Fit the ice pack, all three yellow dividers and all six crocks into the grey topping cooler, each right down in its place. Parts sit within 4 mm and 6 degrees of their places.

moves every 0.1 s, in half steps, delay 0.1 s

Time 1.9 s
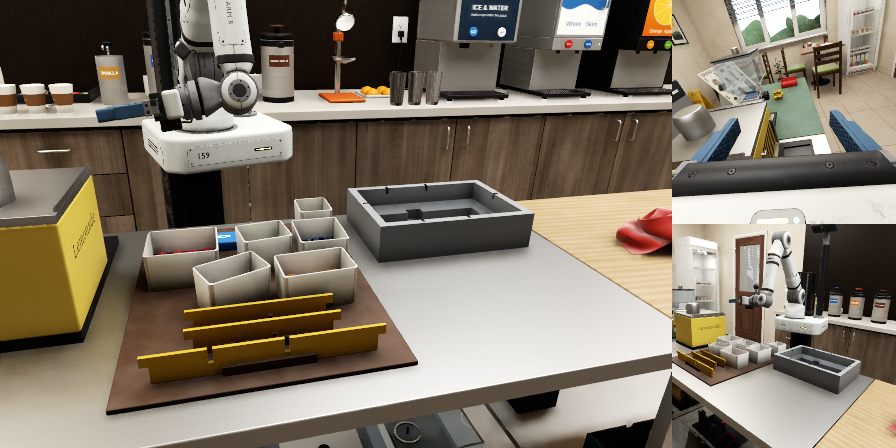C524 R400542459406512469471512595110e441449511

hold
R502500501 B500500499
B501500497
R503500504500498500500 B503500494
R502500505 B504500489
R501500510 B505500484
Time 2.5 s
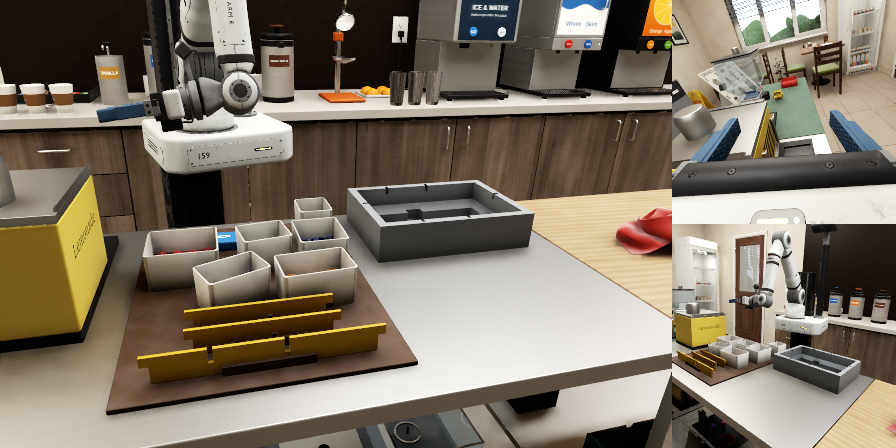C524 R400542459406512469470512595110e441449510

R501498512500498500500 B505499480
R503500511 B507499477
R508500511500496500500 B508499474
R511500513500494500500 B509499471
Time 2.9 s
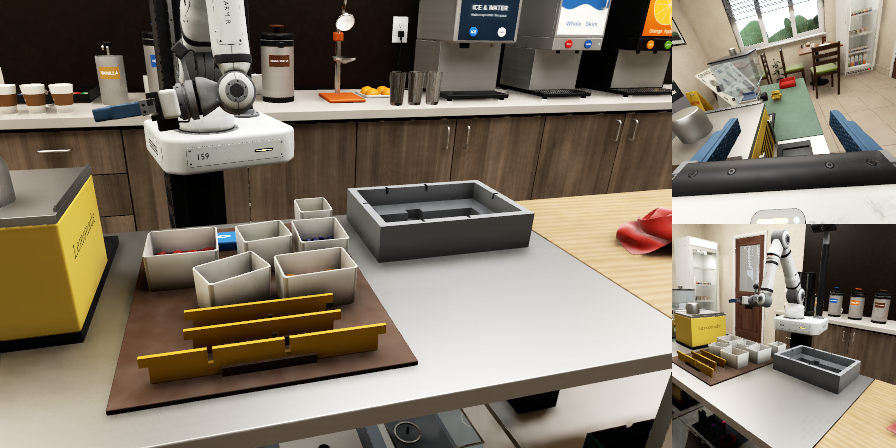C524 R398542460405512471472512595110e441448508

R515500515500494500500 B509498469
R517500514500494500500 B510497468
R519500510500494500500 B510497467
R522500514500492500500 B510497466
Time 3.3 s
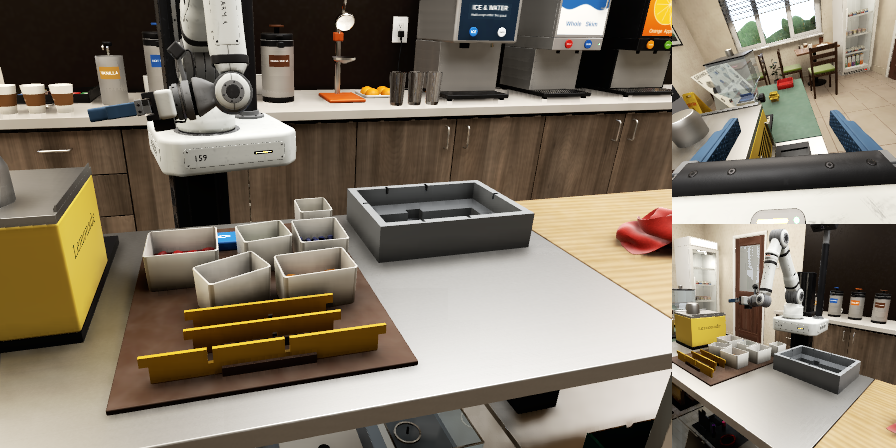C524 R397542460405512472473512596110e441447506

R526500514500490500500 B510496469
R527500512500490500500 B509495470
R527500510500492500500 B509495472
R527498512500492500500 B508495474
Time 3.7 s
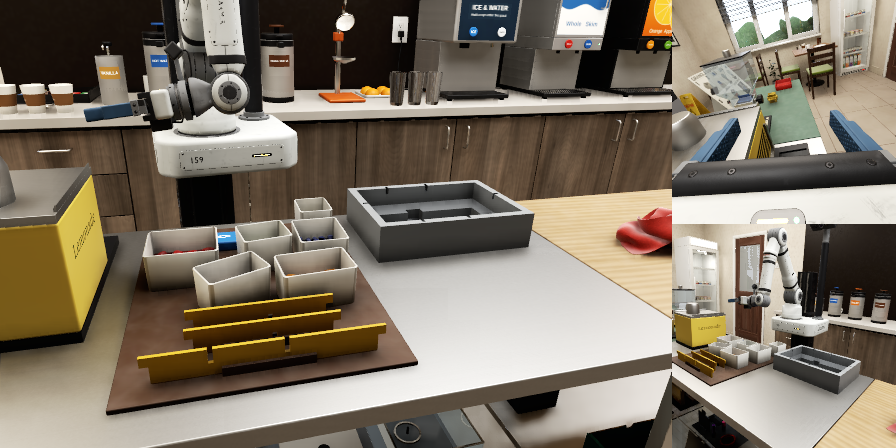C524 R395542460404512473474512596110e441446502

R528500511500490500500 B508494476
R526500507500492500500 B507494477
R522500505500492500500 B505493480
R520500506500494500500 B504493484
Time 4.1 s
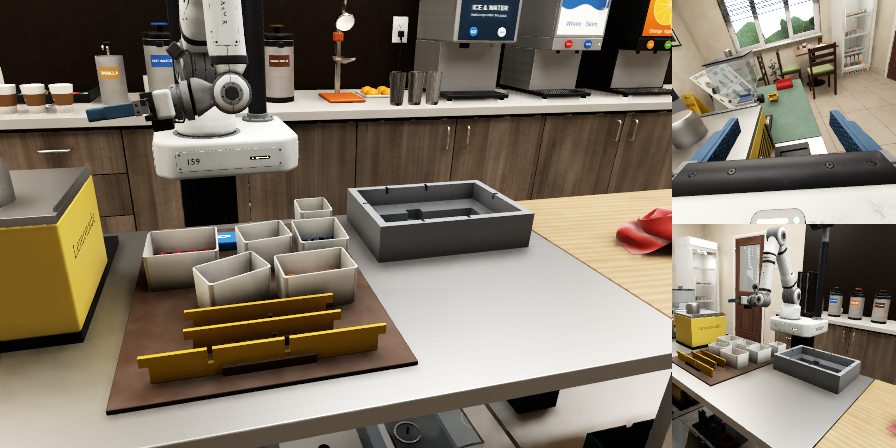C524 R396542460405512473474512596110e442446500

R520500506500494500500 B504492487
R517500502500494500500 B503492490
R513500498 B501492494
R511498501500496500500
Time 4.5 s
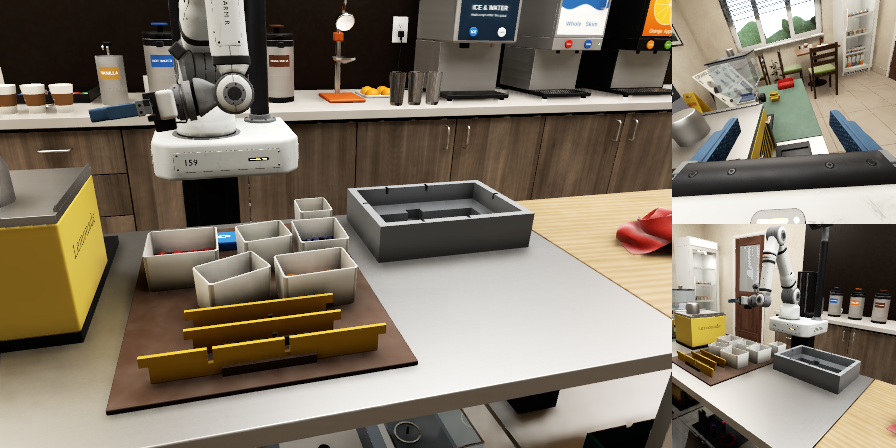C524 R398542459405512471472512595110e443445499

R508498502
R505500498
hold
hold
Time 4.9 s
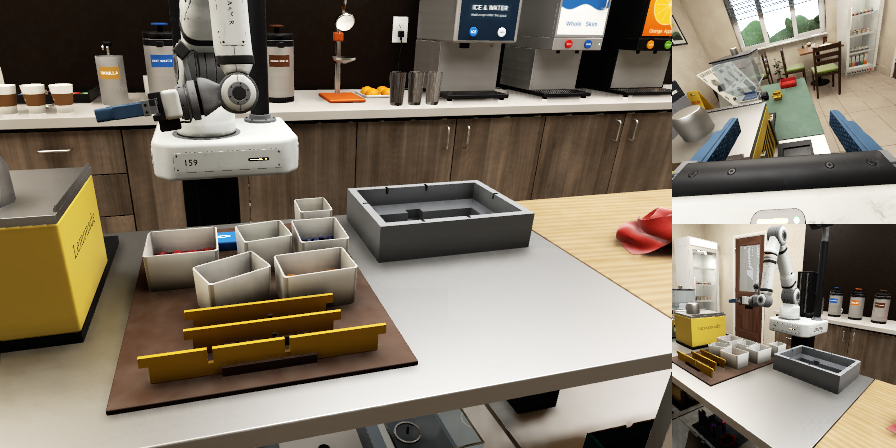C524 R400542459405512470471512595110e444445500

R518512501504500493462 B500500500
R535524498506500485500
R538532498508502477500
R532534499511502472500
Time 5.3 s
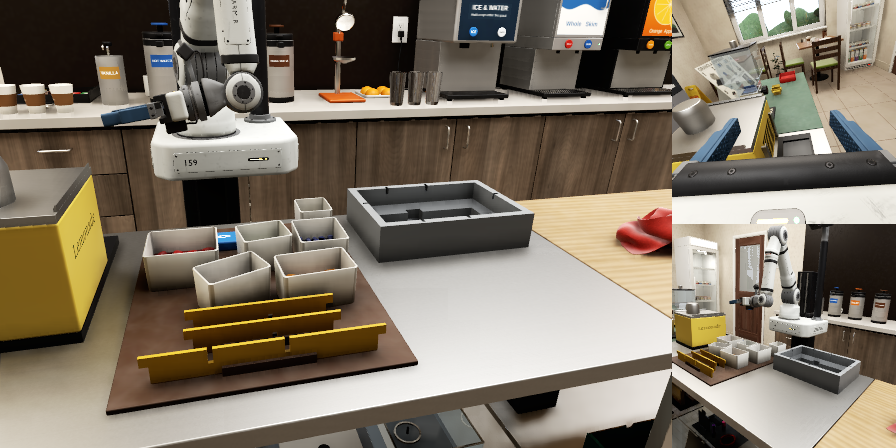C524 R404545459406519470472511595106e446445502

R528536499513502468500
R530536500514500466500
R530536500514500466500
R530536500513500468500
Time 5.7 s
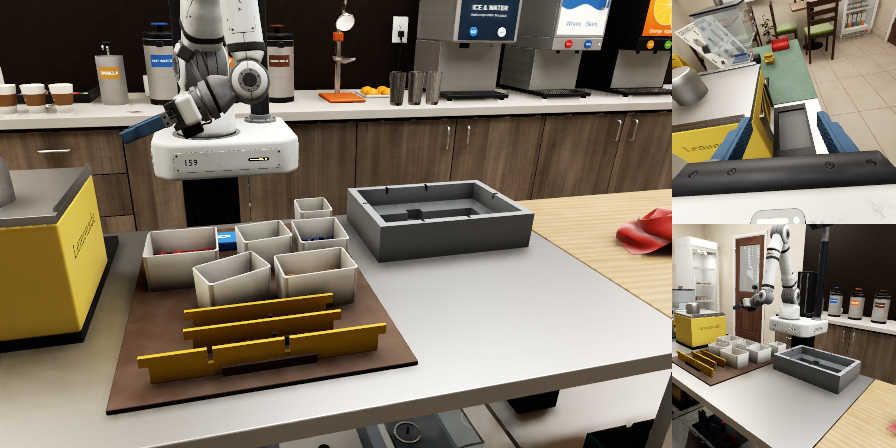C524 R411553459413542474475508597072e444442506

R530536498513502468500
R532536499511502467500
R531534501511500467500
R531534501511498467500
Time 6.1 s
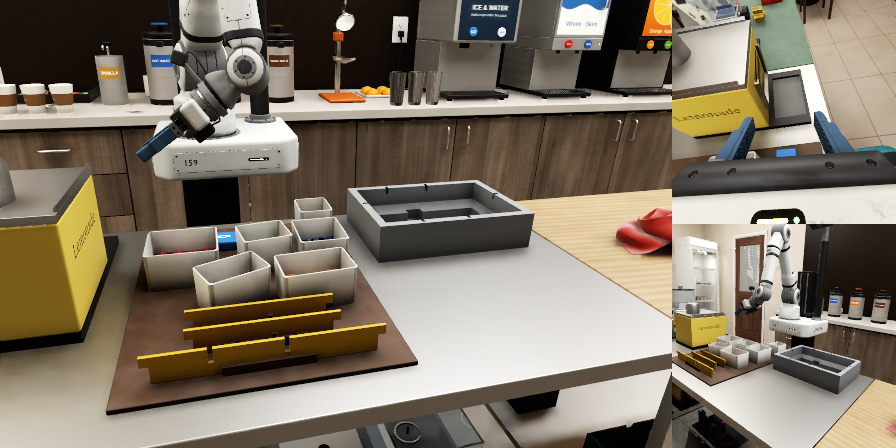C524 R417561459425563480478505597072e442440508

R530536500511500467500
R530536500511500467500
R532534499511500467500
R532532499511500467500
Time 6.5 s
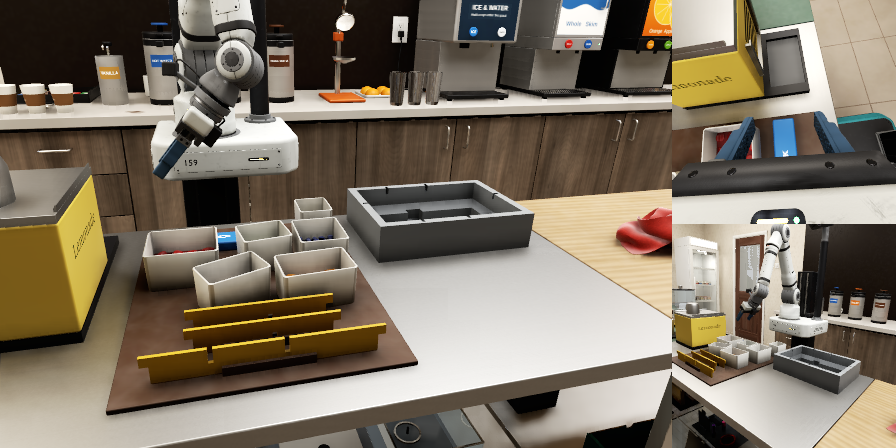C524 R423567459440578484478502598072e439439509

R531534501509498466500
R530536500508498468500
R530538500507500474500
R525538500504500484500
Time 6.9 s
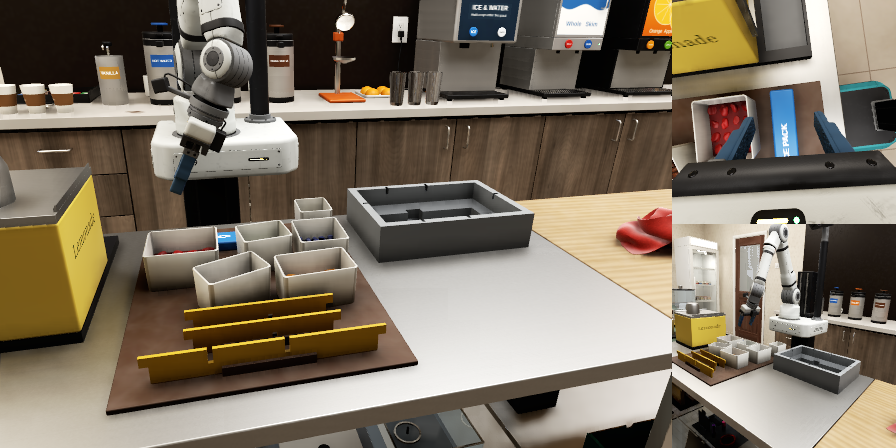C524 R430576459462592491478500597072e437440506

R516526500502500492500
hold
hold
hold
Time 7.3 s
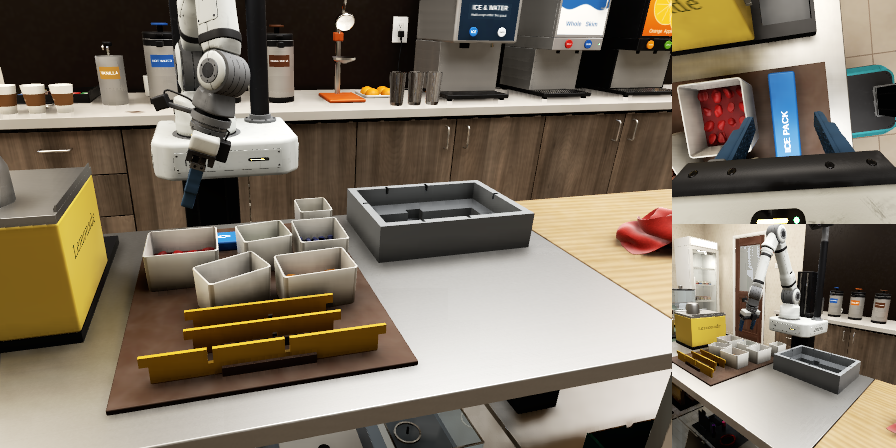C524 R433580459466594492478500597072e438442503

R503504499500498500500
R507512499
R506526501
R503540499
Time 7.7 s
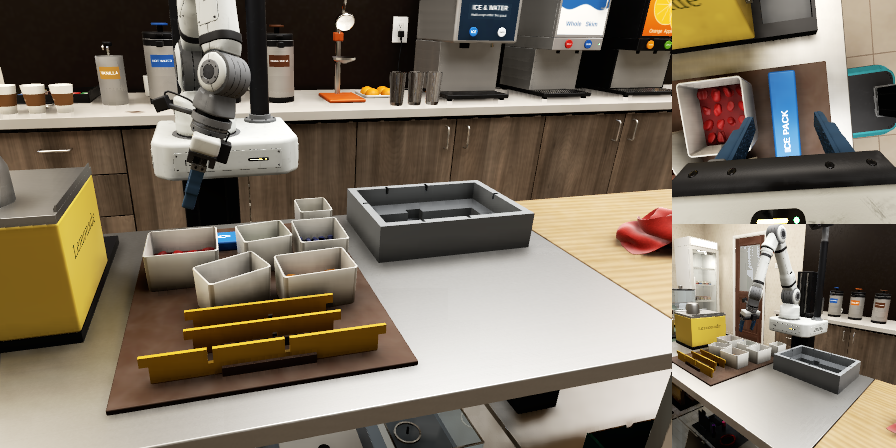C524 R434582459467594492477500597072e439443501

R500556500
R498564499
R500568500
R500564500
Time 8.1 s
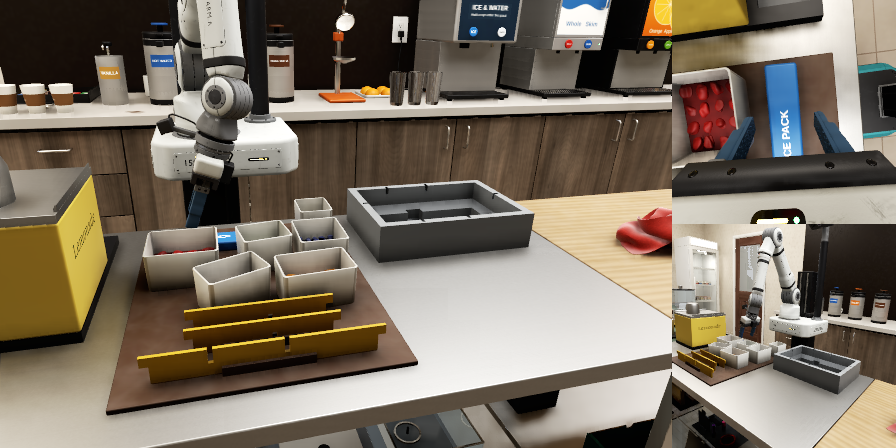C524 R434592459466594492477500597072e442449493

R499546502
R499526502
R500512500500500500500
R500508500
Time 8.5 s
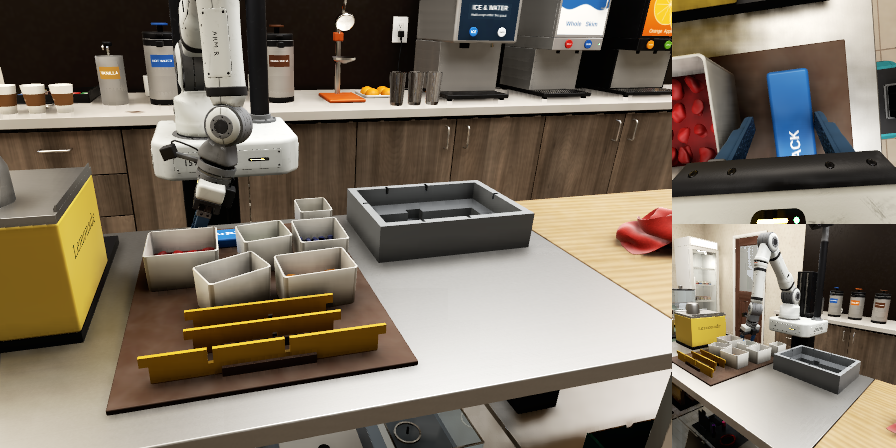C524 R434603459467594492477500597072e445457485

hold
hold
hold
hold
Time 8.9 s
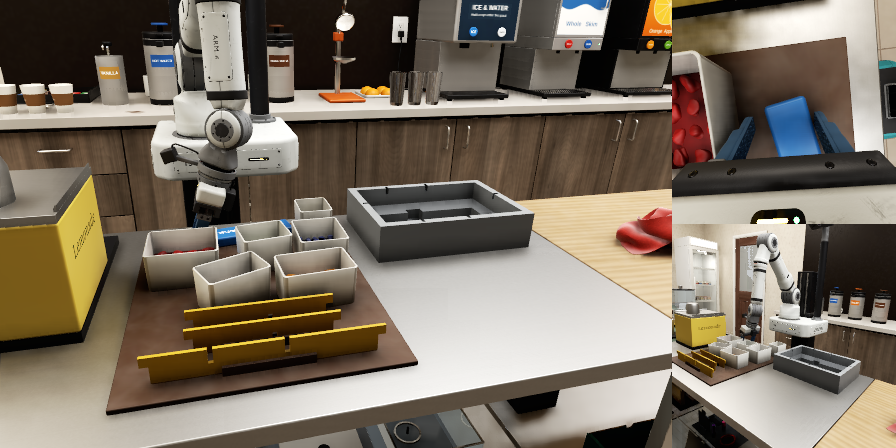C524 R434603459467594492477500597072e446458484

R501474498
R501448498
R501436503
R501440503
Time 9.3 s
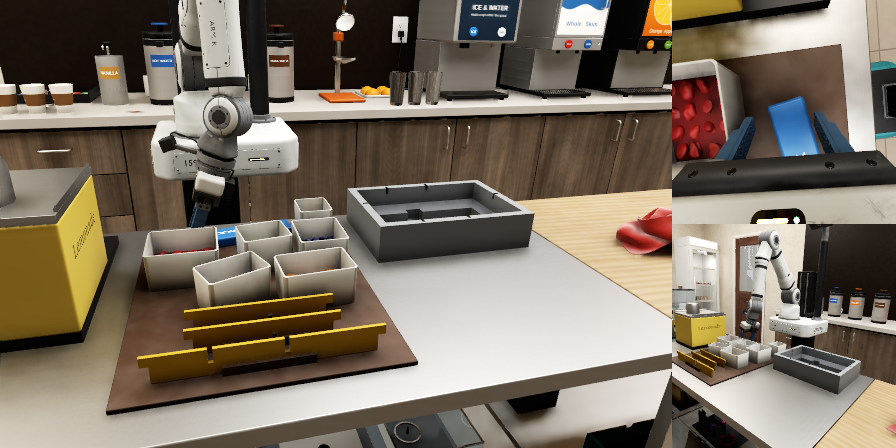C524 R434595459467594492477500597072e443451491

R500440500
R500442500
R499464502
R500488500
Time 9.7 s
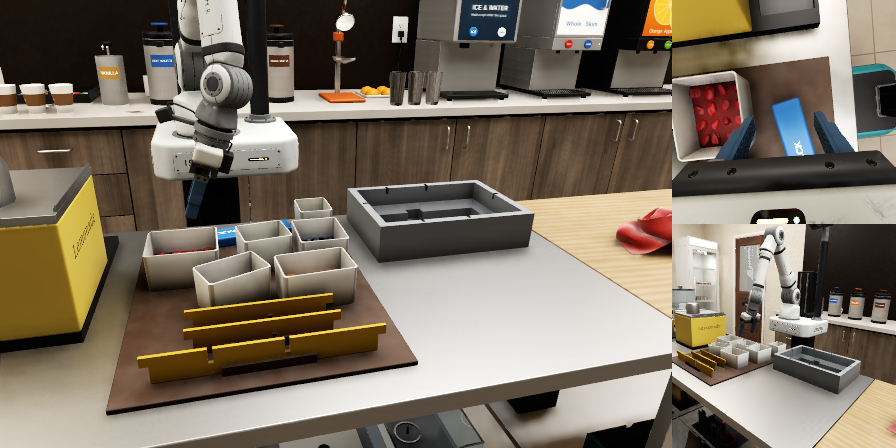C524 R434584459467594492477500597072e440444500

hold
hold
R518504512501492498500
R538514523501484498500
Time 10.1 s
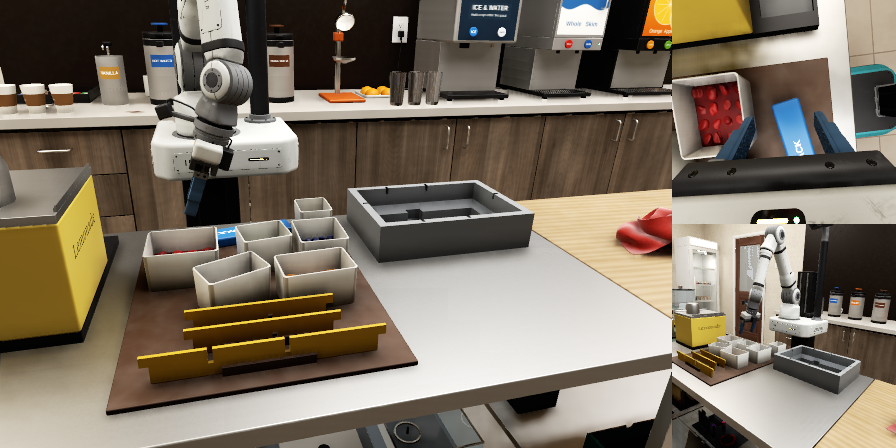C524 R435584460467594492475499597072e440444500

R549530531500476500500
R549542531500472500500
R537546524500476500500
R523540517500486500500
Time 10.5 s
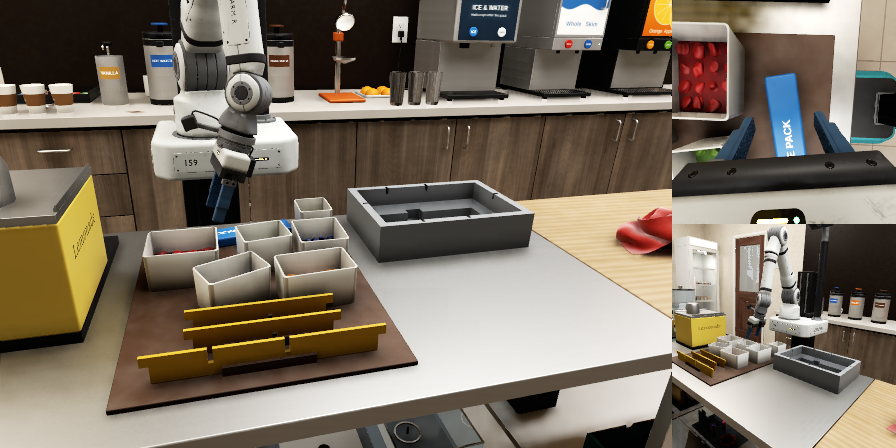C524 R445592466469594486458499591072e449448498

R511524508
hold
hold
hold
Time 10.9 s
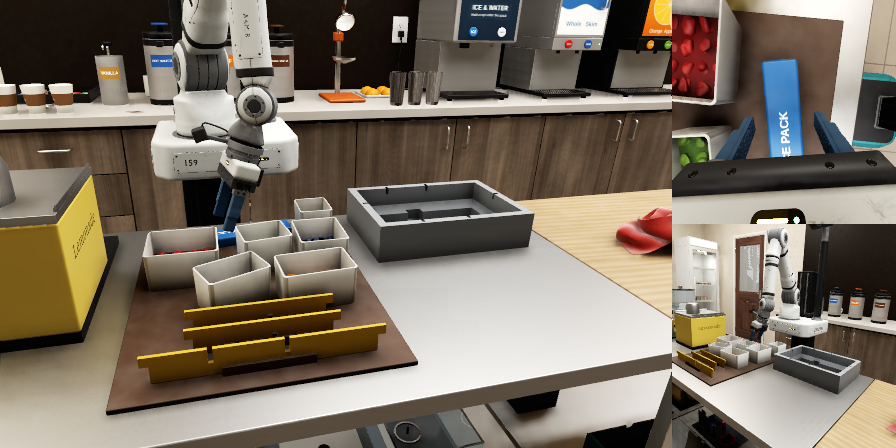C524 R446595467469594485456499590072e452450497

hold
R500522500
R502540501
R503540499
R501526498
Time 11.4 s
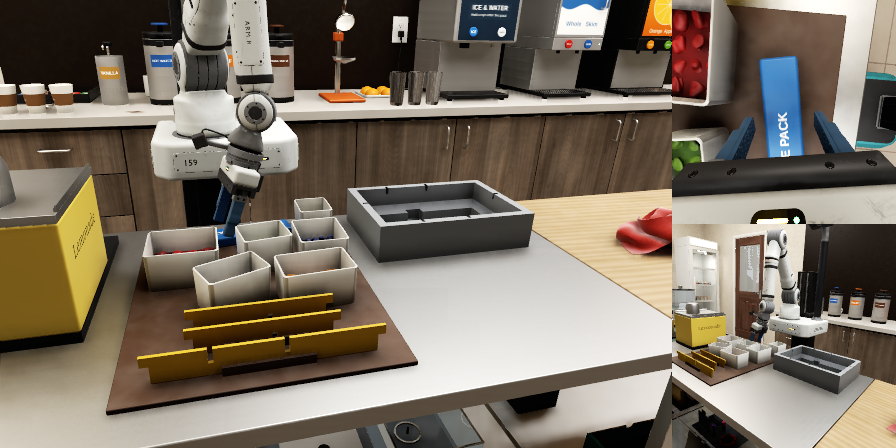C524 R446600467469594486456499590072e455455492

R499512502
R500506500
hold
hold
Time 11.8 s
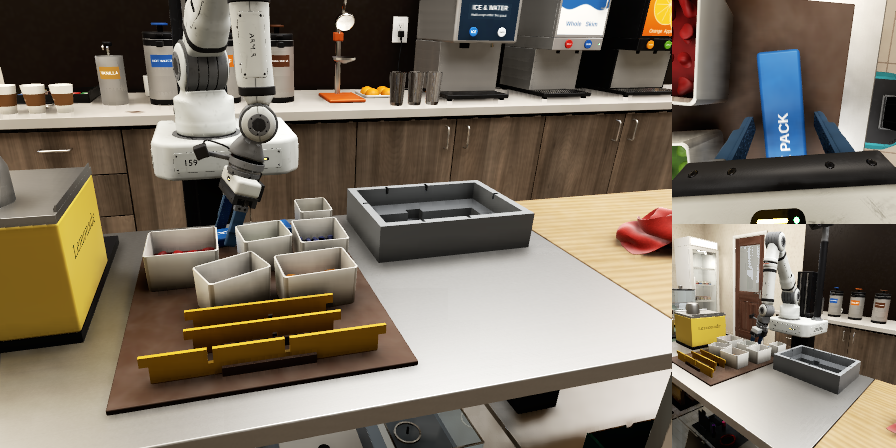C524 R446603467469594486456499590072e456456491

hold
R500500500500500500466
hold
hold
hold
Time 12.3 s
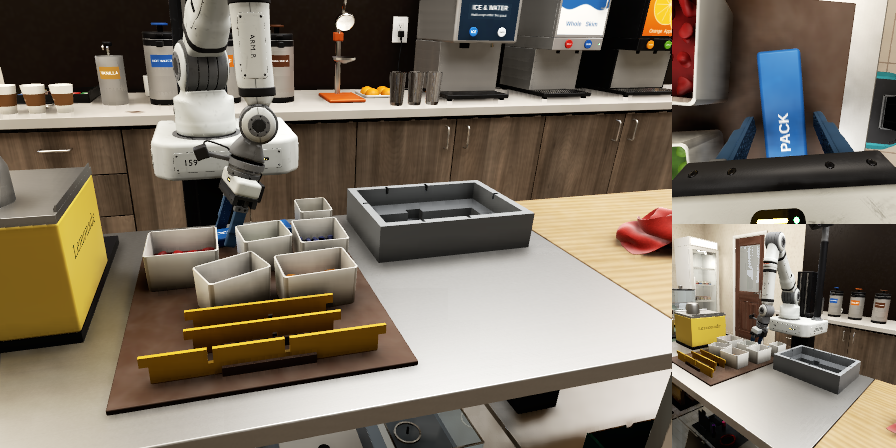C524 R446603467469594486456499590066e456456490

hold
hold
hold
hold
R500484500
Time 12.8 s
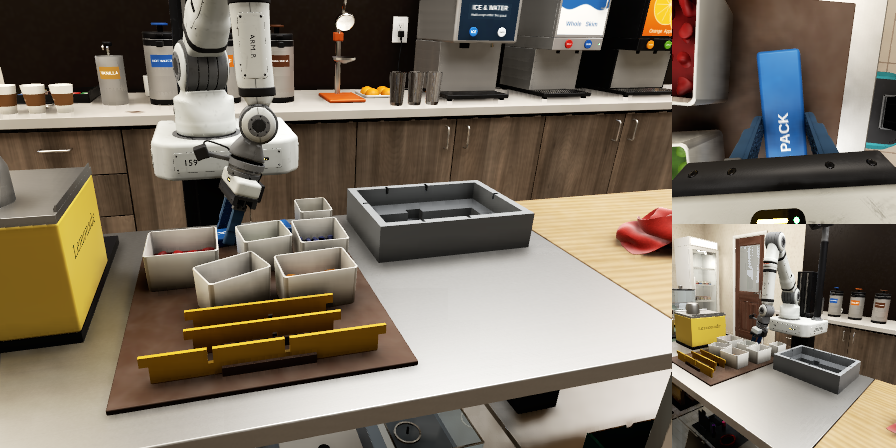C524 R446603467469594486456499590050e456456490

R500456500
R499426502
R499404502
R512402502
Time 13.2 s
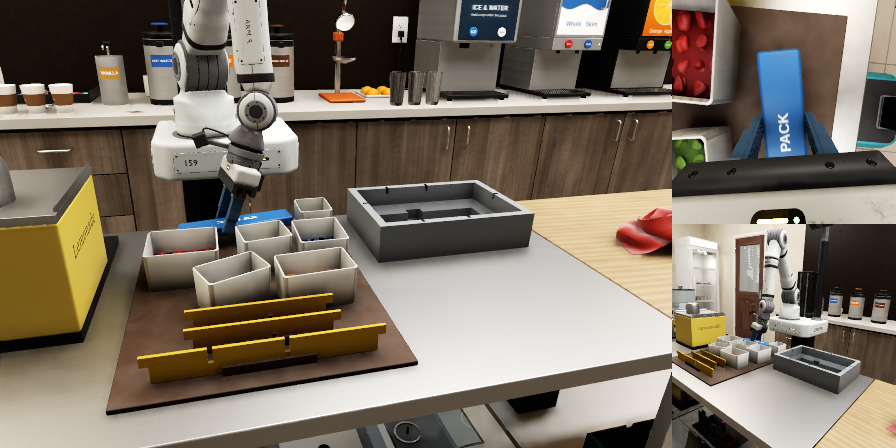C524 R446592467469594485456500590050e449446501

R535410507500502500500
R562434515
R584462520500504500500
R598484521503506499500
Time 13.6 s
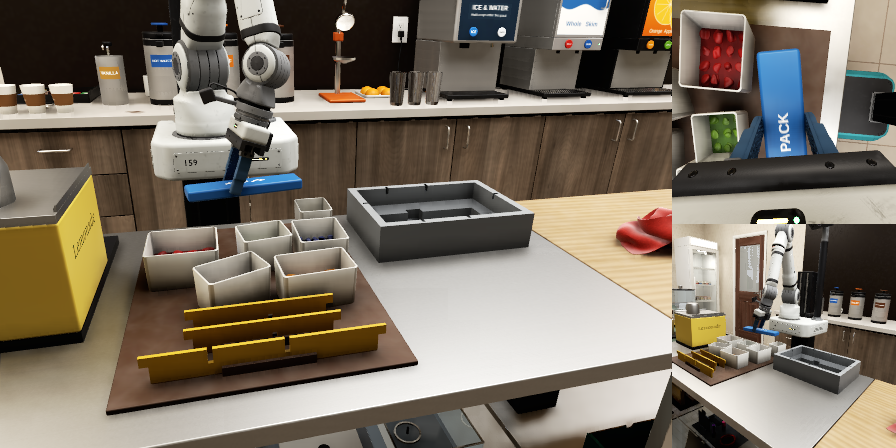C524 R453577468469594485457500590050e446439513

R601498523503506499500
R603506524500506500500
R603510524500506500500
R603510524501506498500
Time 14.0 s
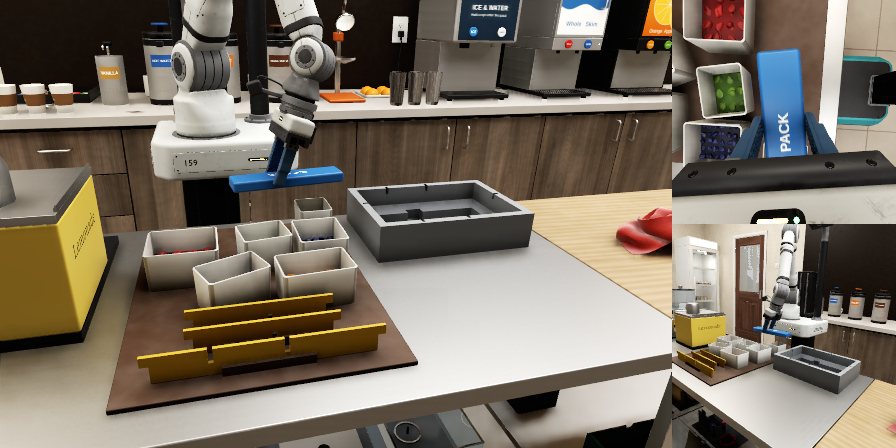C524 R476575474468594487461499592050e459443516

R603508524501506498500
R603508524500506500500
R603510524500506500500
R601510523
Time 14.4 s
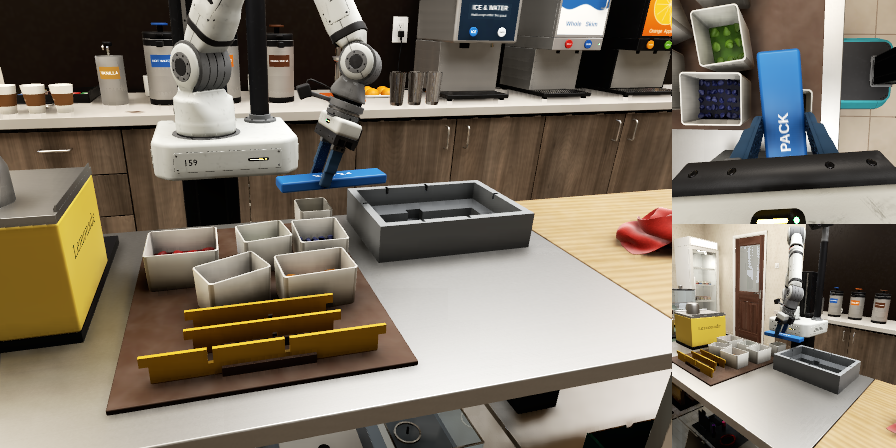C524 R495577478467594489465499594050e468447517

R600508525499506497500
R600508525499506497500
R601508523500506500500
R601512523500506500500
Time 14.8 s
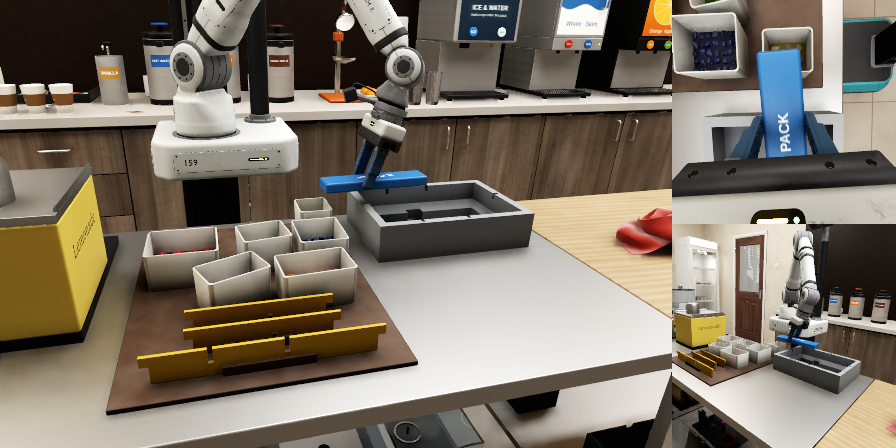C524 R519579484467594490469499595050e483457519

R601518523501506498500
R592528522501504498500
R580540520501504498500
R559548513
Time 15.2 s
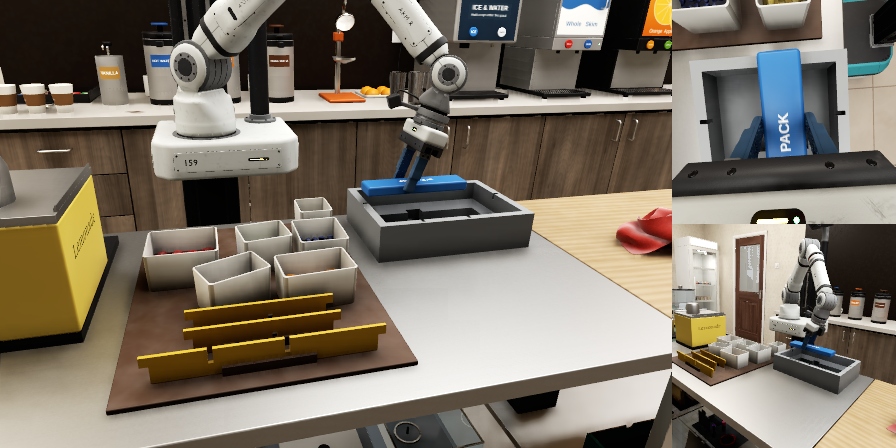C524 R538583489467594491473499596050e493466521

R533548506
R512534502
R502516501
hold
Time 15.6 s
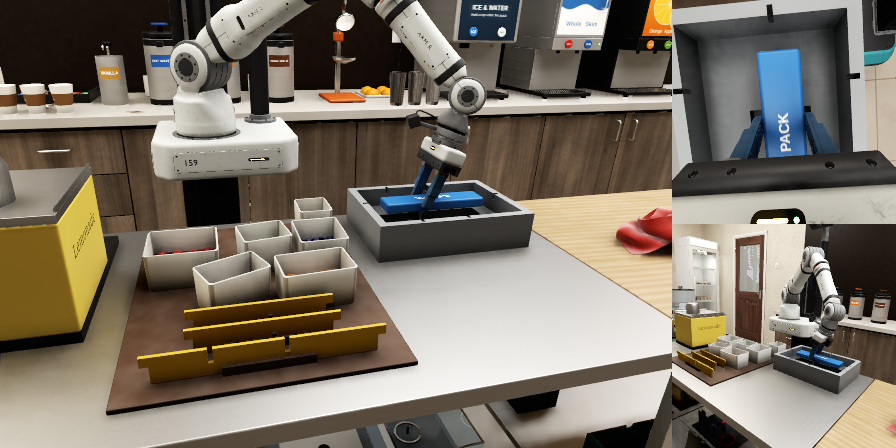C524 R546593491467594492474499596050e500476520

hold
hold
R500502496507500499500
R500504491514500499500
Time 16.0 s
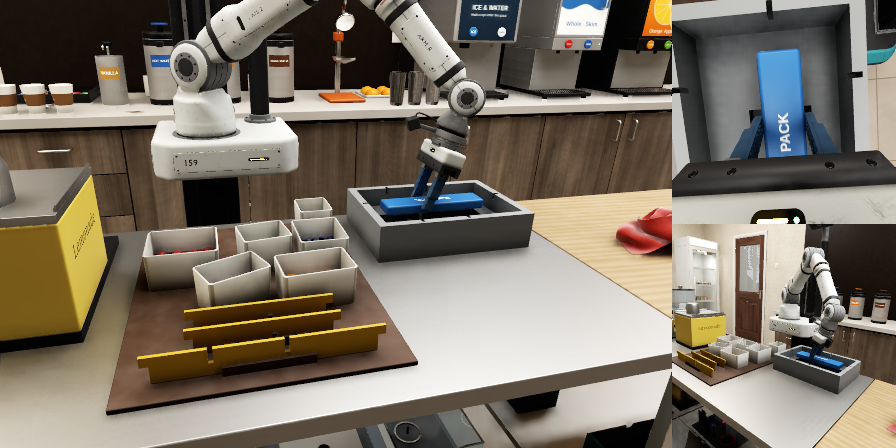C524 R546593491467594492473499596050e500476520

hold
R500502496
R501508503
R499516502
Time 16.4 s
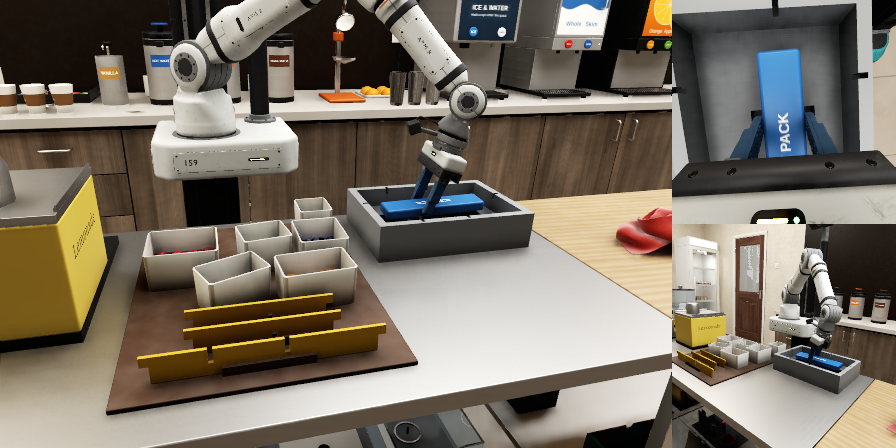C524 R546595490468595498474493596050e500478518

R498514499502500501500
R496506498
R499502497499500502500
R502504496496500503500
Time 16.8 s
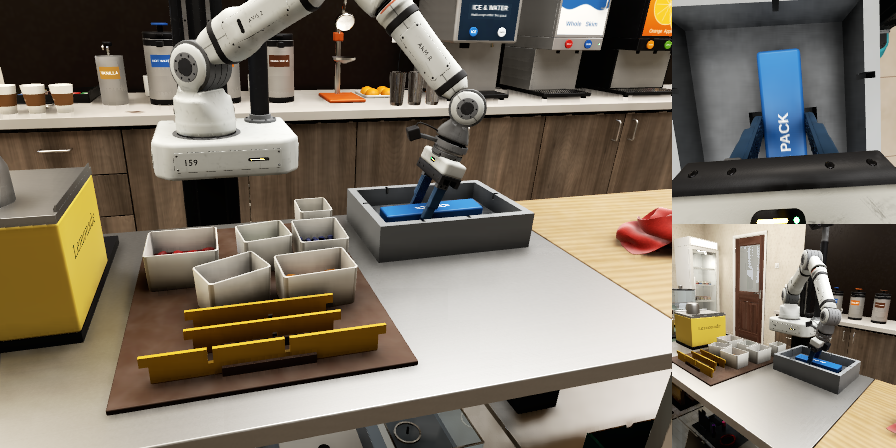C524 R546597489467594498474493596050e501480517

R503510499493500501500
R501512503490500497500
R499516502490500497500
R499518502494500499500
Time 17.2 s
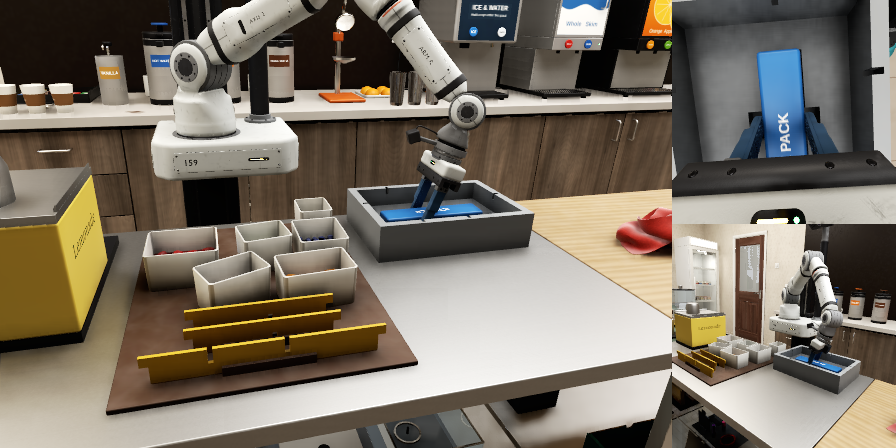C524 R546600489467594492474499596050e502480519

R499518502
R499512502
R500504500
hold
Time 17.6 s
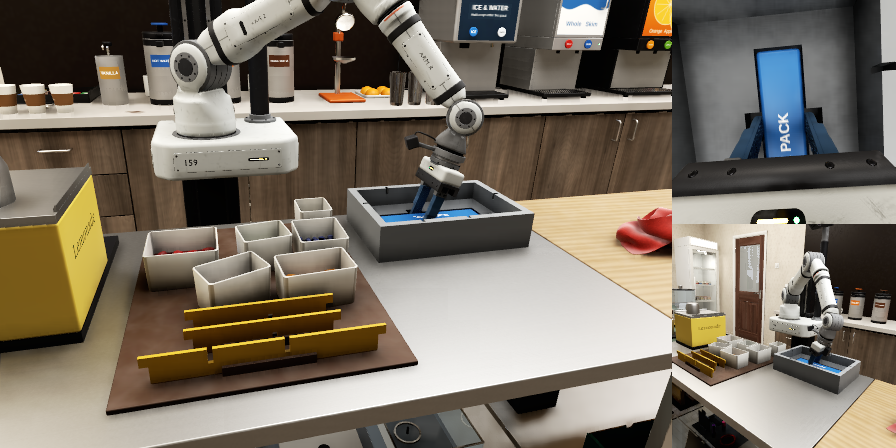C524 R546602489467594491474500596050e503482519

hold
R500504500500500500510
R500504500500500500508
hold
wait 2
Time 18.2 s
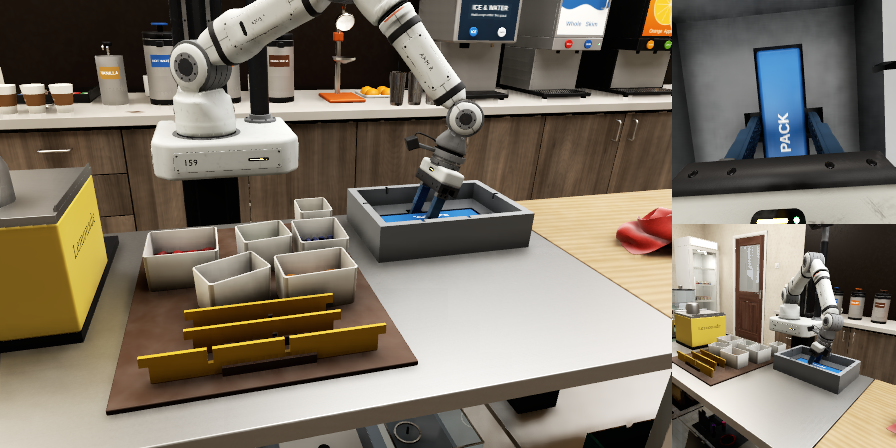C524 R546603489467594491474500596058e503482519

hold
hold
hold
R500468500
R497436496500500500466
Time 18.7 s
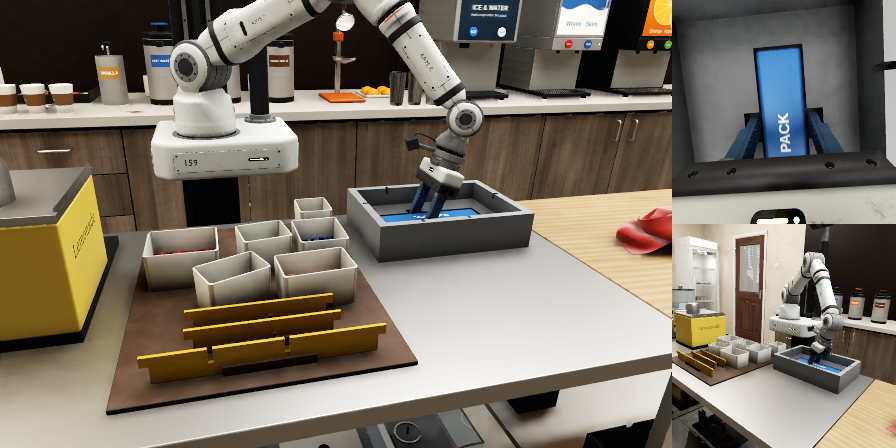C524 R546601489467594491474500596058e503481519

R485418478
R470424454
R457446429
R446470414501500503500
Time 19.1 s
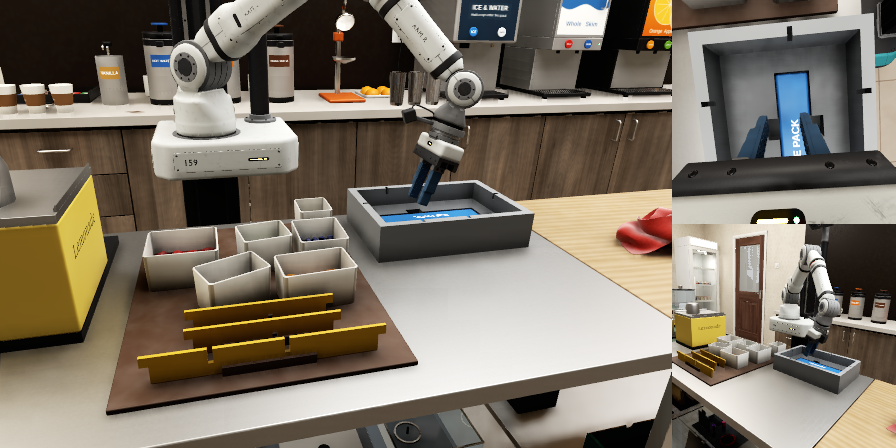C524 R541586481467594491474500596029e495471516

R441488407
R441496407498500504500
R441498407
R441500407
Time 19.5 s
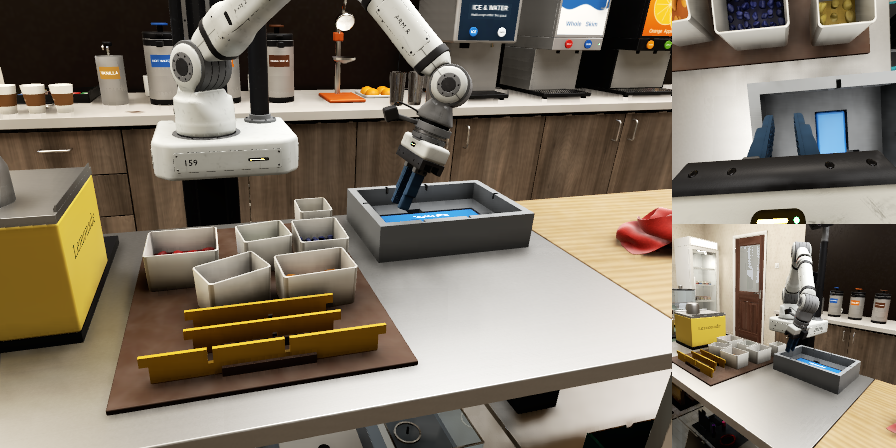C524 R528584461466593491474499596024e488470506

R440500404499500502500
R440500404498500504500
R442500405
R441500407498500504500
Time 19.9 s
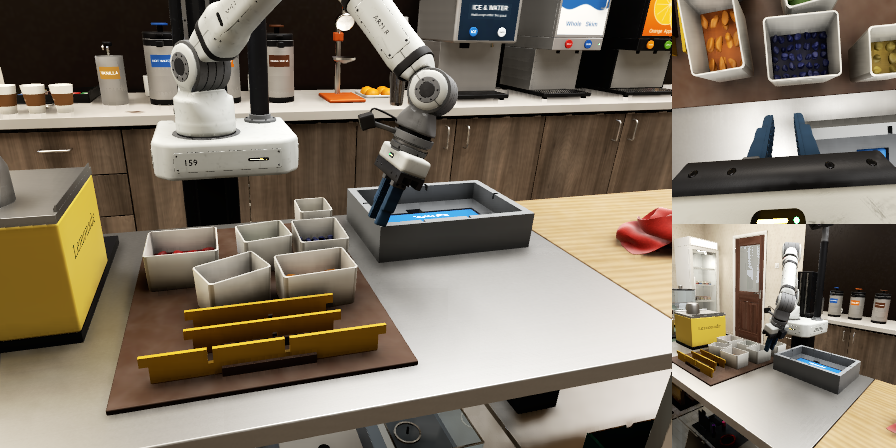C524 R517584443464593491474499597024e484472498

R441498407
R441500407
R441500407499500502500
R440500404498500504500
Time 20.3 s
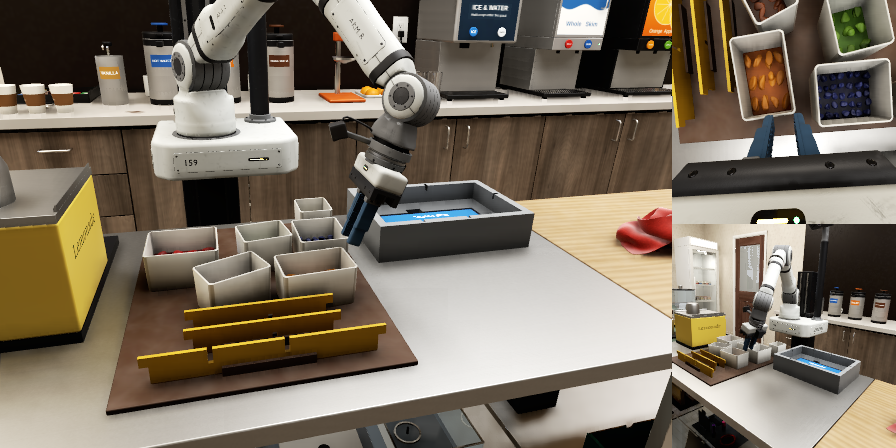C524 R503584421463592491474499597024e476477485

R440500404
R441498407
R441498407498498504500
R441500407
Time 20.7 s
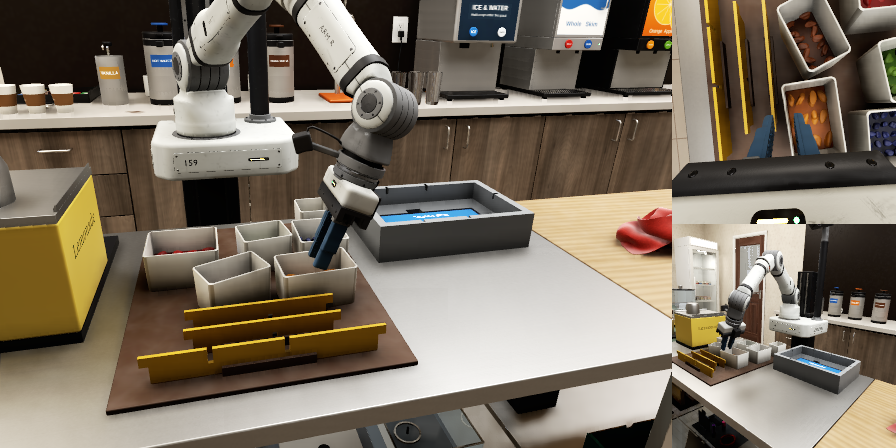C524 R491584401461592490474499596024e470485475

R442502405
R441504407497500501500
R444510411
R450516421499500502500
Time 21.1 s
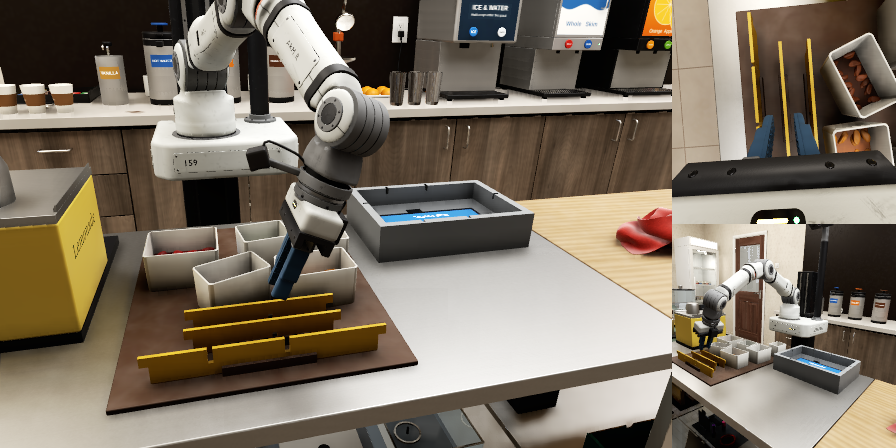C524 R480585384460591490474499596024e465494467

R463526442499500502500
R477530463
R491520484
hold
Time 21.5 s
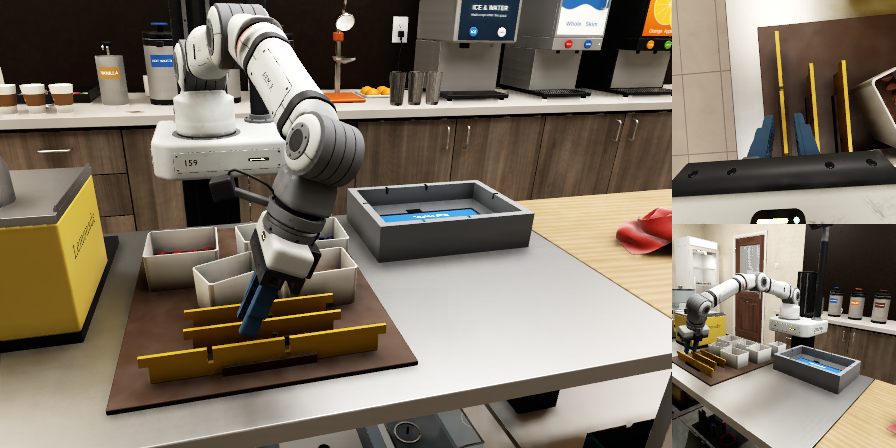C524 R473590372459591490474499597024e461511460

R500500500
hold
hold
R497504501
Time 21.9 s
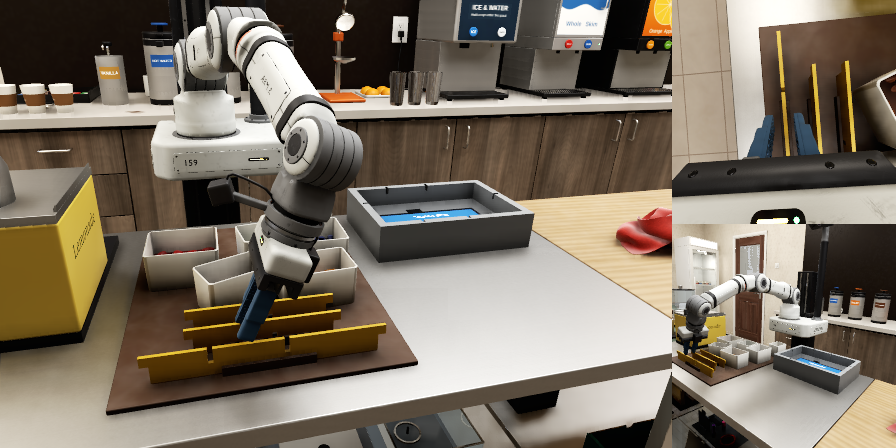C524 R473590372459591489474499596024e461511460

R493510501
R493528501
R497542501
R500540500
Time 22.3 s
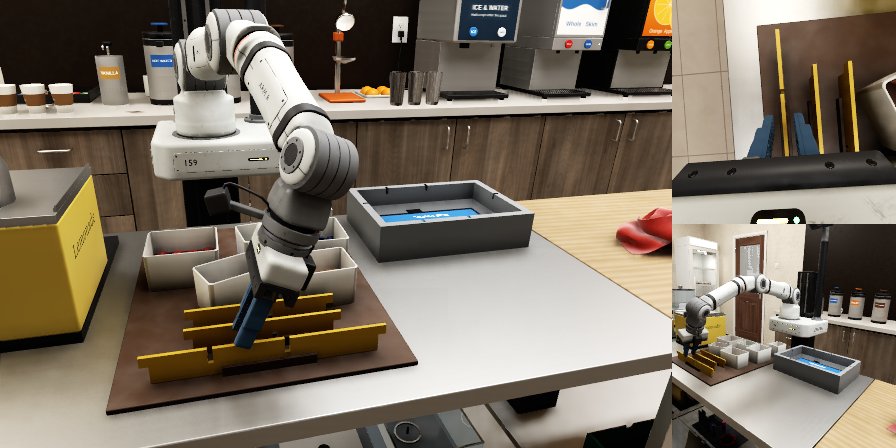C524 R472596372459591490474499596024e461514460

R500524500
R499512502
R500506500
hold
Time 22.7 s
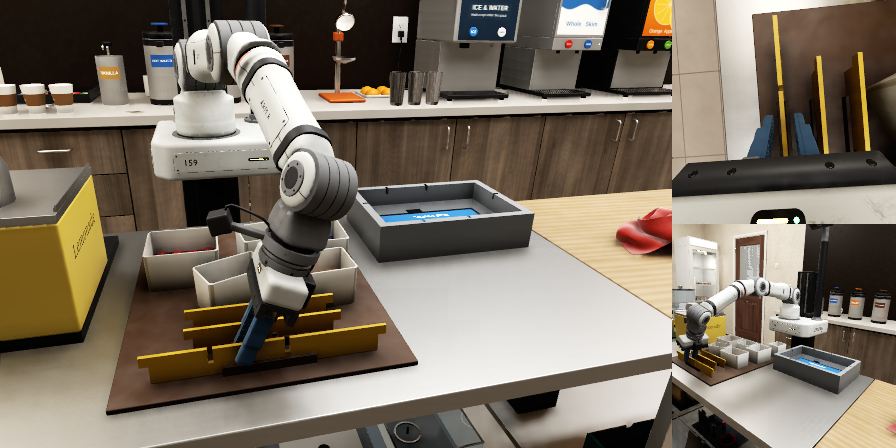C524 R472600372459591489474499596024e461516459

hold
hold
hold
R499498502500500500476
hold
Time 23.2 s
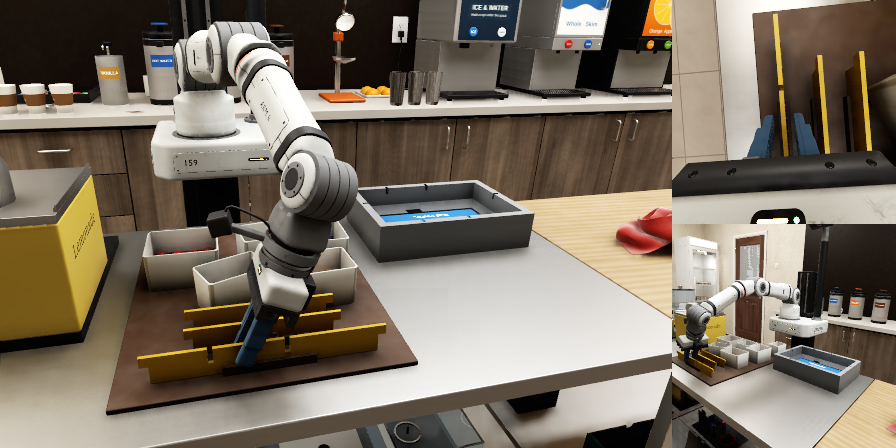C524 R472600372459591489474499596024e461516459

R500498500
hold
hold
hold
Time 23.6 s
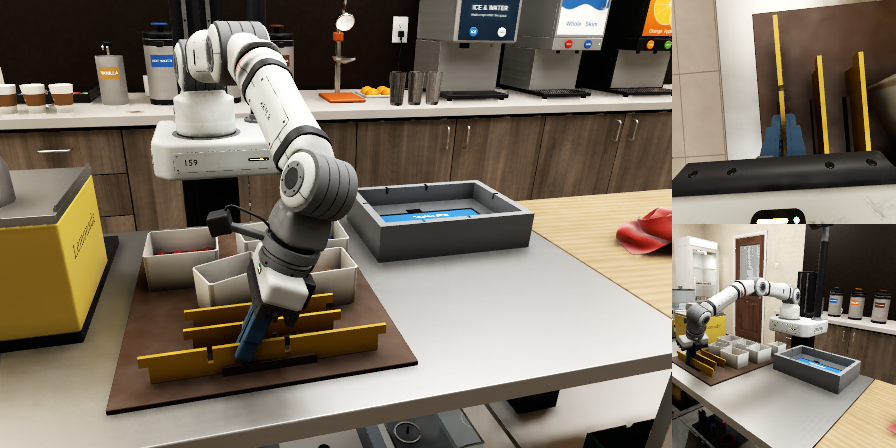C524 R472600372459591489474499596004e461516459

R500496500
R500468500
R502436505
R513414523
R526414541
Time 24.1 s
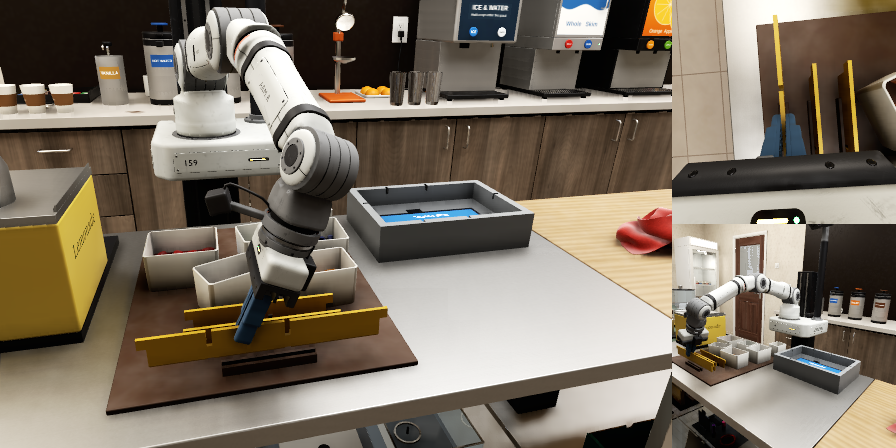C524 R473589374460591489474500596004e461506461

R541430563
R549454581
R557476592
R558490595
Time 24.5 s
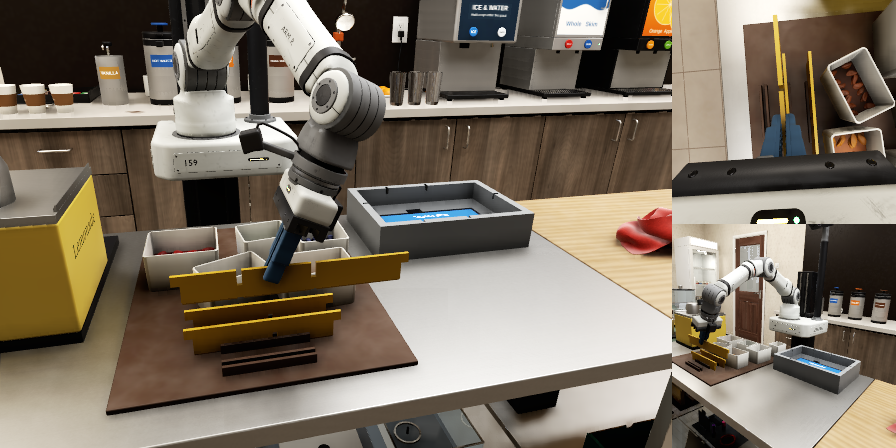C524 R483578389459591489473500596004e465487471

R558496595
R558498595
R558498595
R558500595
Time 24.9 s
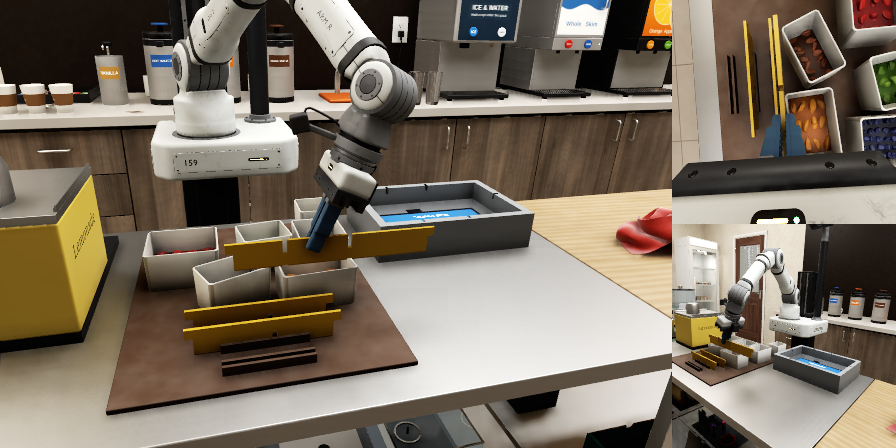C524 R495578410459591489473500596004e472477481

R559500593
R559500593
R558498595
R558498595
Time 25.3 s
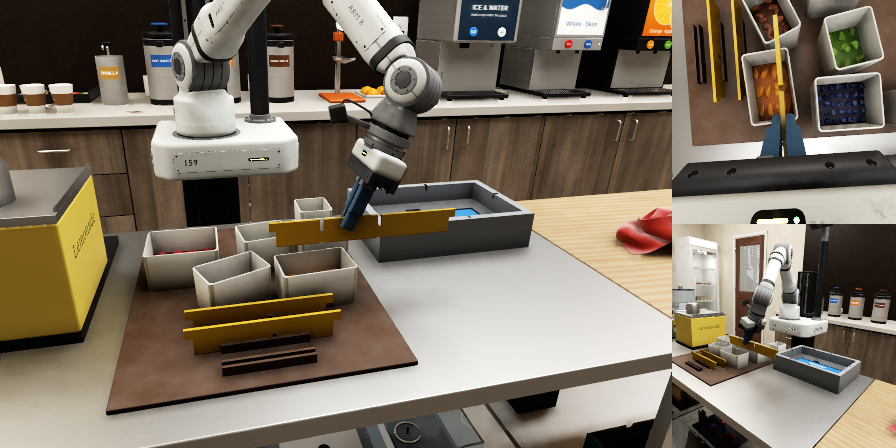C524 R508578429459591489473500596004e478472491

R558498595
R558500595
R559498593
R559498593
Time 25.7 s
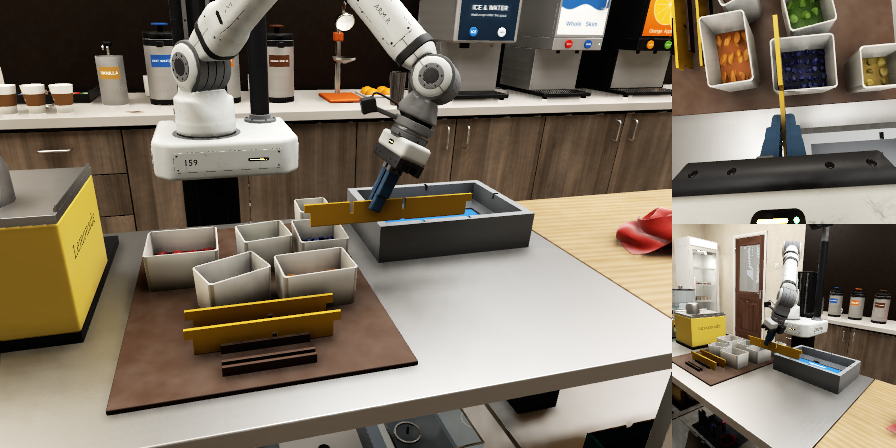C524 R520578449459591489473500596004e484469502

R559500593
R556500594
R558500595
R557500592
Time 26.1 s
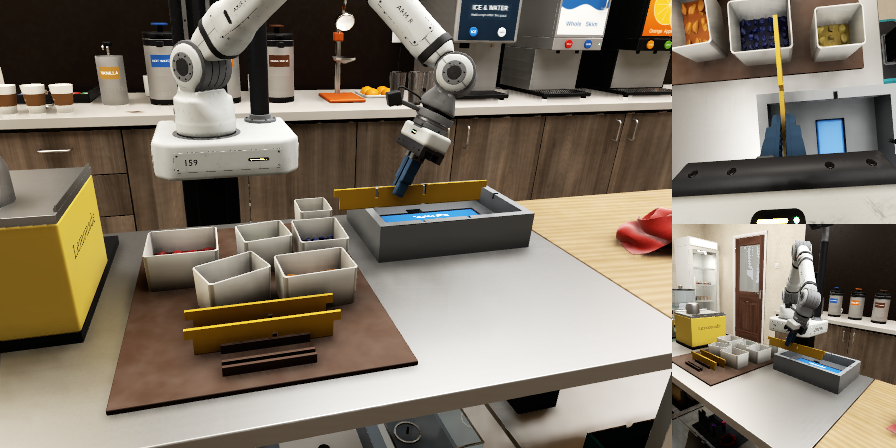C524 R532578469460591488473500596004e491468512

R555504588
R551506582
R540512565
R528514545
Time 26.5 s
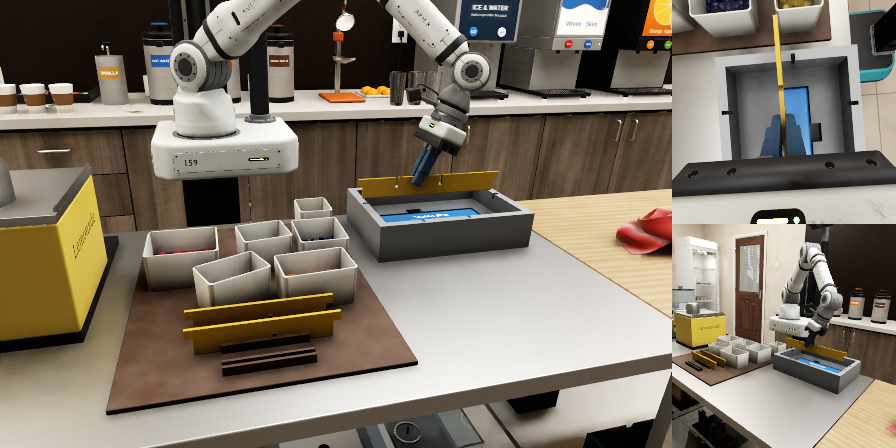C524 R543579486459591488473500596004e496471521

R514512521
R505504507
hold
hold
hold
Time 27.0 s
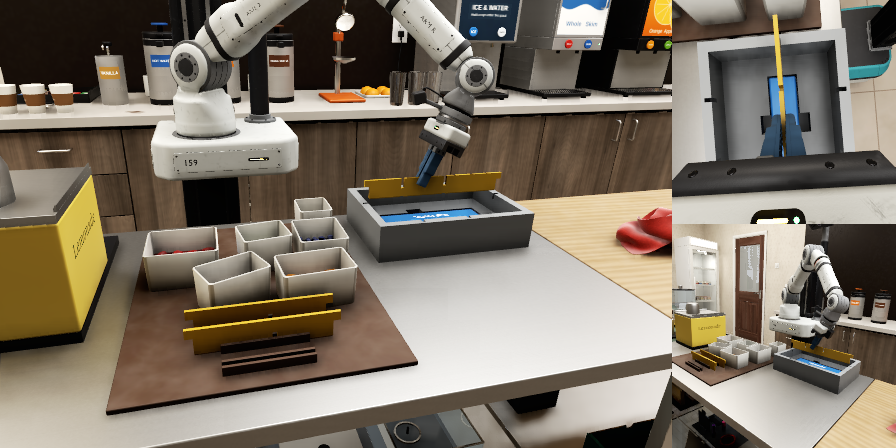C524 R544581489460591489473500596004e498472522

R499500497502502496500
R499504497503502495500
R498510499
R500514500
R500520500
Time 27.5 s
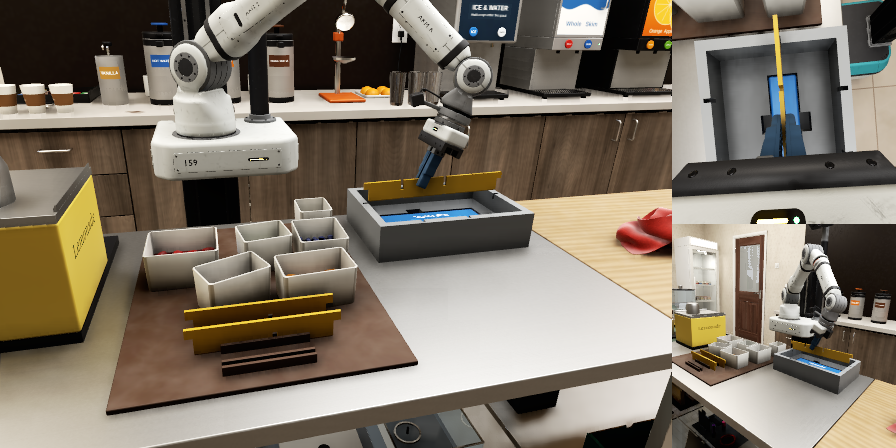C524 R544582489462592490474499597004e498472521

R500522500
R497520501
R500518500
R500516500
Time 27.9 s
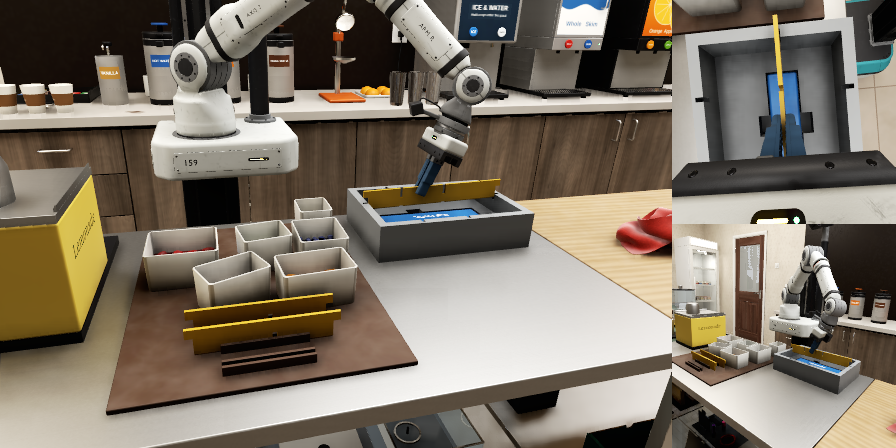C524 R544587489462592490474499597004e499475520

R500514500
R499512502
R499512502
R501510503499500502500
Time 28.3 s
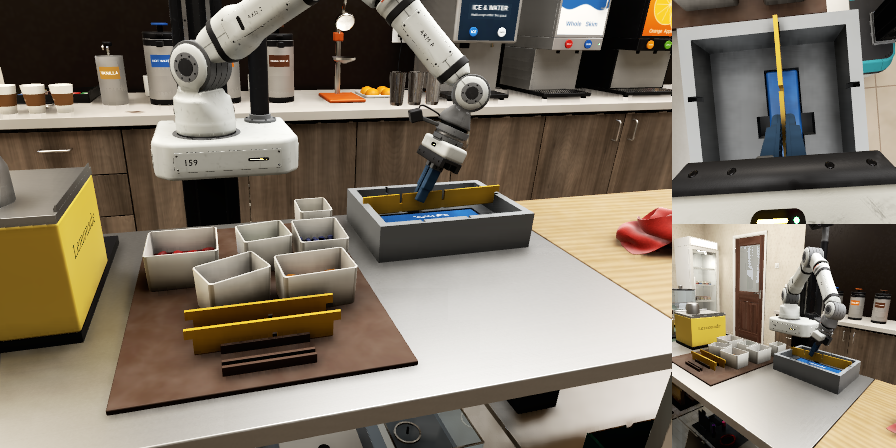C524 R544590489462592490474499597004e500476520

R501508503497500505500
hold
hold
R500502500
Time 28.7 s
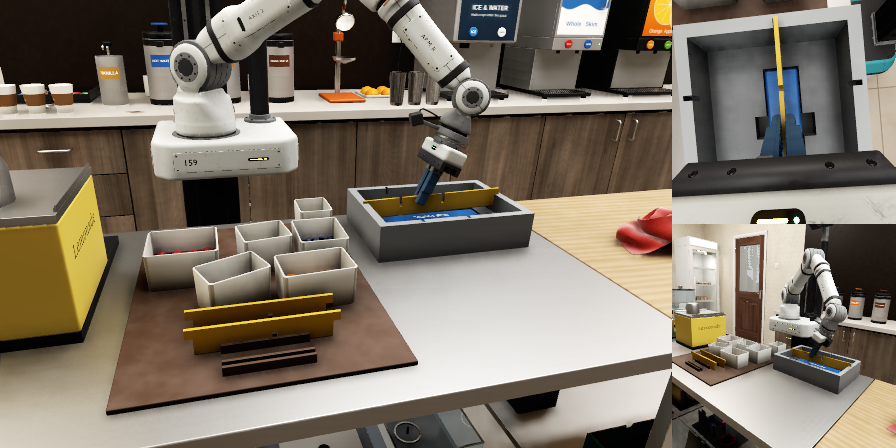C524 R544591489461591489474500597004e501477520

hold
hold
R500494500
R498490499500498500500
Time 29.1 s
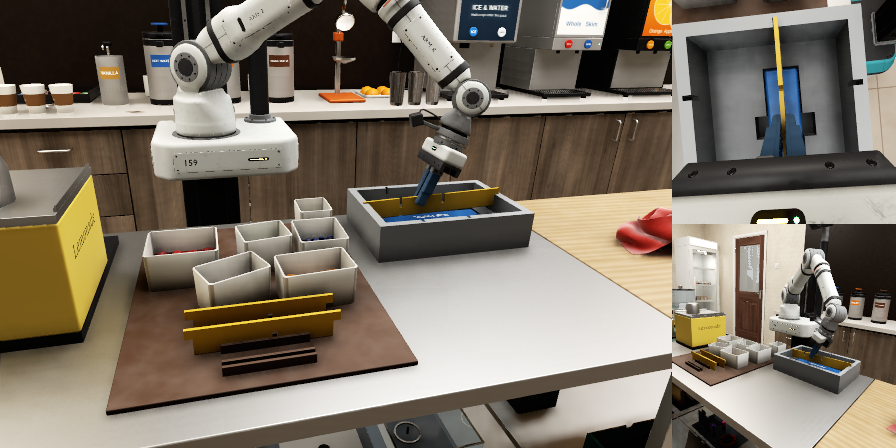C524 R544591489460591489474500597004e501478520

R500492500
hold
R500502500
R500506500
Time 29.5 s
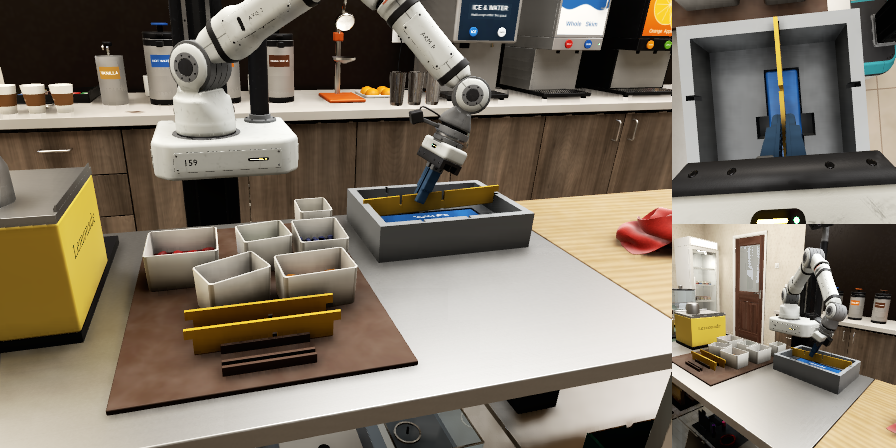C524 R544590489461591489473500596004e500477521

R500506500500500504500
R500504500499500506500
R502502501
R500500500499500502500
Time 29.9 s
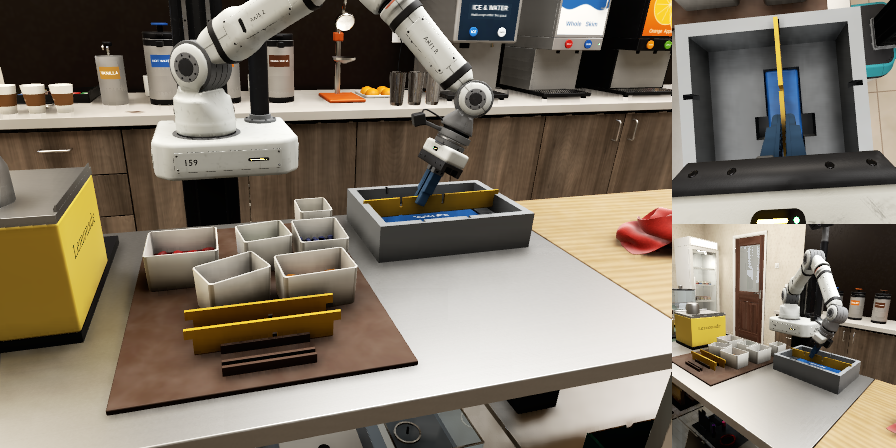C524 R544591489458590489473500596004e502479521

hold
hold
R500504500499500502500
R499508502
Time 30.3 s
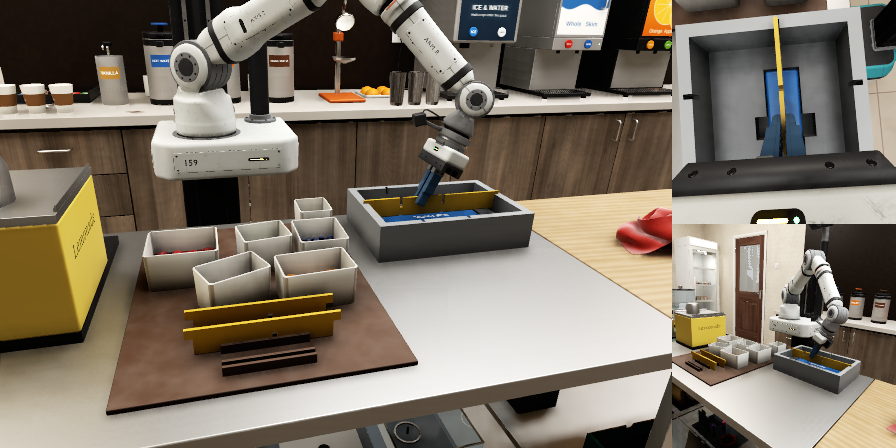C524 R544591489457590488474500596004e502479521

R499510502499500502500
R500506500499500502511
R498504499
hold
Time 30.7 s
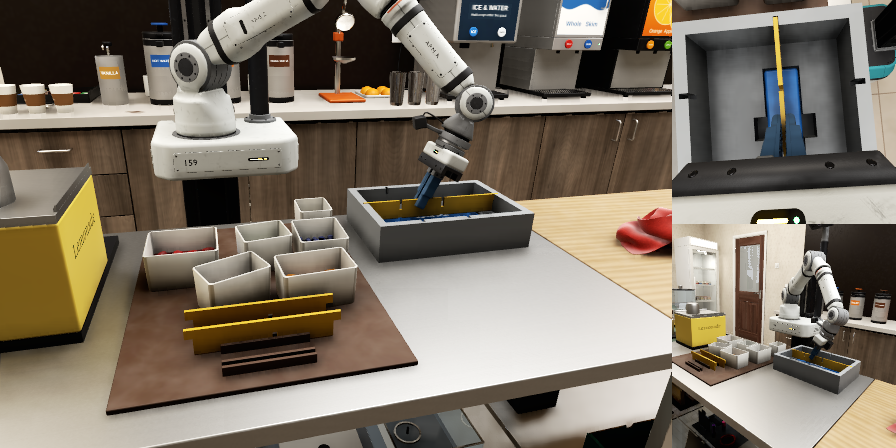C524 R544593489456589488473500596013e503481521

R500500500
hold
hold
hold
R500468500
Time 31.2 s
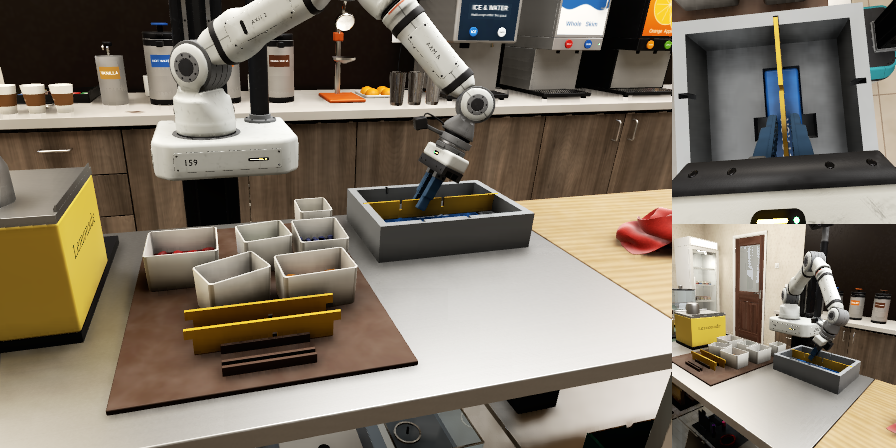C524 R544593489456589488473500596015e503481521

R496438498500500500509
R487422486
R473430470
R455456444
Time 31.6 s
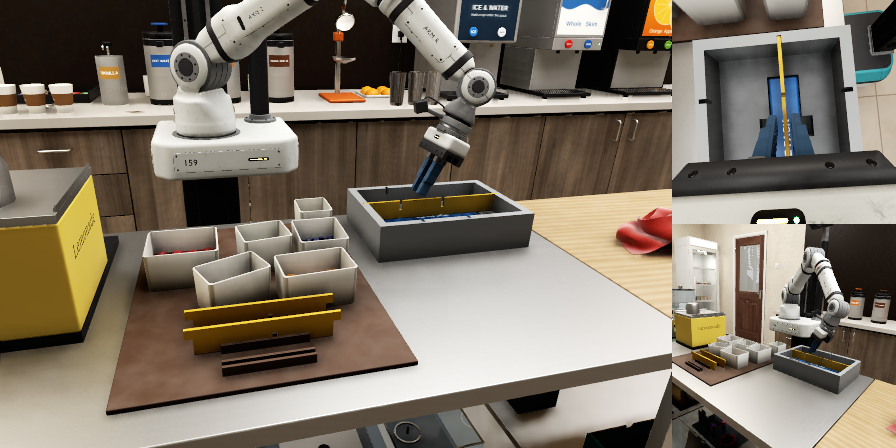C524 R543581487456589488473500596024e497472520

R438482426501500503500
R429498416500500504500
R430500415500500504500
R431502417497500505500
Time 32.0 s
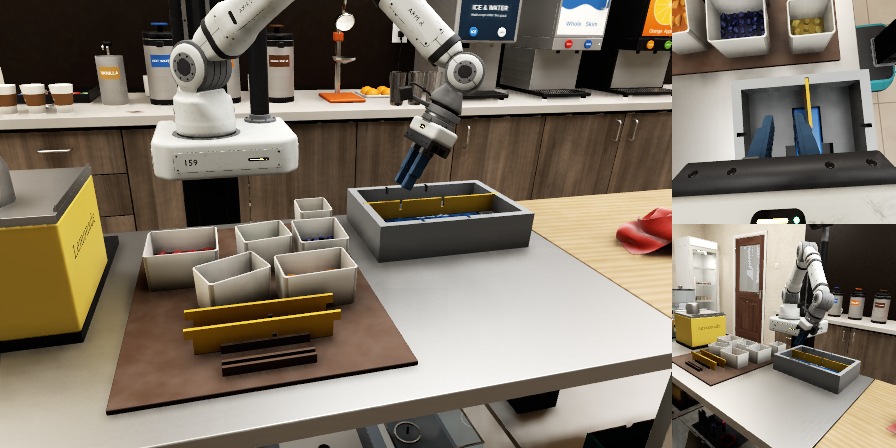C524 R530577471455588488474499596024e490468512

R431504417
R431504417498500504500
R429502416498500504500
R429502416499500506500
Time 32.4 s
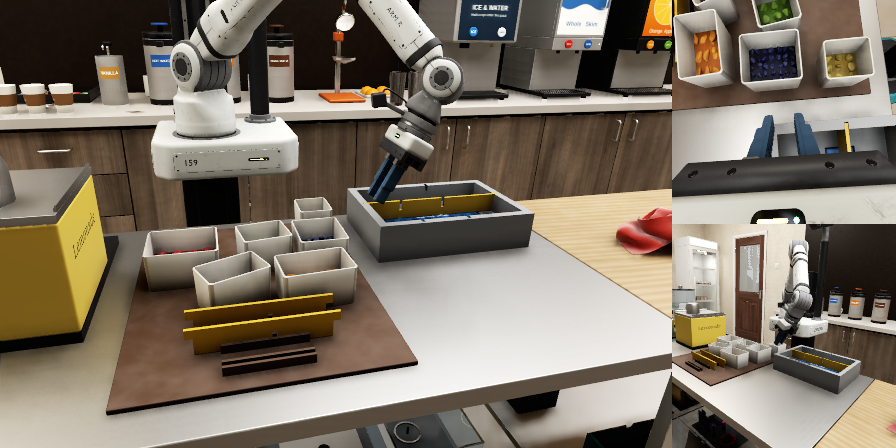C524 R515578454452587487474500597024e484468502

R431502417
R431504417498500504500
R429504416498500504500
R431502417497500505500
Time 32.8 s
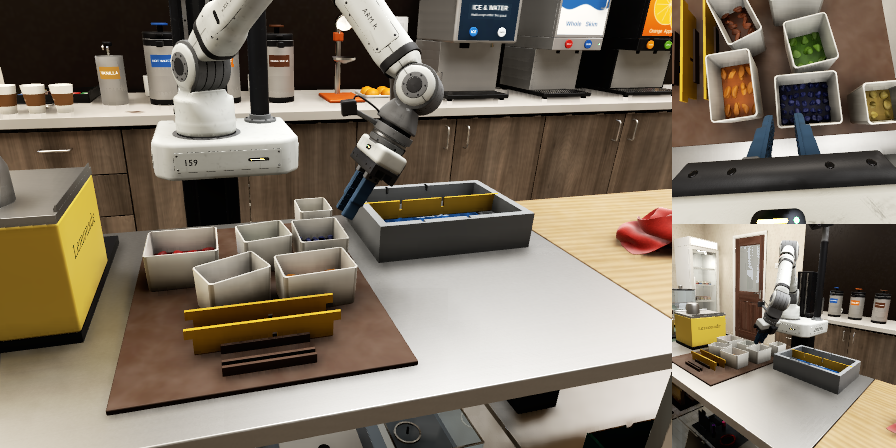C524 R500579436450585487474499597024e478470493

R432502416497500505500
R431502417
R429504416498500504500
R431502417497500505500
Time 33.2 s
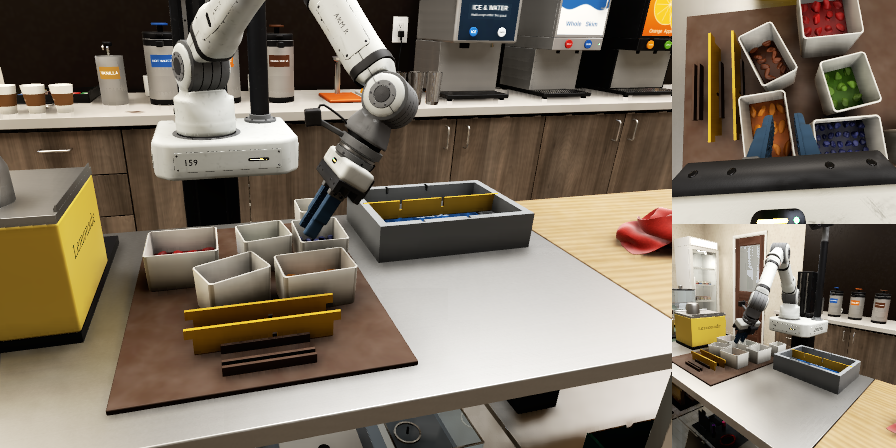C524 R486579418447584487474499597024e471474483

R433504418
R435506422498500504500
R439510428
R453514443
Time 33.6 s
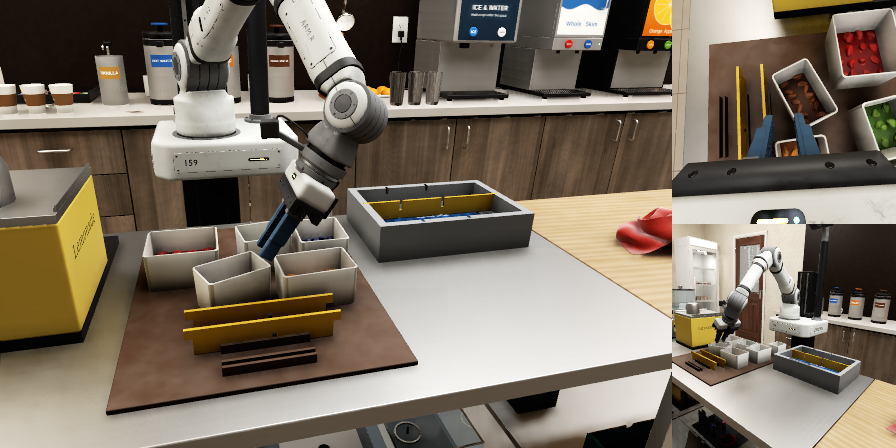C524 R472581401445582486475499597024e464480474

R469516461
R484512480
hold
hold
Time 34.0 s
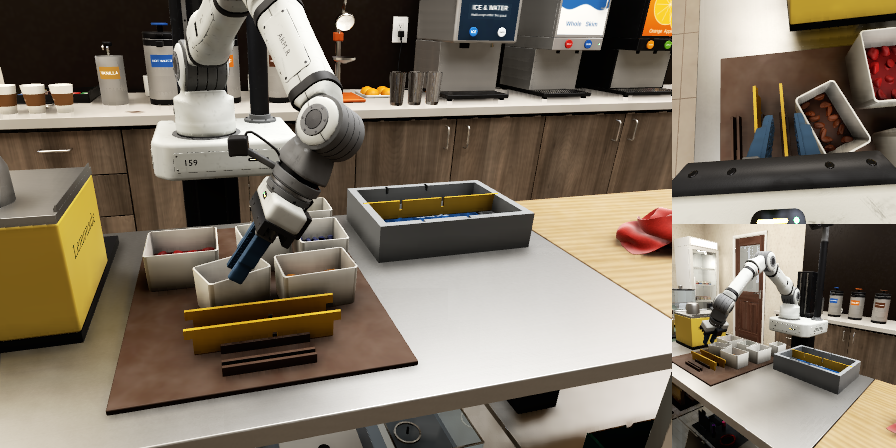C524 R466584394445582486475499597024e462484471

hold
hold
R503520499
R503542499500498500500
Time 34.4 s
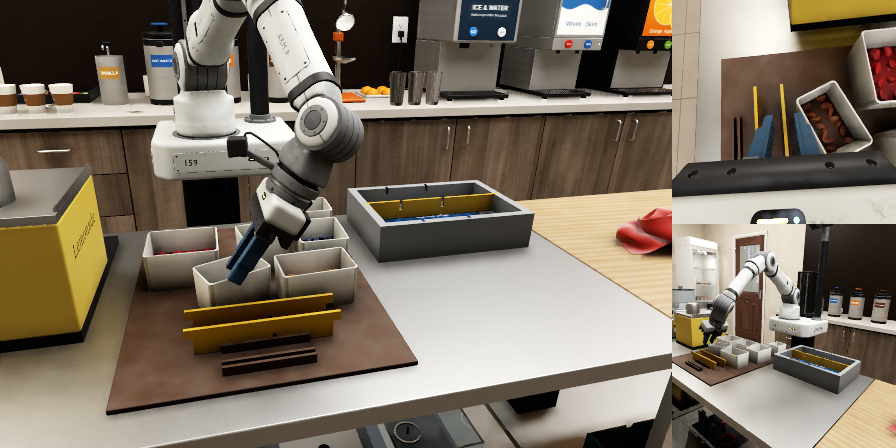C524 R466584394445582486475500597024e462484471

R503562499
R502564501
R499550502
R499528502
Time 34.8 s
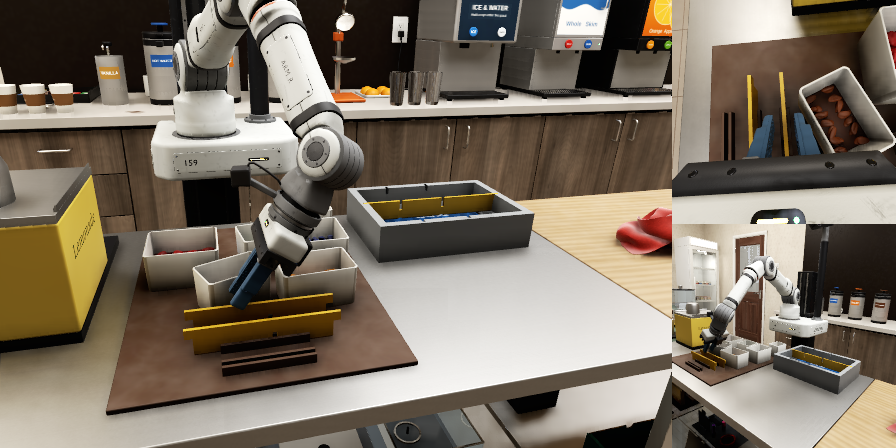C524 R467596394445582486474499597024e464492468

R500512500
R500506500
hold
hold
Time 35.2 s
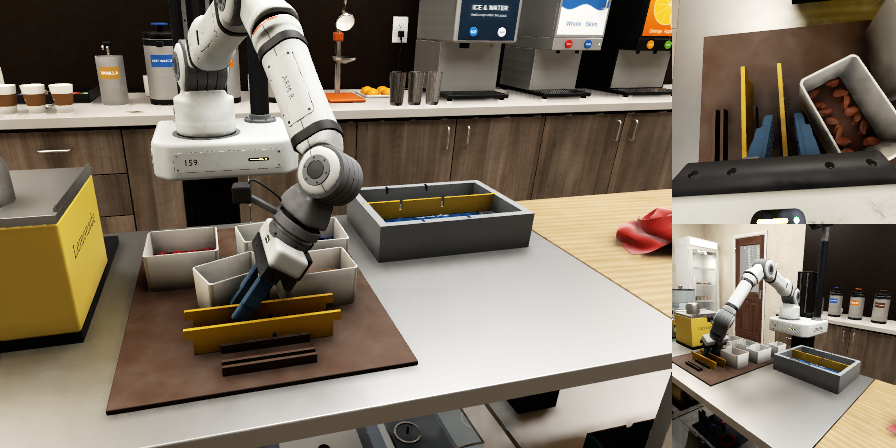C524 R467599394445582485474499596024e465493467

hold
R500500500500500500476
hold
hold
hold
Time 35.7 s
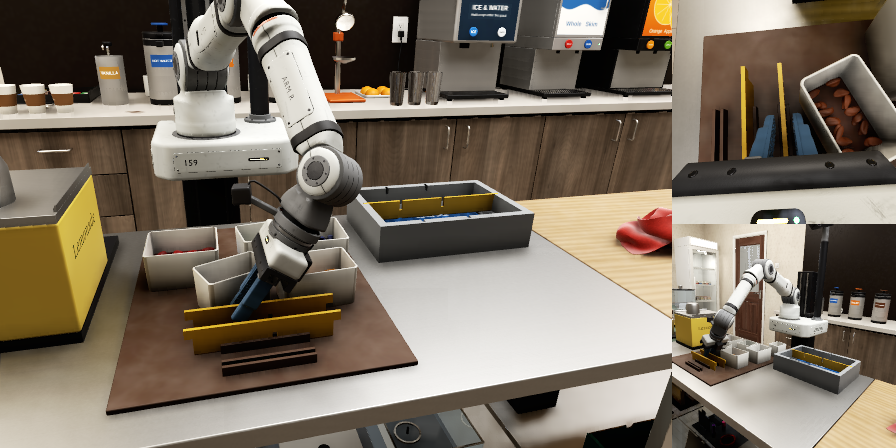C524 R466599394445582485474499596012e465494467

hold
hold
hold
hold
R500484500
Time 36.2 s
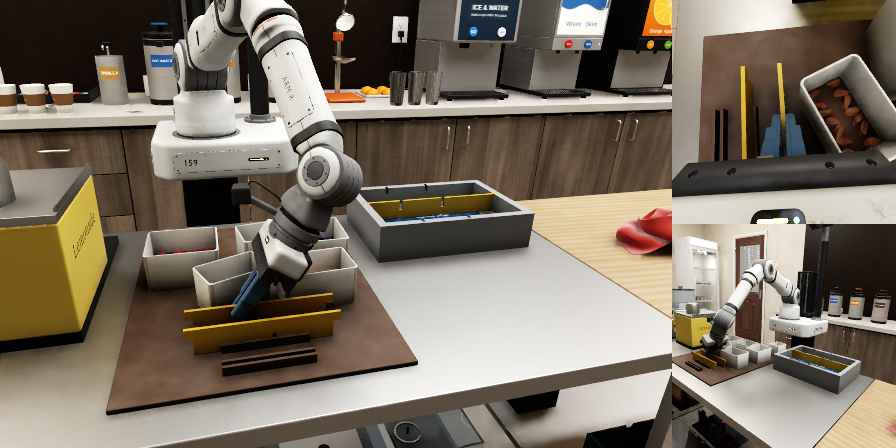C524 R466599394445582485474499596004e465494467

R500454500
R500424500
R499404502
R512408516500498500500
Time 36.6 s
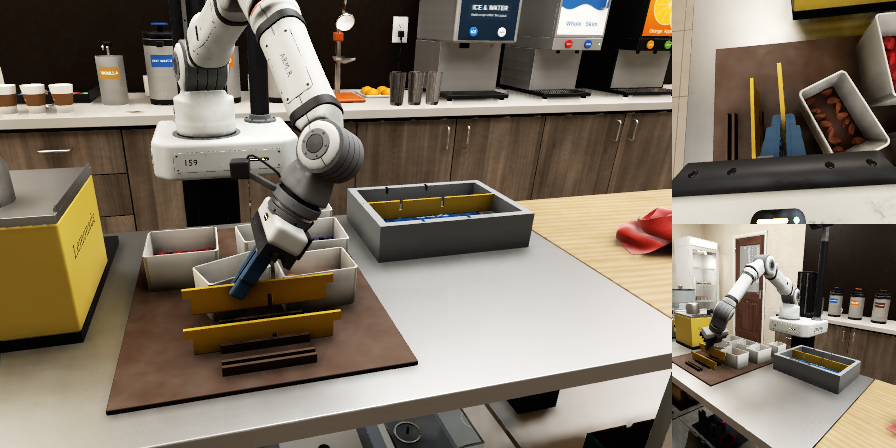C524 R466588394445582485474500596004e464488469

R537426536500492500500
R559452555499484502500
R569476562499474502500
R568490564500468500500
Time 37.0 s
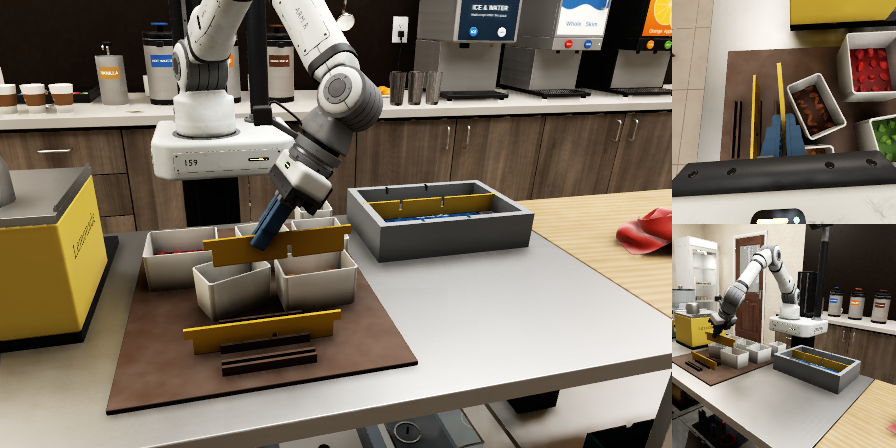C524 R475575402446582480465500594004e465476478

R565496560501466498500
R565498560501464498500
R566500558502464501500
R567500561502464501500
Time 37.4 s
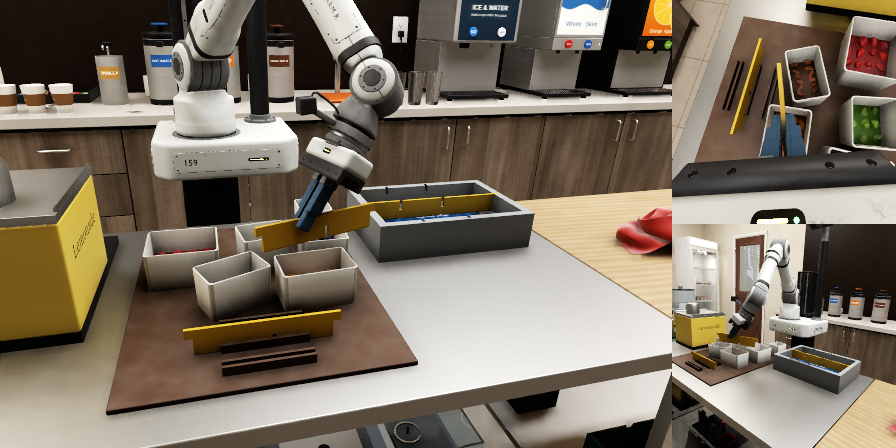C524 R489574415453582467442500582004e470467488

R567500561500464500500
R567500561501464498500
R567498561501466498500
R568498559501466498500
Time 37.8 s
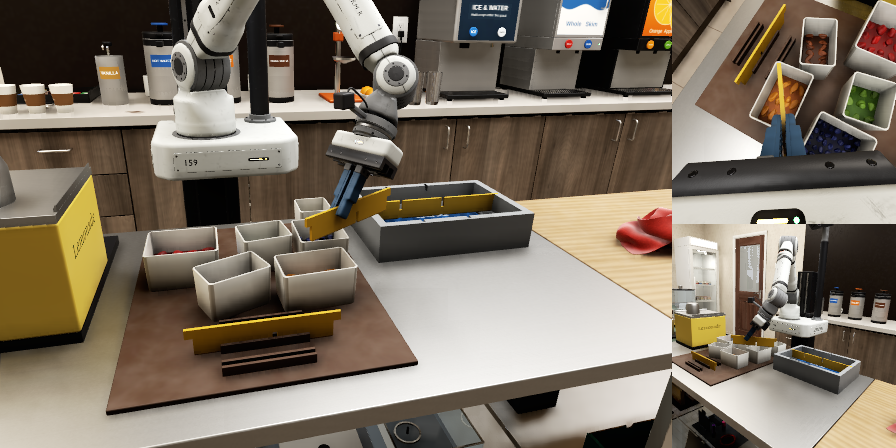C524 R505574429464582455421500562004e476462501

R568500559500464500500
R569500562500464500500
R569500562500464500500
R569498562501464498500
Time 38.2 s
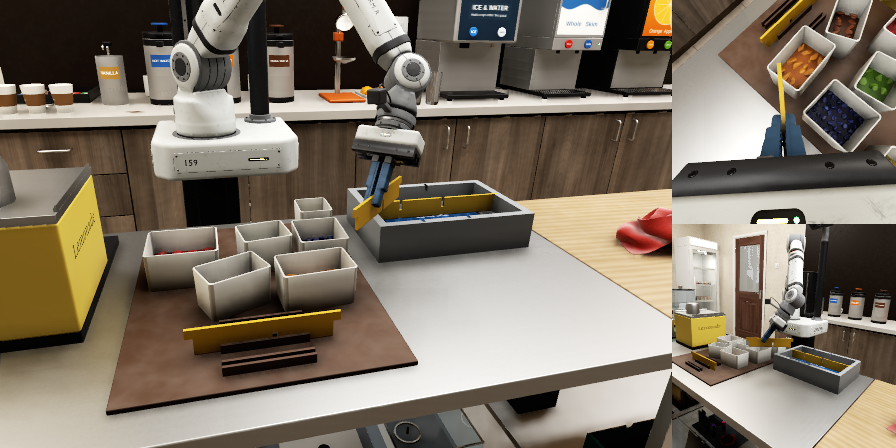C524 R518574440475582448409500542004e479459508

R566500563501464498500
R569500562501464498500
R569500562500464500500
R571498563500464500500
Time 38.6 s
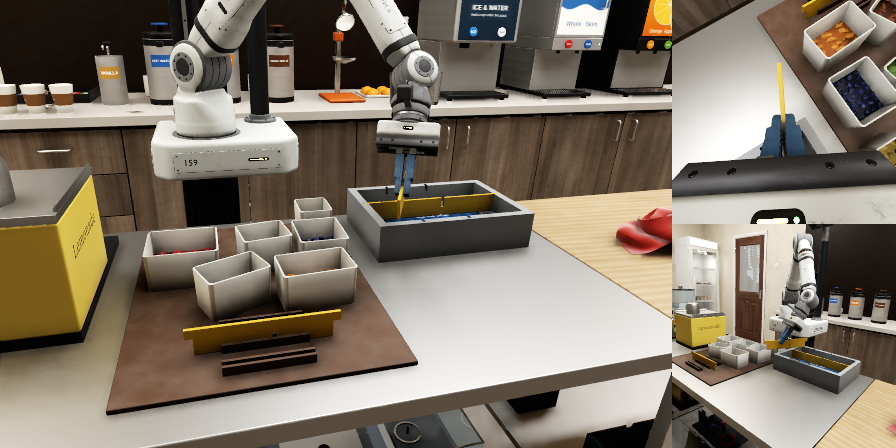C524 R534574455492582443401500514004e483457518

R570498565500464500500
R568500564501464498500
R568504564501464498500
R570508565500468500500
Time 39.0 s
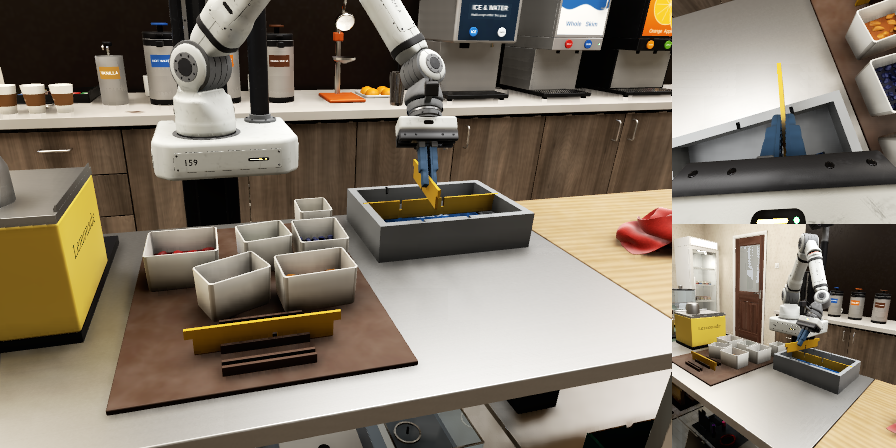C524 R549574469507582443401500487004e486457525

R567514566500474500500
R557520554500482500500
R537528536
R519526519
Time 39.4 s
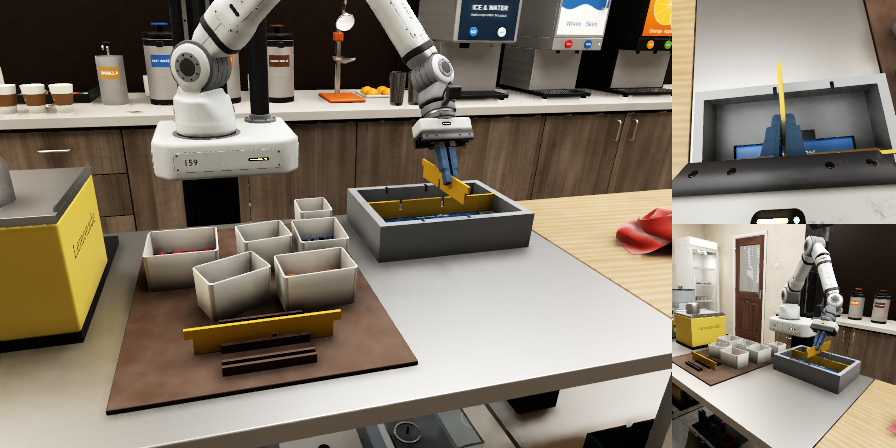C524 R560578480514582444403499474004e492461530

R507514508
hold
hold
hold
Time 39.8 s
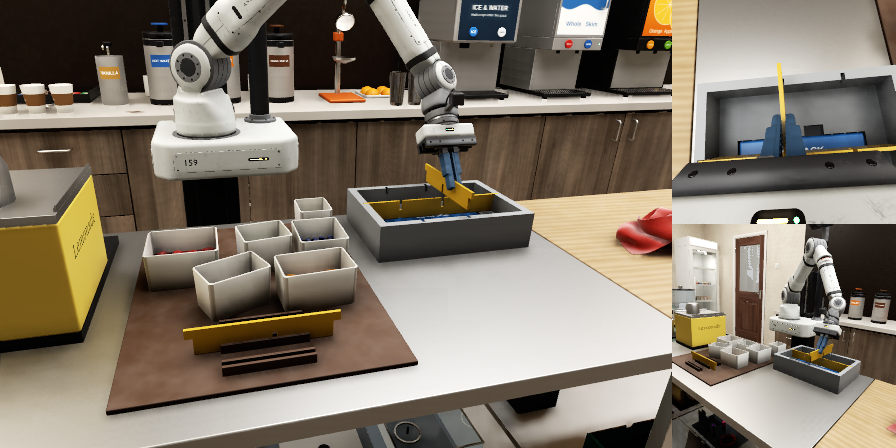C524 R561580481515582444403500474004e493463531

R500502500504500500500
R501506498506500501500
R501510498
R500514500502500501500
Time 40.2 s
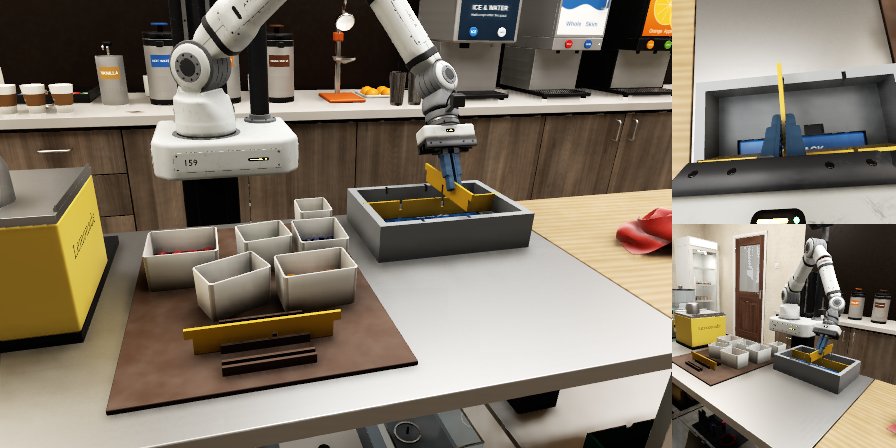C524 R561581481514583447403500474004e493463530

R500518500
R500520500
R500522500
R499520502
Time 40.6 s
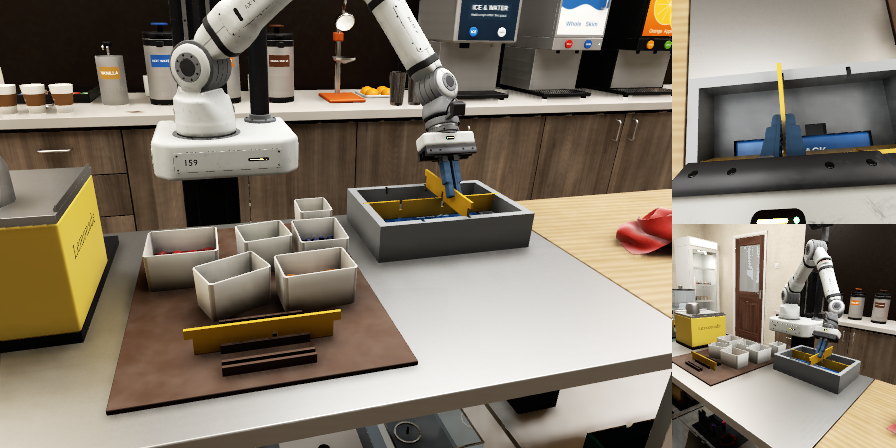C524 R562586481514584447403500474004e495466529

R500518500
R500516500
R500510500
R500506500
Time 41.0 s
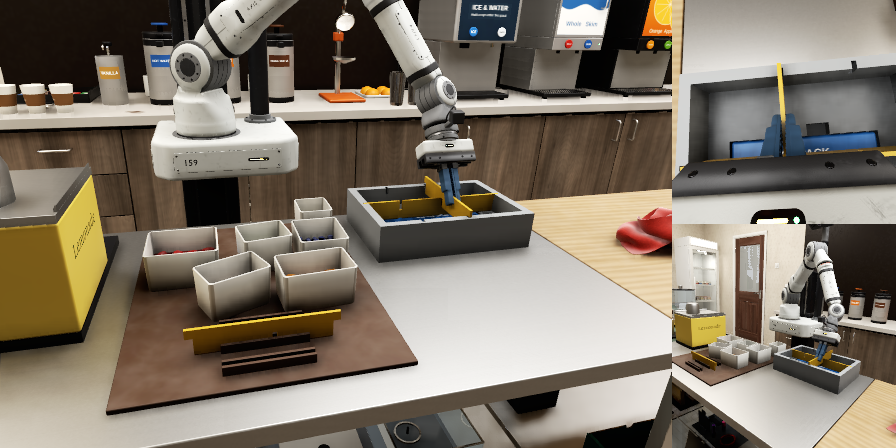C524 R562589481514584447403500474004e497468529

R499508502498500499500
R499512502496500500500
R499512502
hold
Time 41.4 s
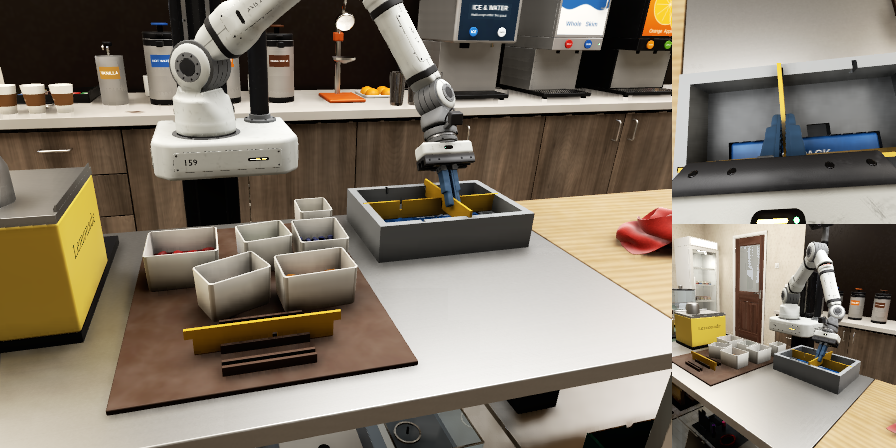C524 R562589481515582445403500474004e497468529

hold
R497498501502500501500
R497488501505500503500
R500486500
hold
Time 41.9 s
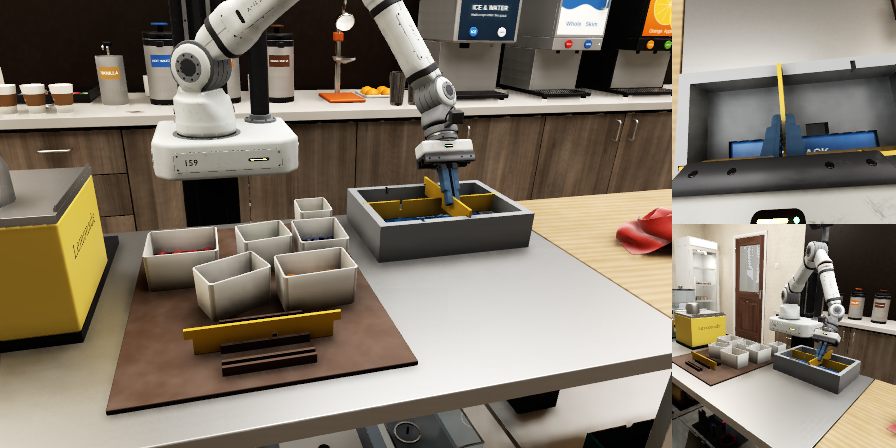C524 R561588481514583447403499474004e497467529

R500504500
R500510500
R498510499
R500506500
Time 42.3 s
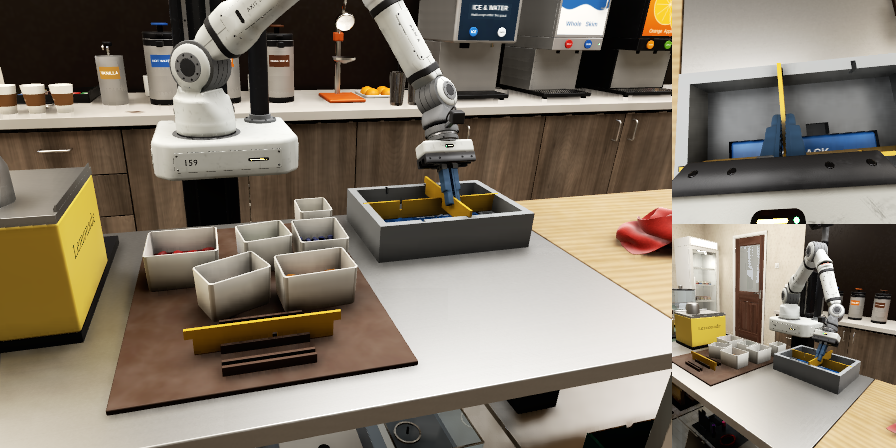C524 R562589481514583446403499474004e497468529

R499510502498500499500
R499514502496500498500
hold
hold
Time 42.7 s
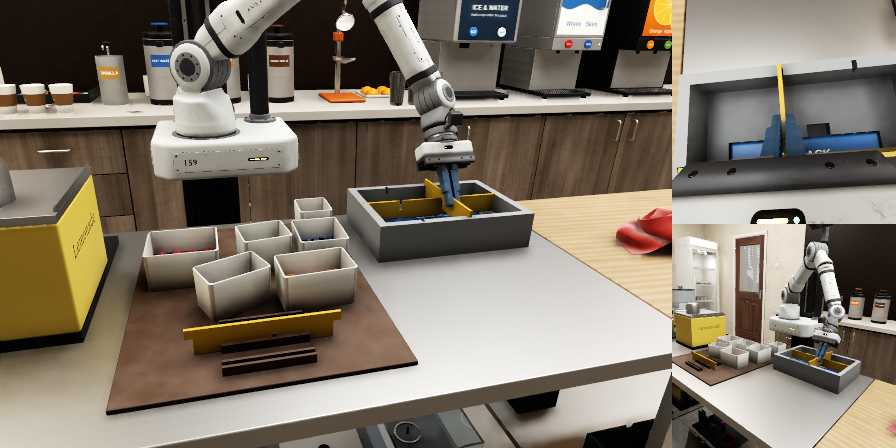C524 R562589481515582445403500474004e497468529

hold
R497500501502500501500
R497488501504500502500
R497486501505500503500
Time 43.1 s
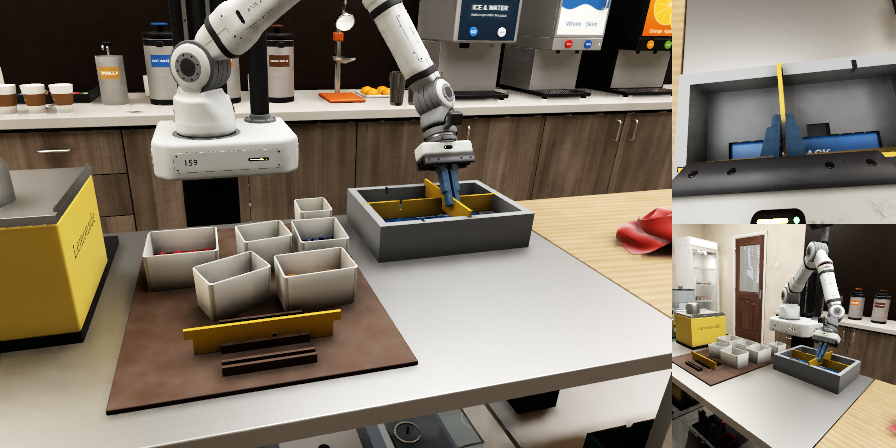C524 R561589481514583446403500474004e497467529

hold
R500504500
R500510500
R500510500
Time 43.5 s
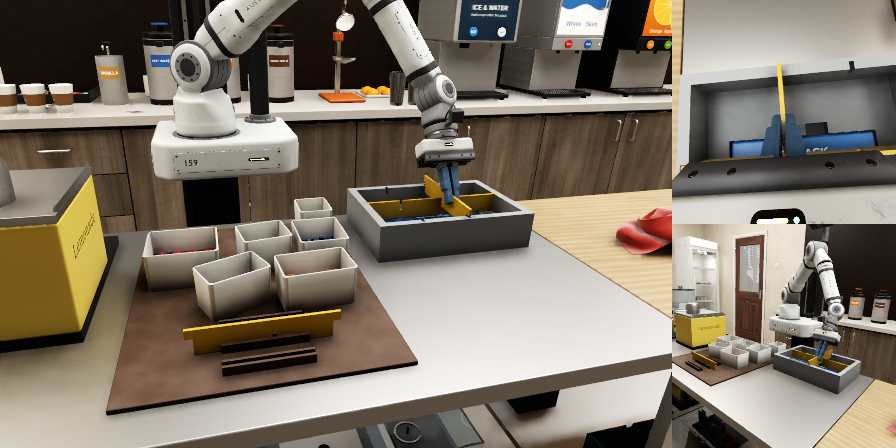C524 R561589481514584447403500474004e496467529

R500506500
R500508500496500498500
R499510502494500499500
hold
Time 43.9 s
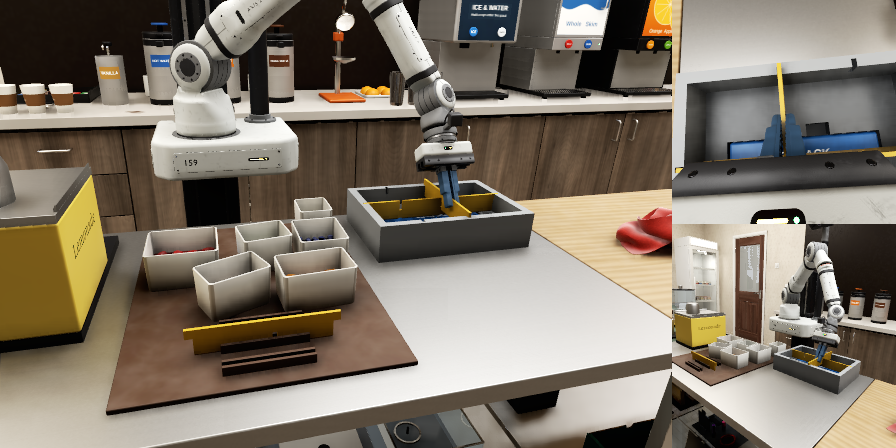C524 R561591481514582445403500475004e498469529

hold
R500500500
hold
hold
R500504500
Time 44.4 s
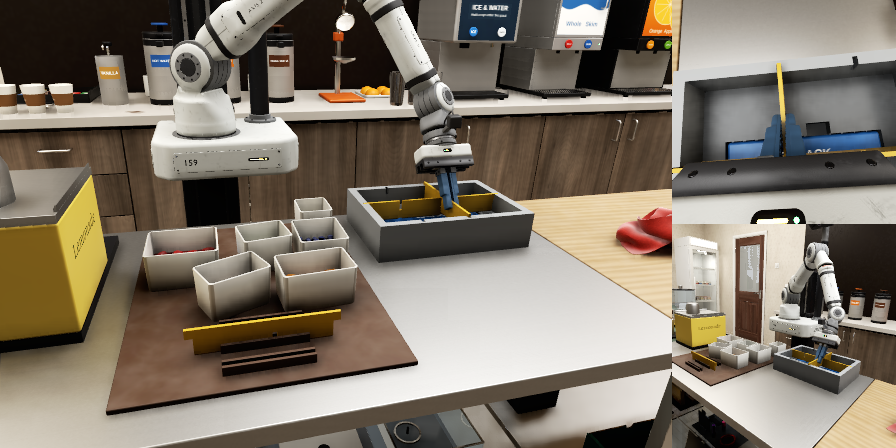C524 R561591481514582445403499475004e498469529

R500508500
R500510500
R500508500500500500511
hold
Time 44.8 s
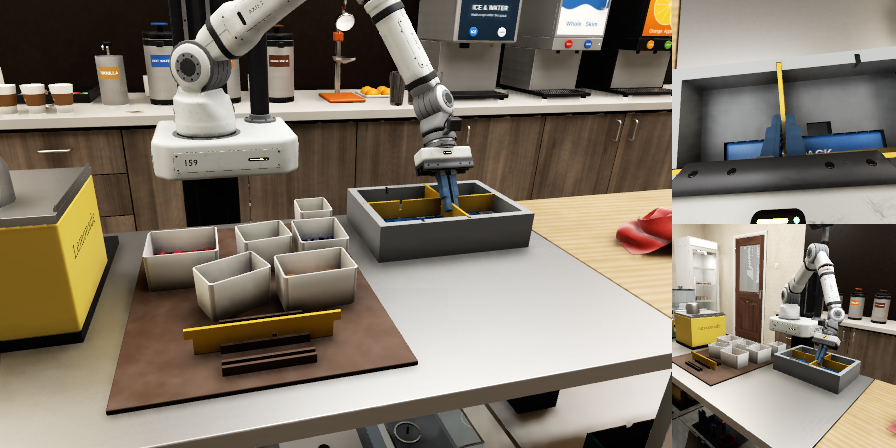C524 R561593481514582445403499475004e499470529

hold
hold
R500500500
hold
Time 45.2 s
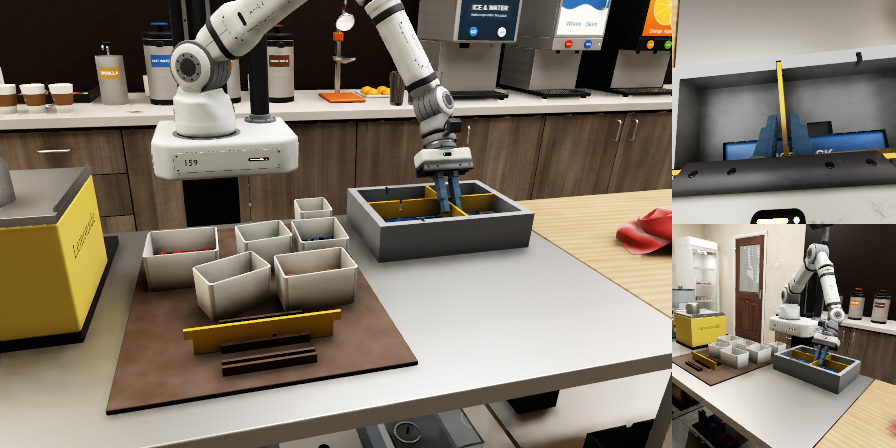C524 R561593481514582445403499475015e499470529

hold
R500468500
R497436496500500500509
R485422485
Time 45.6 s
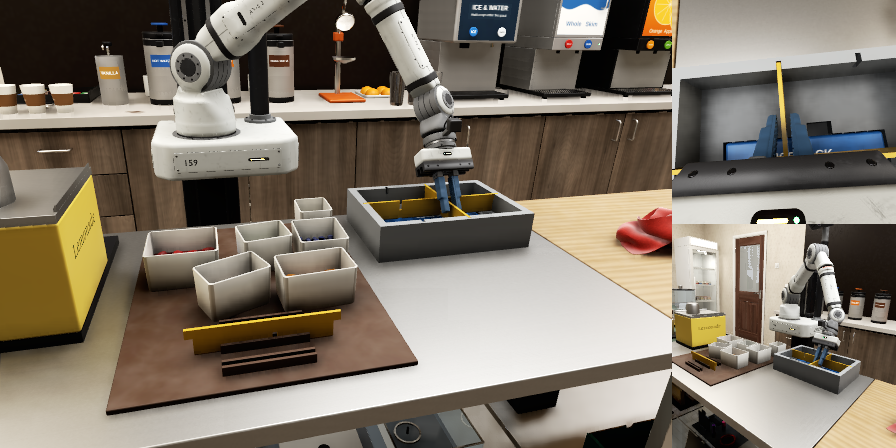C524 R561591481514582445403499474015e498469529

R470434468500504500500
R451460444500514500500
R435486426498524499500
R429502421498532499500
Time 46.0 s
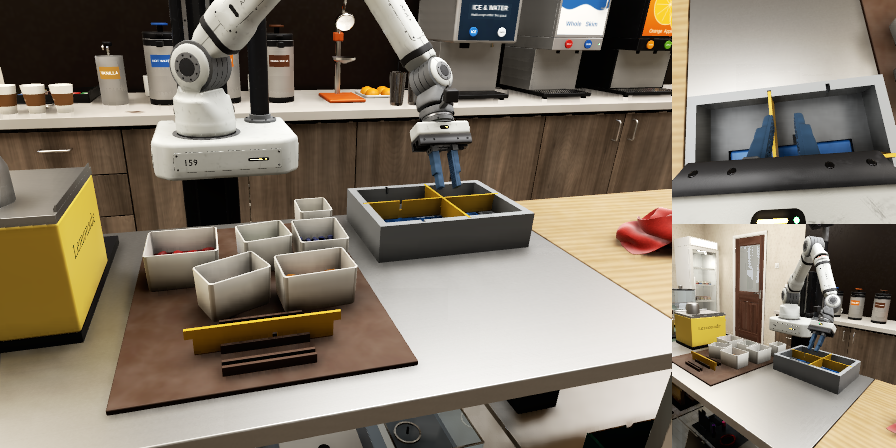C524 R555578475512582444402500479024e490460527

R430506424497536501500
R431506426497538501500
R431508426497538501500
R431508426497536501500
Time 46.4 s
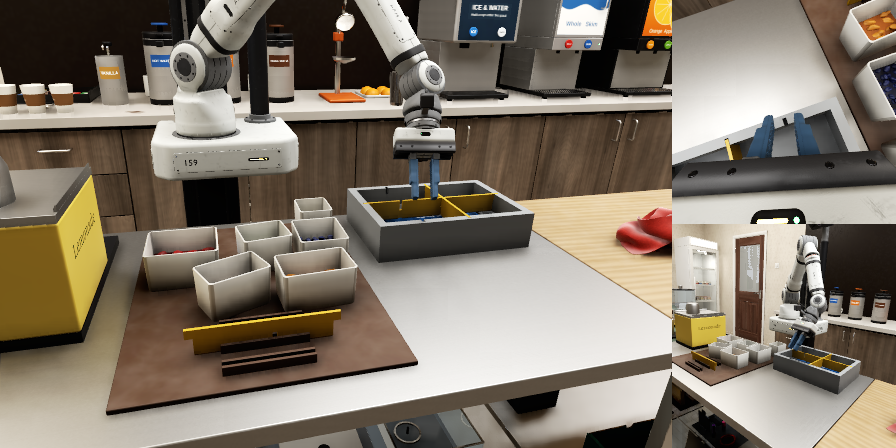C524 R539579456496581442400500507024e486461517

R431508429497536501500
R431506429497538501500
R431506429497538501500
R431508429496536503500
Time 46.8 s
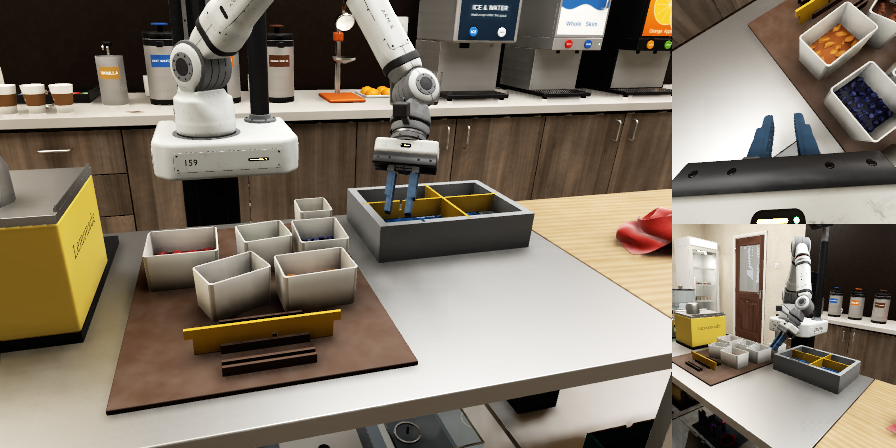C524 R524580441480580444406500533024e484464507

R433508430496536503500
R433506430497538501500
R432506432499538502500
R432506432499536502500
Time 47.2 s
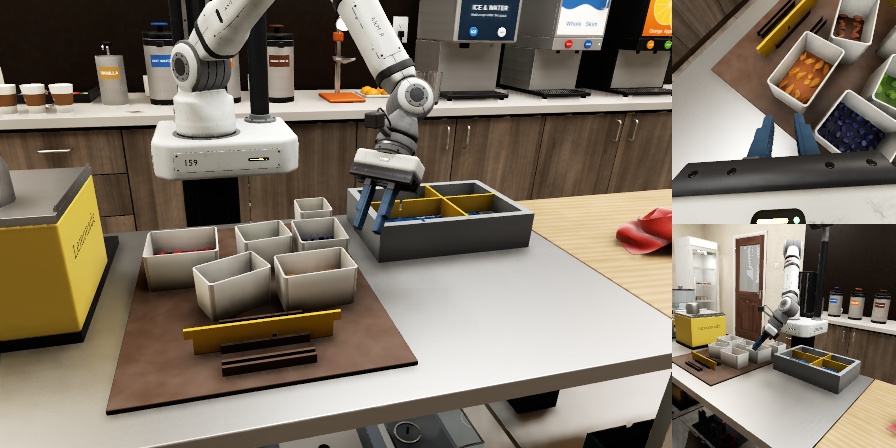C524 R510582426465579450418500558024e481470497

R433508430499536502500
R433508430496538503500
R432506432496538503500
R434506433499536502500
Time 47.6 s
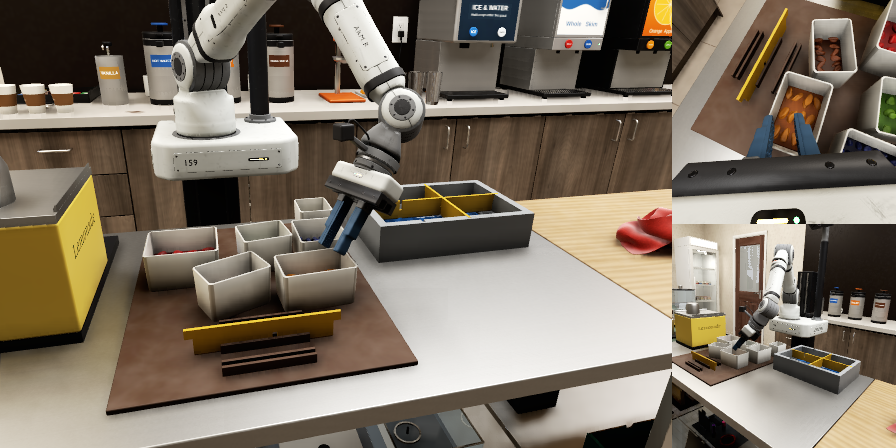C524 R496584411451578461437500578024e477478485

R434506433499536502500
R434508433498536504500
R434510433498536504500
R435512431499530502500
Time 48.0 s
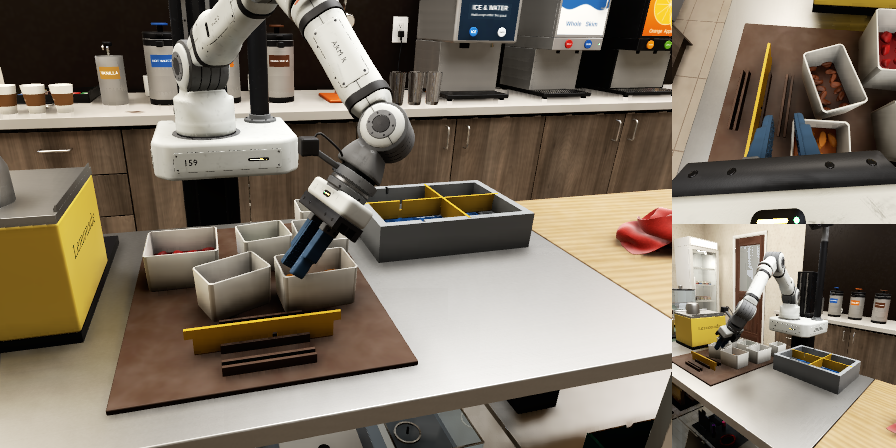C524 R482585397441577475460499592024e472489474

R439514433497522501500
R452516447497512501500
R465518463
R483512482500500500500
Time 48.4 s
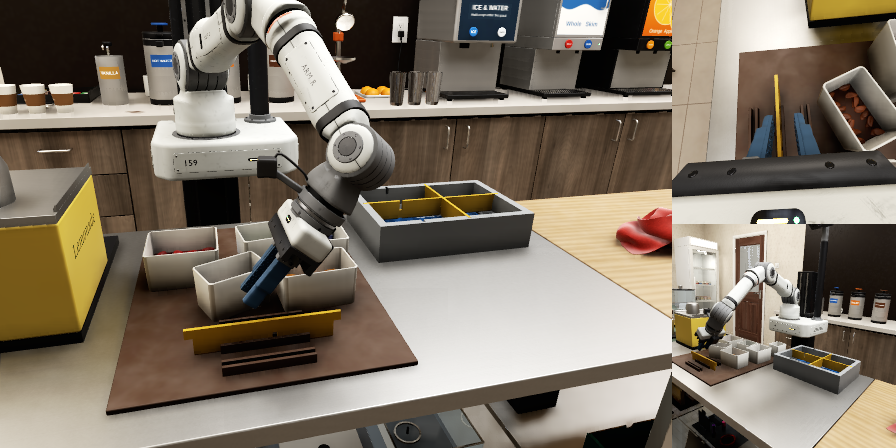C524 R470589384438576483474500596024e467500466

R494504494500500500500
hold
R500500500
R500502500
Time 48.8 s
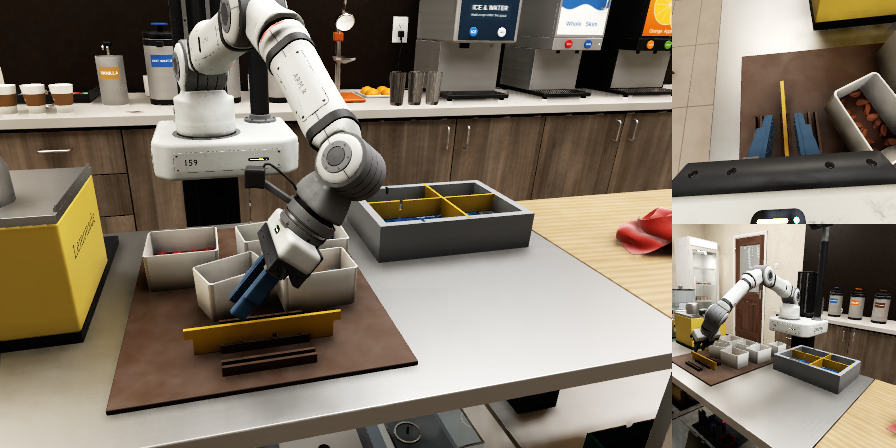C524 R469590383438576483474500596024e466501465

R500510500
R501520503
R499530502
R500532500
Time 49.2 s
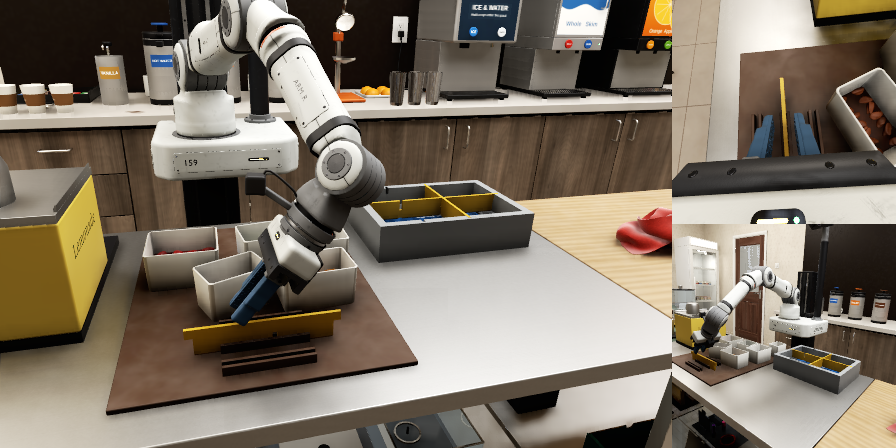C524 R469593383438576483474500596024e467503465

R500528500
R500522500
R500512500
R500506500
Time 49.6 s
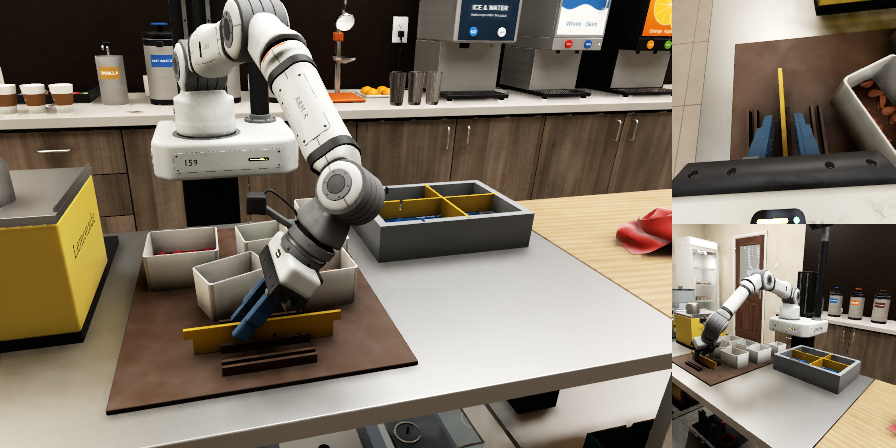C524 R469598383438576483474500596024e467507464

hold
hold
hold
R500498500500500500476
hold
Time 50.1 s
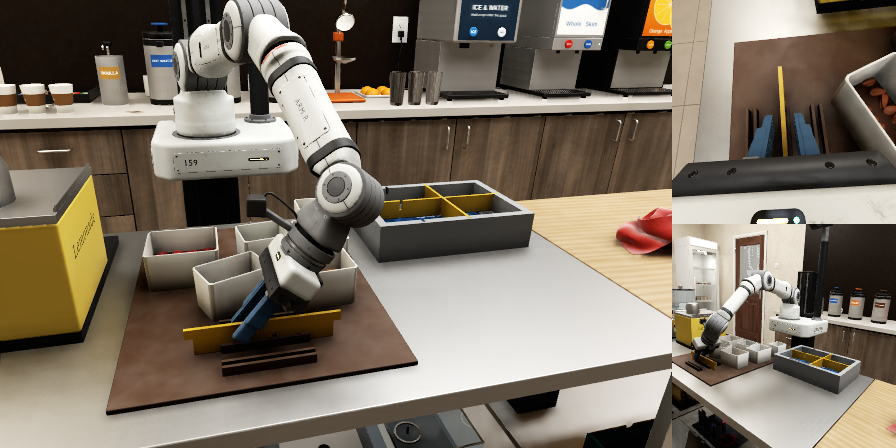C524 R469599383438576483474500596024e467508464

hold
hold
hold
hold
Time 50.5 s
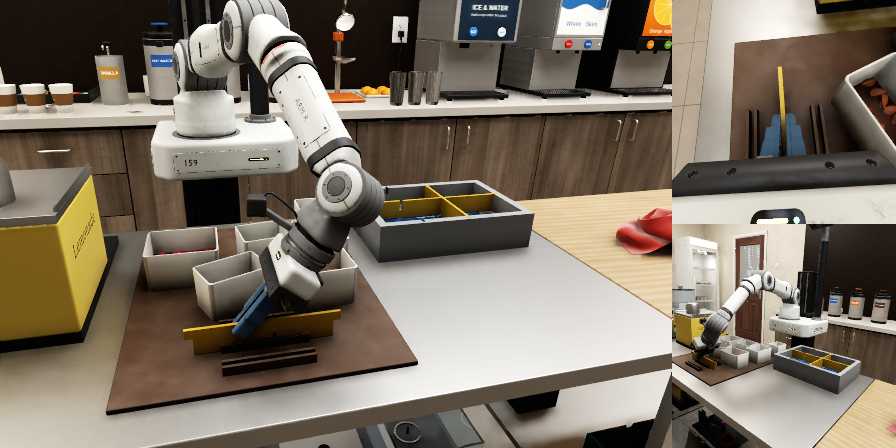C524 R469599383438576483474500596005e467508464

R499482502
R501452503
R508424511500494500500
R522412527500486500500
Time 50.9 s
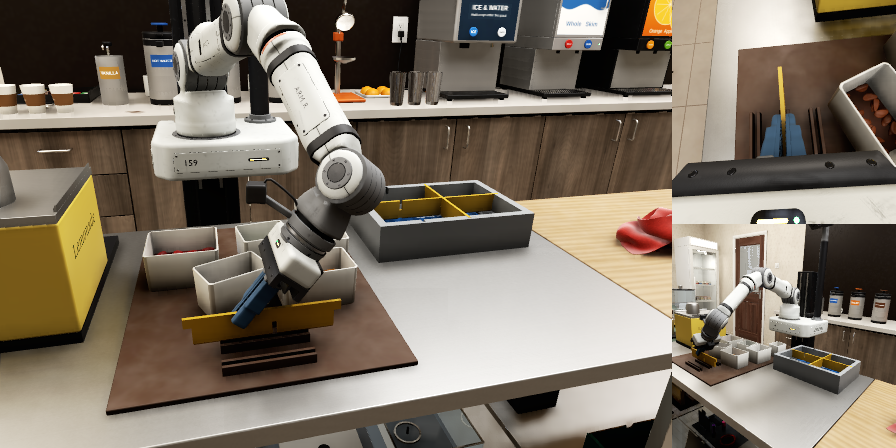C524 R469590384438576482472500596004e467500466

R534422543500476500500
R542444557500468500500
R547468564500464500500
R553484567500464500500
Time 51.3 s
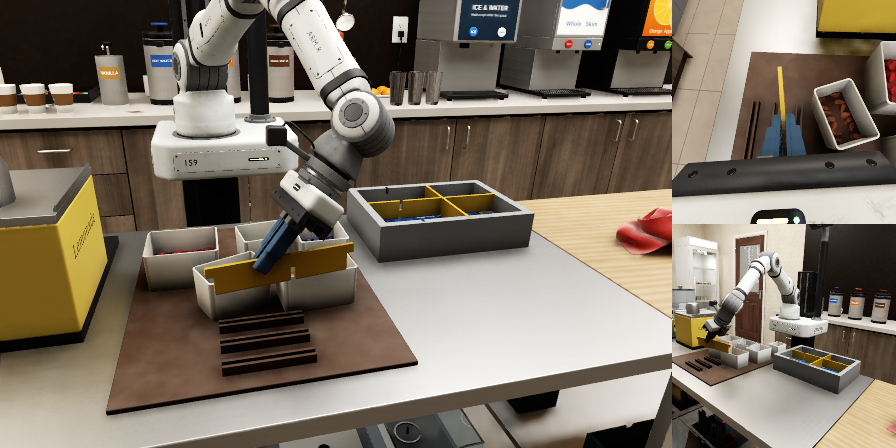C524 R478578394443576469452500588004e469480477

R553494570500462500500
R553498570502462501500
R553498570503464499500
R553498570501464498500
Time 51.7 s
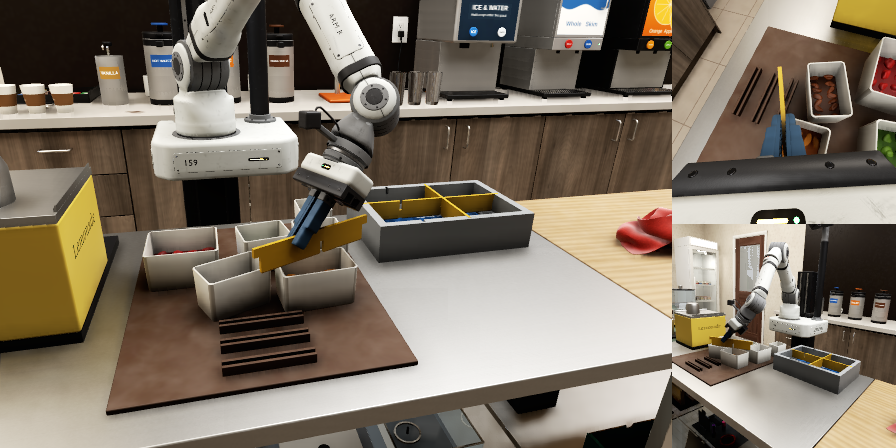C524 R488577407452576456432500573004e472472486

R553498570500462500500
R555498571500462500500
R555500571500464500500
R553500570500464500500
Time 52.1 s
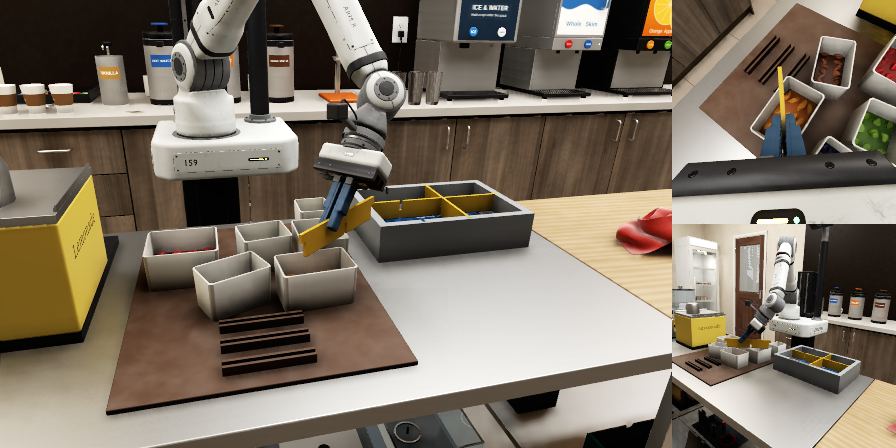C524 R501577424468576444413500549004e475462499

R555500571500462500500
R555500571503462499500
R555500571503462499500
R554500572500464500500
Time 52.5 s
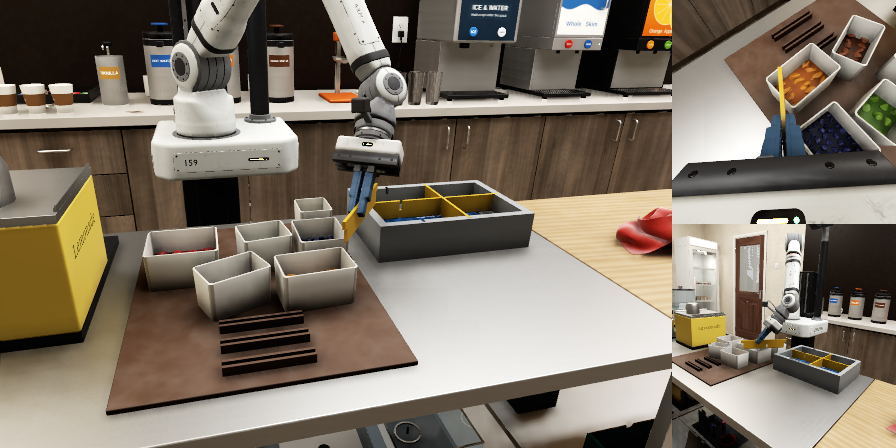C524 R512577439484577438403500524004e477457509

R556498573500464500500
R556498573500462500500
R556500573501462498500
R556502573501462498500
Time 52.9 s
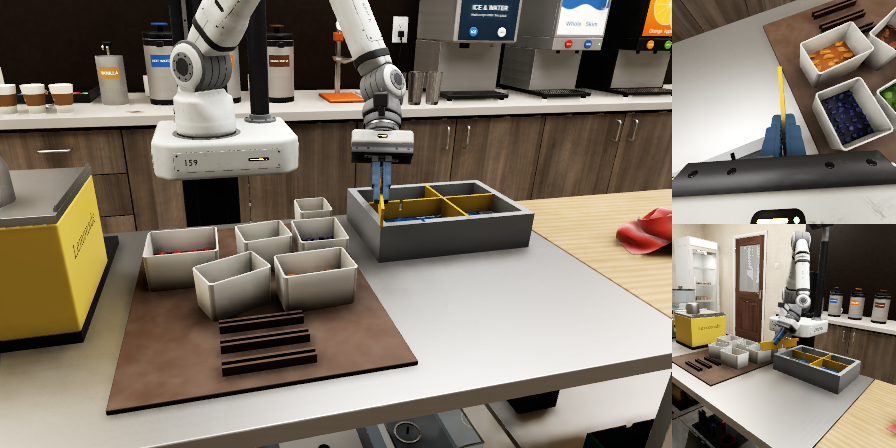C524 R524577454502576435400500497004e479454518

R557502576500466500500
R558504579500470500500
R551508570500478500500
R538514552
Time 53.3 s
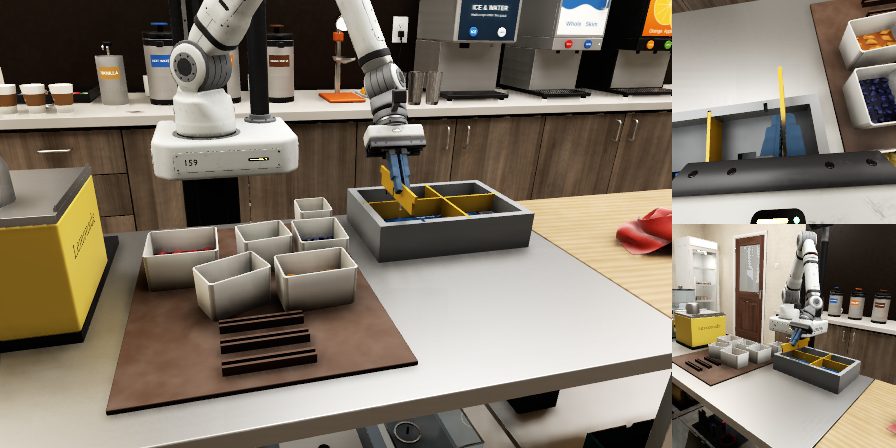C524 R535578469515576437403500477004e481453524

R524514531503496499500
R510508515
R501502503500500500500
hold
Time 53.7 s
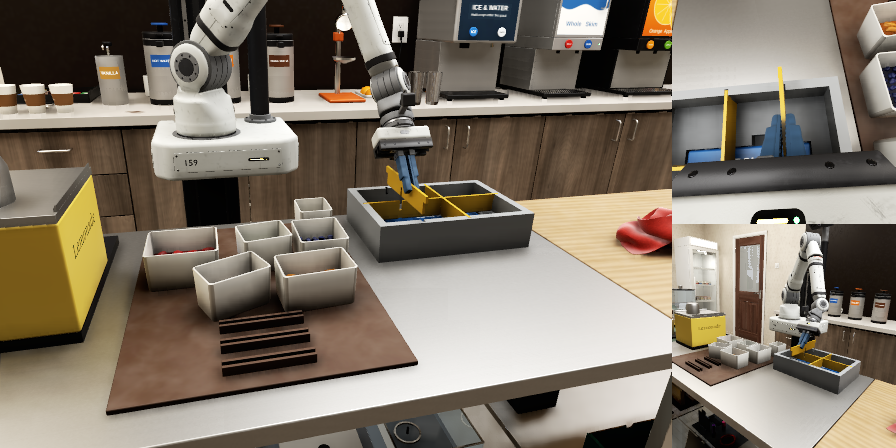C524 R539580475517577438403500474004e484455527

hold
R500502500504500502500
R500506500505500503500
R501510498
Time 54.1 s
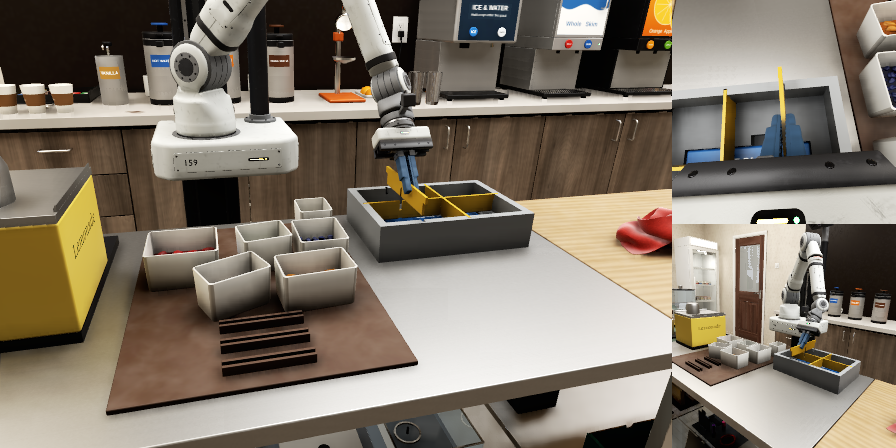C524 R539580475516577439403499474004e484455527

R500514500
R500518500
R500522500
R498522499
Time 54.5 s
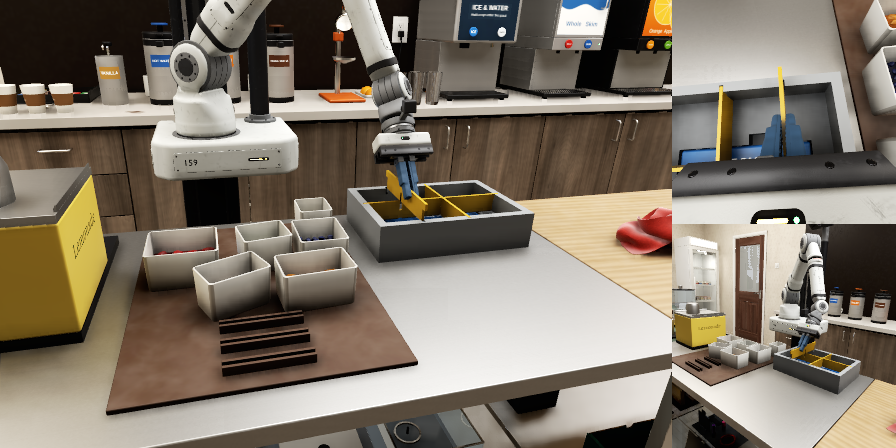C524 R539584475516578440403499474004e487458526

R498520499
R500518500
R500516500
R500512500
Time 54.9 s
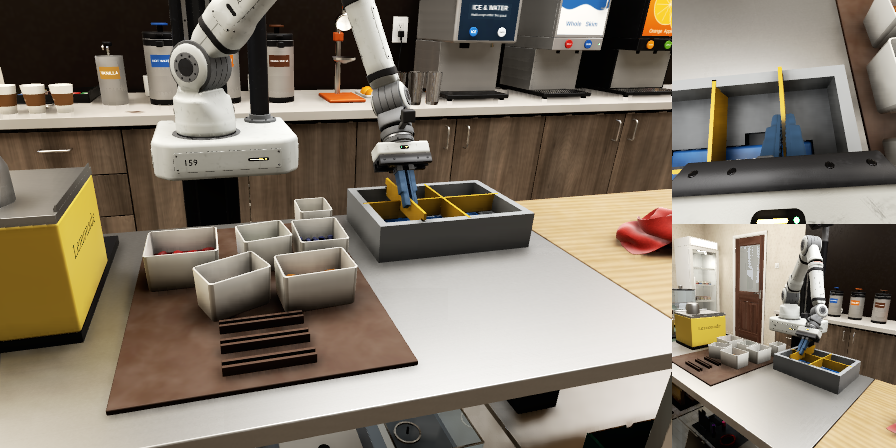C524 R539588475516578440403499474004e488460525

R500508500
R500508500498500499500
R499510502495500497500
hold
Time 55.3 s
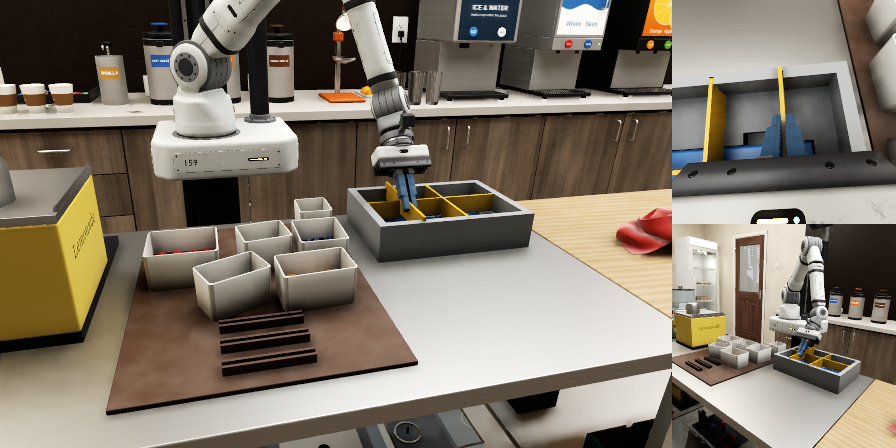C524 R539590475516577439403500474004e490461525

hold
R500498500
hold
R500500500
R500504500
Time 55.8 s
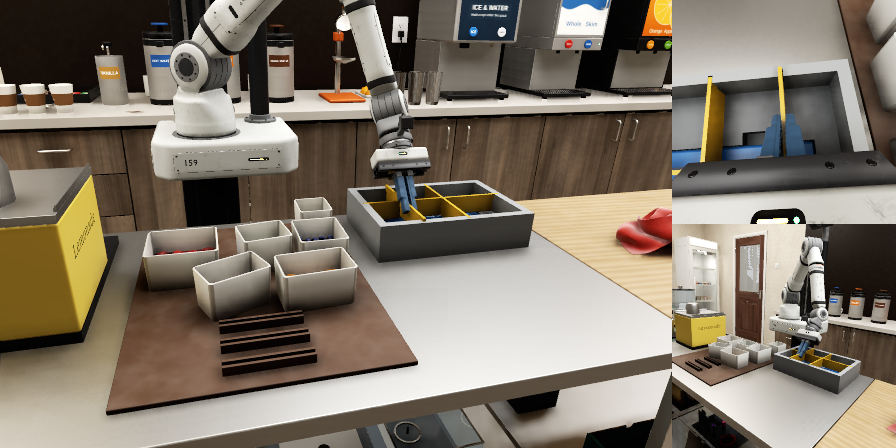C524 R539591475517576438403500474004e491462525

R500510500
R500510500
R500506500500500500511
R500504500
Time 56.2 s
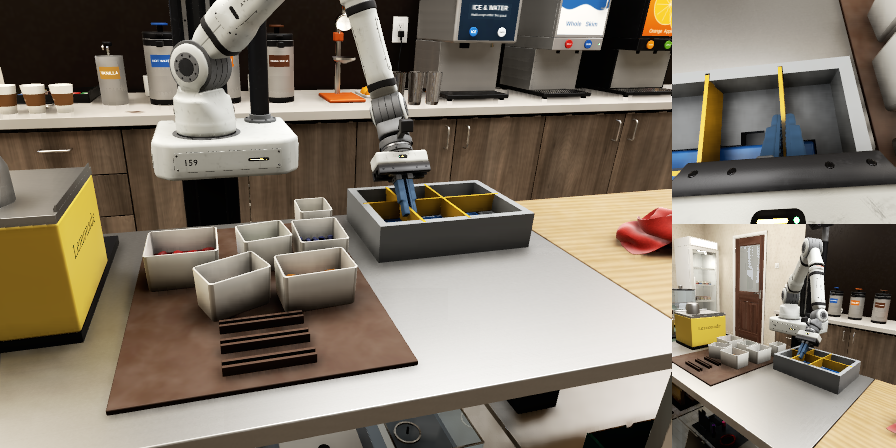C524 R539592475517576438403500474004e492463525

hold
hold
hold
hold
R500468500
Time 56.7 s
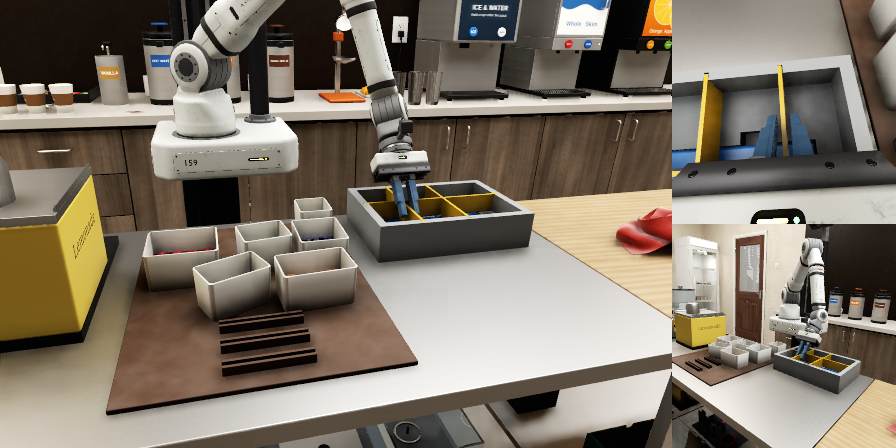C524 R539593475517576438403500474015e492463525

R498438499500500500540
R481422492500502500540
R461430484500504500540
R438456471498516499540
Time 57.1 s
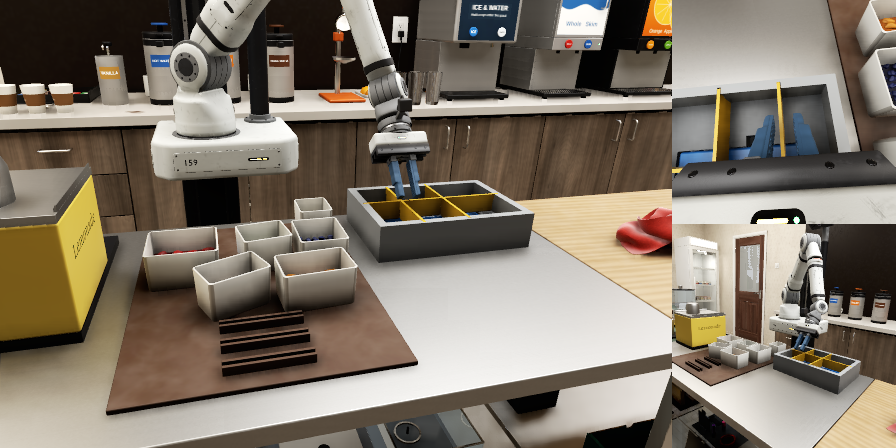C524 R535579473516576437403500475031e482453527

R421482465496526500540
R418498463493534501540
R421500465493536501540
R422502467493536501540
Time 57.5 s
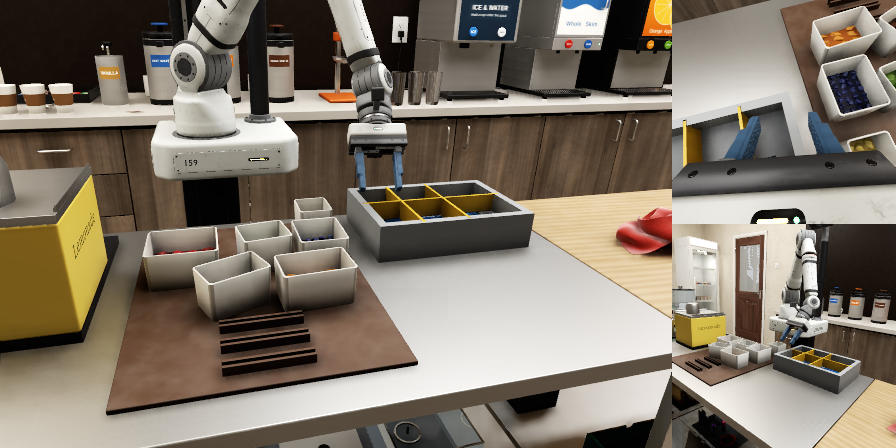C524 R519577465502574433400500497067e478451524

R424502468493536501540
R424504468495536502534
R424502468495538502500
R424502468495538502500
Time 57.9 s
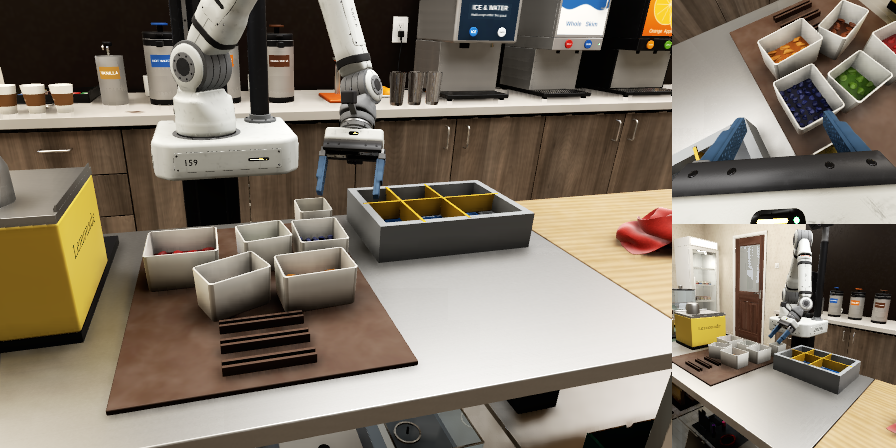C524 R505577459486571431402500520099e477452520

R426502469494536503500
R425502471494536503500
R425502471494536503500
R423502470494536503500
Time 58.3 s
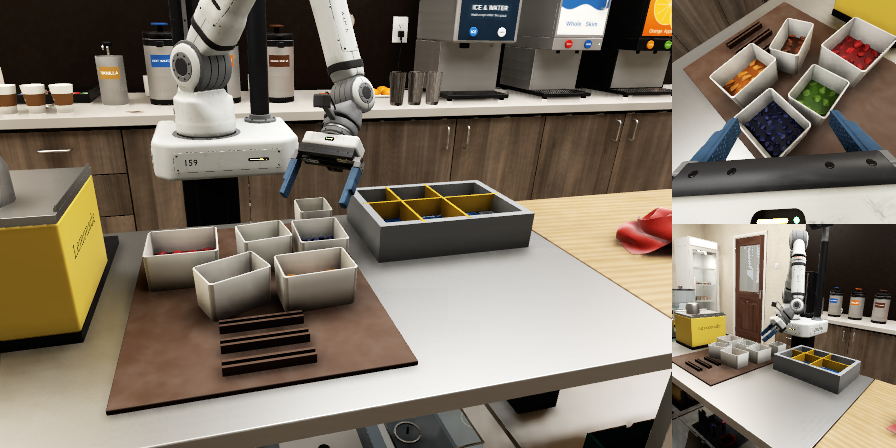C524 R487578452465568435412500548110e475454512

R425502471495536504500
R424502473495538504500
R426502474495538504500
R426502474495536504500
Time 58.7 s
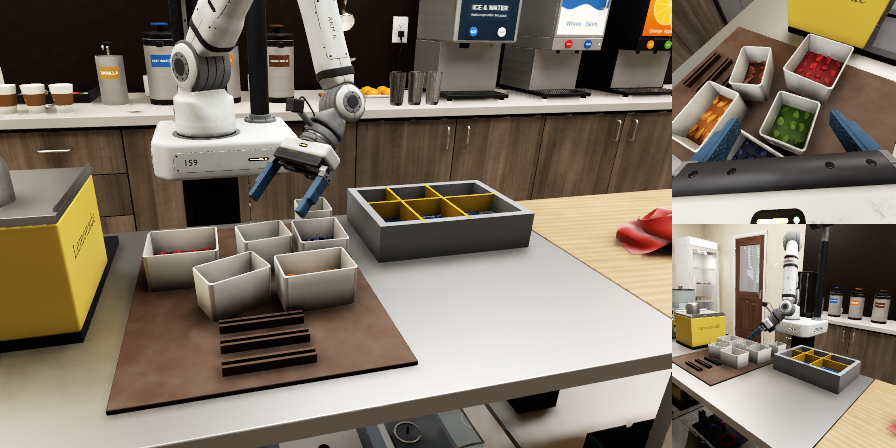C524 R473578446449565444426500567110e473455507

R426502474497536505500
R426500474496536507500
R427500475496536507500
R427502475497536505500
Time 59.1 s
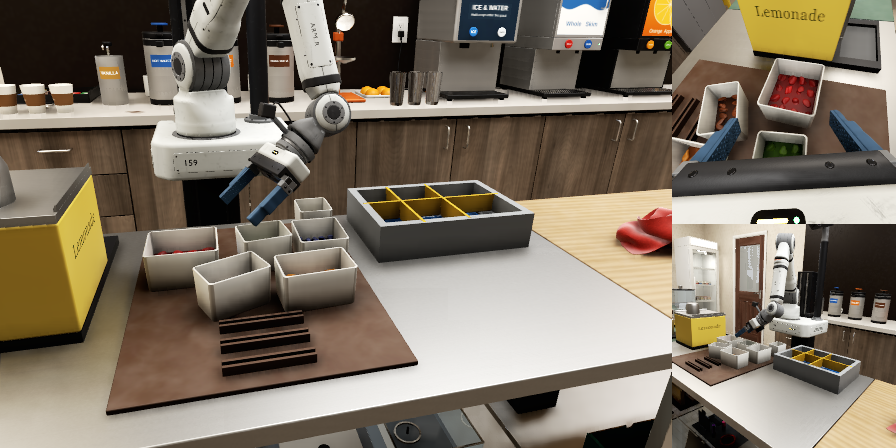C524 R457579440433561458446500584110e469459498

R427504475497536505500
R424506473497532505500
R425510471497526505500
R436514475498516504500
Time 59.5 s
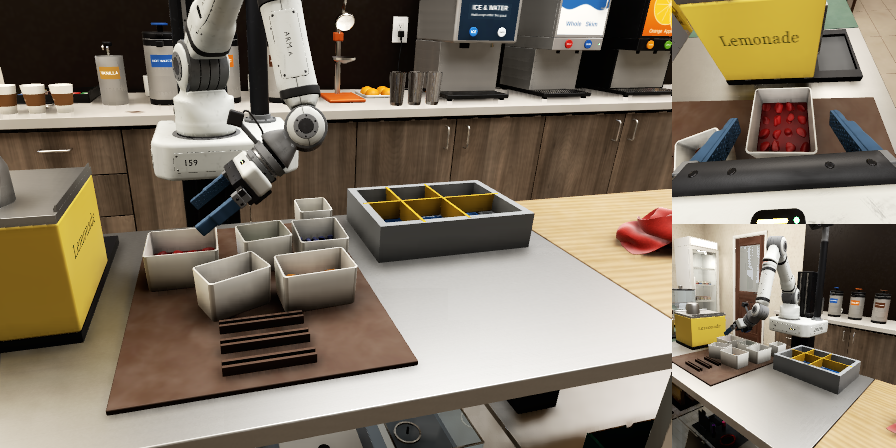C524 R441580435423558475469500595110e463463488

R453516482499508502500
R478510490
R493504496
hold
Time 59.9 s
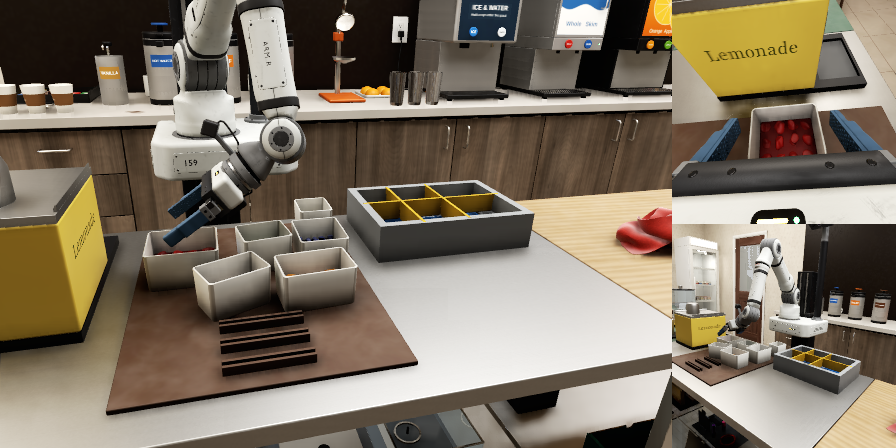C524 R433583431421557479474500597110e459466482

hold
R502504501
R504512502
R504528502
R502540501
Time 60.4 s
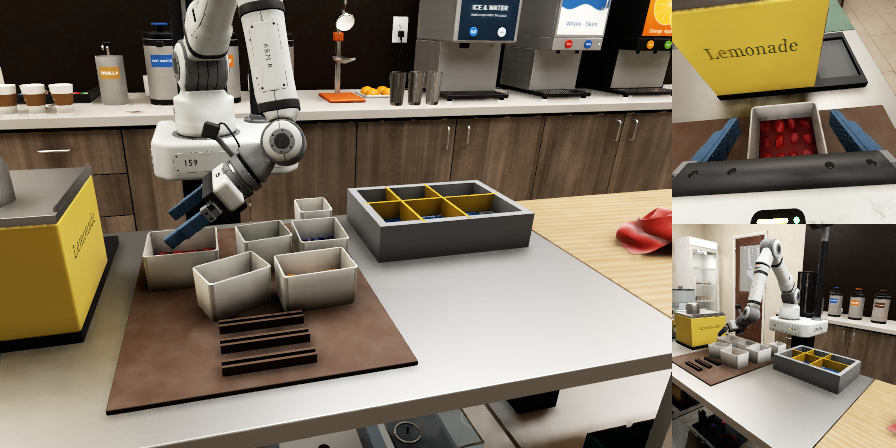C524 R433584431421557479474500597110e460469480

R500538500
R501524498501498498500
R500512500
R500506500
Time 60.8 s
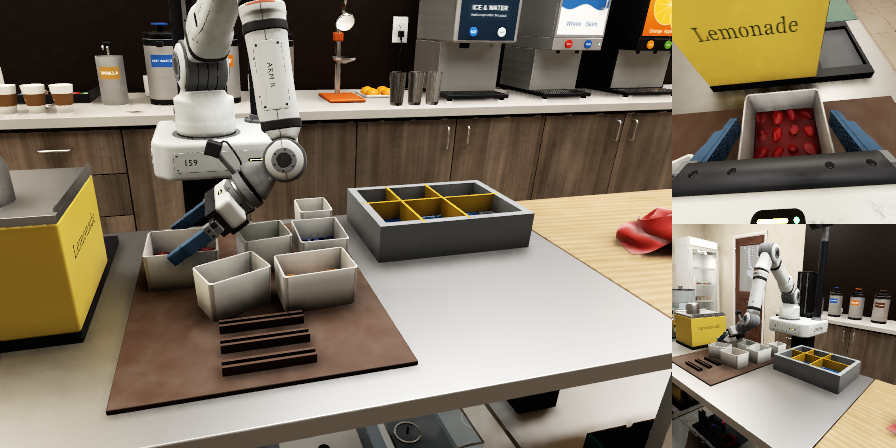C524 R433591431421557478474500596110e461472478

hold
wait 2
R499500502500500500479
hold
R500500500
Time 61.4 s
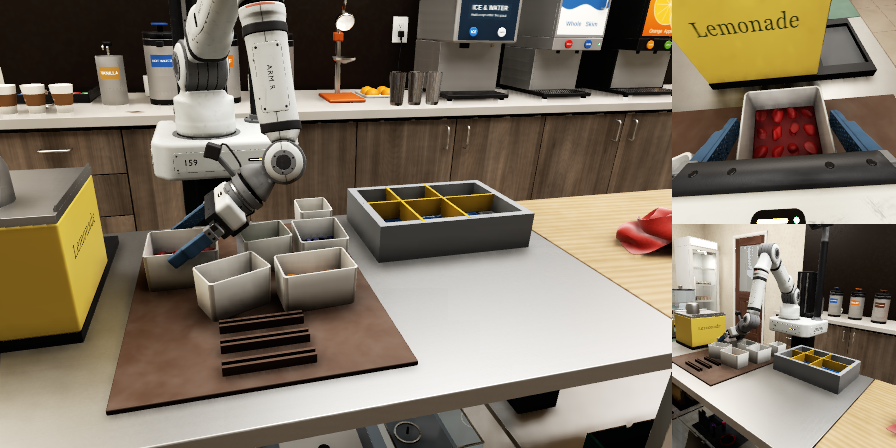C524 R433592431421558478473500596110e461473478

hold
hold
hold
R500494500
R500468500
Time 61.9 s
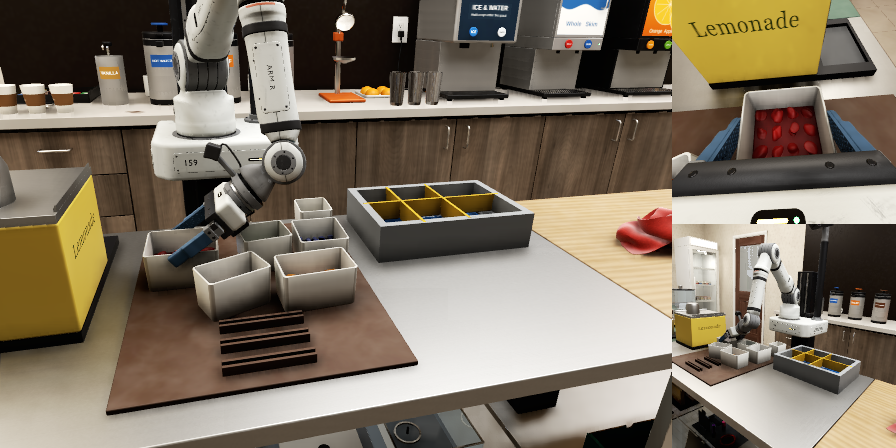C524 R433592431421558478473500596101e461473478

R502436501
R512412507500502500500
R526406512499506502500
R549428519499518502500
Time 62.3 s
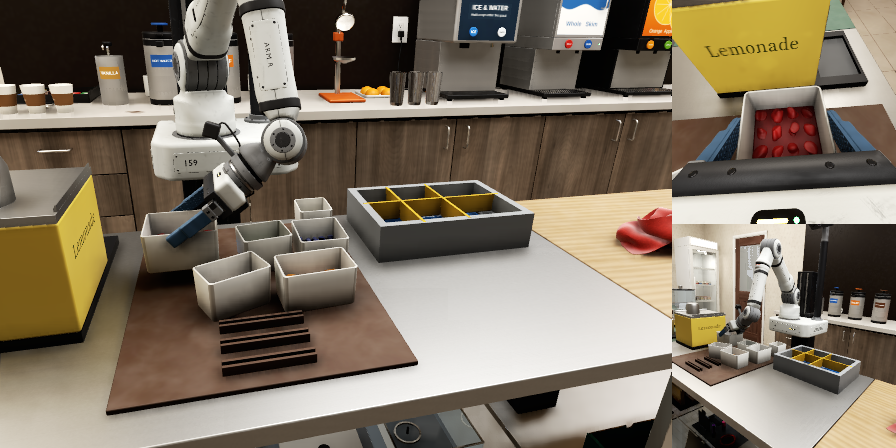C524 R434581432421558479474500596101e459465483

R564458528500528500500
R567482532500534500500
R559492530500538500500
R551496527500538500500
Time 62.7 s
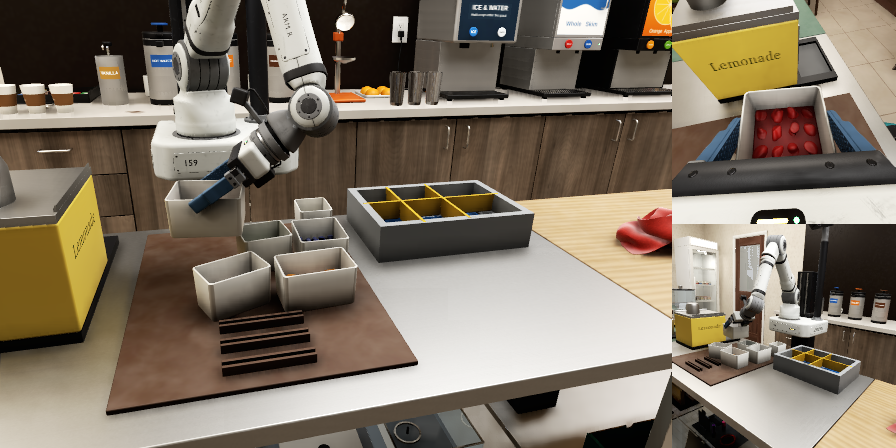C524 R446570437419558493491500600101e462462488

R552498526500538500500
R552500526499538502500
R552500526499538502500
R552500526500538500500
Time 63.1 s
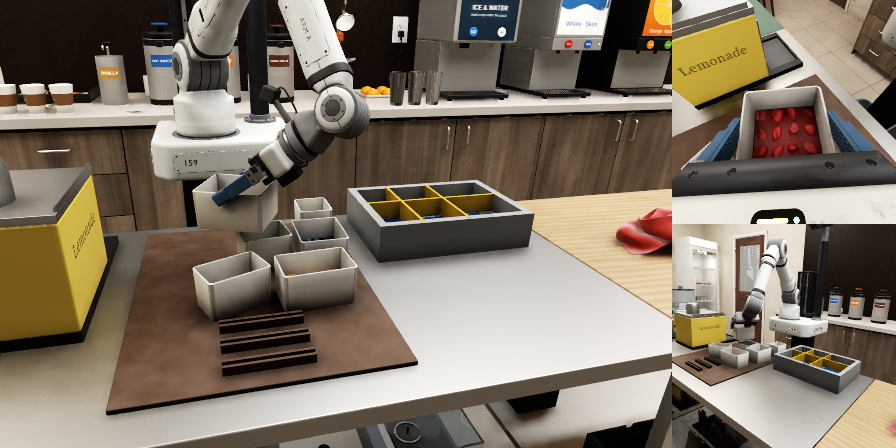C524 R458570443420557518522500598101e468469485

R552500526502538501500
R553500524502538501500
R555502525500538500500
R555500525500538500500
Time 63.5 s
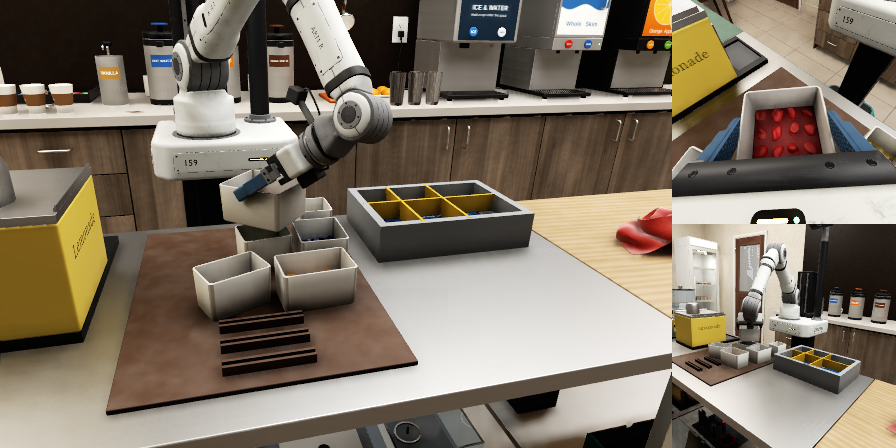C524 R469570449428557539547500588101e471475482

R555500525499538502500
R555500525499540502500
R555500525500540500500
R556498523500538500500
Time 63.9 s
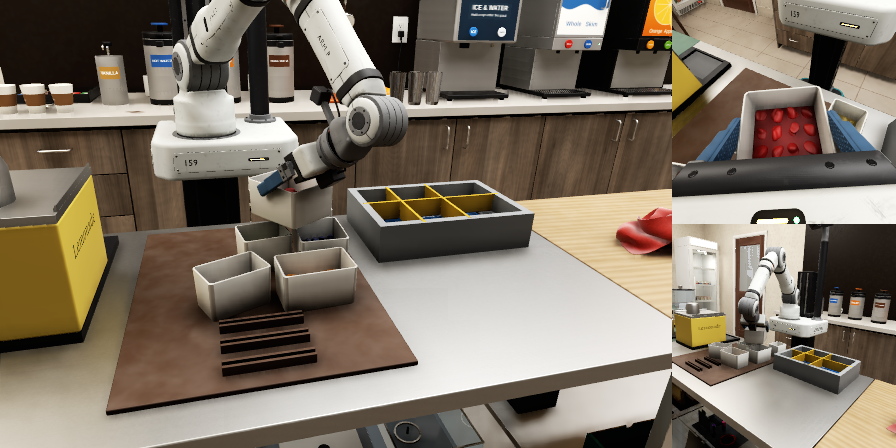C524 R480570453439557555567500574101e472478481

R556500523500538500500
R556500523502538501500
R556500523502540501500
R557500521500540500500
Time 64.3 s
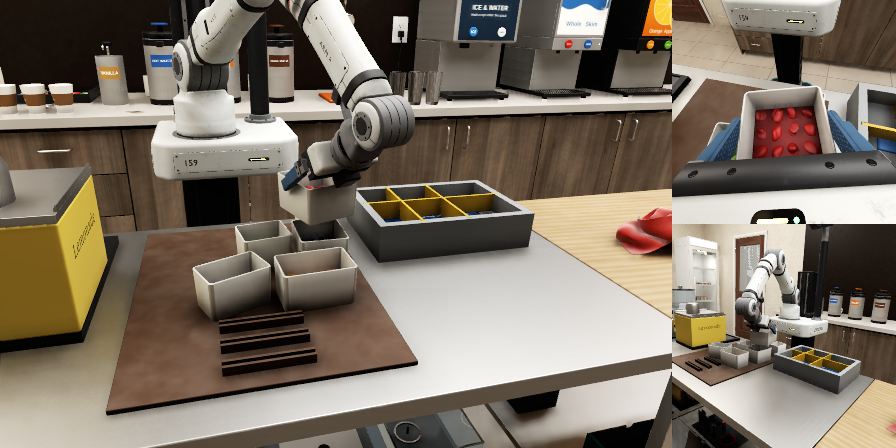C524 R491570458456557569584500554101e473481479

R554500518500536500500
R533500511500522500500
R512500504500510500500
hold
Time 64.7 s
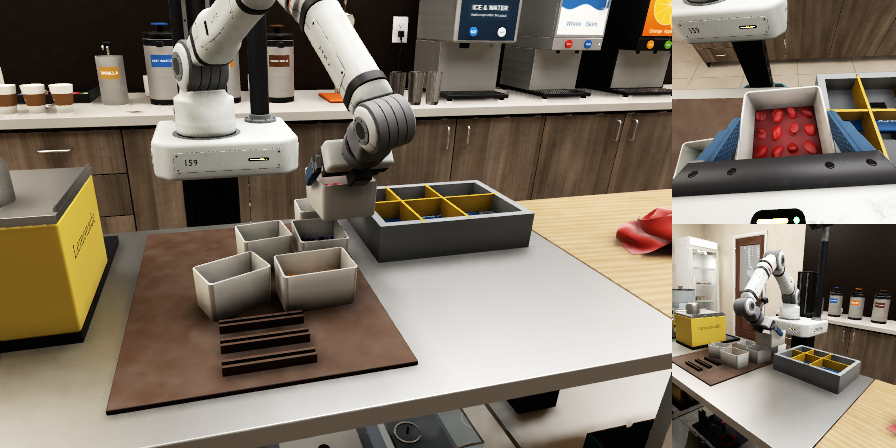C524 R502570462474558577595500532101e472482479

hold
hold
R523500508501514503500
R546498516501530503500
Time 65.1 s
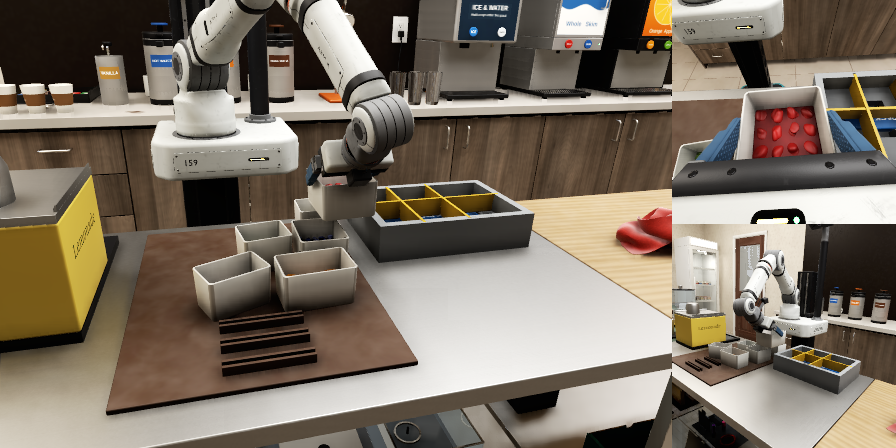C524 R502570462475558578595500531101e473482478

R558498520500538500500
R558496520500538500500
R558496520500538500500
R559498518500538500500
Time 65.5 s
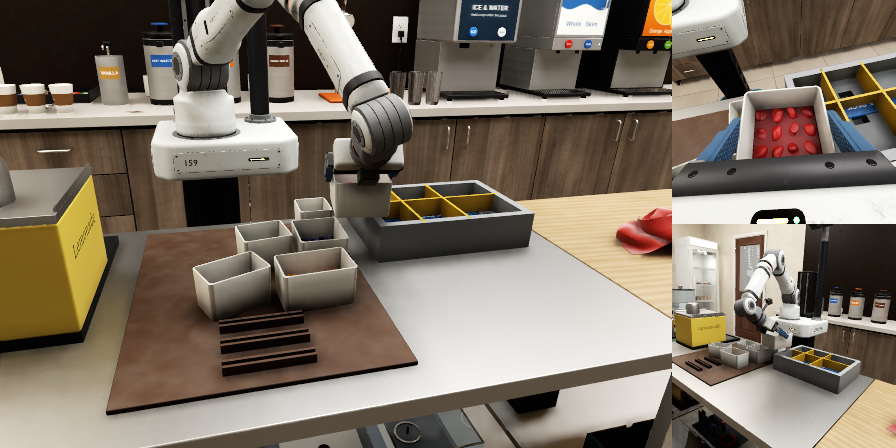C524 R514570467496557582600501505101e472480479

R559498518500538500500
R557498517500538500500
R558498515500538500500
R558496515500538500500
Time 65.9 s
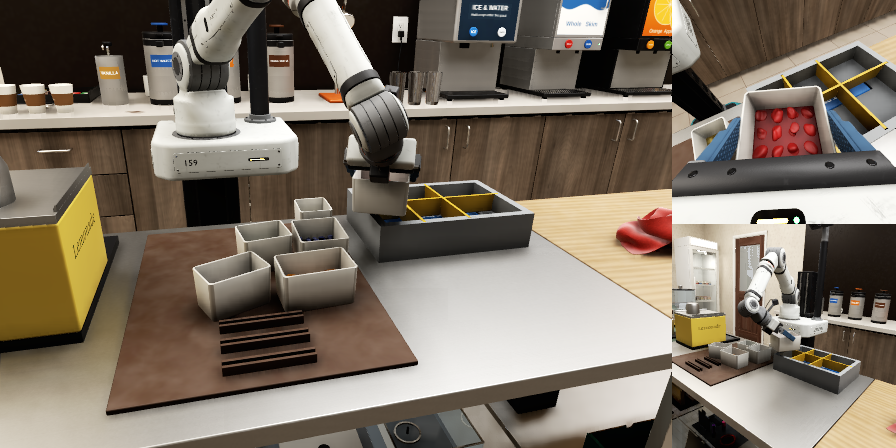C524 R526570470518557580597501478101e472477482

R558496515500538500500
R558496515498540499500
R556496514498538499500
R556496514500538500500
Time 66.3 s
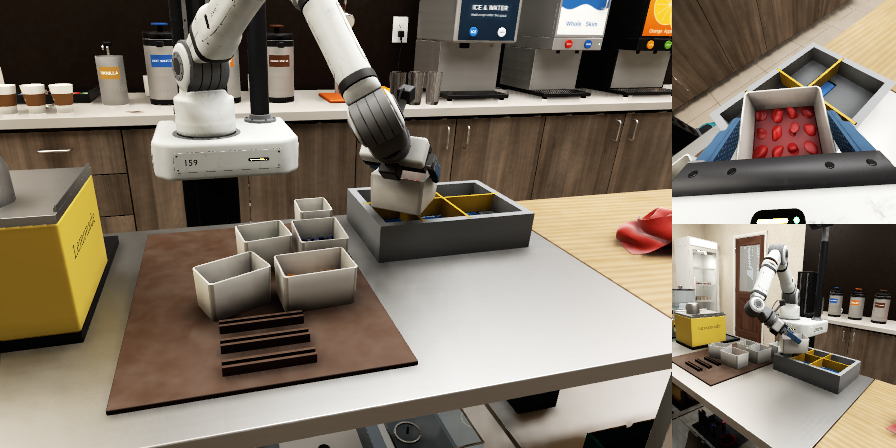C524 R538570474540558571587500452101e473472486

R556498514500538500500
R555498512500538500500
R554496513500538500500
R554496513500538500500
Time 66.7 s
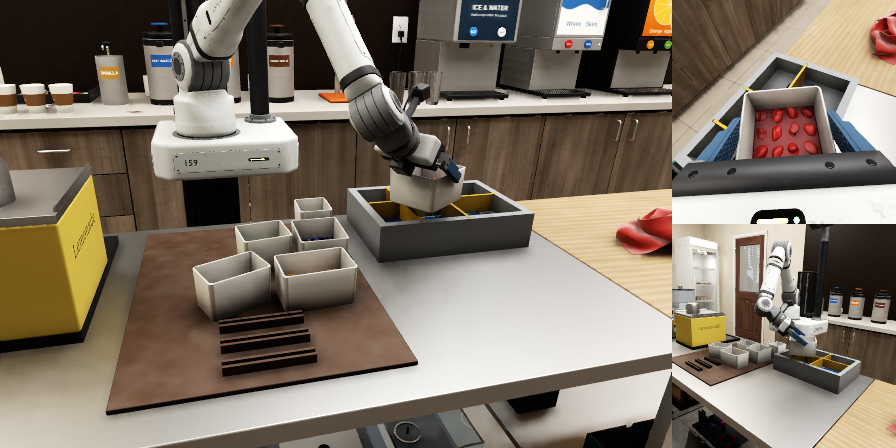C524 R550570476557558558571500430101e474468491

R554498513500538500500
R553498511500538500500
R555498512500538500500
R558498515500536500500
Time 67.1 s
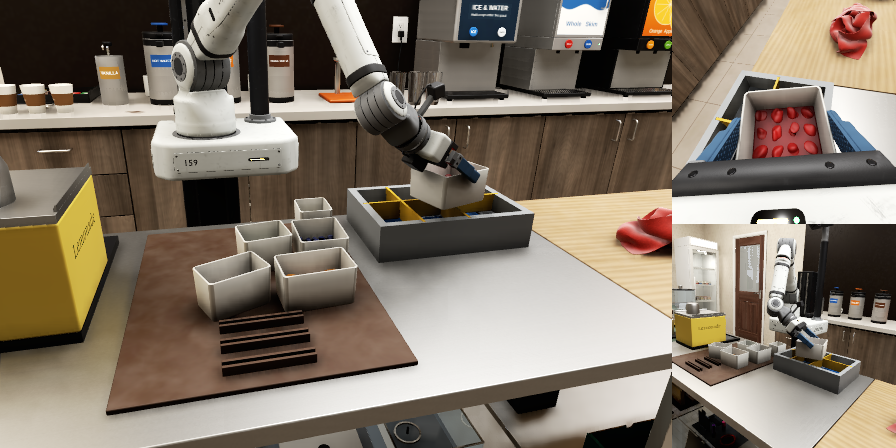C524 R562570479571558540549500413101e477465498

R567500518500534500500
R573504521500530500500
R564510521500520500500
R548512517
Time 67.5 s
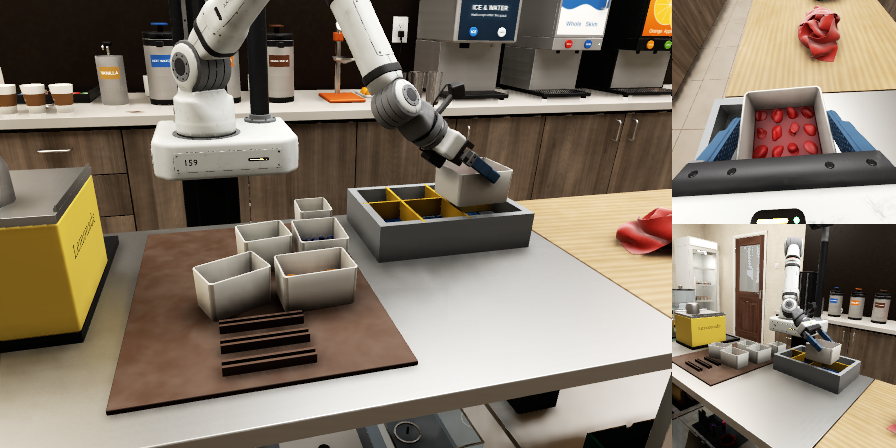C524 R576571483578558523528500404101e484466505

R525508509
hold
hold
hold
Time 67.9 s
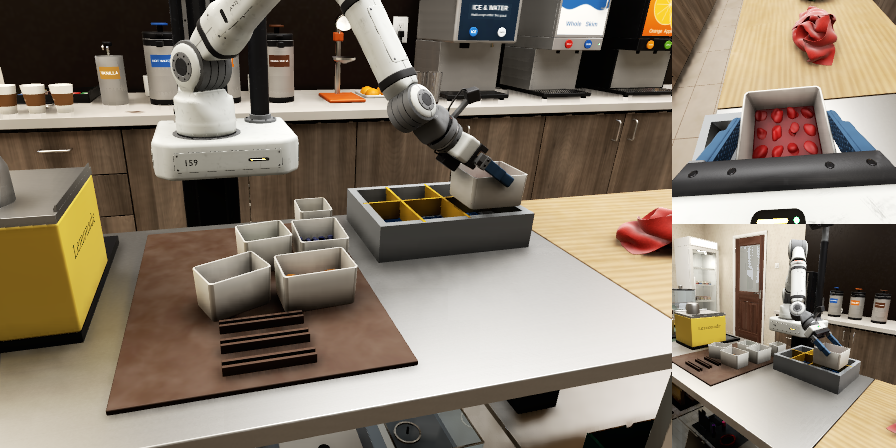C524 R581573485579558522526500404101e486467506

R500498500
hold
R499500502
R497502501
R497506501
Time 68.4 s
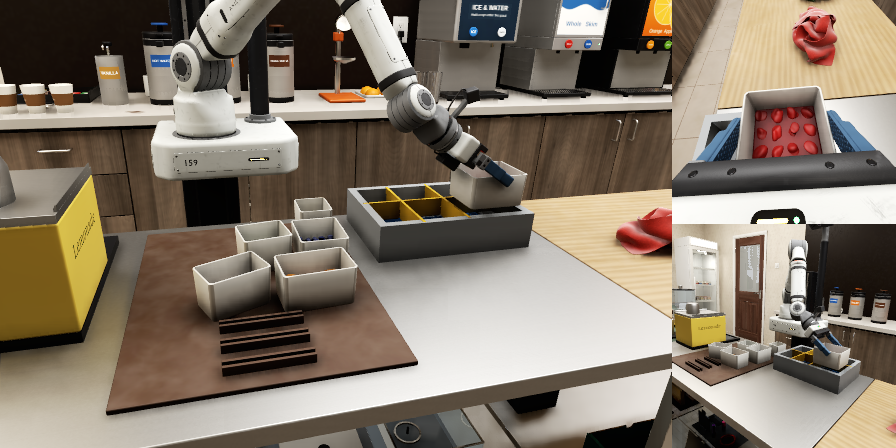C524 R581573485579558522527500404101e486467506

R497510501498500499500
R497518501
R499524502
R500528500
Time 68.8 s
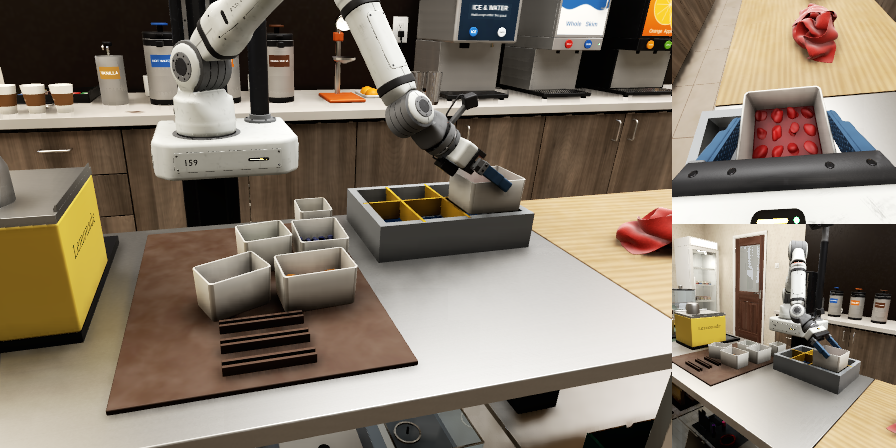C524 R581577485579557521527500404101e487470505

R500528500
R498528499
R498524499
R498518499
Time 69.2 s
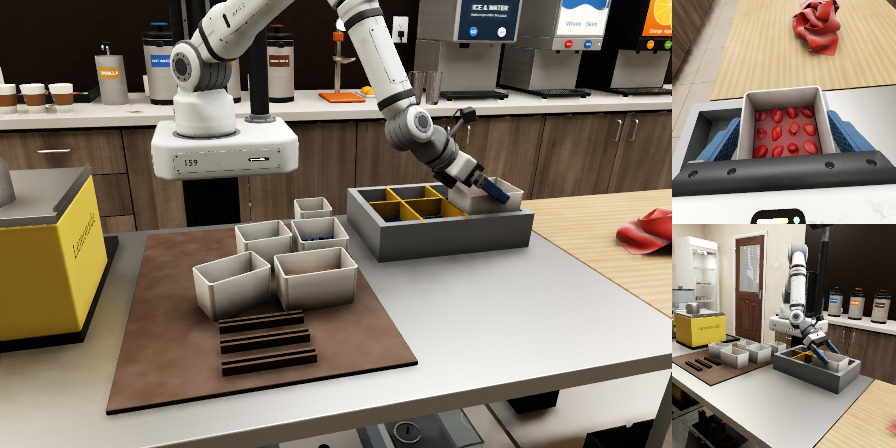C524 R581584485579557522527500404101e490474503

R499512502
R500506500
R500502500
hold
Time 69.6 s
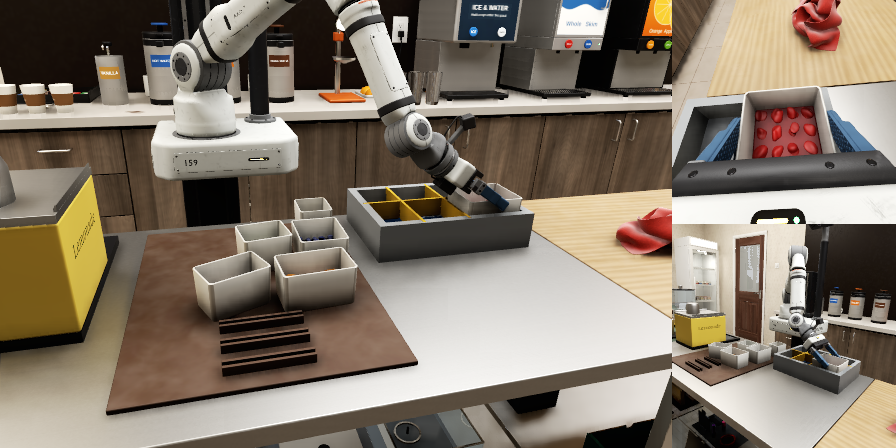C524 R581585485579558521526500404101e490475503

hold
R498502499500500500510
hold
hold
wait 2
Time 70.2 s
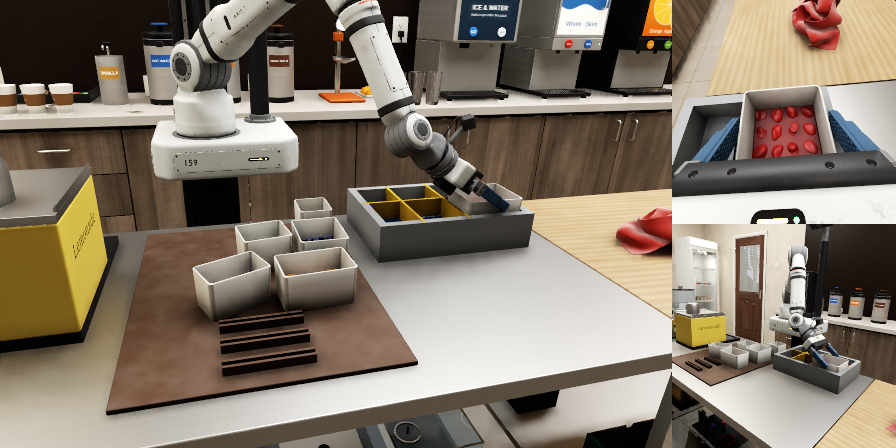C524 R581586485579558521526500404110e490475502

hold
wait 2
R502470501
R497440501500500500486
R484424496
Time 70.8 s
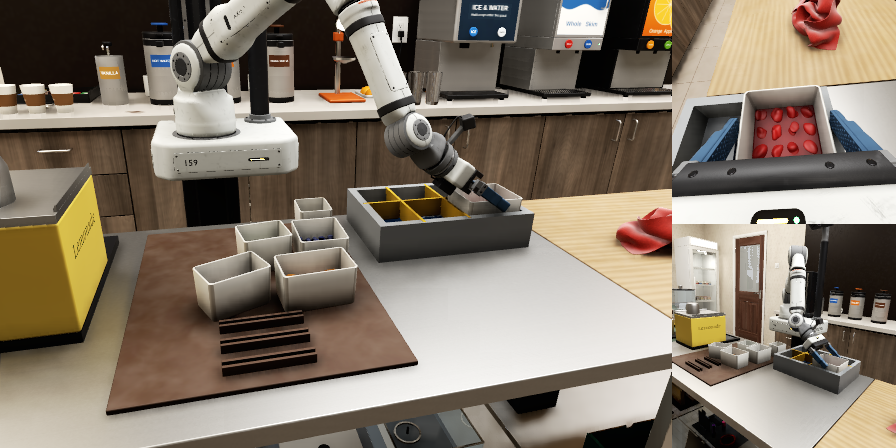C524 R581582485579558521526500404110e488471504

R467430489
R442456478500498500500
R416484471500496500500
R404502467500496500500
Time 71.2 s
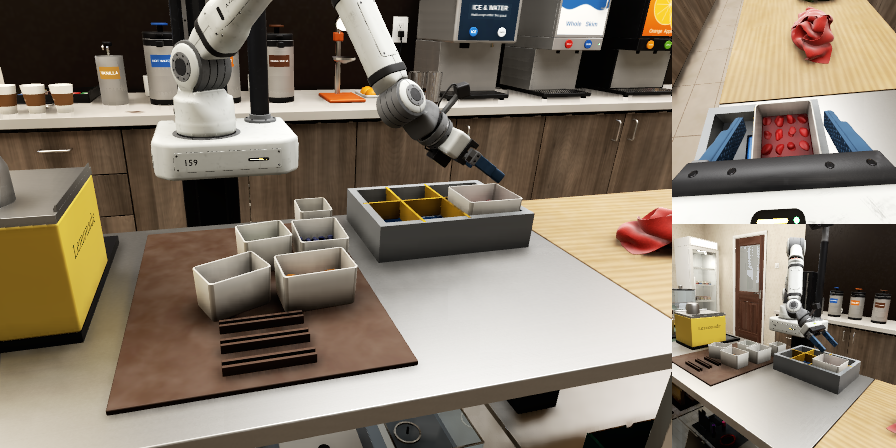C524 R571570481579558522527499404096e479462503

R404508467500496500500
R403510468500494500500
R402510467500494500500
R403510466502494501500
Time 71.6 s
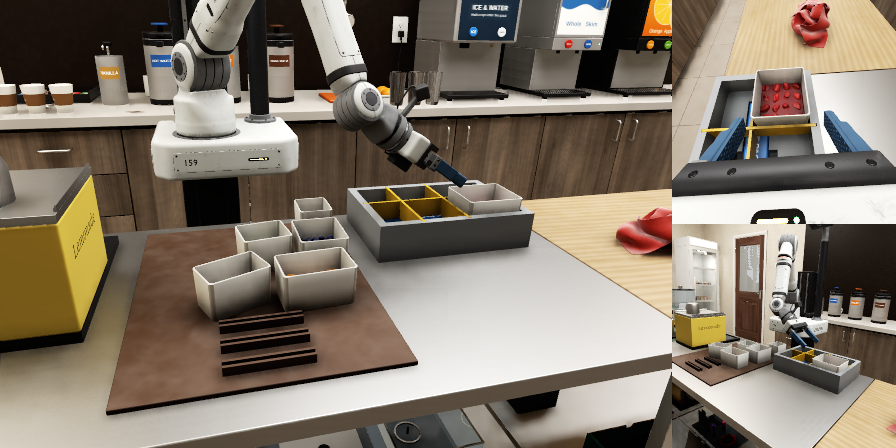C524 R551572474578557524530499405096e469460496

R404510467502494501500
R404510467
R402510467500496500500
R403510468500494500500
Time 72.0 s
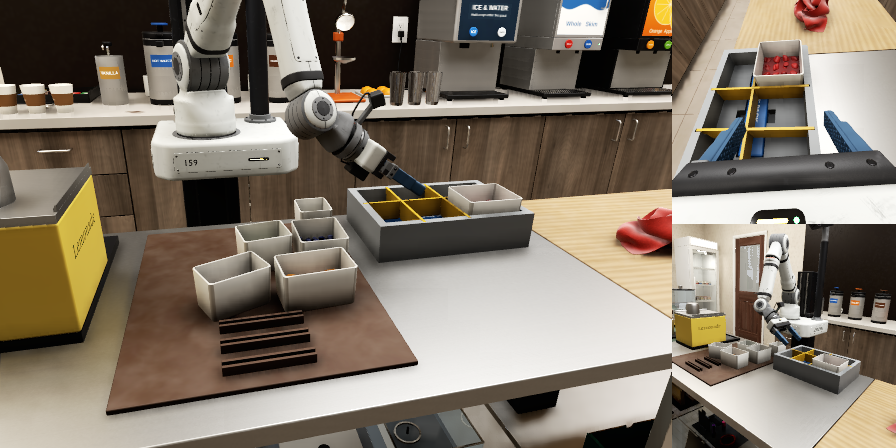C524 R531574467577557527533500406096e458459489

R404510467499494502500
R404510467499494502500
R404508467500494500500
R403510466
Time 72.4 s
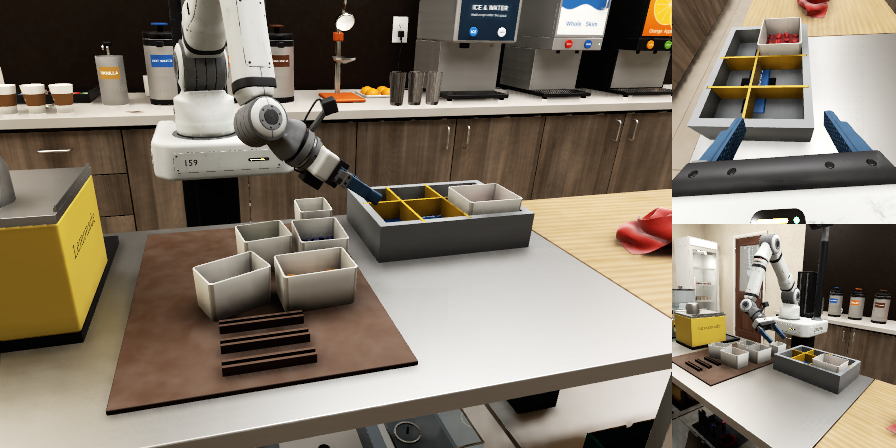C524 R510576460576558530537500407096e447460482

R405510465500496500500
R404510467500494500500
R404512467499494502500
R410514470
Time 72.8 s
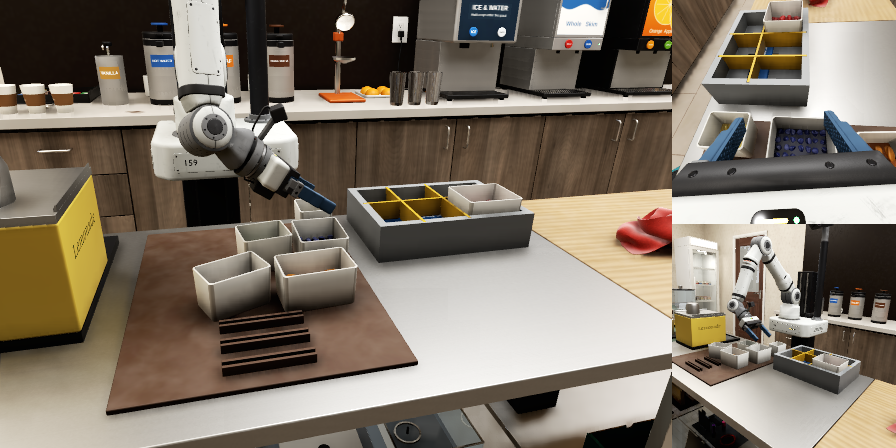C524 R489578453575557533540500408096e435463476

R419514473500498500500
R439518478502498501500
R458520484
R479514493
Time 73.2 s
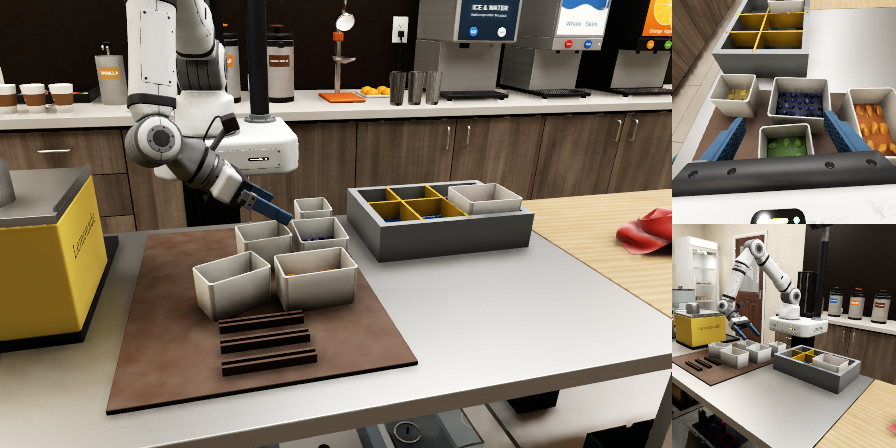C524 R474581447574557534542500409096e426466472

hold
hold
hold
hold
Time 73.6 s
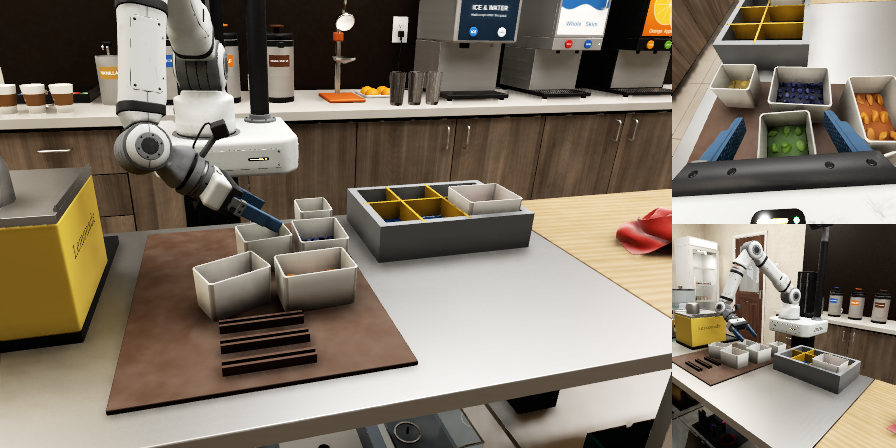C524 R472583447574558534542500409096e426467471

R502510501
R504522502
R504532502
R501534503
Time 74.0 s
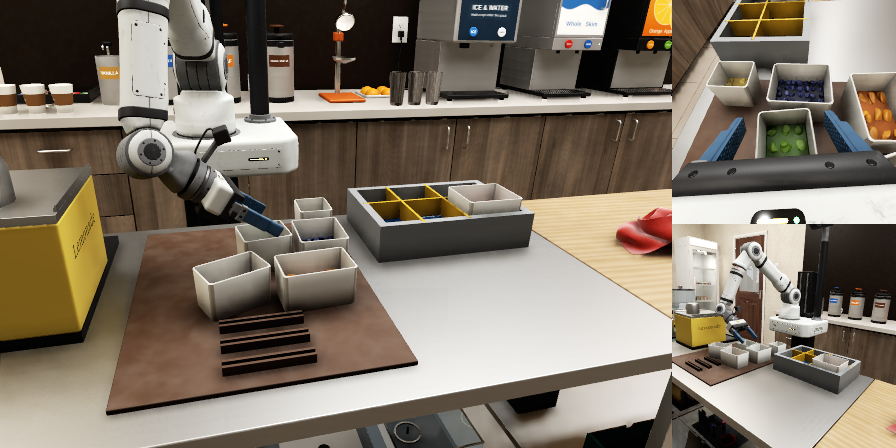C524 R473586447574558534542500409096e426468470

R499530502
R498522499
R498514499
R500506500
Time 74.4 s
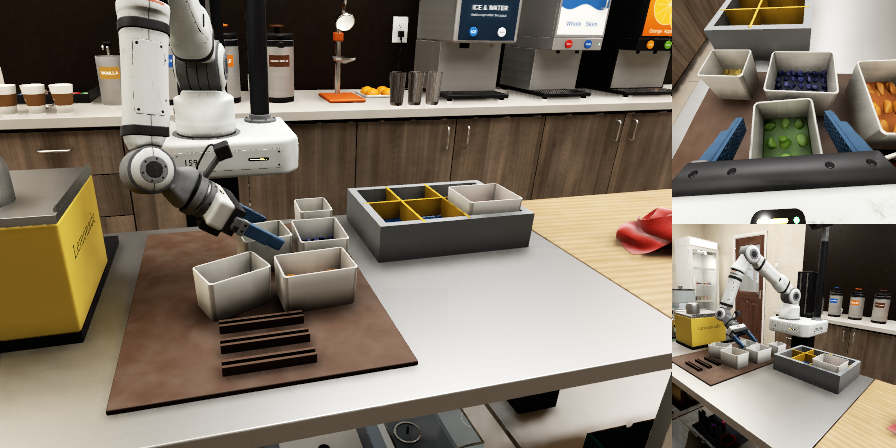C524 R473591447574558534542500409096e426473467

R500502500
hold
hold
R500500500500500500468
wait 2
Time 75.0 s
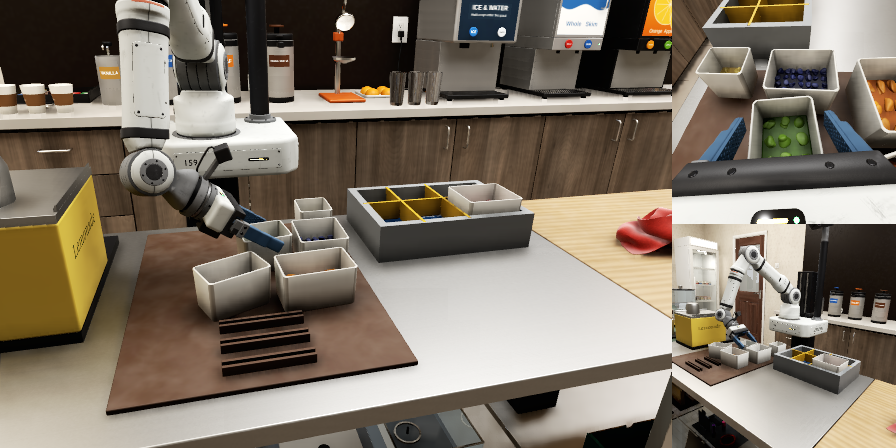C524 R473592447574558534542500409094e426474466

hold
hold
hold
hold
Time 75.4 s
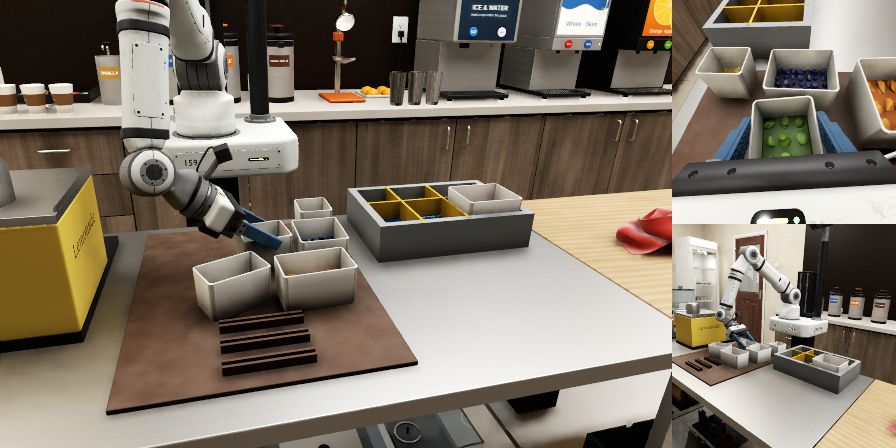C524 R473592447574558534542500409076e426474466

hold
R500484500
R500454500
R499424502
R501404503
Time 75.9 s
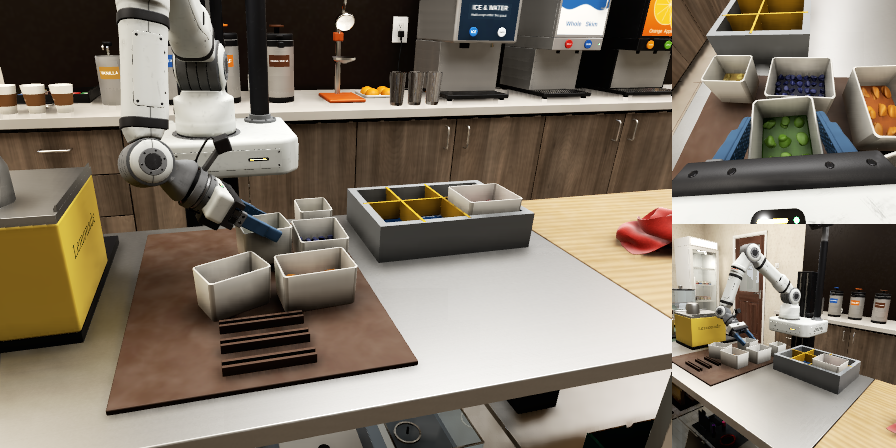C524 R473584447574558534542500409076e426467471

R511400508
R528406520500502500500
R548428537
R568452550501504498500
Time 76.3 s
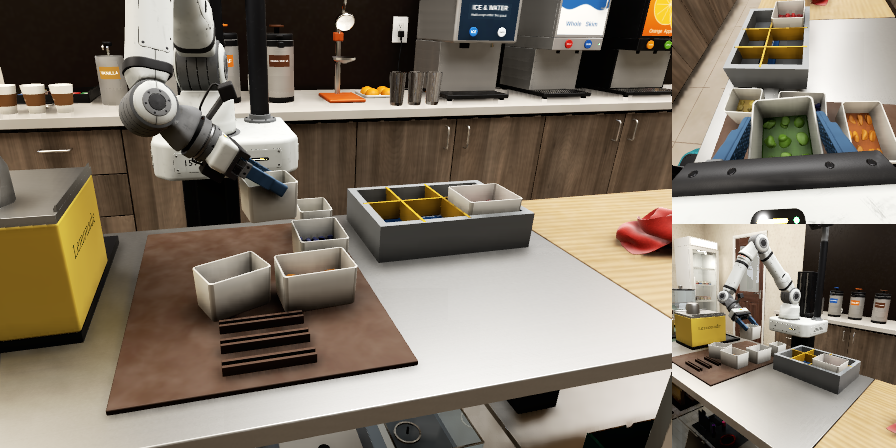C524 R478565451574558533541500409076e428454484

R581474557501506498500
R584488559
R583494561500504500500
R585498562500506500500
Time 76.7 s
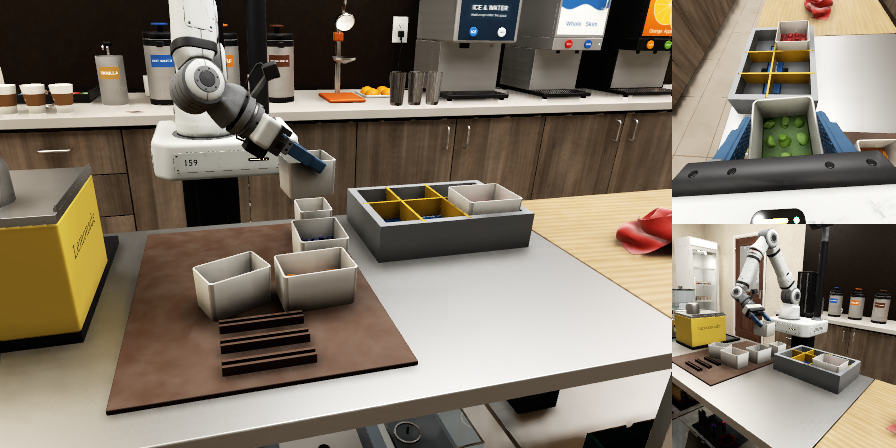C524 R496562463575558531538500407076e437448493

R585500562500506500500
R585500562498506499500
R584498559499506497500
R583498561501506498500
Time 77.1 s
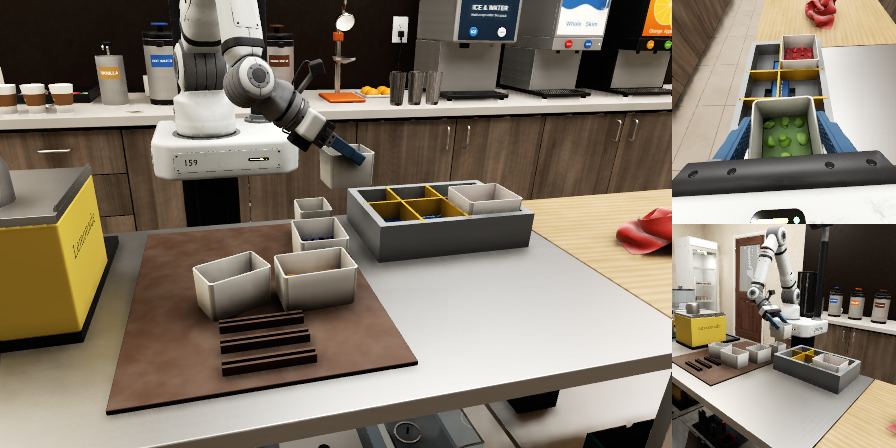C524 R512562475577558527534500406076e445446498

R584500559500506500500
R585500562500506500500
R585502562500506500500
R586506560
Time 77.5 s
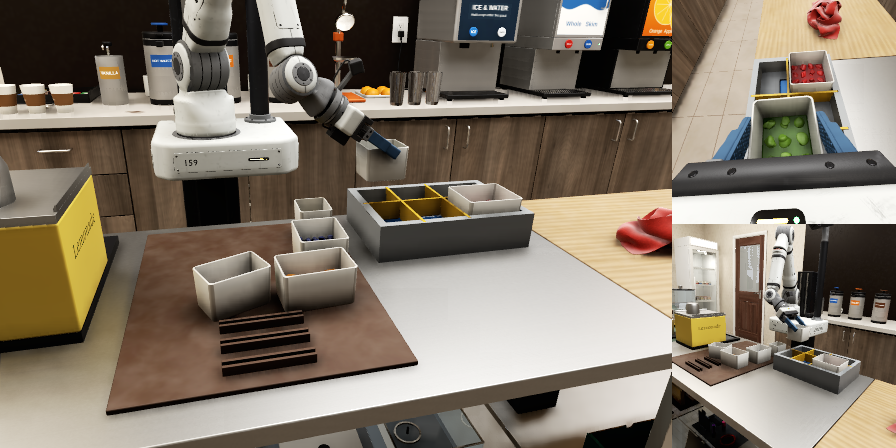C524 R532562489578558524529500404076e457445508

R579518556500504500500
R569534549500504500500
R551544536500504500500
R531546519
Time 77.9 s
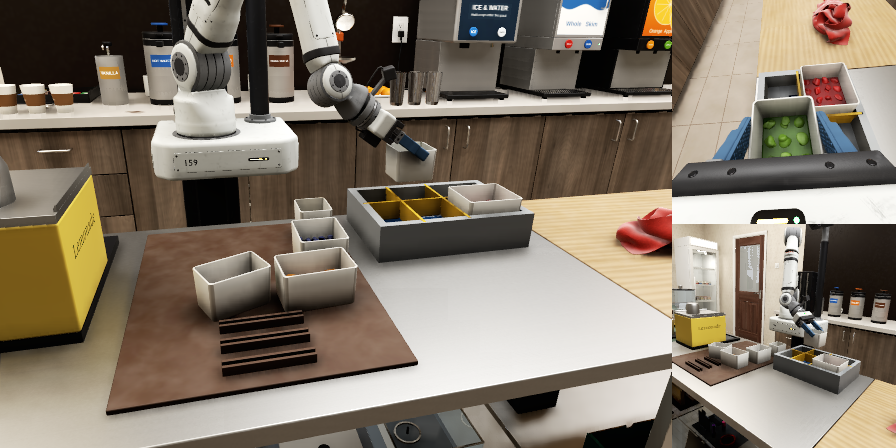C524 R546568500578558522527500404076e469450512

R514536508
R504518502
hold
hold
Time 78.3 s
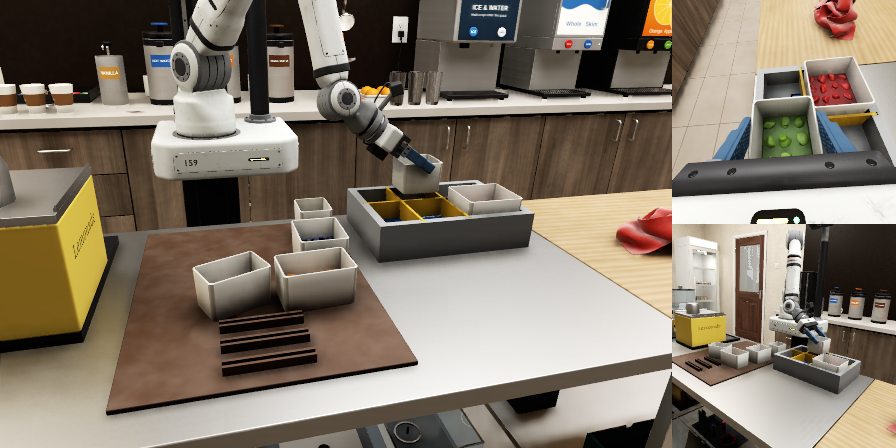C524 R548573501579558522526500404076e473453511

hold
R501502503
R503506504501500498500
R501510503
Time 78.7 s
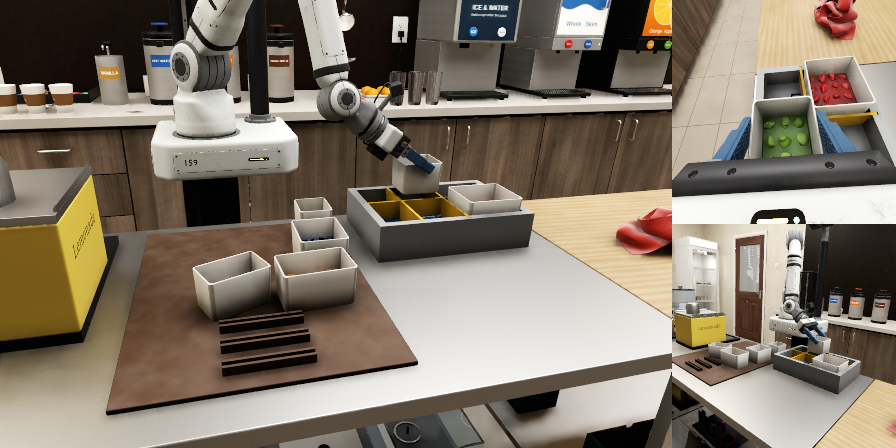C524 R548574501579558522526500404076e473454510

R500516500
R500522500
R500528500
R499530502
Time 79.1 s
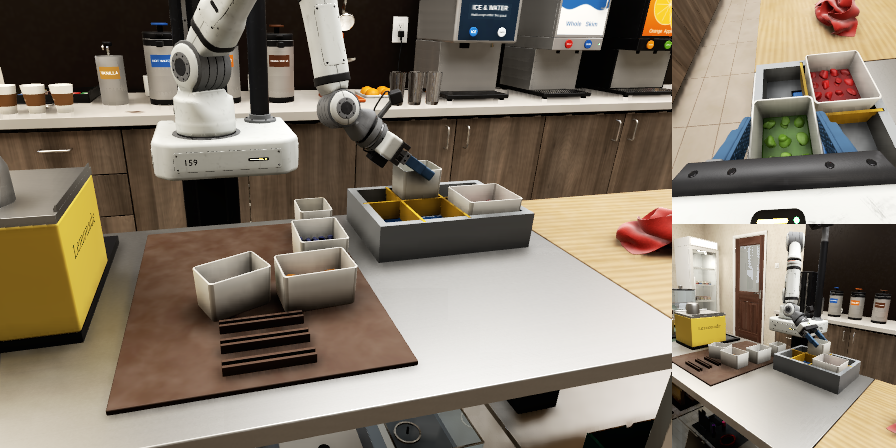C524 R548577501579557522526500404076e475456509

R497530501
R500526500
R500522500
R499516502
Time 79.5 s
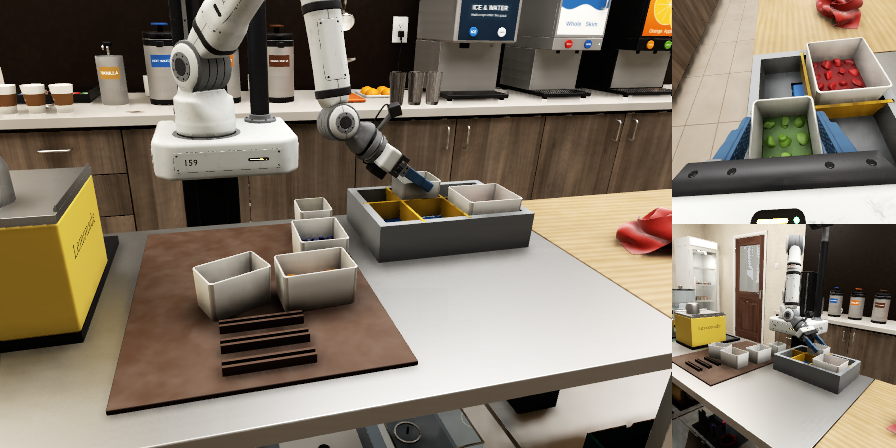C524 R548584501579557522527500404076e480462506

R497512501
hold
hold
R500504500500500500510
hold
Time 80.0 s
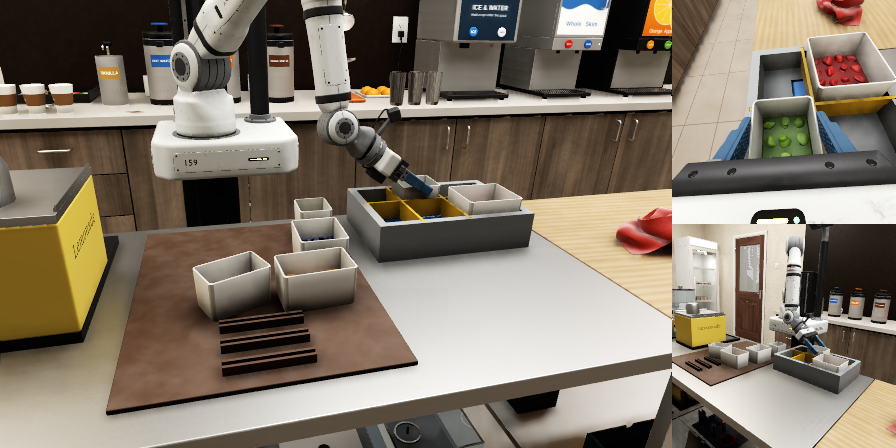C524 R548585502579557522526500404076e481463505

hold
hold
hold
hold
R500470500
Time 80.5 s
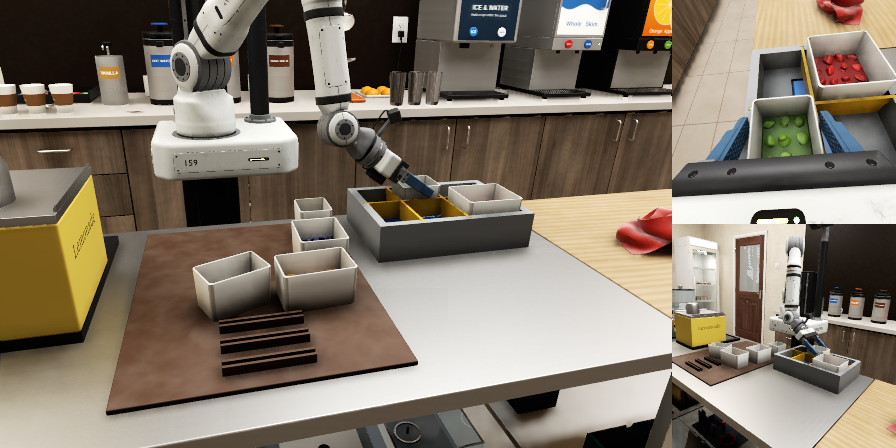C524 R548586502579557522526500404086e481463505

R496442498500500500510
R484426496
R467434489
R443462476
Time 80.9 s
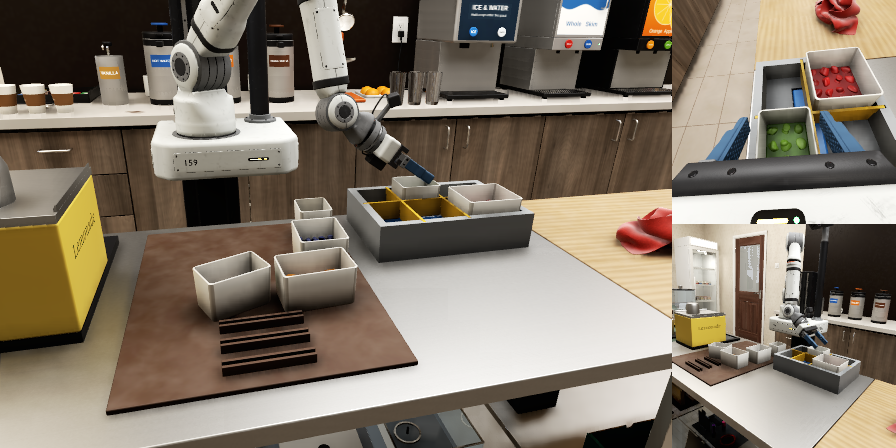C524 R546575501579557522526500404090e472453509

R419492470
R407510466
R405516465
R405518465
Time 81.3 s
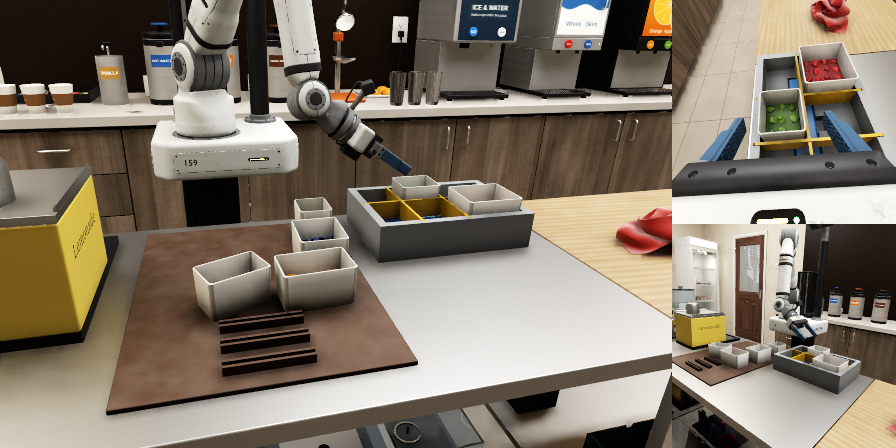C524 R532572495579557522526500404096e464451505

R406520463
R408520464499500502500
R407520466
R412522469
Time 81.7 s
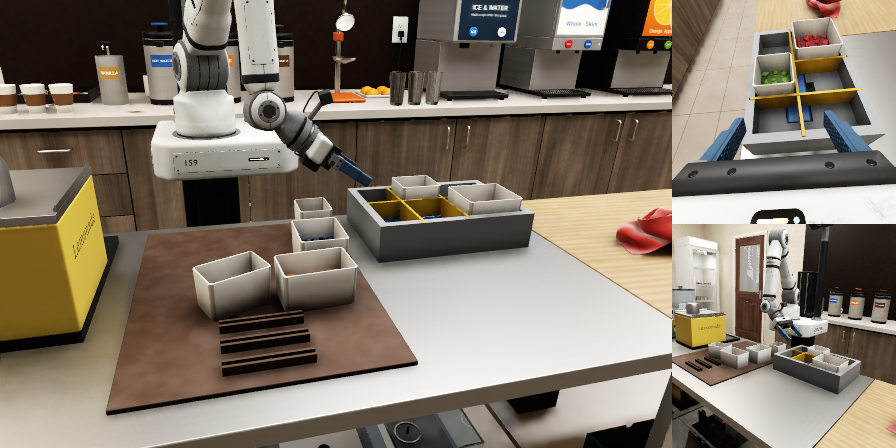C524 R509577487579557521526500404096e451453492

R422524472
R442524478
R460524485
R480514491
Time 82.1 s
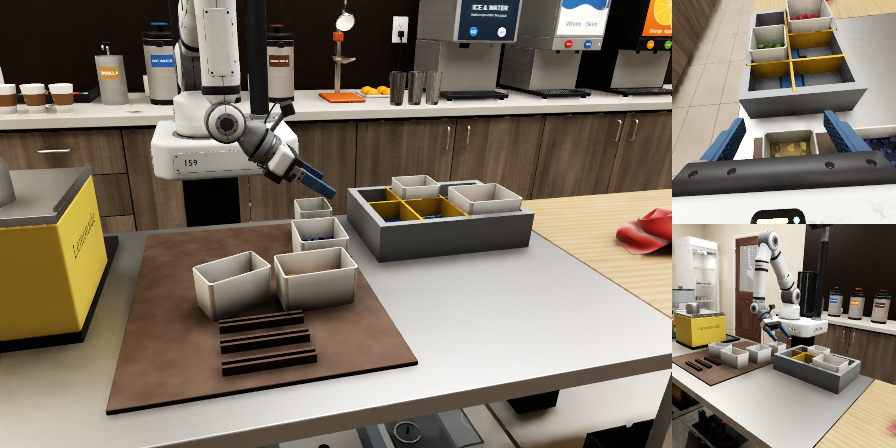C524 R495581482579557521526500404096e443456485

hold
R500500500
hold
R500502500
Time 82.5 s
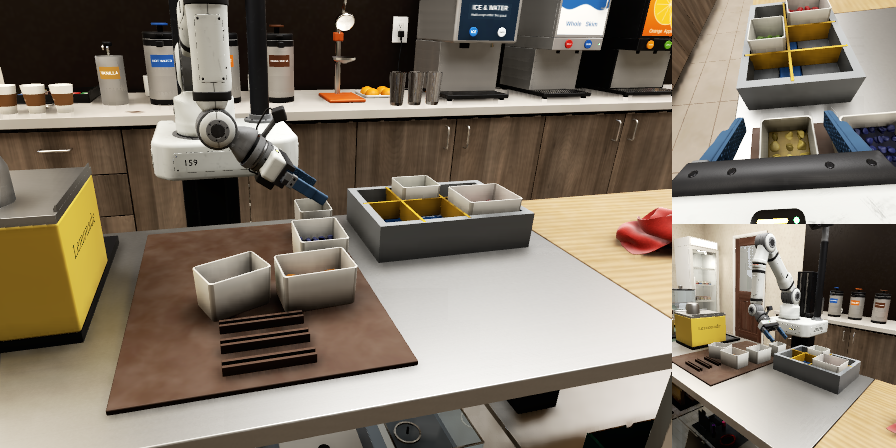C524 R493583481579558521526500404096e442457483

R503510499
R505522498
R504530497
R501532498
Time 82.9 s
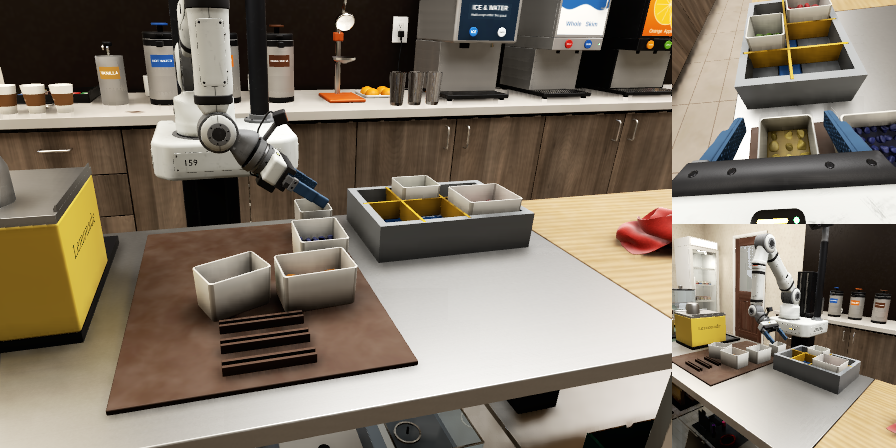C524 R494586480579558521526500404096e443461480

R500528500
R499522502
R499514502
R500506500
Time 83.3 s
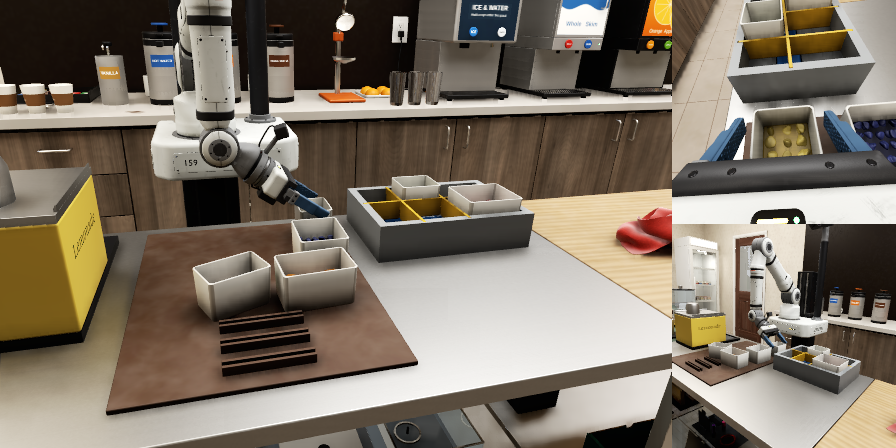C524 R494591480579558521526500404096e445465476

R500502500
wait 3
R500500500500500500468
hold
hold
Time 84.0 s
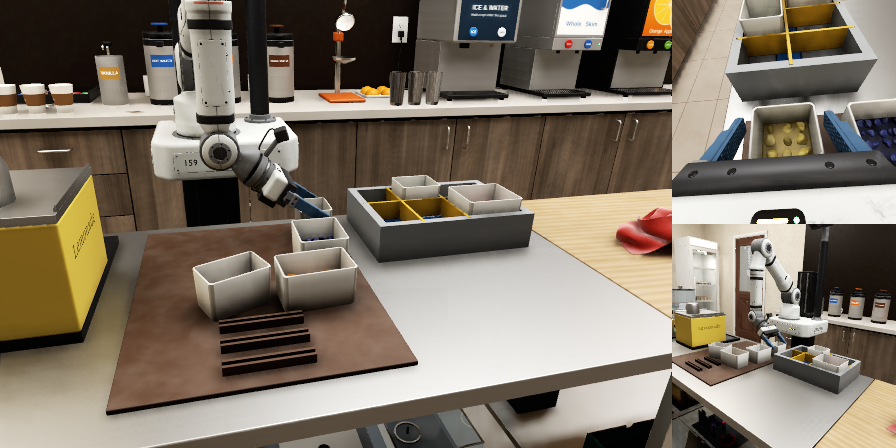C524 R494592480579558521526500404096e445465476

hold
hold
hold
hold
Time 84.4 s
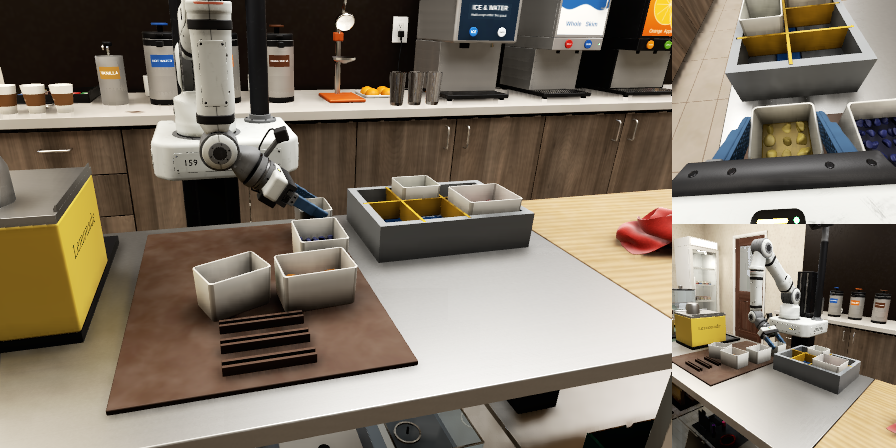C524 R494592480579558521526500404076e445465476

hold
R500484500
R500456500
R507432504
R517420511
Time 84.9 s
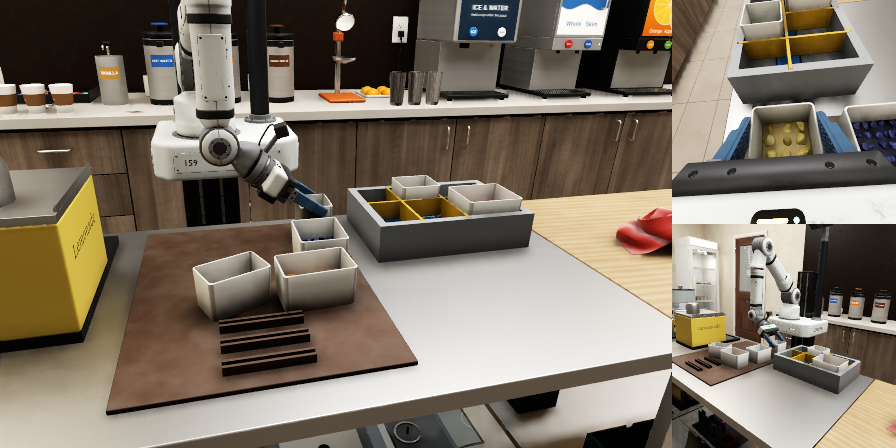C524 R494586480579558521526500403076e443458482

R540430519
R566452529
R587472538
R592482540
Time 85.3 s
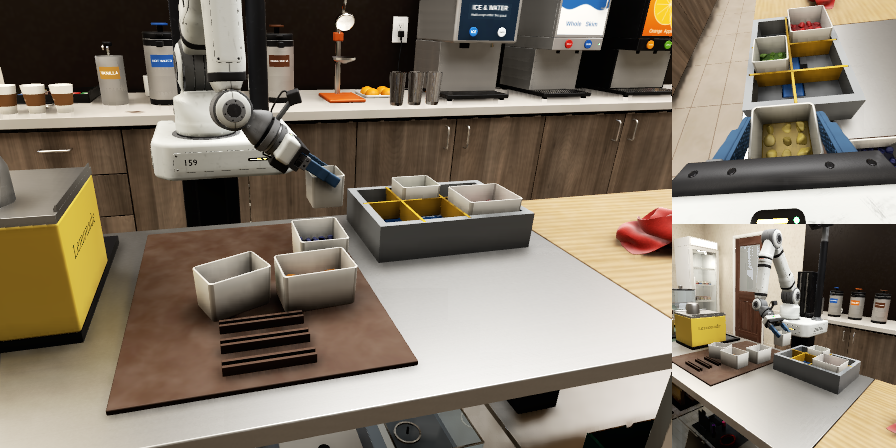C524 R504574485579558521526500404076e449450496

R587486540
R582490537
R570498531
R551508523
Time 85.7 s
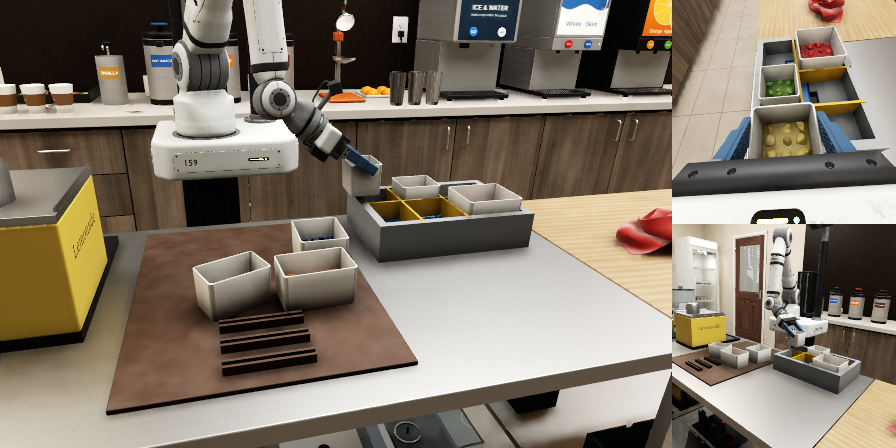C524 R522572493579558521526500404076e459449503

R532510513
R513504505
hold
hold
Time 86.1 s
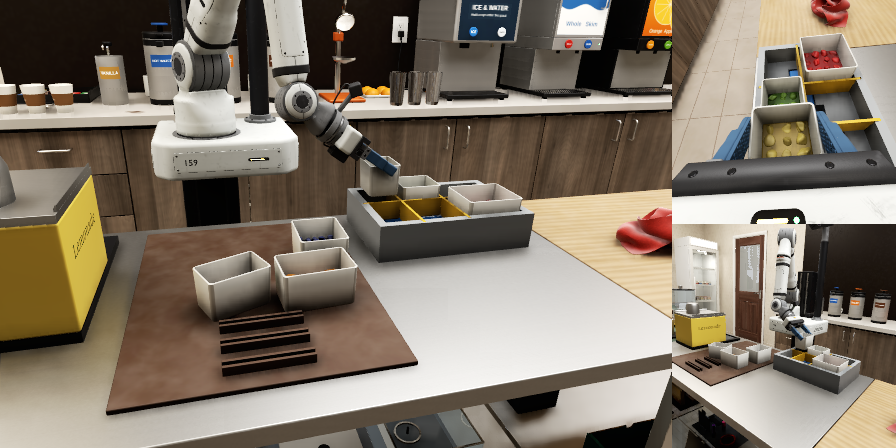C524 R528573496579558521526500404076e463450504

hold
R499502502
R499506502
R499512502
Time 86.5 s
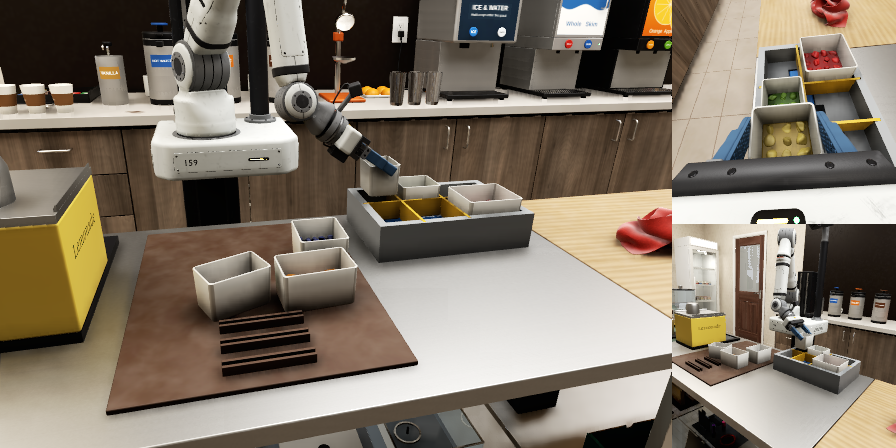C524 R528573496579558521526500404076e463451504

R500516500
R500522500
R499528502
R500532500
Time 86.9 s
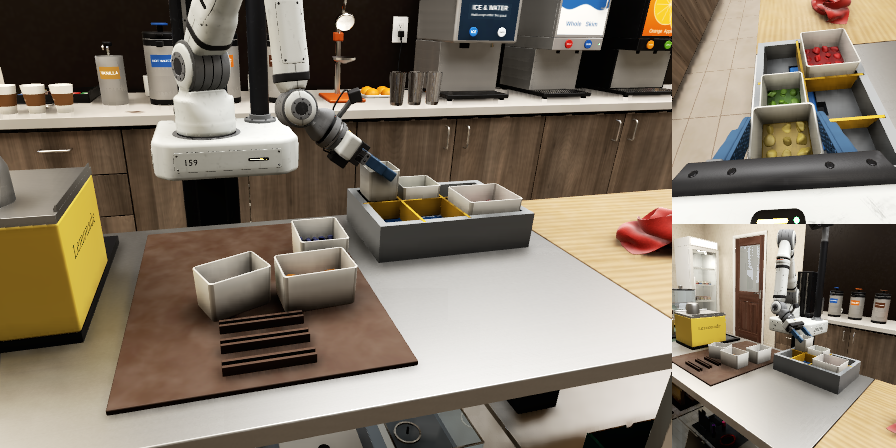C524 R528577496579558521526500404076e465453502

R500530500
R500526500
R500522500
R500516500
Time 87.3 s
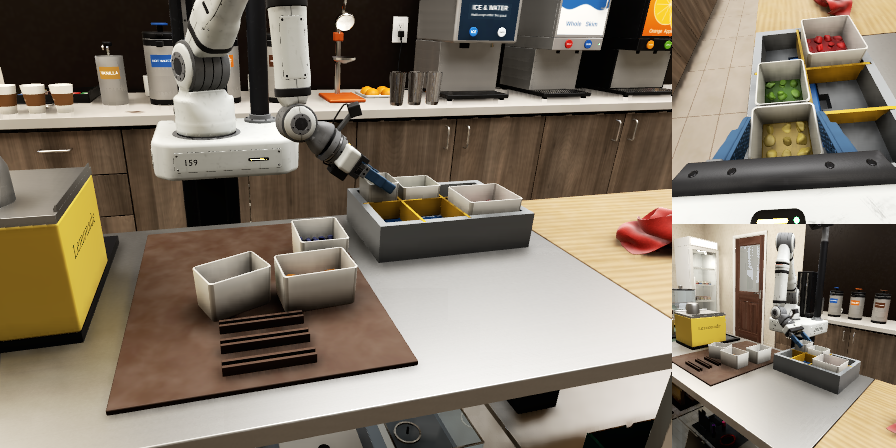C524 R528584496579558521526500404076e469459497

R497512501
hold
hold
R500504500500500500511
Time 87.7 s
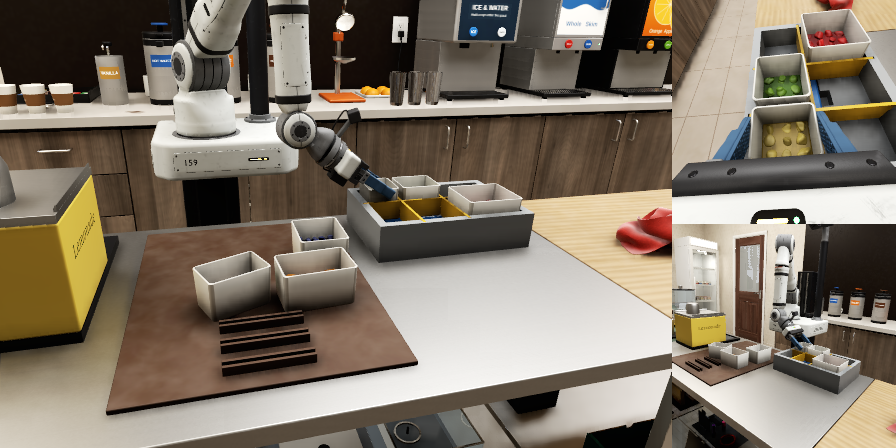C524 R528586496579557521526500404076e470460496

hold
hold
hold
hold
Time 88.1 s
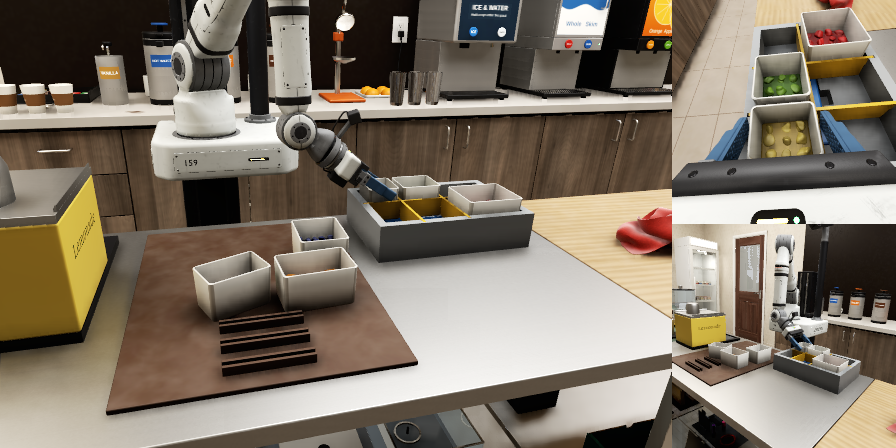C524 R528586496579557521526500404087e470461496

hold
R499468502
R496438498500500500460
R489424483500500500460
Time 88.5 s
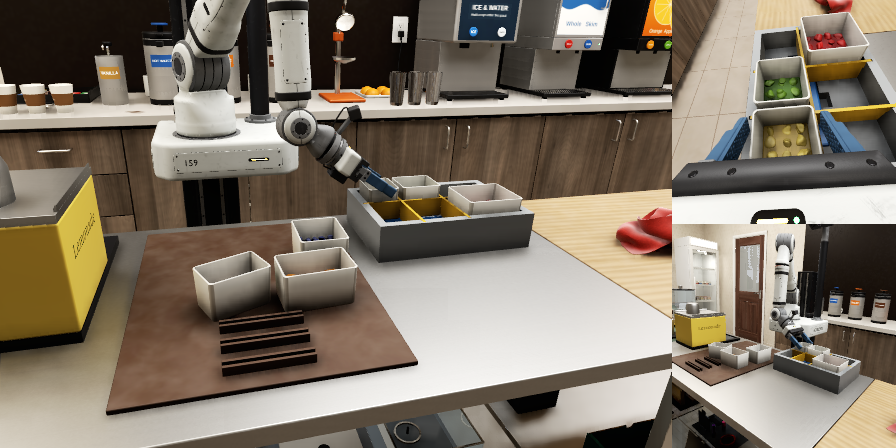C524 R528580496579557521526500404087e467456500

R482436461500500500460
R473464433500500500460
R463492412500500500460
R457512402500500500464
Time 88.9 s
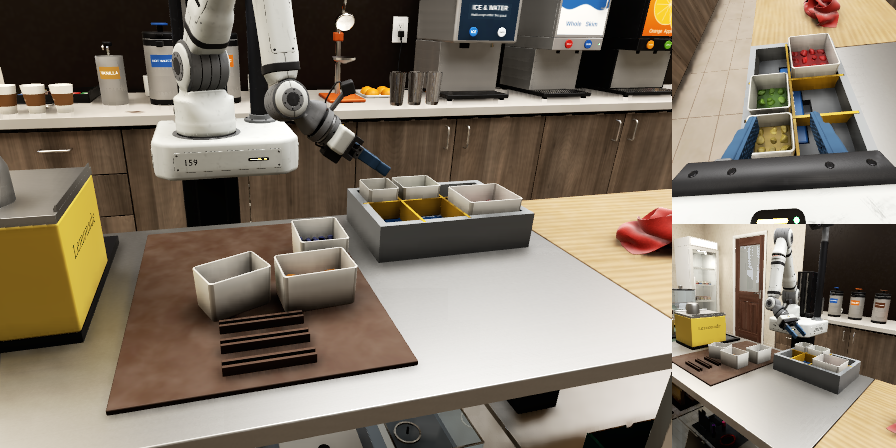C524 R523571486579557521526500403058e458450501

R456518401
R455516403
R455516403
R456518404
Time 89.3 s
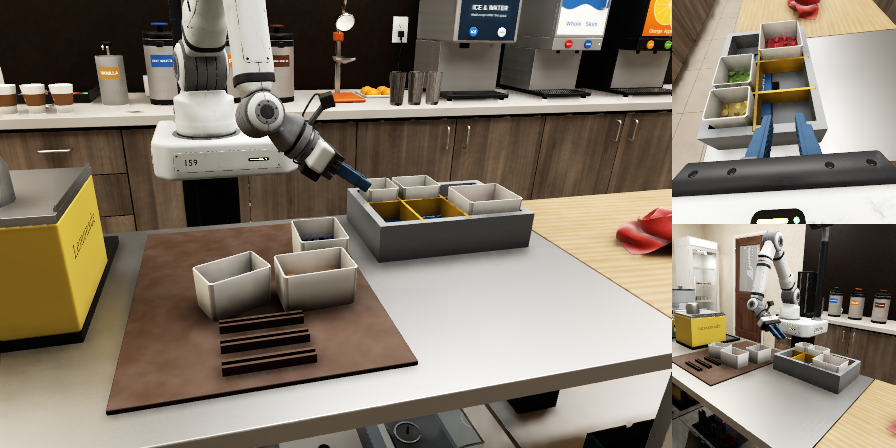C524 R514575465579557521526500404027e451455489

R458518405500500500500
R459520407
R461520416
R471524436
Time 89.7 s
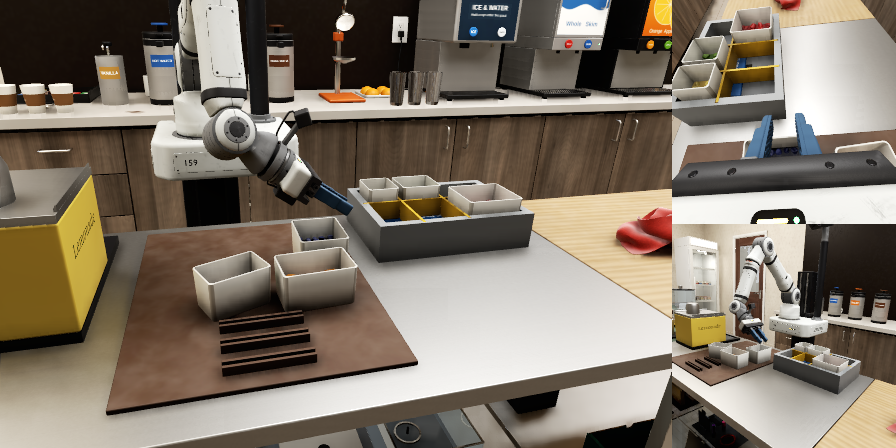C524 R504579443579557522527500404027e444466476

R481522456
R491514479
R497506494
R500500500
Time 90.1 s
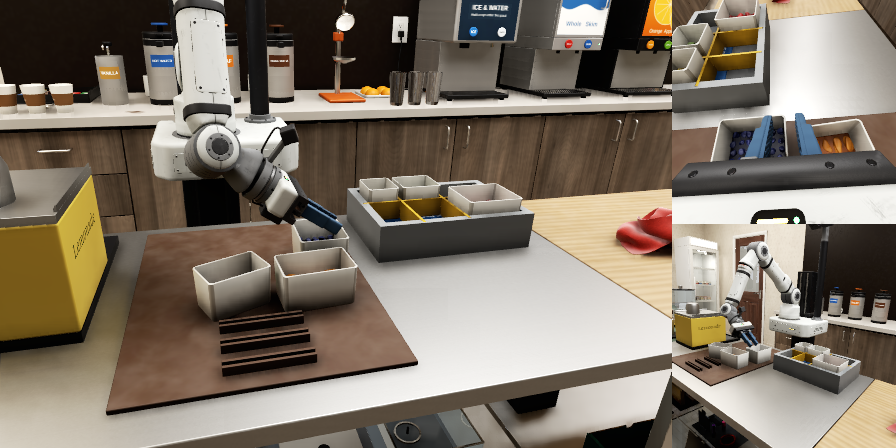C524 R501583437579557522527500404027e442470472

hold
R500500500
R497510501
R496522500
R498532499
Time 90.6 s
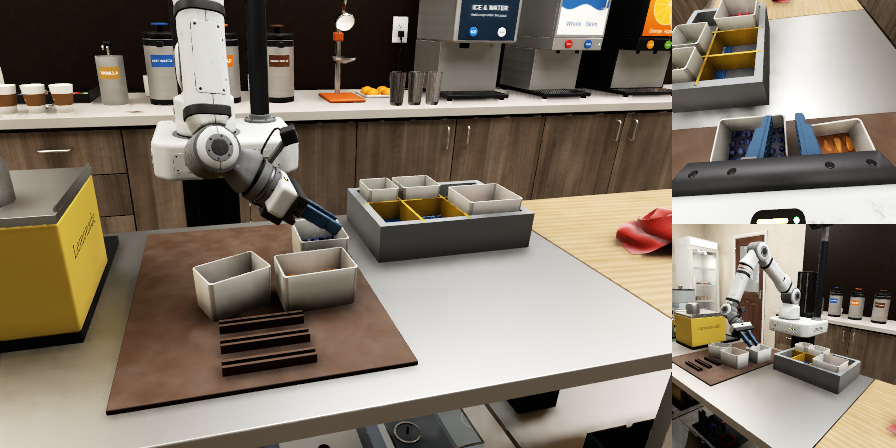C524 R501584437579558521526500404027e442471471

R500536500
R499530502
R499522502
R500512500
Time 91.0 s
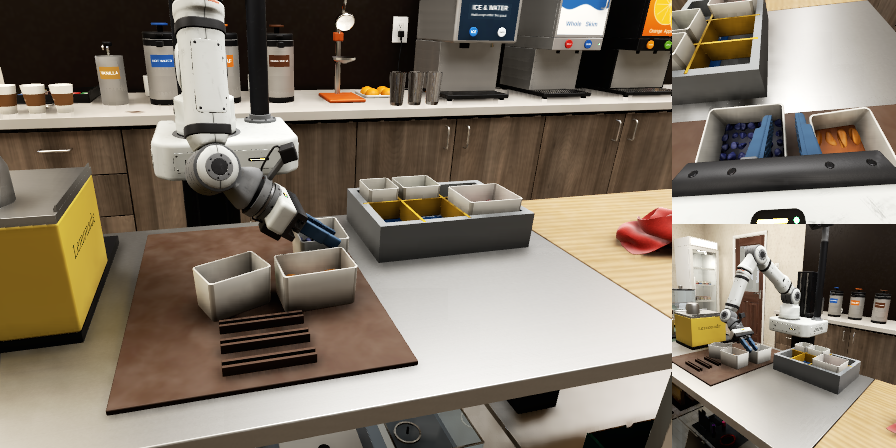C524 R501590437579557522526500404027e443475468

R500506500
R500502500
hold
hold
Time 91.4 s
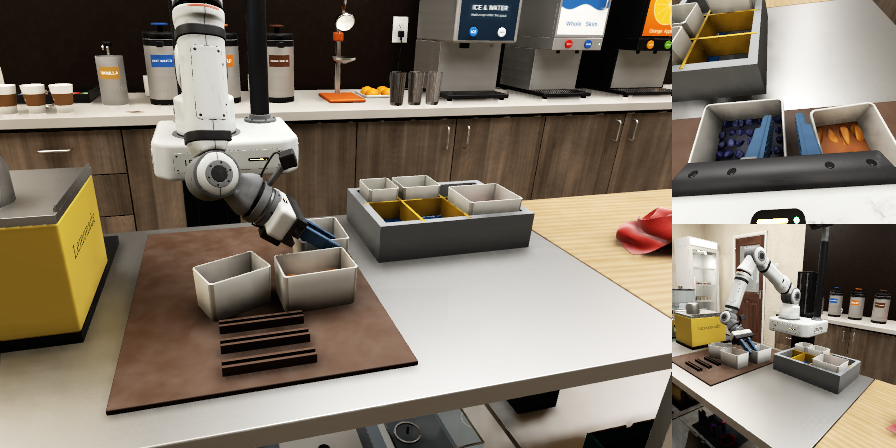C524 R501592437579557521526500404027e443476468

R499500502500500500474
hold
R500500500
hold
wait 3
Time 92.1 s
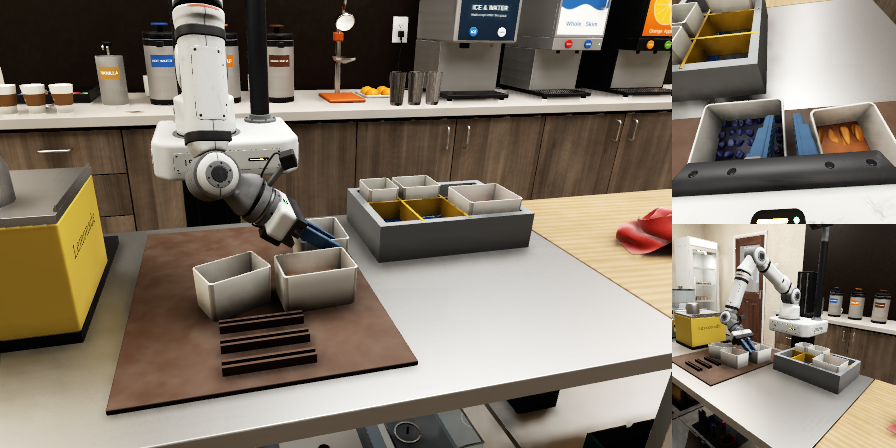C524 R501592437579557521526500404012e443477468

hold
hold
hold
R500484500
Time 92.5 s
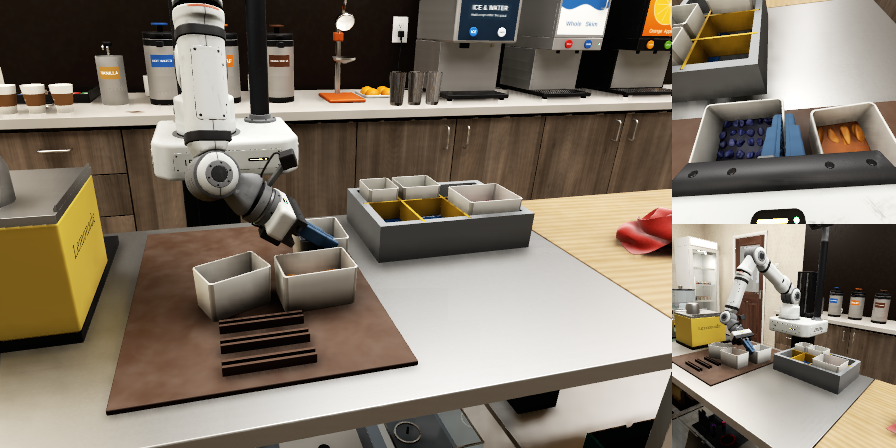C524 R501592437579557522526501404003e443477468

R502454501
R512426507
R527410517
R549418527502498501500
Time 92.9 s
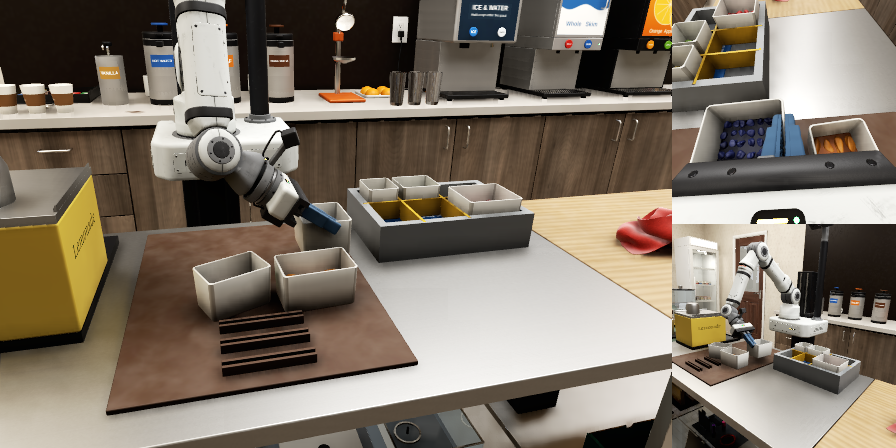C524 R504579439579558521526499403003e443467475

R570438535
R586464542503500499500
R593482548
R594492548504500500500
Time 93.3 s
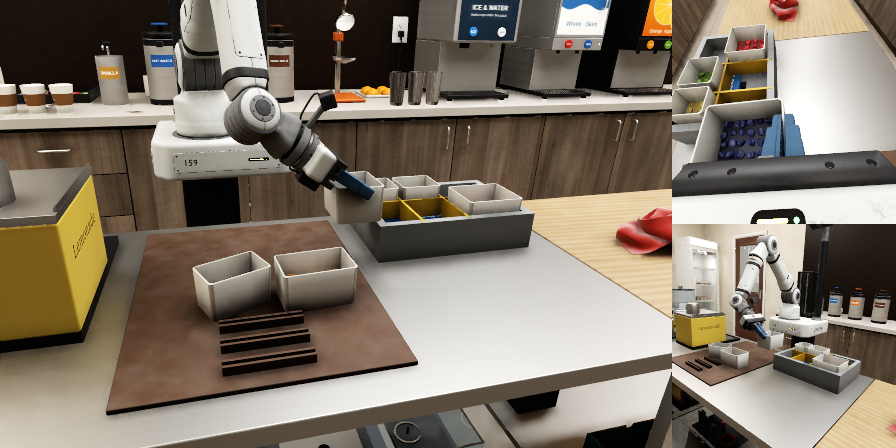C524 R520571447579558522527500404003e451461483

R594496548
R594498548
R594500548
R591500547503500499500
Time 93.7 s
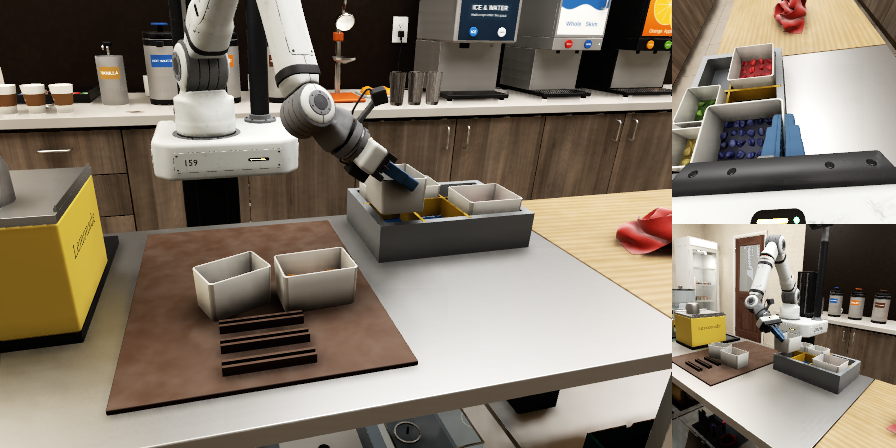C524 R541570457578558523527502404003e463461490

R585504544
R572508539
R555514529502500501500
R532512517
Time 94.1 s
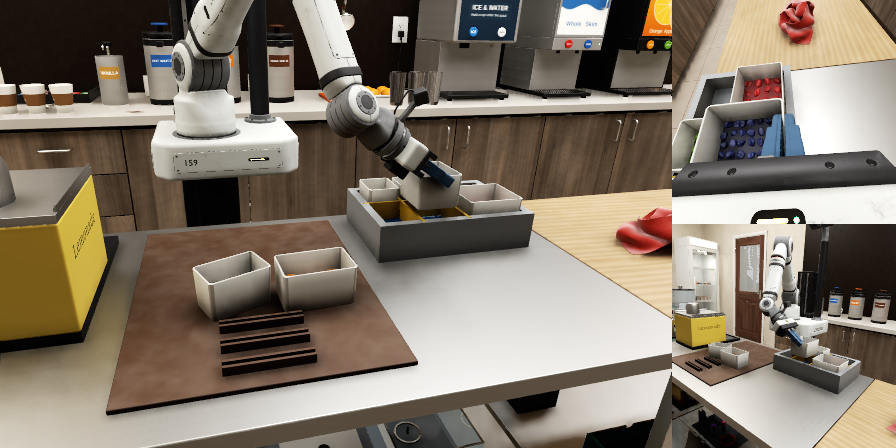C524 R556572466578558524527503404003e472464494

R513506505
hold
hold
hold
hold
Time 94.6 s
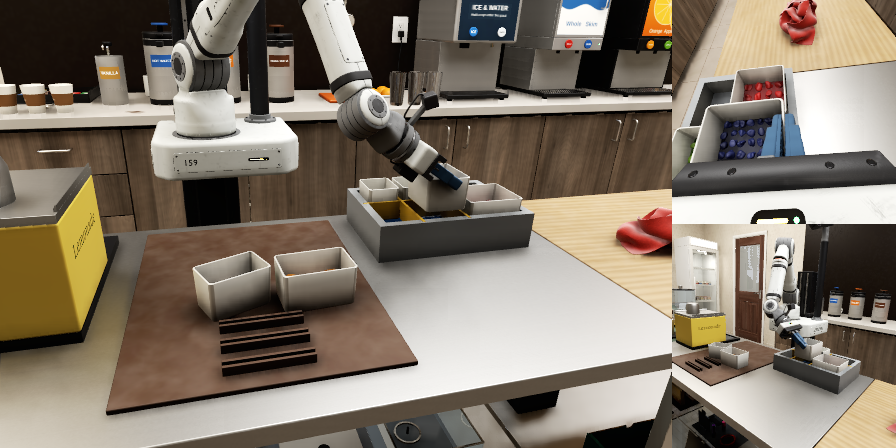C524 R558573466578558524527503404003e473465494

R497502501
R496506500
R496512498
R498516499
R500522500
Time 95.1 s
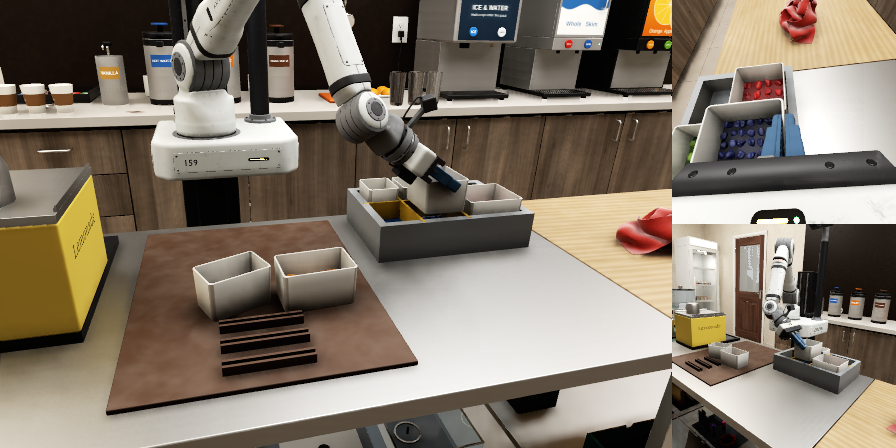C524 R557575466578558524527503404003e474466493

R499526502
R497530501
R497530501
R500526500
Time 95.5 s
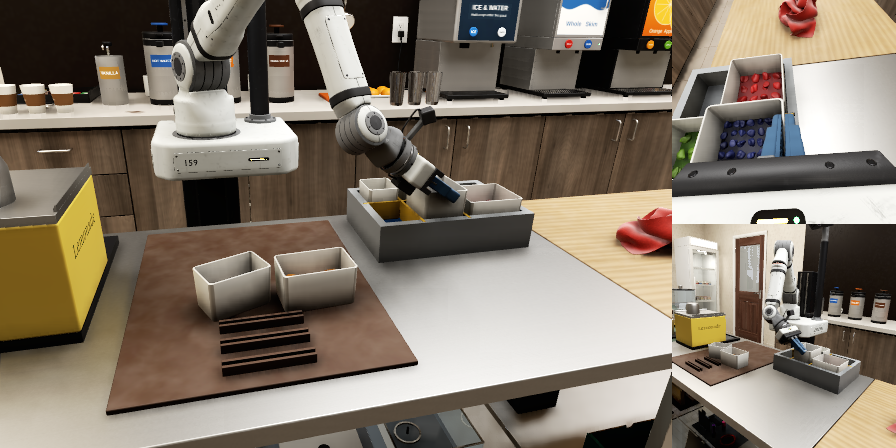C524 R557581466578558524527503404003e476471490

R500522500
R500516500
R498510499
hold
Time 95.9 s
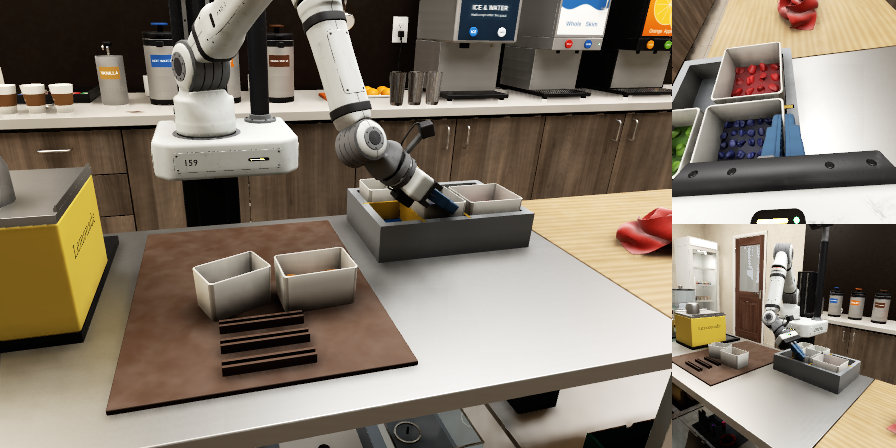C524 R558585466578558524527503404003e477473489

R499502502
hold
hold
R499504502500500500511
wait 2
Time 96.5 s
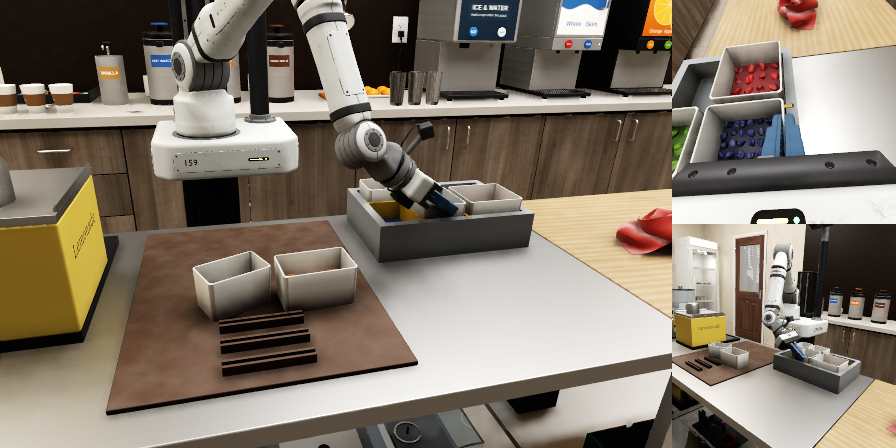C524 R558586466578557524527503404003e477474489

hold
hold
hold
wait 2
R500470500
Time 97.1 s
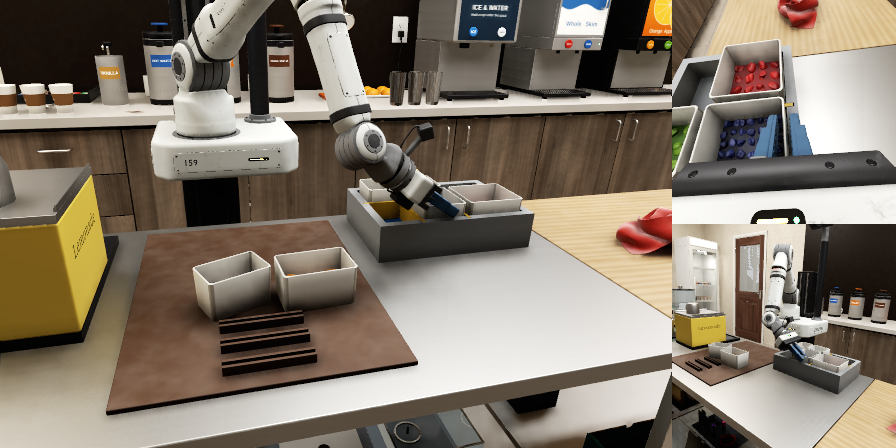C524 R557586466578557524527503404014e478474489

R496440498500500500512
R486424492
R468430483500502500500
R445456463500510500500
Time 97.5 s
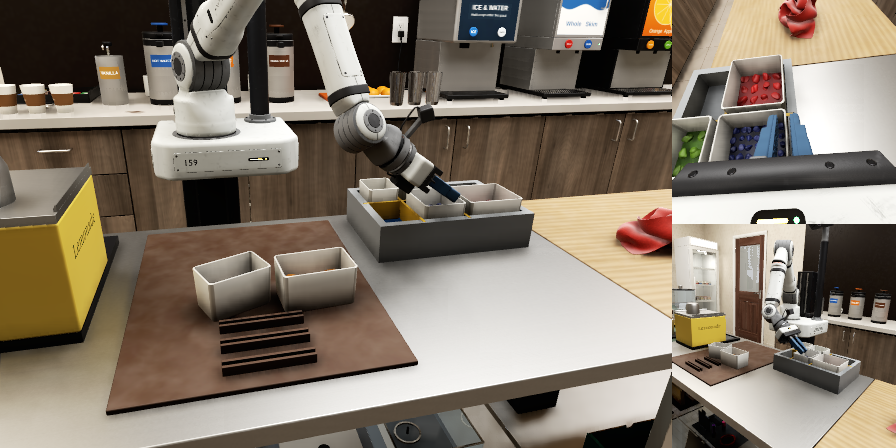C524 R555575465578557523527503404020e471464493

R423484449500518500500
R413504442500526500500
R411508441500532500500
R411510441499534502500
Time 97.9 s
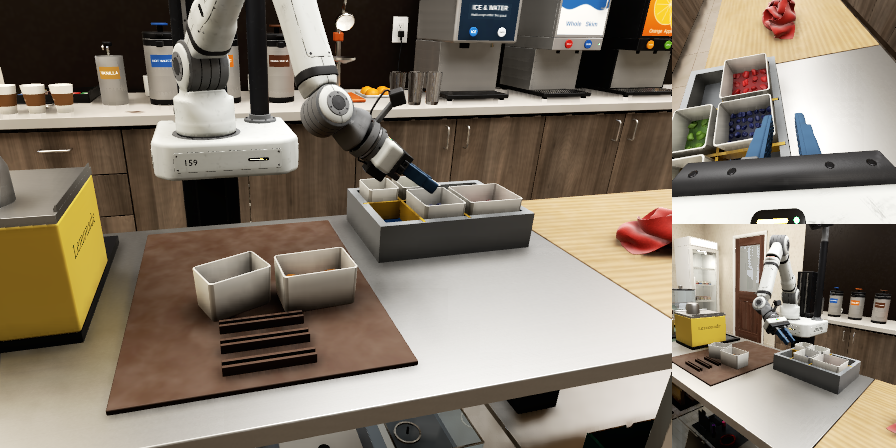C524 R542571456581557514515503401026e464461491

R410508440497534501500
R410510440498534499500
R410510440500534500500
R410508440499534502500
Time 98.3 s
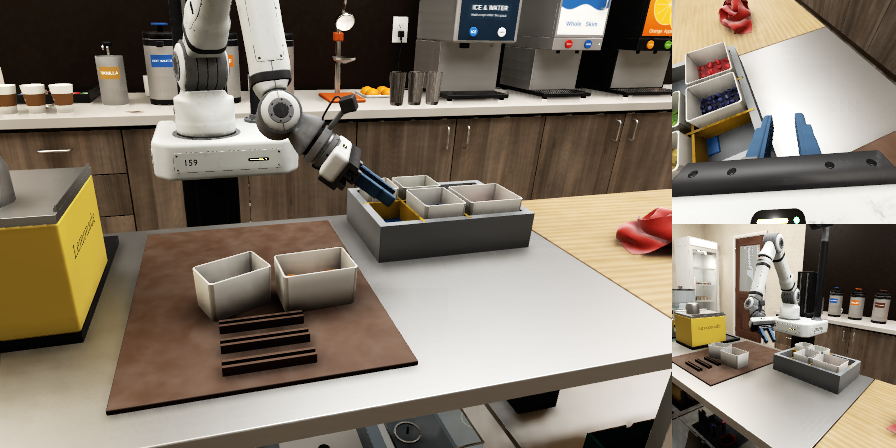C524 R523573443582557493490502401026e454458487

R410508440499536502500
R410510440499536502500
R410510440497534501500
R407510441497534501500
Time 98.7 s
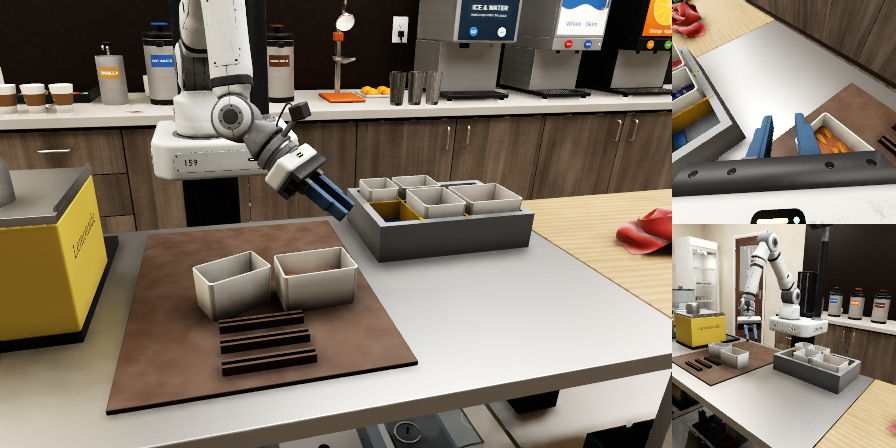C524 R502575428576557470462501407026e443457483

R407508441499534502500
R407508441499534502500
R406510443500534500500
R406510443500536500500
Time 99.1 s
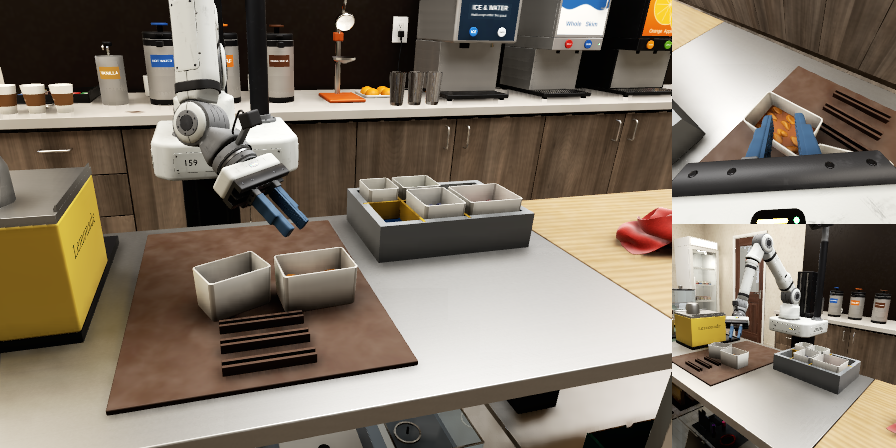C524 R482577416566557452441500419026e434458480

R408510444499534502500
R415512447499528502500
R422516451499520502500
R439518462499512502500
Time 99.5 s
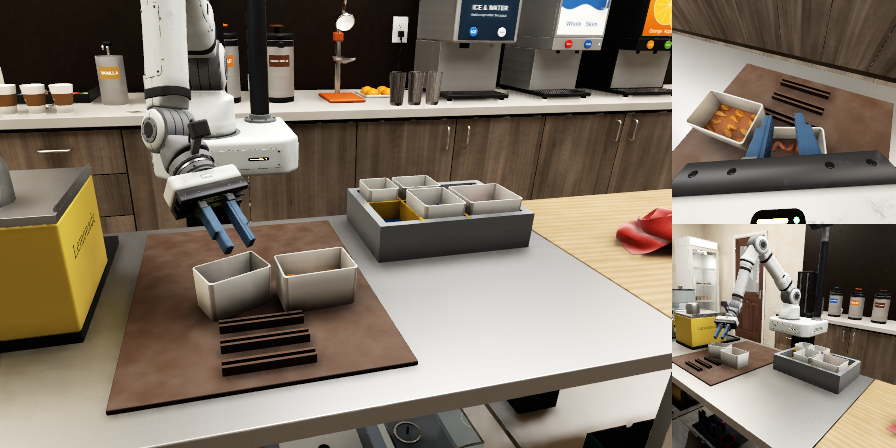C524 R463580404554557439425500434026e427461476

R459518475
R481512490
hold
R500500500
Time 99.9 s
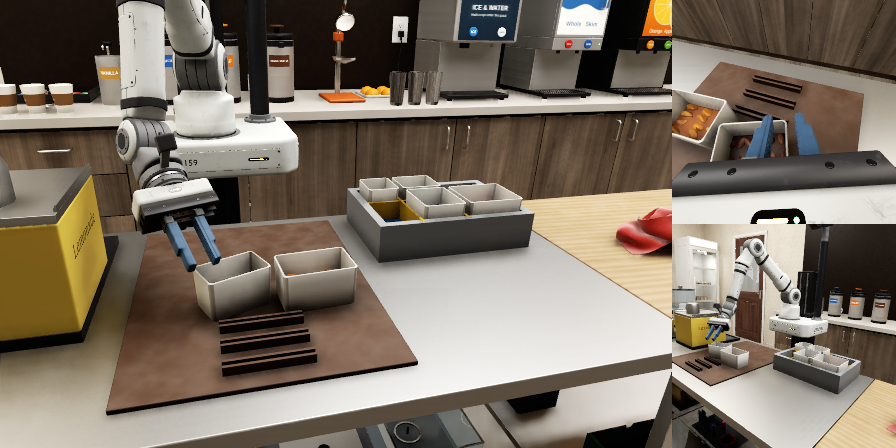C524 R456583400552558437423500437026e424464474

hold
R500502500
R499510502500502500500
R498520504500504500500
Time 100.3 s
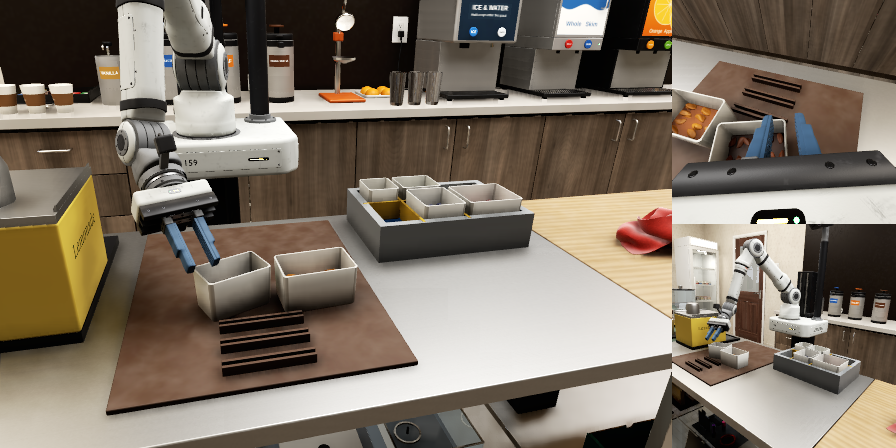C524 R456584400551558436422499437026e424464473

R501528503
R499532502
R500528500
R500520500
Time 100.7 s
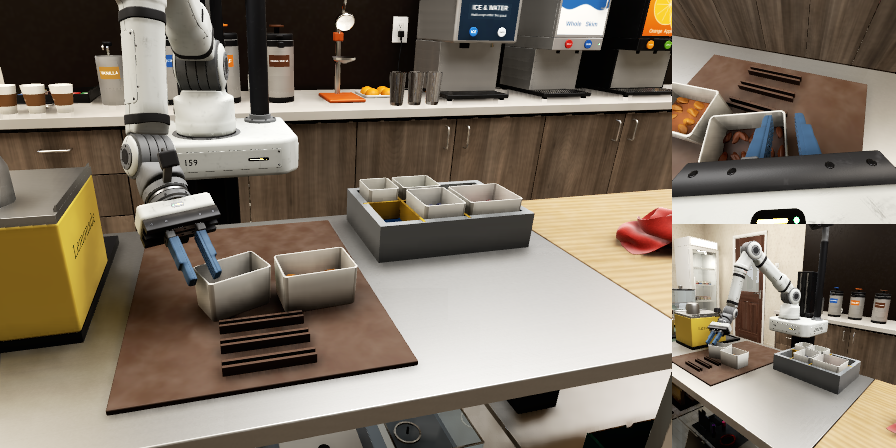C524 R455590400550558436421499438026e424469470

R500514500
R499508502
hold
hold
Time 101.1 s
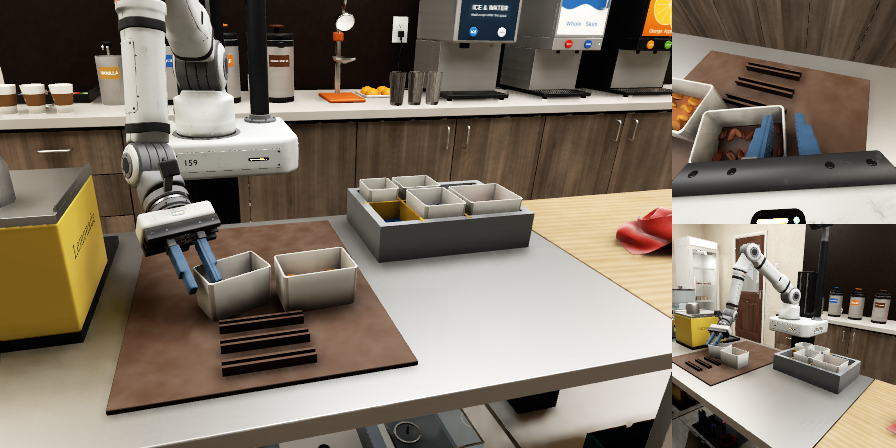C524 R455592400550558436422499438026e425470469

R500500500
hold
R500500500500500500474
hold
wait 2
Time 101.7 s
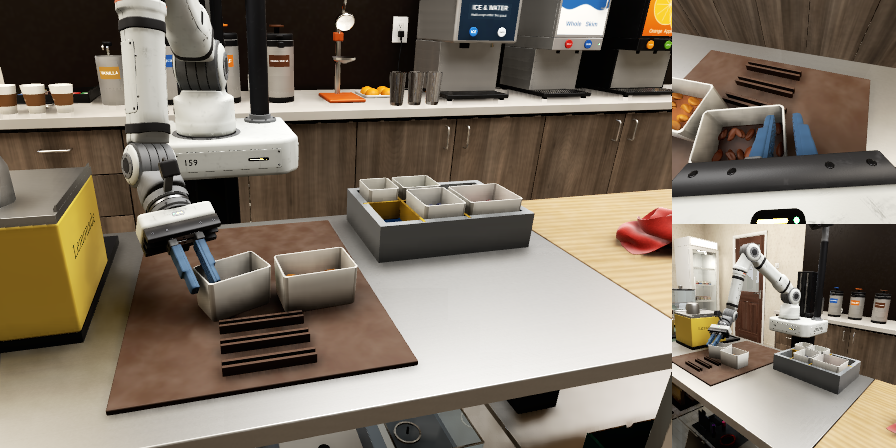C524 R456592400550558436421499438012e425470469

hold
hold
R500496500
R500468500
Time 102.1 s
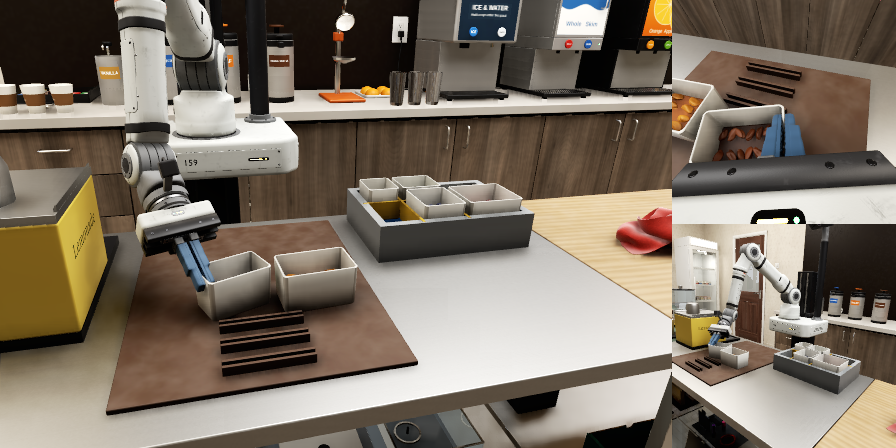C524 R456592400551558436421500438003e425470469

R500436500
R500406500
R503394504
R518396512501494498500
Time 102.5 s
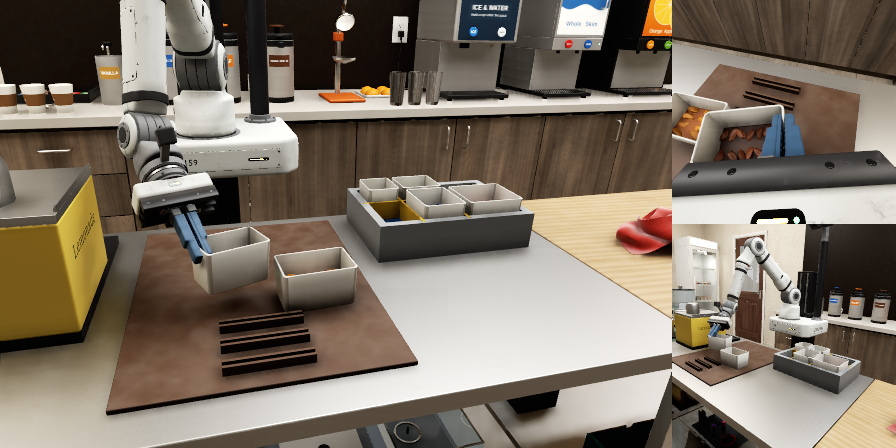C524 R456575400550558436422499438003e424457480

R539406525501484498500
R561430539501474498500
R575454551501468498500
R584476559501464498500
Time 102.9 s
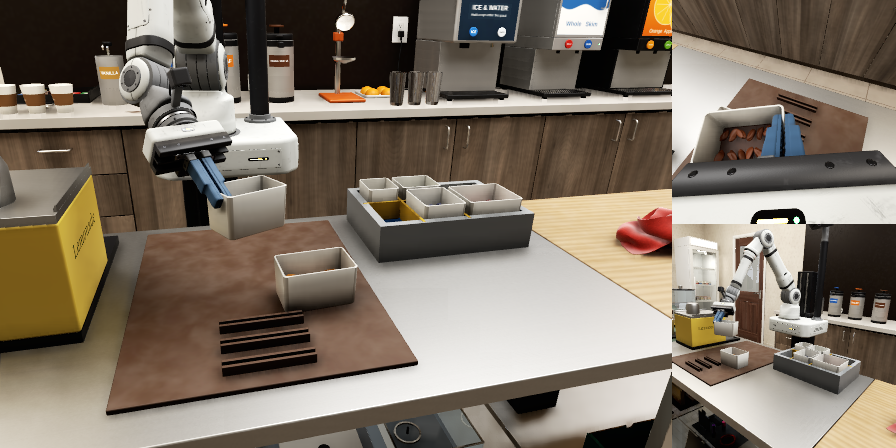C524 R467560408560558445433500426003e426448491

R588488561501464498500
R589496562501464498500
R588500564501462498500
R588500564501462498500
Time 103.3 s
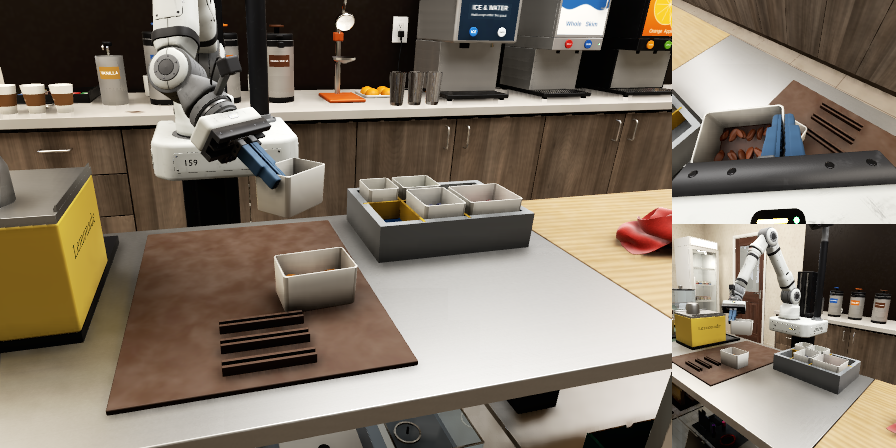C524 R485558421572558463454500411003e432447494

R588500564501462498500
R588500565501464498500
R586500564504464497500
R586498564503462499500
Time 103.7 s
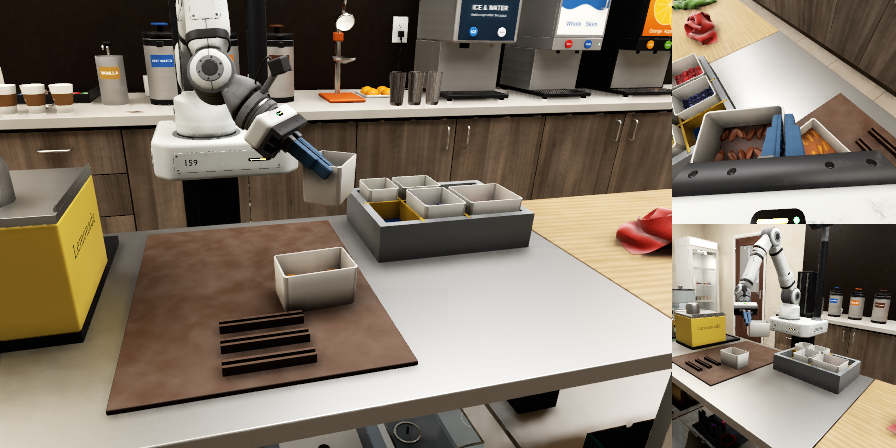C524 R503558435580558484479501402003e439448494

R586498564503462499500
R584500563501464498500
R583502565501464498500
R581508564503464499500
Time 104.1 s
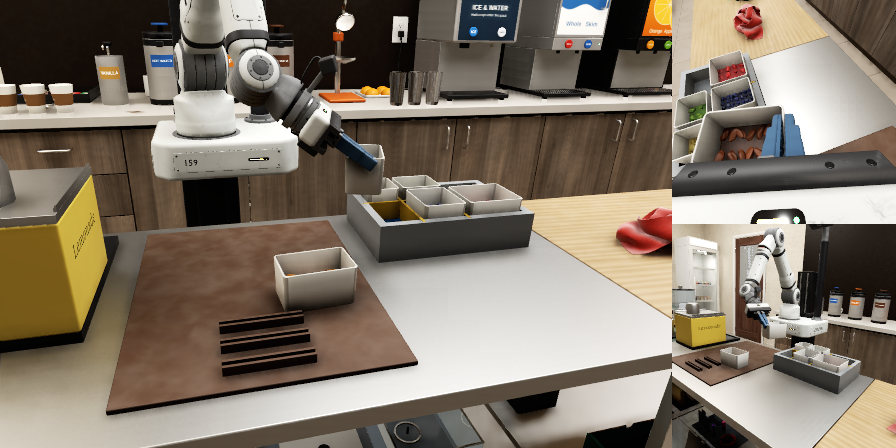C524 R521559448581558506506502400003e448450495

R579518561503466499500
R567540552503472499500
R553556540500482500500
R529560522500492500500
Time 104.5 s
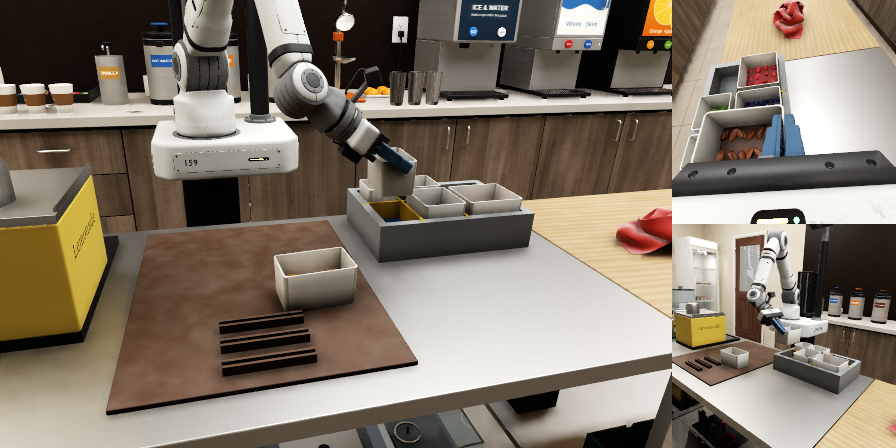C524 R536567459578558523526503403003e459457492

R510550507
R499528502
R498508499
hold
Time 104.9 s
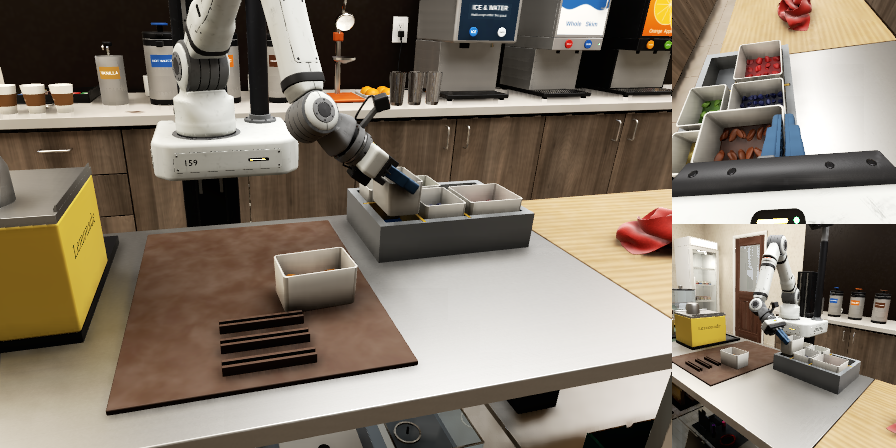C524 R537573460578558523526503404003e462461489

hold
R499502502
R498506504
R498510504
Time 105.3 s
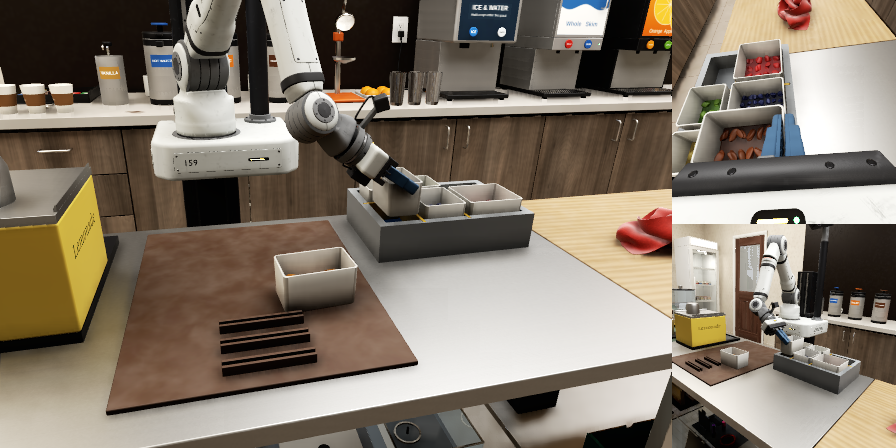C524 R537574461578558523526503404003e463462489

R497514501
R498520499
R500526500
R500530500
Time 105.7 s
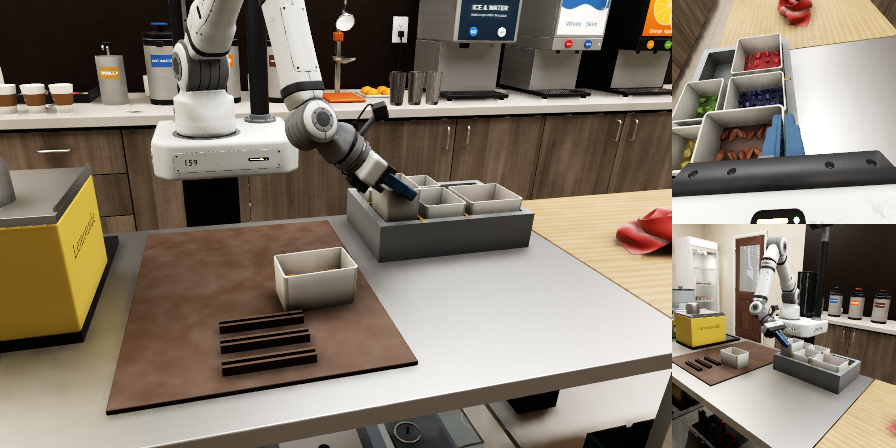C524 R537578461578558523526503404003e463463487

R500530500
R500526500
R499522502
R499516502
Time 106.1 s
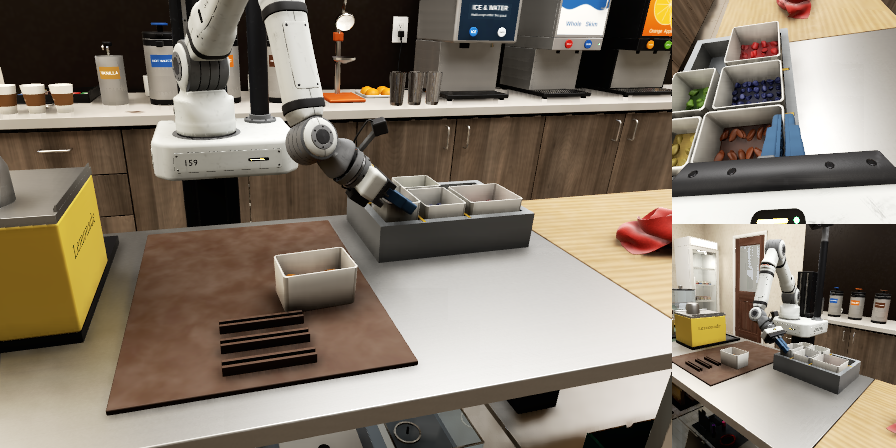C524 R537584461578558523526503404003e466469484

R498512499
hold
R500502500
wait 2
R500502500500500500511
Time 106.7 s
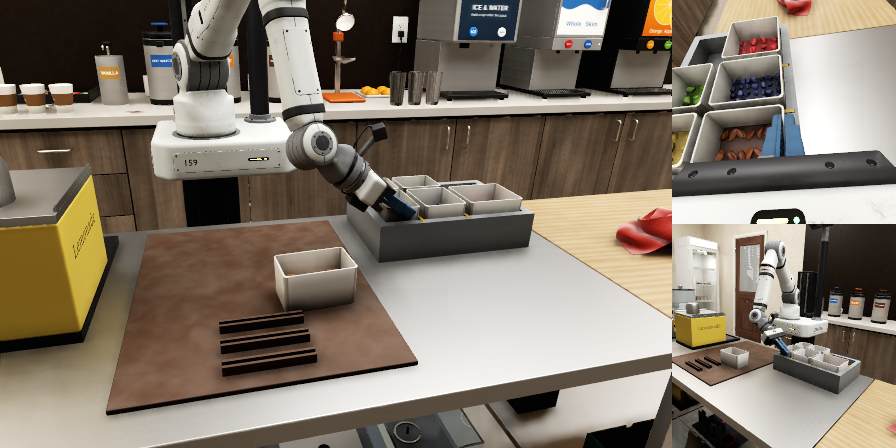C524 R537586461578558523526503404003e466470483

hold
hold
hold
hold
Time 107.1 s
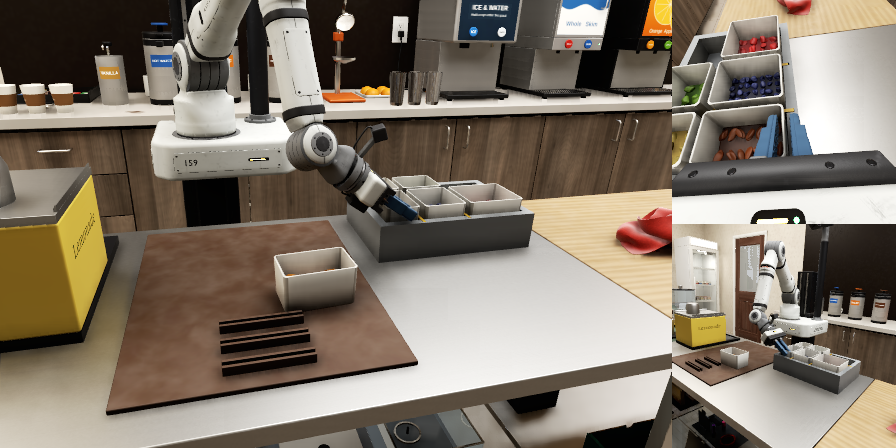C524 R537586461578558523526503404014e466470483

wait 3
R500468500
R496438498500500500512
R482426488
R462438473
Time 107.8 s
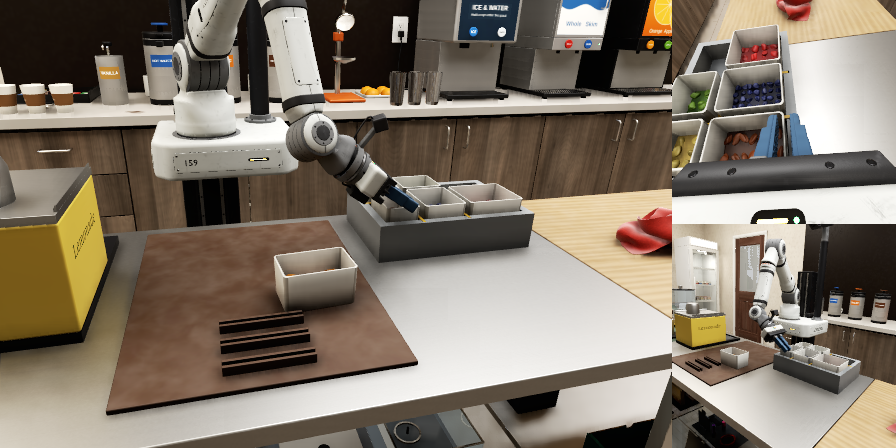C524 R536578460578558523526503404021e462463487

R440468452499496502500
R424498439497494505500
R414516431497494505500
R414520431495496504500
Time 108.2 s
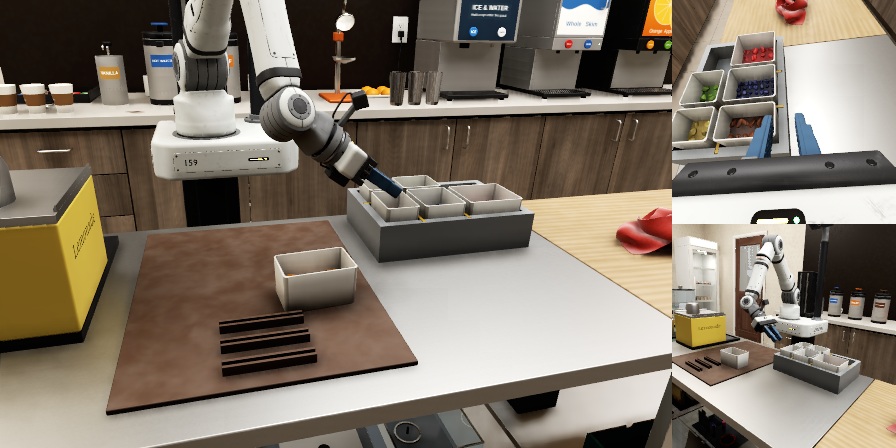C524 R523573449576560524529502404026e453462482

R413522433495496504500
R415522434497494505500
R419524436497494505500
R428526441495496504500
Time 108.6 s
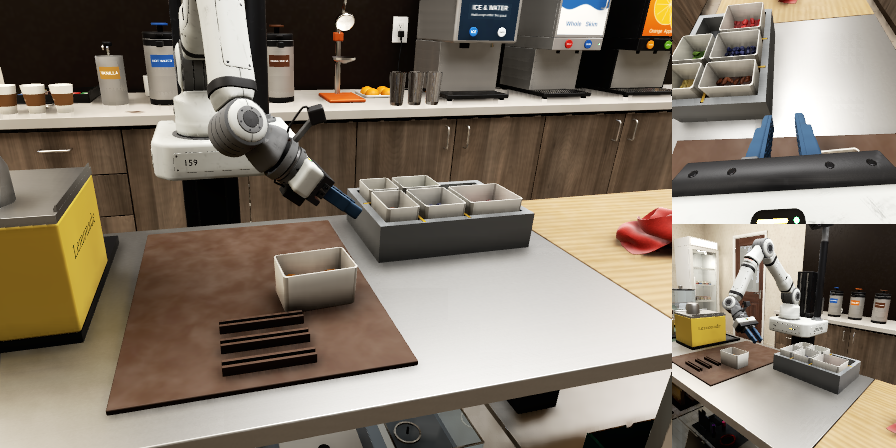C524 R505577435574563526532501405026e443468474

R444526456
R462526470
R479516484
hold
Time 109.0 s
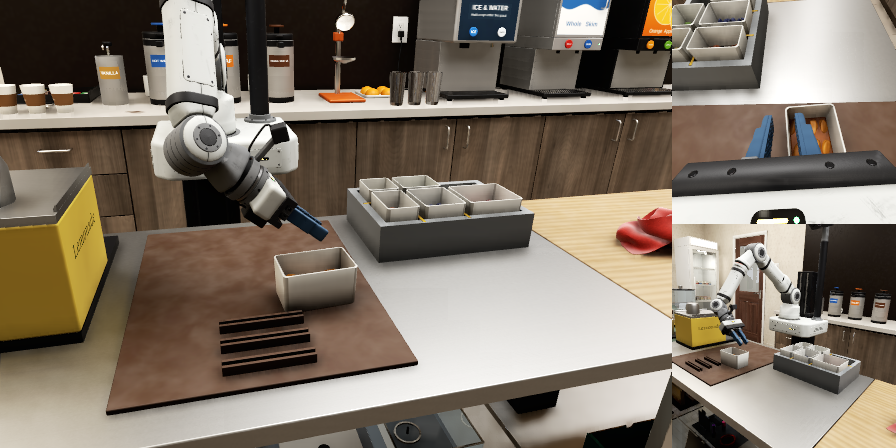C524 R494583426572564526533500406026e439473469

hold
hold
R500512500
R499522502
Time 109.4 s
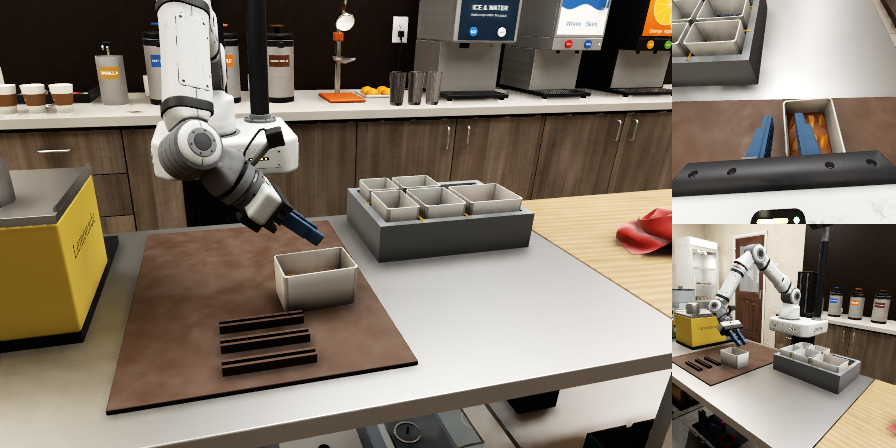C524 R494583426572564525533500406026e439473468

R499532502
R498534499
R498530499
R500522500
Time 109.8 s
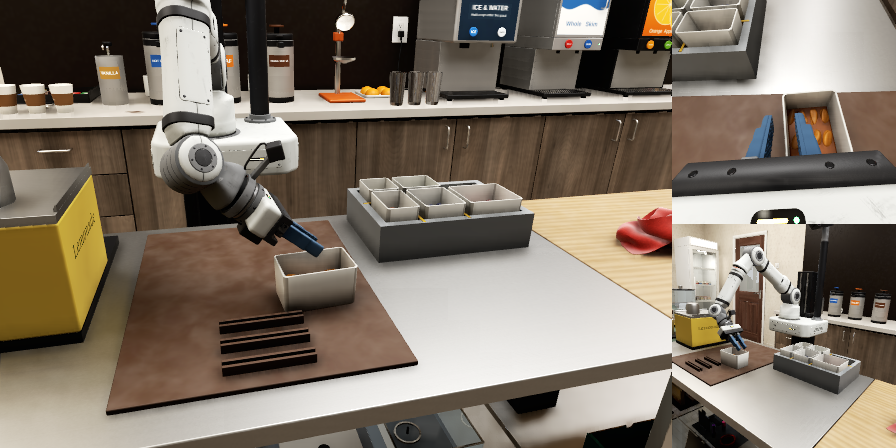C524 R493590426572564525533500406026e439478466

R500512500
R500506500
hold
hold
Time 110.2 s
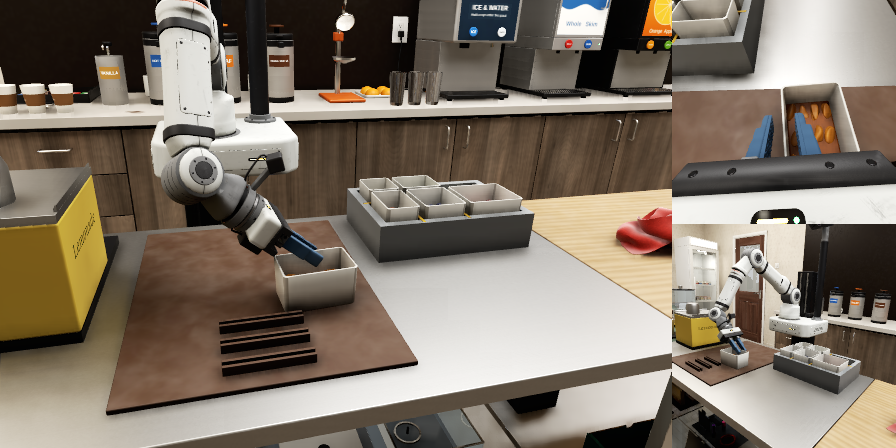C524 R493592426572564525533500406026e439479465

hold
R500500500500500500474
hold
hold
hold
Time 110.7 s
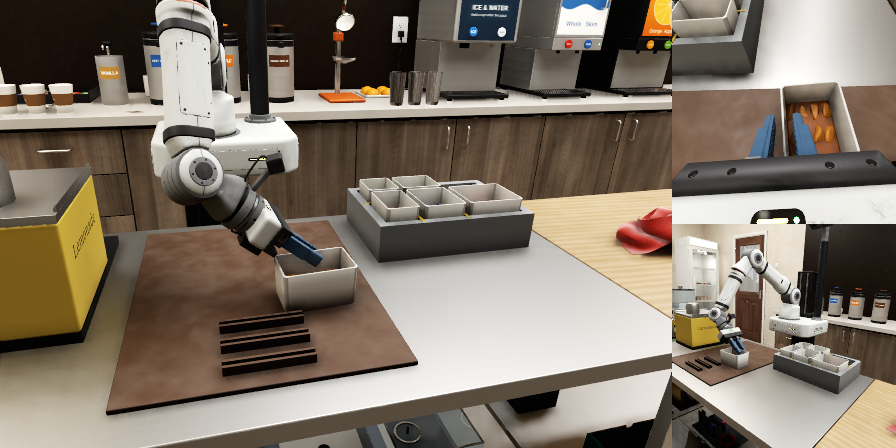C524 R493592426572564525533500406016e439479465

hold
hold
R501484503
R501454503
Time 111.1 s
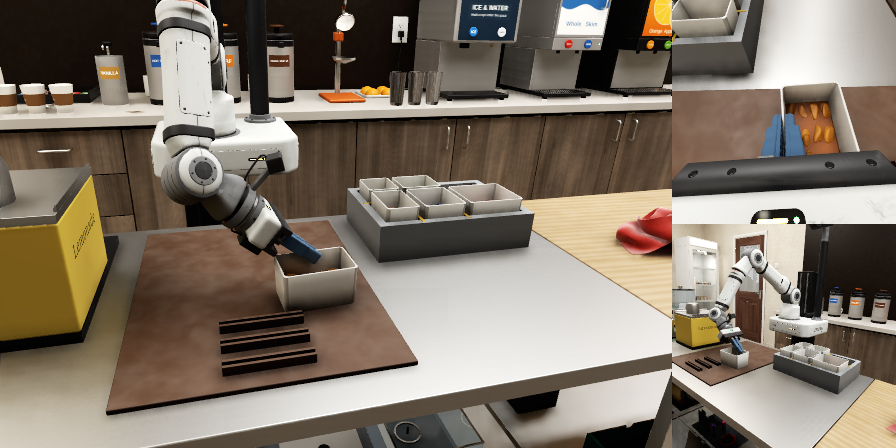C524 R493592426572564525533499406003e439479465

R507424508
R515406519
R530410537
R546424554
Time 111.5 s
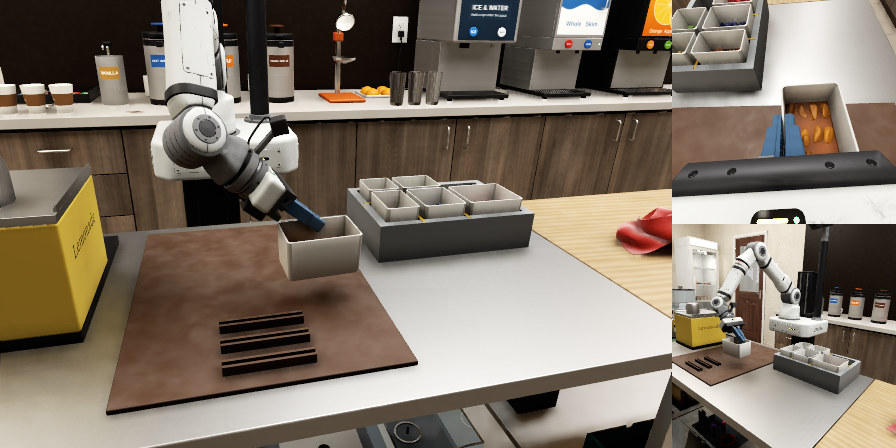C524 R496577429572565525533500406003e439470471

R557444567498502499500
R564462575
R567476579
R568484580500502500500
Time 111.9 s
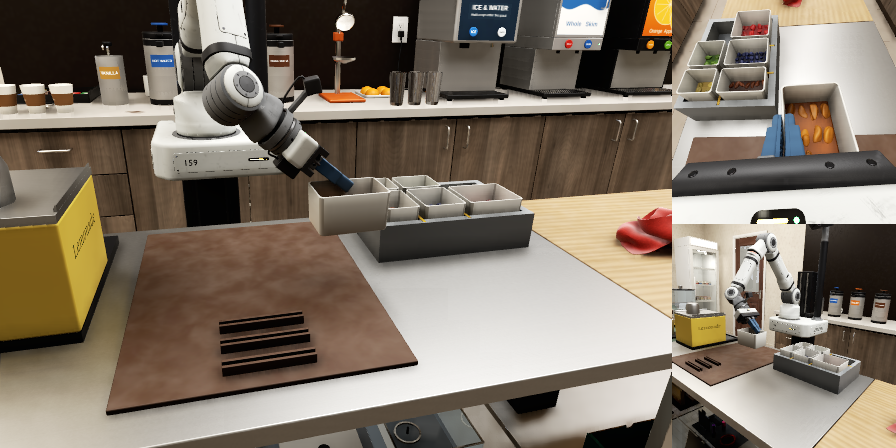C524 R508566443572565524532499405003e444457484

R568486580
R567484582498502499500
R567484582
R567486582
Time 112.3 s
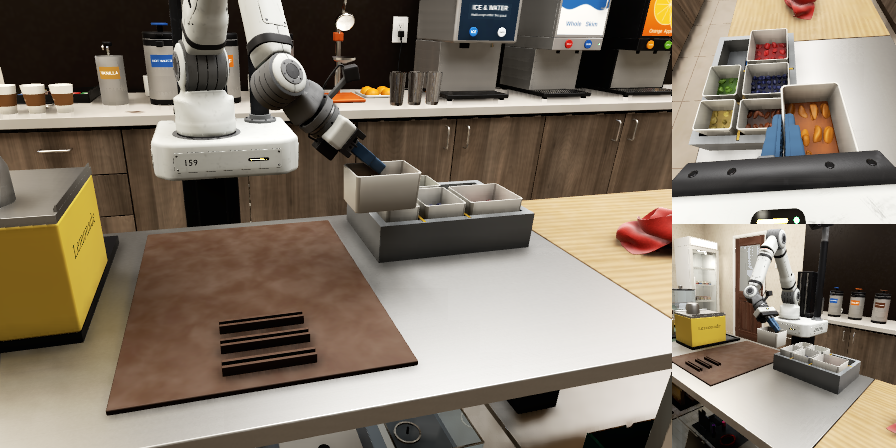C524 R523563460573565522531498405003e451451494

R568486580498502499500
R568486580
R567486582
R567486582501502498500
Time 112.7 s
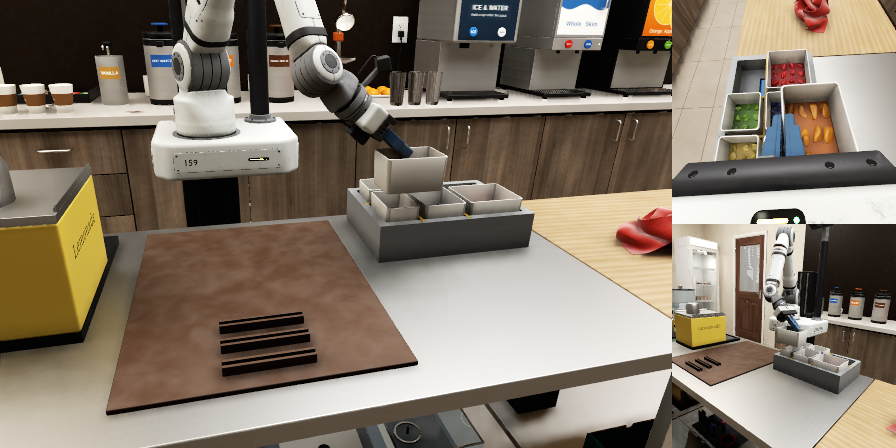C524 R539561480573565521530498405003e459447508

R568486580
R567486582498502499500
R568486580
R568488580498502499500
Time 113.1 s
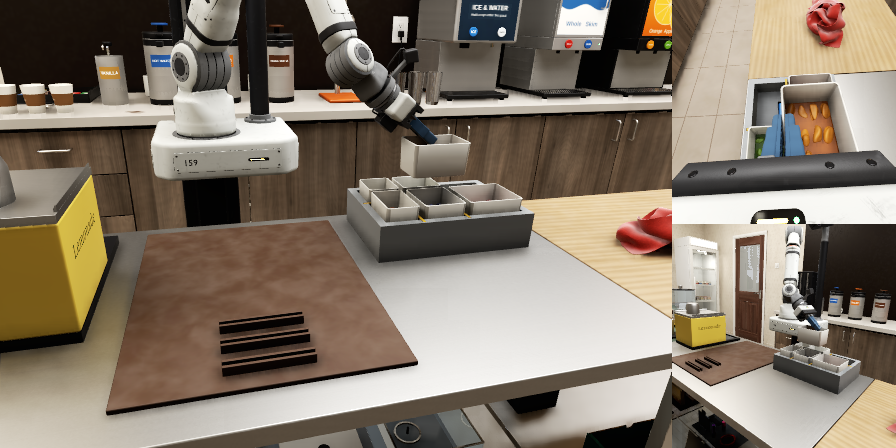C524 R554558497574565520528497404003e465445518

R567498579
R565512578
R557534567
R543556551498502499500
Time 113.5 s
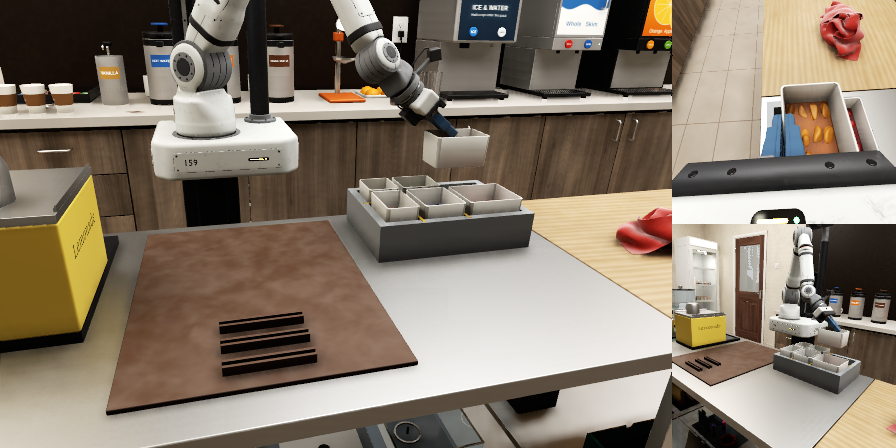C524 R567561513574565519528497404003e474448525

R526566532
R512558516
R504538505
R498516499
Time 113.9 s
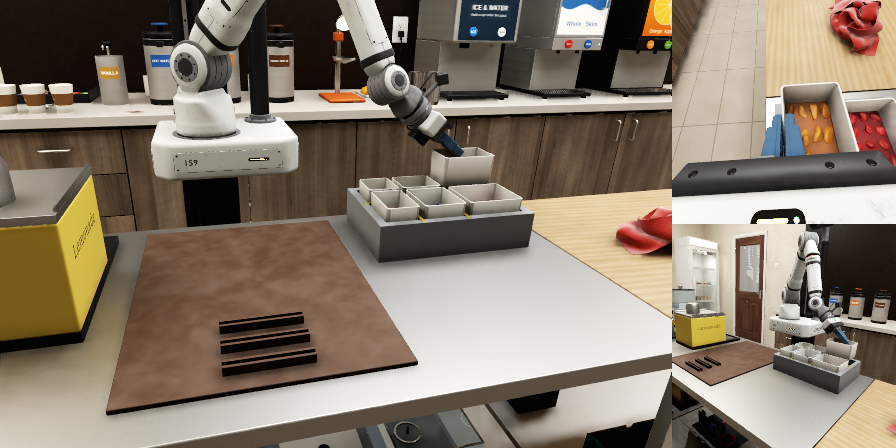C524 R571572518574564518526496404003e482454525

hold
R498498499
hold
R501500498
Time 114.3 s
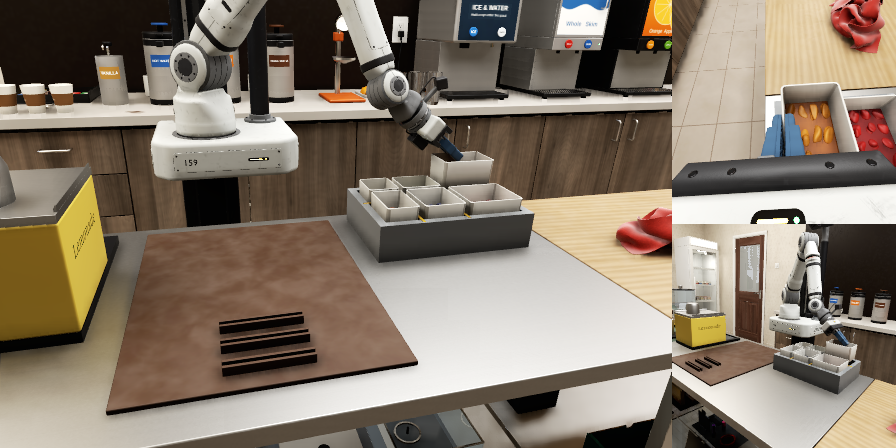C524 R571574517574564518527496404003e484455525

R504502497
R504506497
R503510499498500499500
R500516500
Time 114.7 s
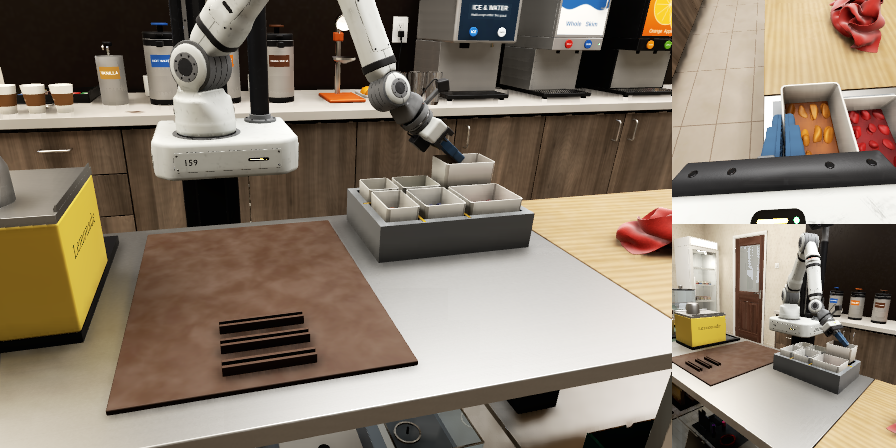C524 R572575517574564518526496404003e484456524

R497522501
R498528499
R498530499
R500528500
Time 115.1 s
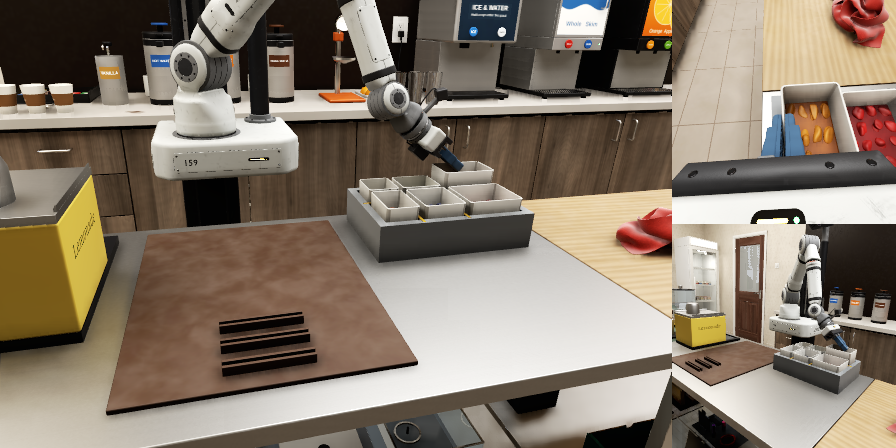C524 R572581517574564518527496404003e488460523

R500524500
R499520502
R500514500
R500506500
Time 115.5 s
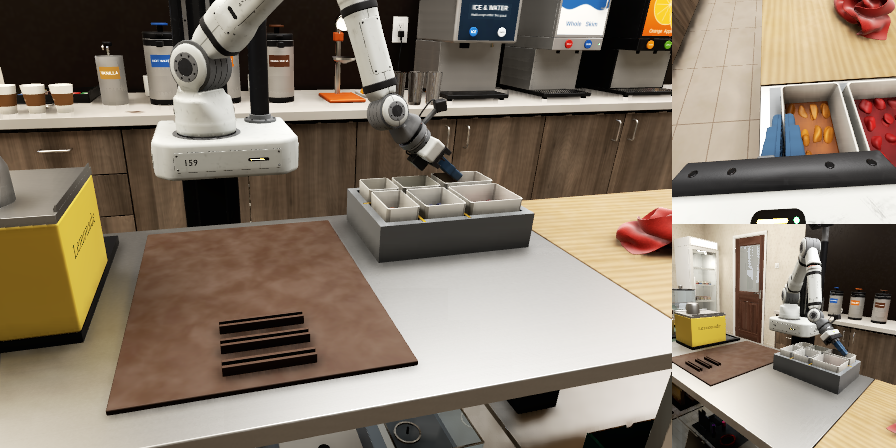C524 R572585517575564518526496404003e491463522

R498502499
hold
hold
R498502499500500500511
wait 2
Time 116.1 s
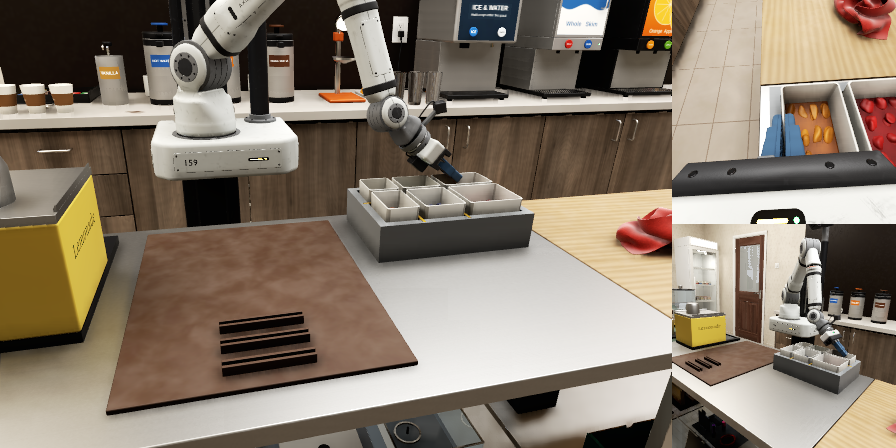C524 R572586517575564518527496404003e491464522

hold
hold
hold
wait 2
R502474501
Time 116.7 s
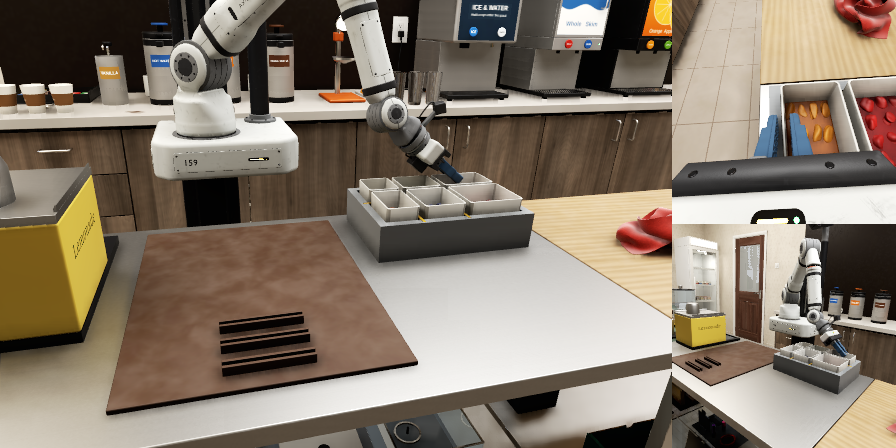C524 R572586517575564518527496404014e491464522

R499446502500500500540
R495422502500500500540
R487414500500500500540
R469416499500500500540
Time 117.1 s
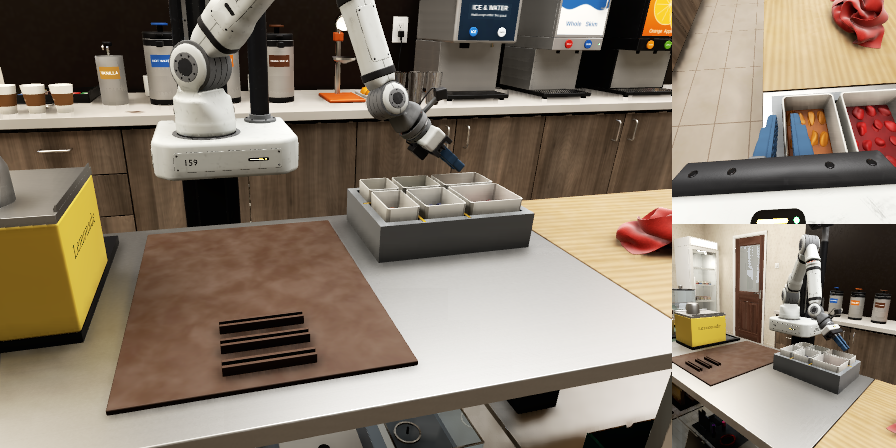C524 R571574517575564518526496404024e482454525

R448424499500500500540
R432436500500500500540
R428448498500500500540
R436460500500500500540
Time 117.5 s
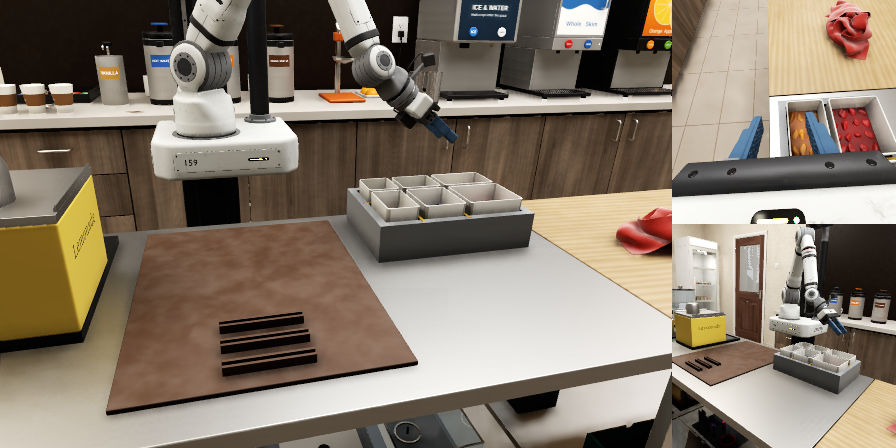C524 R559559517575564517526495404060e467443529

R450468500502500501540
R470482500502500501536
hold
hold
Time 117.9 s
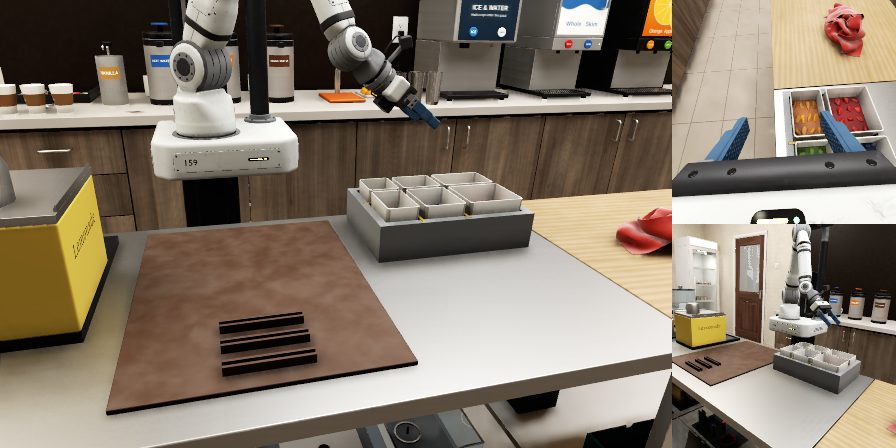C524 R551553517575564518526496404092e460439530

hold
hold
hold
hold
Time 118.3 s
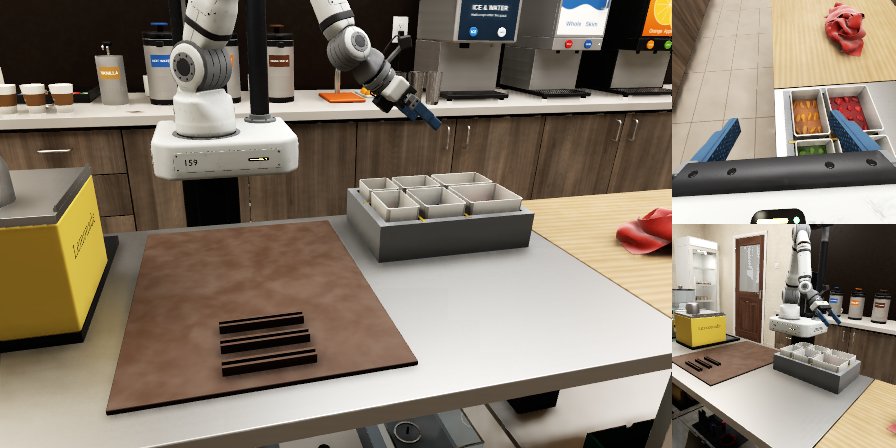C524 R551554517575564518526496404110e460439530

hold
hold
hold
hold
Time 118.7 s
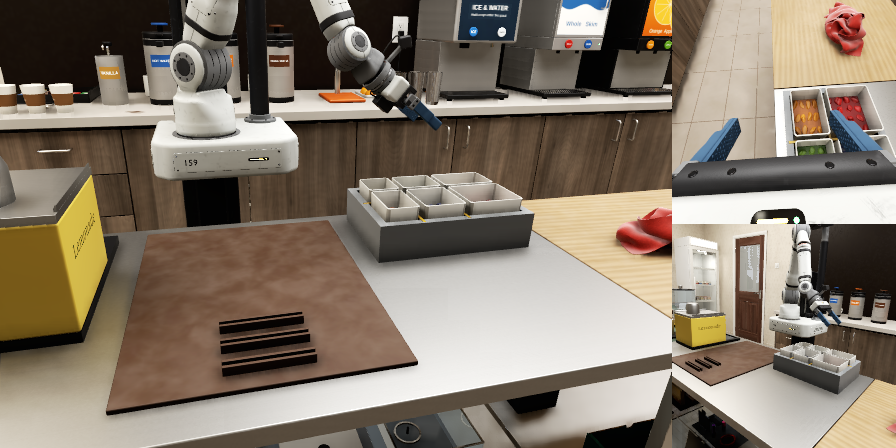C524 R551554517575564518526496404110e460439530

hold
hold
hold
hold
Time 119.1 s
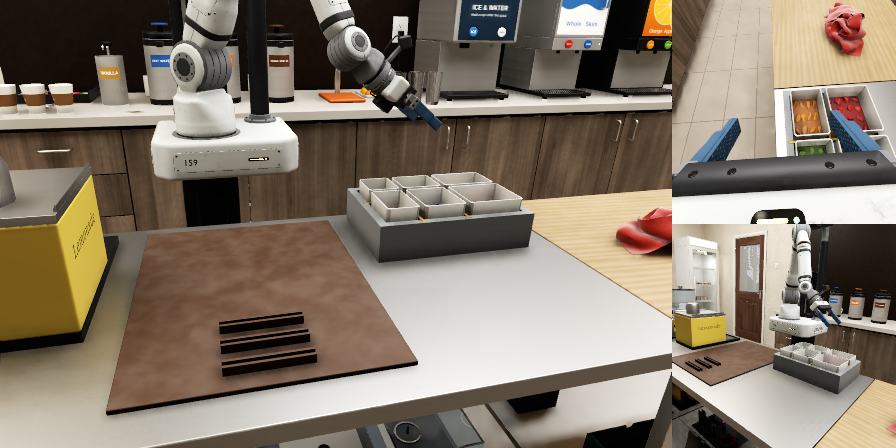C524 R551554517575564518526496404110e460439530

done
